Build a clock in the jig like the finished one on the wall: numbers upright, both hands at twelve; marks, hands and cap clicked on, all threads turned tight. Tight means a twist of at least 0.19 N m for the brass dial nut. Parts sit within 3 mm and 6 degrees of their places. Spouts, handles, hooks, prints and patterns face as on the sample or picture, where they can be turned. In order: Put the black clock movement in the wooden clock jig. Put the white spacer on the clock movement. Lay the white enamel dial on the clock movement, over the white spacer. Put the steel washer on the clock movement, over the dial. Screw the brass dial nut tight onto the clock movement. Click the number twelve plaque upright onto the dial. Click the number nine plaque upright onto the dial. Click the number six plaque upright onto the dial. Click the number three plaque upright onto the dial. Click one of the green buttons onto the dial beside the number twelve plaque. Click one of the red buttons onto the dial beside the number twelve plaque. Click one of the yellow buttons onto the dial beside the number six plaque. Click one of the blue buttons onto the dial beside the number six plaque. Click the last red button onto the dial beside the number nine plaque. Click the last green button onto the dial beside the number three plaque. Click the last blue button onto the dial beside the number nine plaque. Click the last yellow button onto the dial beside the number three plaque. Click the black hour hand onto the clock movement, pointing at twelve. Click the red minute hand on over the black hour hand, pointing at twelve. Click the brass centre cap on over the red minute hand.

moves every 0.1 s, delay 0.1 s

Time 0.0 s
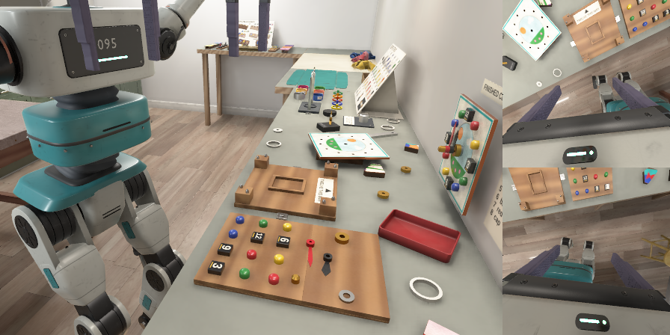C525 R444525417500600500446500416128e393471364 L501528485500600500446500416128e480473556

hold
B500500502
B500500509
B500500518
B500500527
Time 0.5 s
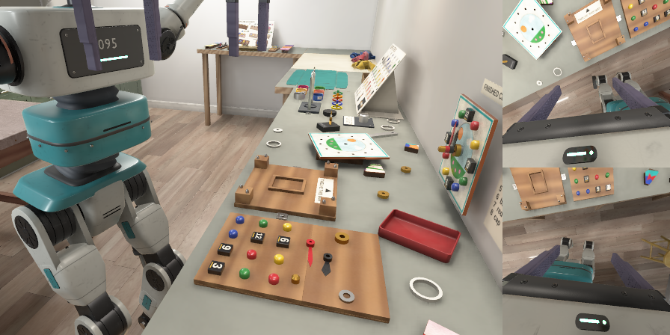C525 R445525418500600500447500415128e394471364 L501528487500600500448500415128e479473557

L500500501 B500500535
B500500543
R500500501 B500500550
B500500556
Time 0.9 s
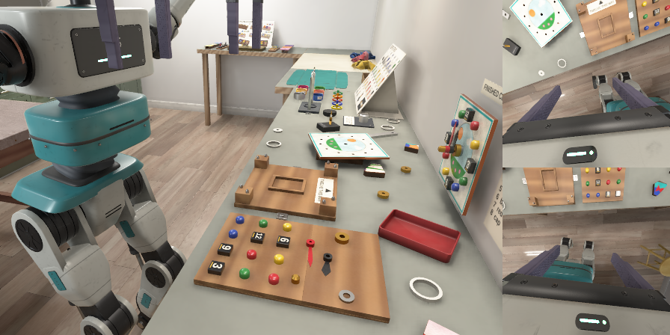C525 R452525426500600500460500408128e410471365 L498528502500600500460500408128e466474568

L500500501 B500500562
B500500568
B500500572
B500500576
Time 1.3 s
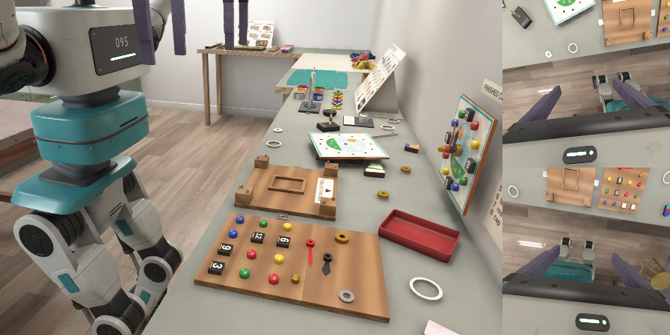C525 R459525438500600500477500403128e426471369 L491528520500600500477500403128e450474579

B500500578
B500500579
B500500580
L499500500 B500500580
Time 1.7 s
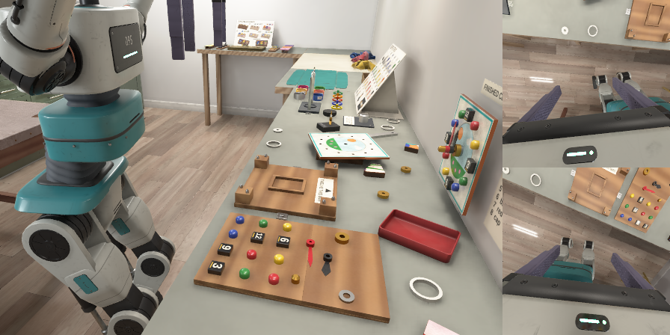C525 R466525458500600500504500400128e455471384 L475528546500600500504500400128e416474591

R500500501 B500500578
B500500575
B500500572
B500500568
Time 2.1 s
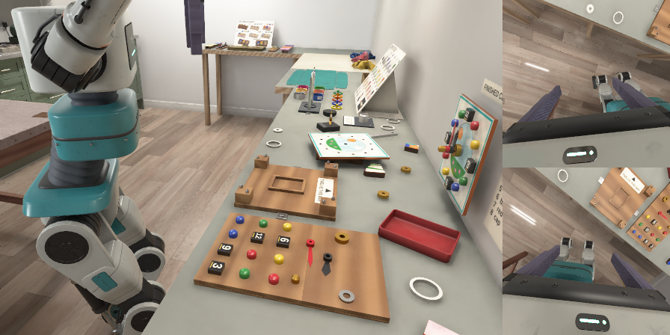C525 R468525474500600500525500403128e470471397 L458528561500600500525500403128e394474594

B500500563
R500500499 L501500500 B500500557
B500500550
B500500543
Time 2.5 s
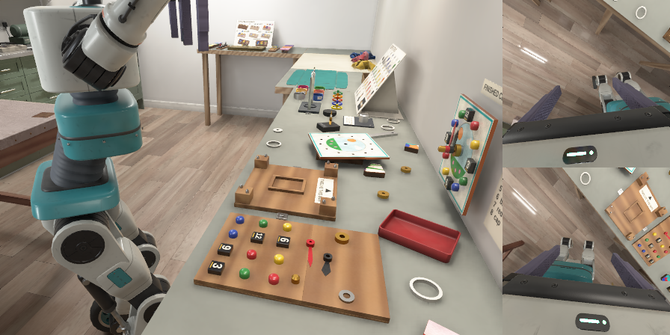C525 R466525488500600500542500409128e484471414 L440528572500600500543500409128e370474592

B500500535
B500500527
L501500499 B500500518
R501500499 B500500509
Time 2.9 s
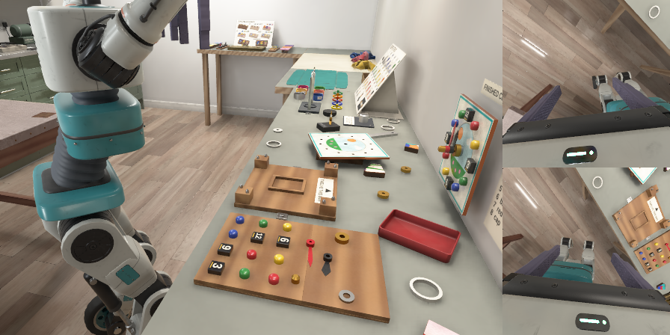C525 R464525496500600500552500414128e490471426 L429528577500600500552500414128e356474588

B504500503
B514500500
B529500500
B543500500
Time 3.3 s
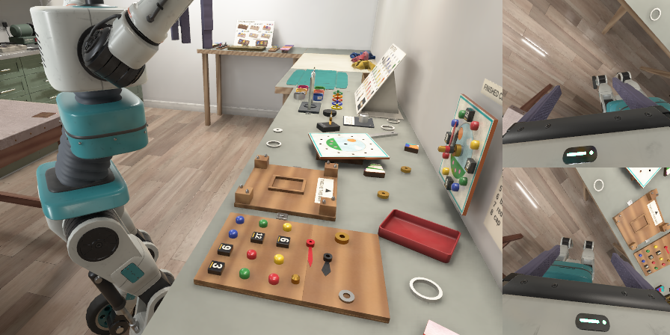C525 R469525499501600500552500415128e496471430 L434528579501600500552500415128e361473591

B552500500
B556500500
B557500500
B552500500
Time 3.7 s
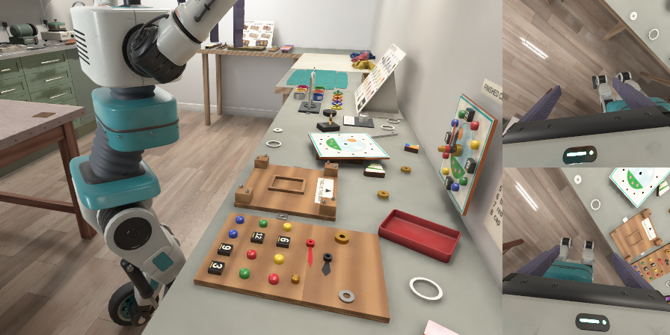C525 R488525510500600500552500415128e511471439 L452528591500600500552500415128e376473601

B543500501
B531500501
B517500500
B504500497
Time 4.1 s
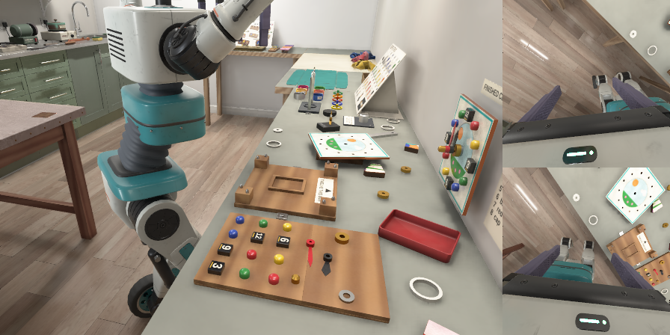C525 R504525520500600500552500415128e529471450 L468528601500600500552500415128e394473612

B500500490
B501500479
L502500500 B504500467
B507500457
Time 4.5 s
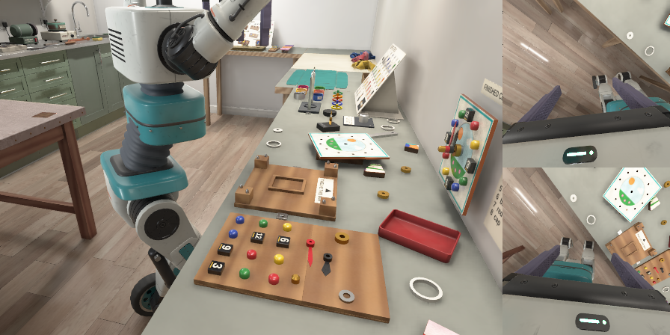C525 R505525515500600500547500412128e527471444 L474528598500600500547500412128e402473614

B508500448
R500500499 B509499440
B510499433
L501500499 B510499428
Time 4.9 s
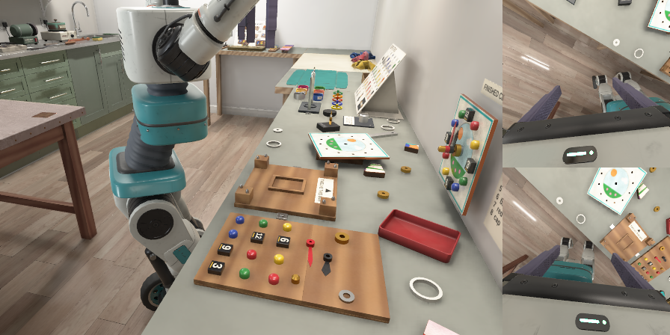C525 R510525503500600500530500405128e519471429 L495528590500600500530500405128e427473619

B510500425
B511500424
L500500500 B511499424
B511499425
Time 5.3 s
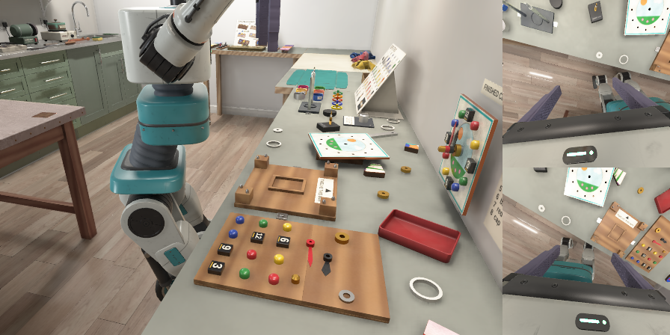C525 R514525486500600500507500400128e506471412 L520528574500600500507500400128e460473618

R500500499 B510499428
B509499434
B508500441
B507500448
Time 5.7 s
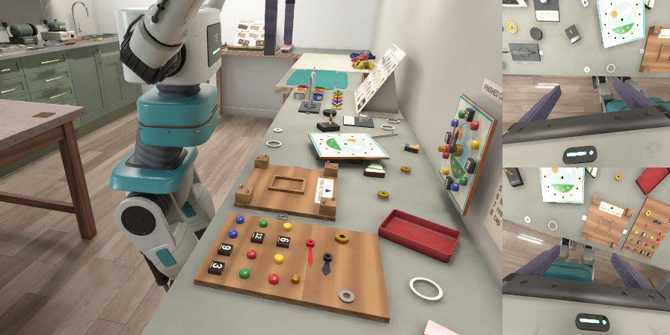C525 R514525470500600500486500401128e490471400 L538528555500600500486500401128e488473611

B506500457
B505500467
L499500501 B503500477
R500500501 B501500489
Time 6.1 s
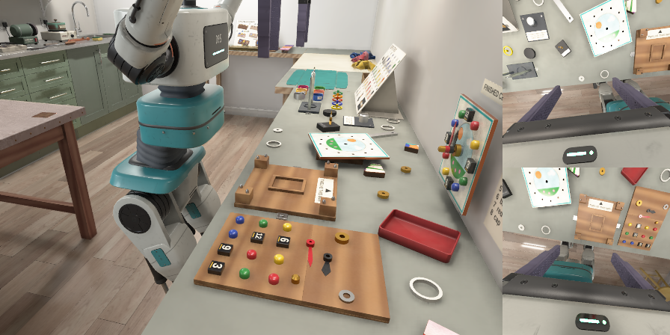C525 R513525463500600500476500403128e481471395 L546528545500600500476500403128e502473605

R500500501
hold
L500500501
hold
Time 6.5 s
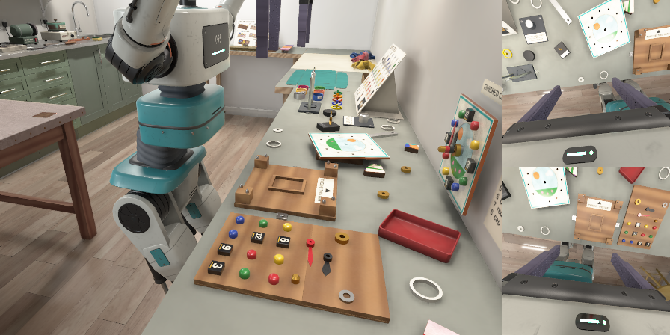C525 R512525463500600500475500403128e481471395 L546528545500600500475500403128e503473605

L500500500
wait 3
L501500502500499500500
L503500507500497499500
L506499513499495498500
L508500519498493498500e490506511
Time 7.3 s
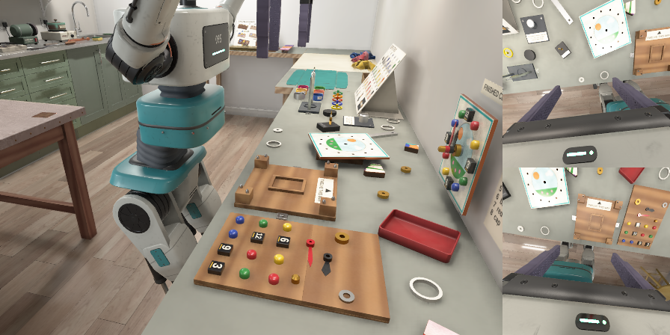C525 R512525463500600500475500403128e481471395 L547528547501600500479500402128e502475607

L510501525498491497500e487508513
L511502530498489497500e487512515
L512504535497487497500e486516517
L512507539497486497500e485519519
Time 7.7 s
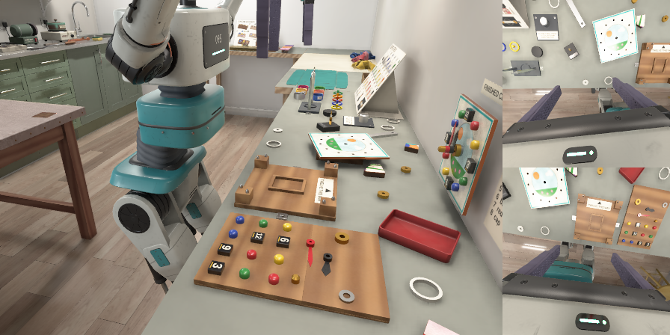C525 R512525463500600500475500403128e481471395 L551529556505600497491497400128e497478612

L511511541497486498500e486523520
L509516542496485499500e487528520
L508522540496485499500e488531519
L508528537495486500500e491534517
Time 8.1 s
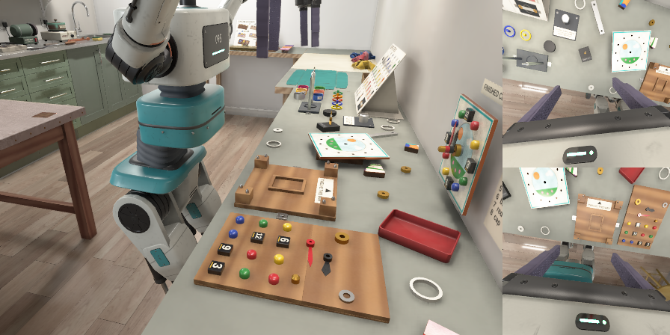C525 R512525463500600500475500403128e481471395 L557535576509599491516489402128e490493623

L508533532495488502500e496536514
L508538525496489503500e501538511
L508542517497491503500e505538508
L509543508497494504500e509538505
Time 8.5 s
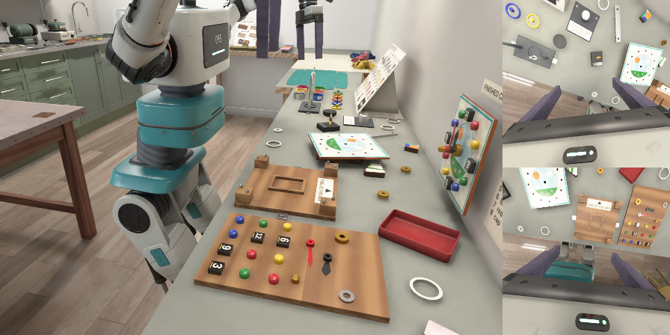C525 R512525463500600500475500403128e481471395 L561550589508598484534482408128e490510629

L511543500498496504500e515536502
L512542493499498504500e520535497
Re500500500 L513538487501500504500e523532494
L513535483502502504500e526527491
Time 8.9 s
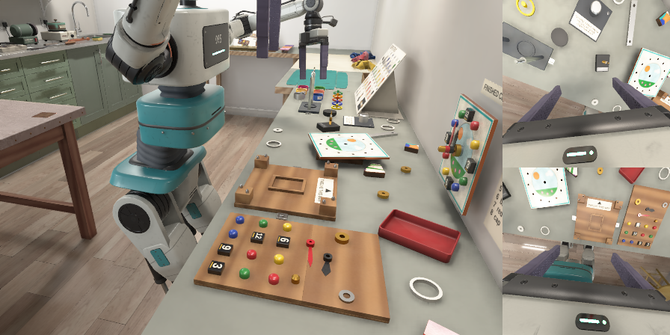C525 R512525463500600500475500403128e481471395 L566569588503598481539482410128e499526627

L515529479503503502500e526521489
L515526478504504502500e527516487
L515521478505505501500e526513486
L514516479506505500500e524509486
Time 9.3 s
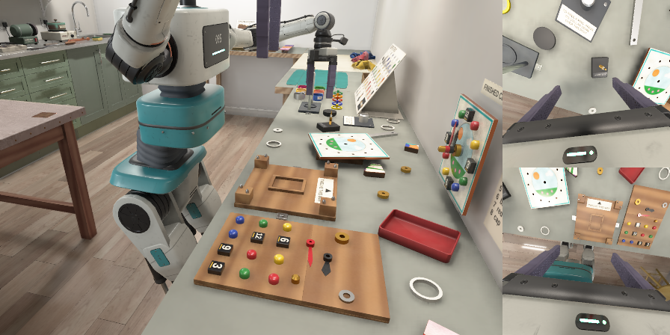C525 R512525463500600500475500403128e481471395 L572582578498599487535488407128e511534621

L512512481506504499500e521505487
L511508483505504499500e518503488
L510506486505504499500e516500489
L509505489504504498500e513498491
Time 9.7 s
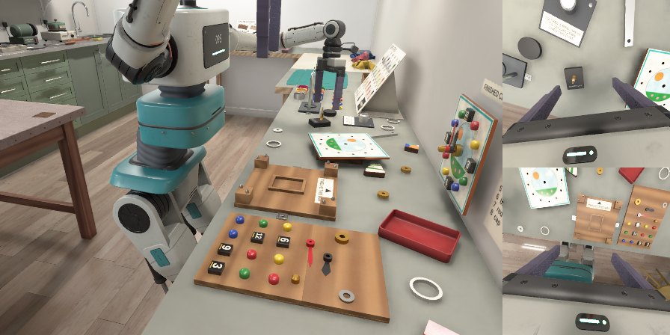C525 R512525463500600500475500403128e481471395 L576586571498600494529495404128e518535616

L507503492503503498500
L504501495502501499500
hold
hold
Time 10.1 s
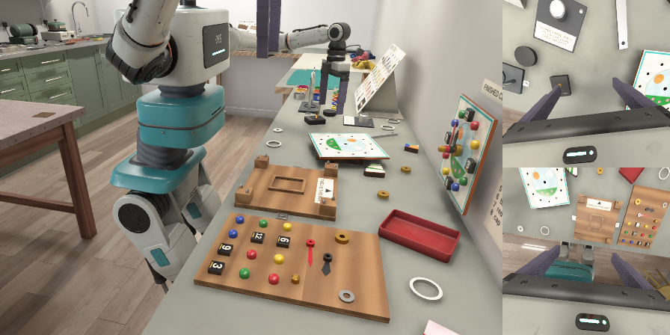C525 R512525463500600500475500403128e481471395 L579588567500600500525500403128e522535613

hold
L497500506500501500500
L494500512
L489500522500501500500
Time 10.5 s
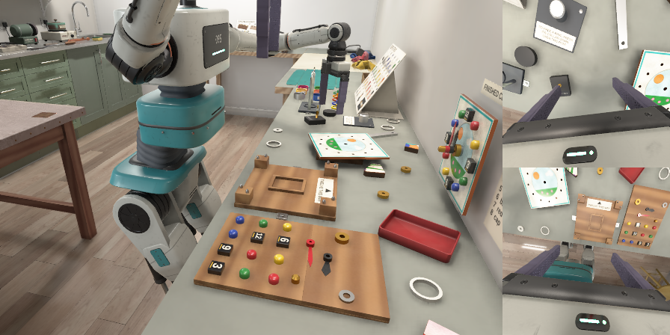C525 R512525463500600500475500403128e481471395 L579588568500600500525500403128e521535613

L485500530500501500500
L484500532500502500500
L486500529500503500500
L489500522
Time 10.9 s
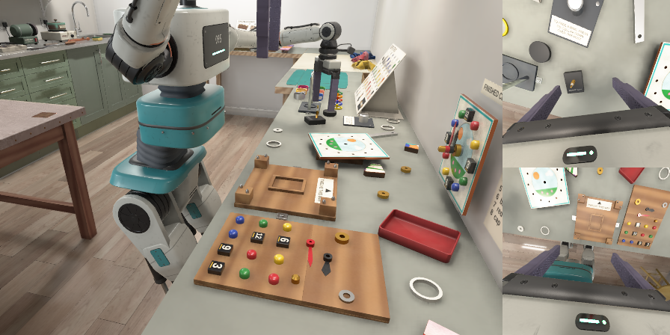C525 R512525463500600500475500403128e481471395 L573588581500600500522500402128e509531622

L493500515500502500500
L496500509
L498500505
L499500502
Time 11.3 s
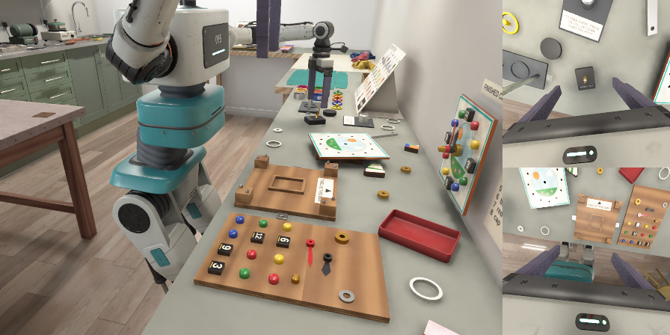C525 R512525463500600500475500403128e481471395 L570588587500600500520500402128e505529624

hold
hold
L500506500500500500460
L500512500500500500460
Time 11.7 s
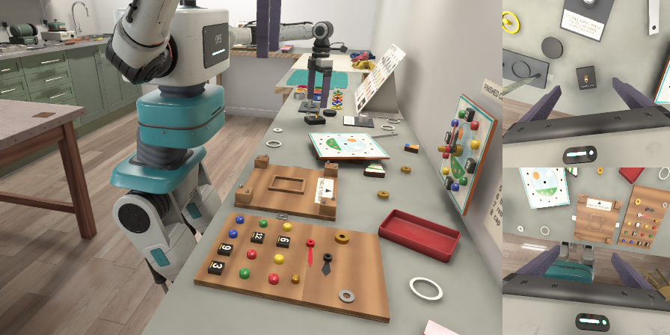C525 R512525463500600500475500403128e481471395 L570588588500600500520500402128e505528625

L500521500500500500460
L500527500500500500460
L500527499500500500477
L500523499
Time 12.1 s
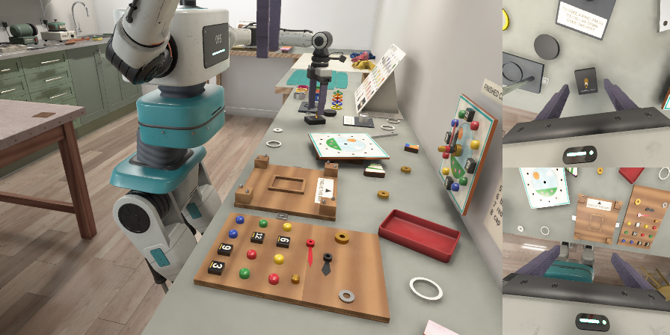C525 R512525463500600500475500403128e481471395 L570598588500600500520500402082e505530625

L500517500
L500513500
L500509500
L500504500
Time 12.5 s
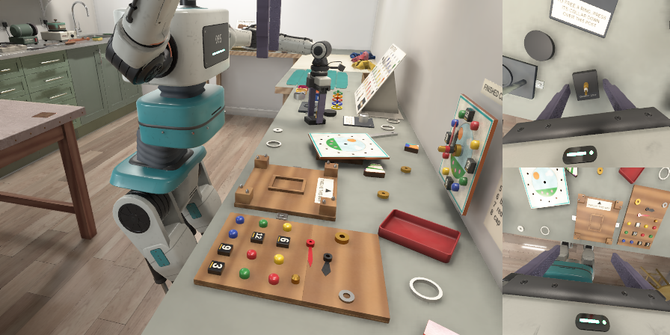C525 R512525463500600500475500403128e481471395 L570605587500600500520500402082e505531624

L500501500
hold
hold
L500500500500500500469
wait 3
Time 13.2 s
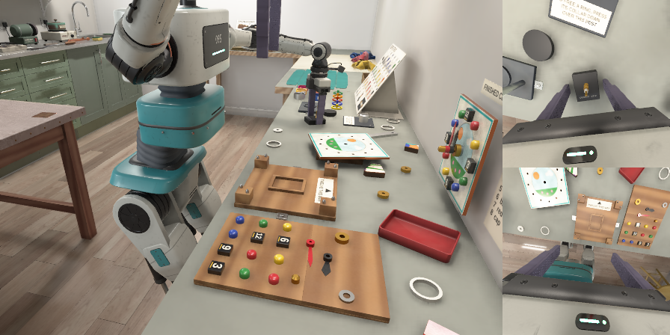C525 R512525463500600500475500403128e481471395 L570606587500600500520500402080e505531624

hold
hold
R500502497 L500496500
R501506491 L500489500500500500492
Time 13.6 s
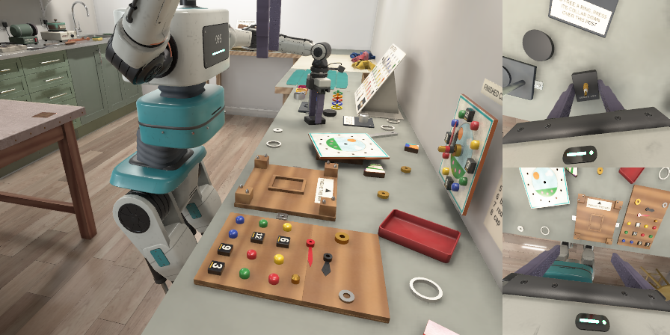C525 R512525462500600500475500403128e481471395 L570606587500600500520500402056e505531624

R501513481 L499478497
R502521470 L498467491
R503527461e487522469 L495465480
R503529458e483524468 L491471467
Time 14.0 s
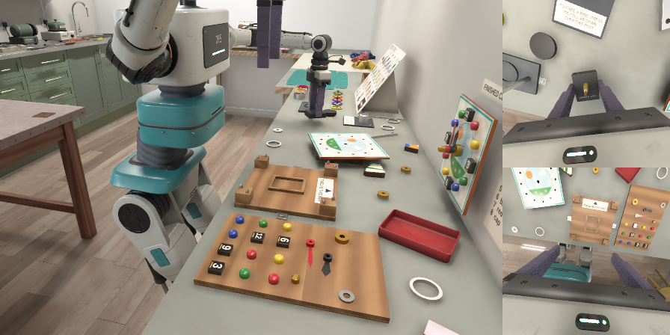C525 R513531455500600500475500403128e479476388 L570596586500600500520500402056e505530624

R503529457e482526469 L488481458500501501500e516503492
R503529457e481527471 L487491453500502500500e520505489
R503530457e480528474 L486497450500503500500e523509486
R503530458e478528477 L486500450499503501500e526511483
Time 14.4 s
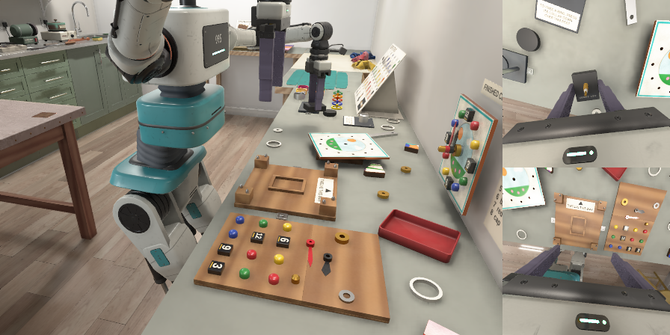C525 R514546433500600501475501403128e468491372 L563587566501600501518501402056e514533619

R503529458 L486502450499503501500
R503529457 L486502450500504500500
R502529457499501500500 L486501450500506500500
R502529457 L487501450499507500500
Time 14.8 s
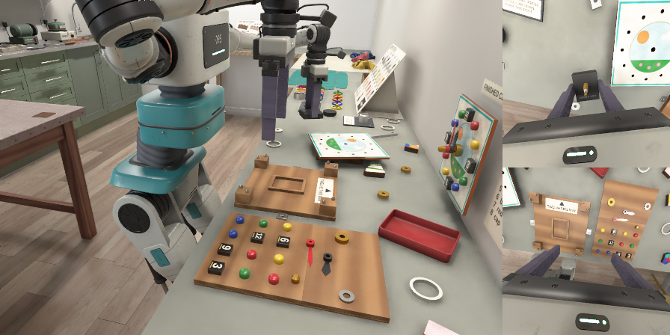C525 R514559414500600501475501403128e457504364 L556588544501600501512501401056e527538608

R503530457 L487502450499507500500e529502467
R503530457 L486502450500508500500e529491467
R503528460 L486501450500509501500e528490463
R503524464 L486501450499509501500e525491460
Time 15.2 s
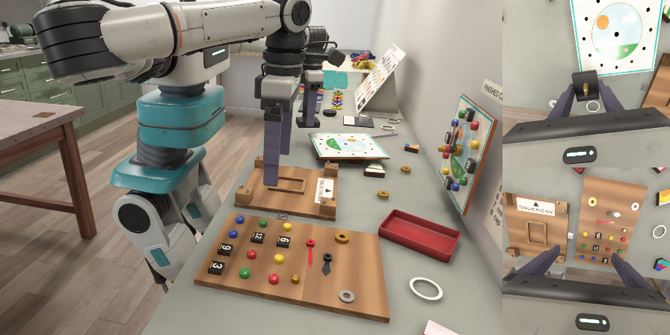C525 R515572395500600501475501403128e447513361 L550589522501600501500501400056e539537591

R503520470 L486501450499508500500e522492459
R501515478 L486501451499508500500e519494454
R501509486 L487501450499508500500
R501505493 L487501450499507500500
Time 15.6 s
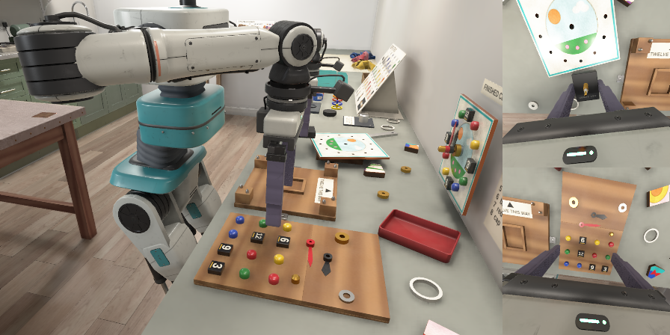C525 R515580384500600500475500403128e444516360 L544589502500600501489501401056e546534576

R500502497 L486501450499506500500
L486501450499505500500
R500500500 L486501451499504500500
L487501451499504500500
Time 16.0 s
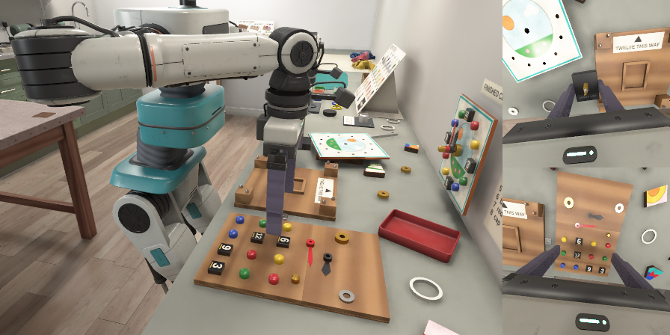C525 R515581382500600500475500403128e443517360 L536590478500600501479501402056e549535547

L487502452499503499500
L488504455499502499500
L489507461
L491511467
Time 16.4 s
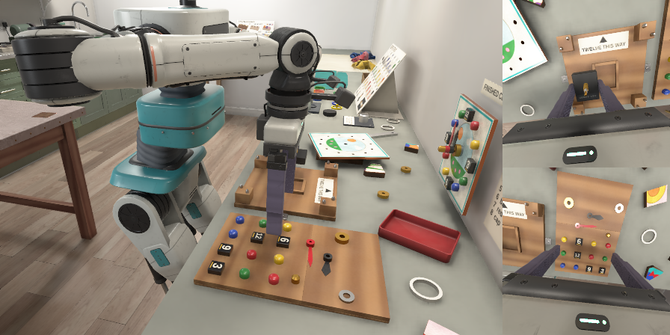C525 R515581382500600500475500403128e443517360 L530591459500600501475501403056e546535531

L493513475
L496515484e494503486
L498513493
L499508498
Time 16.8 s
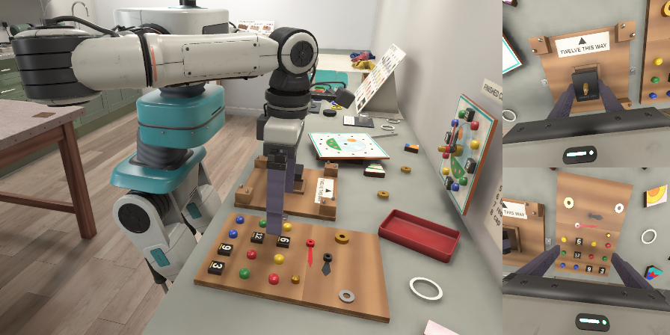C525 R515581382500600500475500403128e443517360 L527597448501600500475501403056e541537521

L500504500
hold
hold
hold
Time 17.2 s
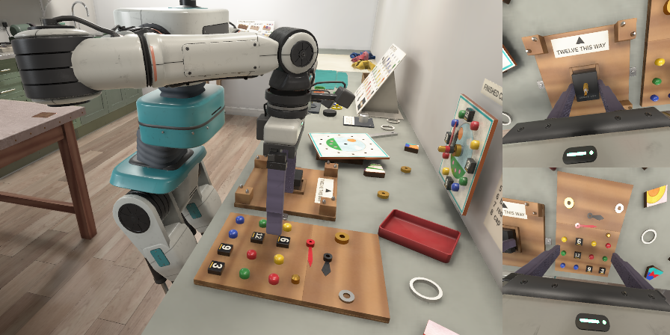C525 R515581382500600500475500403128e443517360 L527599448500600500475500403056e541537521

L501503500
L501507500
L501508500
L500507500
L500506500
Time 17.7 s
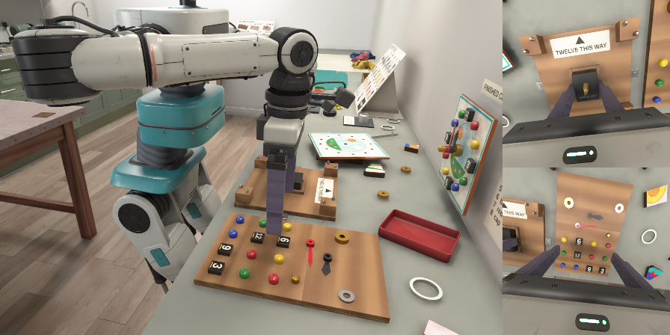C525 R515581382500600500475500403128e443517360 L527601447500600500475500403056e541539521

hold
L500501500
hold
hold
L500501500500500500513
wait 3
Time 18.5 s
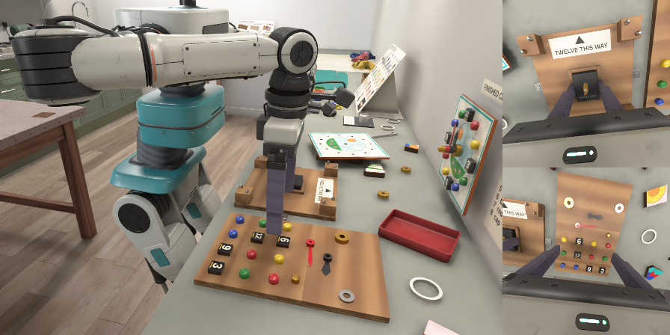C525 R515581382500600500475500403128e443517360 L527603448500600500475500403056e541539521

hold
hold
L500497500
L500489500
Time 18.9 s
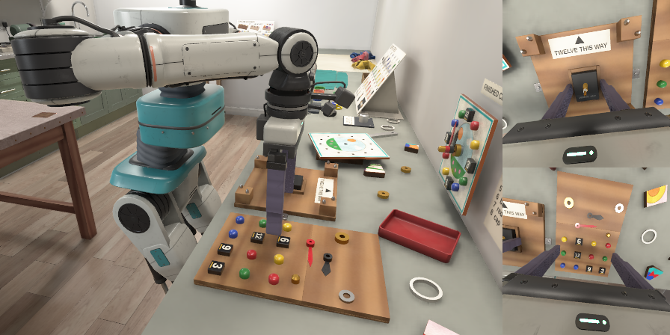C525 R515581382500600500475500403128e443517360 L527602447500600500475500403069e541539521

L500478500
L500467500
L500465500
L500471501
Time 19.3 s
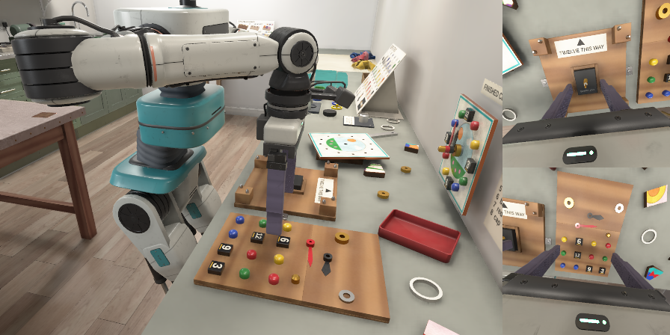C525 R515581382500600500475500403128e443517360 L527590447501600500475500403069e542533520

L500480509e504488506
L500487523e510484521
L500495536e513487533
L500501546e513497543
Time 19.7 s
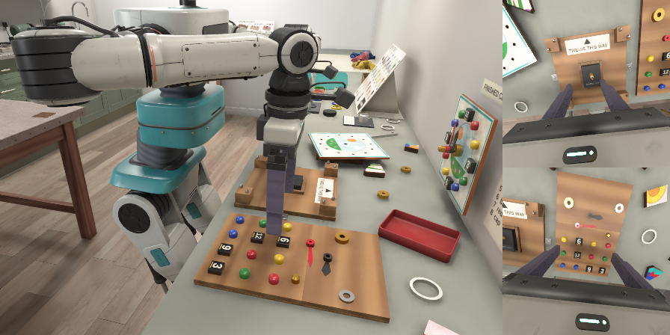C525 R515581382500600500475500403128e443517360 L527583457501600500475500403069e546527529

L500505552
L500507554
L500508553
L500509553
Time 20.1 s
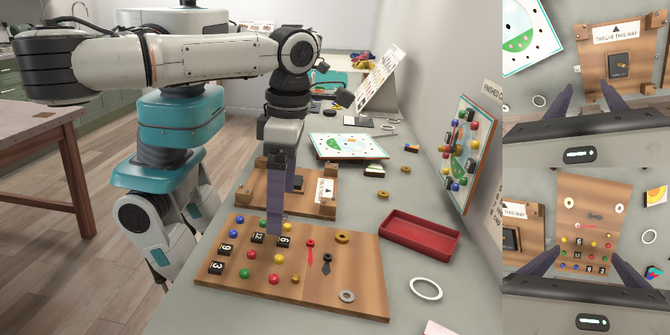C525 R515581382500600500475500403128e443517360 L528586480501600499475499403069e550530551

L500509553
L500508553
L500509552
L500509552
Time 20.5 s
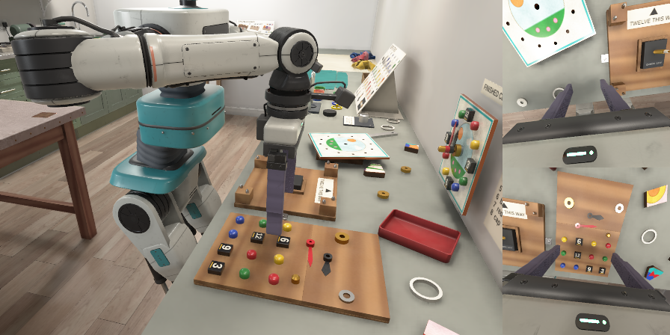C525 R515581382500600500475500403128e443517360 L529590503501600499475499403069e546533576

L500508553e475500557
L500508553e469497557
L500509553e463497553
L500508553e456495553
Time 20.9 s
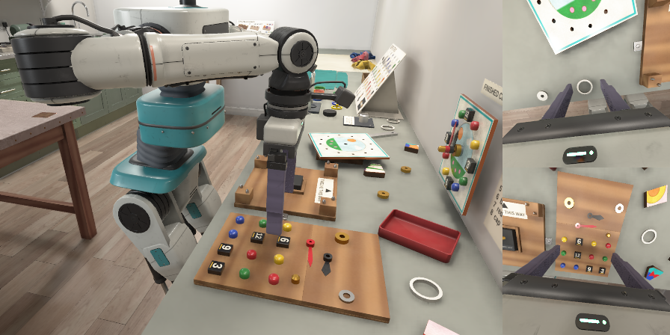C525 R515581382500600500475500403128e443516360 L529593524501600499475499403069e538533595

L501507551
L500508550
L500509548
L500510544
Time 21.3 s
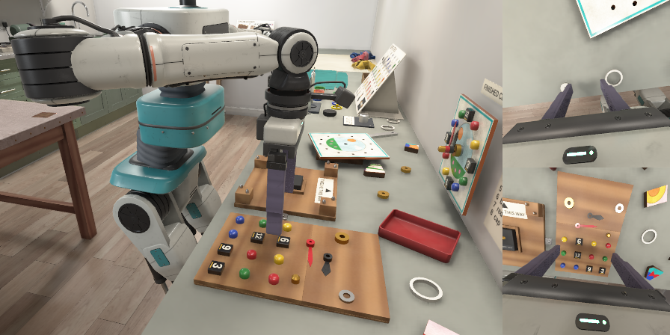C525 R515581382500600500475500403128e443517360 L530597549500600499475499403069e511529622

L500511535
L501512524
L501510513
L500507505
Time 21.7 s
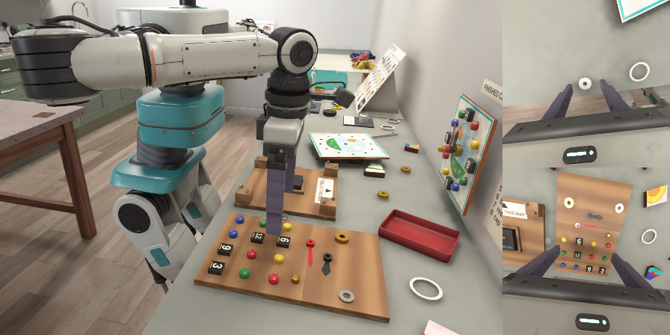C525 R515581382500600500474500403128e443517360 L531602560500600500474500403069e498525627

L500504501
hold
hold
hold
L500504499500500500482
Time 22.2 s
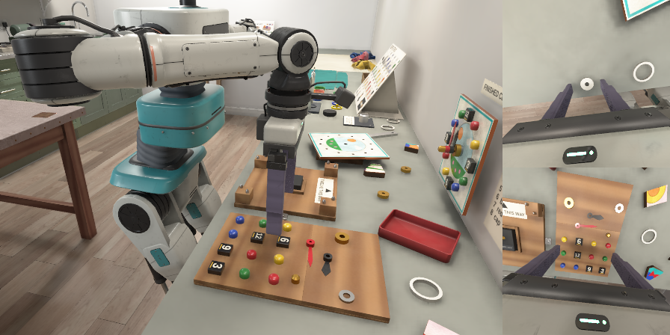C525 R515581382500600500475500403128e443517360 L531603560500600500475500403069e498526627

L499508499
L499509499
L500509500
L500507500
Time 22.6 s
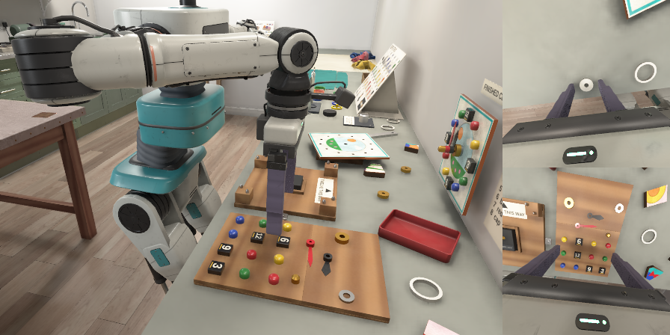C525 R515581382500600500475500403128e443517360 L530606560500600500475500403051e499526627

hold
L500501500
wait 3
L500500500500500500478
hold
hold
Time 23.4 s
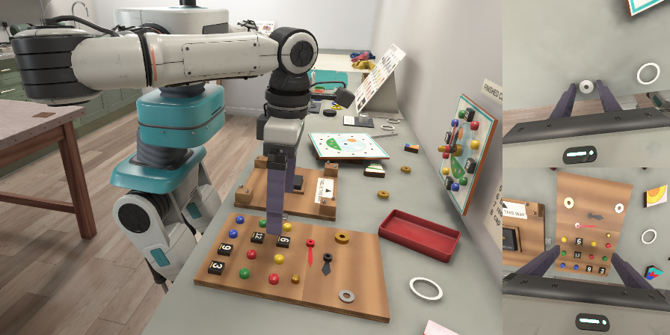C525 R515581382500600500475500403128e443517360 L530607560500600500475500403051e499527627

hold
hold
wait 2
L500500500500500500494
L500496500
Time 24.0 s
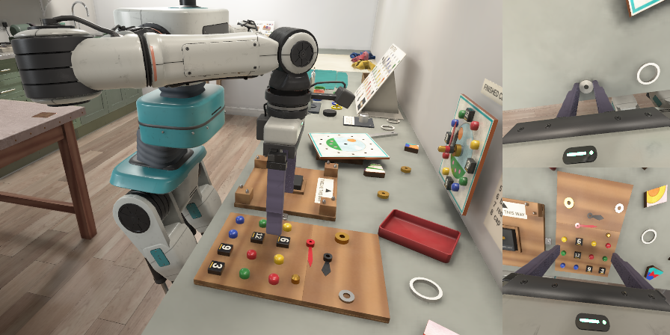C525 R515581382500600500475500403128e443517360 L530607560500600500475500403033e499527627

L500490500
L500479497
L500467492
L500464481
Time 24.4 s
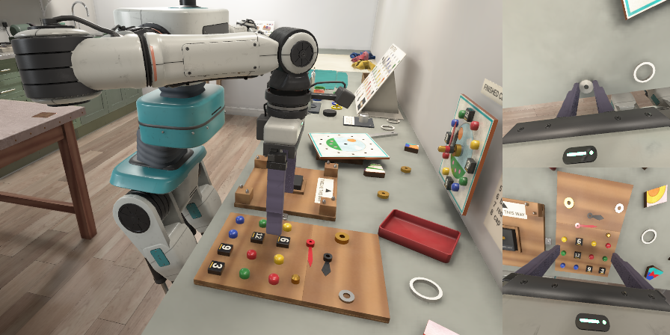C525 R515581382500600500475500403128e443517360 L530600559501600500475500403033e500526627

L500468468
L501477458
L501486452
L501491449e557506456
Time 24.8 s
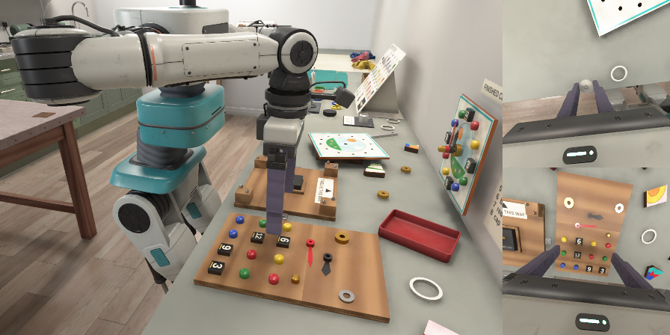C525 R515581382500600500475500403128e443517360 L530589547501600500475500403033e514528620

L501494449
L500496449
L500497449
L501497449
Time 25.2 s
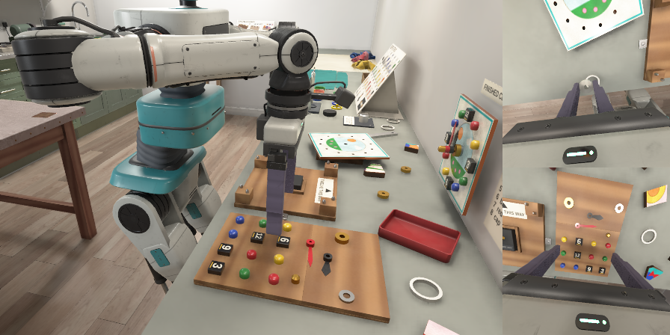C525 R515581382500600500475500403128e443517360 L530585521500600501475501403033e540531591

L501496449
L500496449
L500496449
L501497449
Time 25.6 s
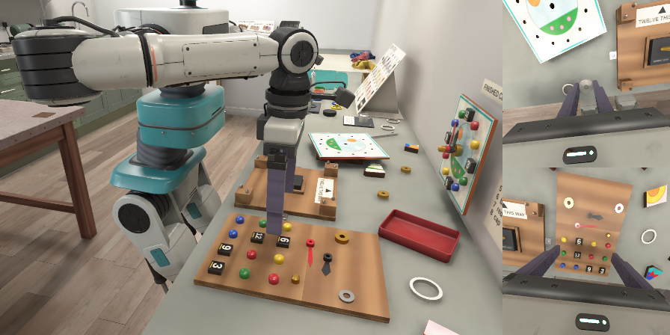C525 R515581382500600500475500403128e443517360 L529584499500600501475501403033e549531566

L501497449e506493451
L501496449
L501496449
L501497450
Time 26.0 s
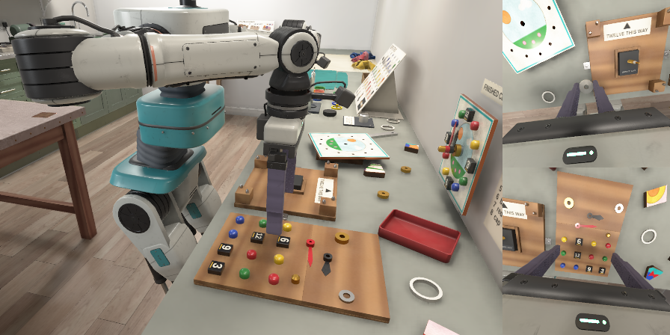C525 R515581382500600500475500403128e443517360 L529582479500600501475501403033e550528549

L502497452
L502498456
L501500461
L501503468
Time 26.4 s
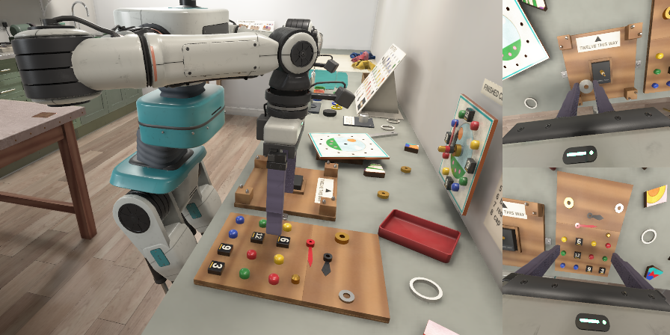C525 R515581382500600500475500403128e443517360 L528581456500600501475501403033e545526526

L502506477
L501507487
L500506495
hold
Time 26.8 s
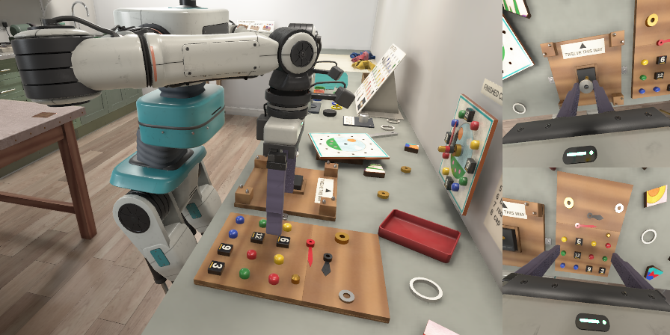C525 R515581382500600500475500403128e443517360 L528583447500600500475500403033e542527520

L501501500
hold
hold
hold
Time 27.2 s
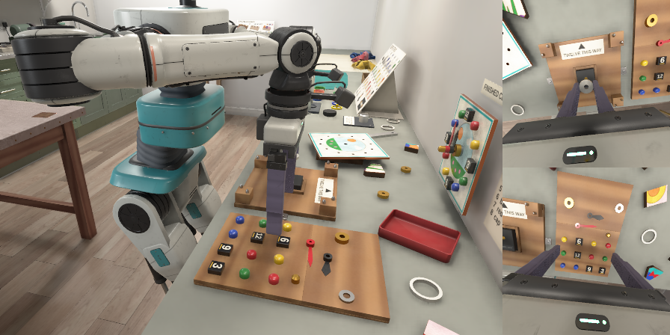C525 R515581382500600500475500403128e443517360 L529584447500600500475500403033e542527520

L500506501
L500512501
L501515500
L501517500
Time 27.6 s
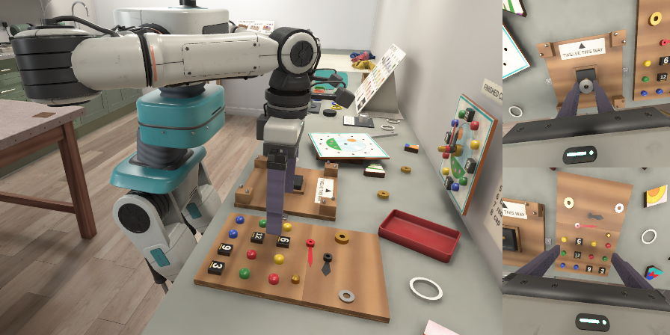C525 R515581382500600500475500403128e443517360 L529589447500600500475500403033e542530520

L500518500
L500518500e500505501
L500516500
L500514500
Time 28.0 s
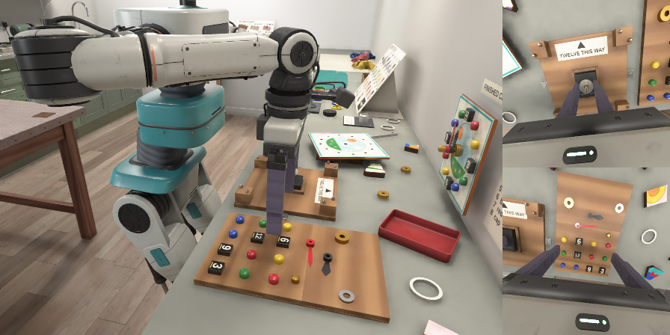C525 R515581382500600500475500403128e443517360 L529596447500600500475500403033e542533521

L500510500
L500505500
L500502500
hold
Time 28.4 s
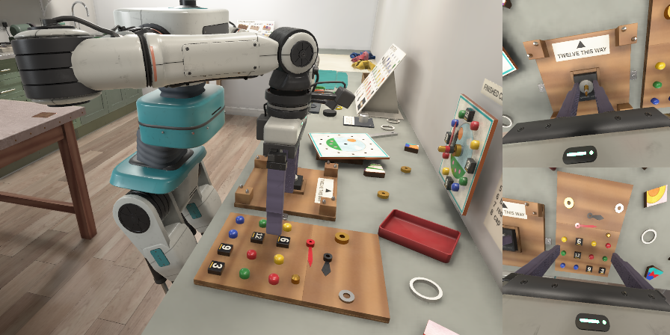C525 R515581382500600500475500403128e443517360 L529599447500600500475500403033e542534521

hold
R500500500500500500464 L500500500500500500540
L500500500500500500540
L500500500500500500540
L500500500500500500540
L500500500500500500540
L500500500500500500540
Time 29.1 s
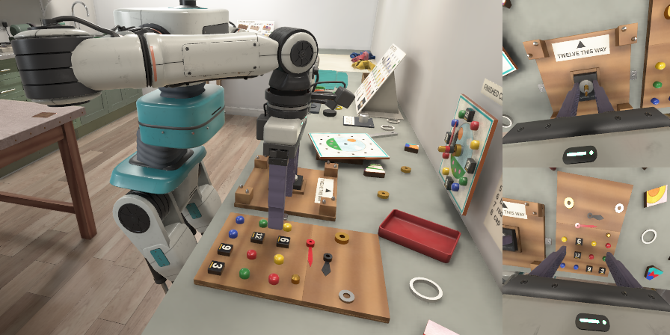C525 R515581382500600500475500403092e443517360 L529599447500600500475500403033e542534521

L500500500500500500540
L500500500500500500538
hold
hold
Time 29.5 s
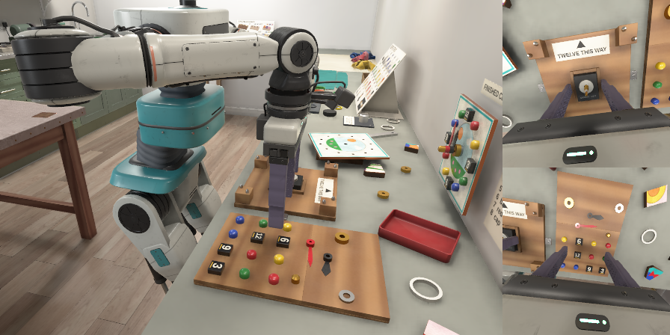C525 R515581382500600500475500403092e443517360 L529599447500600500475500403073e542534521

hold
hold
hold
hold
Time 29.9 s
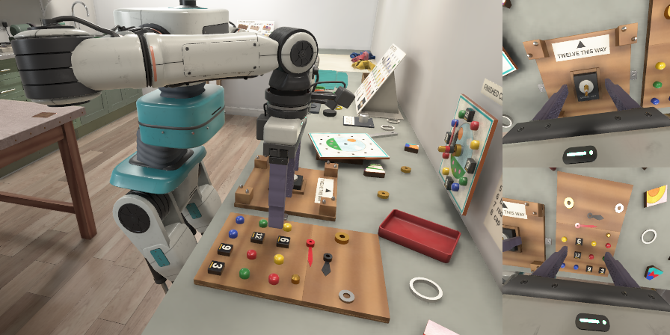C525 R515581382500600500475500403092e443517360 L529599447500600500475500403092e542534521

L500496500
L500489500
L500480500
L500472500
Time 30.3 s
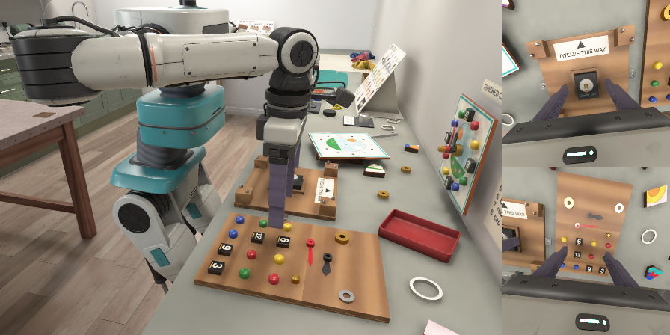C525 R515581382500600500475500403092e443517360 L529596447500600500475500403092e542533521

R502500503500501500500 L500472501
R506501510500502500500 L501478503
R514502521501505500500 L506485512
R522503532501508500500e531488505 L513491525
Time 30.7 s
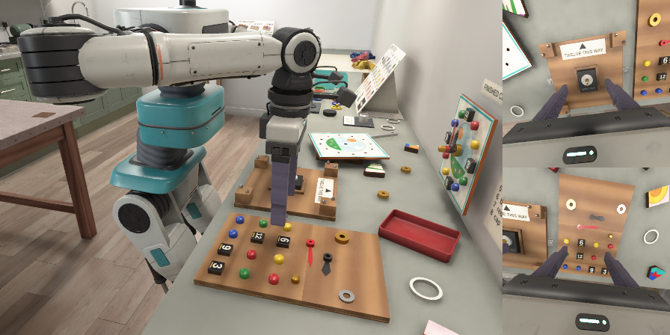C525 R517582385500600500472500404092e445516360 L529585448500600500475500403092e543528521

R527503541502512500500e540485509 L519496536500503500500
R529503545502515500500e543486512 L523500543500507500500
R529503546503518501500e543488515 L524502546499511500500
R530503546503522501500 L524503546498516500500
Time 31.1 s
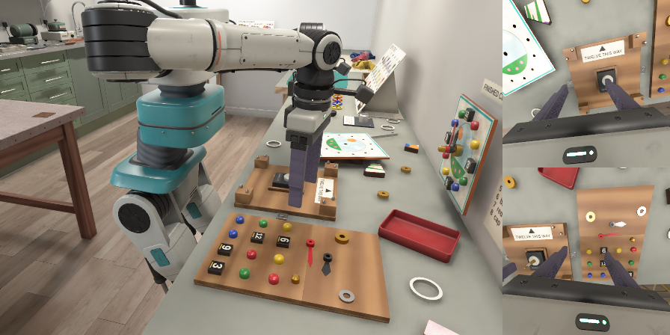C525 R530583403500600503454502411092e462510363 L539583464501600499468499405092e548528536

R529504546504526501500 L524503546498521500500
R529503546504529501500 L524503546498525499500e498502554
R529503545504531502500 L523504545497531498500e494501553
R530503546505531502500 L523504545496536498500
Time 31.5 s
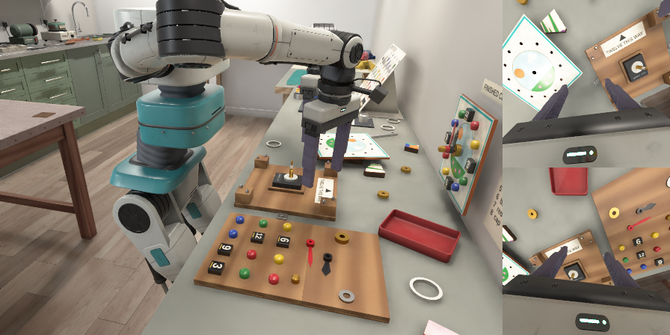C525 R545585425499600509418504443092e486507375 L551585487501600493432495427092e549530566

R530504546504529502500e534498530 L524503545496537497500
R530503546503525503500e532497533 L525502545496535496500
R529503546503522502500 L524503545497531496500
R529503545503519502500 L524504546497527496500
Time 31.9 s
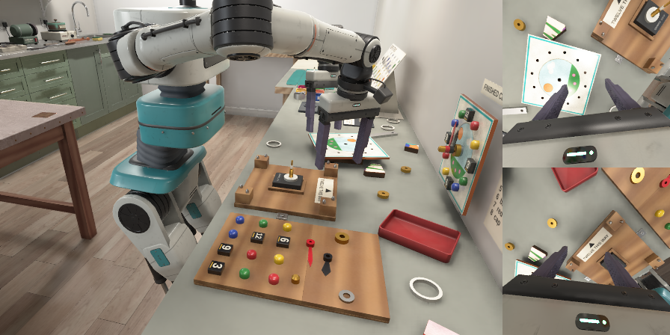C525 R559586445499599514402502479092e502507390 L562586507500599486404496471092e542531587

R530503544503515502500 L524503545498521496500
R529504544502511501500 L523504545499516497500
R527505541501507500500 L522505541499512498500
R525506537501504500500 L520506538499507499500
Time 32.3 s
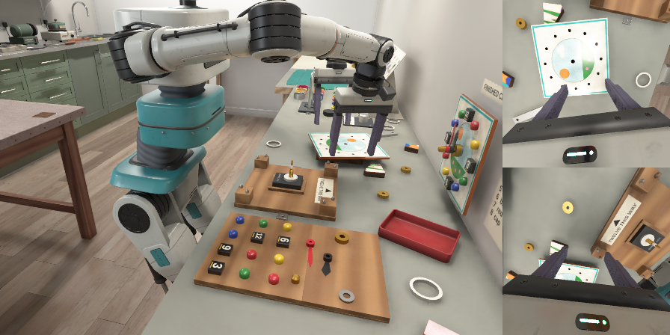C525 R571588462499599517400499496092e511509404 L572588524500599483400499495092e536532598

R521508530500502499500 L516507531
R515510521500501499500 L511509522e493499508
R509509512 L506509512501500499500e496497505
R504506504 L503506504e498500502
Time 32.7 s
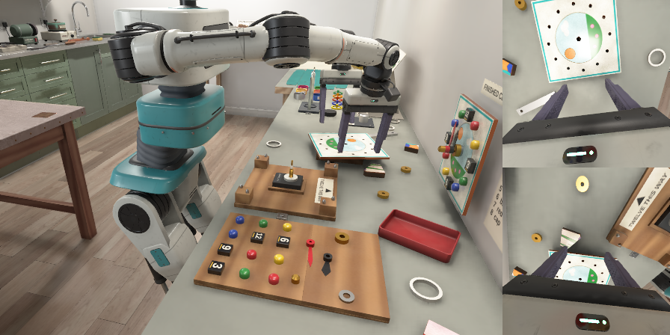C525 R579592475499598517400499500092e518515421 L579592536500598482400500500092e530532605

R501504500 L501503501
hold
hold
hold
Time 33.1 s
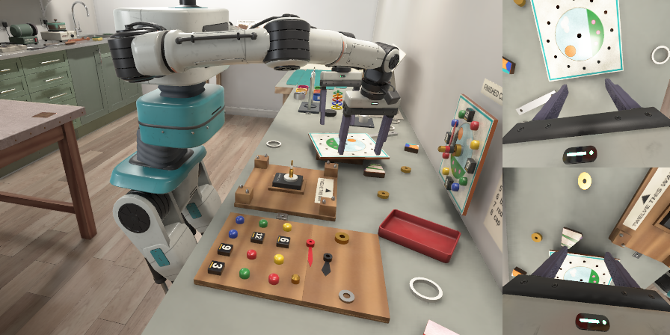C525 R580593475499598518400500499092e518516421 L579593537500599483400500499092e530532605

R500506501 L500506498
R499513502 L500513497
R499518503 L500518497
R500519503 L500520497
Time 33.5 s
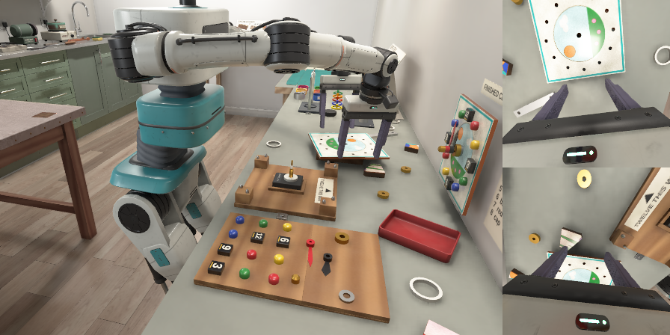C525 R579597475500598518400500499092e518517421 L579596536500599483400500499092e531533605

R500516503 L500517497
R500510502 L500511498
R500505503 L500505497
R500501504 L500501495
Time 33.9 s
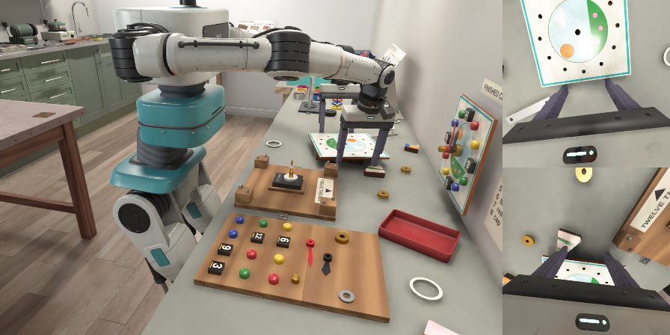C525 R579603477500598518400500499092e519521423 L579603534500599483400500499092e531536604

R500500505 L500500495
R500500505 L500499495
R500500506 L500499494
R499500508 L500499493
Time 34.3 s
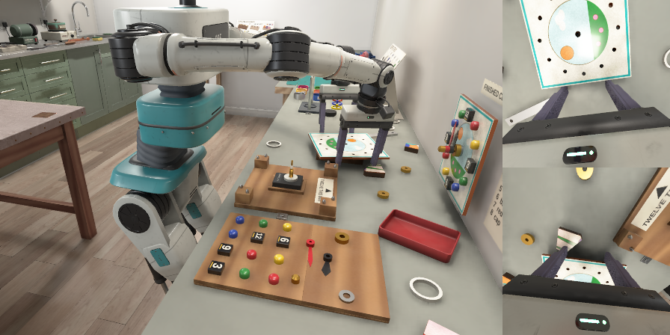C525 R580603477500599516400500499092e519521424 L579603533500599484400500499092e532536603

R499496508 L500496492
R499491508 L500490492
R499481508 L499480492
R497473506 L498472490
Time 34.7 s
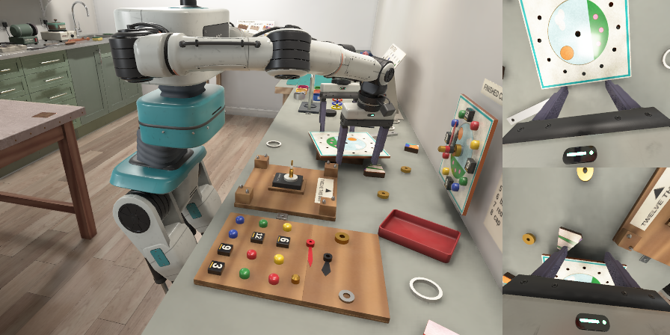C525 R580601477499599515400499499092e519520425 L579601533500599485400500499092e532536602

R493469501e496478489 L494469485
R489469496e494477482 L490469480
R483473490 L485473474
R479479485 L481479469e508492491
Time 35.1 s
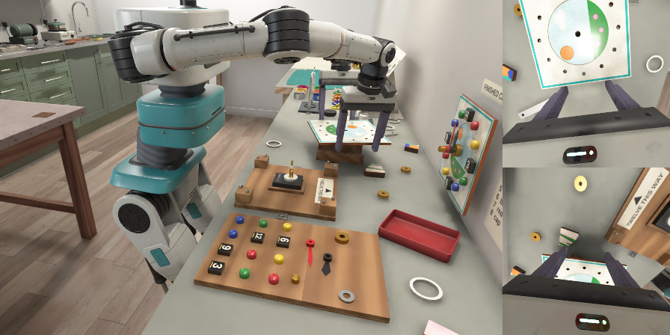C525 R575588472500599515400500499092e516510416 L575588528500599485400500499092e534532601

R476486482503501500500 L479486466497501500500e509494489
R475491481 L478491465497502500500
R474495480502502500500 L478495464497502500500
R473496480502503500500 L478496464497503500500
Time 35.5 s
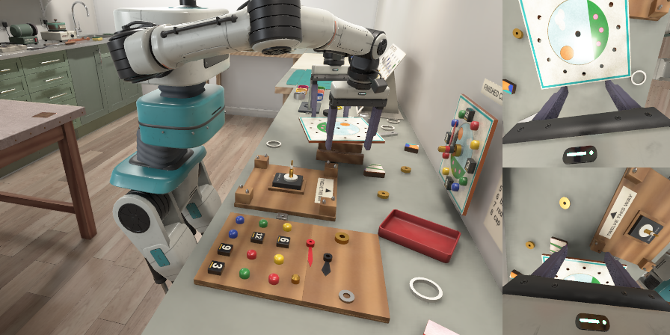C525 R565584460501599515400501501092e509505401 L565585517500599485400500501093e538530595

R472497480503503501500 L479497464497504500500
R473497480503504501500 L479497463497504500500
R472498479503504501500 L480498463497505500500
R472497480503505500500 L480498463497505500500
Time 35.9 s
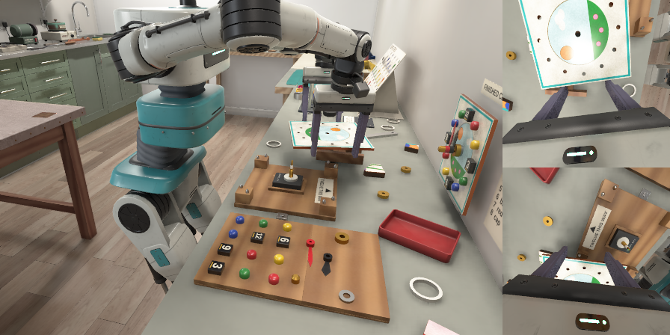C525 R552584448501599515400500507092e498504387 L556585504499599486400500507093e543531587

R471497480502506500500e472496473 L480497463497506500500e511498476
R471497480502506500500e471497475 L481497463497506500500
R472497480503505500500e469500475 L481497463496506500500
R473497480503505500500e467502476 L480498463496505500500
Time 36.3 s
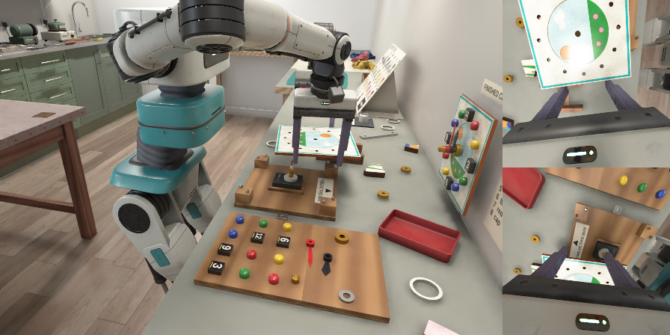C525 R539584436503599515401500516092e484503375 L548584492497599486401500516093e547531576

R473497481503505500500e466503478 L479498463497505500500
R474498482503504500500 L480497464497505500500
R478498484503504500500 L482497467496504500500
R482498488502503500500 L484497471496503500500
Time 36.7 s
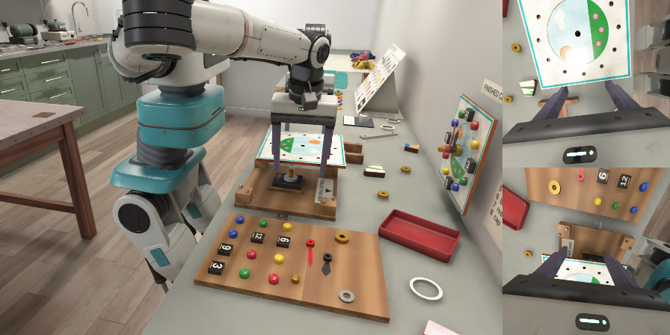C525 R528584426504599515403500522092e469505367 L540585480497599486403500522093e549531563

R486497492502502500500 L487497475496502500500
R490498496503502500500 L489497479496502500500
R493498500 L492497483
R497498503 L495497487496501500500
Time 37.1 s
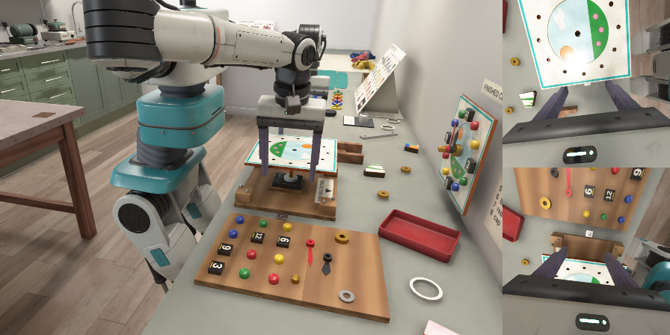C525 R522584420504599515403500525092e461507364 L536585475496599486403500525093e550531557

L497497490
hold
hold
R500503507 L497502491
R499508507503501500500 L497508491497501500500
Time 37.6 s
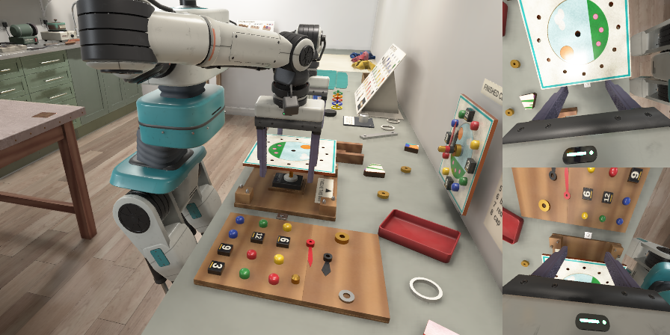C525 R522584420504599515403500525092e461508364 L536585474496599486403500525093e550531557

R500512507 L498511491
R501513507 L498512491
R501514508 L497513492
R501514508 L497513492
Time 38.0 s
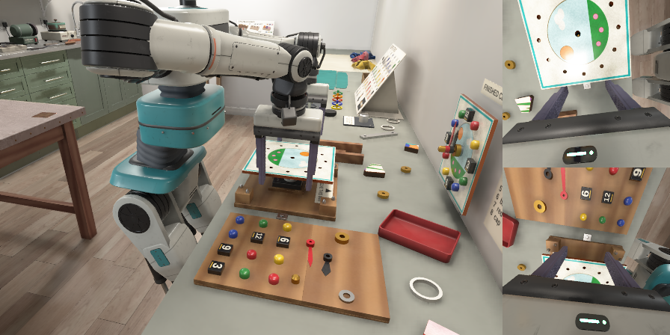C525 R522591420504599515403500526092e462510363 L536591474496599487403499526093e549535557

R501514508 L498513492
R502513508 L498513492
R501512508 L498511492
R501509508e505500502 L497509492
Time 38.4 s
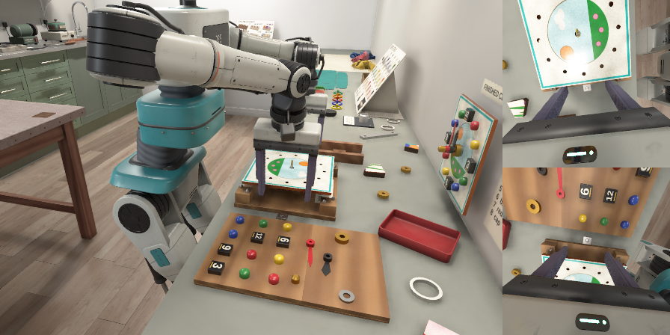C525 R522598420504599515403500526092e463512363 L536598474496599487403499526093e549538558

R501506507 L498505492
R502503507 L498502491
hold
hold
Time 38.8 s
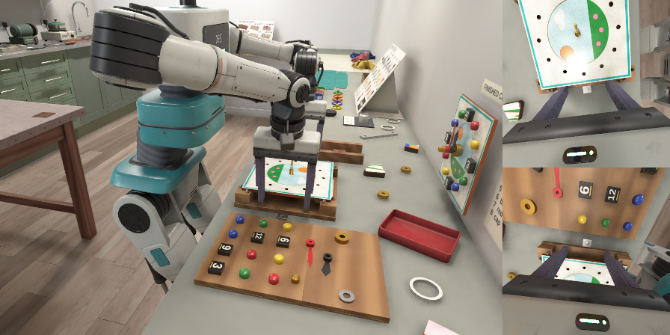C525 R522601420504599515403500526092e464512364 L536601474496599487403499526093e548539558

R500498503502500499460 L498498497
R499496498502500499460 L499496501
R498488495502500500460 L501490504
R499480493 L502483507
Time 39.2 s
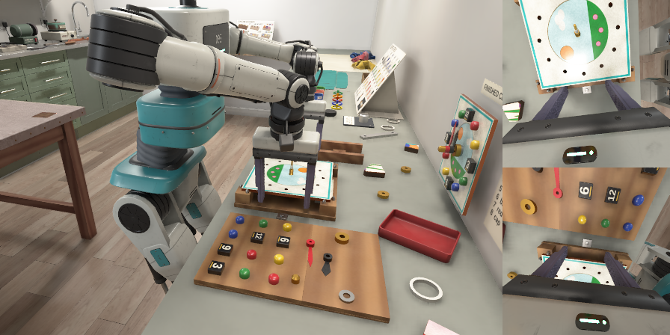C525 R521599419504599516403500525092e461512363 L536600475496599484403500526092e548539560

R501475488 L502477510
R503475482500499500460 L502473516
R508482473500495499474 L504476528
R512492465499490499500 L505483539e493487538
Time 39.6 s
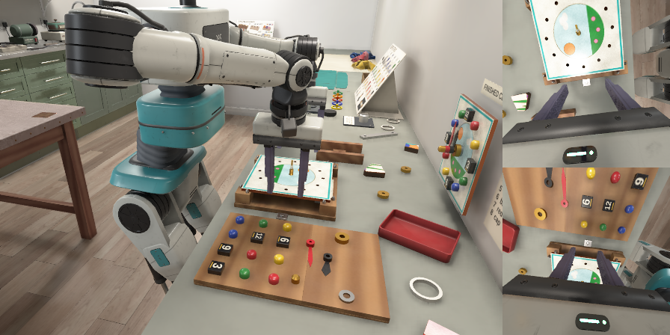C525 R522589412505598517403500524039e455512362 L537589480496599483403500526092e548534568

R513498461498481499500 L505489544
R513500460497473497500e502498501 L505492545
R514500461496465496500 L504493541
R514500460494460496500 L503495535
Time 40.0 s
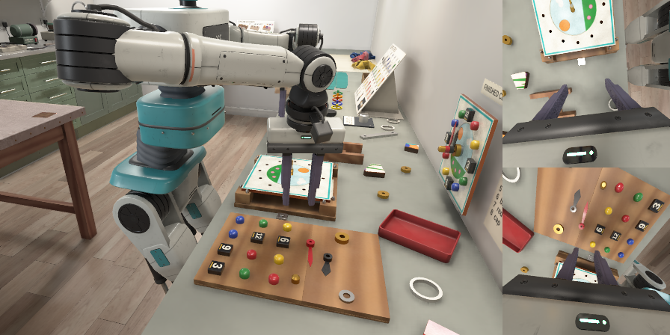C525 R527588397503599516400503498039e454512361 L540585497496598483403501526092e544531583

R514501460493458497500 L503496526
R514500459493458497500 L502497518
R514500459493462497500 L502498510
R514502459494468498500 L501500505
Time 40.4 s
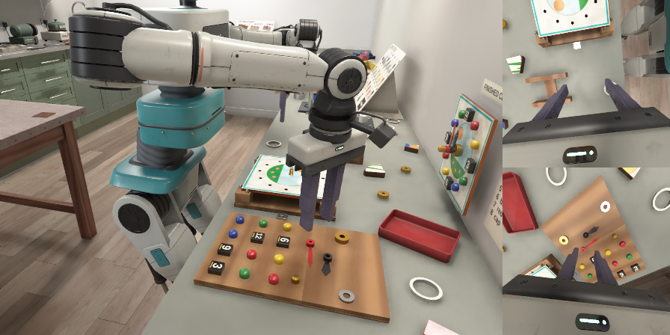C525 R532588379500600508420505440039e459512362 L541583510496598483403500526092e538530595

R515504460495476499500e513497504
R515507462496484499500
R512514467497492499500 L500500500
R509521474
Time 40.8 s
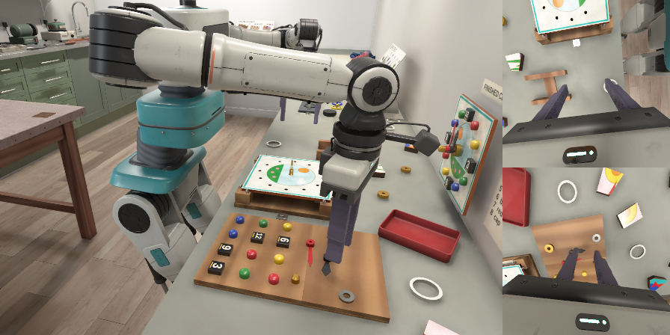C525 R539590360499600501450501414039e465513364 L541583511496599484403500526092e538530596

R506521485
R503519494
R501512498
R500506500
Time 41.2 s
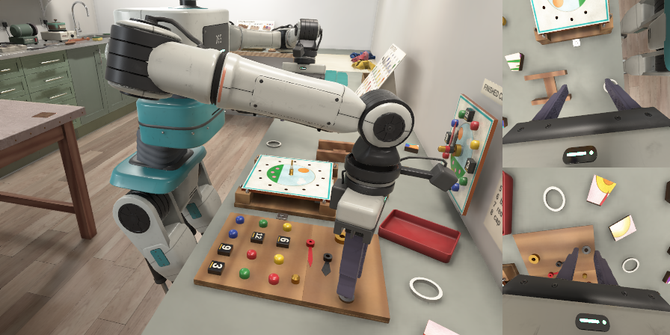C525 R540598354500600500450500413039e468516364 L541583511496599484403500526092e538530596

hold
R500501500
hold
hold
R500503501
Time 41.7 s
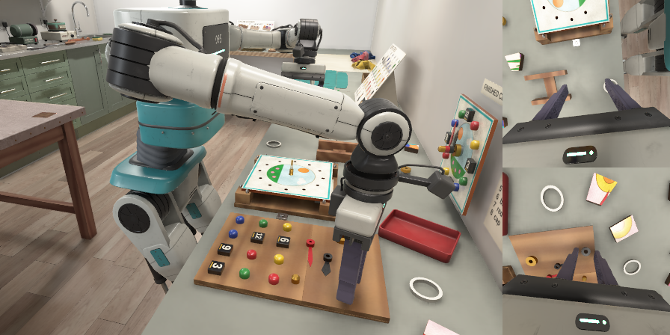C525 R541600354500600500450500413039e468516364 L541583511496599484403500526092e538530596

R499507501
R499509501
R500509500
R500506500
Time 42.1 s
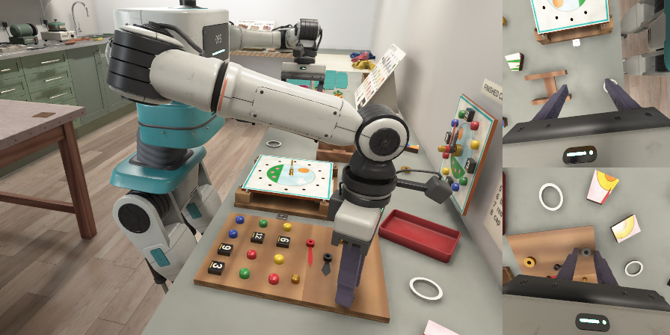C525 R540603354500600500450500413039e468517364 L541583511496599484403500526092e538530595

R500503500
hold
hold
hold
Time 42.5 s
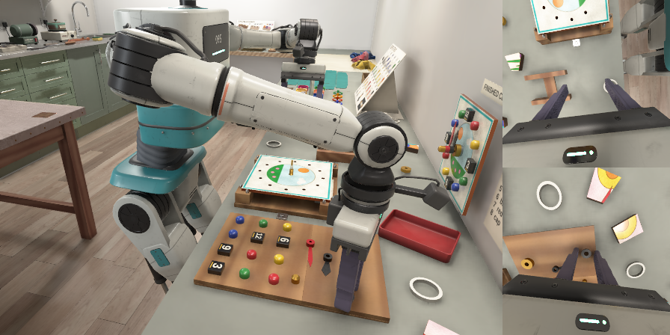C525 R540604354500600500450500413039e468518364 L541583511496599484403500526092e538530596

R500500500500500500480
hold
hold
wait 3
R500497500500500500494
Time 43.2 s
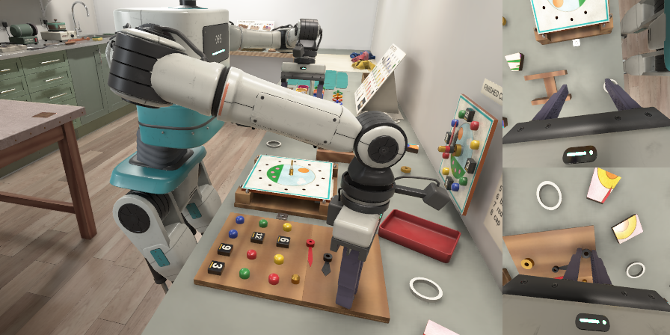C525 R540604354500600500450500413023e468518364 L541583511496599484403500526092e538530596

R500491500
R500486504
R498484512
R496485523
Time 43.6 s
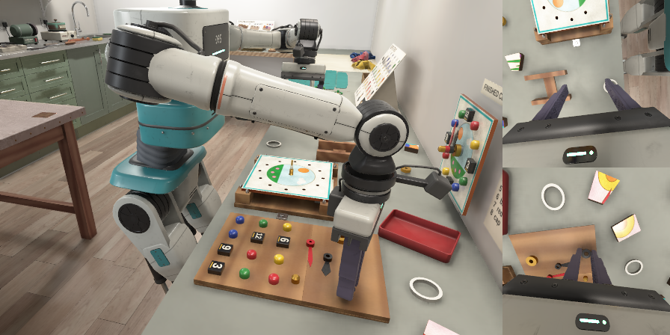C525 R540599356500600500450500413023e467516364 L541583511496599484403500526092e538530596

R494486537
R493487546e496490500
R492488549e499490501
R492490550e502492502
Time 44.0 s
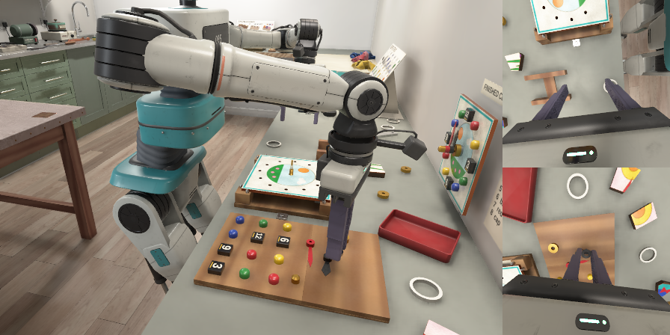C525 R538593375500600499450499413023e465512364 L541583511496599484403500526092e538530595

R492491551
R492491551
R492490550
R492491550
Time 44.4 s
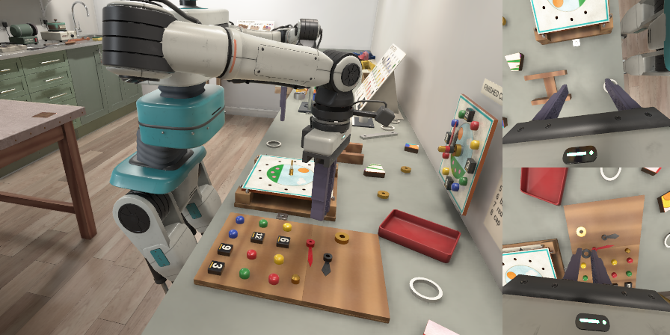C525 R535589398500600499450499413023e468509366 L541583511496599484403500526092e538530595

R492491550e517488510
R492491550e519486512
R492490550e522488515
R492491549e523488517
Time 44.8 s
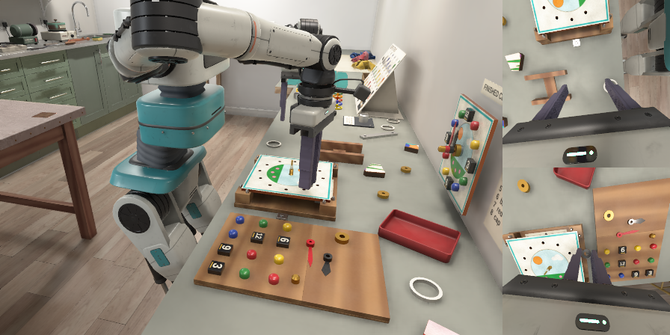C525 R532585420500600499450499413023e477504371 L541583511496599484403500526092e538530595

R493492548
R493493545
R494496540
R495500532
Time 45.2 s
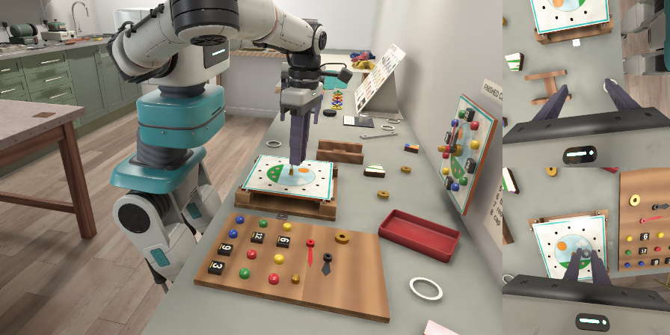C525 R529582440500600499450499413023e488499380 L541583511496599484403500526092e538530595

R497503524
R498505514
R499505505
R500504501
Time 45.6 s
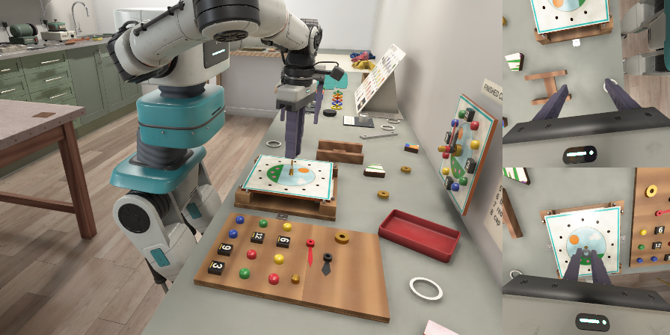C525 R529584447500600500450500413023e493499383 L541583511496599484403500526092e538530595

hold
hold
hold
R499505499
R499512499e501502500
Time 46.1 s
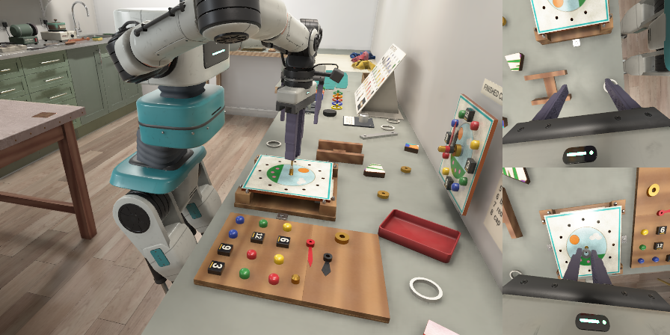C525 R529584447500600500450500413023e493500383 L541583511496599484403500526092e538530596

R499517499
R500517500
R500517500
R500516500
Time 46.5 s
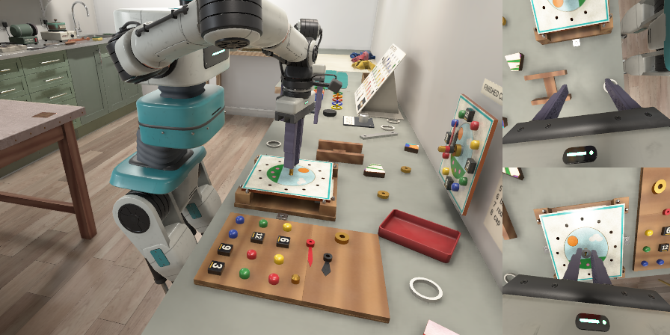C525 R528592447500600500450500413023e495503384 L541583511496599484403500526092e538530596

R500512500
R500506500
R500502500
hold
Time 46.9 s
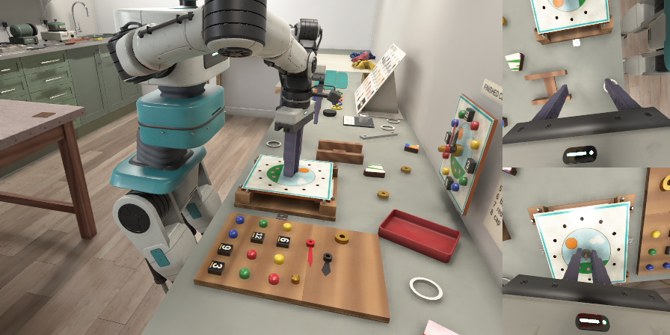C525 R528596447500600500450500413023e495505384 L541583511496599484403500526092e538530595

hold
R500500500500500500518
hold
hold
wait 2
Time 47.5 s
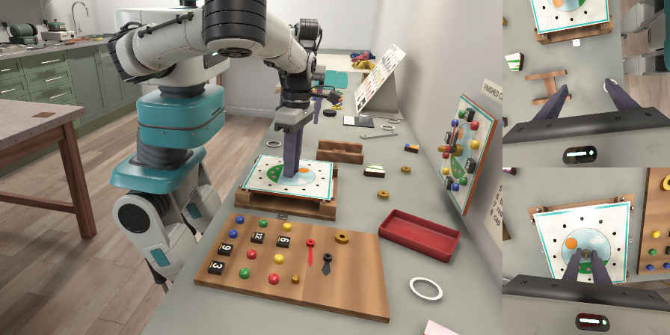C525 R528596447500600500450500413036e495505384 L541583511496599484403500526092e538530595

hold
R500496500
R500490500
R500481500
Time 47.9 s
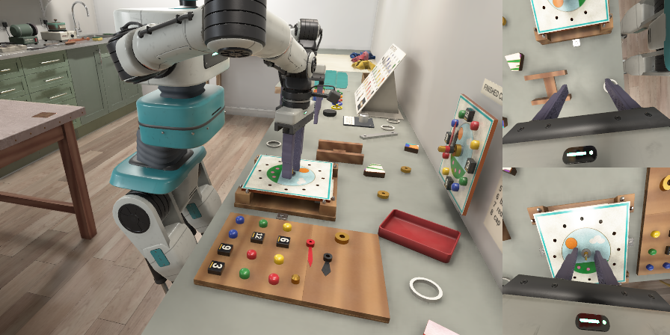C525 R528595447500600500450500413041e495504384 L541583511496599484403500526092e538530595

R500474500
R502474496e492488497
R505481488e489491493
R509491476500499500500e486499488
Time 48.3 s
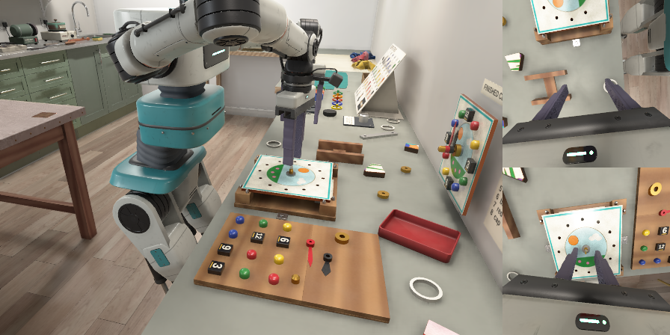C525 R529584445500600500450500413041e491499382 L541582511496599484403500526092e538530596

R514500463500498500500e483506483
R517506456500496500500
R518510453500493500500
R518512453500490500500
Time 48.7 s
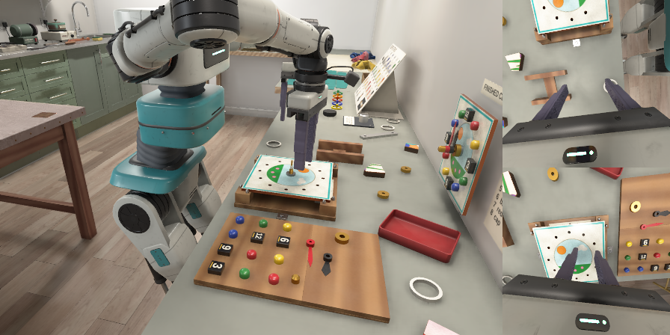C525 R534584431500600500453500412041e485502376 L541582511496599484403500526092e538530596

R518512453499488500500
R518512454499489500500
R517512455499491500500e493508494
R516513458499493499500e495505496
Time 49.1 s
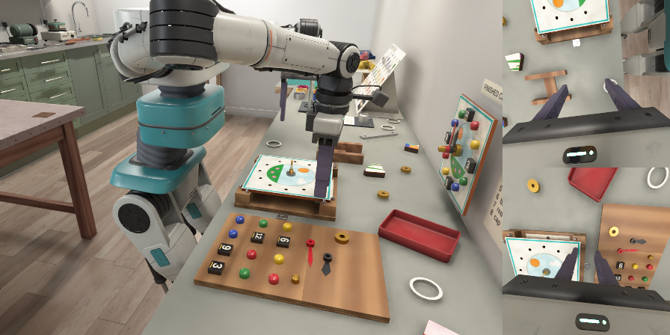C525 R542590408499600501470500405041e478509370 L541583511496599484403500526092e538530596

R515513463500496499500
R511514471
R508514481
R505511490
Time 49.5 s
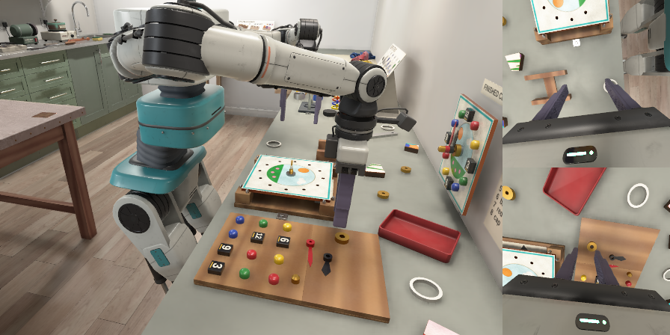C525 R547596393500600501474501403041e478512369 L541583511496599484403500526092e538530596

R502506496
R500503499
hold
hold
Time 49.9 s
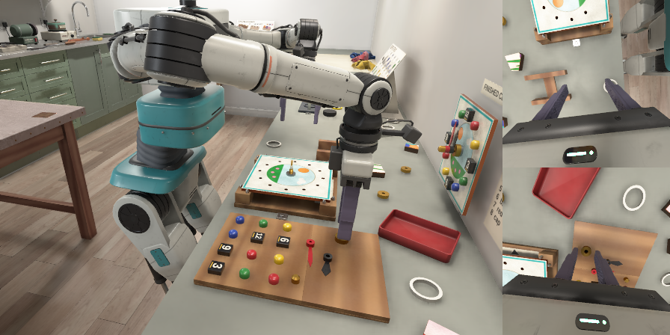C525 R548599391500600501474501403041e478513369 L541583511496599484403500526092e538530596

hold
R500504500
R500509500
R500511500
R500510500
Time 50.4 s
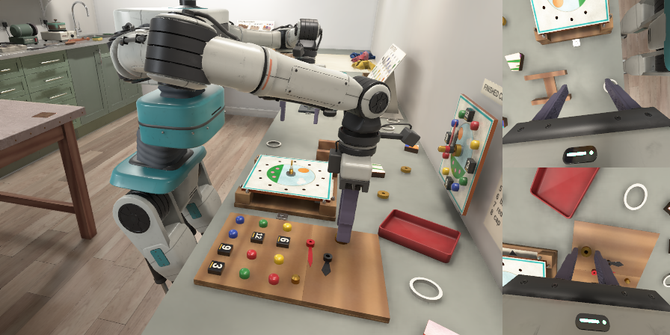C525 R548601391500600500474500403041e479514369 L541583511496599484403500526092e538530596

R500508501
R500505501
hold
hold
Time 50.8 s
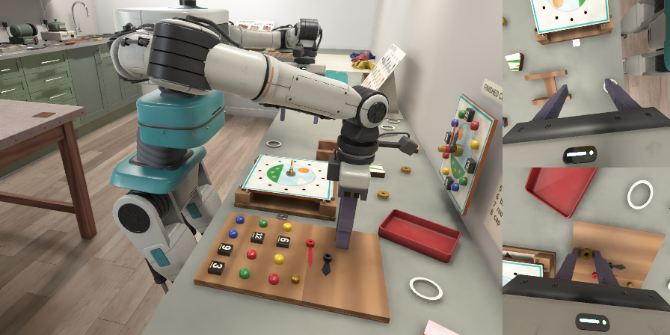C525 R548604391500600500474500403041e479515369 L541583511496599484403500526092e538530595

hold
R500500500500500500460
hold
hold
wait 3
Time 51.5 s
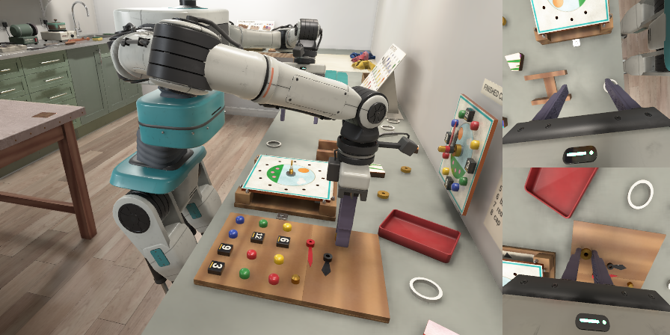C525 R548604391500600500474500403026e479515369 L541583511496599484403500526092e538530596

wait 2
R500496500
R500490500
R498485504
R495483512
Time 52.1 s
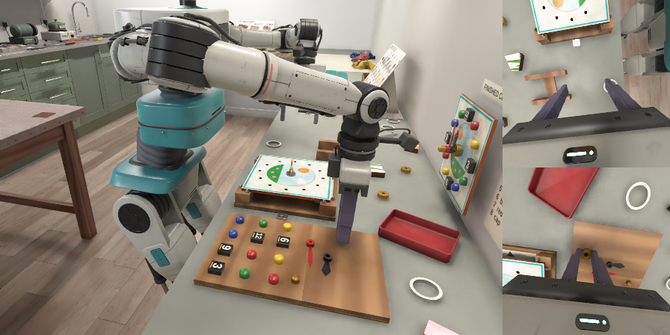C525 R548600392500600500474500403026e478514369 L541583511496599484403500526092e538530596

R491482523500498500500
R487482534500494501500
R484483542500487501500e504487505
R483484544500478500500
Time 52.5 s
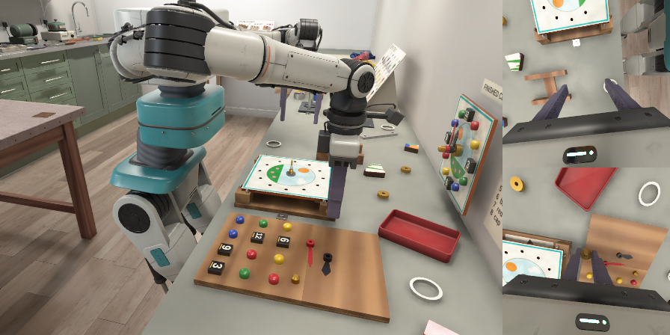C525 R544594403500600500481500402026e478511369 L541583511496599484403500526092e538530596

R483485544500470500500
R483486544501463501500
R483487544501462501500
R483487544500467500500e515490513
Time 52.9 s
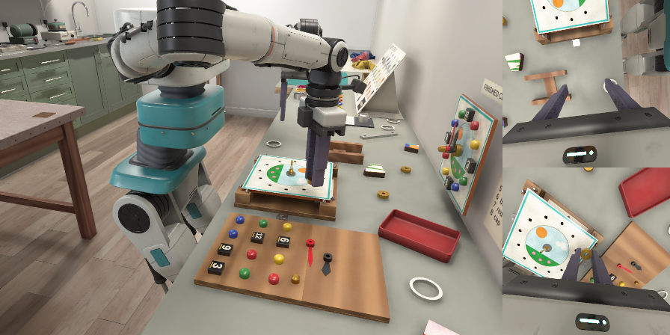C525 R536586426500600500536500407026e483506374 L541583511496599484403500526092e538530595

R484488542500476500500e516488515
R485491539501485501500e516490516
R488495532501493501500
R491500524
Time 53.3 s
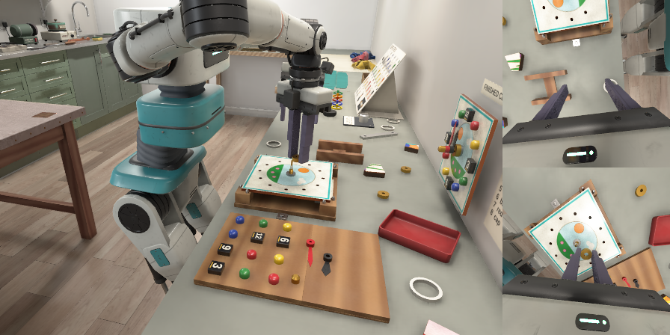C525 R530582443500600500559500419026e491501380 L541583511496599484403500526092e538530595

R495503515
R498505506
R500504501
hold
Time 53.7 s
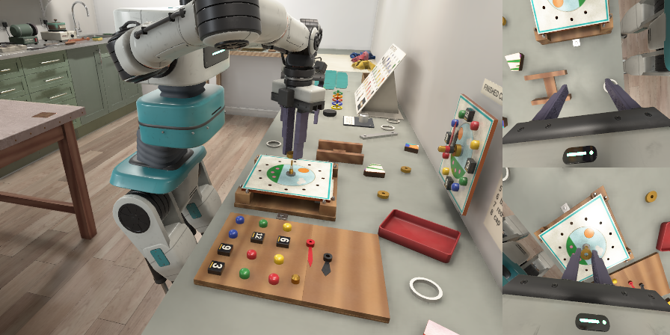C525 R528584447499600500559500419026e493502382 L541583511496599484403500526092e538530595

hold
hold
R500505500
R500511500
R500515500
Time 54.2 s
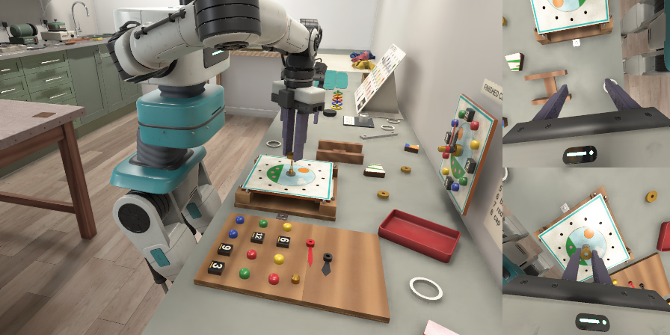C525 R529586447499600500559500419026e493503382 L541583511496599484403500526092e538530596

R500516499
R500514500
R500512500500499499500
R500508500
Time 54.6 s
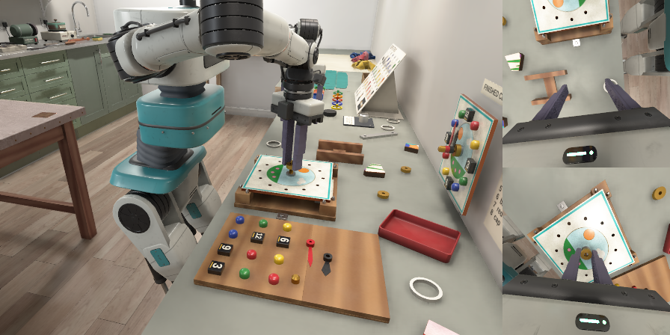C525 R529592447500600500559500419026e495506382 L541583511496599484403500526092e538530596

R500505500500502500500
R500503500500509500500
R499504500500518500500e500498501
R499504500500533500500e500496501
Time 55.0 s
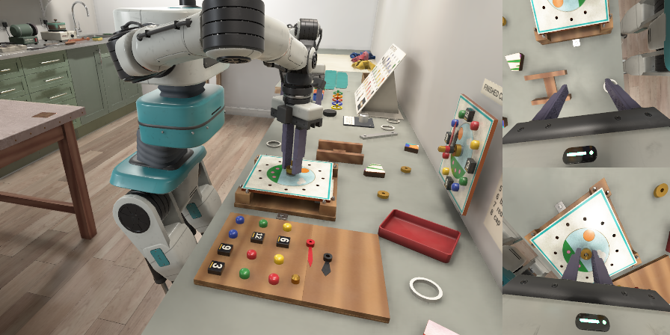C525 R529593447500600500552500414026e495506383 L541583511496599484403500526092e538530596

R499504500500546500500e500497501
R499504500500552500500e500497501
R499504500500553500500e501497502
R499504500500554500500e501497502
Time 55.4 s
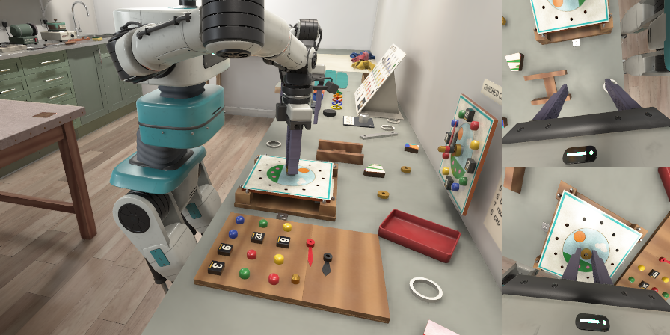C525 R529593447500600500485500401026e495504383 L541583511496599484403500526092e538530596

R499504500500554500500e500497501
R499504500500554500500e500497501
R499504500500554500500e501496503
R499504500500553500500e501496503
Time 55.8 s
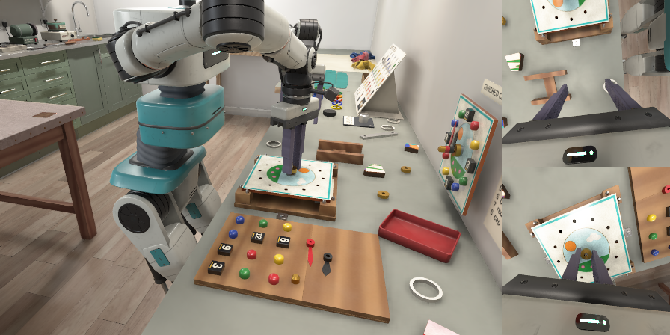C525 R529593447500600500424500435026e495503384 L541583511496599484403500526092e538530596

R500504500501553500500e500496502
R500504500501554500500e500496502
R500504500500554500500e501496503
R500504500500554500500e501496503
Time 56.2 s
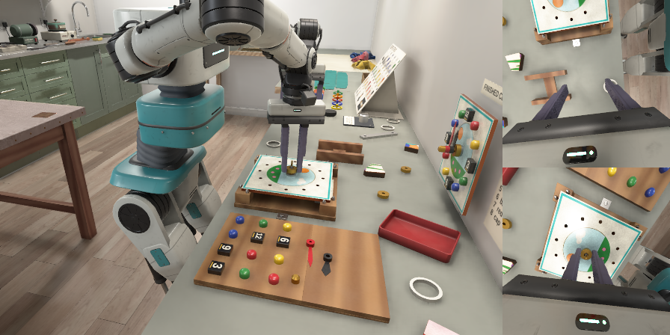C525 R529593447500600500402500520026e495500385 L541582511496599484403500526092e538530596

R500504500500554500500e500495502
R500503500500554500500e500495503
R500503500500554500500
R500503500500554500500
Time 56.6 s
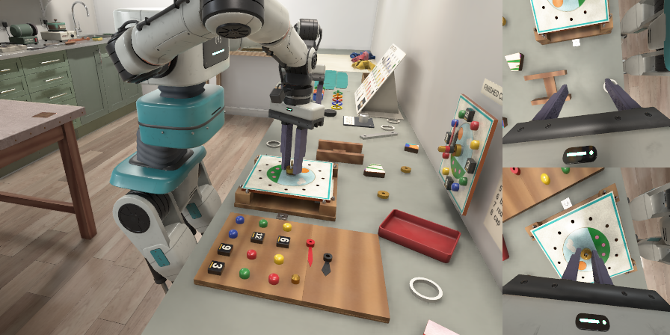C525 R529594447500600500447500585026e495497386 L541583511496599484403500526092e538530596

R500503500500554500500e501492505
R500503500500553500500
R500503500500553500500
R500503500500554500500e500492506
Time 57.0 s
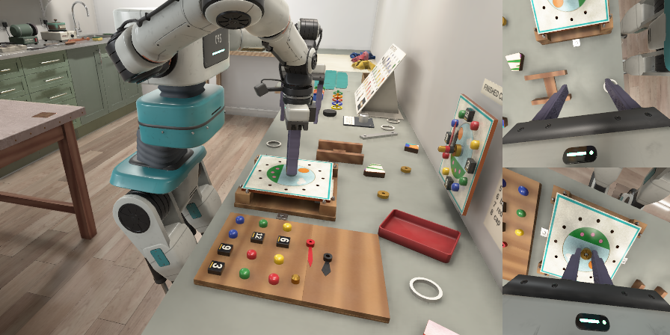C525 R529594447500600500525500597026e495494388 L541582511496599484403500526092e538530595

R500503500500554500500
R500503500500554500500
R500503500500552500500
R500503500500542500500e501491507
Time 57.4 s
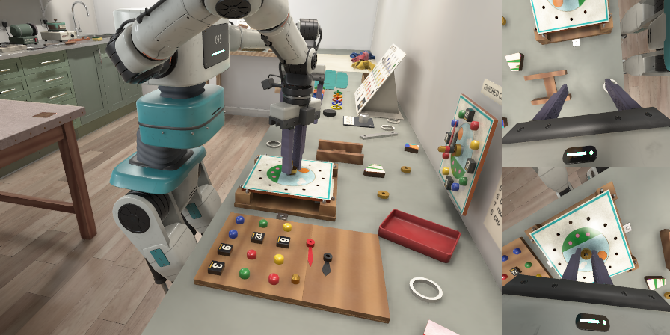C525 R529594447500600500582500557026e494491390 L541583511496599484403500526092e538530595

R500503500500530500500
R500503500500517500500
hold
hold
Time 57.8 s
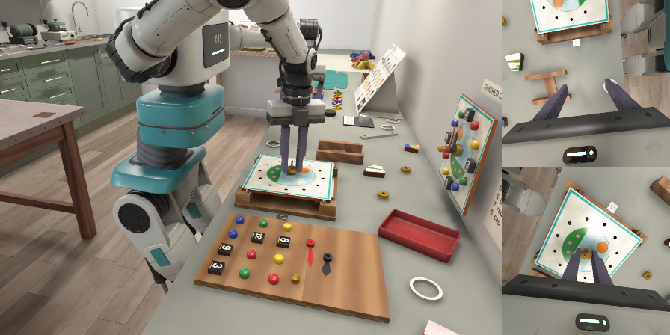C525 R529594447500600500599500513026e494488392 L541583511496599484403500526092e538530596

R500503500500500500510
hold
hold
hold
hold
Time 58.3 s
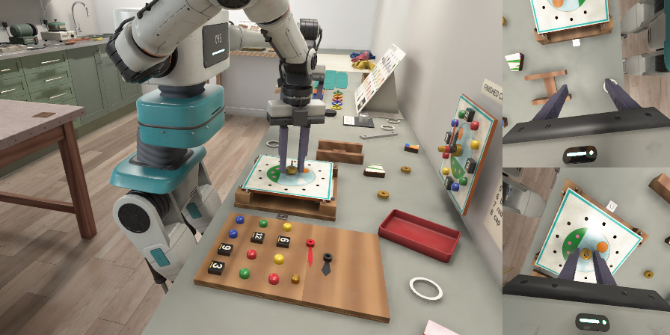C525 R529594447500600500599500513036e494488392 L541583511496599484403500526092e538530596

hold
R499499500500499500500
R500498500500492500500
R500497500500483500500
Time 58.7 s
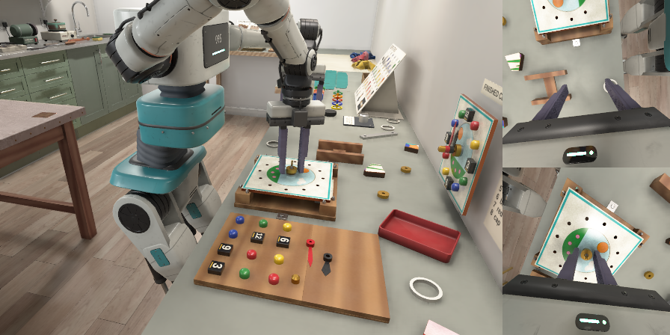C525 R528594447500600500598500518036e494488392 L541582511496599484403500526092e538530596

R500498500500467500500
R500500500500454500500
R500500500500448500500
R500500499500447500500e500507495
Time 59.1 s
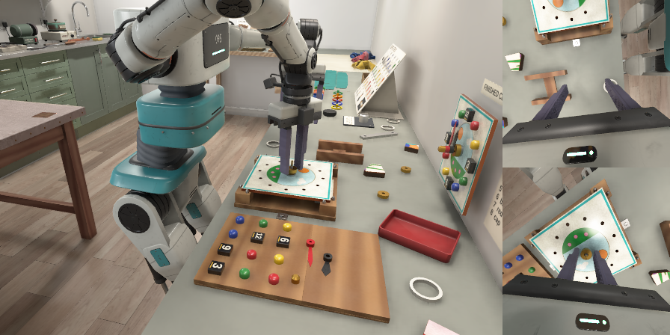C525 R528594447500600500569500573036e495492389 L541583511496599484403500526092e538530596

R500500500500447500500
R500500500500447500500
R500500500500447500500
R500501500500447500500e500507496
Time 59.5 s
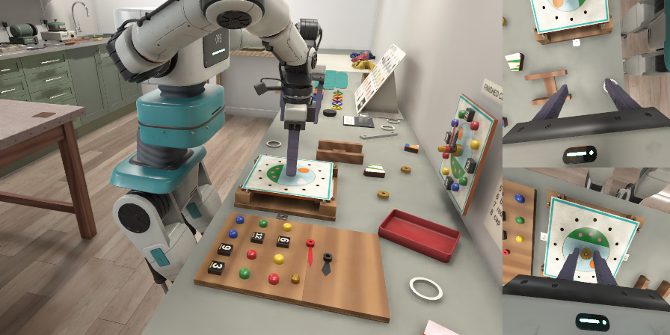C525 R528593447500600500494500600036e495496387 L541583511496599484403500526092e538530596

R500500500501447500500
R500500500500447500500
R500500500500447500500e501505498
R500500500500447500500
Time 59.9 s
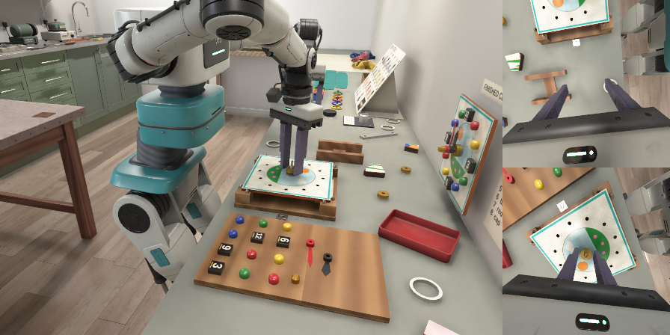C525 R528593447500600500424500565036e495499385 L541582511496599484403500526092e538530596

R500500500500447500500
R500501500500447500500
R500500500500447500500e500504499
R500500500500447500500
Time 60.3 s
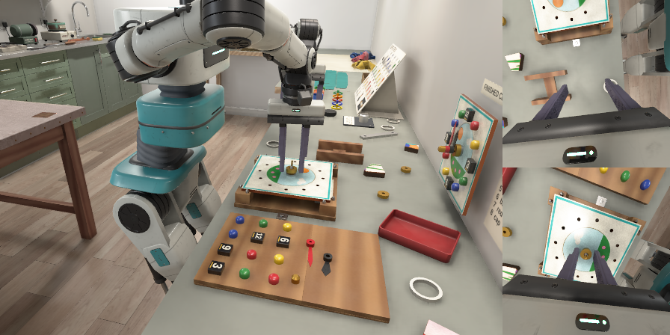C525 R528594447500600500401500489036e495502384 L541583511496599484403500526092e538530596

R500500500500447500500
R500500500500447500500e500504498
R500500500500447501500
R500500500500447500500
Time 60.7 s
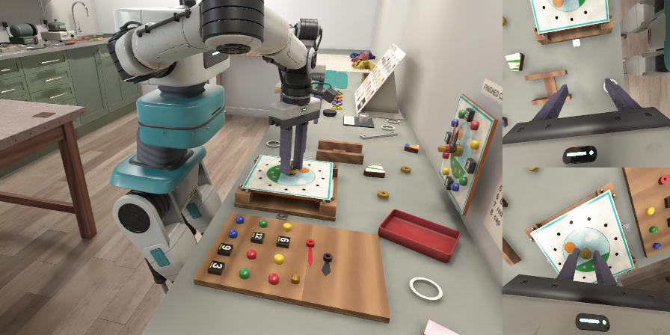C525 R528593447500600500440500420036e495504383 L541582511496599484403500526092e538530596

R500500500500447500500e500504499
R500500500500447500500
R500500500500447500500
R500501500500449500500e500503498
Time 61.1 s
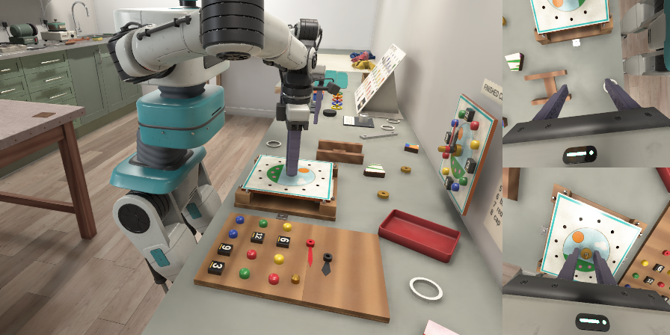C525 R528593447500600500516500401036e495506382 L541583511496599484403500526092e538530595

R500500500500459500500
R500500500500471500500
R500500500500484500500
hold
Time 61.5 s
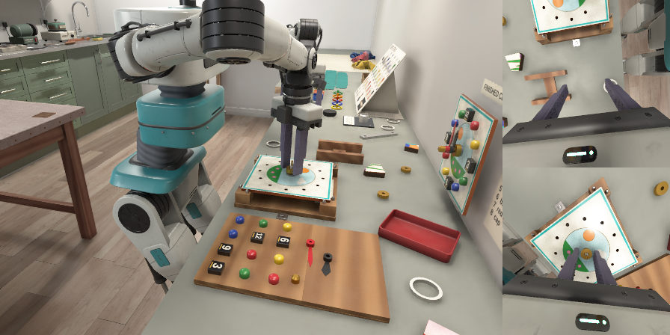C525 R528594447500600500559500419036e495507382 L541583511496599484403500526092e538530596

hold
R500500500500500500464
hold
hold
hold
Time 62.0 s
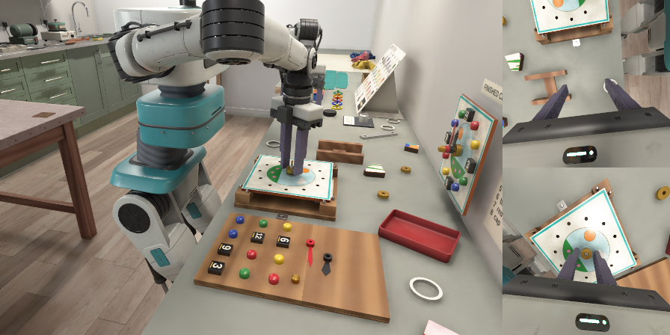C525 R528593447500600500560500420027e495507382 L541583511496599484403500526092e538530596

R500501500500502500500
R500502500500509500500
R500504500500518500500
R500504500500533500500e501497502
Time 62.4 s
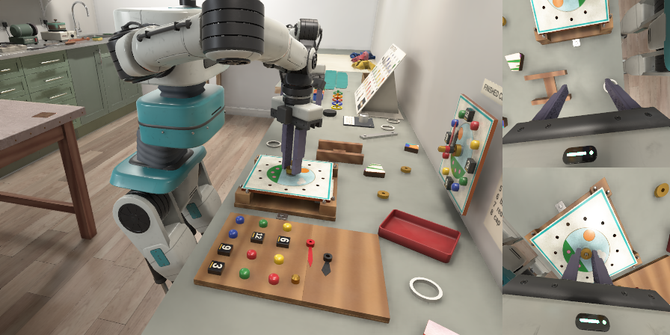C525 R528593447500600500552500414026e495507382 L541582511496599484403500526092e538530596

R500504500500546500500e501495503
R500504500500552500500e500497501
R500504500500554500500e501498502
R500504500500554500500e501497502
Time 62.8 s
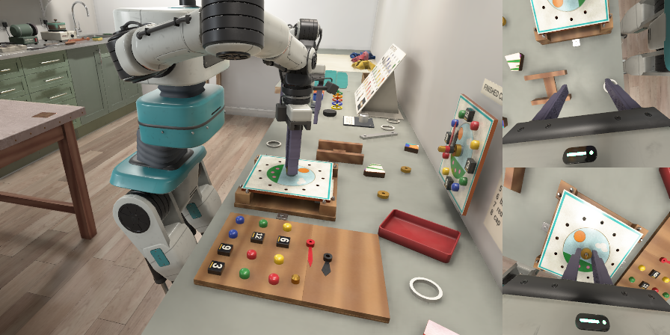C525 R528594447500600500485500401026e495505383 L541583511496599484403500526092e538530596

R500504500500553500500e500497501
R500504499500553500500e500496502
R500504499500554501500
R500504499500554501500
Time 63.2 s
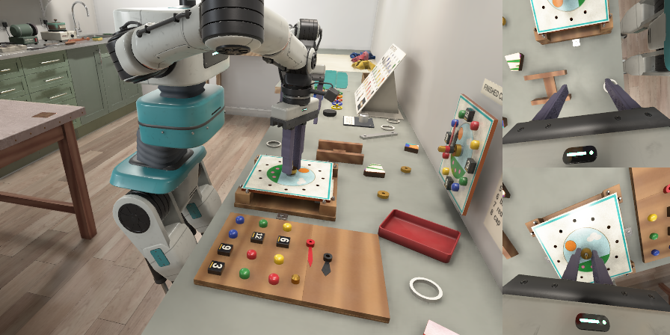C525 R529594447500600500418500442026e495503384 L541583511496599484403500526092e538530596

R500504499499554500500
R500504499499554500500e501495503
R500504499500554500500e500494503
R499503499500553501500e500494503
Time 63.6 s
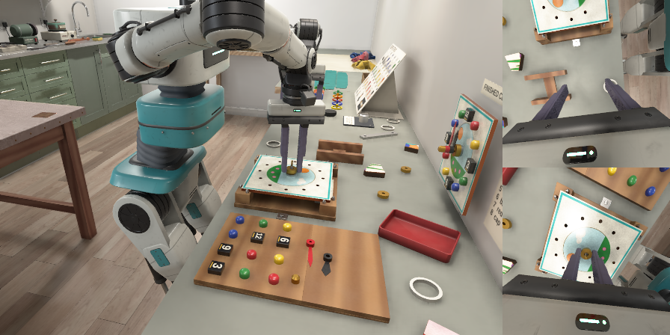C525 R529594447500600500402500520026e495501385 L541583511496599484403500526092e538530595

R499503499500553501500
R499503499500554500500
R499503499500554501500
R499503500500554501500e501493504
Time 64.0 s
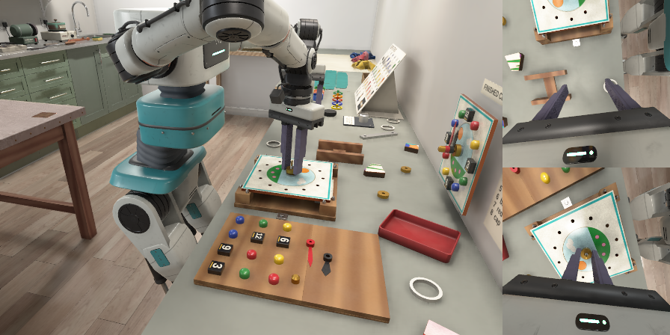C525 R529594447501600500447500585026e495499386 L541583511496599484403500526092e538530595

R499503500500554501500
R499503500500554501500
R499503500500553500500
R499503500500553500500e500491505
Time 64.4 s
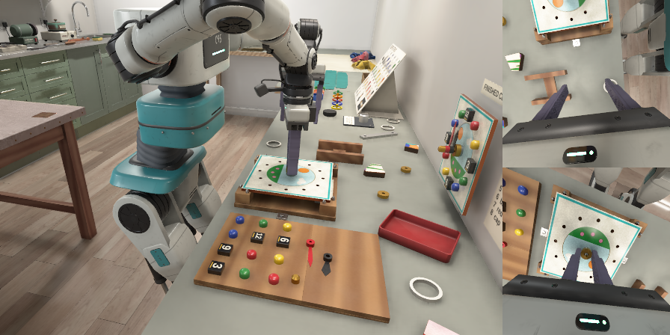C525 R529594447500600500515500599026e495496387 L541583511496599484403500526092e538530595

R499503500500554501500
R499503500500554500500
R499503500500552500500
R499503500501542500500e500493506
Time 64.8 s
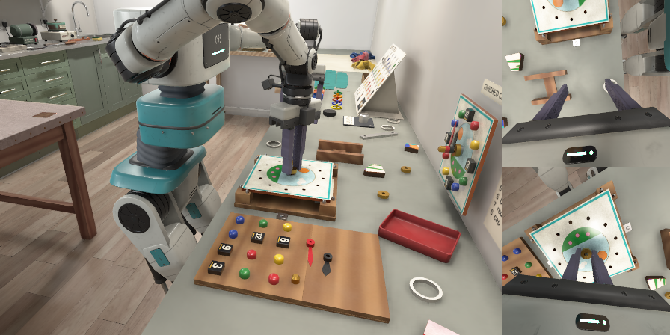C525 R529594447500600500587500549026e495492389 L541583511496599484403500526092e538530595

R499503500500530500500
R499503500500517500500
hold
hold
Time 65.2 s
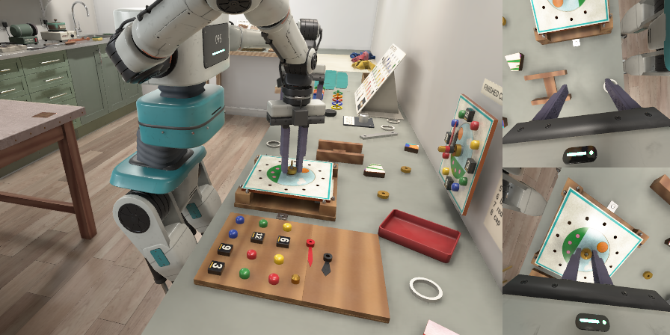C525 R529594447500600500599500513026e494490391 L541583511496599484403500526092e538530596

R500503500500500500510
hold
hold
hold
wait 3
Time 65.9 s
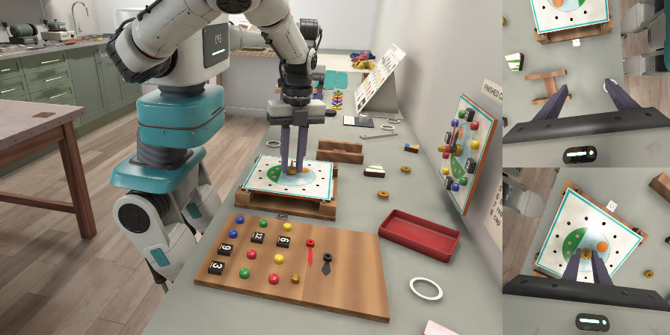C525 R529594447500600500599500513028e495490391 L541583511496599484403500526092e538530596

hold
R500500500500499500500
R499497500500492500500
R500495500500482500500
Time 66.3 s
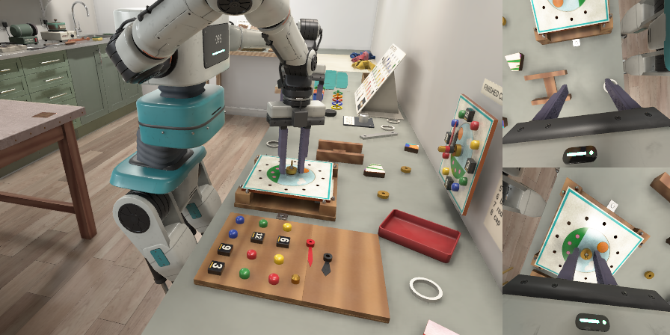C525 R528594447500600500598500518036e495490391 L541583511496599484403500526092e538530596

R500497500500467500500
R500500500500454500500
R500500501501448500500
R500500500500447500500e500507495
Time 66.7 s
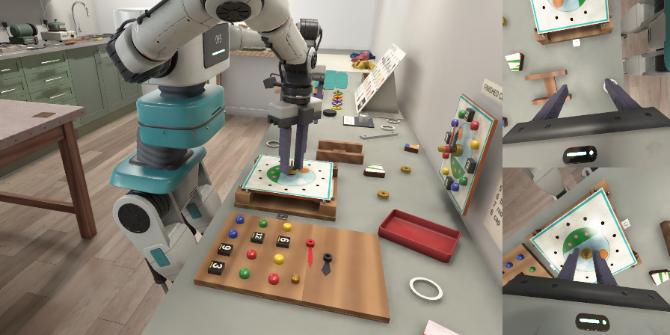C525 R528593447500600500569500573036e494494388 L541583511496599484403500526092e538530596

R500500500500447500500
R500500500500447500500
R501500500500447500500e500507496
R500500500500447500500
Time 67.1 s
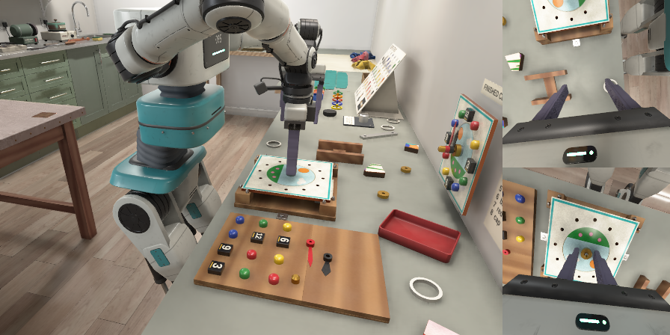C525 R529593447500600500494500600036e495497386 L541583511496599484403500526092e538530596

R500500500500447500500
R500501500500447500500e500505497
R500500500500447500500
R500500500500447500500
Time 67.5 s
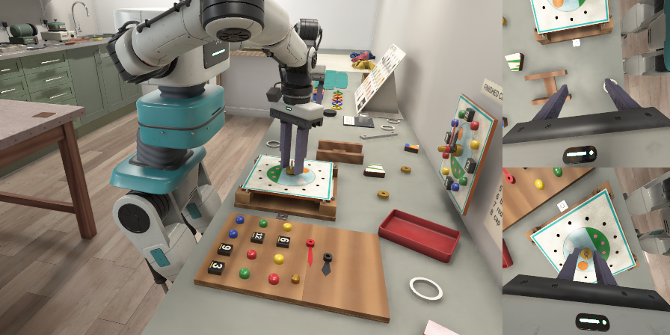C525 R529593447500600500424500565036e495500385 L541583511496599484403500526092e538530595

R500500500501447500500e500506497
R500500500500447500500
R500501500500447500500
R500501500500447500500
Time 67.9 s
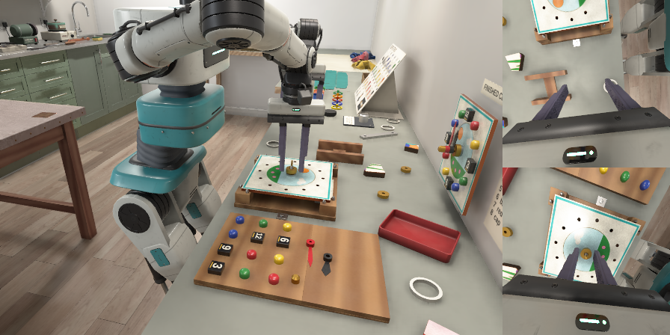C525 R528593447500600500400500499036e495502384 L541582511496599484403500526092e538530595

R500500500500447500500e500503499
R500500500500447500500
R500499500500447500500
R500500500500447500500
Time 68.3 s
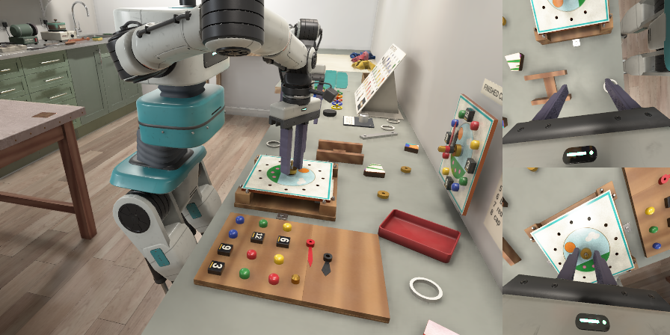C525 R529593447500600500440500420036e495505383 L541583511496599484403500526092e538530596

R500501500500447500500e501502501
R500500500500447500500
R500499500500447500500
R500500500500449500500
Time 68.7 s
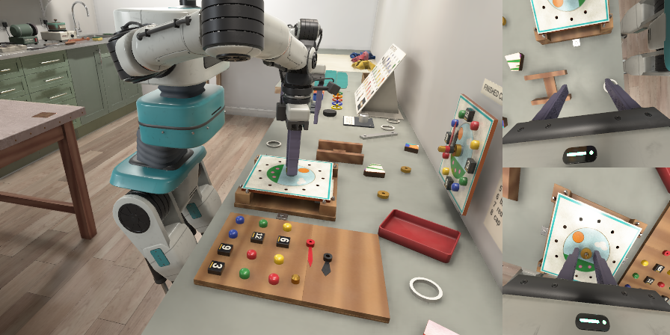C525 R528593447500600500516500401036e495507382 L541583511496599484403500526092e538530596

R500501500500459500500
R500500500500471500500e501499502
R500500500500484500500
hold
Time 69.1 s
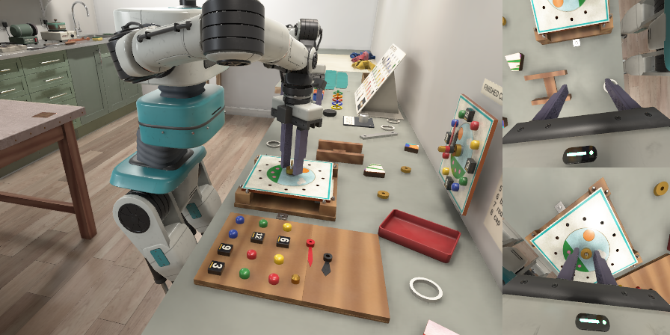C525 R529593447500600500559500419036e495507382 L541583511496599484403500526092e538530596

hold
hold
R500500500500500500464
hold
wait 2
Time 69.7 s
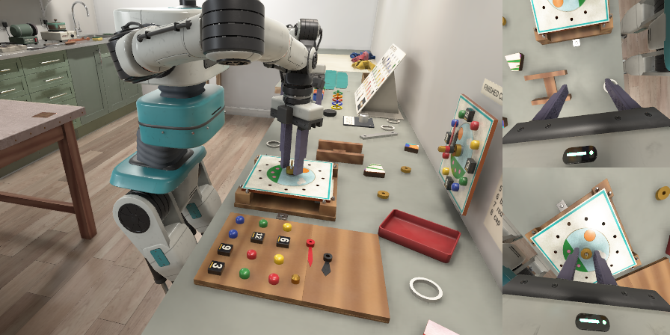C525 R529593447500600500560501420028e495507382 L541583511496599484403500526092e538530596

hold
hold
R500501500500505500500
R500502500500512500500
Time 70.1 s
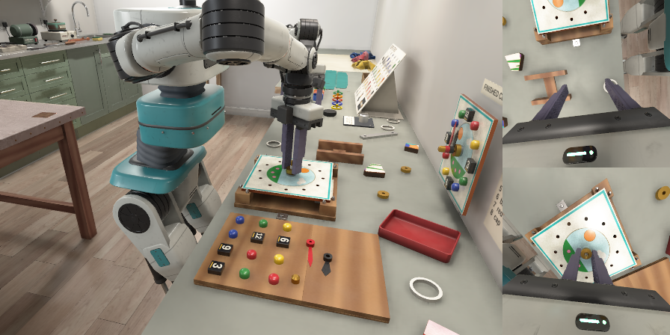C525 R529593447500600500557500418026e495507382 L541583511496599484403500526092e538530596

R500503500500525500500
R500503500500541500500
R500503500500550500500e501496503
R500503499500553500500
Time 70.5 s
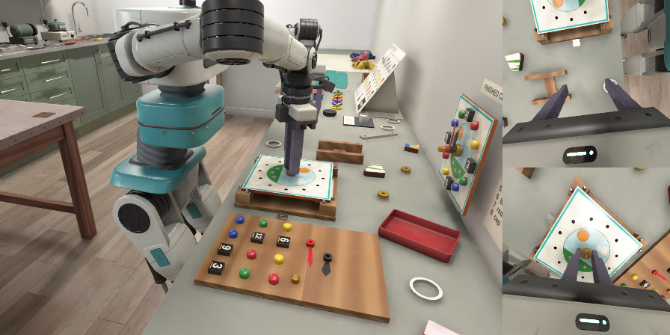C525 R529593447500600500506500400026e495506382 L541583511496599484403500526092e538530596

R500503499500554500500
R500503499499554500500
R500503499499553501500e501495502
R500503499500553501500
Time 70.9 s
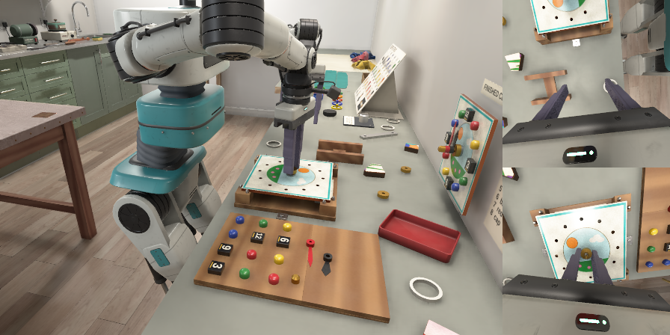C525 R529593447500600500432500427026e495505383 L541583511496599484403500526092e538530596

R500503499500554500500
R500503499499554500500e501495503
R500503499499554501500
R500503499500554501500
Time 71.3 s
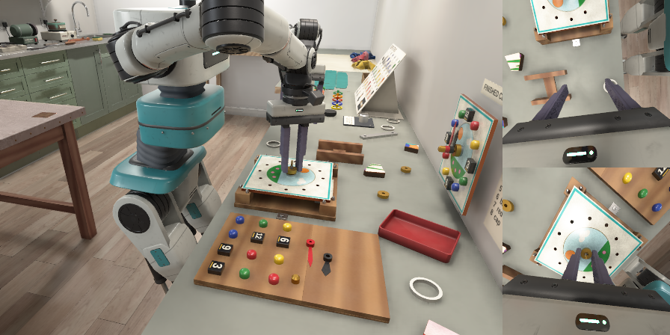C525 R529593447500600500400500500026e495503384 L541583511496599484403500526092e538530596

R499503499500554500500e500493503
R499503499500554500500
R499503499500553501500
R499503499500553501500
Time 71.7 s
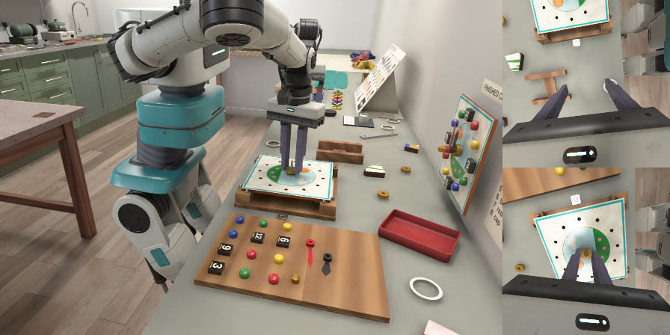C525 R529594447501600500431500572026e495500385 L541583511496599484403500526092e538530596

R499503500500554501500e501494504
R499503500500554501500
R499503500500554501500
R499503500500554501500e500493503
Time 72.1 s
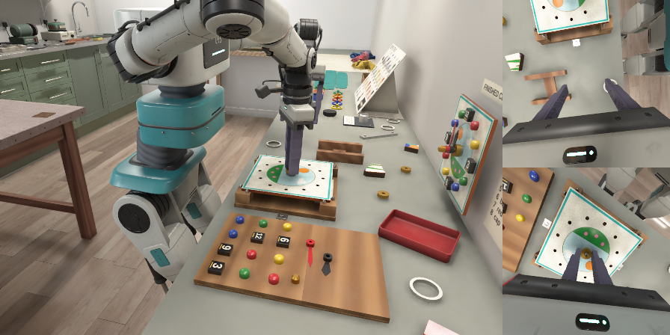C525 R529594447500600500495500600026e495498386 L541583511496599484403500526092e538530595

R499502500500553500500
R499502500500553500500
R499502500501554500500
R499502500500554500500e500491505
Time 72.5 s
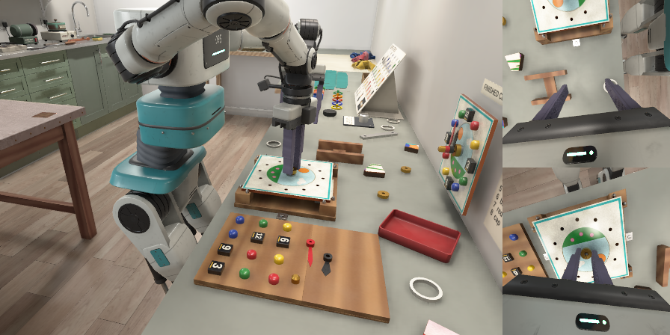C525 R529594447500600500576500565026e494495388 L541583511496599484403500526092e538530595

R500502500500547500500
R500502500500537500500
R500502500500523500500
R500502500500510500500
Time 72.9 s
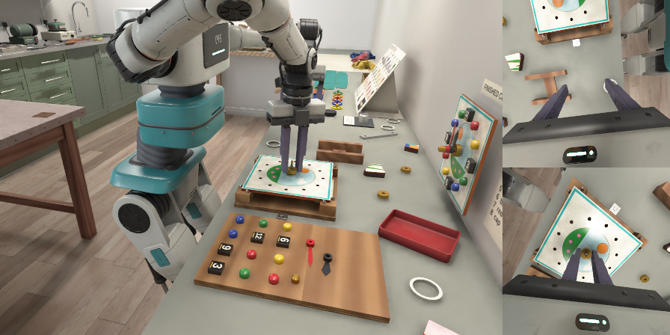C525 R529594447500600500599500515026e495492389 L541583511496599484403500526092e538530595

hold
hold
R500502500500500500510
hold
hold
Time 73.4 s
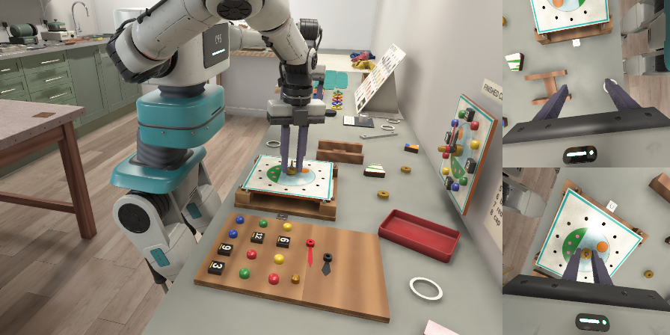C525 R529594447500600500599500513028e495492390 L541583511496599484403500526092e538530596

hold
R500500500501499500500
R500499500501492500500
R500498500500482500500
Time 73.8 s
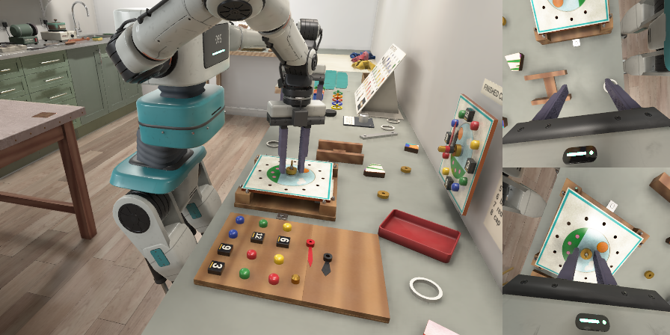C525 R529594447500600500599500513036e495492389 L541583511496599484403500526092e538530596

R500499500500467500500
R500500500500454500500e500505497
R500500500500448499500
R500499500500447499500
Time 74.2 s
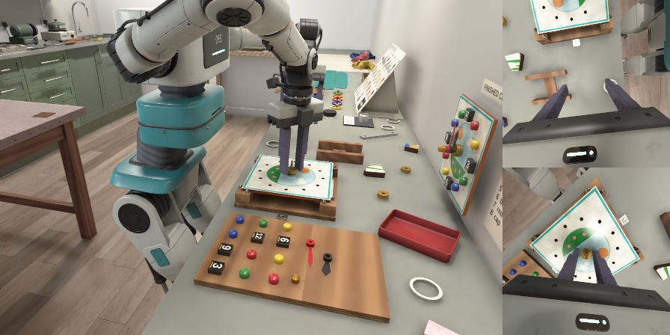C525 R529594447499600500582500557036e495494388 L541583511496599484403500526092e538530596

R500500500500447500500
R500501500500447500500e501506497
R500500500500447500500
R500500500500447500500
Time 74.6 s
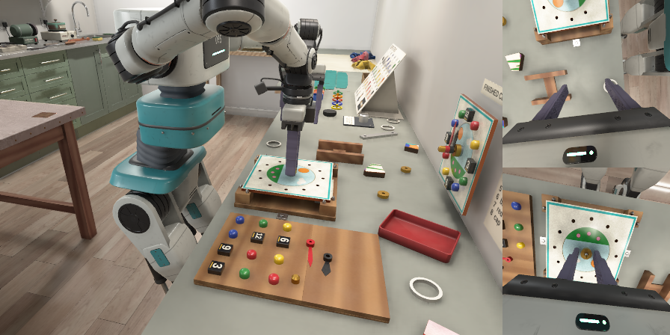C525 R529594447500600500515500599036e495497386 L541582511496599484403500526092e538530596

R500500500500447500500
R500500500500447500500e500504498
R500500500500447500500
R500500500500447500500
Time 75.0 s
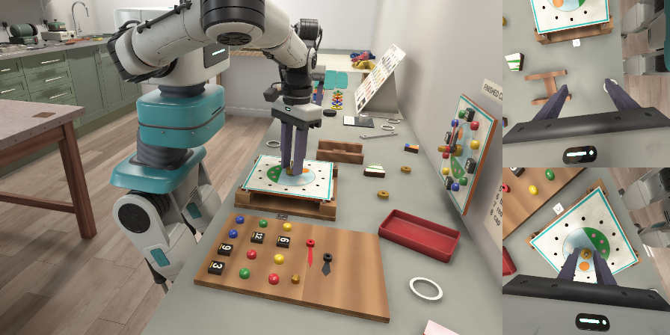C525 R529594447500600500438500579036e495500385 L541583511496599484403500526092e538530596

R500500500500447500500
R500500500500447500500e500504498
R500500500500447500500
R499501500500447500500
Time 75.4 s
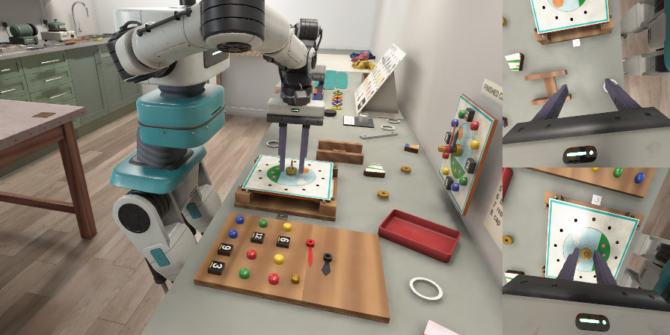C525 R529593447500600500400500499036e495503383 L541582511496599484403500526092e538530596

R499501500500447501500e501504500
R500500500500447500500
R501500500500447500500
R500500500500447500500e500503499
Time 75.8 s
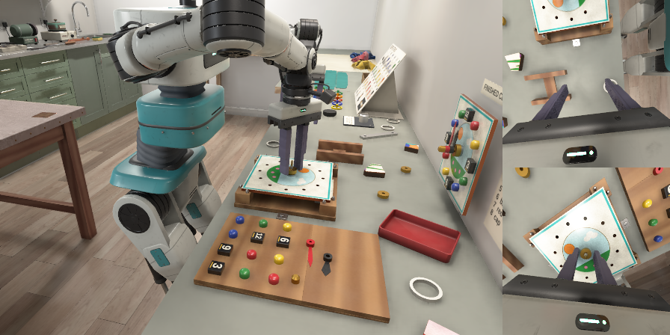C525 R528594447500600500432500427036e495506383 L541583511496599484403500526092e538530596

R500500500500447500500
R500499500500447500500
R500500500500447500500
R500501500500449500500e500502499
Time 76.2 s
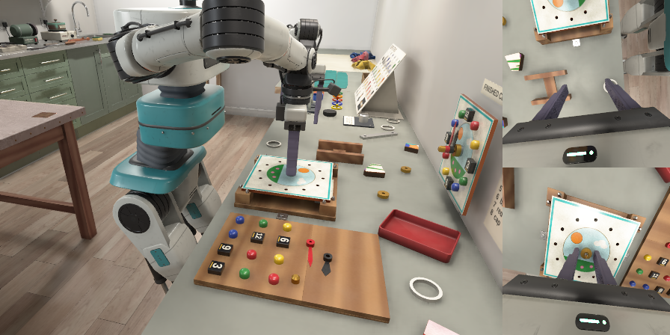C525 R528593447500600500506500400036e495508382 L541583511496599484403500526092e538530596

R500500500500459500500
R500499500500471500500
R500500500500484500500
hold
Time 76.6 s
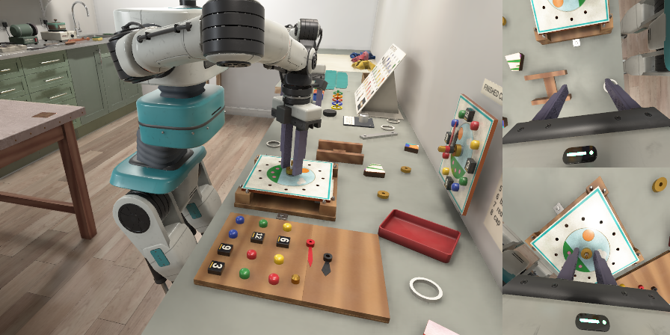C525 R528594447500600500556500417036e495508382 L541583511496599484403500526092e538530596

hold
hold
R500500500500500500464
hold
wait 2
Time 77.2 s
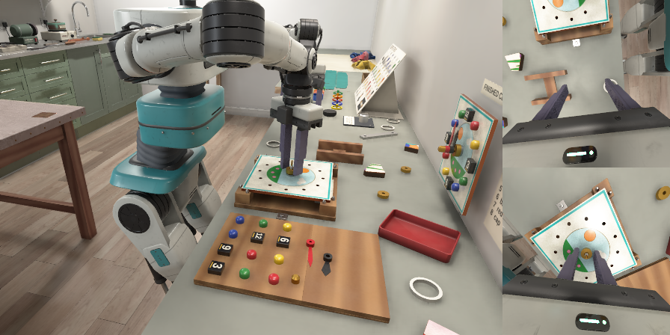C525 R528594447500600500560500420036e495508382 L541583511496599484403500526092e538530595

hold
hold
R500501499500505500500
R500503500500512500500
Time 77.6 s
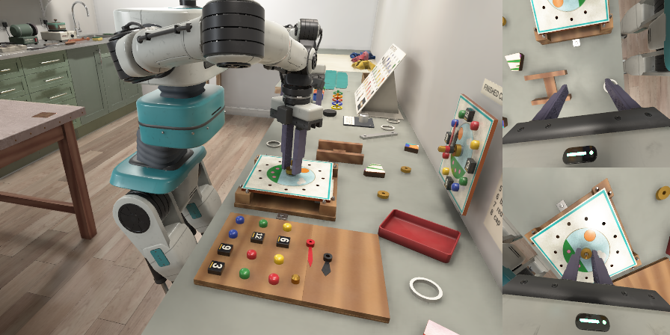C525 R528594447500600500559500419026e495508382 L541583511496599484403500526092e538530595

R500504500500525500500
R500504500500541500500e501497502
R500504500500550500500e501495503
R500504500500553500500e501496503
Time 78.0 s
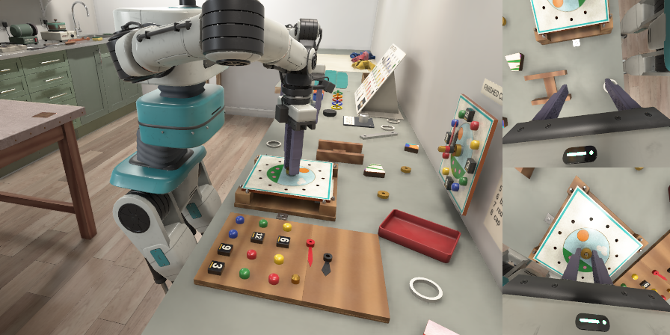C525 R528594447500600500506500400026e495507382 L541583511496599484403500526092e538530595

R500504499500554500500
R500504499500554500500
R500504499500553500500
R500503499500553501500e501496503
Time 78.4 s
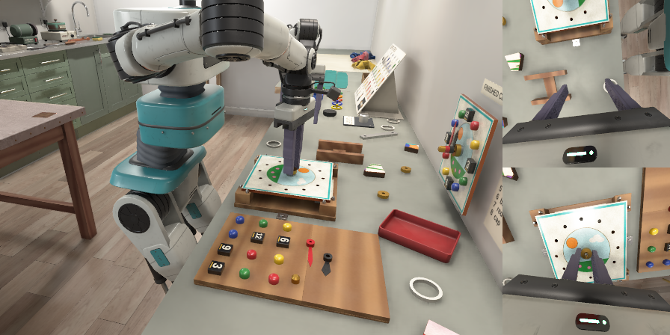C525 R529594447500600500432501427026e495506383 L541583511496599484403500526092e538530596

R500503499500554501500
R500503499499554500500
R500503499499554500500
R500503499500554501500e501495503
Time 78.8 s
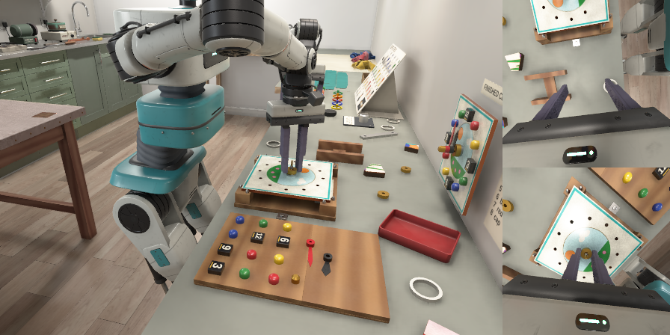C525 R529594447500600500400500500026e495504383 L541583511496599484403500526092e538530596

R500503499500553501500
R499503499500553501500
R499503499500554501500
R499503499500554501500e501494504
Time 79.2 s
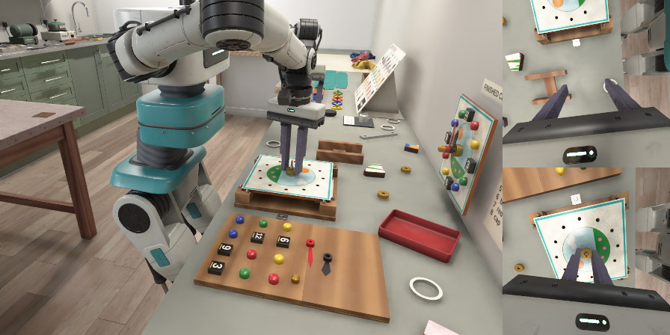C525 R529594447500600500431500572026e495502384 L541583511496599484403500526092e538530596

R499503499500554501500
R499503499500554501500
R499503499500553501500
R499503500500553501500e500493503
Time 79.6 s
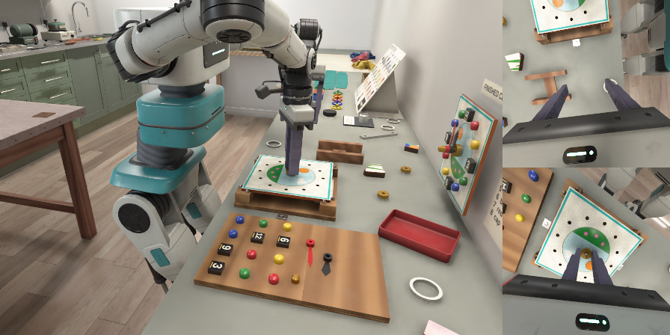C525 R529594447500600500505500600026e495499385 L541583511496599484403500526092e538530596

R499503500500554501500
R499503500500554501500
R499503500500554500500
R499503500500554500500e500492504
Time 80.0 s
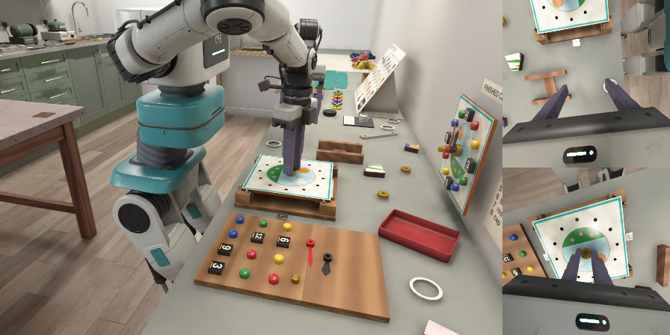C525 R529594447500600500576500565026e495496387 L541583511496599484403500526092e538530595

R499503500501547500500
R499503500500536500500
R499503500500523500500
R500503500501511500500
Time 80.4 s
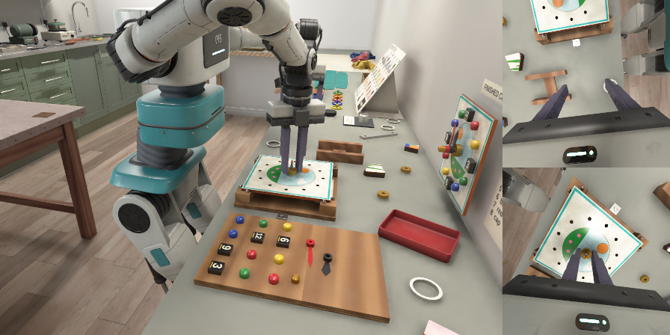C525 R529594447500600500599500515026e495494388 L541583511496599484403500526092e538530596

hold
R500502500500500500500
hold
hold
R500502500500500500510
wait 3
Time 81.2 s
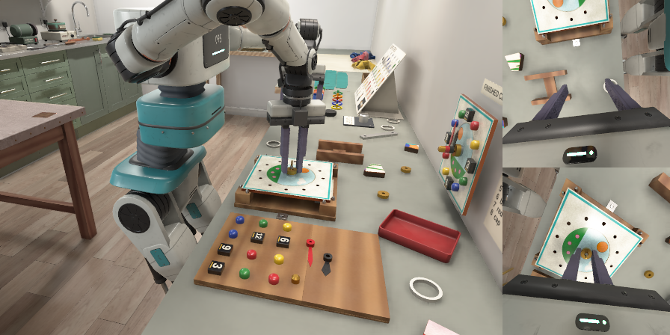C525 R529594447500600500599500513026e495494388 L541583511496599484403500526092e538530596

hold
R500501500
R499500500500496500500
R500498500500488500500
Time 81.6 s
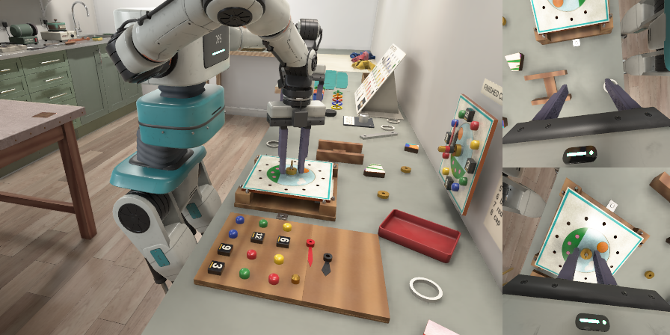C525 R528595447500600500599500515036e495494388 L541583511496599484403500526092e538530596

R500498500500475500500
R500499500500460500500e500503498
R500500500500450500500
R500500500500447500500
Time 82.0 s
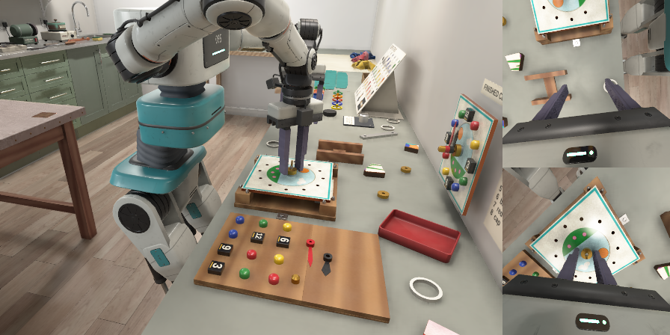C525 R528594447500600500576500565036e495496387 L541582511496599484403500526092e538530596

R500500500500447500500
R500500500501447500500e500506498
R500500500501447500500
R500500500500447500500
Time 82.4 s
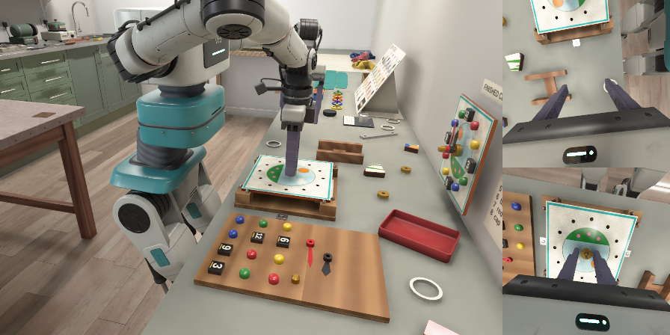C525 R528594447500600500505500600036e495499385 L541583511496599484403500526092e538530596

R500501500500447500500
R500501500500447500500e500504498
R500500500500447500500
R500499500500447500500
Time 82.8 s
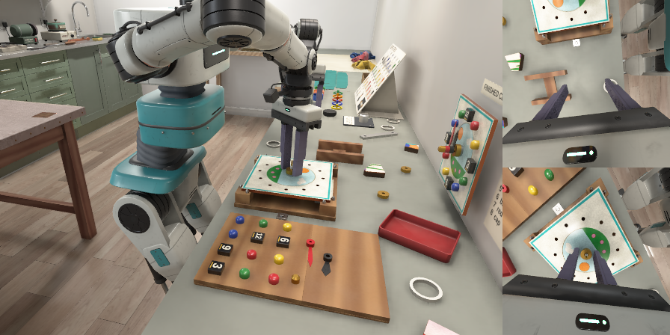C525 R528594447500600500439500579036e495501385 L541583511496599484403500526092e538530596

R500500500500447500500
R500500500501447500500e500504499
R500501500500447500500
R500500500500447500500
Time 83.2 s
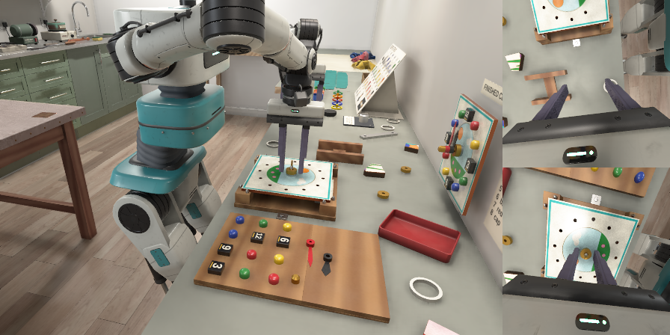C525 R529594447500600500400500499036e495504383 L541582511496599484403500526092e538530596

R500500500500447500500
R501500500500447500500e500503499
R500500500500447500500
R500500500500447500500
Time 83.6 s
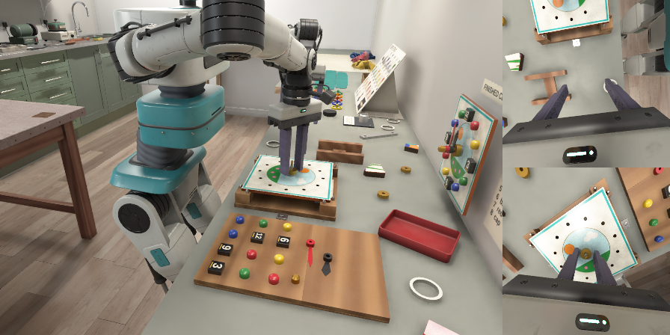C525 R529594447500600500432500427036e495506383 L541583511496599484403500526092e538530595

R499500500500447500500e500503499
R500500500500447500500
R500500500500447500500
R500501500500447500500e501501501
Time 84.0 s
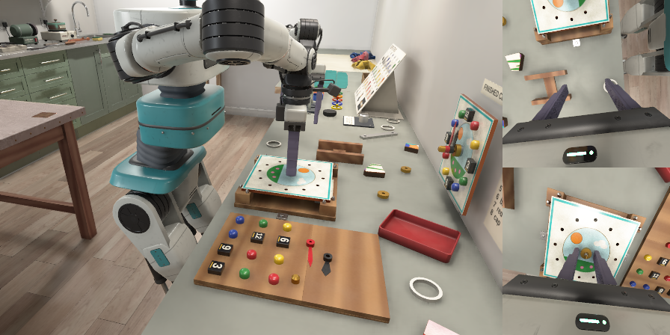C525 R528594447500600500506500400036e495508382 L541583511496599484403500526092e538530596

R500500500500453500500
R500500500500464500500
R500500500500478500500
R500500500500491500500
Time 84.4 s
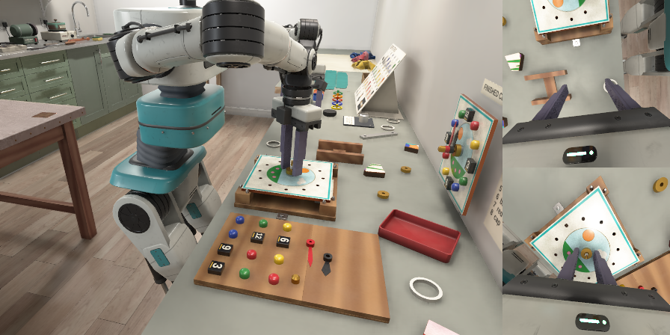C525 R528594447500600500558500418036e495509382 L541583511496599484403500526092e538530596

hold
hold
R500500499500500500464
hold
R500500500
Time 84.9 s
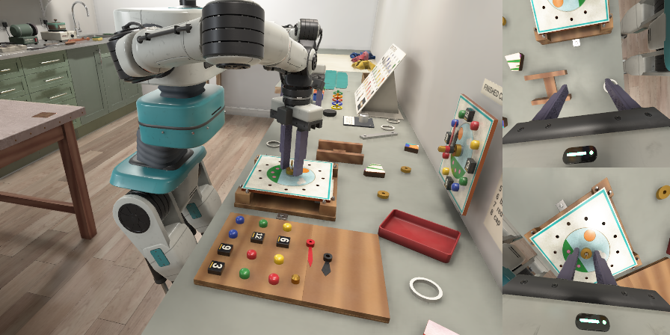C525 R528594447500600500559500420033e495509382 L541583511496599484403500526092e538530596

hold
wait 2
R500500501500501500500
R500502501500508500500
R500503500500518500500
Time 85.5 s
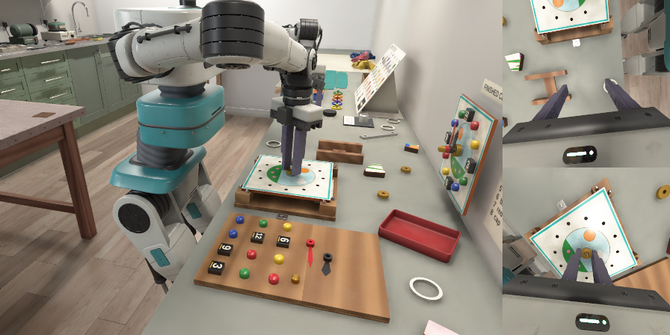C525 R528594447500600500557500418026e495509382 L541583511496599484403500526092e538530595

R500504500500533500500
R500504500499547500500e502497503
R500504500499552500500e502496503
R500504500500553500500e501498502
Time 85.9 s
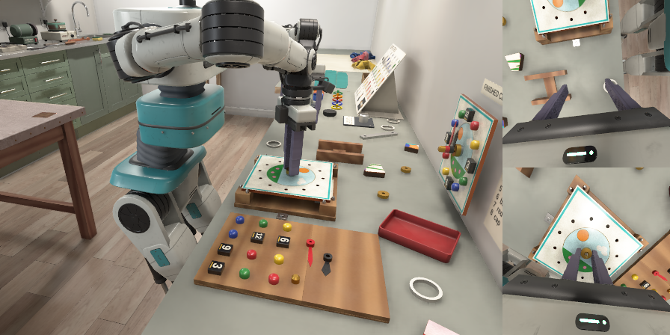C525 R528594447500600500506500400026e495507382 L541582511496599484403500526092e538530596

R500504500500554500500e501498502
R500504500500554500500e501496503
R500504499500554500500
R500503499500554501500
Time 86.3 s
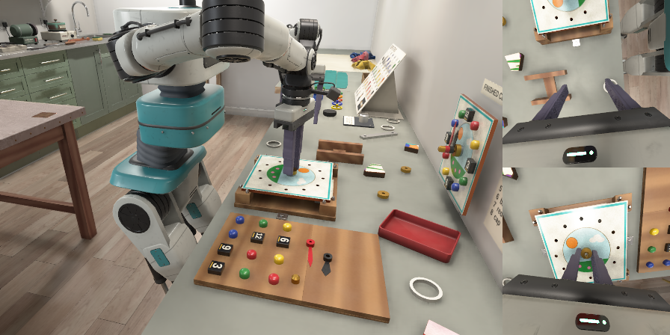C525 R528594447500600500439500421026e495506383 L541583511496599484403500526092e538530596

R500503499500554501500
R500503499500554500500
R500503499499554500500e502495504
R499503499500553501500
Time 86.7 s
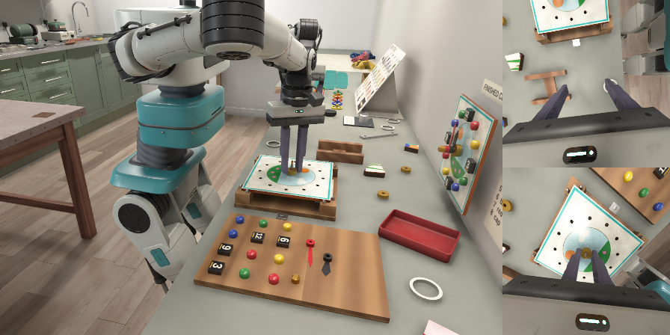C525 R529594447500600500400500500026e495504383 L541583511496599484403500526092e538530596

R499503499500553501500
R499503499500554501500e501494504
R499503499500554501500
R499503499500554501500
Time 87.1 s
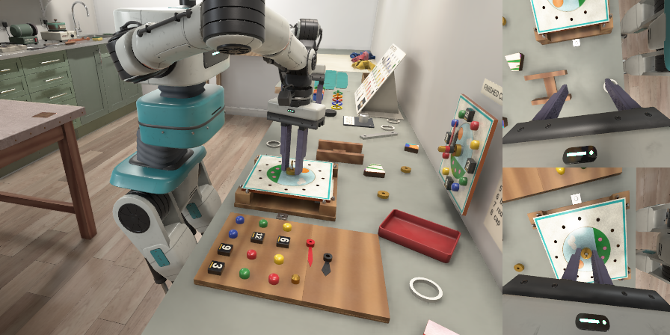C525 R529594447501600500431500572026e495502384 L541583511496599484403500526092e538530595

R498503499500554501500
R498503499500554501500e500495502
R498503500500554501500
R498503500500554501500
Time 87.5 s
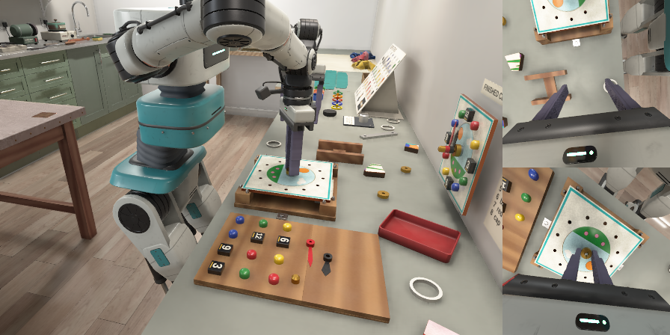C525 R529594447501600500505500600026e495500385 L541583511496599484403500526092e538530595

R498503500501554501500e500494503
R498503500501553501500
R498503500500553501500
R499503501500552500500
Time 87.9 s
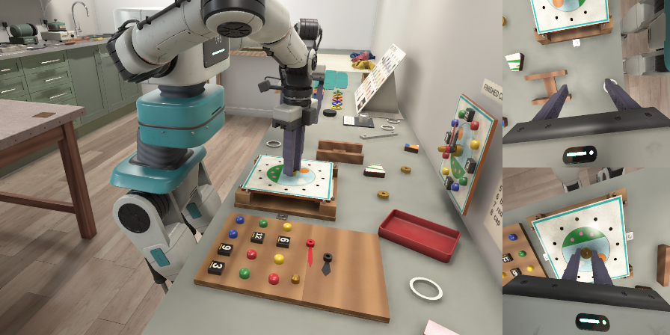C525 R529594447500600500576500565026e495497387 L541583511496599484403500526092e538530596

R499503501501543500500
R499503501501530500500e500495504
R499503501500516500500
R499503501500506500500
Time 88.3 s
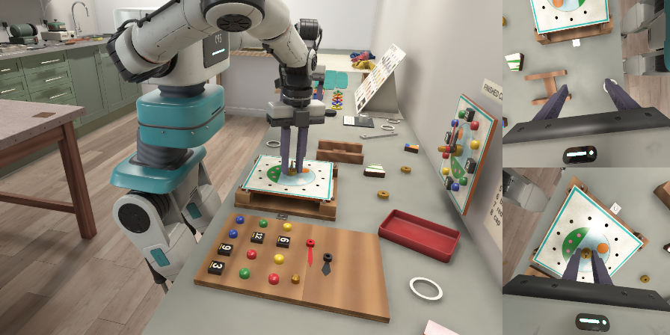C525 R529594447500600500599500515026e495495388 L541583511496599484403500526092e538530596

hold
hold
R499503501501500500510
hold
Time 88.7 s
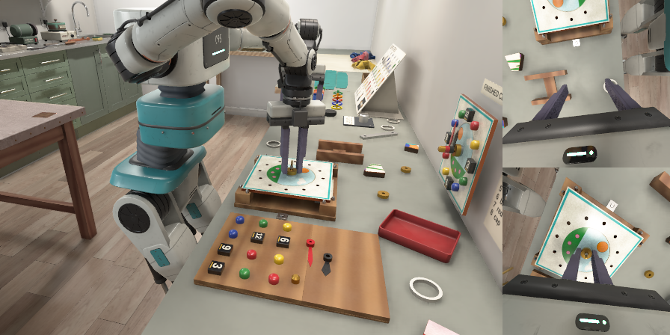C525 R529594447500600500599500513026e495494388 L541583511496599484403500526092e538530596

hold
hold
R500502500
hold
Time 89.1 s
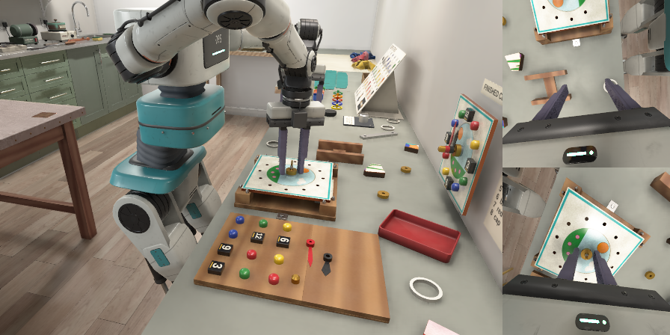C525 R528595447500600500599500513036e495495388 L541583511496599484403500526092e538530596

R500499500500496500500
R500497500500488500500
R500497500500475500500
R500499500500460500500
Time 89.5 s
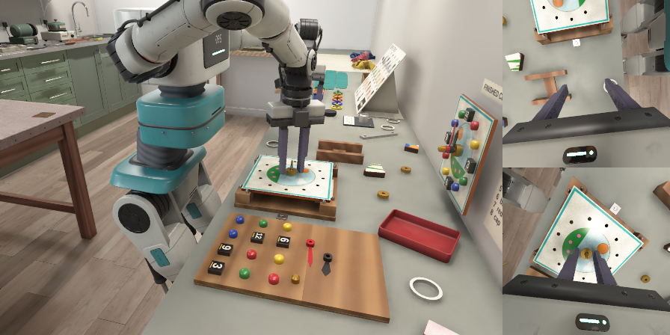C525 R528594447500600500597500526036e495495387 L541583511496599484403500526092e538530596

R500500500500450500500
R500500500500448500500
R500500500500448500500e500505497
R500500500500447500500
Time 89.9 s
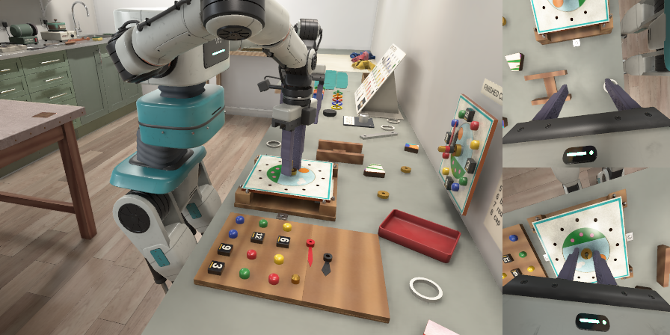C525 R528594447500600500545500589036e495499386 L541582511496599484403500526092e538530596

R500500500500447500500
R500500500500447500500e500505498
R500500500500447500500
R500500500500447500500
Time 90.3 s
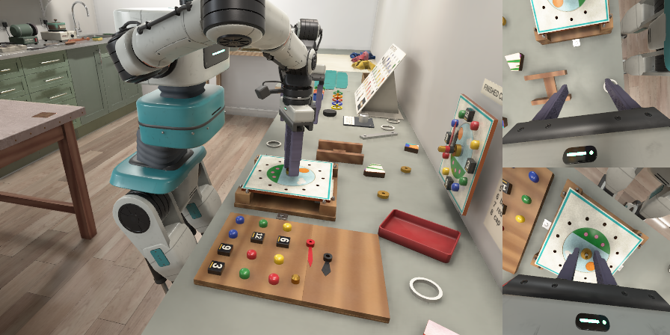C525 R528594447500600500466500594036e495501385 L541583511496599484403500526092e538530596

R500501500500448500500e500505497
R500500500501448500500
R500500500501447500500
R500501500500447500500e500503499
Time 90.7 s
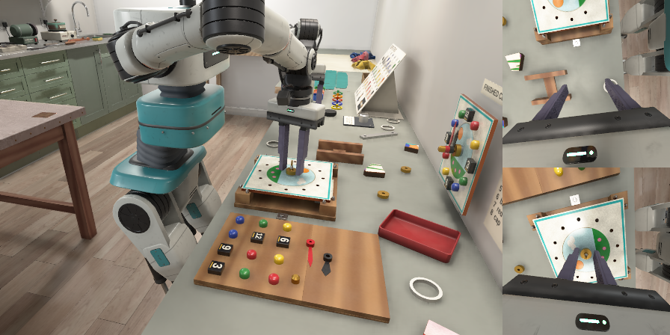C525 R528594447500600500413500549036e495503384 L541582511496599484403500526092e538530596

R500500500500447500500
R500499500500447500500
R500500500500447500500
R500501500500448500500e501502500
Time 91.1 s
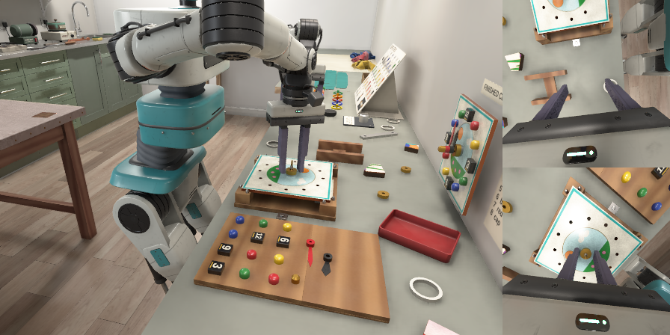C525 R528594447500600500408500461036e495506382 L541583511496599484403500526092e538530596

R501500500500454500500
R500500500500464500500
R500500500500477500500
R500500500
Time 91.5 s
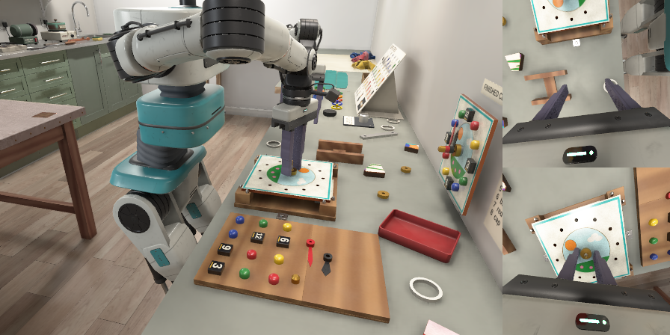C525 R528594447500600500442500419036e495507382 L541583511496599484403500526092e538530596

hold
R500500500500500500500
hold
hold
R500500500500500500464
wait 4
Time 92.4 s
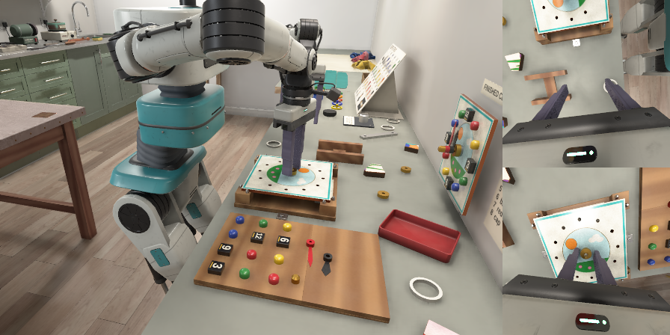C525 R529594447500600500443500418027e495507382 L541583511496599484403500526092e538530596

hold
R500501500500505500500
R500503500500512500500
R500503500500525500500
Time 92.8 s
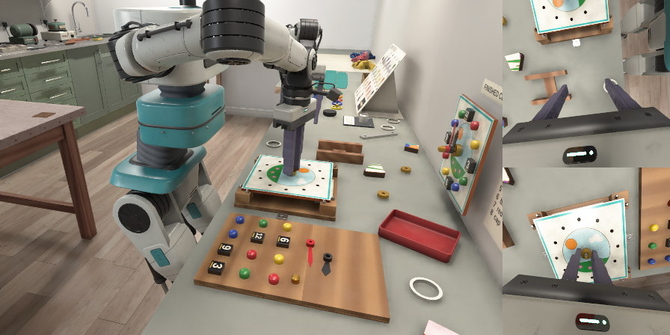C525 R529594447500600500439500421026e495507382 L541583511496599484403500526092e538530596

R500503500500540500500e501496503
R500503500500549500500
R500503500500552500500
R500503500500553500500
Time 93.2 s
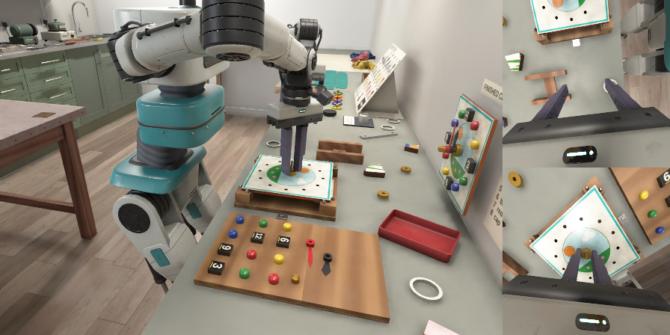C525 R529594447500600500405500470026e495506383 L541583511496599484403500526092e538530596

R499503500500554500500e501495503
R499503499500555501500
R499503499500555501500
R499503499500554500500e500495502
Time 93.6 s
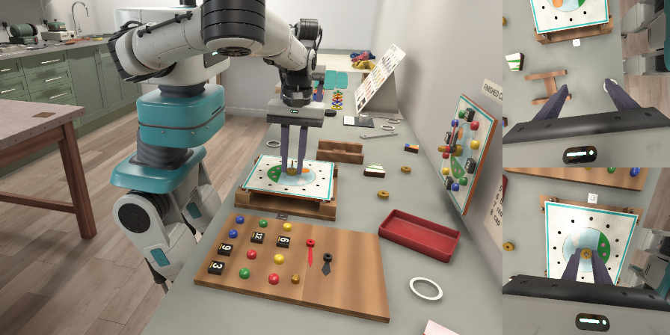C525 R529594447500600500411500546027e495504383 L541583511496599484403500526092e538530596

R499502499500555500500
R499502500500555501500
R499502500500555501500
R499501500500549501500e501494504
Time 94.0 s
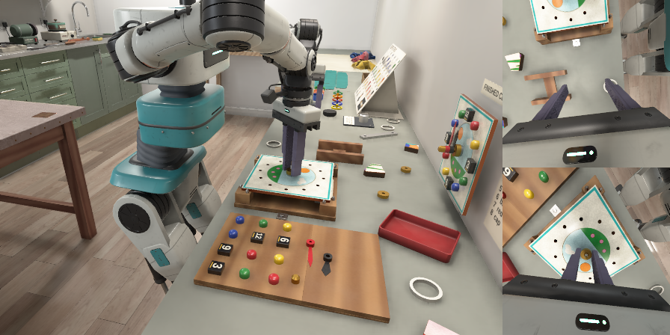C525 R529595447500600500472500596027e495502384 L541583511496599484403500526092e538530596

R500501500500537500500
R500501500500525500500
R500501499500512500500
hold
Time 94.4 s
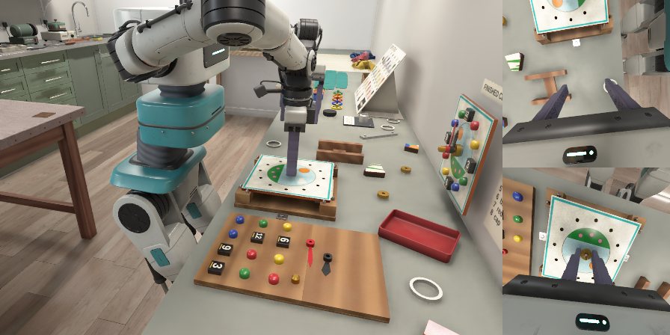C525 R528595447500600500518500598027e495500385 L541583511496599484403500526092e538530596

hold
R500501499500501500513
hold
hold
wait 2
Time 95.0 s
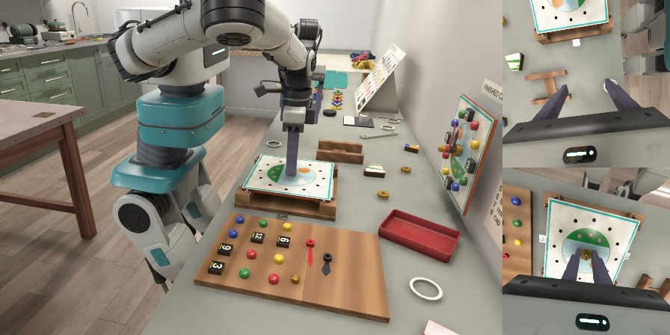C525 R528595447500600500519500598039e495501385 L541583511496599484403500526092e538530596

hold
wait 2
R500499500
R500493500500497500500
R500486500500491500500
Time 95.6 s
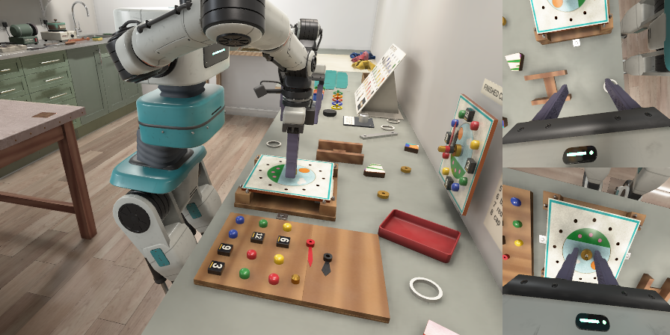C525 R528595447500600500520500598039e495501385 L541583511496599484403500526092e538530596

R500479500500483500500
R500476499500476500500
R497481493500468500500
R495487486500462500500
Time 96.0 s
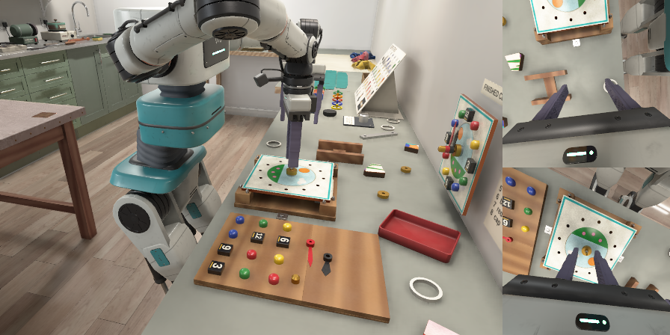C525 R528585446500600500489500599039e491498382 L541583511496599484403500526092e538530596

R493494480500459500500e484505485
R491500476499457500500e481506483
R491503475499457500500e480509482
R491505475500457501500e480511482
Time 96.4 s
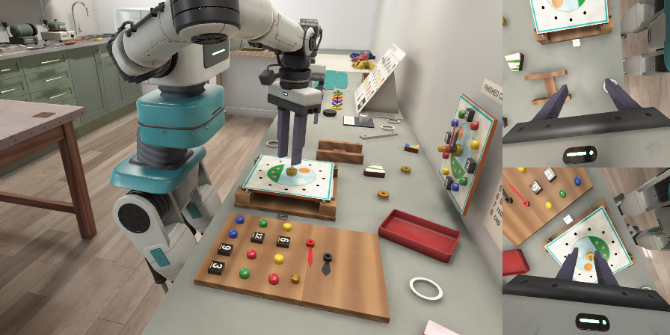C525 R525583438500600500439500579039e485500377 L541583511496599484403500526092e538530596

R491506475500457501500e479511483
R491506476500457500500e478511484
R490507476500457500500e478512486
R491507476499457500500e478511487
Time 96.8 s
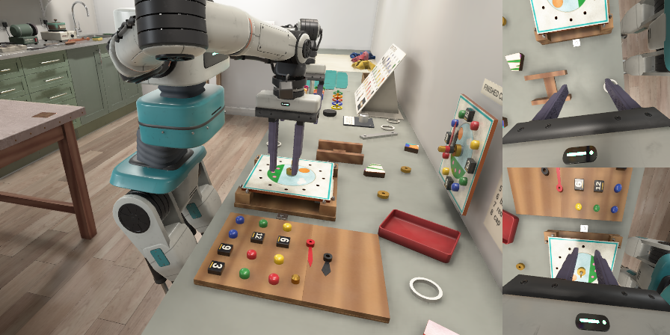C525 R520586426500600501401500517039e472506368 L541582511496599484403500526092e538530596

R491507476499457500500e477511488
R491507476500457500500e476511489
R491507475500457500500e476510491
R491507475499457500500
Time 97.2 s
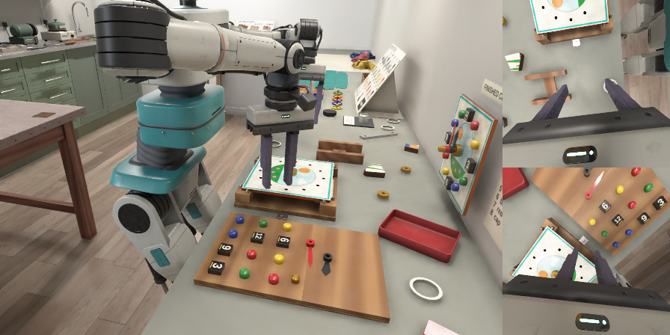C525 R516589416500600501412501453039e461511363 L541582511496599483403500526092e538530596

R491507476499458500500
R492507476500461500500
R491508476500467501500
R491508476499475500500
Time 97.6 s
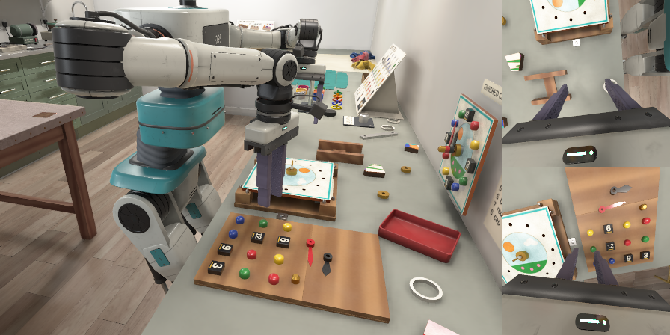C525 R512592406500600501449501414039e452515361 L541583511496599484403500526092e538530596

R491509476499484500500
R491511477500491500500
R493513479
R494515483
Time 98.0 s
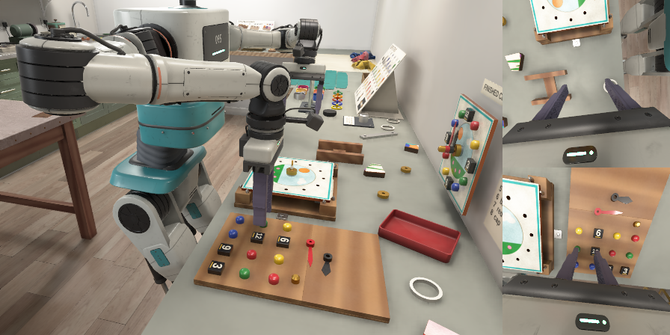C525 R508596396500600501474501403039e442520360 L541583511496599484403500526092e538530596

R496515490
R499514496
R500510499
R500505501
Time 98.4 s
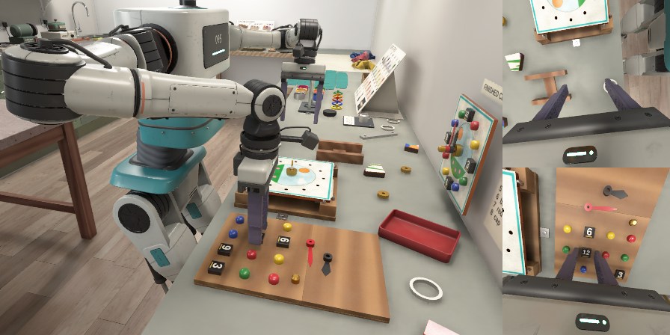C525 R506603391500600501475501403039e439522360 L541583511496599484403500526092e538530596

R501502501
hold
hold
hold
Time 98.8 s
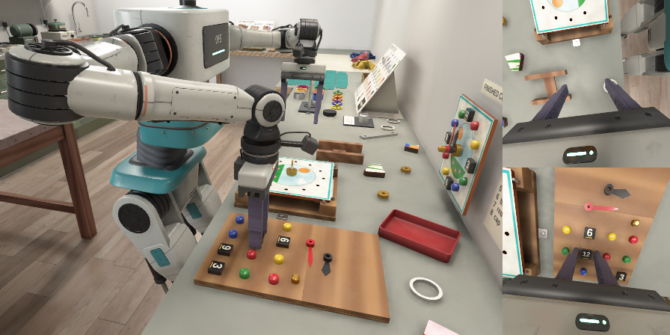C525 R506604391500600500474500403039e439522360 L541583511496599484403500526092e538530596

R500500500500500500461
hold
hold
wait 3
R499496500
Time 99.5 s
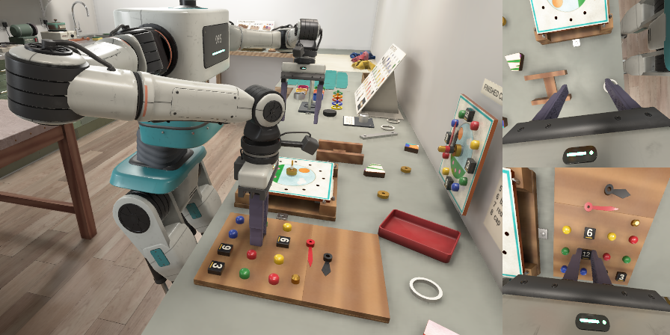C525 R506604391500600500474500403023e439522360 L541583511496599484403500526092e538530595

R499489500
R503482504
R509477511
R517476520e527484502
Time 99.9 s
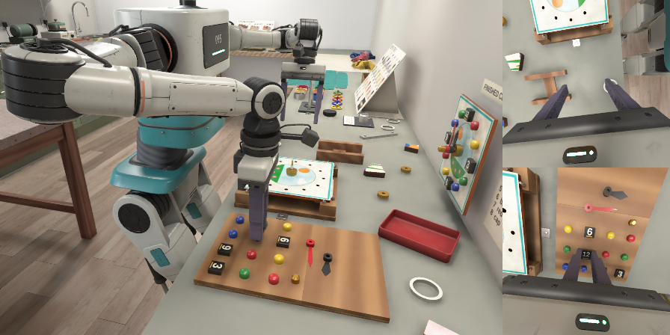C525 R507598392500600500474500403023e440521360 L541582511496599484403500526092e538530595

R524479530
R529483536
R530488539
R531490540
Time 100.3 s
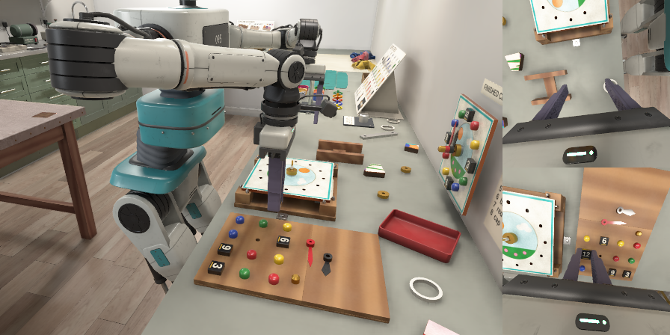C525 R518590406500600500474500403023e461512363 L541583511496599484403500526092e538530595

R531491540e548484521
R531491540
R531491539
R529494537
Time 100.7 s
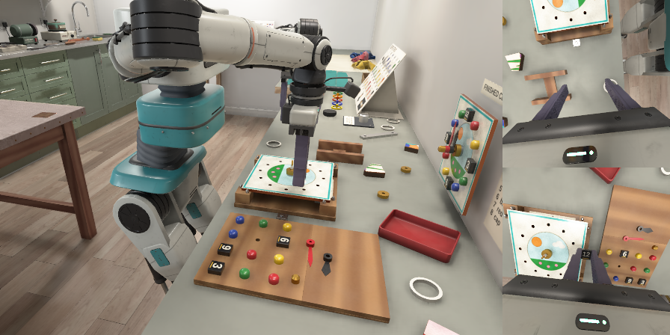C525 R531586421500600500474500403023e477507370 L541582511496599484403500526092e538530595

R527496535
R524499531
R521505526e524498524
R515510519
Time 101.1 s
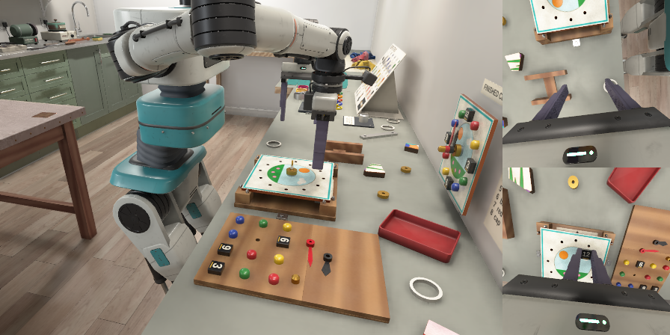C525 R544585437499600500474500403023e496505384 L541583511496599484403500526092e538530595

R509513511
R504513504
R501508501500500500500
R500504500
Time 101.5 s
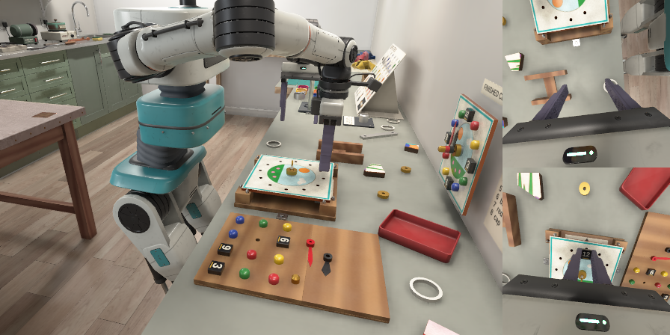C525 R548590442500600500474500403023e499507387 L541583511496599484403500526092e538530595

hold
hold
hold
R500504499
R501509499500501500500
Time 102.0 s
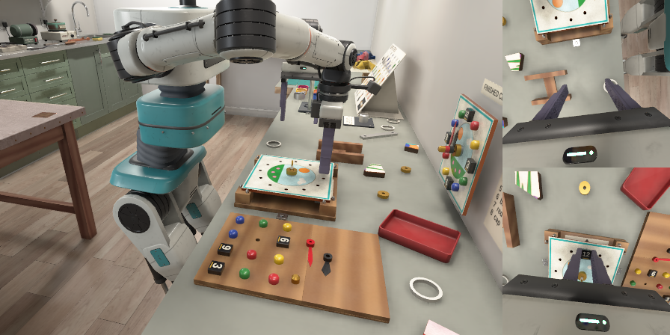C525 R548591442500600500474500403023e499508387 L541583511496599484403500526092e538530596

R501511499
R500510500
R500508501
R500507500
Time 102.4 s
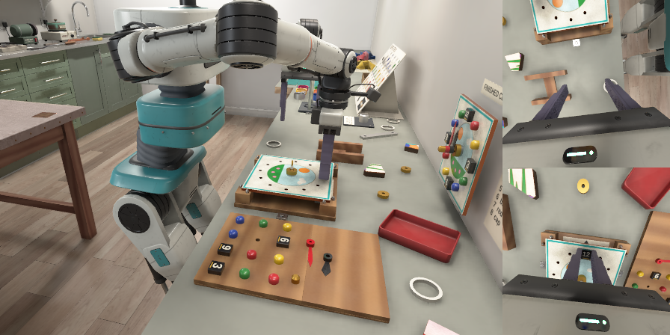C525 R548595441500600500473500404023e500509387 L541583511496599484403500526092e538530596

R500509500
R500514499
R499515499
R499513499
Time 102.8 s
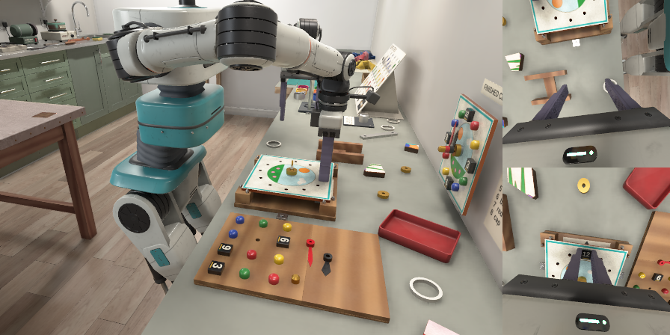C525 R548596441500600500474500404023e500510387 L541582511496599484403500526092e538530596

R499508499
R499502500
R500501500
hold
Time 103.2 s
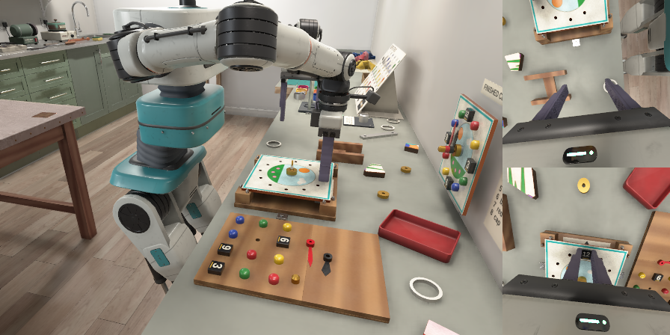C525 R548596441500600500474500404023e500510387 L541583511496599484403500526092e538530596

hold
hold
R500501500500500500512
hold
hold
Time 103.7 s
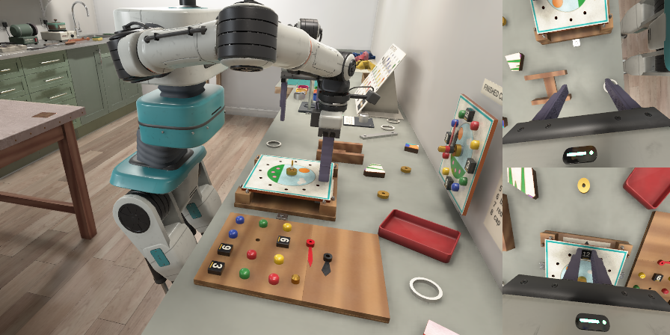C525 R548596441500600500474500404023e500510387 L541582511496599484403500526092e538530596

hold
R500498500
R499492500
R499486498
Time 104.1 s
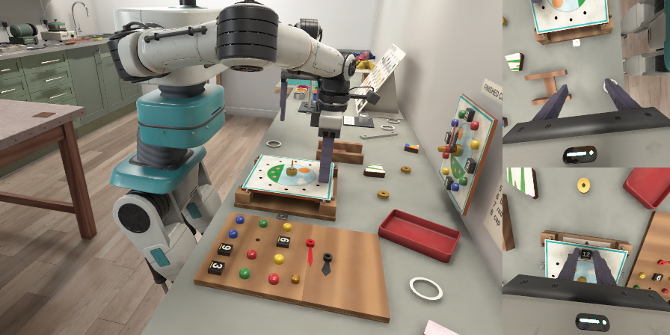C525 R548595441500600500474500404035e500510386 L541583511496599484403500526092e538530596

R493484492
R486484485
R476489474
R469495466e465497470
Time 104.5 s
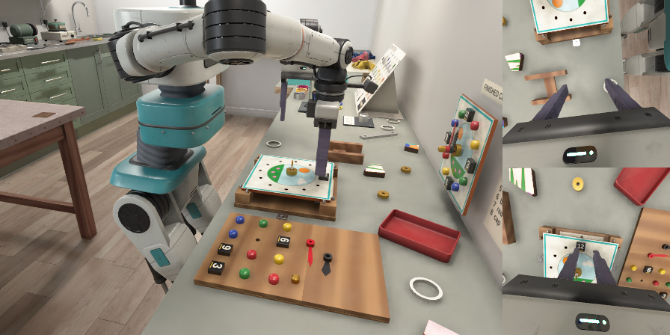C525 R544588437500600500474500404035e495507383 L541583511496599484403500526092e538530596

R465501462e460499470
R465503462
R465505462
R465506462
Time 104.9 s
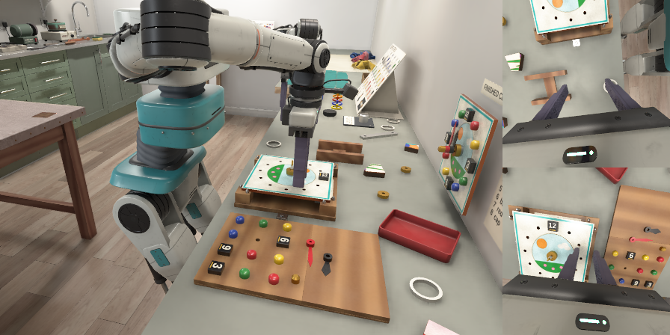C525 R528589421501600501474501404035e477508370 L541583511496599483403500526092e538530596

R465505461499499501500
R465504462
R465505462
R466506462
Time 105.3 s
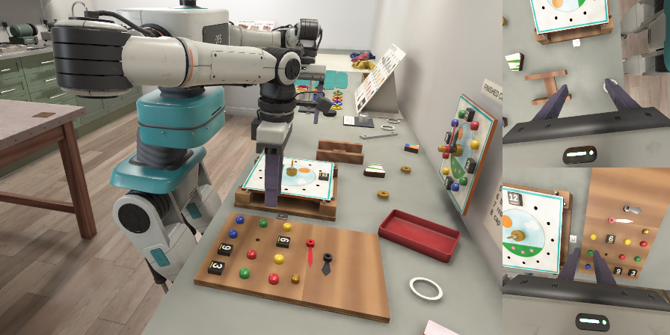C525 R512591404501600500475501403035e454514361 L541583511496599483403500526092e538530596

R467506464
R469507467
R473509471
R477511475
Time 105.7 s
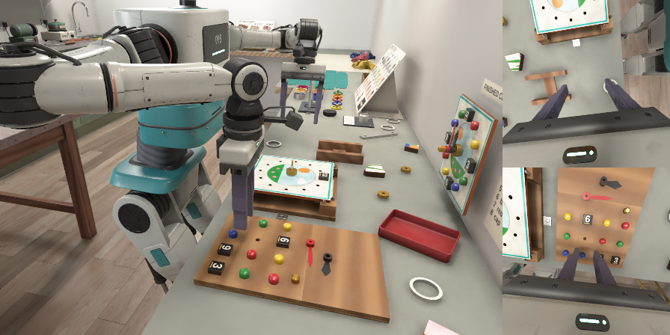C525 R496595388500600500475501403035e425526362 L541583511496599483403500526092e538530596

R483514481
R489516487
R495516493
R499514498
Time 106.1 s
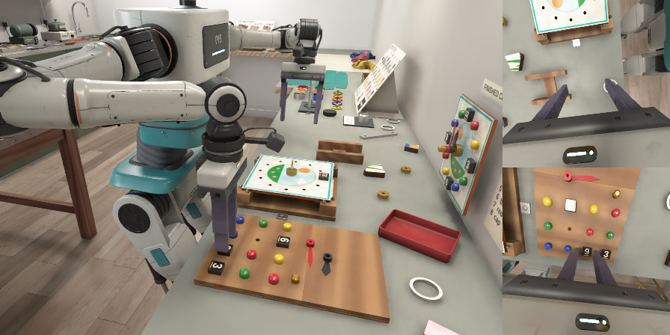C525 R490600382500600500474500403035e418528364 L541583511496599484403500526092e538530596

R500510500
R500505501e500505501
R500502500e500503500
hold
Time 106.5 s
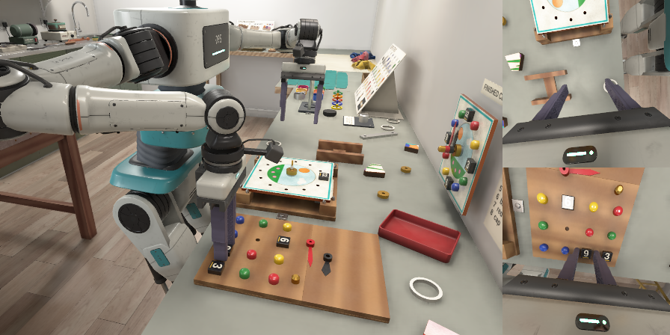C525 R490604382500600500474500403035e417529364 L541582511496599484403500526092e538530596

hold
hold
R500500500500500500465
hold
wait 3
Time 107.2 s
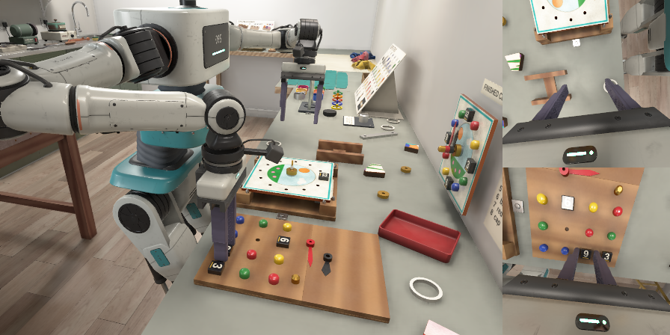C525 R490604382500600500474500403029e418529364 L541583511496599484403500526092e538530596

hold
R500496500
R500489500
R502482505
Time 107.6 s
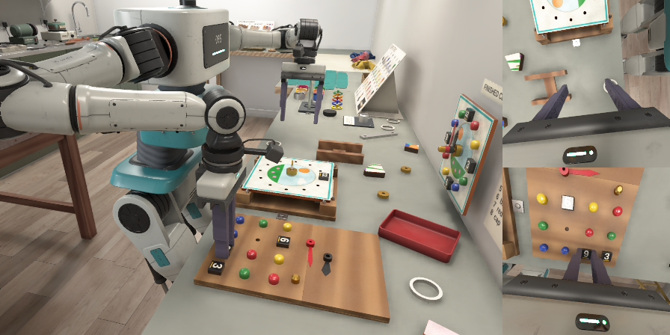C525 R490603382500600500474500403023e417529364 L541583511496599484403500526092e538530596

R506475513
R512474523
R517478535
R520484542
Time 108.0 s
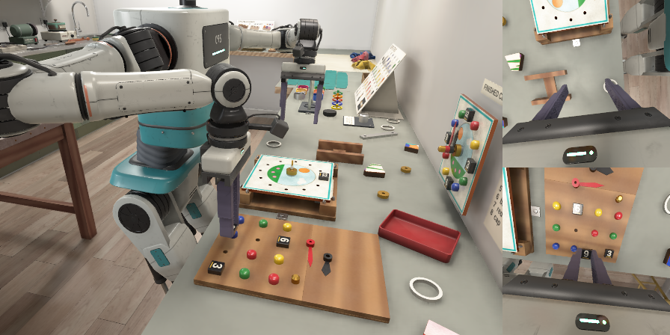C525 R494592389500600499474499403023e427525361 L541583511496599484403500526092e538530595

R522488545
R522491546e552474500
R522492546e554473506
R522492545501501500500e555475512
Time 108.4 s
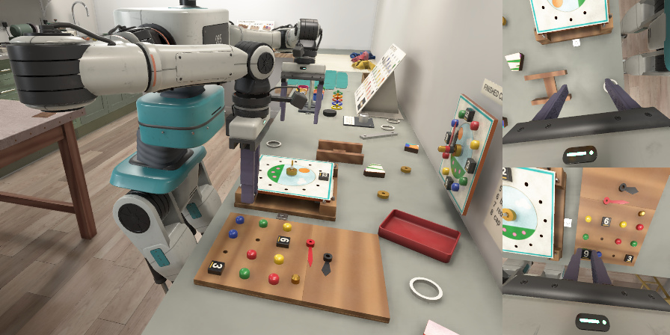C525 R504587409500600499474499403023e451513361 L541582511496599484403500526092e538530595

R522492545e553479516
R522492546e552481521
R522493546e550483526
R523492546e546486528
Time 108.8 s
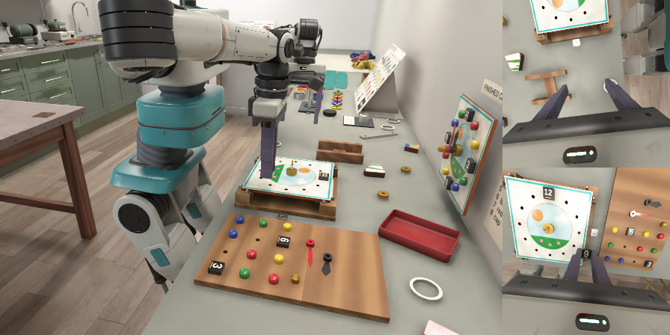C525 R514584429499600499474499404023e476504370 L541582511496599484403500526092e538530595

R522492546e542487531
R522493545e539489534
R522494543e535491536
R520498540
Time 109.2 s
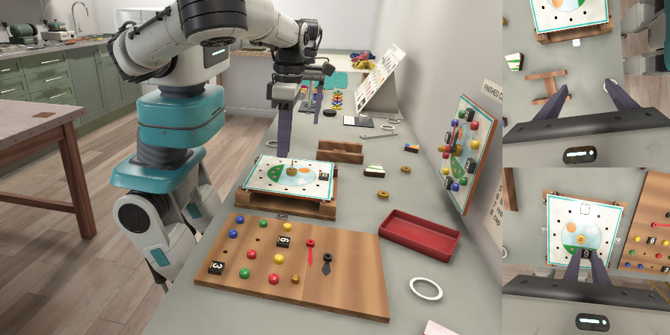C525 R524581446499600499474499404023e490500381 L541583511496599484403500526092e538530595

R518503537
R514509530
R510515522
R507518514
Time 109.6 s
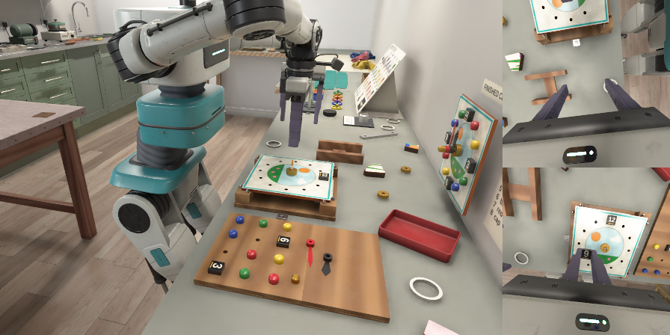C525 R532582462499600500474499404023e503500395 L541583511496599484403500526092e538530595

R504518506
R501514502
R500508500
R500503500
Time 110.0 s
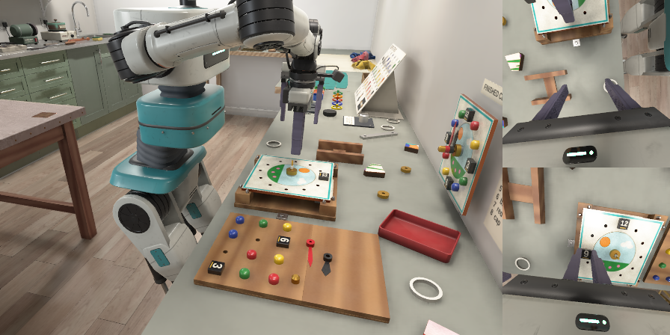C525 R534590466499600500474500404023e507504399 L541583511496599484403500526092e538530595

R500501500
hold
hold
R500505500
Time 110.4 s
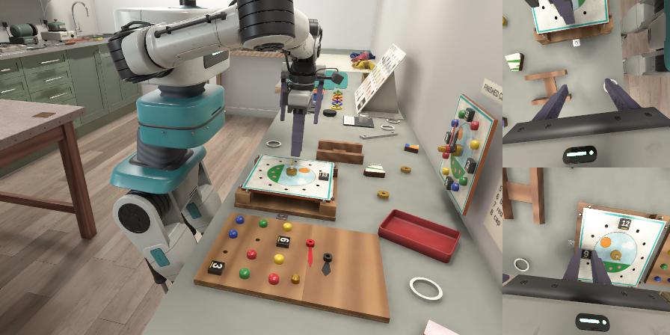C525 R534590466500600500474500404023e507504399 L541583511496599484403500526092e538530596

R500510500500501500500
R500511500
R500509500
R500508500e501500502
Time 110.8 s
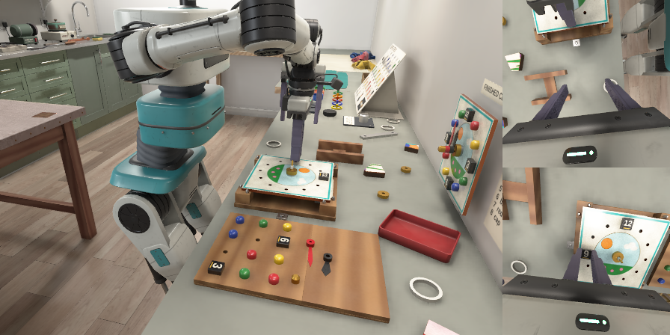C525 R534595466500600500473500404023e508506399 L541583511496599484403500526092e538530596

R500508500
R500509500
R500514499
R500515499
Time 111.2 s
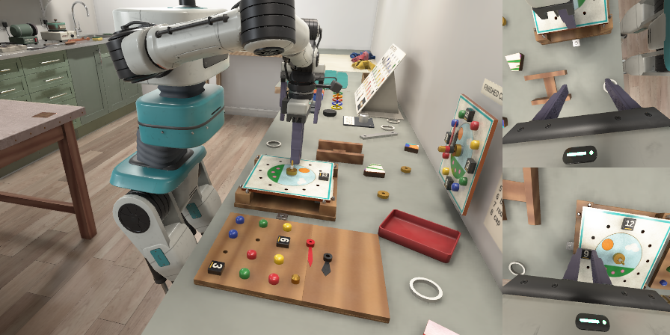C525 R534596466500600500473500404023e508506399 L541582511496599484403500526092e538530595

R500514499
R500508499
R500502499
R500501500
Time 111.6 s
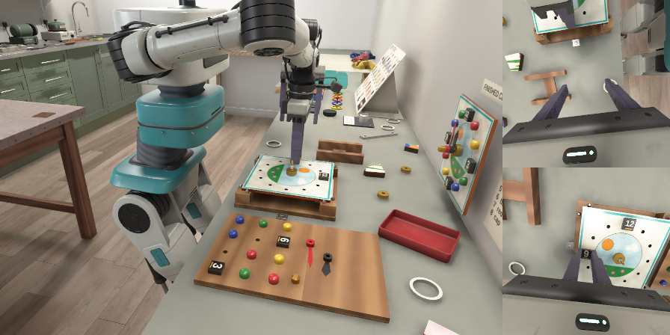C525 R534596466500600500473500404023e508506399 L541583511496599484403500526092e538530596

hold
hold
hold
R500501500500500500512
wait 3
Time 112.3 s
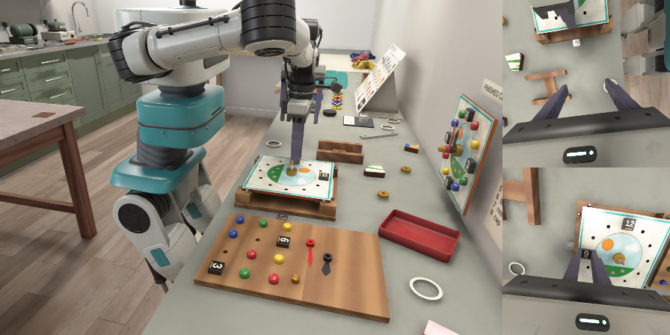C525 R534596466500600500473500404023e508506399 L541582511496599484403500526092e538530596

hold
hold
R500499500
R500493500
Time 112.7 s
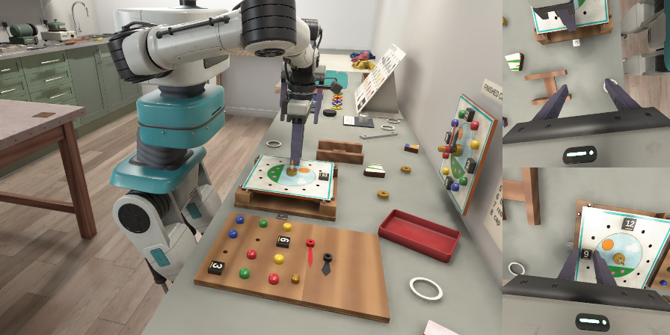C525 R534596466500600500473500404035e508506399 L541583511496599484403500526092e538530595

R500485498
R499476493
R497472485
R495476472500499500500
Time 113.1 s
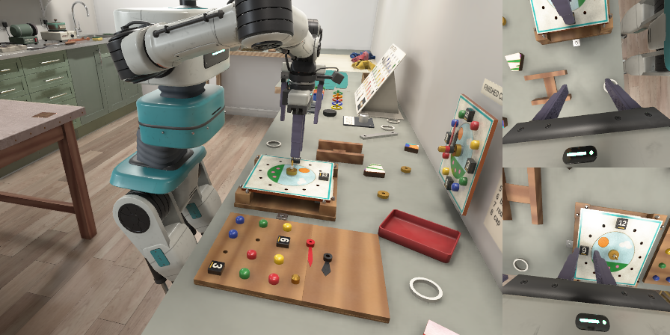C525 R533586463500600500473500404035e504502396 L541583511496599484403500526092e538530596

R493485459
R492494452e468499462
R492500450e466502464
R492503451e466508467
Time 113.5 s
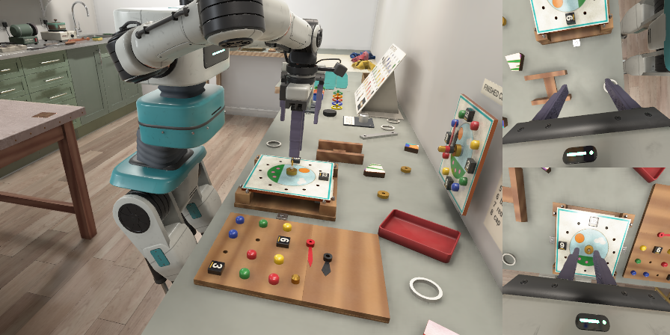C525 R530582443500600501474501404035e490502380 L541582511496599483403500526092e538530596

R491505451e464511469
R491506450e463510473
R492505450499499500500e462510476
R492505450e462513479
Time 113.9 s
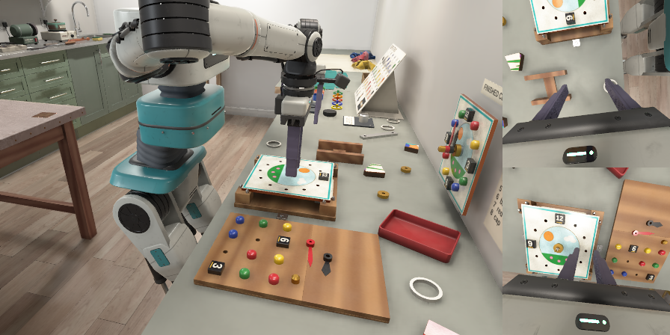C525 R525585421500600501474501403035e473507368 L541582511496599483403500526092e538530596

R492505451e462513482
R492507453e466511487
R493509456
R494512462
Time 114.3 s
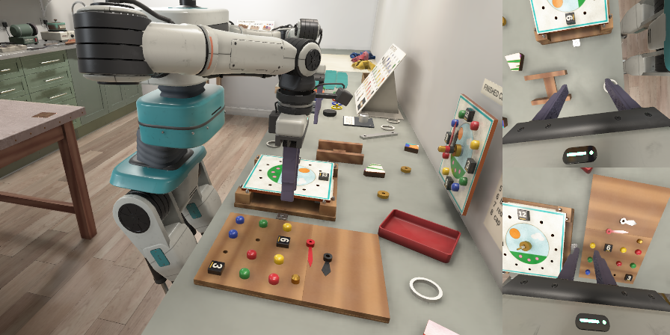C525 R521588400500600500475500403035e457512362 L541583511496599483403500526092e538530596

R494515468
R496518476
R497520483
R498519489
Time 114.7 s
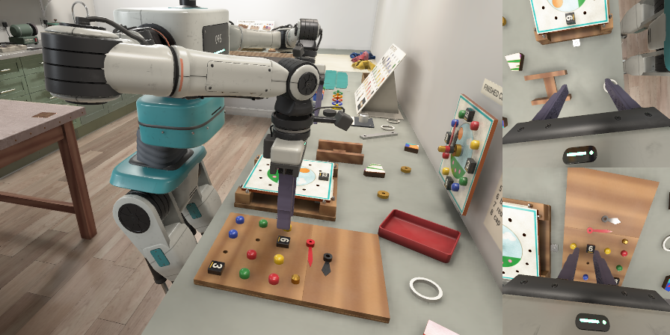C525 R518595389500600500475500403035e450517360 L541583511496599484403500526092e538530596

R499518494500500500500
R500516498
R500514500
R500509501
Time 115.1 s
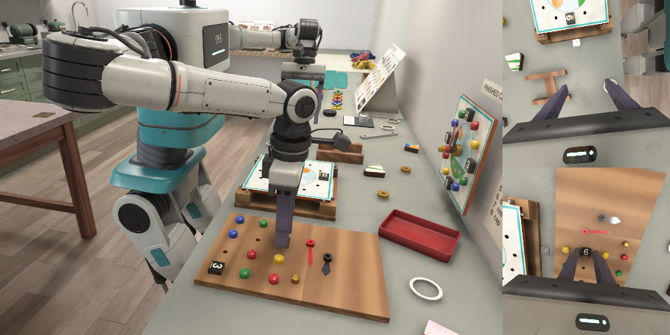C525 R518602388500600500475500403035e450518360 L541583511496599484403500526092e538530596

R500505500
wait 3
R500500500500500500465
hold
hold
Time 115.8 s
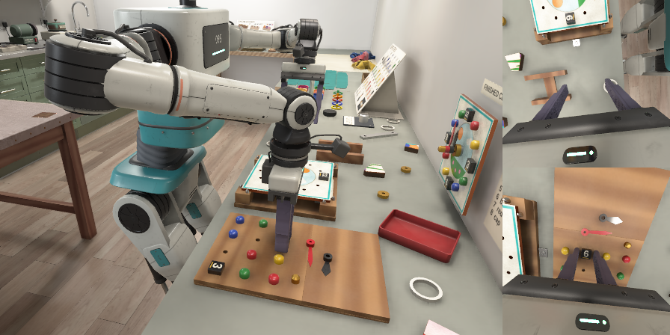C525 R518604388500600500475500403035e450519360 L541583511496599484403500526092e538530596

hold
hold
hold
R500496500
R500490500
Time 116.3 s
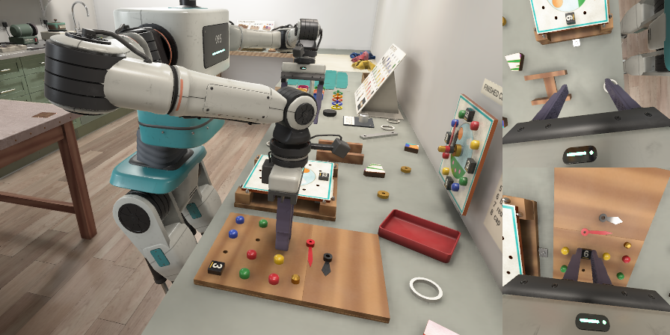C525 R518604388500600500475500403023e450519360 L541583511496599484403500526092e538530596

R499482505
R498476514
R496476525e506488502
R494479537
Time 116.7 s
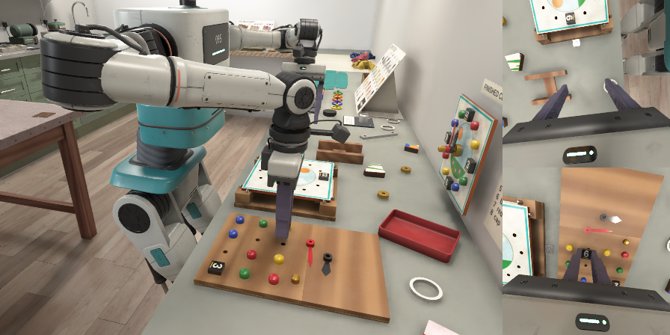C525 R518595392500600500474500403023e451516360 L541583511496599484403500526092e538530596

R492484546
R492488549
R492490549501501500500
R491491549
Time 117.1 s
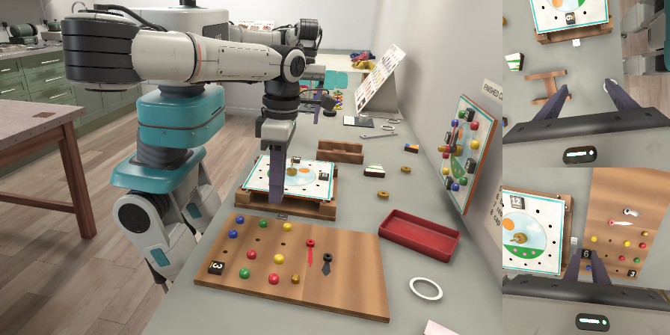C525 R515589412500600499474499403023e461511363 L541583511496599484403500526092e538530595

R491491549e533484515
R492491548e536482520
R493493547e536484522
R492496544e535488525
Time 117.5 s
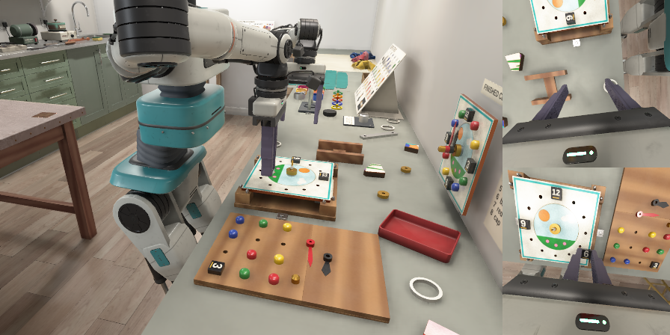C525 R512585434500600499474499404023e477503371 L541583511496599484403500526092e538530595

R493500539e532491525
R494505533e528495524
R496510524
R498513513
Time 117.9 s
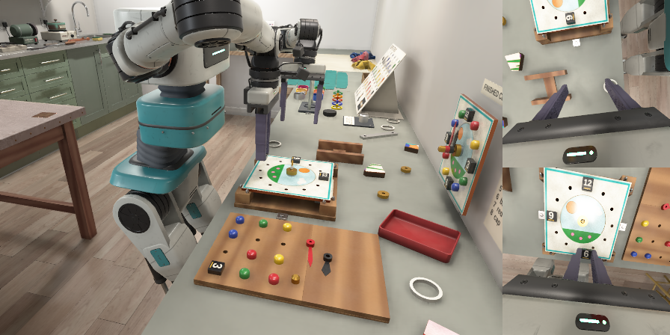C525 R509586450500600500474500404023e490501380 L541583511496599484403500526092e538530595

R500512505
R500508502
R500504500
hold
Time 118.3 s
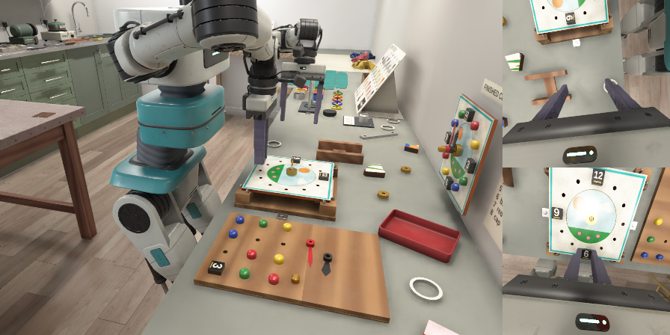C525 R509590452500600500474500404023e492503382 L541583511496599484403500526092e538530595

hold
R500500500
hold
R500503500
R500507500
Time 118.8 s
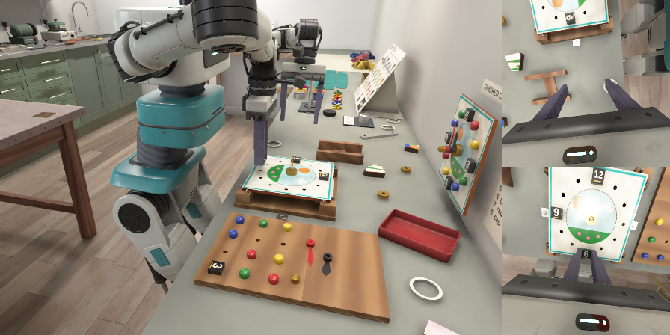C525 R509591452500600500474500404023e492503381 L541583511496599484403500526092e538530596

R500510500500501500500
R501510500
R500509500
R500508500
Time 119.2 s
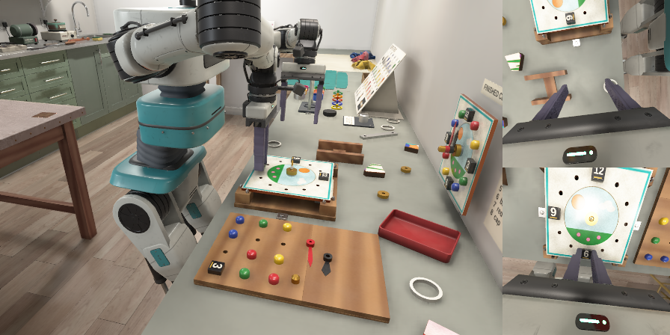C525 R509595452500600500473500404023e494506382 L541583511496599484403500526092e538530596

R500508500
R500512500
R500515500
hold
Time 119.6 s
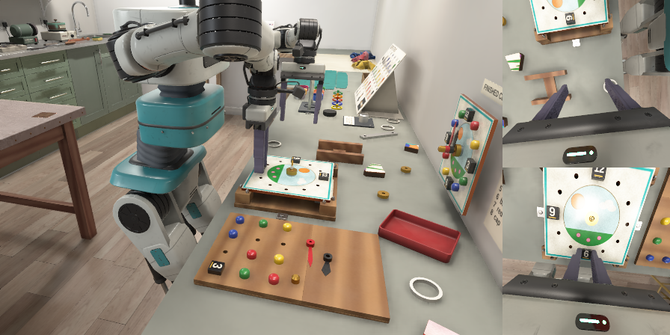C525 R509596452500600500473500404023e494506382 L541582511496599484403500526092e538530595

R500511500
R500505500
R500501500
hold
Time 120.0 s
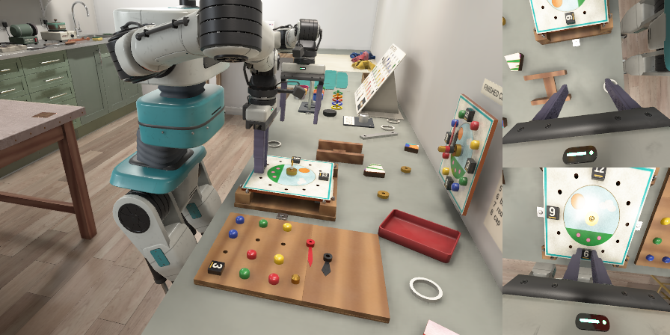C525 R509596452500600500473500404023e494506382 L541583511496599484403500526092e538530596

hold
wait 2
R500501500500500500512
hold
hold
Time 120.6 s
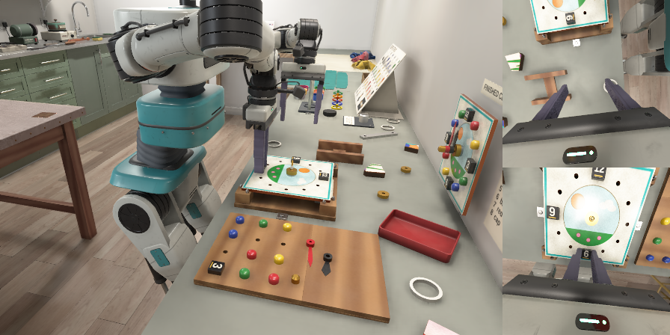C525 R509596452500600500473500404023e494506382 L541582511496599484403500526092e538530596

hold
hold
hold
R500496500
R500490500e497491500
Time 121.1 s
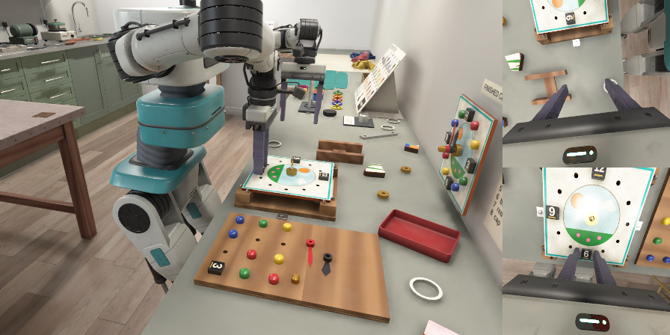C525 R509596452500600500473500404035e494506382 L541583511496599484403500526092e538530596

R499486495
R496485486
R493488472
R491494458
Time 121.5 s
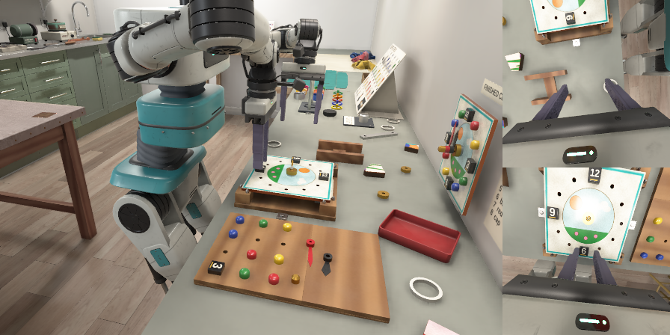C525 R508590448500600500473500404035e485503376 L541583511496599484403500526092e538530596

R489499451
R487503450e442515469
R487505449499499500500e440518476
R488505449e438522481
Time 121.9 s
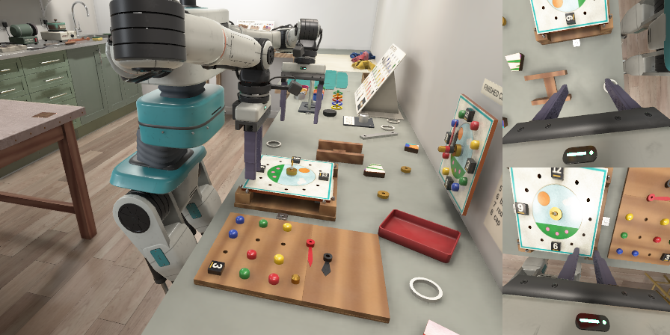C525 R502589427500600501473501404035e459511363 L541582511496599483403500526092e538530596

R488505448e440523489
R488505448e443525495
R489505448
R488505448499499501500
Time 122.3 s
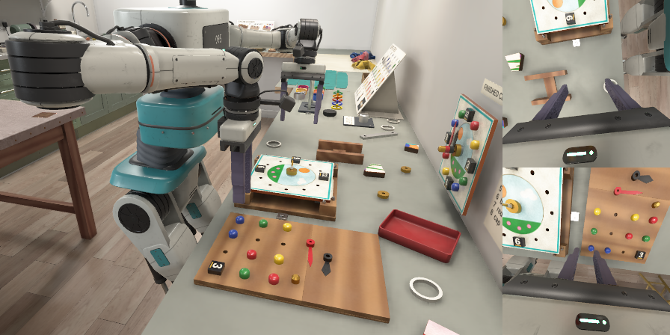C525 R496592405501600501474501404035e432522360 L541583511496599483403500526092e538530596

R488506449
R489506451
R490507454
R491508459
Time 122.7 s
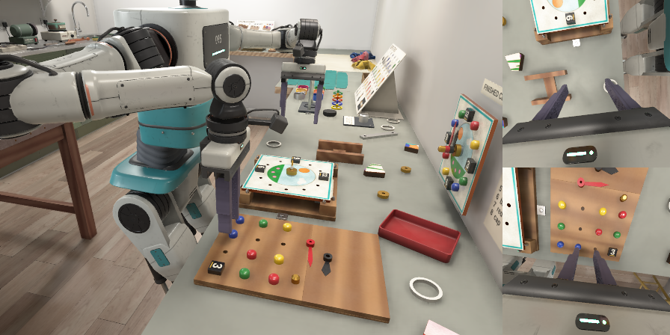C525 R491594383500600501475501403035e416530364 L541583511496599483403500526092e538530596

R493511467
R495514476e491507504
R497515485
R499514493
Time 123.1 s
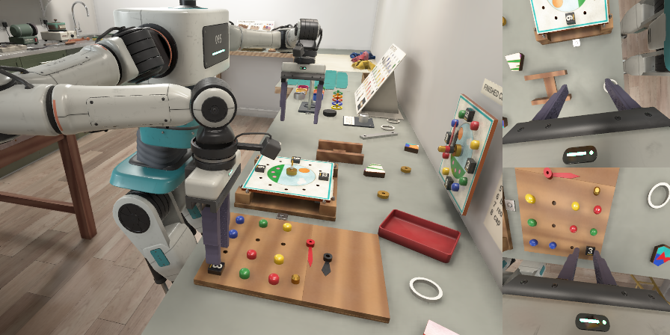C525 R487599371500600501475501403035e412532366 L541582511496599484403500526092e538530596

R499512498
R500508500
hold
R500501500
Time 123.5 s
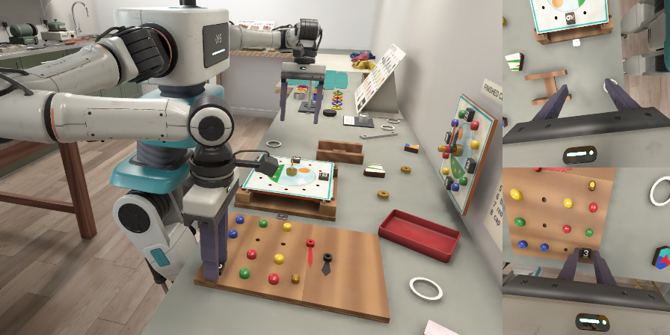C525 R487604369499600500475500403035e412532366 L541583511496599484403500526092e538530596

hold
hold
R500500500500500500465
hold
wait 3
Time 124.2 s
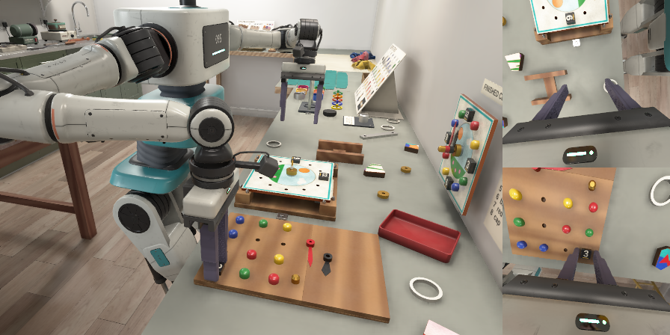C525 R487604369500600500475500403024e412532366 L541583511496599484403500526092e538530596

hold
R500499500
R500493500
R501486502
R505480508
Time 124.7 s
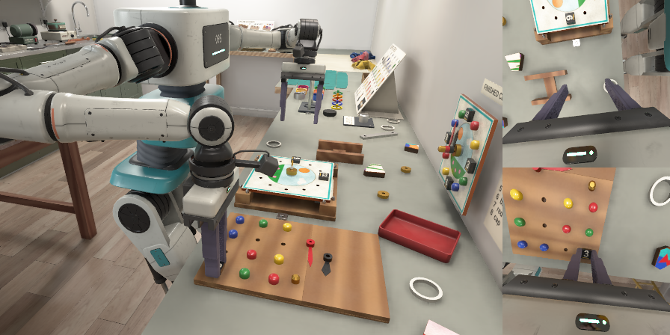C525 R487603369500600500474500403023e412532366 L541583511496599484403500526092e538530596

R510477517
R517479528
R522484538
R525489543500501500500
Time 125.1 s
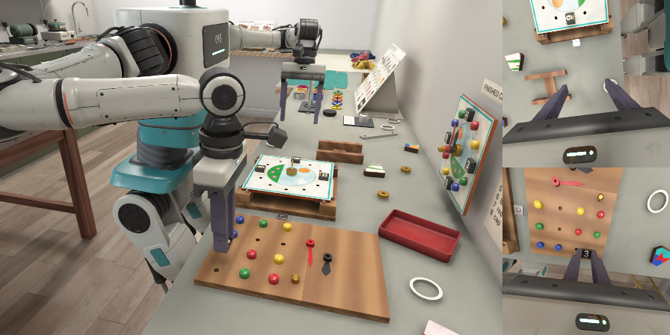C525 R492594377500600500474500403023e418529364 L541583511496599484403500526092e538530595

R526492544
R525494543
R525494543e547475500
R526495544
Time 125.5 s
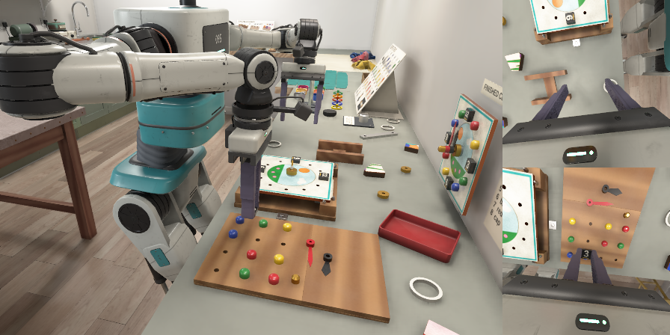C525 R505589398499600499474499404023e444517360 L541583511496599484403500526092e538530595

R526494543
R524496541
R523497538
R520499534
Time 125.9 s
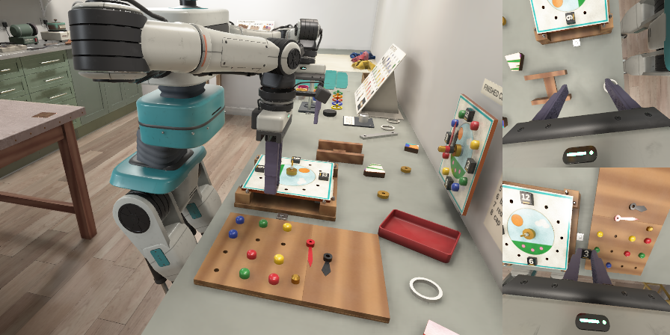C525 R516587416499600499474499404023e466508365 L541583511496599484403500526092e538530595

R517501529e531491515
R512505520e521494511
R507508511
R503507504
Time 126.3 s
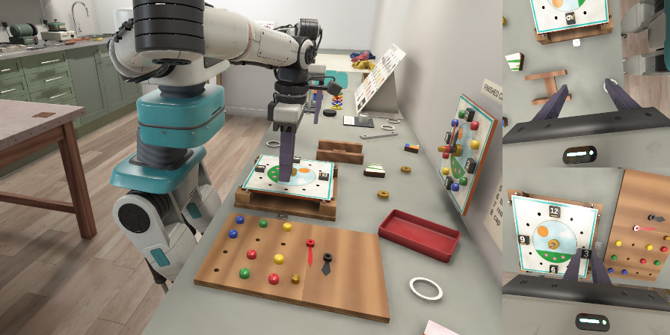C525 R523589427499600499474499404023e477506370 L541583511496599484403500526092e538530595

R501505501
hold
hold
hold
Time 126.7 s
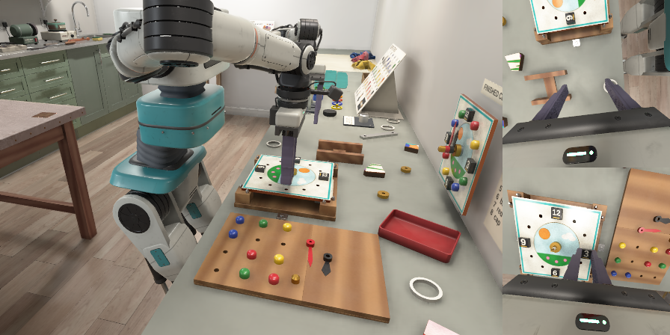C525 R524590428500600500474500404023e478506370 L541583511496599484403500526092e538530595

R499505499
R499510499
R499511500
R500509500
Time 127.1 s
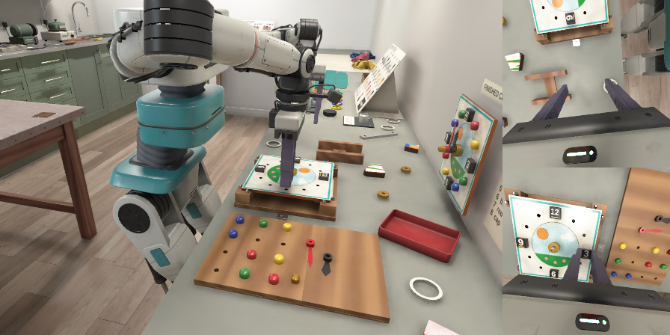C525 R523593427500600500474500404023e478508370 L541583511496599484403500526092e538530596

R500508500
R500507500
R500510500
R500515500
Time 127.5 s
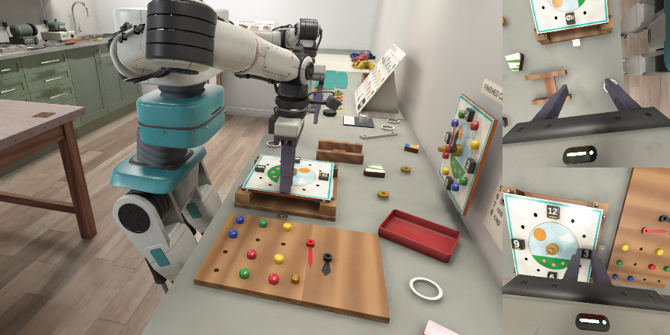C525 R523595427500600500474500404023e479509370 L541582511496599484403500526092e538530595

R500515500
R500514500
R500508499
R500503499
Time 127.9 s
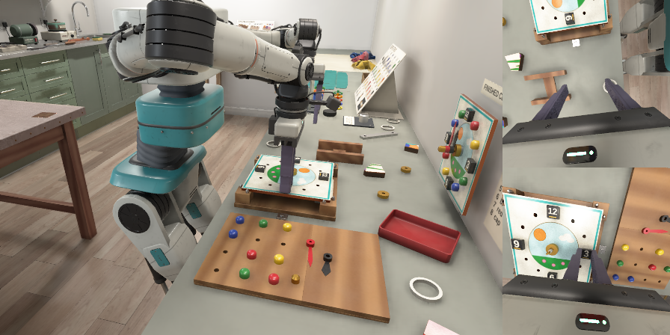C525 R523596427500600500474500404023e479509370 L541582511496599483403500526092e538530595

R500501500
hold
R500501500
hold
R500501500500501500510
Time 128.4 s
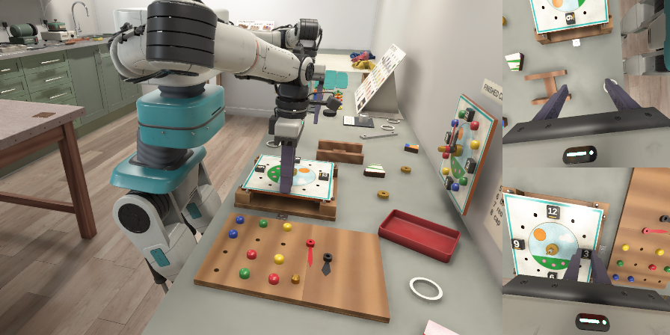C525 R523596427500600500473500404023e479509370 L541582511496599484403500526092e538530596

R500501500500501500507
hold
hold
hold
hold
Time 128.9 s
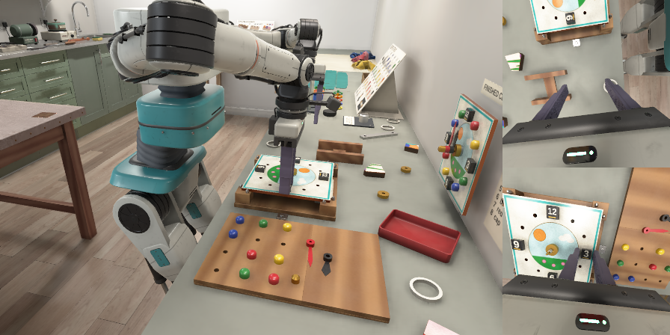C525 R523596427500600500473500404033e479509370 L541583511496599484403500526092e538530596

R500499500
R500494500
R500488499
R497483495500499500500
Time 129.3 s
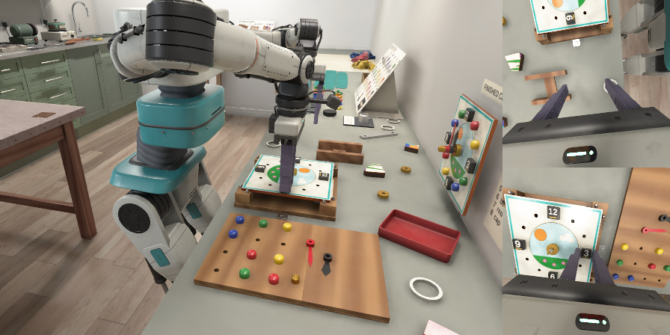C525 R523594427500600500473500404030e478509370 L541583511496599484403500526092e538530596

R494481489e484493493
R488489478e473499487
R482500468500499500500e463507483
R480509463e459513483
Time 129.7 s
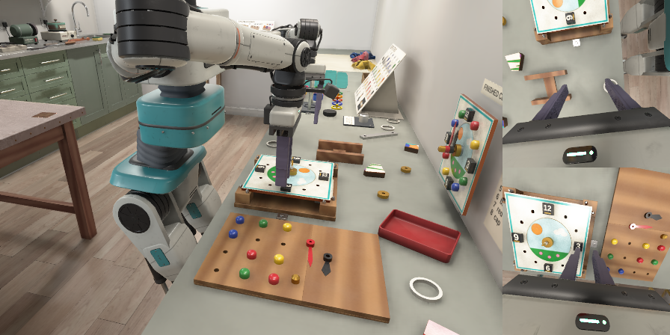C525 R518589418500600500474500403030e466508365 L541583511496599484403500526092e538530596

R480513464
R484517470
R487520478
R492520487
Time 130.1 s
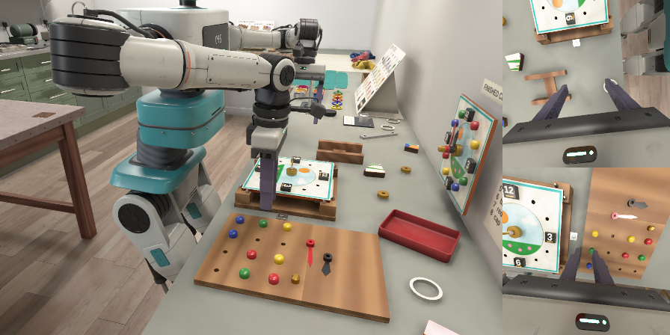C525 R510596405500600501475501403030e451516361 L541582511496599484403500526092e538530596

R497518493
R499515497
R500513500
R500509500
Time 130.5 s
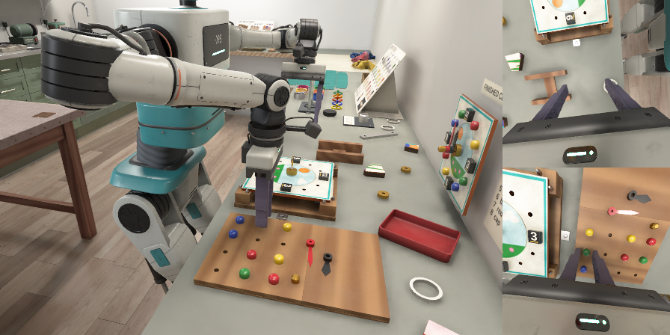C525 R509603403500600500475500403030e450518360 L541583511496599484403500526092e538530596

R500504500
R500502500
hold
hold
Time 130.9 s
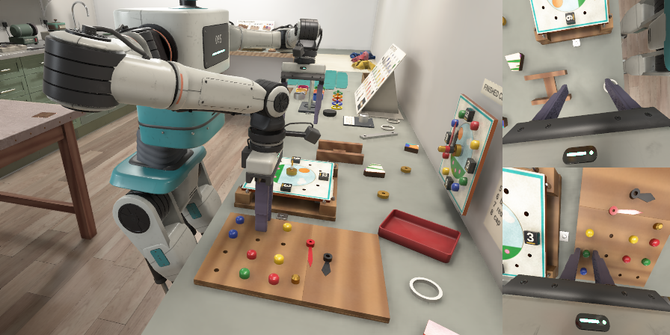C525 R509604403500600500475500403030e450518360 L541583511496599484403500526092e538530595

hold
R500500500500500500470
hold
hold
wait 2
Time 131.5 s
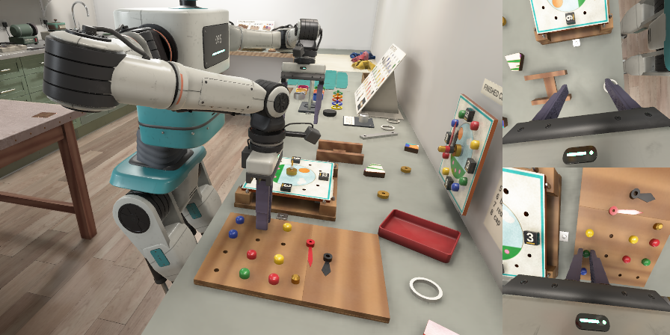C525 R509604403500600500475500403017e450518360 L541583511496599484403500526092e538530595

hold
R500496500
R500489500
R502480504
R506471509
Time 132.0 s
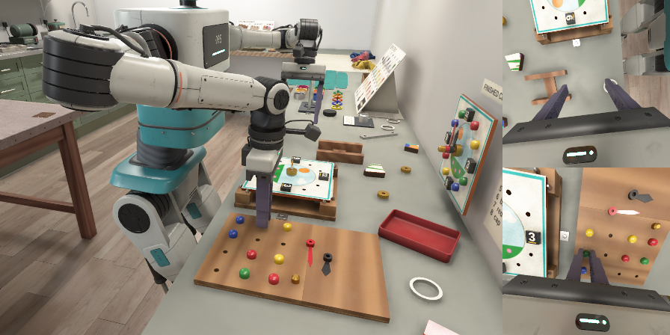C525 R509601404500600500474500403017e450517360 L541583511496599484403500526092e538530595

R514469518e522481506
R522473528
R527480535
R529487538
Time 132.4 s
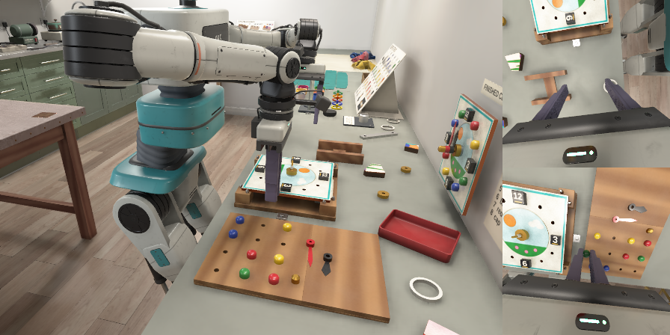C525 R517588413500600500474500403017e465508364 L541583511496599484403500526092e538530595

R530491539
R530493540e544486527
R530494540e541487530
R530494539
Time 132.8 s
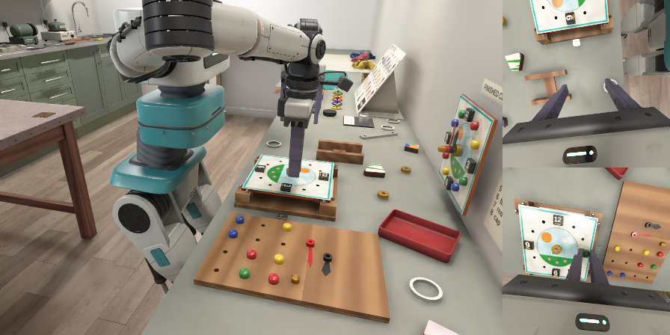C525 R531584430499600500475499403017e485502376 L541582511496599484403500526092e538530595

R528496537
R526498534
R522503530
R519509524
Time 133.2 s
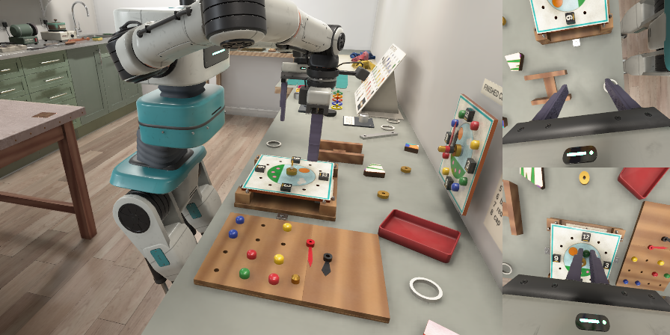C525 R543583446499600500474500403017e499502389 L541583511496599484403500526092e538530595

R514513517
R507515509
R502513503
R501508500
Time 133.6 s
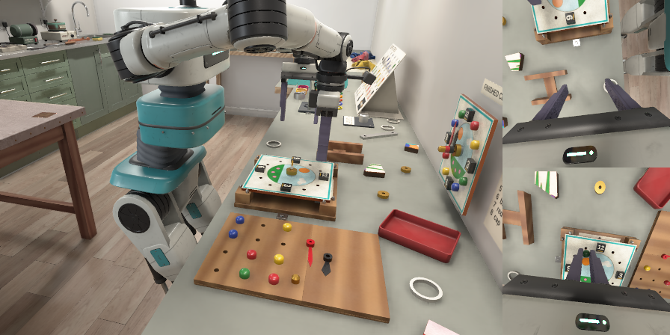C525 R548589452500600500475500403017e504505393 L541583511496599484403500526092e538530595

R500504500
hold
hold
hold
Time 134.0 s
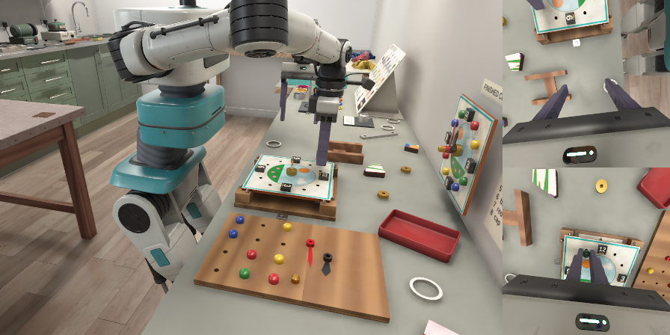C525 R548590452500600500475500403017e504506393 L541583511496599484403500526092e538530596

R500505500e500498501
R500509500
R500510500
R500510500
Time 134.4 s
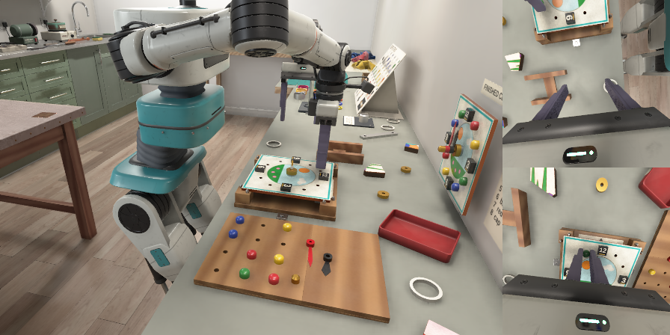C525 R548593452500600500475500403017e504506394 L541583511496599484403500526092e538530596

R500508500
R500507500
R500510500
R500514500
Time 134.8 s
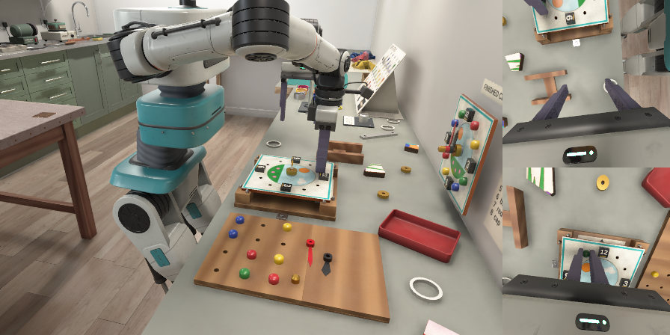C525 R548596452500600500474500403017e505508394 L541582511496599484403500526092e538530595

R500514500
hold
R500508500
R500503500
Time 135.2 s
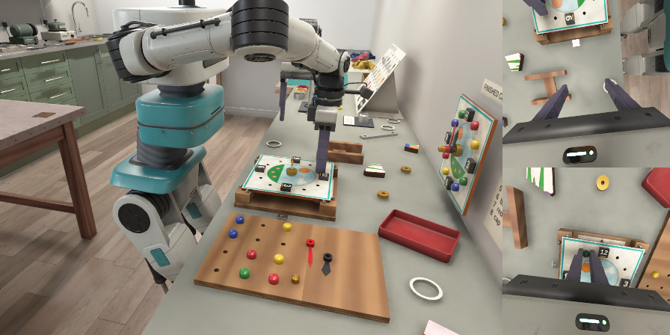C525 R548596452500600500474500403017e505508394 L541582511496599484403500526092e538530595

R500502500
hold
hold
hold
R500502500500500500512
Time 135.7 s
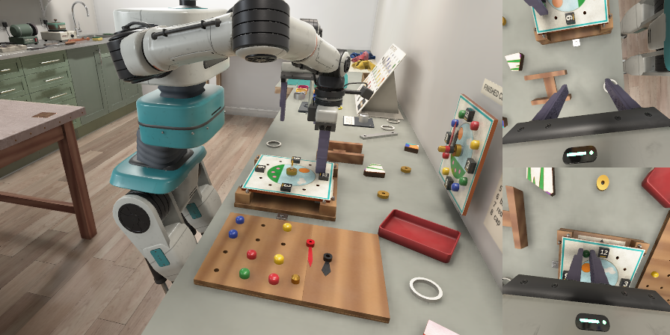C525 R548596452500600500474500403017e505508394 L541582511496599484403500526092e538530596

hold
hold
hold
R500499500
R500493500
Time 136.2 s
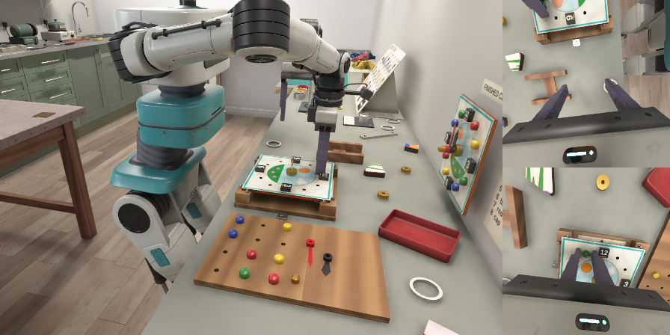C525 R548596452500600500474500403029e505508394 L541583511496599484403500526092e538530596

R499487498
R496483490
R493483480
R488488467
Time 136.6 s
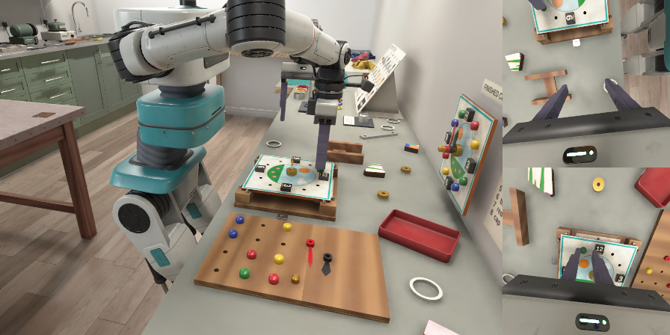C525 R547589447500600500474500403029e501505390 L541583511496599484403500526092e538530596

R483495456e470498467
R482500451e466499467
R482503451
R482504452
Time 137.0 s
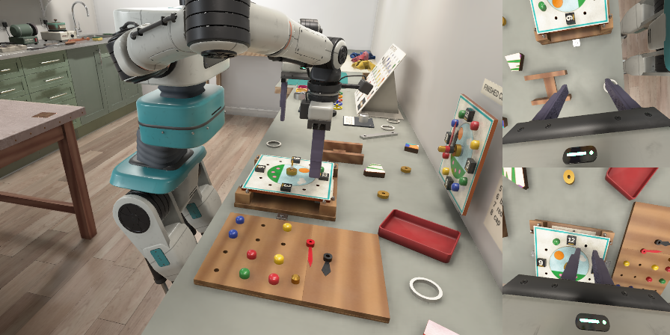C525 R538589427500600501474501403029e485505375 L541583511496599483403500526092e538530596

R481505451
R481505451
R482504451
R482504451e461508484
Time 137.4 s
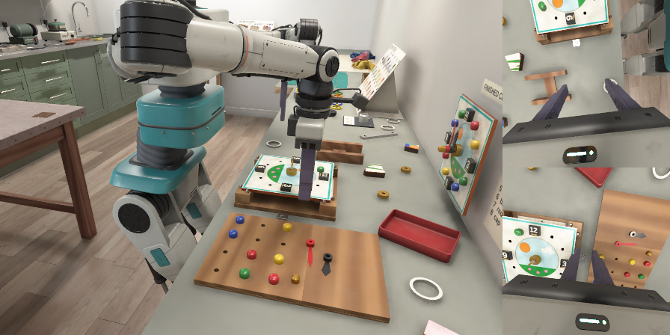C525 R529590406500600501475501403029e467510365 L541583511496599483403500526092e538530596

R482504451
R482504452
R482505452
R483505454
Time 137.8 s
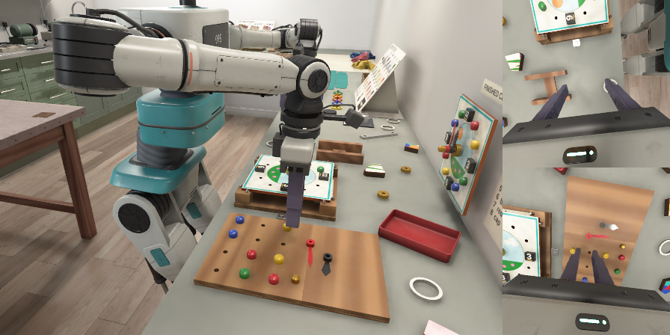C525 R521592384500600501475501403029e450515360 L541583511496599483403500526092e538530596

R484506457
R486508462
R488511467
R491514475
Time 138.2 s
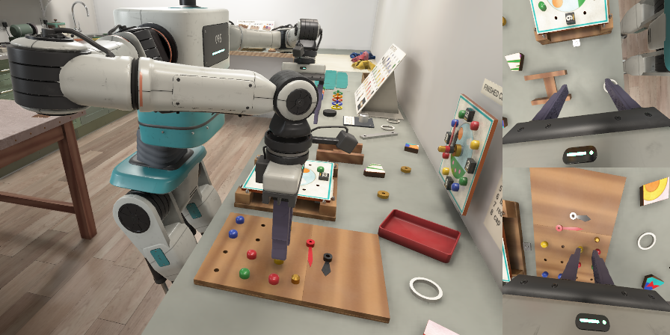C525 R514595369500600501475501403029e441519360 L541583511496599484403500526092e538530596

R494515484
R497515492
R499515497
R500510500
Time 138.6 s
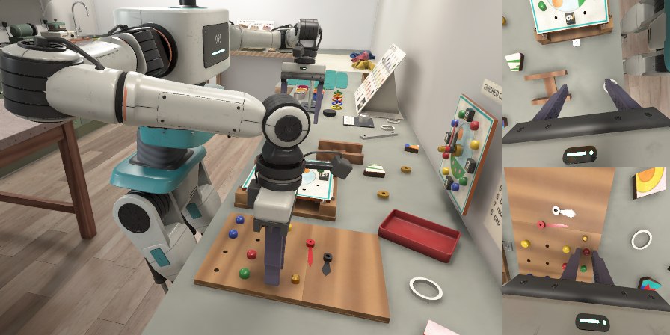C525 R512602363500600500475500403029e438521360 L541583511496599484403500526092e538530596

R501505501
R500502501
R500501500
hold
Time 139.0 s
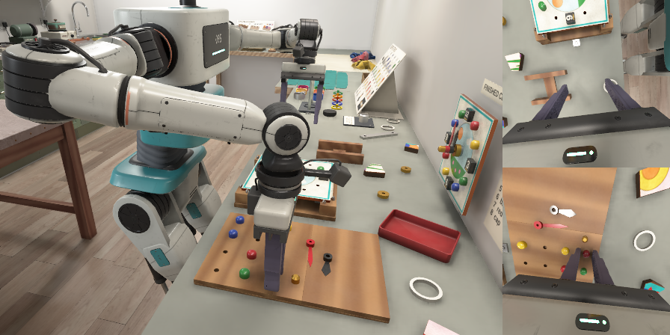C525 R512604363500600500474500403029e438522360 L541583511496599484403500526092e538530596

hold
R500499500500500500471
hold
R500500500
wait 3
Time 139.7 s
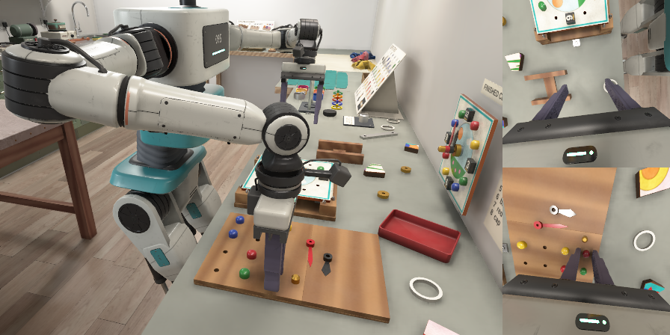C525 R512604363500600500475500403029e438522360 L541583511496599484403500526092e538530596

hold
hold
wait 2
R500499500
R500492500
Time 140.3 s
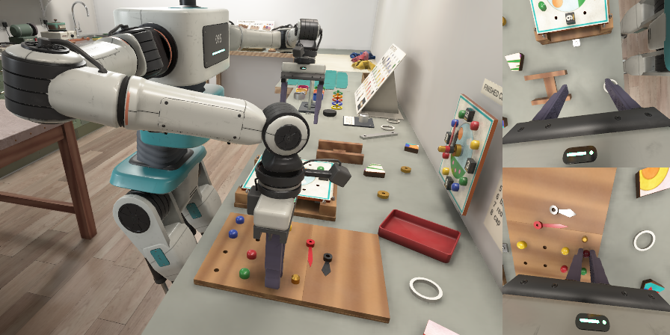C525 R512604363500600500474500403017e438522360 L541583511496599484403500526092e538530596

R501484502
R505478511
R509476522
R515479535e519487501
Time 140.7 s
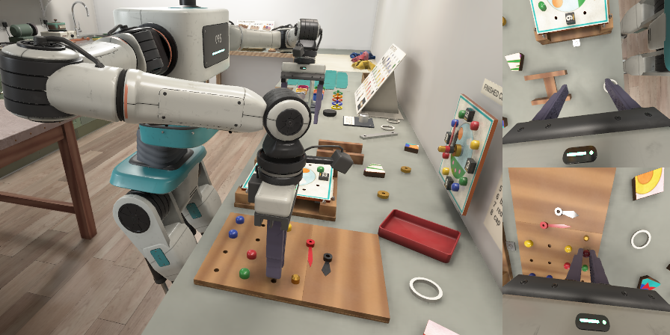C525 R513597366500600500474500403017e440520360 L541583511496599484403500526092e538530596

R518485545e527484502
R520489549e532483504
R520493550
R521494550
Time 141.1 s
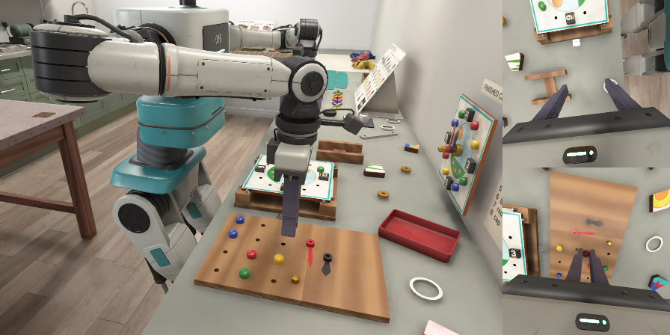C525 R522590386500600499474499403017e454513361 L541583511496599484403500526092e538530595

R521494550
R520494550
R520494550e540486519
R520495548e539486522
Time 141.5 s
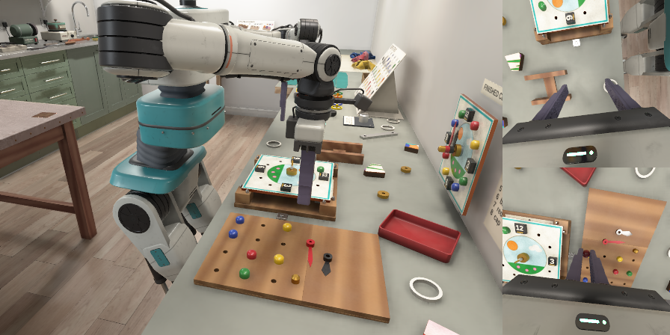C525 R532588408500600499474499403017e473507368 L541583511496599484403500526092e538530595

R519496545e536490523
R517498541
R515502535
R510507525
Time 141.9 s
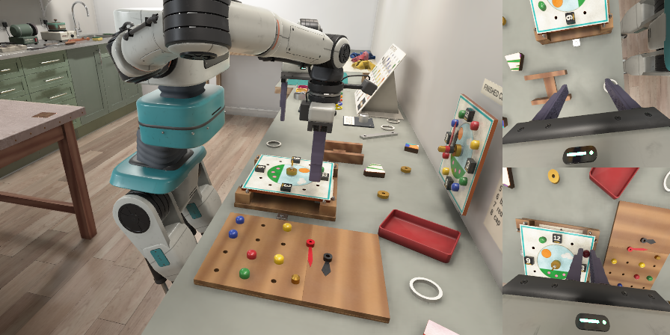C525 R540586427499600500474499403017e488504378 L541583511496599484403500526092e538530595

R506510515
R503509507
R501506501
hold
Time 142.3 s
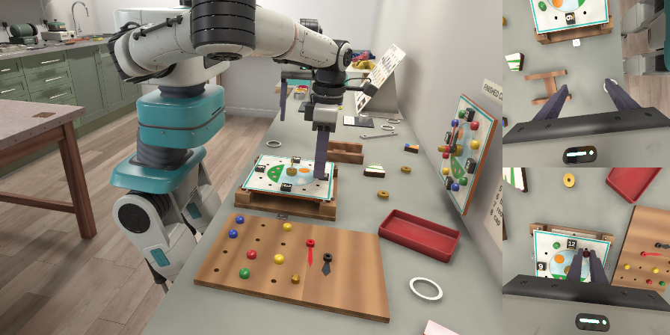C525 R543590433500600500475500403017e492506380 L541583511496599484403500526092e538530595

hold
R500500500
hold
R500501500
R500505500
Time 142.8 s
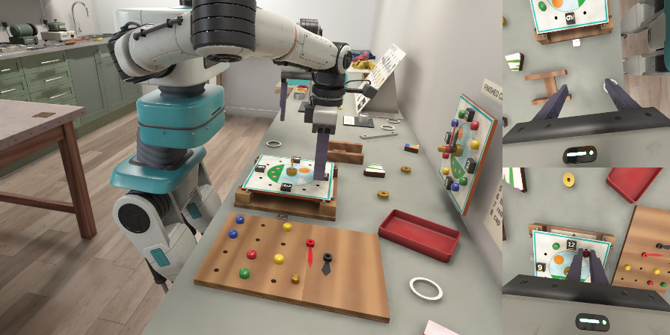C525 R543591432500600500475500403017e492506380 L541583511496599484403500526092e538530596

R500509500
R500510500
R500509500
R501508500
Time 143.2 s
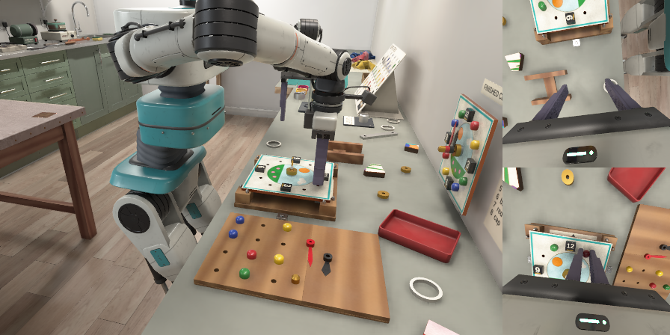C525 R543595432500600500474500403017e493508380 L541583511496599484403500526092e538530596

R501508500
R500510500
R499515500
R500515500
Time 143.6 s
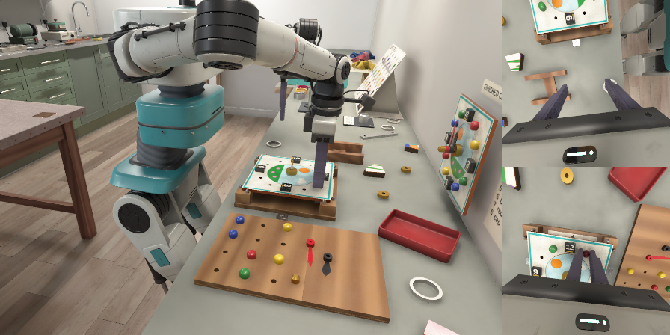C525 R543596432500600500474500403017e493509380 L541582511496599484403500526092e538530595

R500514500
R500509500e501500501
R500504500
R500503500
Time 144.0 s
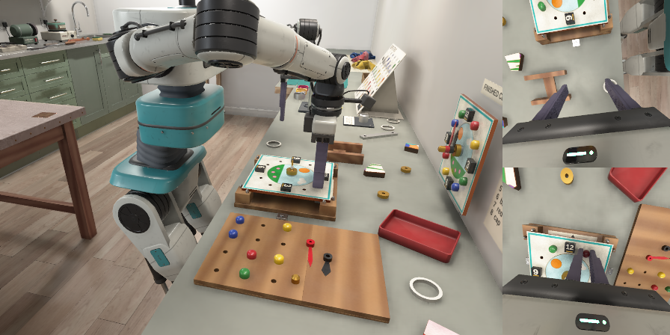C525 R543596432500600500475500403017e493508380 L541583511496599484403500526092e538530596

hold
hold
R500502500500500500512
hold
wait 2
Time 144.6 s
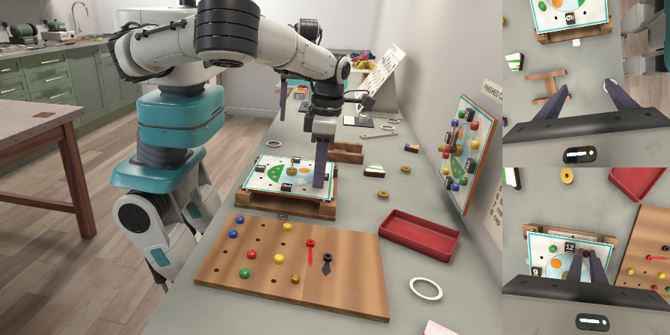C525 R543596432500600500475500403017e493508380 L541582511496599484403500526092e538530596

hold
hold
R500497500
R500491500
R498485497
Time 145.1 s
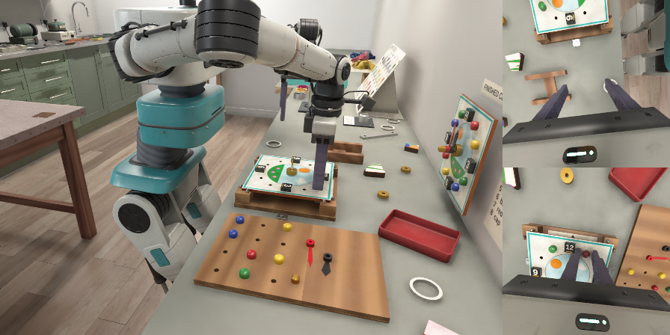C525 R543595433500600500475500403029e493507380 L541583511496599484403500526092e538530596

R494481491
R488483480
R480491469
R476498462
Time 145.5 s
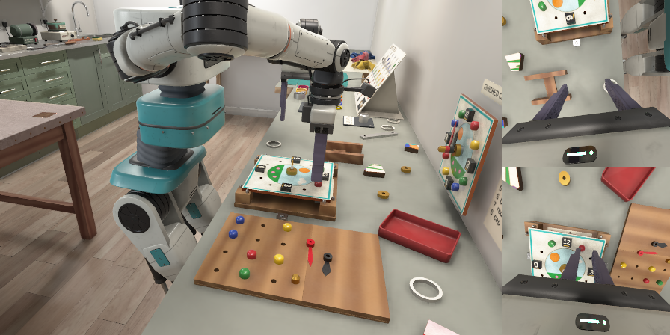C525 R539588426501600500475500403029e483505374 L541583511496599484403500526092e538530596

R475504459e461506476
R476508461e461507479
R478511465
R482514471
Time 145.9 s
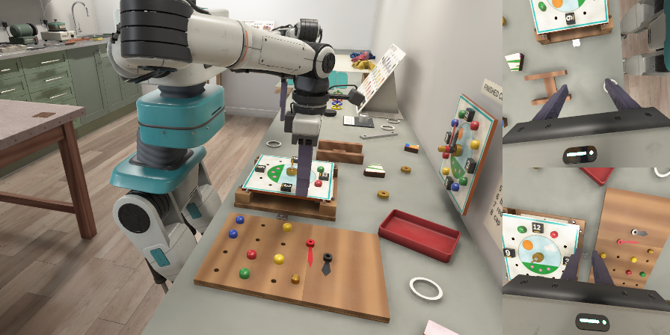C525 R529590411501600500475500403029e470508366 L541583511496599484403500526092e538530596

R486517478
R491519485
R495519492
R498517496
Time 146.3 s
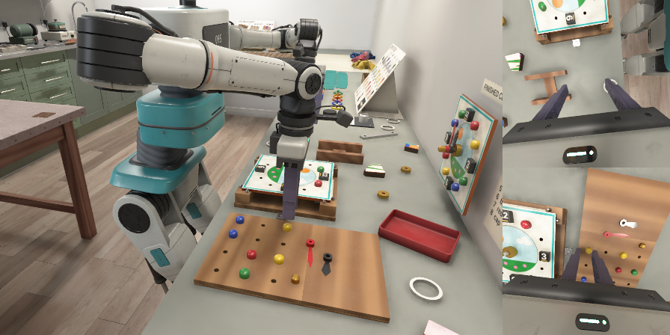C525 R522598401500600500475500403029e459514362 L541583511496599484403500526092e538530596

R499515499
R500511500
R500507500
hold
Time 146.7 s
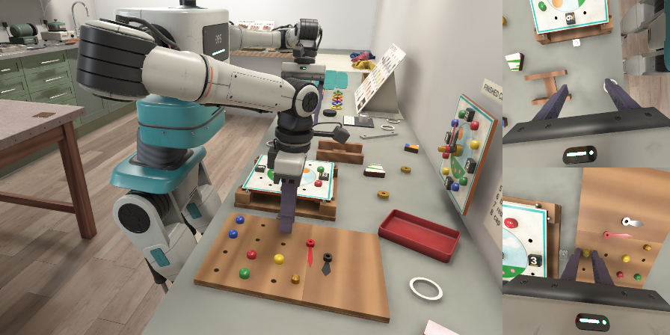C525 R521604400500600500475500403029e460516362 L541583511496599484403500526092e538530596

hold
hold
R500500500500500500471
hold
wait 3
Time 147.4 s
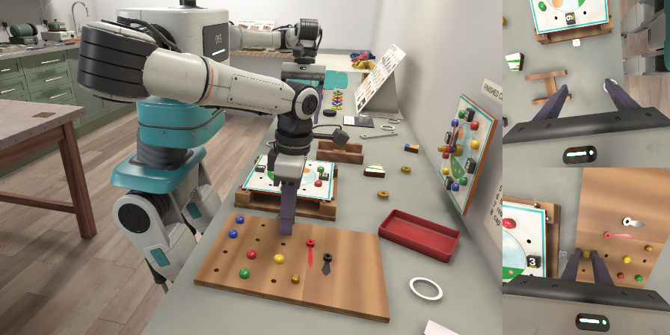C525 R521604400500600500475500403020e460516362 L541583511496599484403500526092e538530595

hold
R500497500
R500490500
R500480504
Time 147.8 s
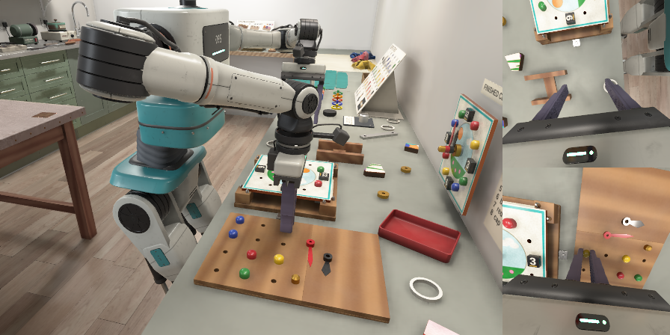C525 R521602400500600500475500403017e460515362 L541583511496599484403500526092e538530596

R499471510e499488501
R497469521e506485504
R495473534e515485507
R494480543e523486510
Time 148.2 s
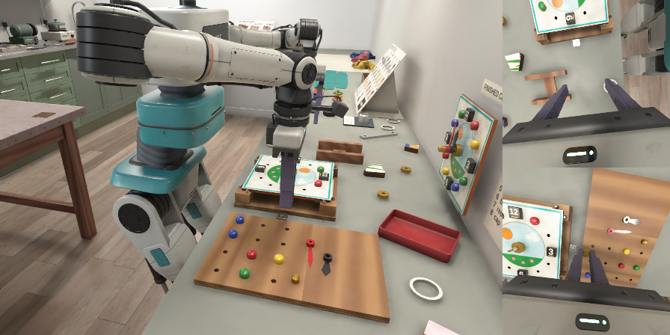C525 R520590409500600500475500403017e462510364 L541583511496599484403500526092e538530595

R494487547e528486513
R493491549e530485516
R493492549e532485520
R493493549e533486523
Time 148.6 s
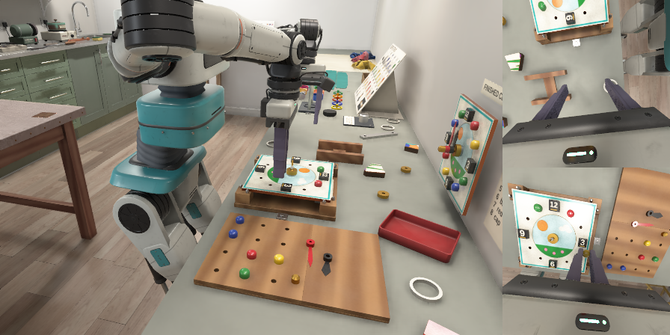C525 R518585431500600499475499403017e476503371 L541583511496599484403500526092e538530595

R493494548e533486526
R493496546e532489528
R494499542e529491528
R495504537e526495528
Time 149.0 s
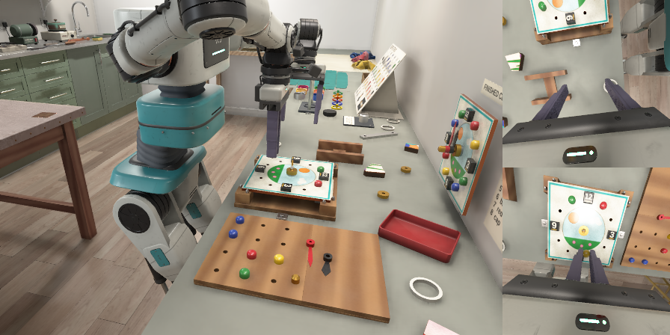C525 R516583451500600499475499403017e491497383 L541583511496599484403500526092e538530595

R496509530e522499524
R497513521
R499515511
R499513504
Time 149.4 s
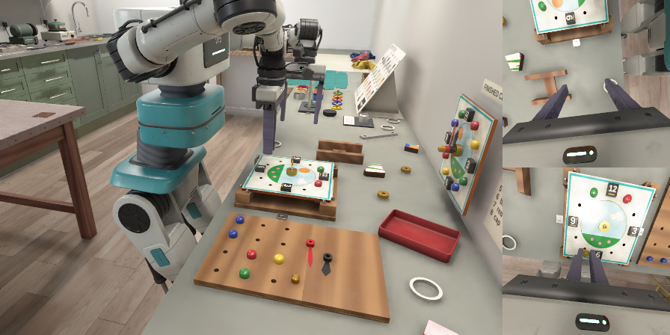C525 R515588461500600500474500403017e500498391 L541583511496599484403500526092e538530595

R500508501
R500503500
hold
hold
R500505500
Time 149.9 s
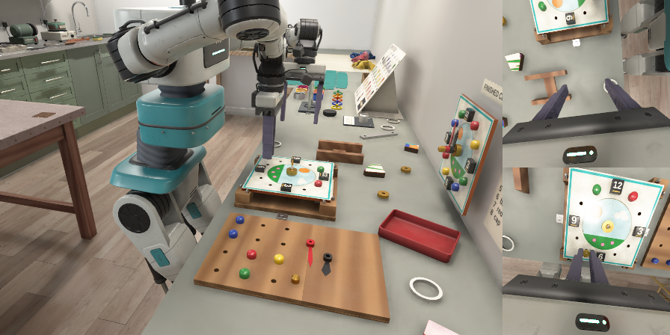C525 R515590461500600500475500403017e500499391 L541583511496599484403500526092e538530596

R500510500
R499511500
R500510499
R500508499
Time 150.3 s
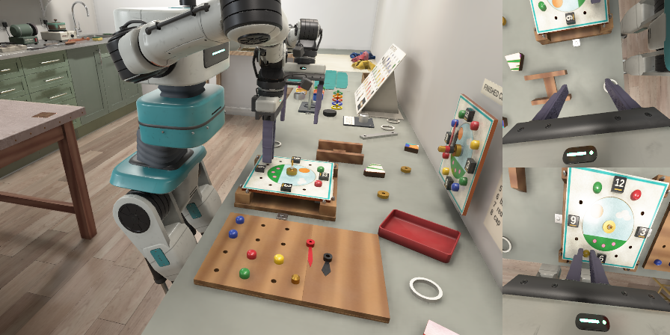C525 R515594461500600500475500403017e502502392 L541583511496599484403500526092e538530596

R500507500
R500510500
R500514500
R500515500
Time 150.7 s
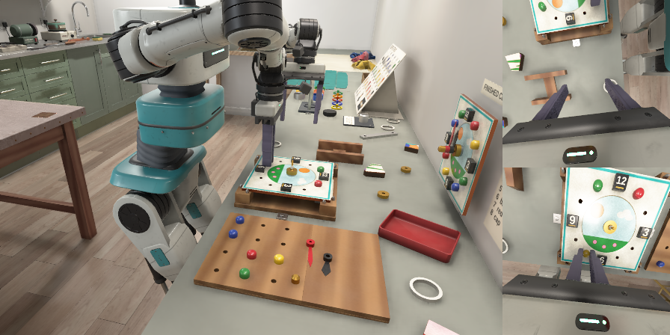C525 R515596461500600500475500403017e502502392 L541582511496599484403500526092e538530595

R500514500
R500509500
R500504500
R500503500
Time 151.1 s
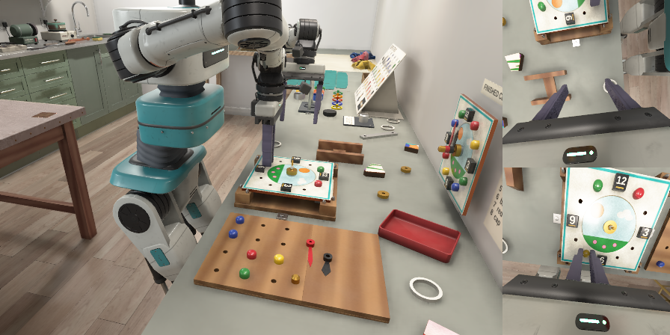C525 R515596461500600500475500403017e502502392 L541583511496599484403500526092e538530596

R500502500
hold
hold
R500502500500500500512
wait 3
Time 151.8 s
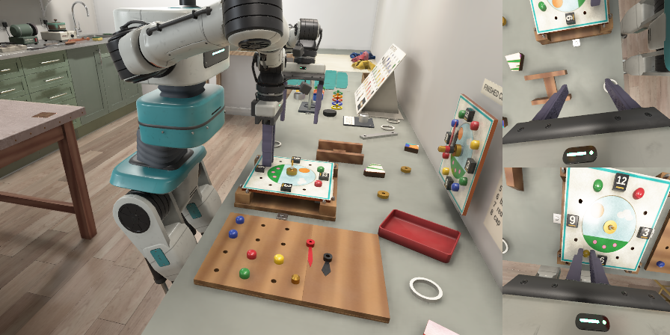C525 R515596461500600500475500403017e502502392 L541582511496599484403500526092e538530596

hold
hold
R500496500
R500489500e496491499
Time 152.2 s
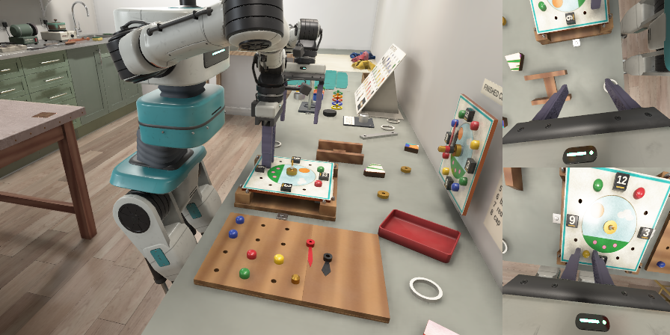C525 R515596461500600500475500403029e502502392 L541583511496599484403500526092e538530596

R498483494e490488493
R495480484e482490483
R492484471e473495471
R488491458e462501462
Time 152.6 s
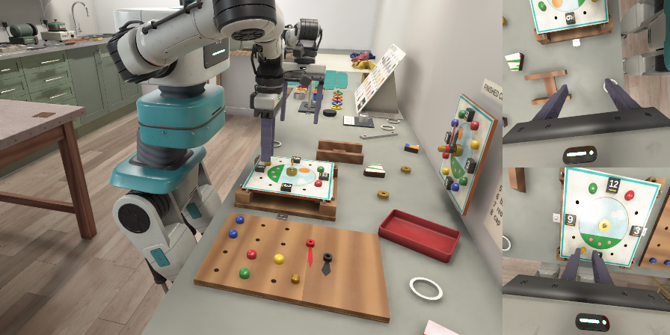C525 R513589456501600500475500403029e494498385 L541583511496599484403500526092e538530596

R485497451500500501500e454507458
R485501449e449513461
R485504449e445518464
R485506449e442521470
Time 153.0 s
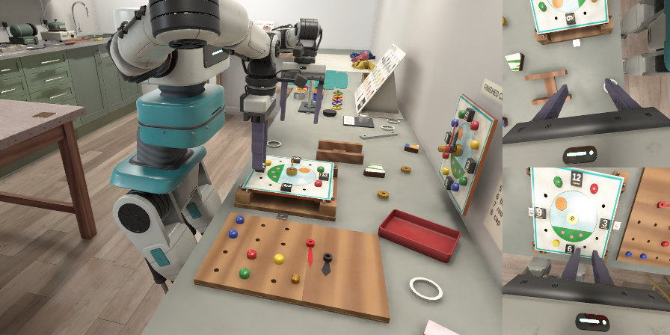C525 R506588435500600501475501403029e470504367 L541583511496599483403500526092e538530596

R486507452
R488509456
R490513462
R491516469
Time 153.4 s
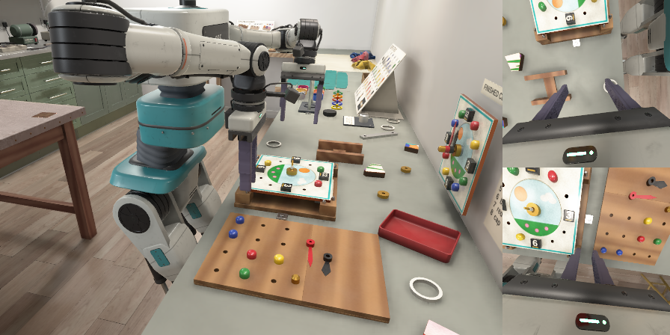C525 R500591415500600501475501403029e446515360 L541582511496599483403500526092e538530596

R494518477
R496520486
R498519493
R500516497
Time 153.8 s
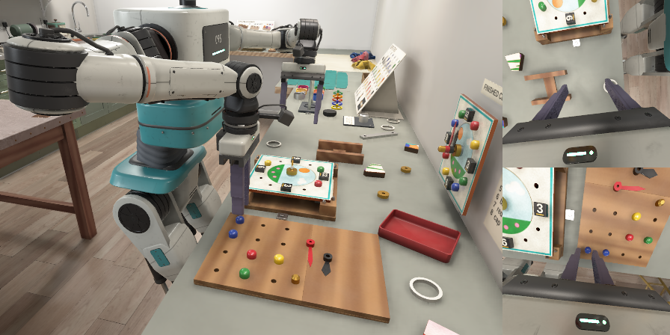C525 R497599407500600501475500403029e439520360 L541583511496599484403500526092e538530596

R500512499
R500508500
R500504500
hold
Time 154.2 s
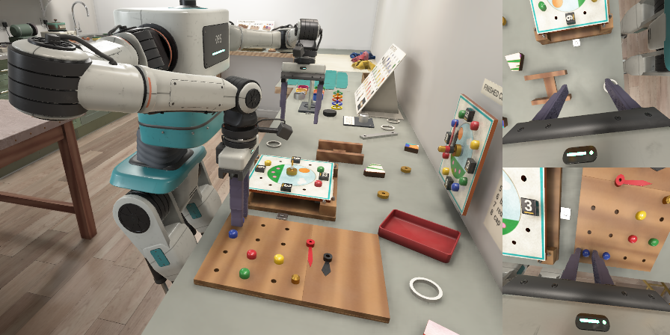C525 R497604407500600500475500403029e440521360 L541583511496599484403500526092e538530596

hold
R500500500500500500471
hold
hold
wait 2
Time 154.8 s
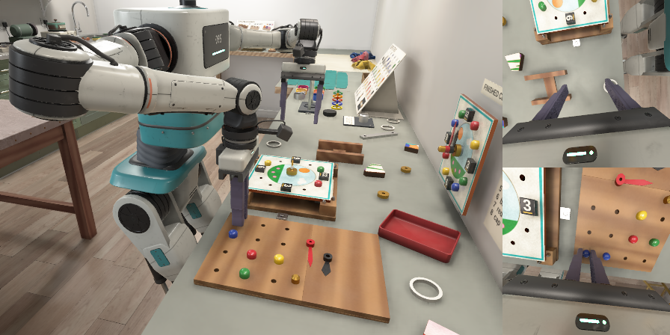C525 R497604406500600500475500403017e440521360 L541583511496599484403500526092e538530595

hold
R500499500
R500494500
R501487501
R502478507
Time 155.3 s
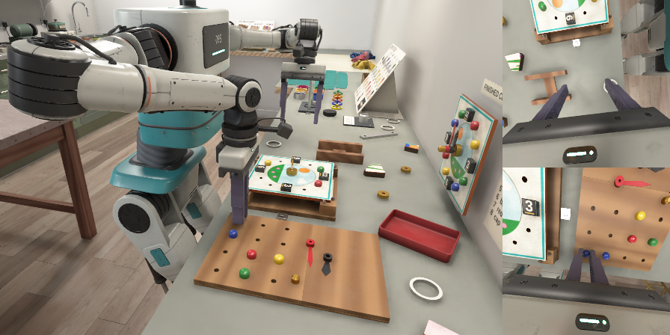C525 R497601407500600500475500403017e440520360 L541583511496599484403500526092e538530595

R504471514
R508471525
R512475535
R513481541
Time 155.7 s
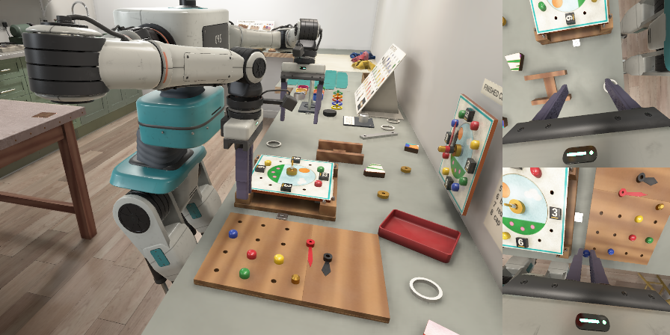C525 R500589417500600499475499403017e452513361 L541583511496599484403500526092e538530595

R514485543
R513489541
R512493538e542482523
R510502532e534488520
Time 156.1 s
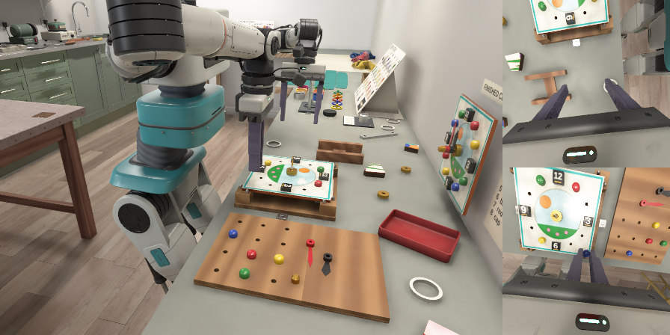C525 R507584435499600499475499403017e474503369 L541583511496599484403500526092e538530595

R508509524e527496517
R505514513
R502514505
R500510501
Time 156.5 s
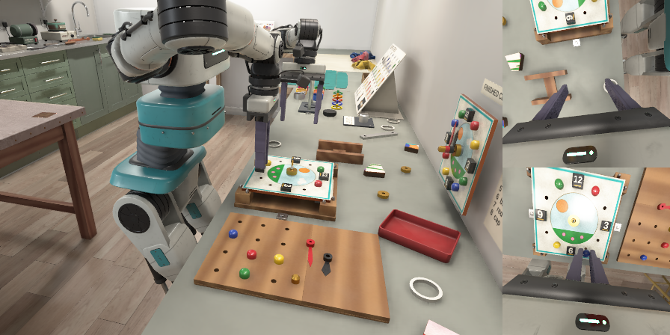C525 R509589442499600500474500403017e483503374 L541583511496599484403500526092e538530595

R500505500
R500502500
hold
hold
R500505500
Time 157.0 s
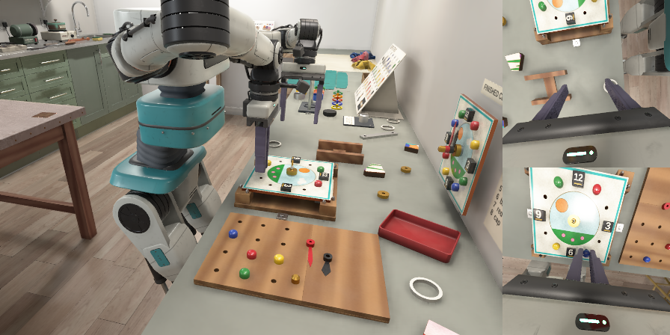C525 R509590442500600500475500403017e483504374 L541583511496599484403500526092e538530596

R500510499
R500511499
R500509500
R500508501
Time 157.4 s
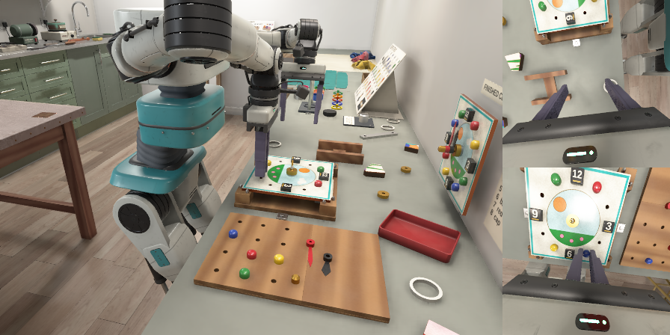C525 R509594442500600500475500403017e484507374 L541583511496599484403500526092e538530596

R500507500
R500509500
R500514500
R500515500
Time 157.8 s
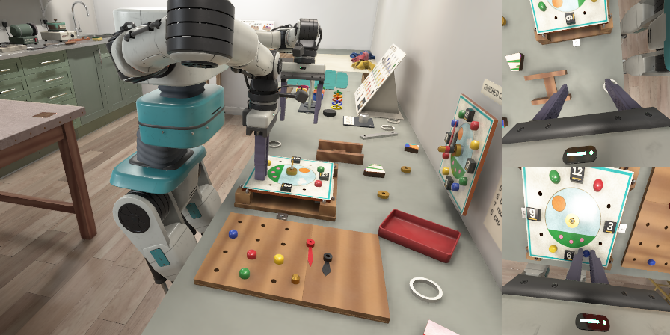C525 R509596442500600500475500403017e485507374 L541582511496599484403500526092e538530595

R500514500
R500509500
R500504500
R500503500
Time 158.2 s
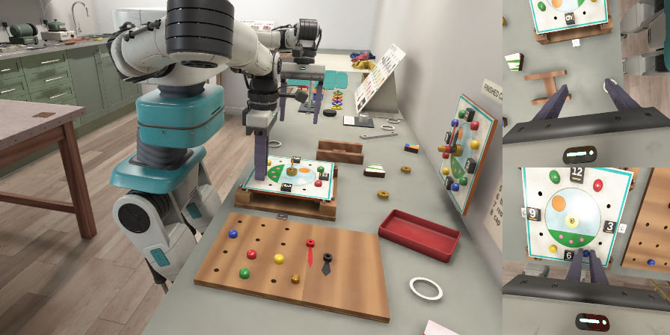C525 R509596442500600500475500403017e484507374 L541583511496599484403500526092e538530596

R500502500
hold
hold
R500502500500500500512
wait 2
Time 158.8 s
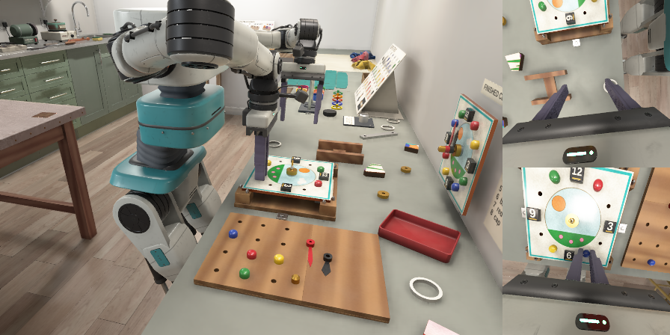C525 R509596442500600500475500403017e484507374 L541582511496599484403500526092e538530596

hold
hold
hold
R500497500
R500490500e497492500
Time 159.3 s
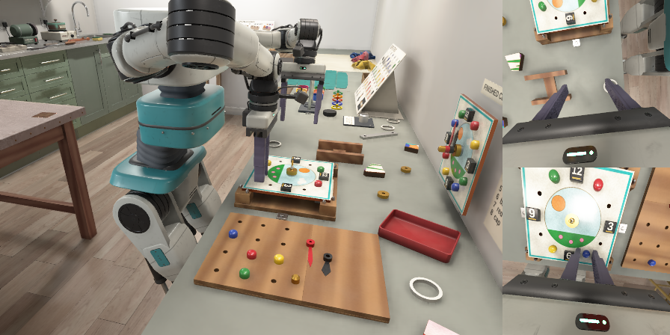C525 R509596442500600500475500403029e484507374 L541582511496599484403500526092e538530595

R500486494e491491497
R499485484
R498489471
R497495458
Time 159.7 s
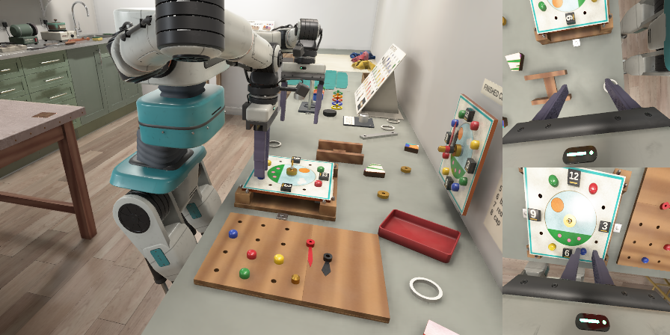C525 R509590437500600500475500403029e475506369 L541583511496599484403500526092e538530596

R496501450
R496505447
R496506447
R496506447
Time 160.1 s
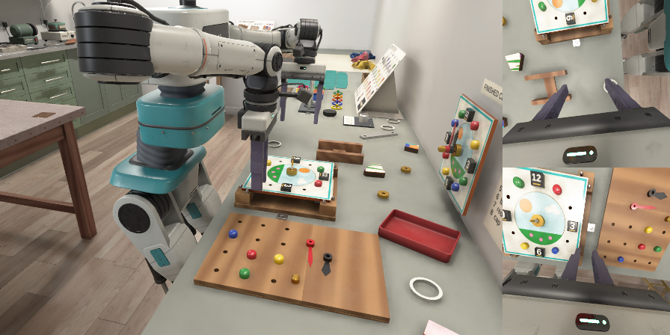C525 R506591415500600501475501403029e451514361 L541582511496599483403500526092e538530596

R496507448
R497508450
R497509454
R498510459
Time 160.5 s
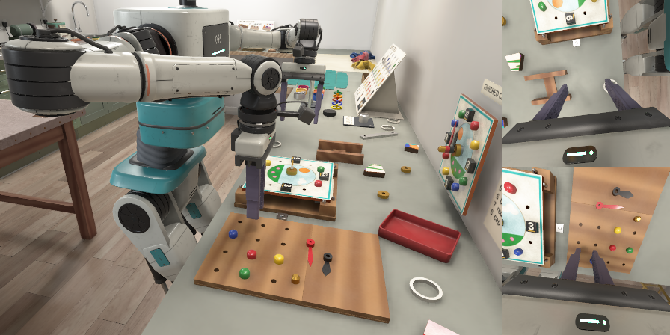C525 R504593395500600501475501403029e438520360 L541583511496599483403500526092e538530596

R498512467
R498514475
R499515484
R500515493
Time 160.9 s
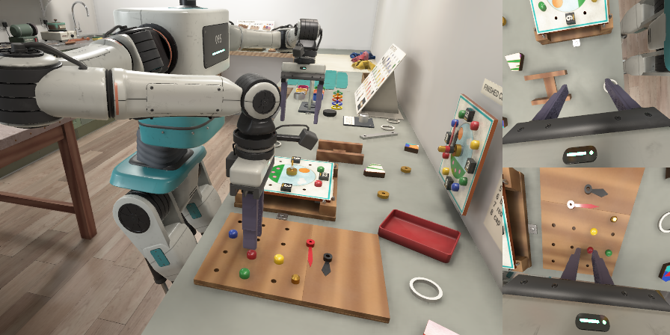C525 R503600379500600501475500403029e430524361 L541583511496599484403500526092e538530596

R501512498
R500508500
hold
R500501500
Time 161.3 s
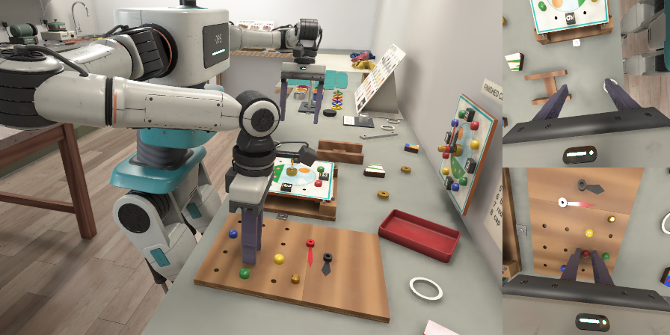C525 R503604378500600500475500403029e431524361 L541583511496599484403500526092e538530596

hold
hold
R500500500500500500471
hold
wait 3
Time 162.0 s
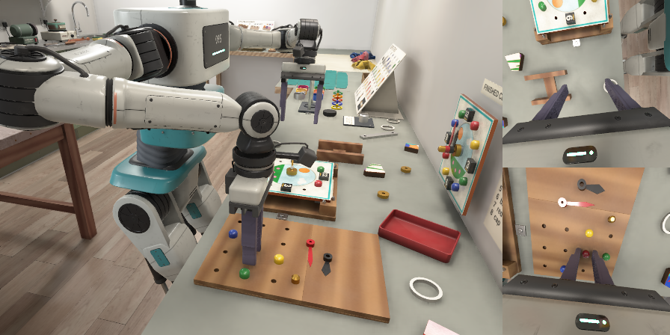C525 R503604378500600500475500403018e431524361 L541583511496599484403500526092e538530595

hold
R500499500
R500493500
R500485502
R502478510
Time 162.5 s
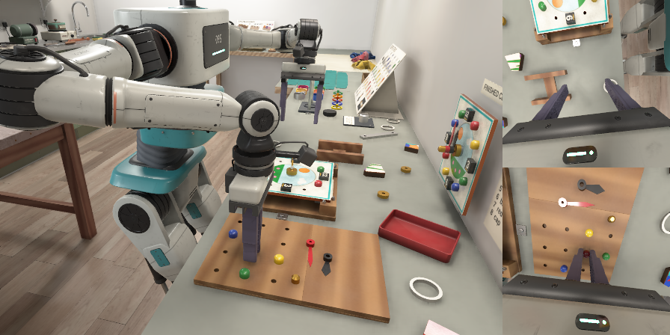C525 R503602378500600500475500403017e430524361 L541583511496599484403500526092e538530596

R504474520
R507477533e519488499
R509483543e529481500
R510488548e536480501
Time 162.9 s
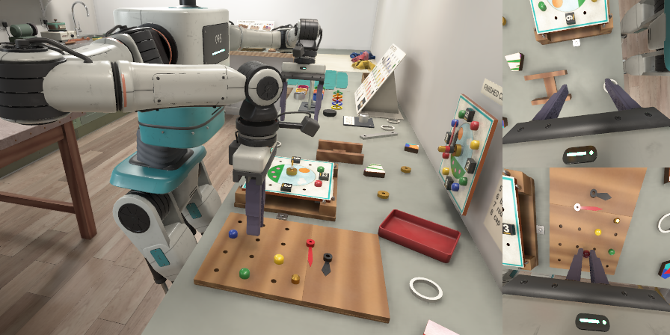C525 R505592390500600499475499403017e439519360 L541582511496599484403500526092e538530596

R511491550
R510494551
R510494551
R511494551e547479516
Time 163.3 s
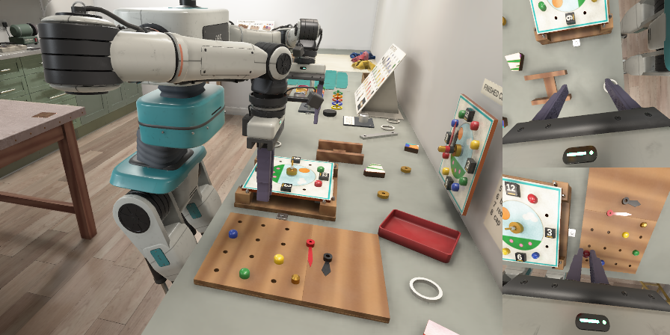C525 R510588411500600499475499403017e458510363 L541583511496599484403500526092e538530595

R511494550
R511494550
R511494551
R511494550e543486532
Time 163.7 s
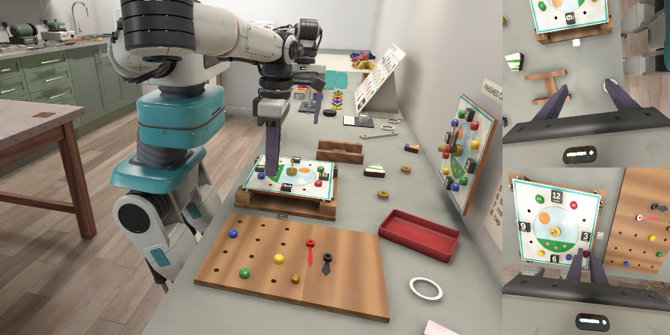C525 R516585434500600499475499403017e481502373 L541583511496599484403500526092e538530595

R510495549e539487535
R510497546e535491536
R509500543e530495534
R508504537e525499530
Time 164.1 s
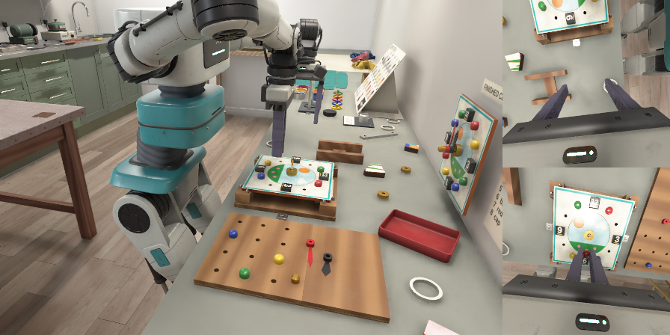C525 R521584455500600499475499403017e497498389 L541583511496599484403500526092e538530595

R506508530e520503525
R504512519e513505516
R503515509
R502511503
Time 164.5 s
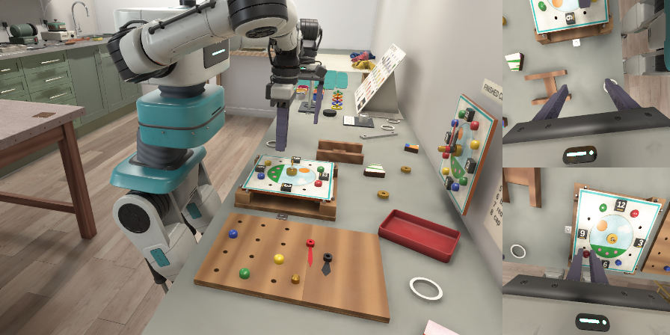C525 R524588466500600500475500403017e504500397 L541583511496599484403500526092e538530595

R500506501
hold
R500501499
hold
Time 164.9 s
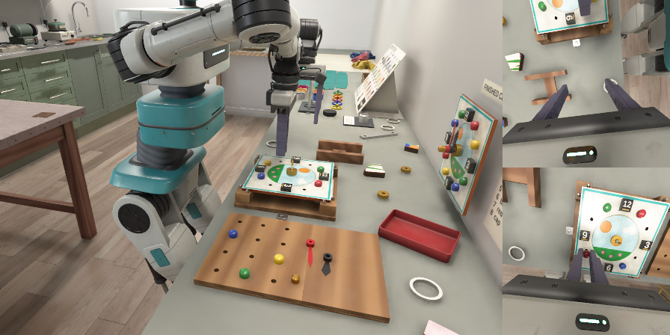C525 R524590467500600500475500403017e505501397 L541583511496599484403500526092e538530595

hold
R500505500
R499509500
R499510500
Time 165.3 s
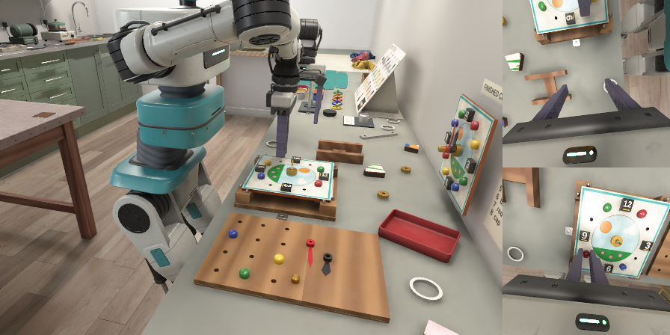C525 R524593466500600500475500403017e505502397 L541583511496599484403500526092e538530596

R500509500
R500508500
R500508500
R500510500
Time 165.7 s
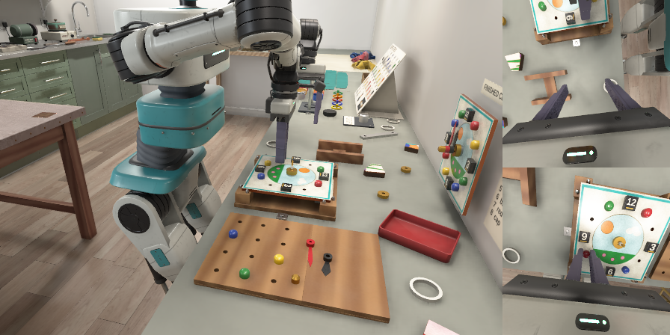C525 R524596466500600500475500403017e506504398 L541582511496599484403500526092e538530595

R500514499
R500515499
R500514499
R500509499
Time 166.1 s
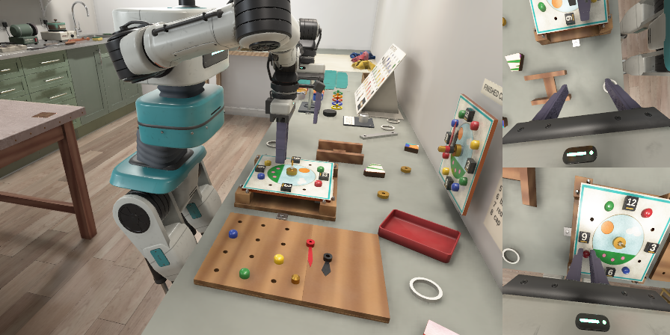C525 R524596466500600500475500403017e506504398 L541582511496599484403500526092e538530595

R500504500
R500502500
hold
hold
hold
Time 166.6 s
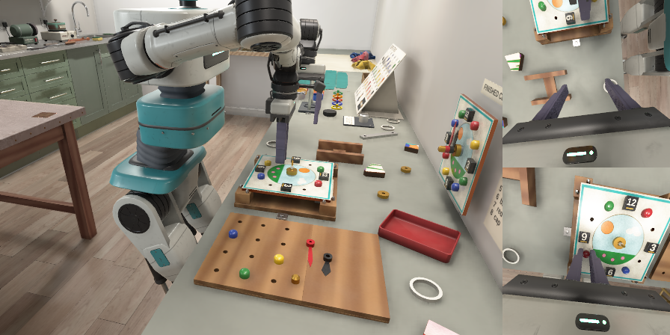C525 R524596466500600500475500403017e506504397 L541582511496599484403500526092e538530596

R500502500500500500512
hold
hold
hold
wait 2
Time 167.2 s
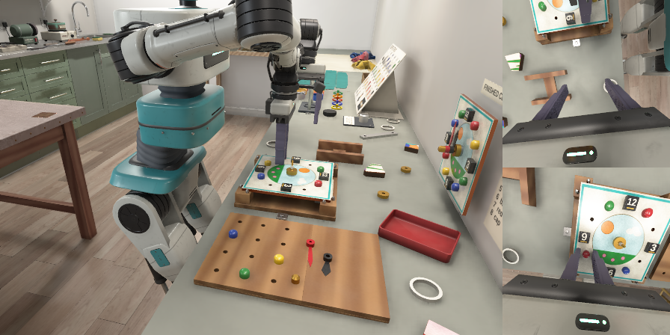C525 R524596466500600500475500403029e506504398 L541583511496599484403500526092e538530595

R500499500
R500493500
R500486498
R499477492e490486491
R496472484e484484484
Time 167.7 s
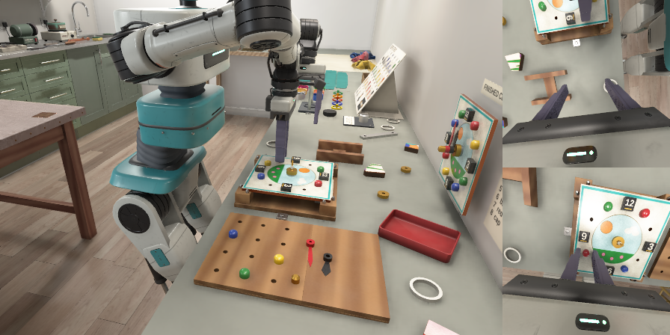C525 R524593466500600500475500403029e505503397 L541583511496599484403500526092e538530595

R493477471e476490472
R491486459e468497463
R490496452e463504460
R490503450e461509461
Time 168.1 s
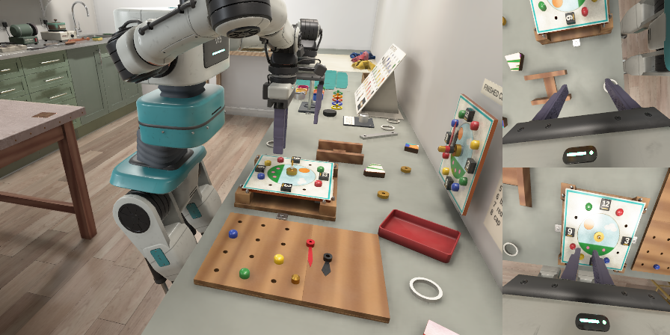C525 R520583451501600500475501403029e490499381 L541583511496599484403500526092e538530596

R490506449e459512465
R489506450e456514468
R489507450e454516472
R489507450e453517477
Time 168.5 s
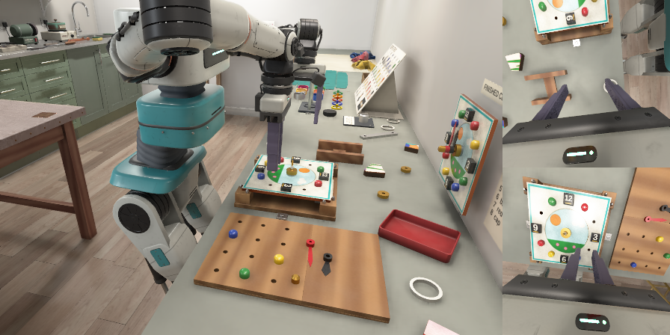C525 R515585432500600501475501403029e475504369 L541583511496599483403500526092e538530596

R490507450e453519481
R490507450e453520485
R490507449e455519490
R490506449
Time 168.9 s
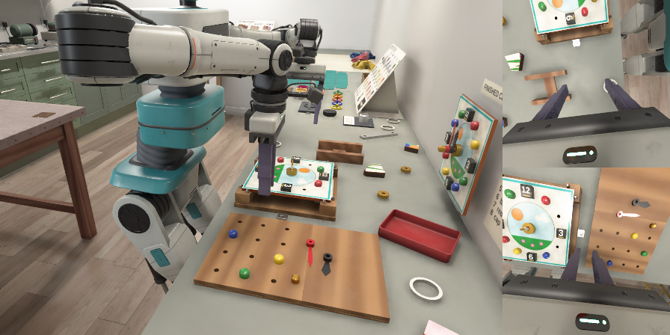C525 R510588410500600501475501403029e452512361 L541582511496599483403500526092e538530596

R490507450
R490507450
R490507453
R491508457
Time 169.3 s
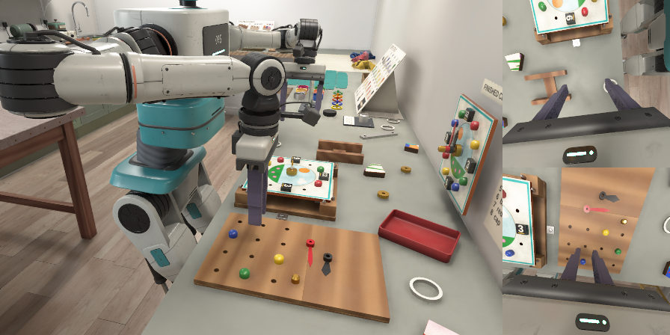C525 R505591387500600501475501403029e434521360 L541583511496599483403500526092e538530596

R493511461
R494513467
R495514476
R497515485
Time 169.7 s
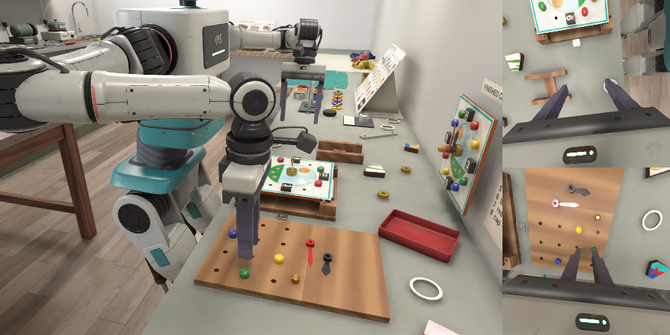C525 R500596370500600501475501403029e426526362 L541583511496599484403500526092e538530596

R499516493
R500514497
R500509500
R500506501
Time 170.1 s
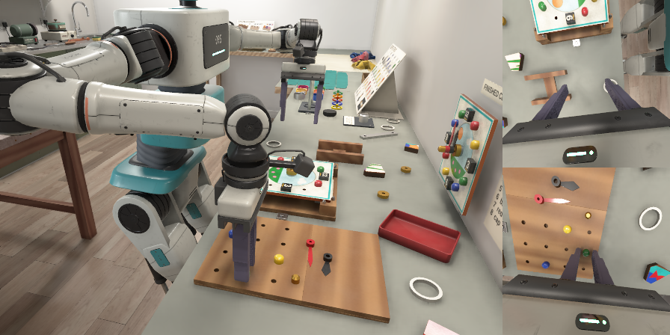C525 R499603366500600500475500403029e425526362 L541583511496599484403500526092e538530595

hold
hold
hold
R500500500500500500471
hold
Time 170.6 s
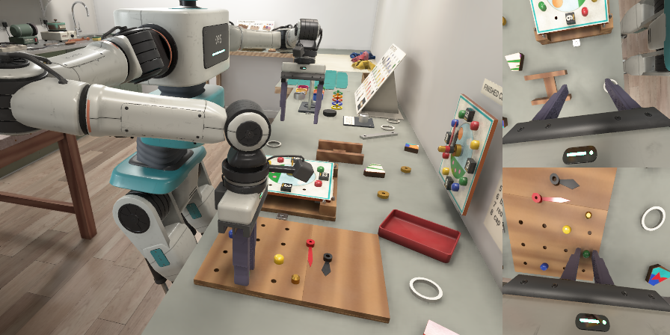C525 R499604366500600500475500403029e425526362 L541583511496599484403500526092e538530595

hold
hold
hold
hold
R500496500
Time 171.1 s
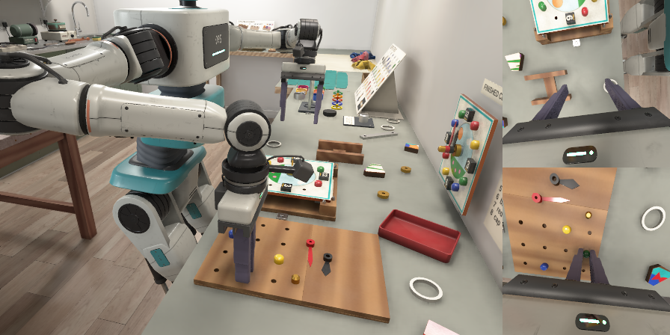C525 R499604366500600500475500403017e425526362 L541583511496599484403500526092e538530595

R500490500
R501483504
R503479513
R505479526
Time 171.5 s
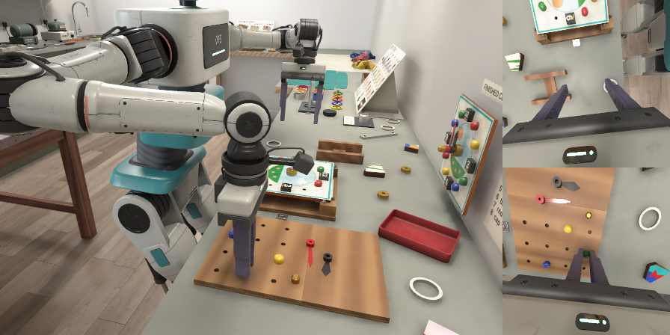C525 R500600367500600500475500403017e425526362 L541583511496599484403500526092e538530595

R508483538
R509487546
R509491549e528485498
R509493550e531482499
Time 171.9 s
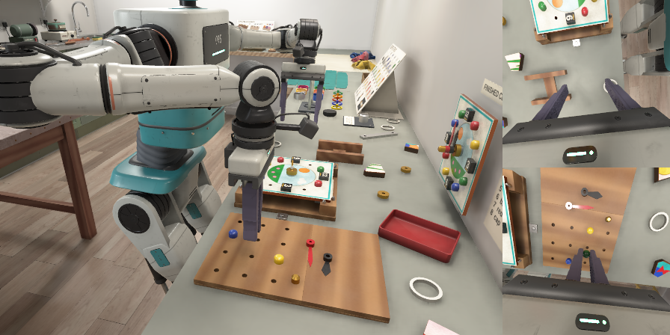C525 R504592385500600499475499403017e435521360 L541583511496599484403500526092e538530595

R510494550e536479501
R510494549e540480504
R510493549
R509494548
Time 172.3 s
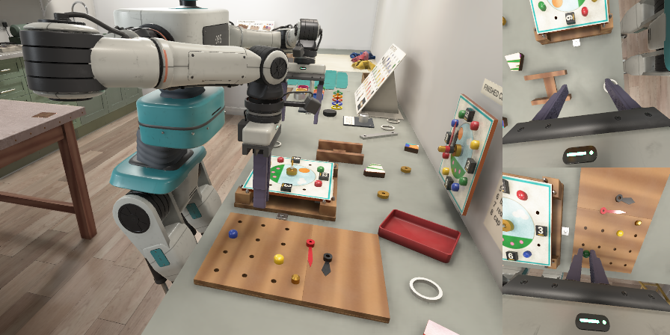C525 R509589407500600499475499403017e453512361 L541582511496599484403500526092e538530595

R509496545
R508497541
R507500536e534487516
R506503527
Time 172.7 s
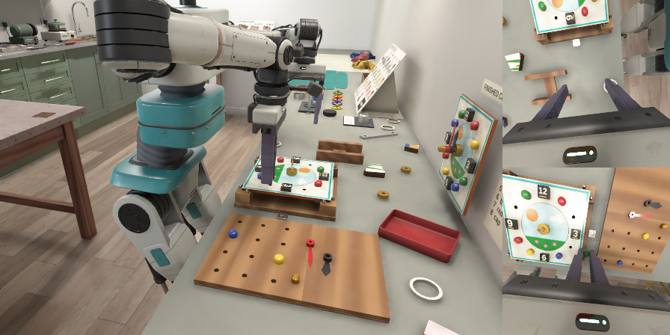C525 R513587426500600499475499403017e471505368 L541583511496599484403500526092e538530595

R504507517
R502508509
R501506503
R500503500
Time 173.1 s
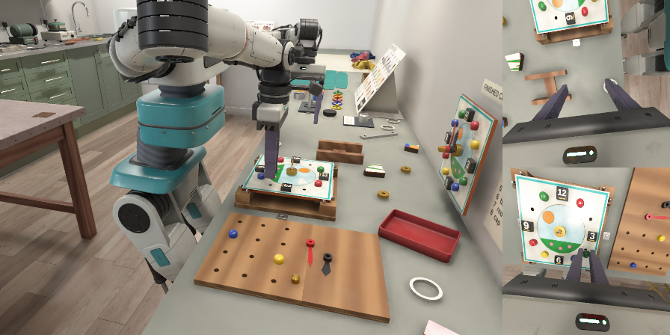C525 R515590433500600500475500403017e477505370 L541583511496599484403500526092e538530595

hold
hold
hold
R500505500
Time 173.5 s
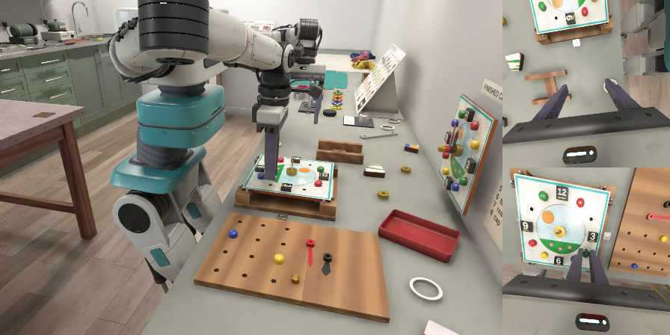C525 R514591432500600500475500403017e477505370 L541583511496599484403500526092e538530596

R500509500
R500510500
R500510500
R500508500
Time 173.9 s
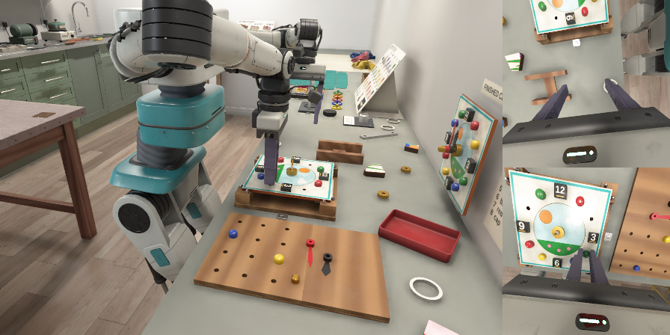C525 R515595432500600500475500403017e478507370 L541583511496599484403500526092e538530596

R500507501
R500510500
R500514500
R499514500
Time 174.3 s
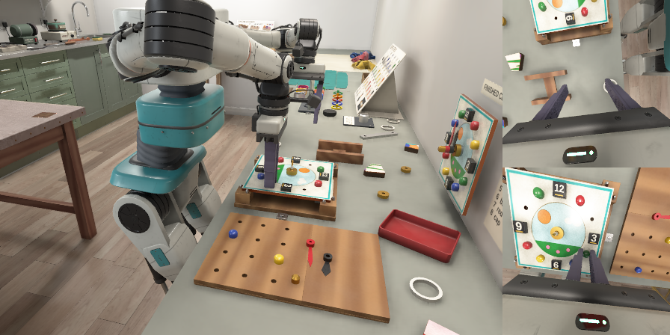C525 R515596433501600500475500403017e478508370 L541582511496599483403500526092e538530595

R499513500
R499508500
R500503500
R500502500
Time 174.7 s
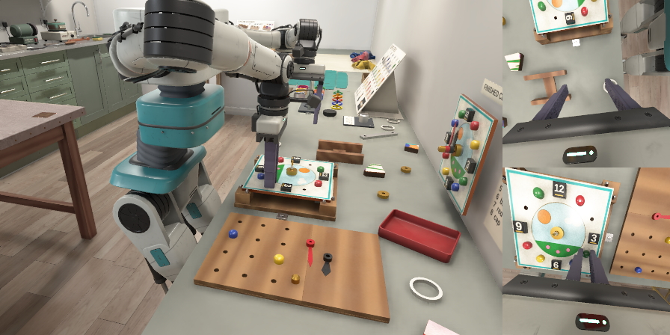C525 R515596433500600500475500403017e478508370 L541583511496599484403500526092e538530596

hold
hold
hold
R500502500500500500512
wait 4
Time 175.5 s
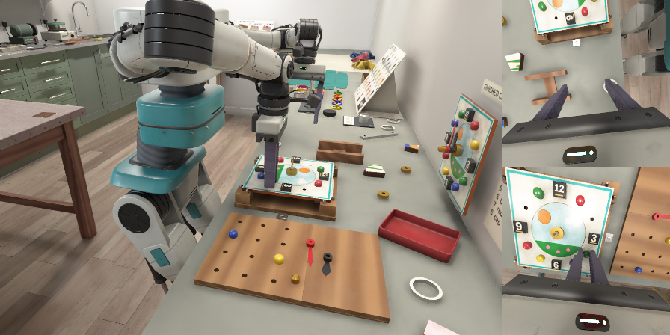C525 R515596433500600500475500403017e478508370 L541582511496599484403500526092e538530596

hold
hold
hold
R500500500
R500494500e499494501
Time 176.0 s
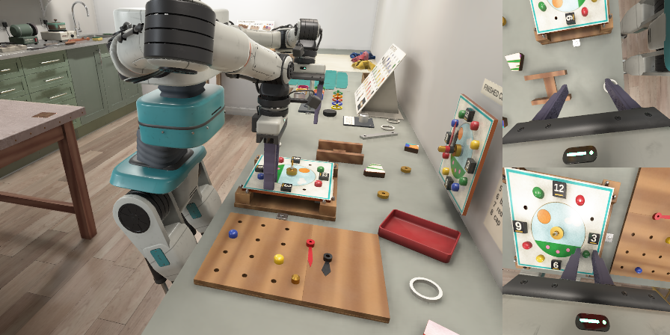C525 R515596433500600500475500403029e478508370 L541583511496599484403500526092e538530596

R499488499e495491499
R496484493
R492484485
R486490472
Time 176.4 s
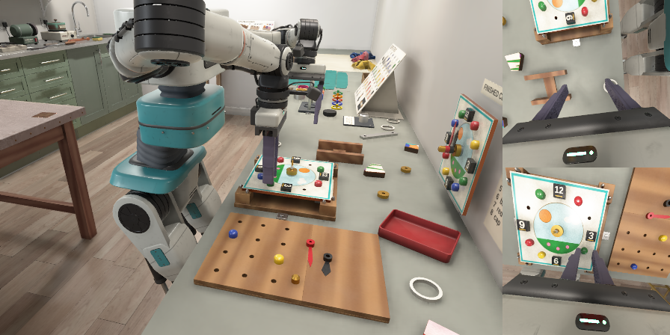C525 R513591430500600500475500403029e475506369 L541583511496599484403500526092e538530596

R481498462
R479504457
R478507457500500501500
R479509459
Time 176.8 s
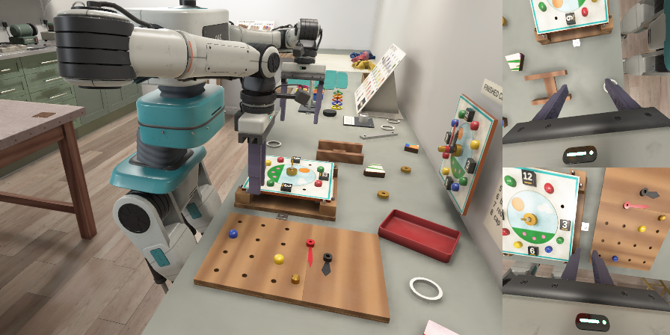C525 R503591412500600501475501403029e448515360 L541582511496599483403500526092e538530596

R480510462
R483512467
R487514473
R491516480
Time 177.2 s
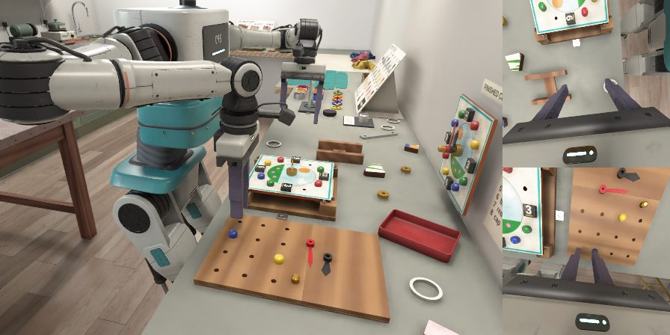C525 R495596397500600501475501403029e429524361 L541582511496599483403500526092e538530596

R494517488
R497516495
R499513499
R501508500
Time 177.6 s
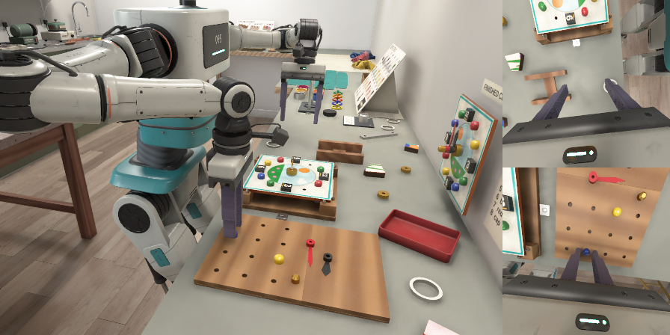C525 R493603394500600500475500403029e426525361 L541583511496599484403500526092e538530596

R501505500
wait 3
R500500500500500500471
hold
hold
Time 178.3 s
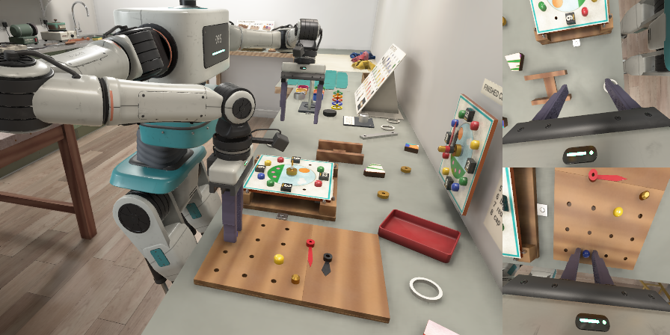C525 R494604394500600500475500403029e427525361 L541583511496599484403500526092e538530595

hold
hold
hold
R500496500
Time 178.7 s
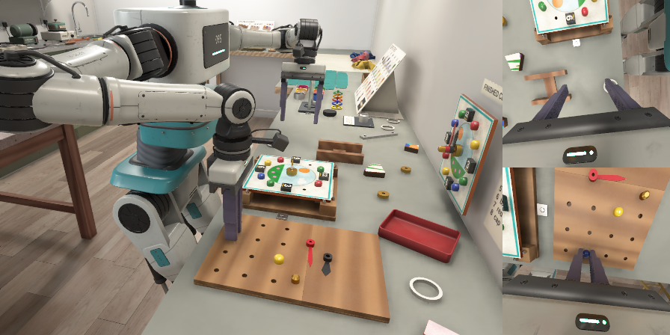C525 R494604394500600500475500403017e427525361 L541583511496599484403500526092e538530595

R500489500
R503481504
R508474512
R515473522
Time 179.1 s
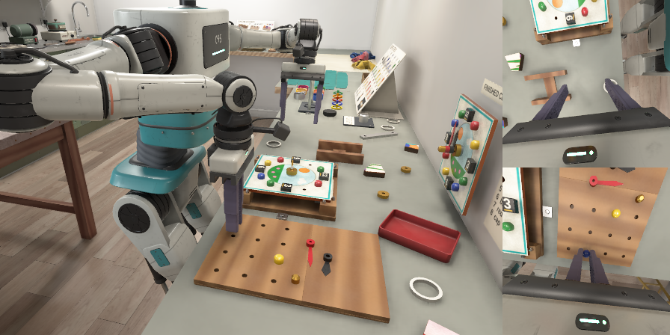C525 R495596396500600500475500403017e429524361 L541583511496599484403500526092e538530595

R522478532
R527483539
R529487541e559474508
R529489541e556474513
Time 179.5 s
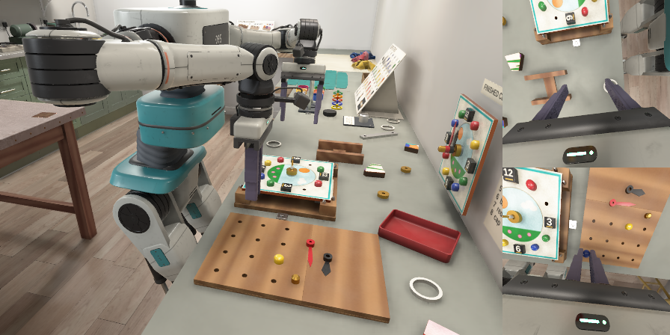C525 R507588412499600499475499403017e453514361 L541583511496599484403500526092e538530595

R529490542e554478518
R529491542e551481522
R529491541
R530490541
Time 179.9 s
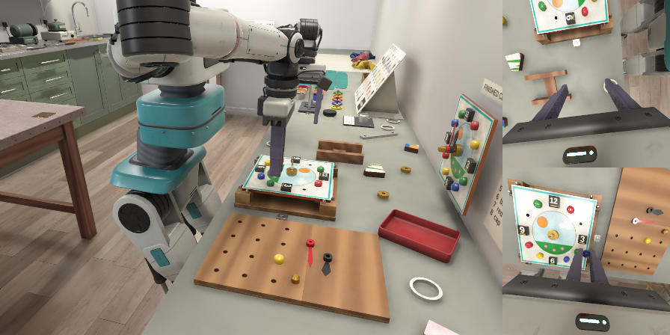C525 R518584428499600500475499403017e471506367 L541582511496599484403500526092e538530595

R529491542
R528492541e537489534
R528493539
R526497536
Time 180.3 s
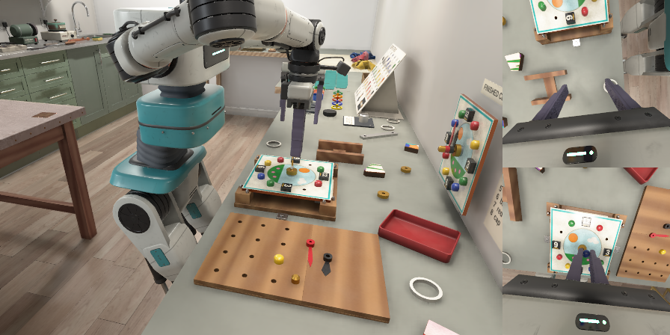C525 R532580446499600500475499403017e491501381 L541583511496599484403500526092e538530595

R523503533
R518510526
R513516519
R508519511
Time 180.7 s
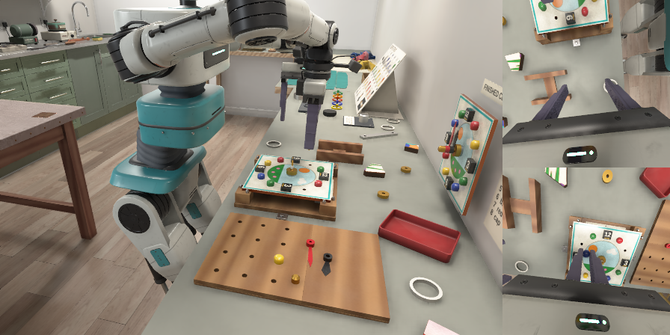C525 R542584460499600500475500403017e505503396 L541583511496599484403500526092e538530595

R504518505
R502514502
R501509500
R500504499
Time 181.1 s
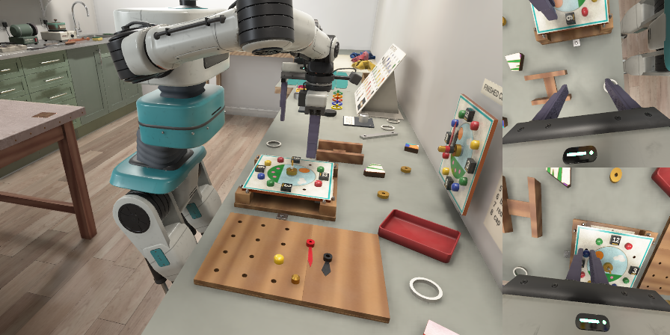C525 R543590461500600500475500403017e507506398 L541583511496599484403500526092e538530595

hold
hold
hold
R500505500
R500510500
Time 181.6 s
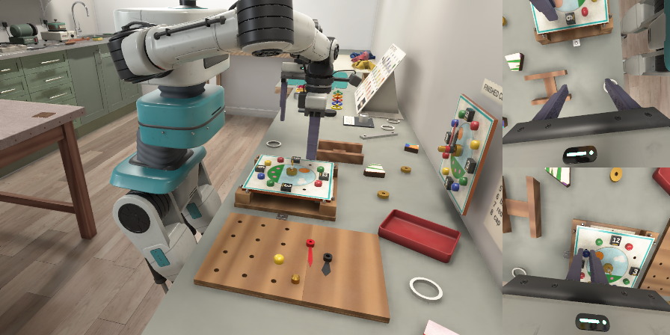C525 R543590461500600500475500403017e507506397 L541583511496599484403500526092e538530596

R500511500
R500509500
R500508500e501500502
R500508500
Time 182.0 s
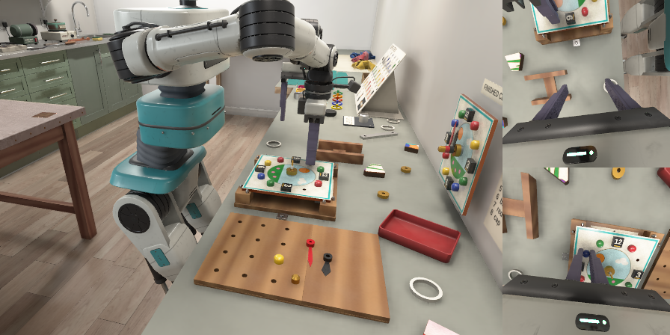C525 R543595461500600500475500403017e508508398 L541583511496599484403500526092e538530596

R500510500
R500515500
R500515500
R500514499
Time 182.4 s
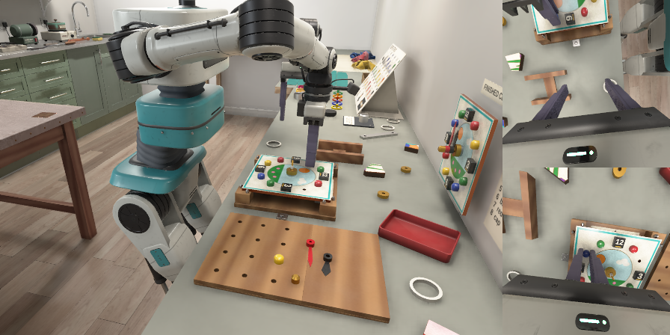C525 R543596461500600500475500403017e508508398 L541582511496599484403500526092e538530595

R500509499
R500504499
R500503499
hold
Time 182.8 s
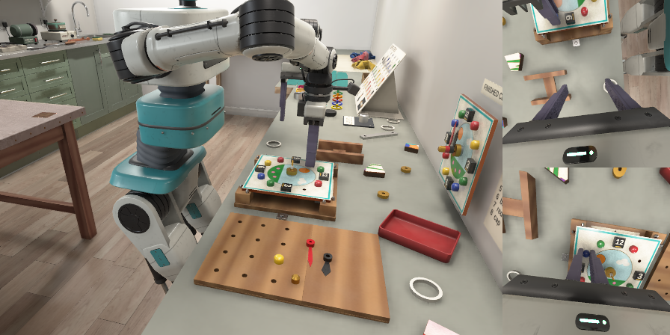C525 R543596461500600500475500403017e508508398 L541583511496599484403500526092e538530596

hold
hold
R500503500500500500512
hold
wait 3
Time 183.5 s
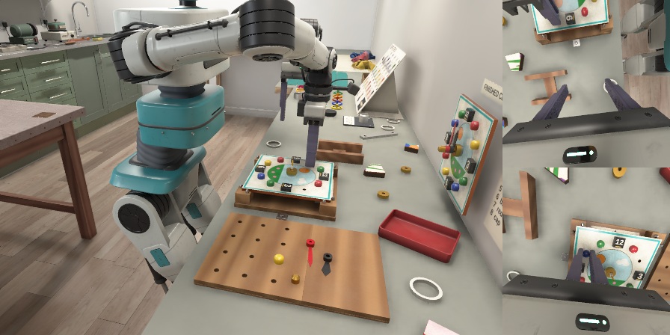C525 R543596461500600500475500403020e508508398 L541582511496599484403500526092e538530595

hold
R500499500
R500493500
R500485499
R498476493
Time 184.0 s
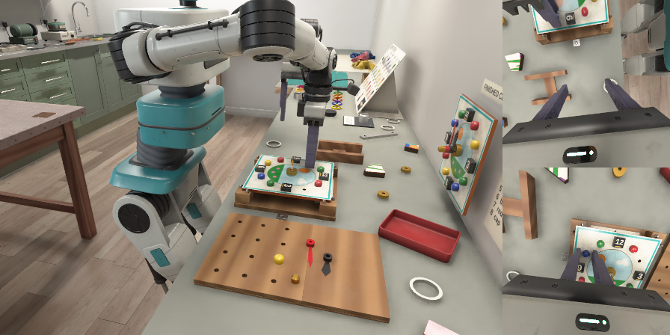C525 R543594461500600500475500403029e507507398 L541583511496599484403500526092e538530595

R495472484
R492478470
R488487459
R486496453e469498465
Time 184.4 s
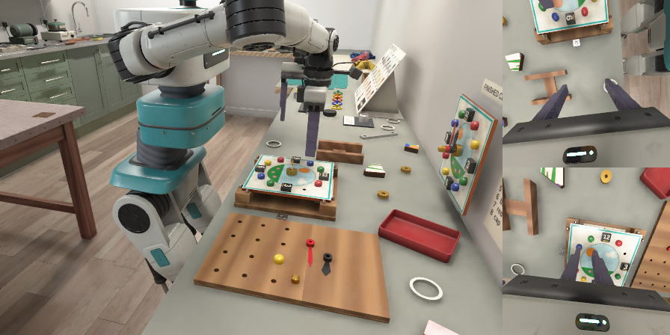C525 R540584451500600500475500403029e498503387 L541583511496599483403500526092e538530596

R485503451
R485506451
R485508450
R486508450
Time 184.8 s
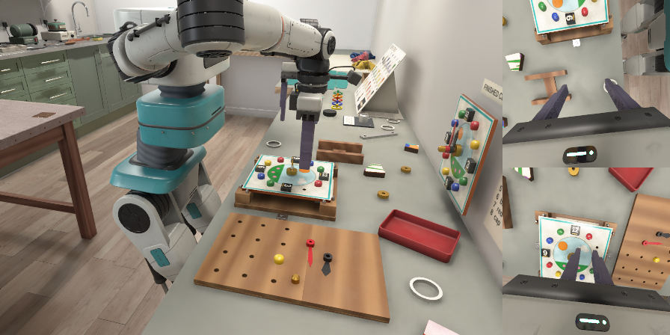C525 R534585433500600501475501403029e486505376 L541583511496599483403500526092e538530596

R486507451e461508477
R486507451
R486507451
R485508451
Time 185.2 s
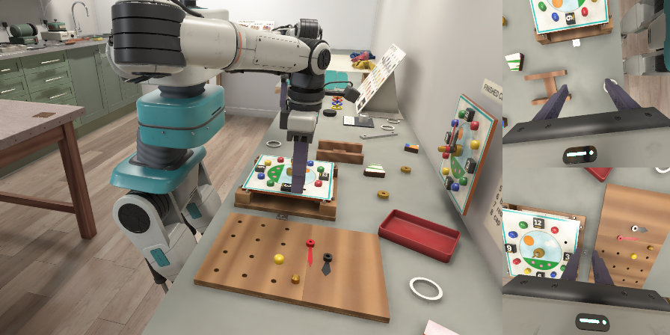C525 R526588408500600501475501403029e463511363 L541583511496599483403500526092e538530596

R486508452
R487508455
R488510459
R490512464
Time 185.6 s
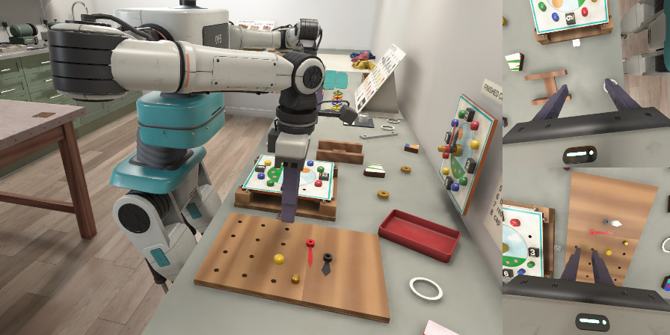C525 R519592388500600501475501403029e448517360 L541583511496599483403500526092e538530596

R491514471
R494516479
R497517487
R498516494
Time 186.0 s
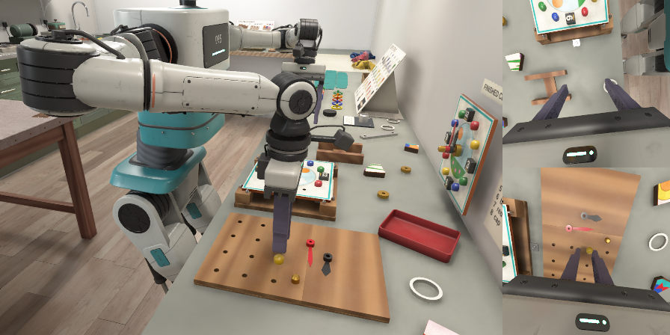C525 R515599376500600501475501403029e443520360 L541583511496599484403500526092e538530596

R500514498e503498501
R500510500
R501504500
R500502500
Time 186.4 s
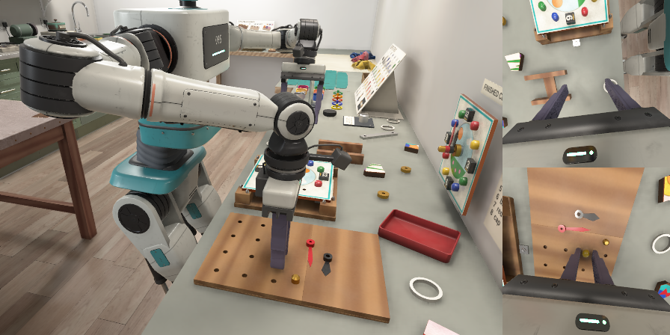C525 R515604375500600500475500403029e443520360 L541583511496599484403500526092e538530595

R500501500
hold
hold
R500500500500500500471
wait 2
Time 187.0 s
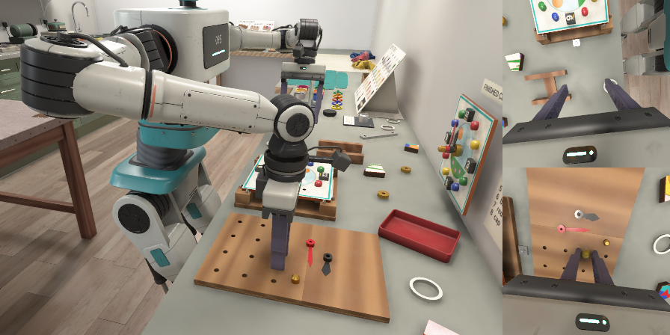C525 R515604375500600500475500403029e444520360 L541583511496599484403500526092e538530595

hold
hold
hold
R500499500
R500493500
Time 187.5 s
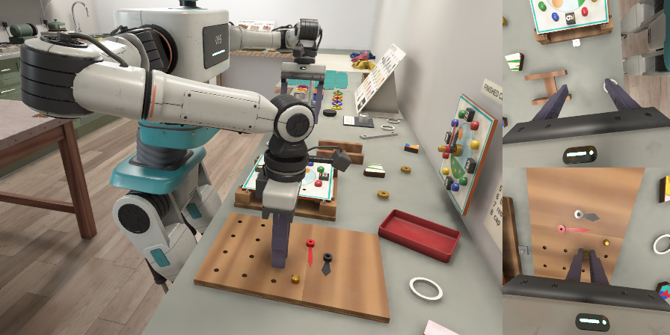C525 R515604375500600500475500403017e444520360 L541583511496599484403500526092e538530595

R500486502
R502481509
R506478517
R511479530
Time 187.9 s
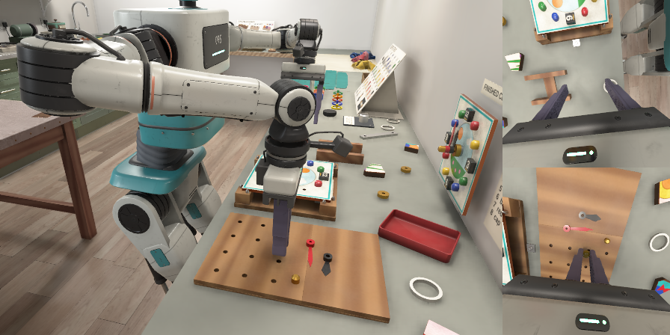C525 R516598378500600500475500403017e443519360 L541583511496599484403500526092e538530595

R514483541
R514487545
R515490546
R516491547e536484511
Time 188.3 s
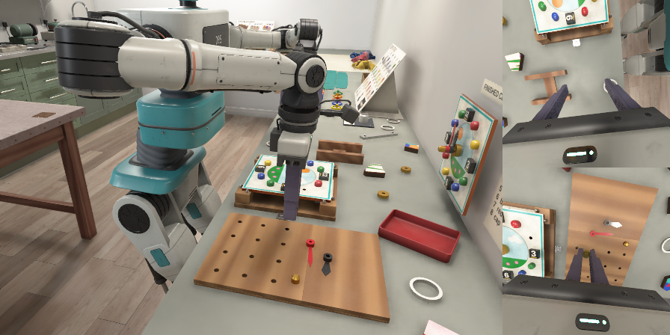C525 R523590398500600500475499403017e458513362 L541583511496599484403500526092e538530595

R515492547
R514493544
R513495540
R512498536
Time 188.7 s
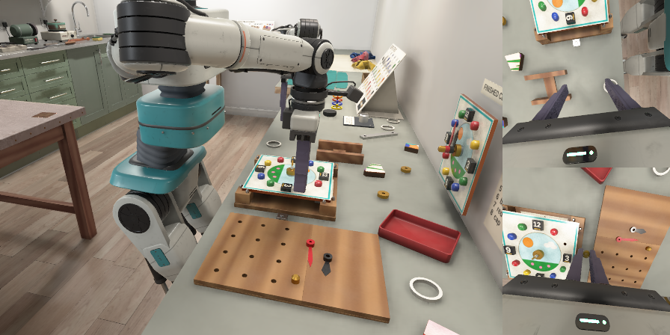C525 R530587417500600500475500403017e475508368 L541583511496599484403500526092e538530595

R510501531
R508506521
R505510511
R502508504e504499503
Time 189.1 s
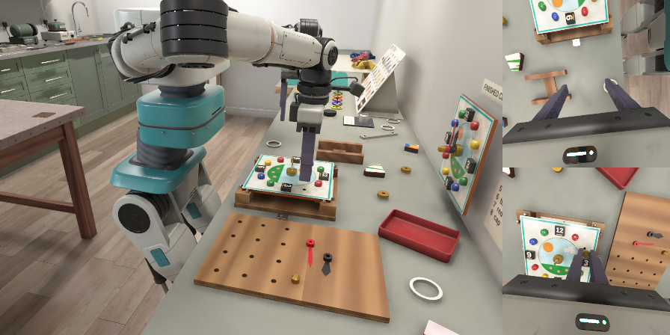C525 R534589427500600500475500403017e483508373 L541583511496599484403500526092e538530595

R500505501
hold
hold
hold
R500505499
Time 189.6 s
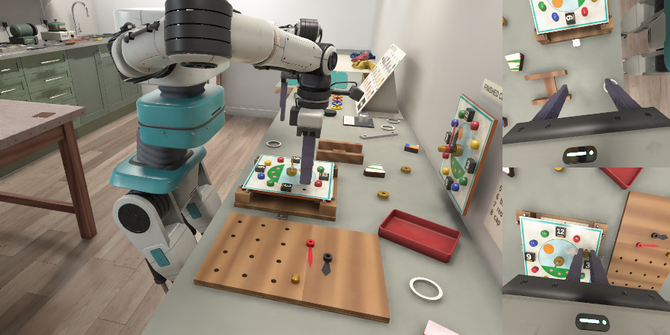C525 R534590427500600500475500403017e484507374 L541583511496599484403500526092e538530595

R500510499
R500511500
R500509500
R500508500
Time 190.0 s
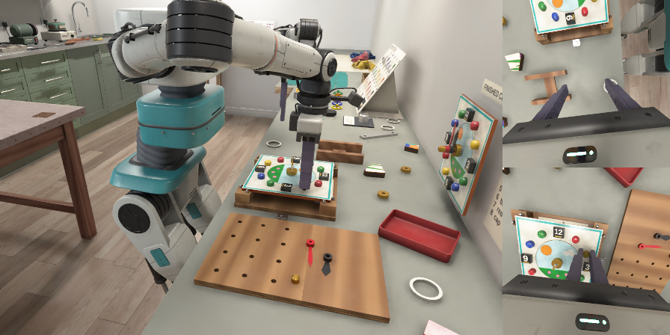C525 R534594427500600500475500403017e484509374 L541583511496599484403500526092e538530596

R500508500
R500510500
R500514500
R500515499
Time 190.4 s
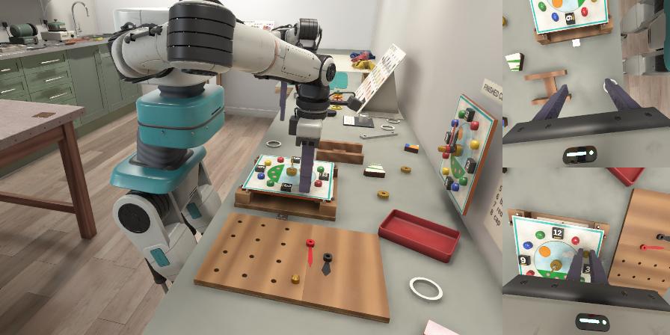C525 R534596427500600500475500403017e485510374 L541582511496599483403500526092e538530595

R500514499
R500509499
R500504499
R500502499
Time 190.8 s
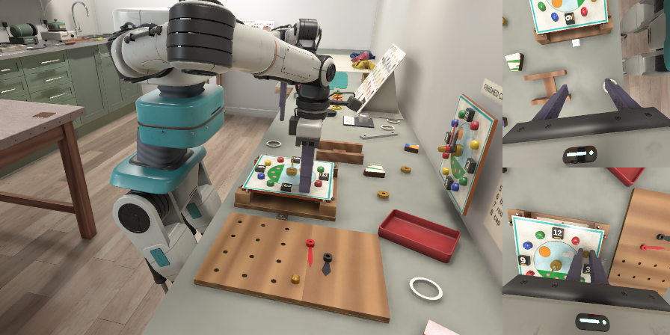C525 R534596427500600500475500403017e485510374 L541583511496599484403500526092e538530596

hold
hold
hold
R500502499500500500514
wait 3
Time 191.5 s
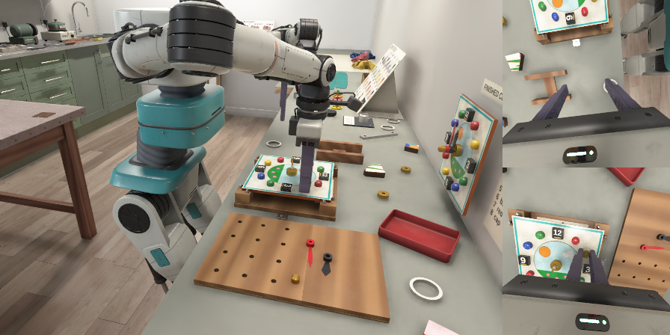C525 R534596427500600500475500403017e485510374 L541582511496599484403500526092e538530596

hold
hold
R500500500
R500495500
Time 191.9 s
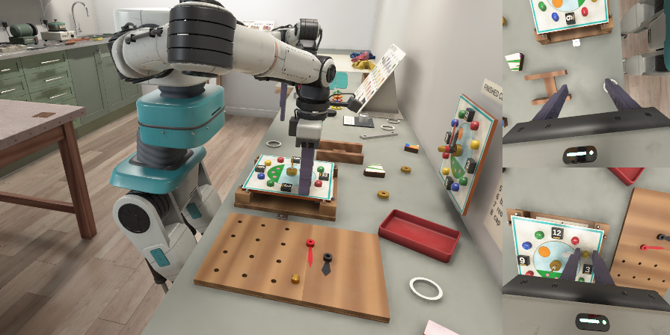C525 R534596427500600500475500403031e485510374 L541583511496599484403500526092e538530595

R500489499
R501486492
R502488485
R503492479500502500500
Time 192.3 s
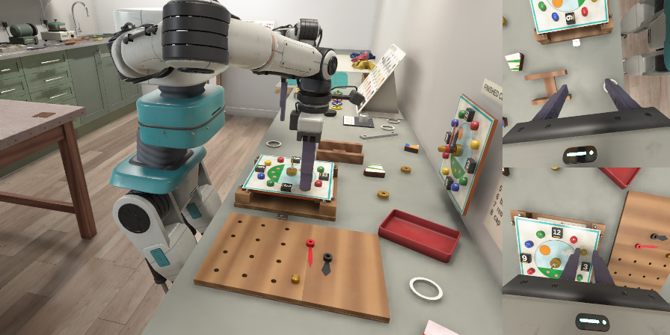C525 R534592425500600500475500403031e483509373 L541583511496599484403500526092e538530595

R503496477500506500500
R502499476500513500500e487498493
R502501476499520500500
R503502476499529500500
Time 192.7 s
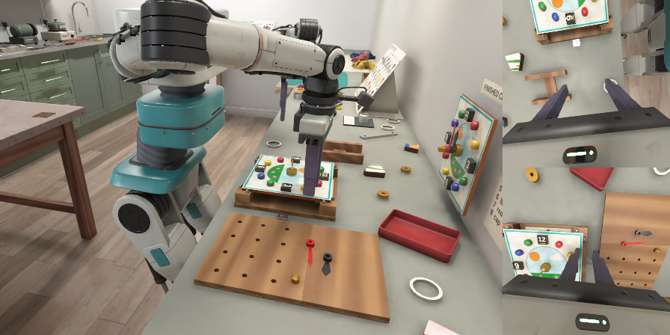C525 R535590413500600500457500410031e476508369 L541582511496599484403500526092e538530596

R503502476500536501500
R503502476500540500500
R502503476500541500500
R502503476500541500500e491500496
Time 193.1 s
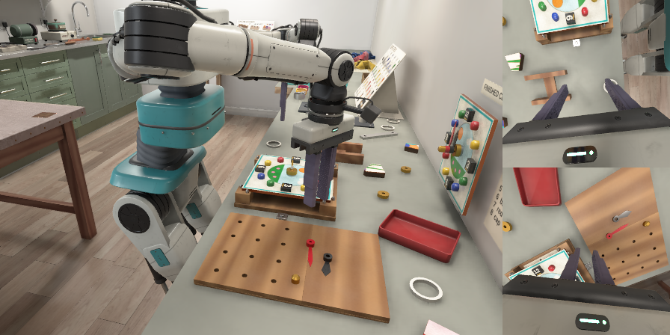C525 R536591402500600500414500449031e471510366 L541583511496599484403500526092e538530596

R503503477500541500500e492497497
R503502477499540500500e493500497
R503503477499536500500e494503497
R503504477500528500500e494503497
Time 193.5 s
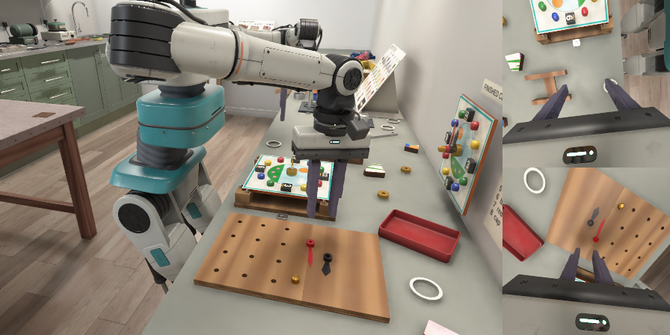C525 R537592392500600500400500507031e468510365 L541583511496599484403500526092e538530596

R503505476500520500500
R503506476500512500500
R502508477500505500500
R502510481
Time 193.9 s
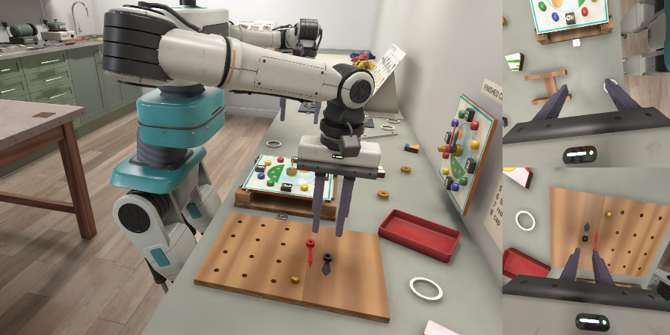C525 R538595381500600501404499528031e466512364 L541583511496599484403500526092e538530596

R502512486
R501509493499500500500
R500505498
hold
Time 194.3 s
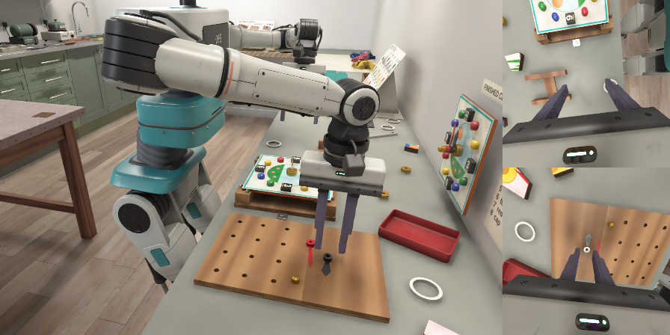C525 R538599378500600500404499528031e467514364 L541583511496599484403500526092e538530596

R500501500
hold
hold
R500504501
R499508501500501500500
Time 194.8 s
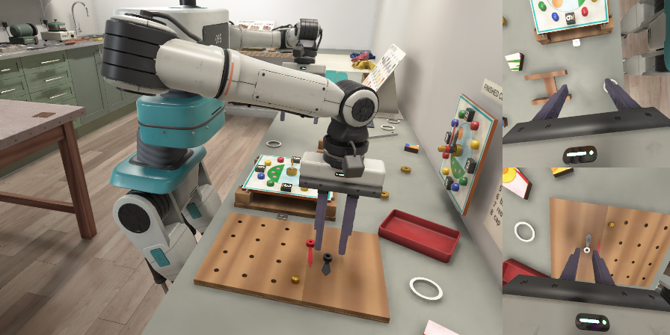C525 R538600378500600500404500528031e467514364 L541583511496599484403500526092e538530596

R499510500
R499510500
R500507500
R500504500
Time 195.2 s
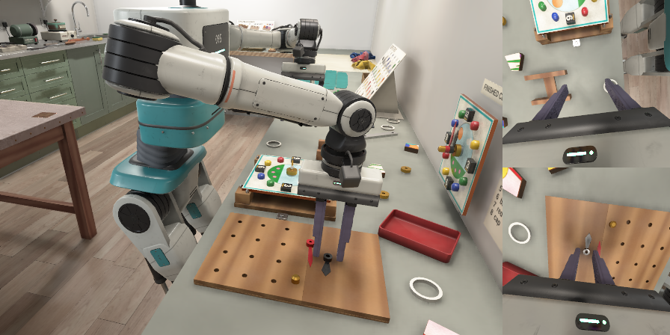C525 R538604378500600500404500529031e467515364 L541583511496599484403500526092e538530596

hold
hold
hold
R500500500500500500469
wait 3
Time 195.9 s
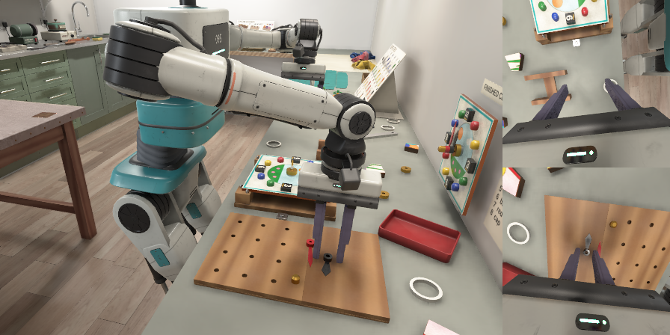C525 R538604378500600500404500529020e467516364 L541583511496599484403500526092e538530596

hold
hold
R500496500
R500489500
R499484506
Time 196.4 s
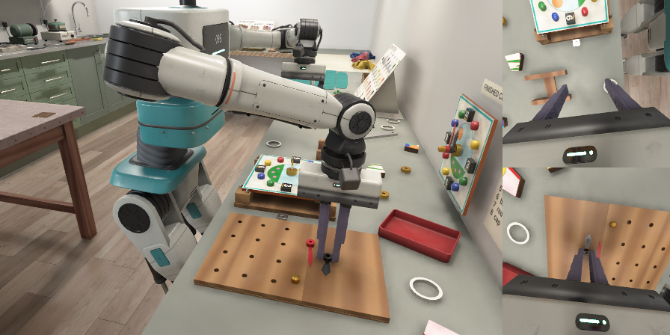C525 R538603378500600500404500529015e467515364 L541583511496599484403500526092e538530596

R497481515
R496481525500498500500e499491501
R494484533500494500500e503489503
R493486537500486500500
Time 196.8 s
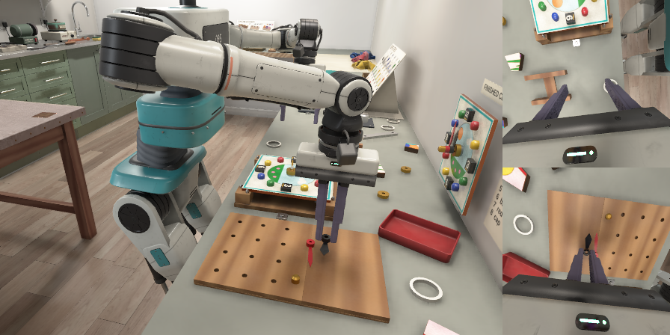C525 R537595386500600500403500526015e467511365 L541583511496599484403500526092e538530596

R493488538501476500500
R493490538501468501500
R493490538500461501500
R493490539500457500500e514492508
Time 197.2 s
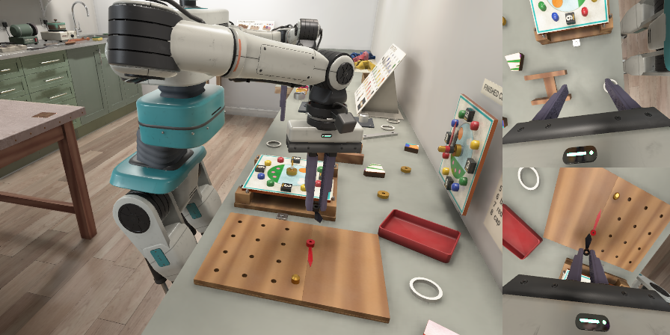C525 R534590403500600500401500486015e471509367 L541583511496599484403500526092e538530595

R493491539501456500500e515492509
R493491539501456501500e517494510
R493491539501457501500e517492511
R493490539501461500500
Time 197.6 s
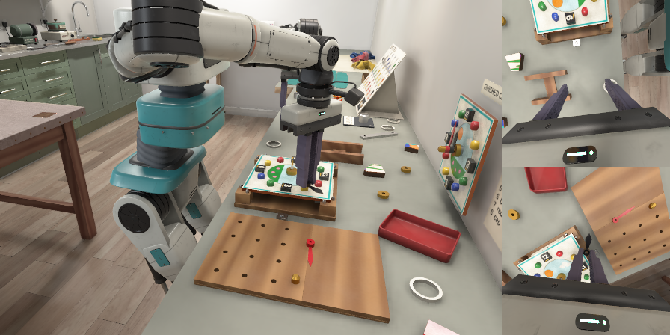C525 R531585420500600500432500427015e478505371 L541583511496599484403500526092e538530595

R493490538500467500500
R493493538500476500500
R493495538501486500500
R493498533501493500500
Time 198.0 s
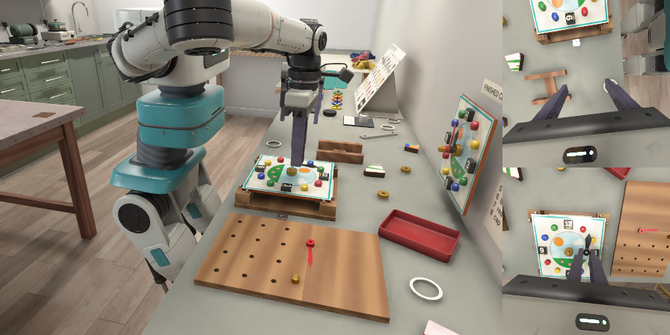C525 R529582435500600499468499405015e485503376 L541583511496599484403500526092e538530595

R495503525
R497507516
R499506507
R500504501
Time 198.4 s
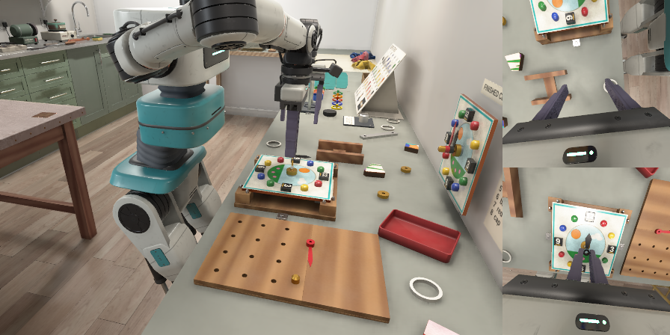C525 R527583447500600500474500403015e493502382 L541583511496599484403500526092e538530595

hold
hold
hold
R501504500
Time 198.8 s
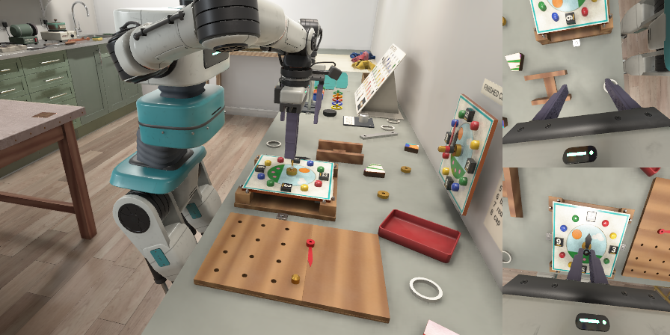C525 R527584447500600500474500403015e493503382 L541583511496599484403500526092e538530595

R502509500
R501512500e503502502
R500512500
R500510500
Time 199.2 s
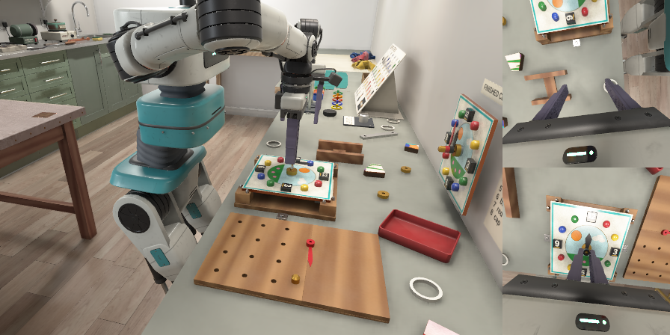C525 R528588447500600500474500403015e494504382 L541582511496599484403500526092e538530596

R500509500
R500507500
R500506500
R500504500
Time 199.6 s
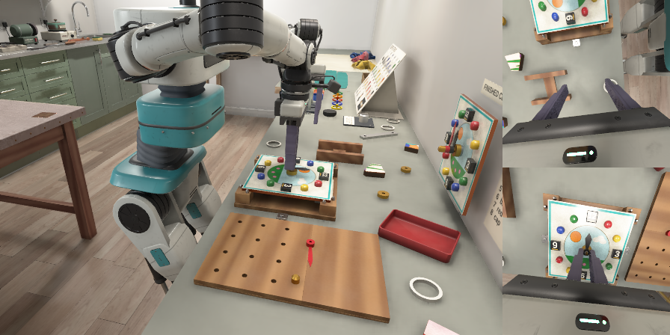C525 R528591447500600500474500403015e494505382 L541583511496599484403500526092e538530596

R500505500
hold
R500504500
R500502500
R500501500
R500500500
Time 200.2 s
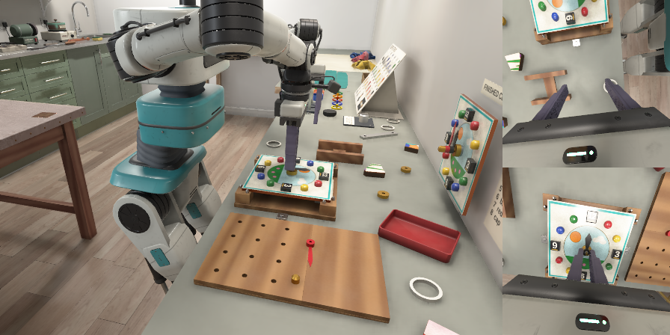C525 R528592447500600500474500403015e494505382 L541583511496599484403500526092e538530596

hold
hold
R500500500500500500510
R500500500500500500507
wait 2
R500497500
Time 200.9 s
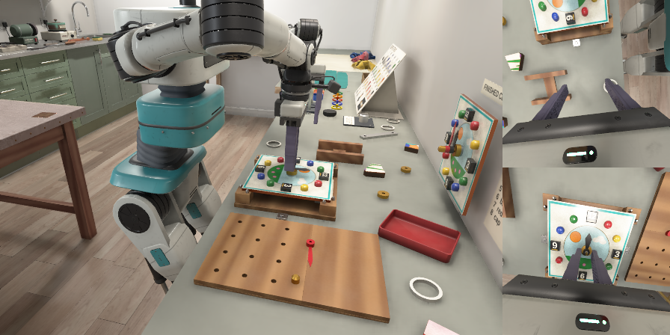C525 R528592447500600500474500403022e494505382 L541583511496599484403500526092e538530596

R501492500
R502492500
R503496499
R503499499
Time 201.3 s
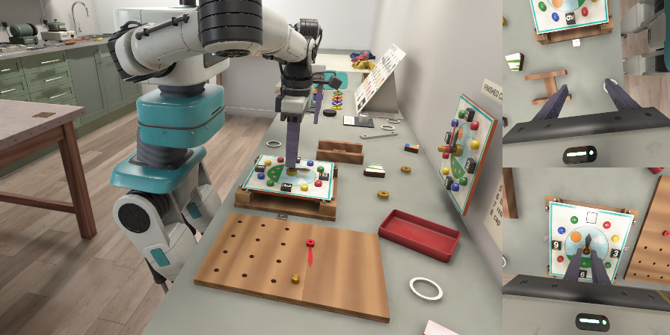C525 R528589447500600500474500403022e494504382 L541583511496599484403500526092e538530596

hold
hold
hold
R500500500500500500487
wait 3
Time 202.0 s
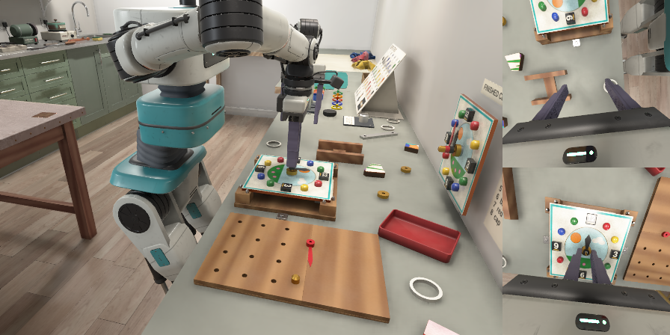C525 R529589447500600500474500403014e494504382 L541583511496599484403500526092e538530596

hold
hold
R500501500
R500503500
R500506500
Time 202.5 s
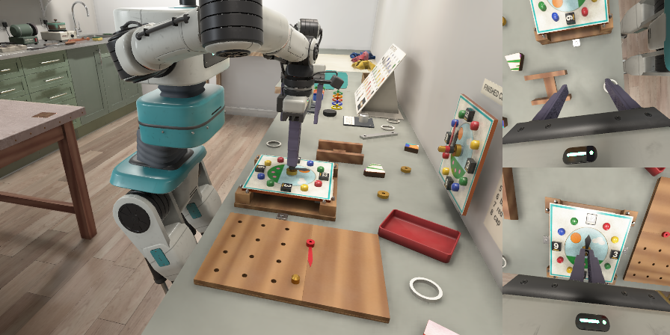C525 R529589447500600500474500403008e494505382 L541583511496599484403500526092e538530596

R500509500
R500511500
R500514500
R500517500
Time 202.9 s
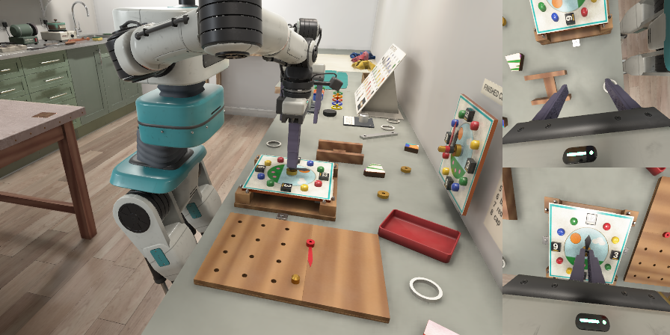C525 R529590447501600500474500403008e494505382 L541582511496599484403500526092e538530595

R500518500
R500519500
hold
R500516500
R500510500
R500506500
R500503500
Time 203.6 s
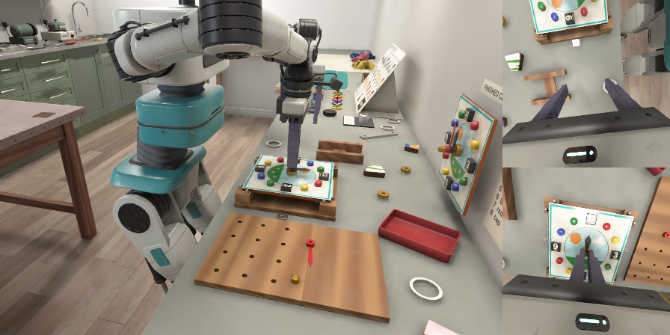C525 R529590447500600500474500403008e495505383 L541583511496599484403500526092e538530596

R500502500
hold
hold
R500495500500500500522e498494500
R500489500e497491500
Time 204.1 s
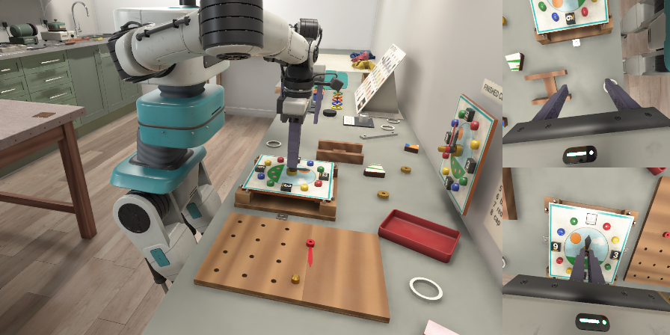C525 R529590447500600500474500403008e494506382 L541582511496599484403500526092e538530596

R501485499
R501486494
R501492484
R502498474500502500500
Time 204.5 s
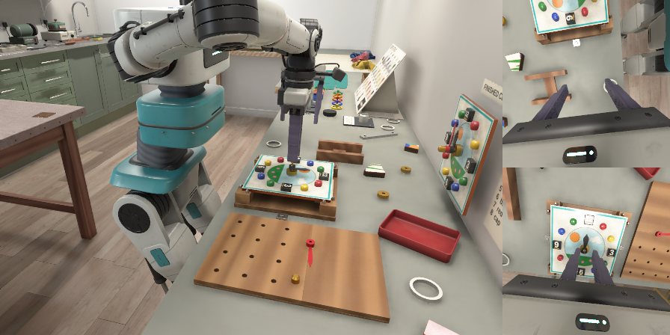C525 R529584444500600500474500403030e491502380 L541582511496599484403500526092e538530596

R502502469500507500500
R502504469500513500500
R502506469500522500500
R503507469500530500500e481502487
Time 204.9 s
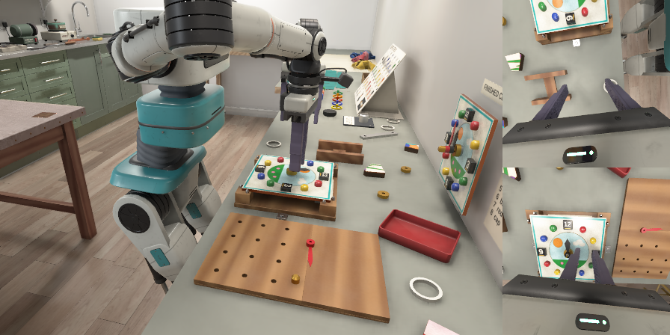C525 R530585430500600500454500411030e482505373 L541582511496599484403500526092e538530596

R503507469500536500500
R502506469499540500500
R502507469499541501500
R503508469500541500500
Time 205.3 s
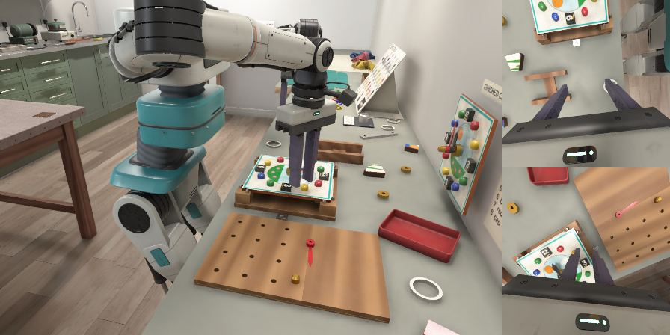C525 R530588416500600500413500452030e474507368 L541582511496599484403500526092e538530596

R502508469500539500500e484504492
R502507469499536500500e487503494
R503507469499529500500e487503494
R502509470500521500500
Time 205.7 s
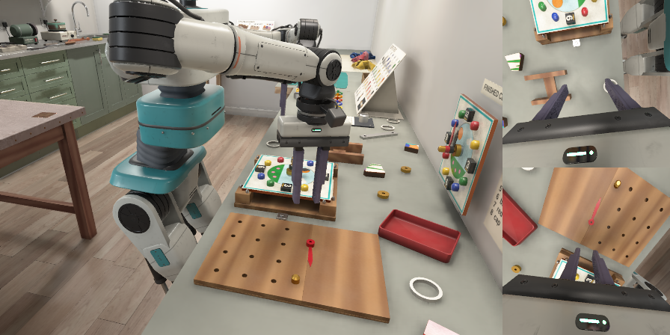C525 R531591404500600500400500499030e469509366 L541582511496599484403500526092e538530596

R502510470500513500500
R502511471499506500500
R502512478
R501512486
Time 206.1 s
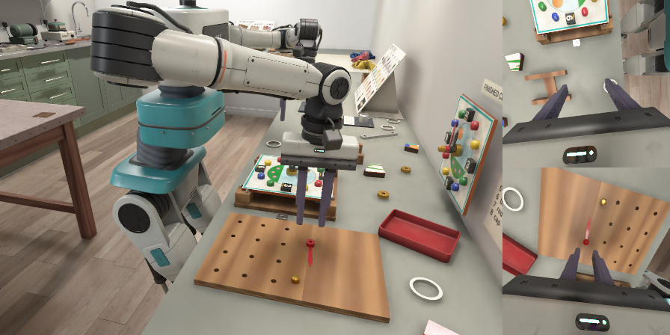C525 R532596390500600500401500516030e463512363 L541582511496599484403500526092e538530596

R501509493
R501505498
hold
hold
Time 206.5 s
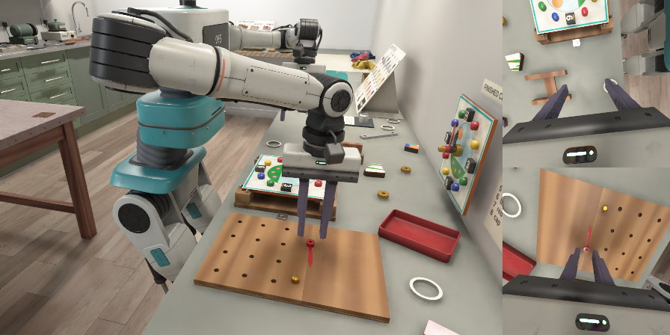C525 R532599388500600500401500516030e463513363 L541583511496599484403500526092e538530596

R500500500
hold
R500501500
R500504500
R499508500
R499510500
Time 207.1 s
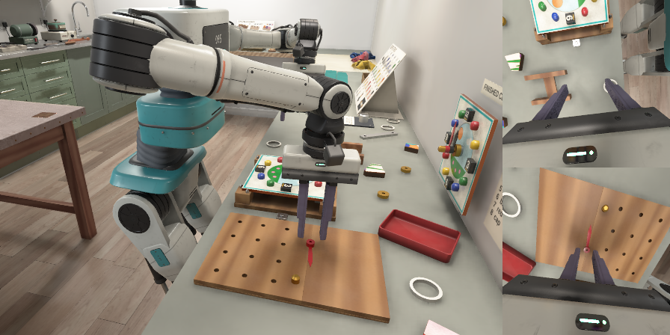C525 R532601388500600500401500516030e464514363 L541583511496599484403500526092e538530595

R499510500
R500507500
R500504500
R500501500500501500500
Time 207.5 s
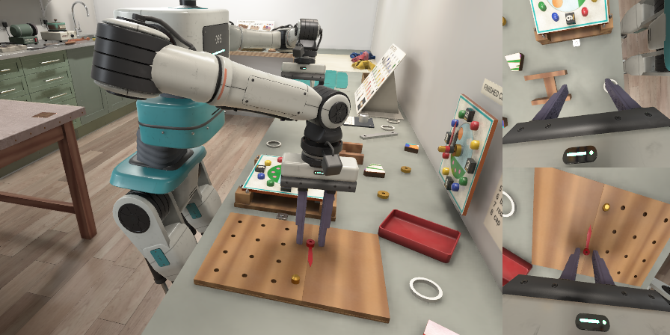C525 R531604388500600500401500516030e464515363 L541583511496599484403500526092e538530595

R500500500
hold
hold
R500500500500500500470
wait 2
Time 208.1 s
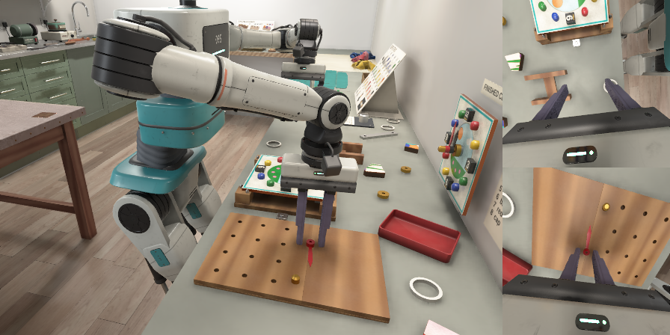C525 R531604388500600500401500517029e464515363 L541583511496599484403500526092e538530596

hold
hold
hold
R500496500
R500489500
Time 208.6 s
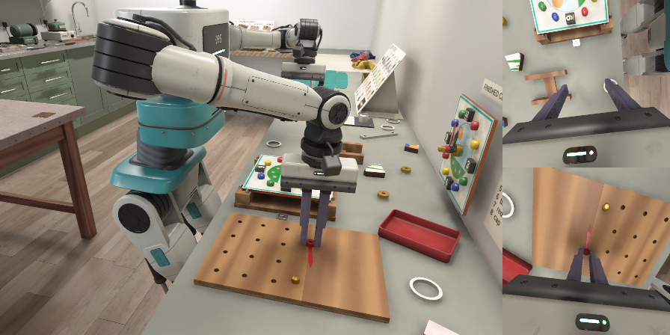C525 R531603388500600500401500517015e464515363 L541583511496599484403500526092e538530596

R500480505
R499472513
R498472521500498500500e503487503
R498478527500495500500
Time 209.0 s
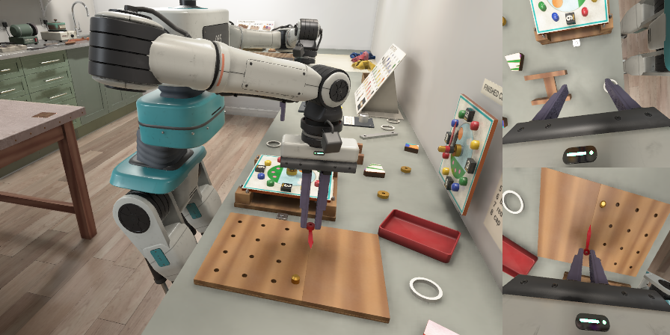C525 R531593393500600500401500516015e464511364 L541582511496599484403500526092e538530595

R497484530500489501500
R497488532501480501500
R497490532501471500500
R496491533501463500500
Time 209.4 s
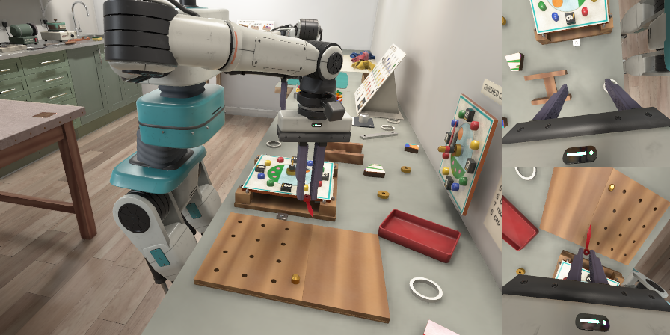C525 R530587407500600500401500486015e469508366 L541583511496599484403500526092e538530595

R496492533500459500500e516492509
R497493533500458500500e517492510
R498493533501458500500e517492511
R497493533501458501500
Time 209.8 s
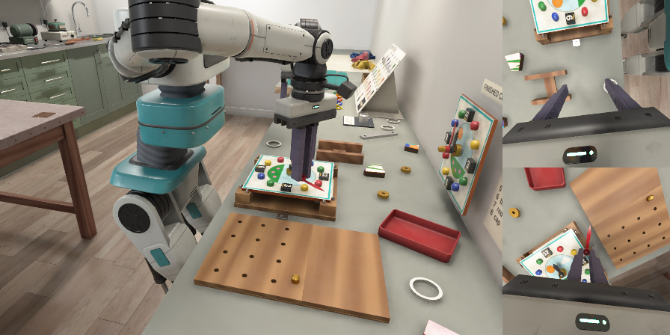C525 R529584420500600500424500435015e474505369 L541583511496599484403500526092e538530595

R497493533500462500500
R496494533500470500500
R497495533500479500500
R497497534501488500500
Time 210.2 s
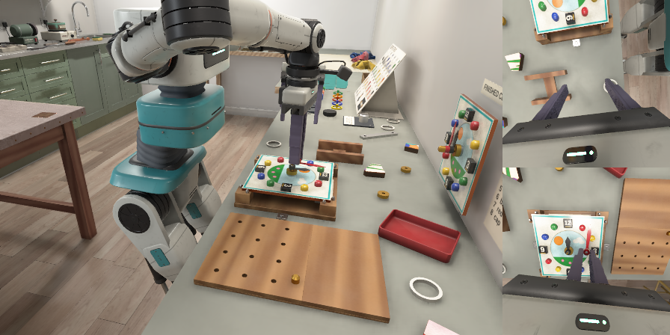C525 R528580437500600499469499405015e486502377 L541583511496599484403500526092e538530595

R497502530501495500500
R498508521e514497514
R499509513
R500506505
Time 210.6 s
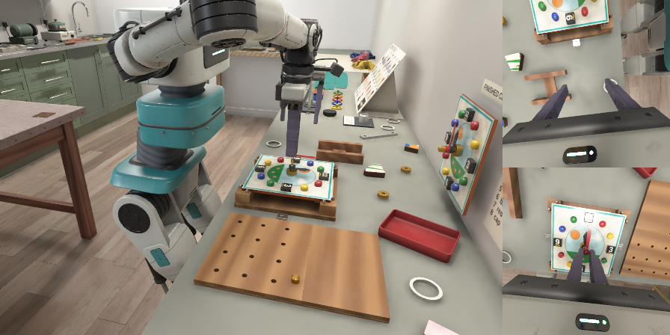C525 R528583447500600500474500404015e492501382 L541583511496599484403500526092e538530595

R500504501
hold
hold
hold
R500504500
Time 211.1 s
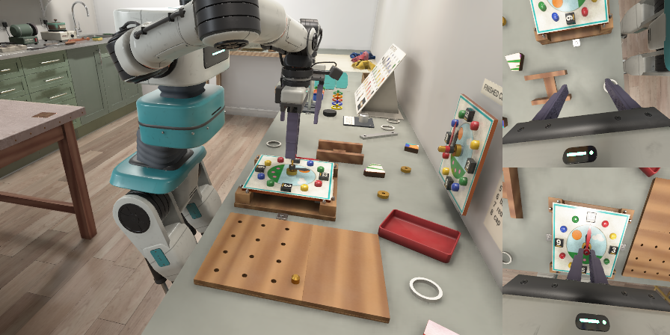C525 R528584447500600500473500404015e493502382 L541583511496599484403500526092e538530595

R500508500500501500500
R500510500
R500510499
R500510499
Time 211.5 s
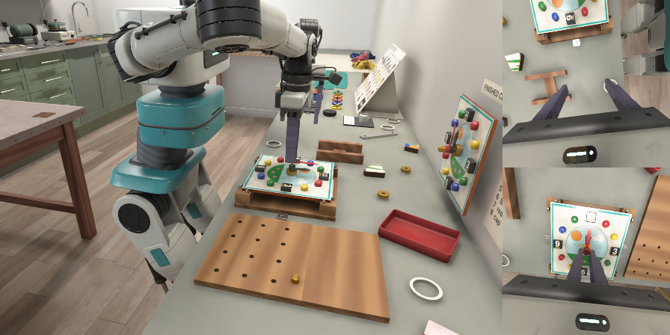C525 R528588447500600500473500404015e494504382 L541583511496599484403500526092e538530596

R499508500
R500505500
R500505500
hold
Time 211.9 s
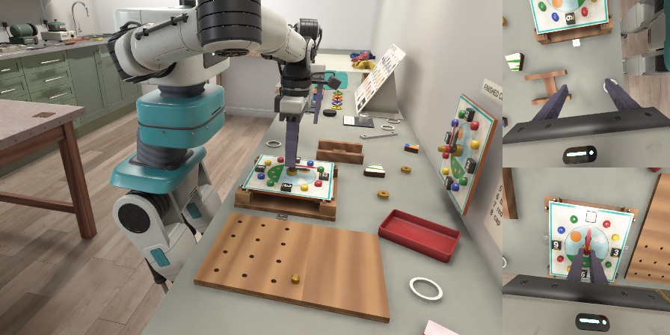C525 R528589447500600500472500404015e494504382 L541583511496599484403500526092e538530595

hold
R500503500
R500501500
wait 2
R500501500500500500510
R500501500500500500507
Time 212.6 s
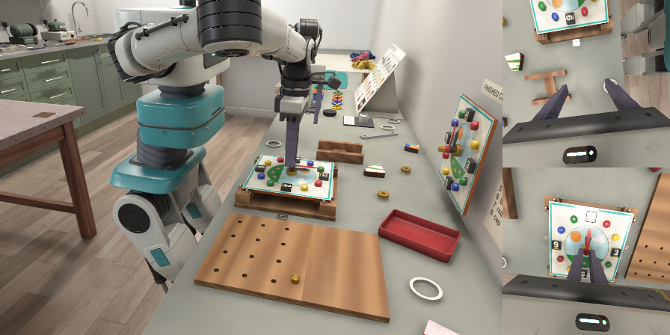C525 R528589447500600500473500404015e494504382 L541583511496599484403500526092e538530596

hold
hold
R500497500
R500492500
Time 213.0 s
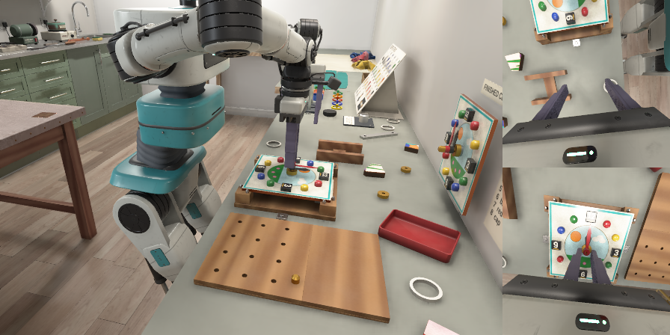C525 R528589447500600500473500404022e494504382 L541583511496599484403500526092e538530596

R502491499
R504495499
R503499499
hold
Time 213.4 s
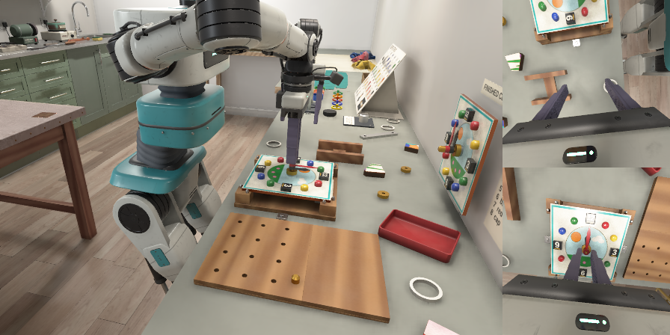C525 R529587447500600500473500404022e493503382 L541583511496599484403500526092e538530595

hold
R500500500500500500487
hold
hold
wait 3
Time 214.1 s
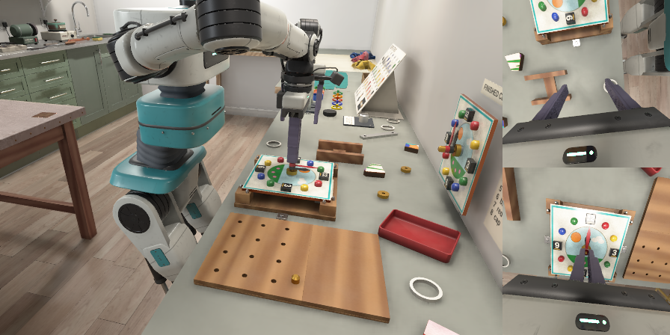C525 R529587447500600500473500404008e493504382 L541583511496599484403500526092e538530595

hold
R500502500
R500504500
R500508500
R500510500
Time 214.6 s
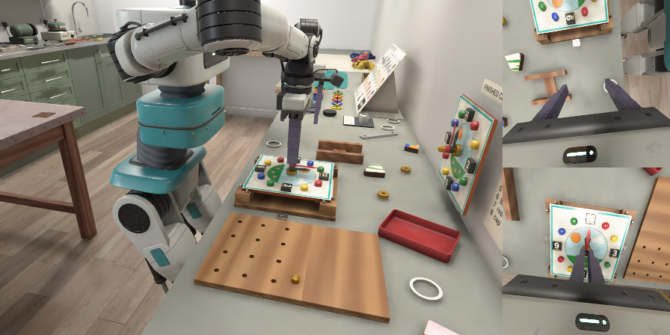C525 R529588447500600500473500404008e494504382 L541583511496599484403500526092e538530595

R500513500
R500516500
R500518500
R500519500
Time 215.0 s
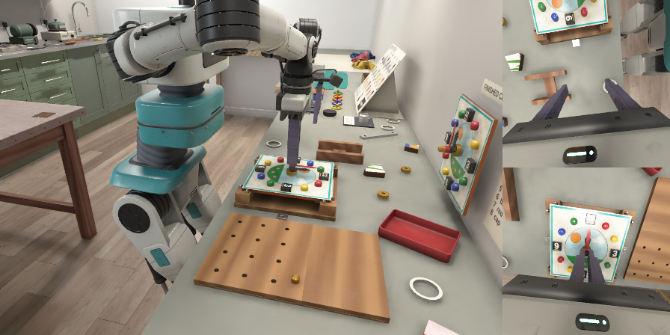C525 R529588447501600500473500404008e494504382 L541582511496599484403500526092e538530595

hold
R500518500
R500513500
R500508500
R500505500
R500503500
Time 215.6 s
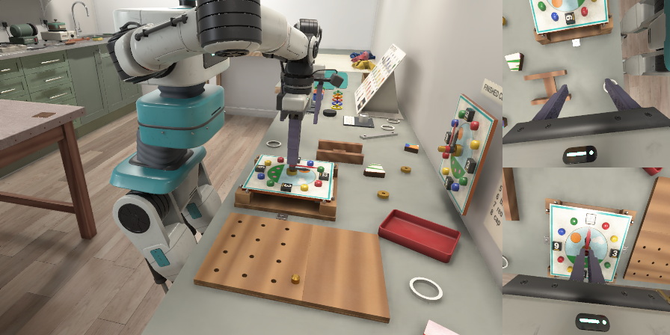C525 R529588447500600500473500404008e494505382 L541583511496599484403500526092e538530596

R500502500
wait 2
R500496500500500500520
R500490499e497492500
R500488492
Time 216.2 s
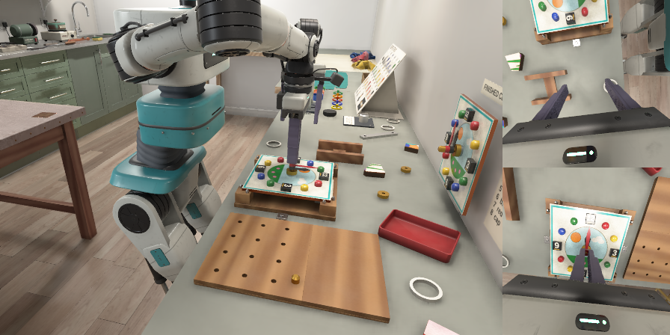C525 R529587447500600500473500404008e494504382 L541582511496599484403500526092e538530596

R499491483
R498496468
R497501456
R496505450
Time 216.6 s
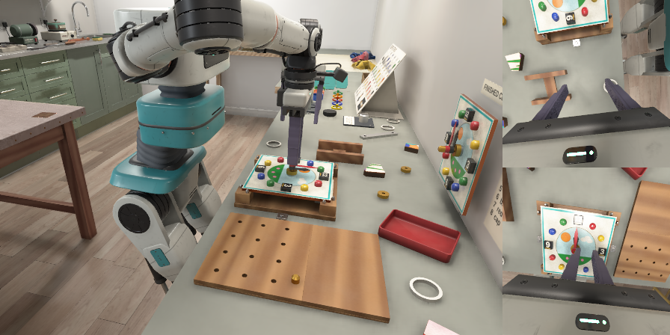C525 R528583433500600500473500404028e483504374 L541582511496599484403500526092e538530596

R497507448e464511476
R497507447e464509480
R497507448499499500500e465510483
R497508448e467511486
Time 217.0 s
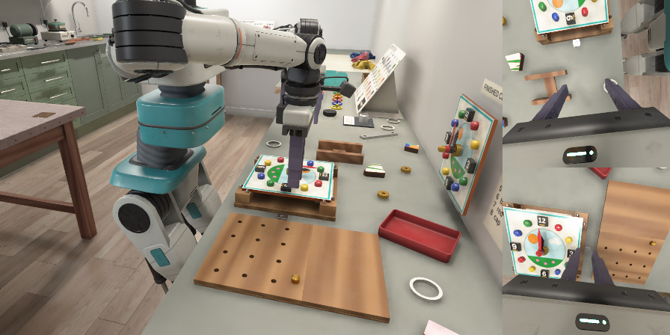C525 R525587410500600501473501404028e466509365 L541583511496599484403500526092e538530596

R497508448
R497507448499499500500
R496508449
R497508450
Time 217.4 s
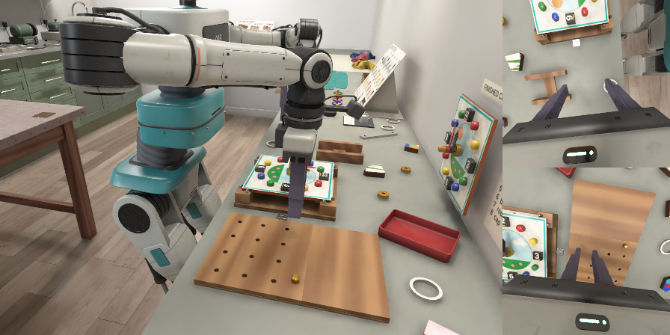C525 R523590387500600500474501403028e453515361 L541582511496599483403500526092e538530596

R497508451
R498509455
R498511461
R498511472
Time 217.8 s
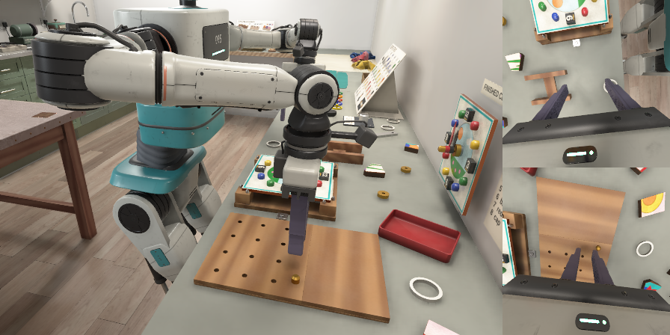C525 R521594367500600500474500403028e447518360 L541582511496599484403500526092e538530596

R499511482
R500509491
R500505498
R500502501
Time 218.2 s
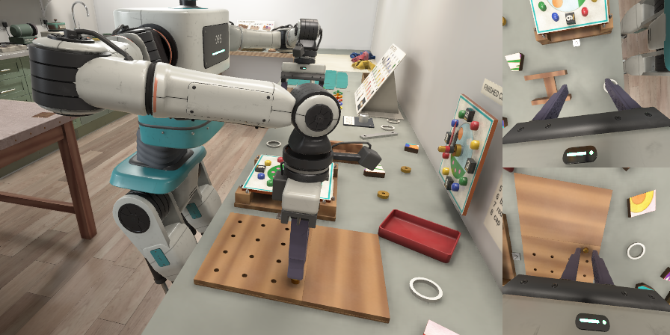C525 R521598363500600500474500403028e447519360 L541583511496599484403500526092e538530596

hold
hold
R500505500
R500510500e502499500
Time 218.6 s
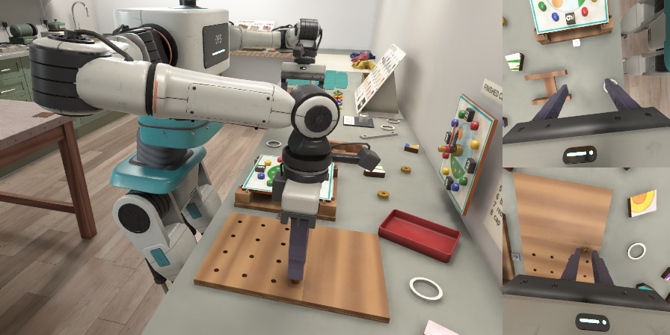C525 R521599363500600500474500403028e447520360 L541583511496599484403500526092e538530595

R500512500e504497501
R501512500e502501500
R501508500e502503500
R499505500
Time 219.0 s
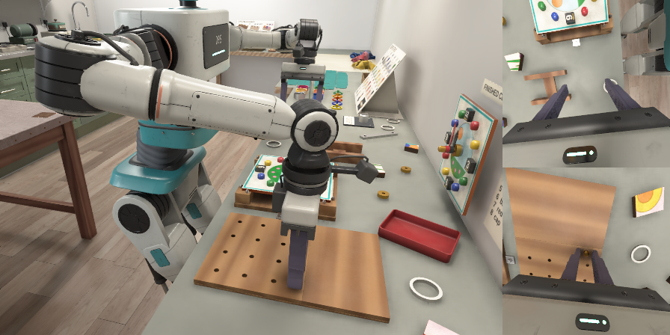C525 R521604363500600500474500403028e448520360 L541582511496599484403500526092e538530596

hold
R500501500
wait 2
R500499500500500500472
hold
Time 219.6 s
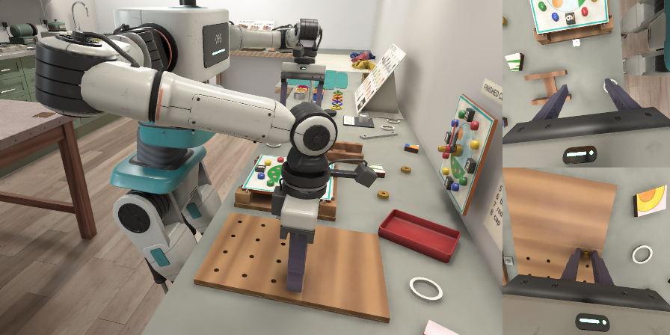C525 R521604363500600500474500403028e448520360 L541583511496599484403500526092e538530596

R500500500
hold
hold
hold
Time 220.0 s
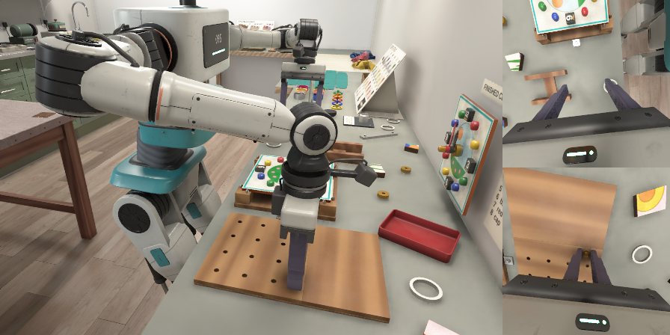C525 R521604363500600500474500403014e448520360 L541583511496599484403500526092e538530596

R500499500
R500494500
R500488501
R501485508
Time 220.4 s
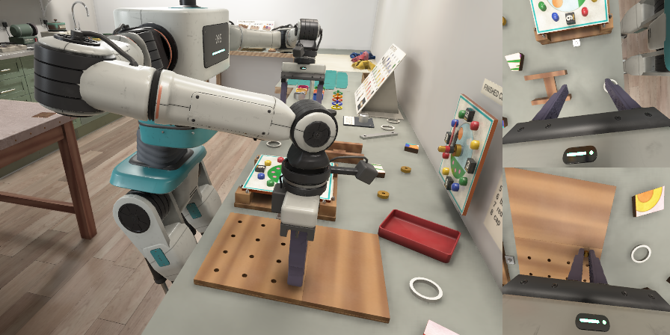C525 R521602363500600500474500403013e447519360 L541583511496599484403500526092e538530596

R502484518
R502484532
R503485544
R503487550e516490503
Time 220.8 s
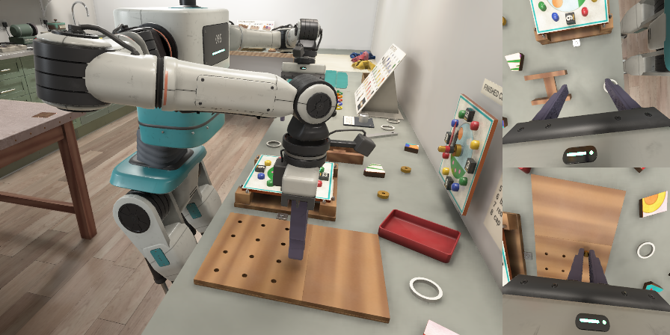C525 R522594376500600499474499403013e449517360 L541583511496599484403500526092e538530596

R503489552
R503489552
R503490551
R503490551e529487510
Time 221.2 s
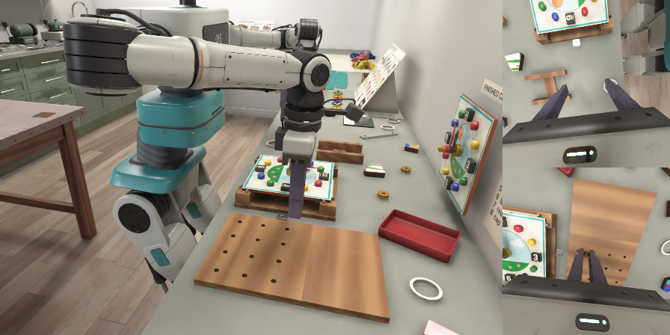C525 R524590399500600499474499403013e460513362 L541583511496599484403500526092e538530595

R503489552e531485513
R504489551e533485516
R504490551
R504490550
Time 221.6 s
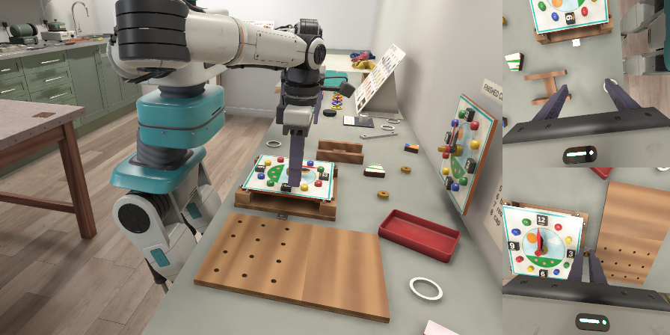C525 R527585422500600499474499403013e475506369 L541582511496599484403500526092e538530595

R503491548
R502493544
R502496538e525491522
R502501530e519494518
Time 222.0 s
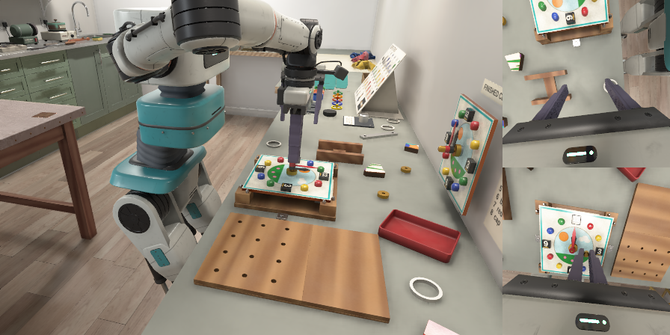C525 R528582441500600499474499403013e489502379 L541583511496599484403500526092e538530595

R502504521e514499513
R501505510e507501506
R501504502
hold
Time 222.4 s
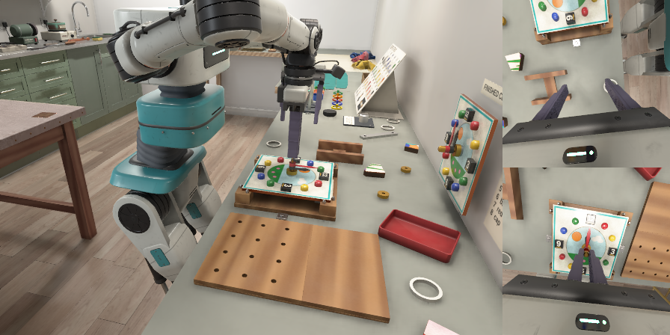C525 R529584447500600500474500403013e493502383 L541583511496599484403500526092e538530595

R500501500
hold
R500500500
R500500500
R500504500
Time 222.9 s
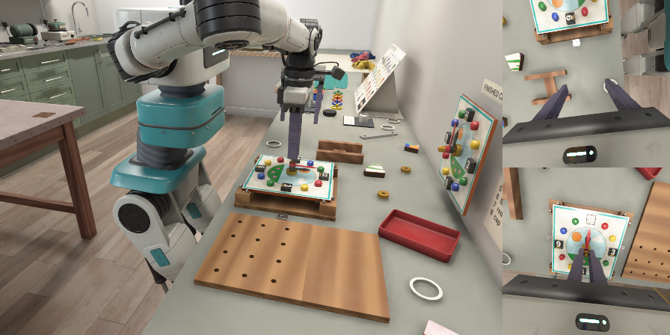C525 R529584447500600500474500403013e493502383 L541583511496599484403500526092e538530596

R500508500
R500509500
R500508500
R500506500
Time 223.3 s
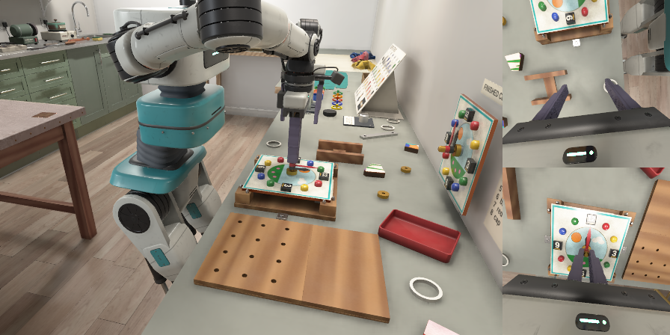C525 R529587447500600500474500403013e494503383 L541582511496599484403500526092e538530596

R500506500
hold
hold
R500503500
R500501500
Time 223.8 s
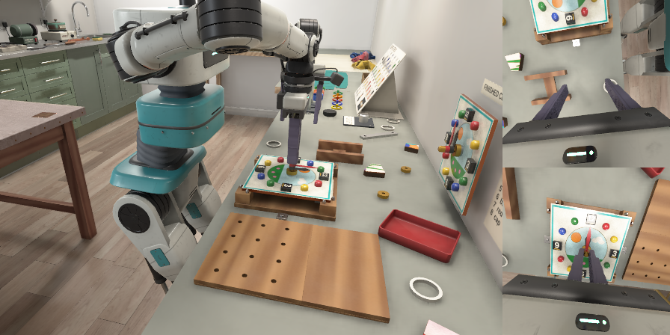C525 R529587447500600500474500403013e494503383 L541583511496599484403500526092e538530595

hold
hold
R500501500500500500510
R500501500500500500507
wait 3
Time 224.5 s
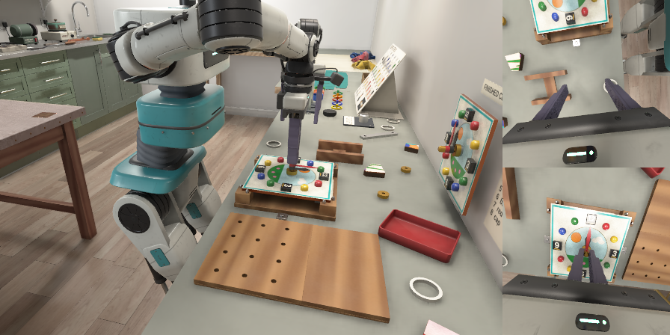C525 R529587447500600500474500403017e494503383 L541583511496599484403500526092e538530596

hold
R500499500
R500494500
R500490500
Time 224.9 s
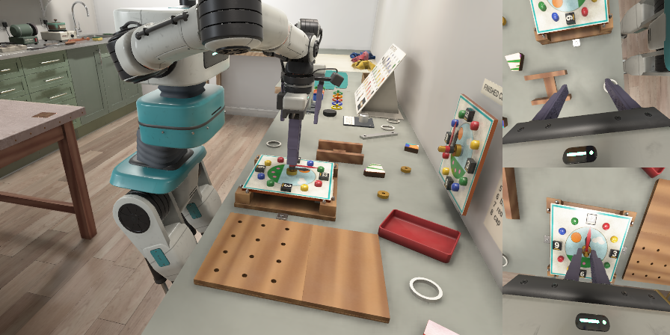C525 R529586447500600500475500403020e494503383 L541583511496599484403500526092e538530596

R500491500
R500494500
R501497500
hold
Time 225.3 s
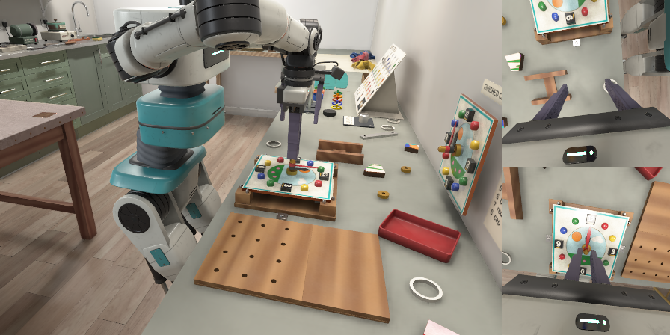C525 R529584447500600500474500403020e493502383 L541583511496599484403500526092e538530596

R500500500
hold
R499500500500500500480
hold
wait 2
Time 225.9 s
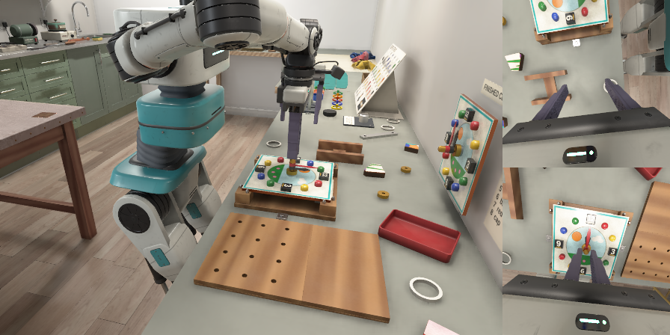C525 R529584447500600500474500403017e493502382 L541583511496599484403500526092e538530596

hold
hold
hold
R500502500
R500504500
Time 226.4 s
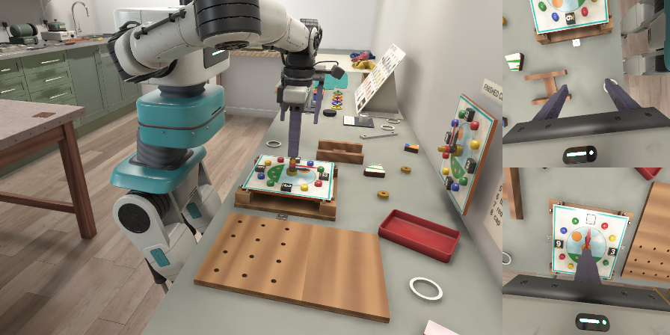C525 R529584447500600500474500403000e493502382 L541583511496599484403500526092e538530596

R500508500
R500510500
R500513500
R500516500
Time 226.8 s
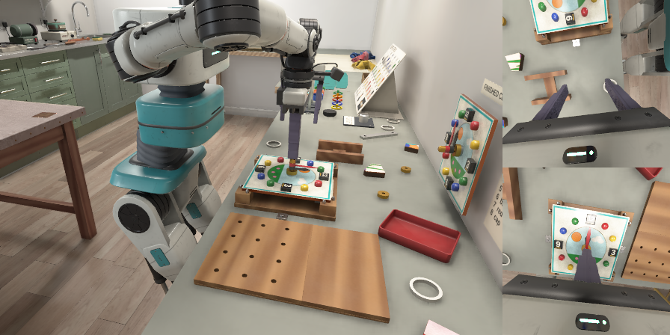C525 R529585447501600500474500403000e493503382 L541582511496599484403500526092e538530595

R500517500
R500519500
hold
R500518500
R500513500
R500508500
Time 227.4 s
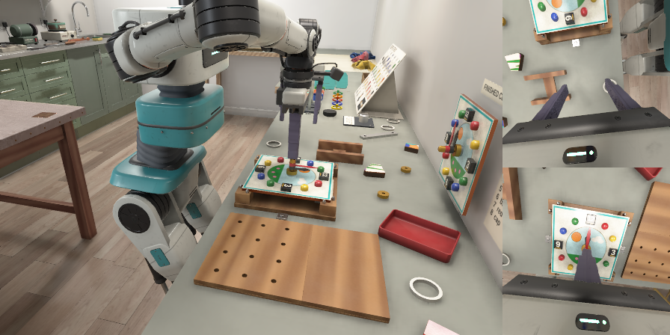C525 R529585447501600499474499403000e493503383 L541583511496599484403500526092e538530596

R500505500501500501500
R500502500e499498500
hold
hold
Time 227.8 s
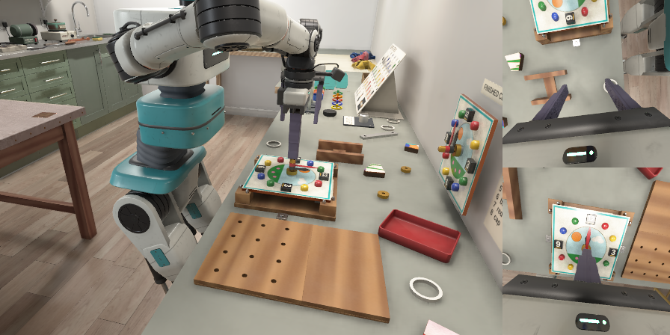C525 R529585447500600500474500403000e493502383 L541583511496599484403500526092e538530596

R500496500500500500540
R500490500500500500540
R497481501500500500540
R492476502500500500540
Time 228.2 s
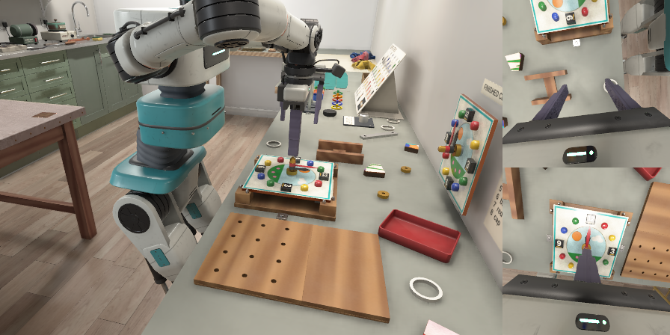C525 R529581447500600500474500403006e493501383 L541582511496599484403500526092e538530596

R488475503500500500540
R486476503500500500540
R488482503500500500540
R491488501500500500540
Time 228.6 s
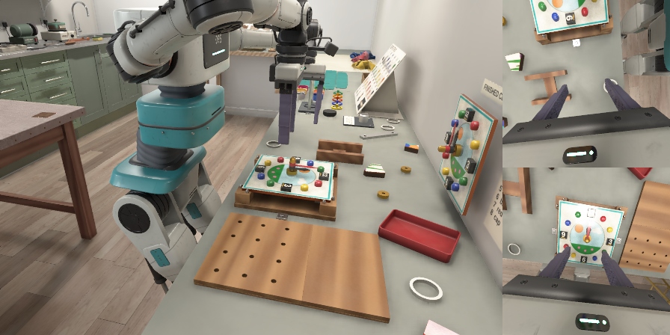C525 R523570448500600500474500403097e489496382 L541582511496599484403500526092e538530595

R495493501500499501531
R498497501
R500499500500500500500
hold
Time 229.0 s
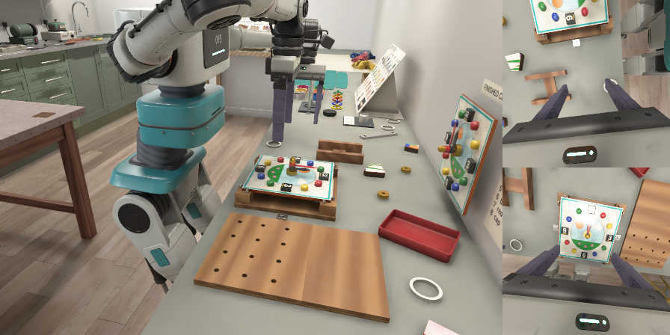C525 R522568449500600500475500403128e488495382 L541583511496599484403500526092e538530595

R500500500
Re499496501
hold
hold
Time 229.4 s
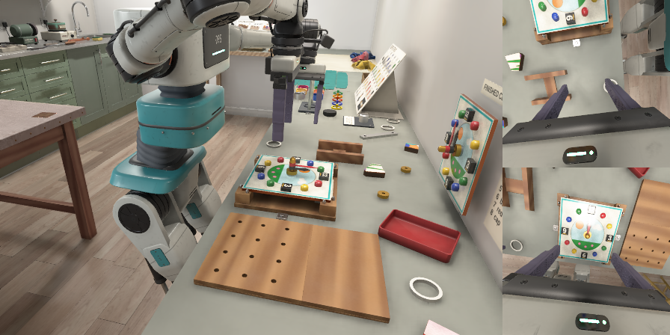C525 R522568449500600500475500403128e488494382 L541582511496599484403500526092e538530595

hold
hold
hold
hold
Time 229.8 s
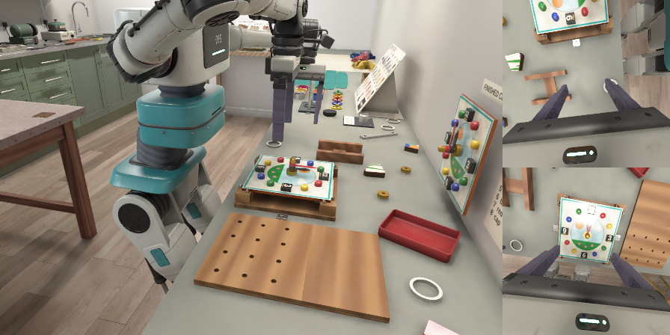C525 R522568449500600500475500403128e488494382 L541583511496599484403500526092e538530596

hold
hold
hold
hold
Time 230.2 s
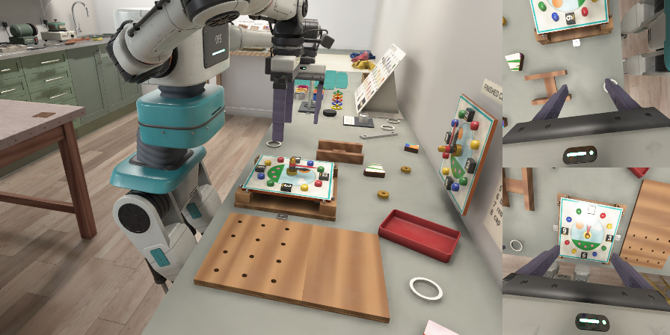C525 R522568449500600500475500403128e488494382 L541583511496599484403500526092e538530596

done
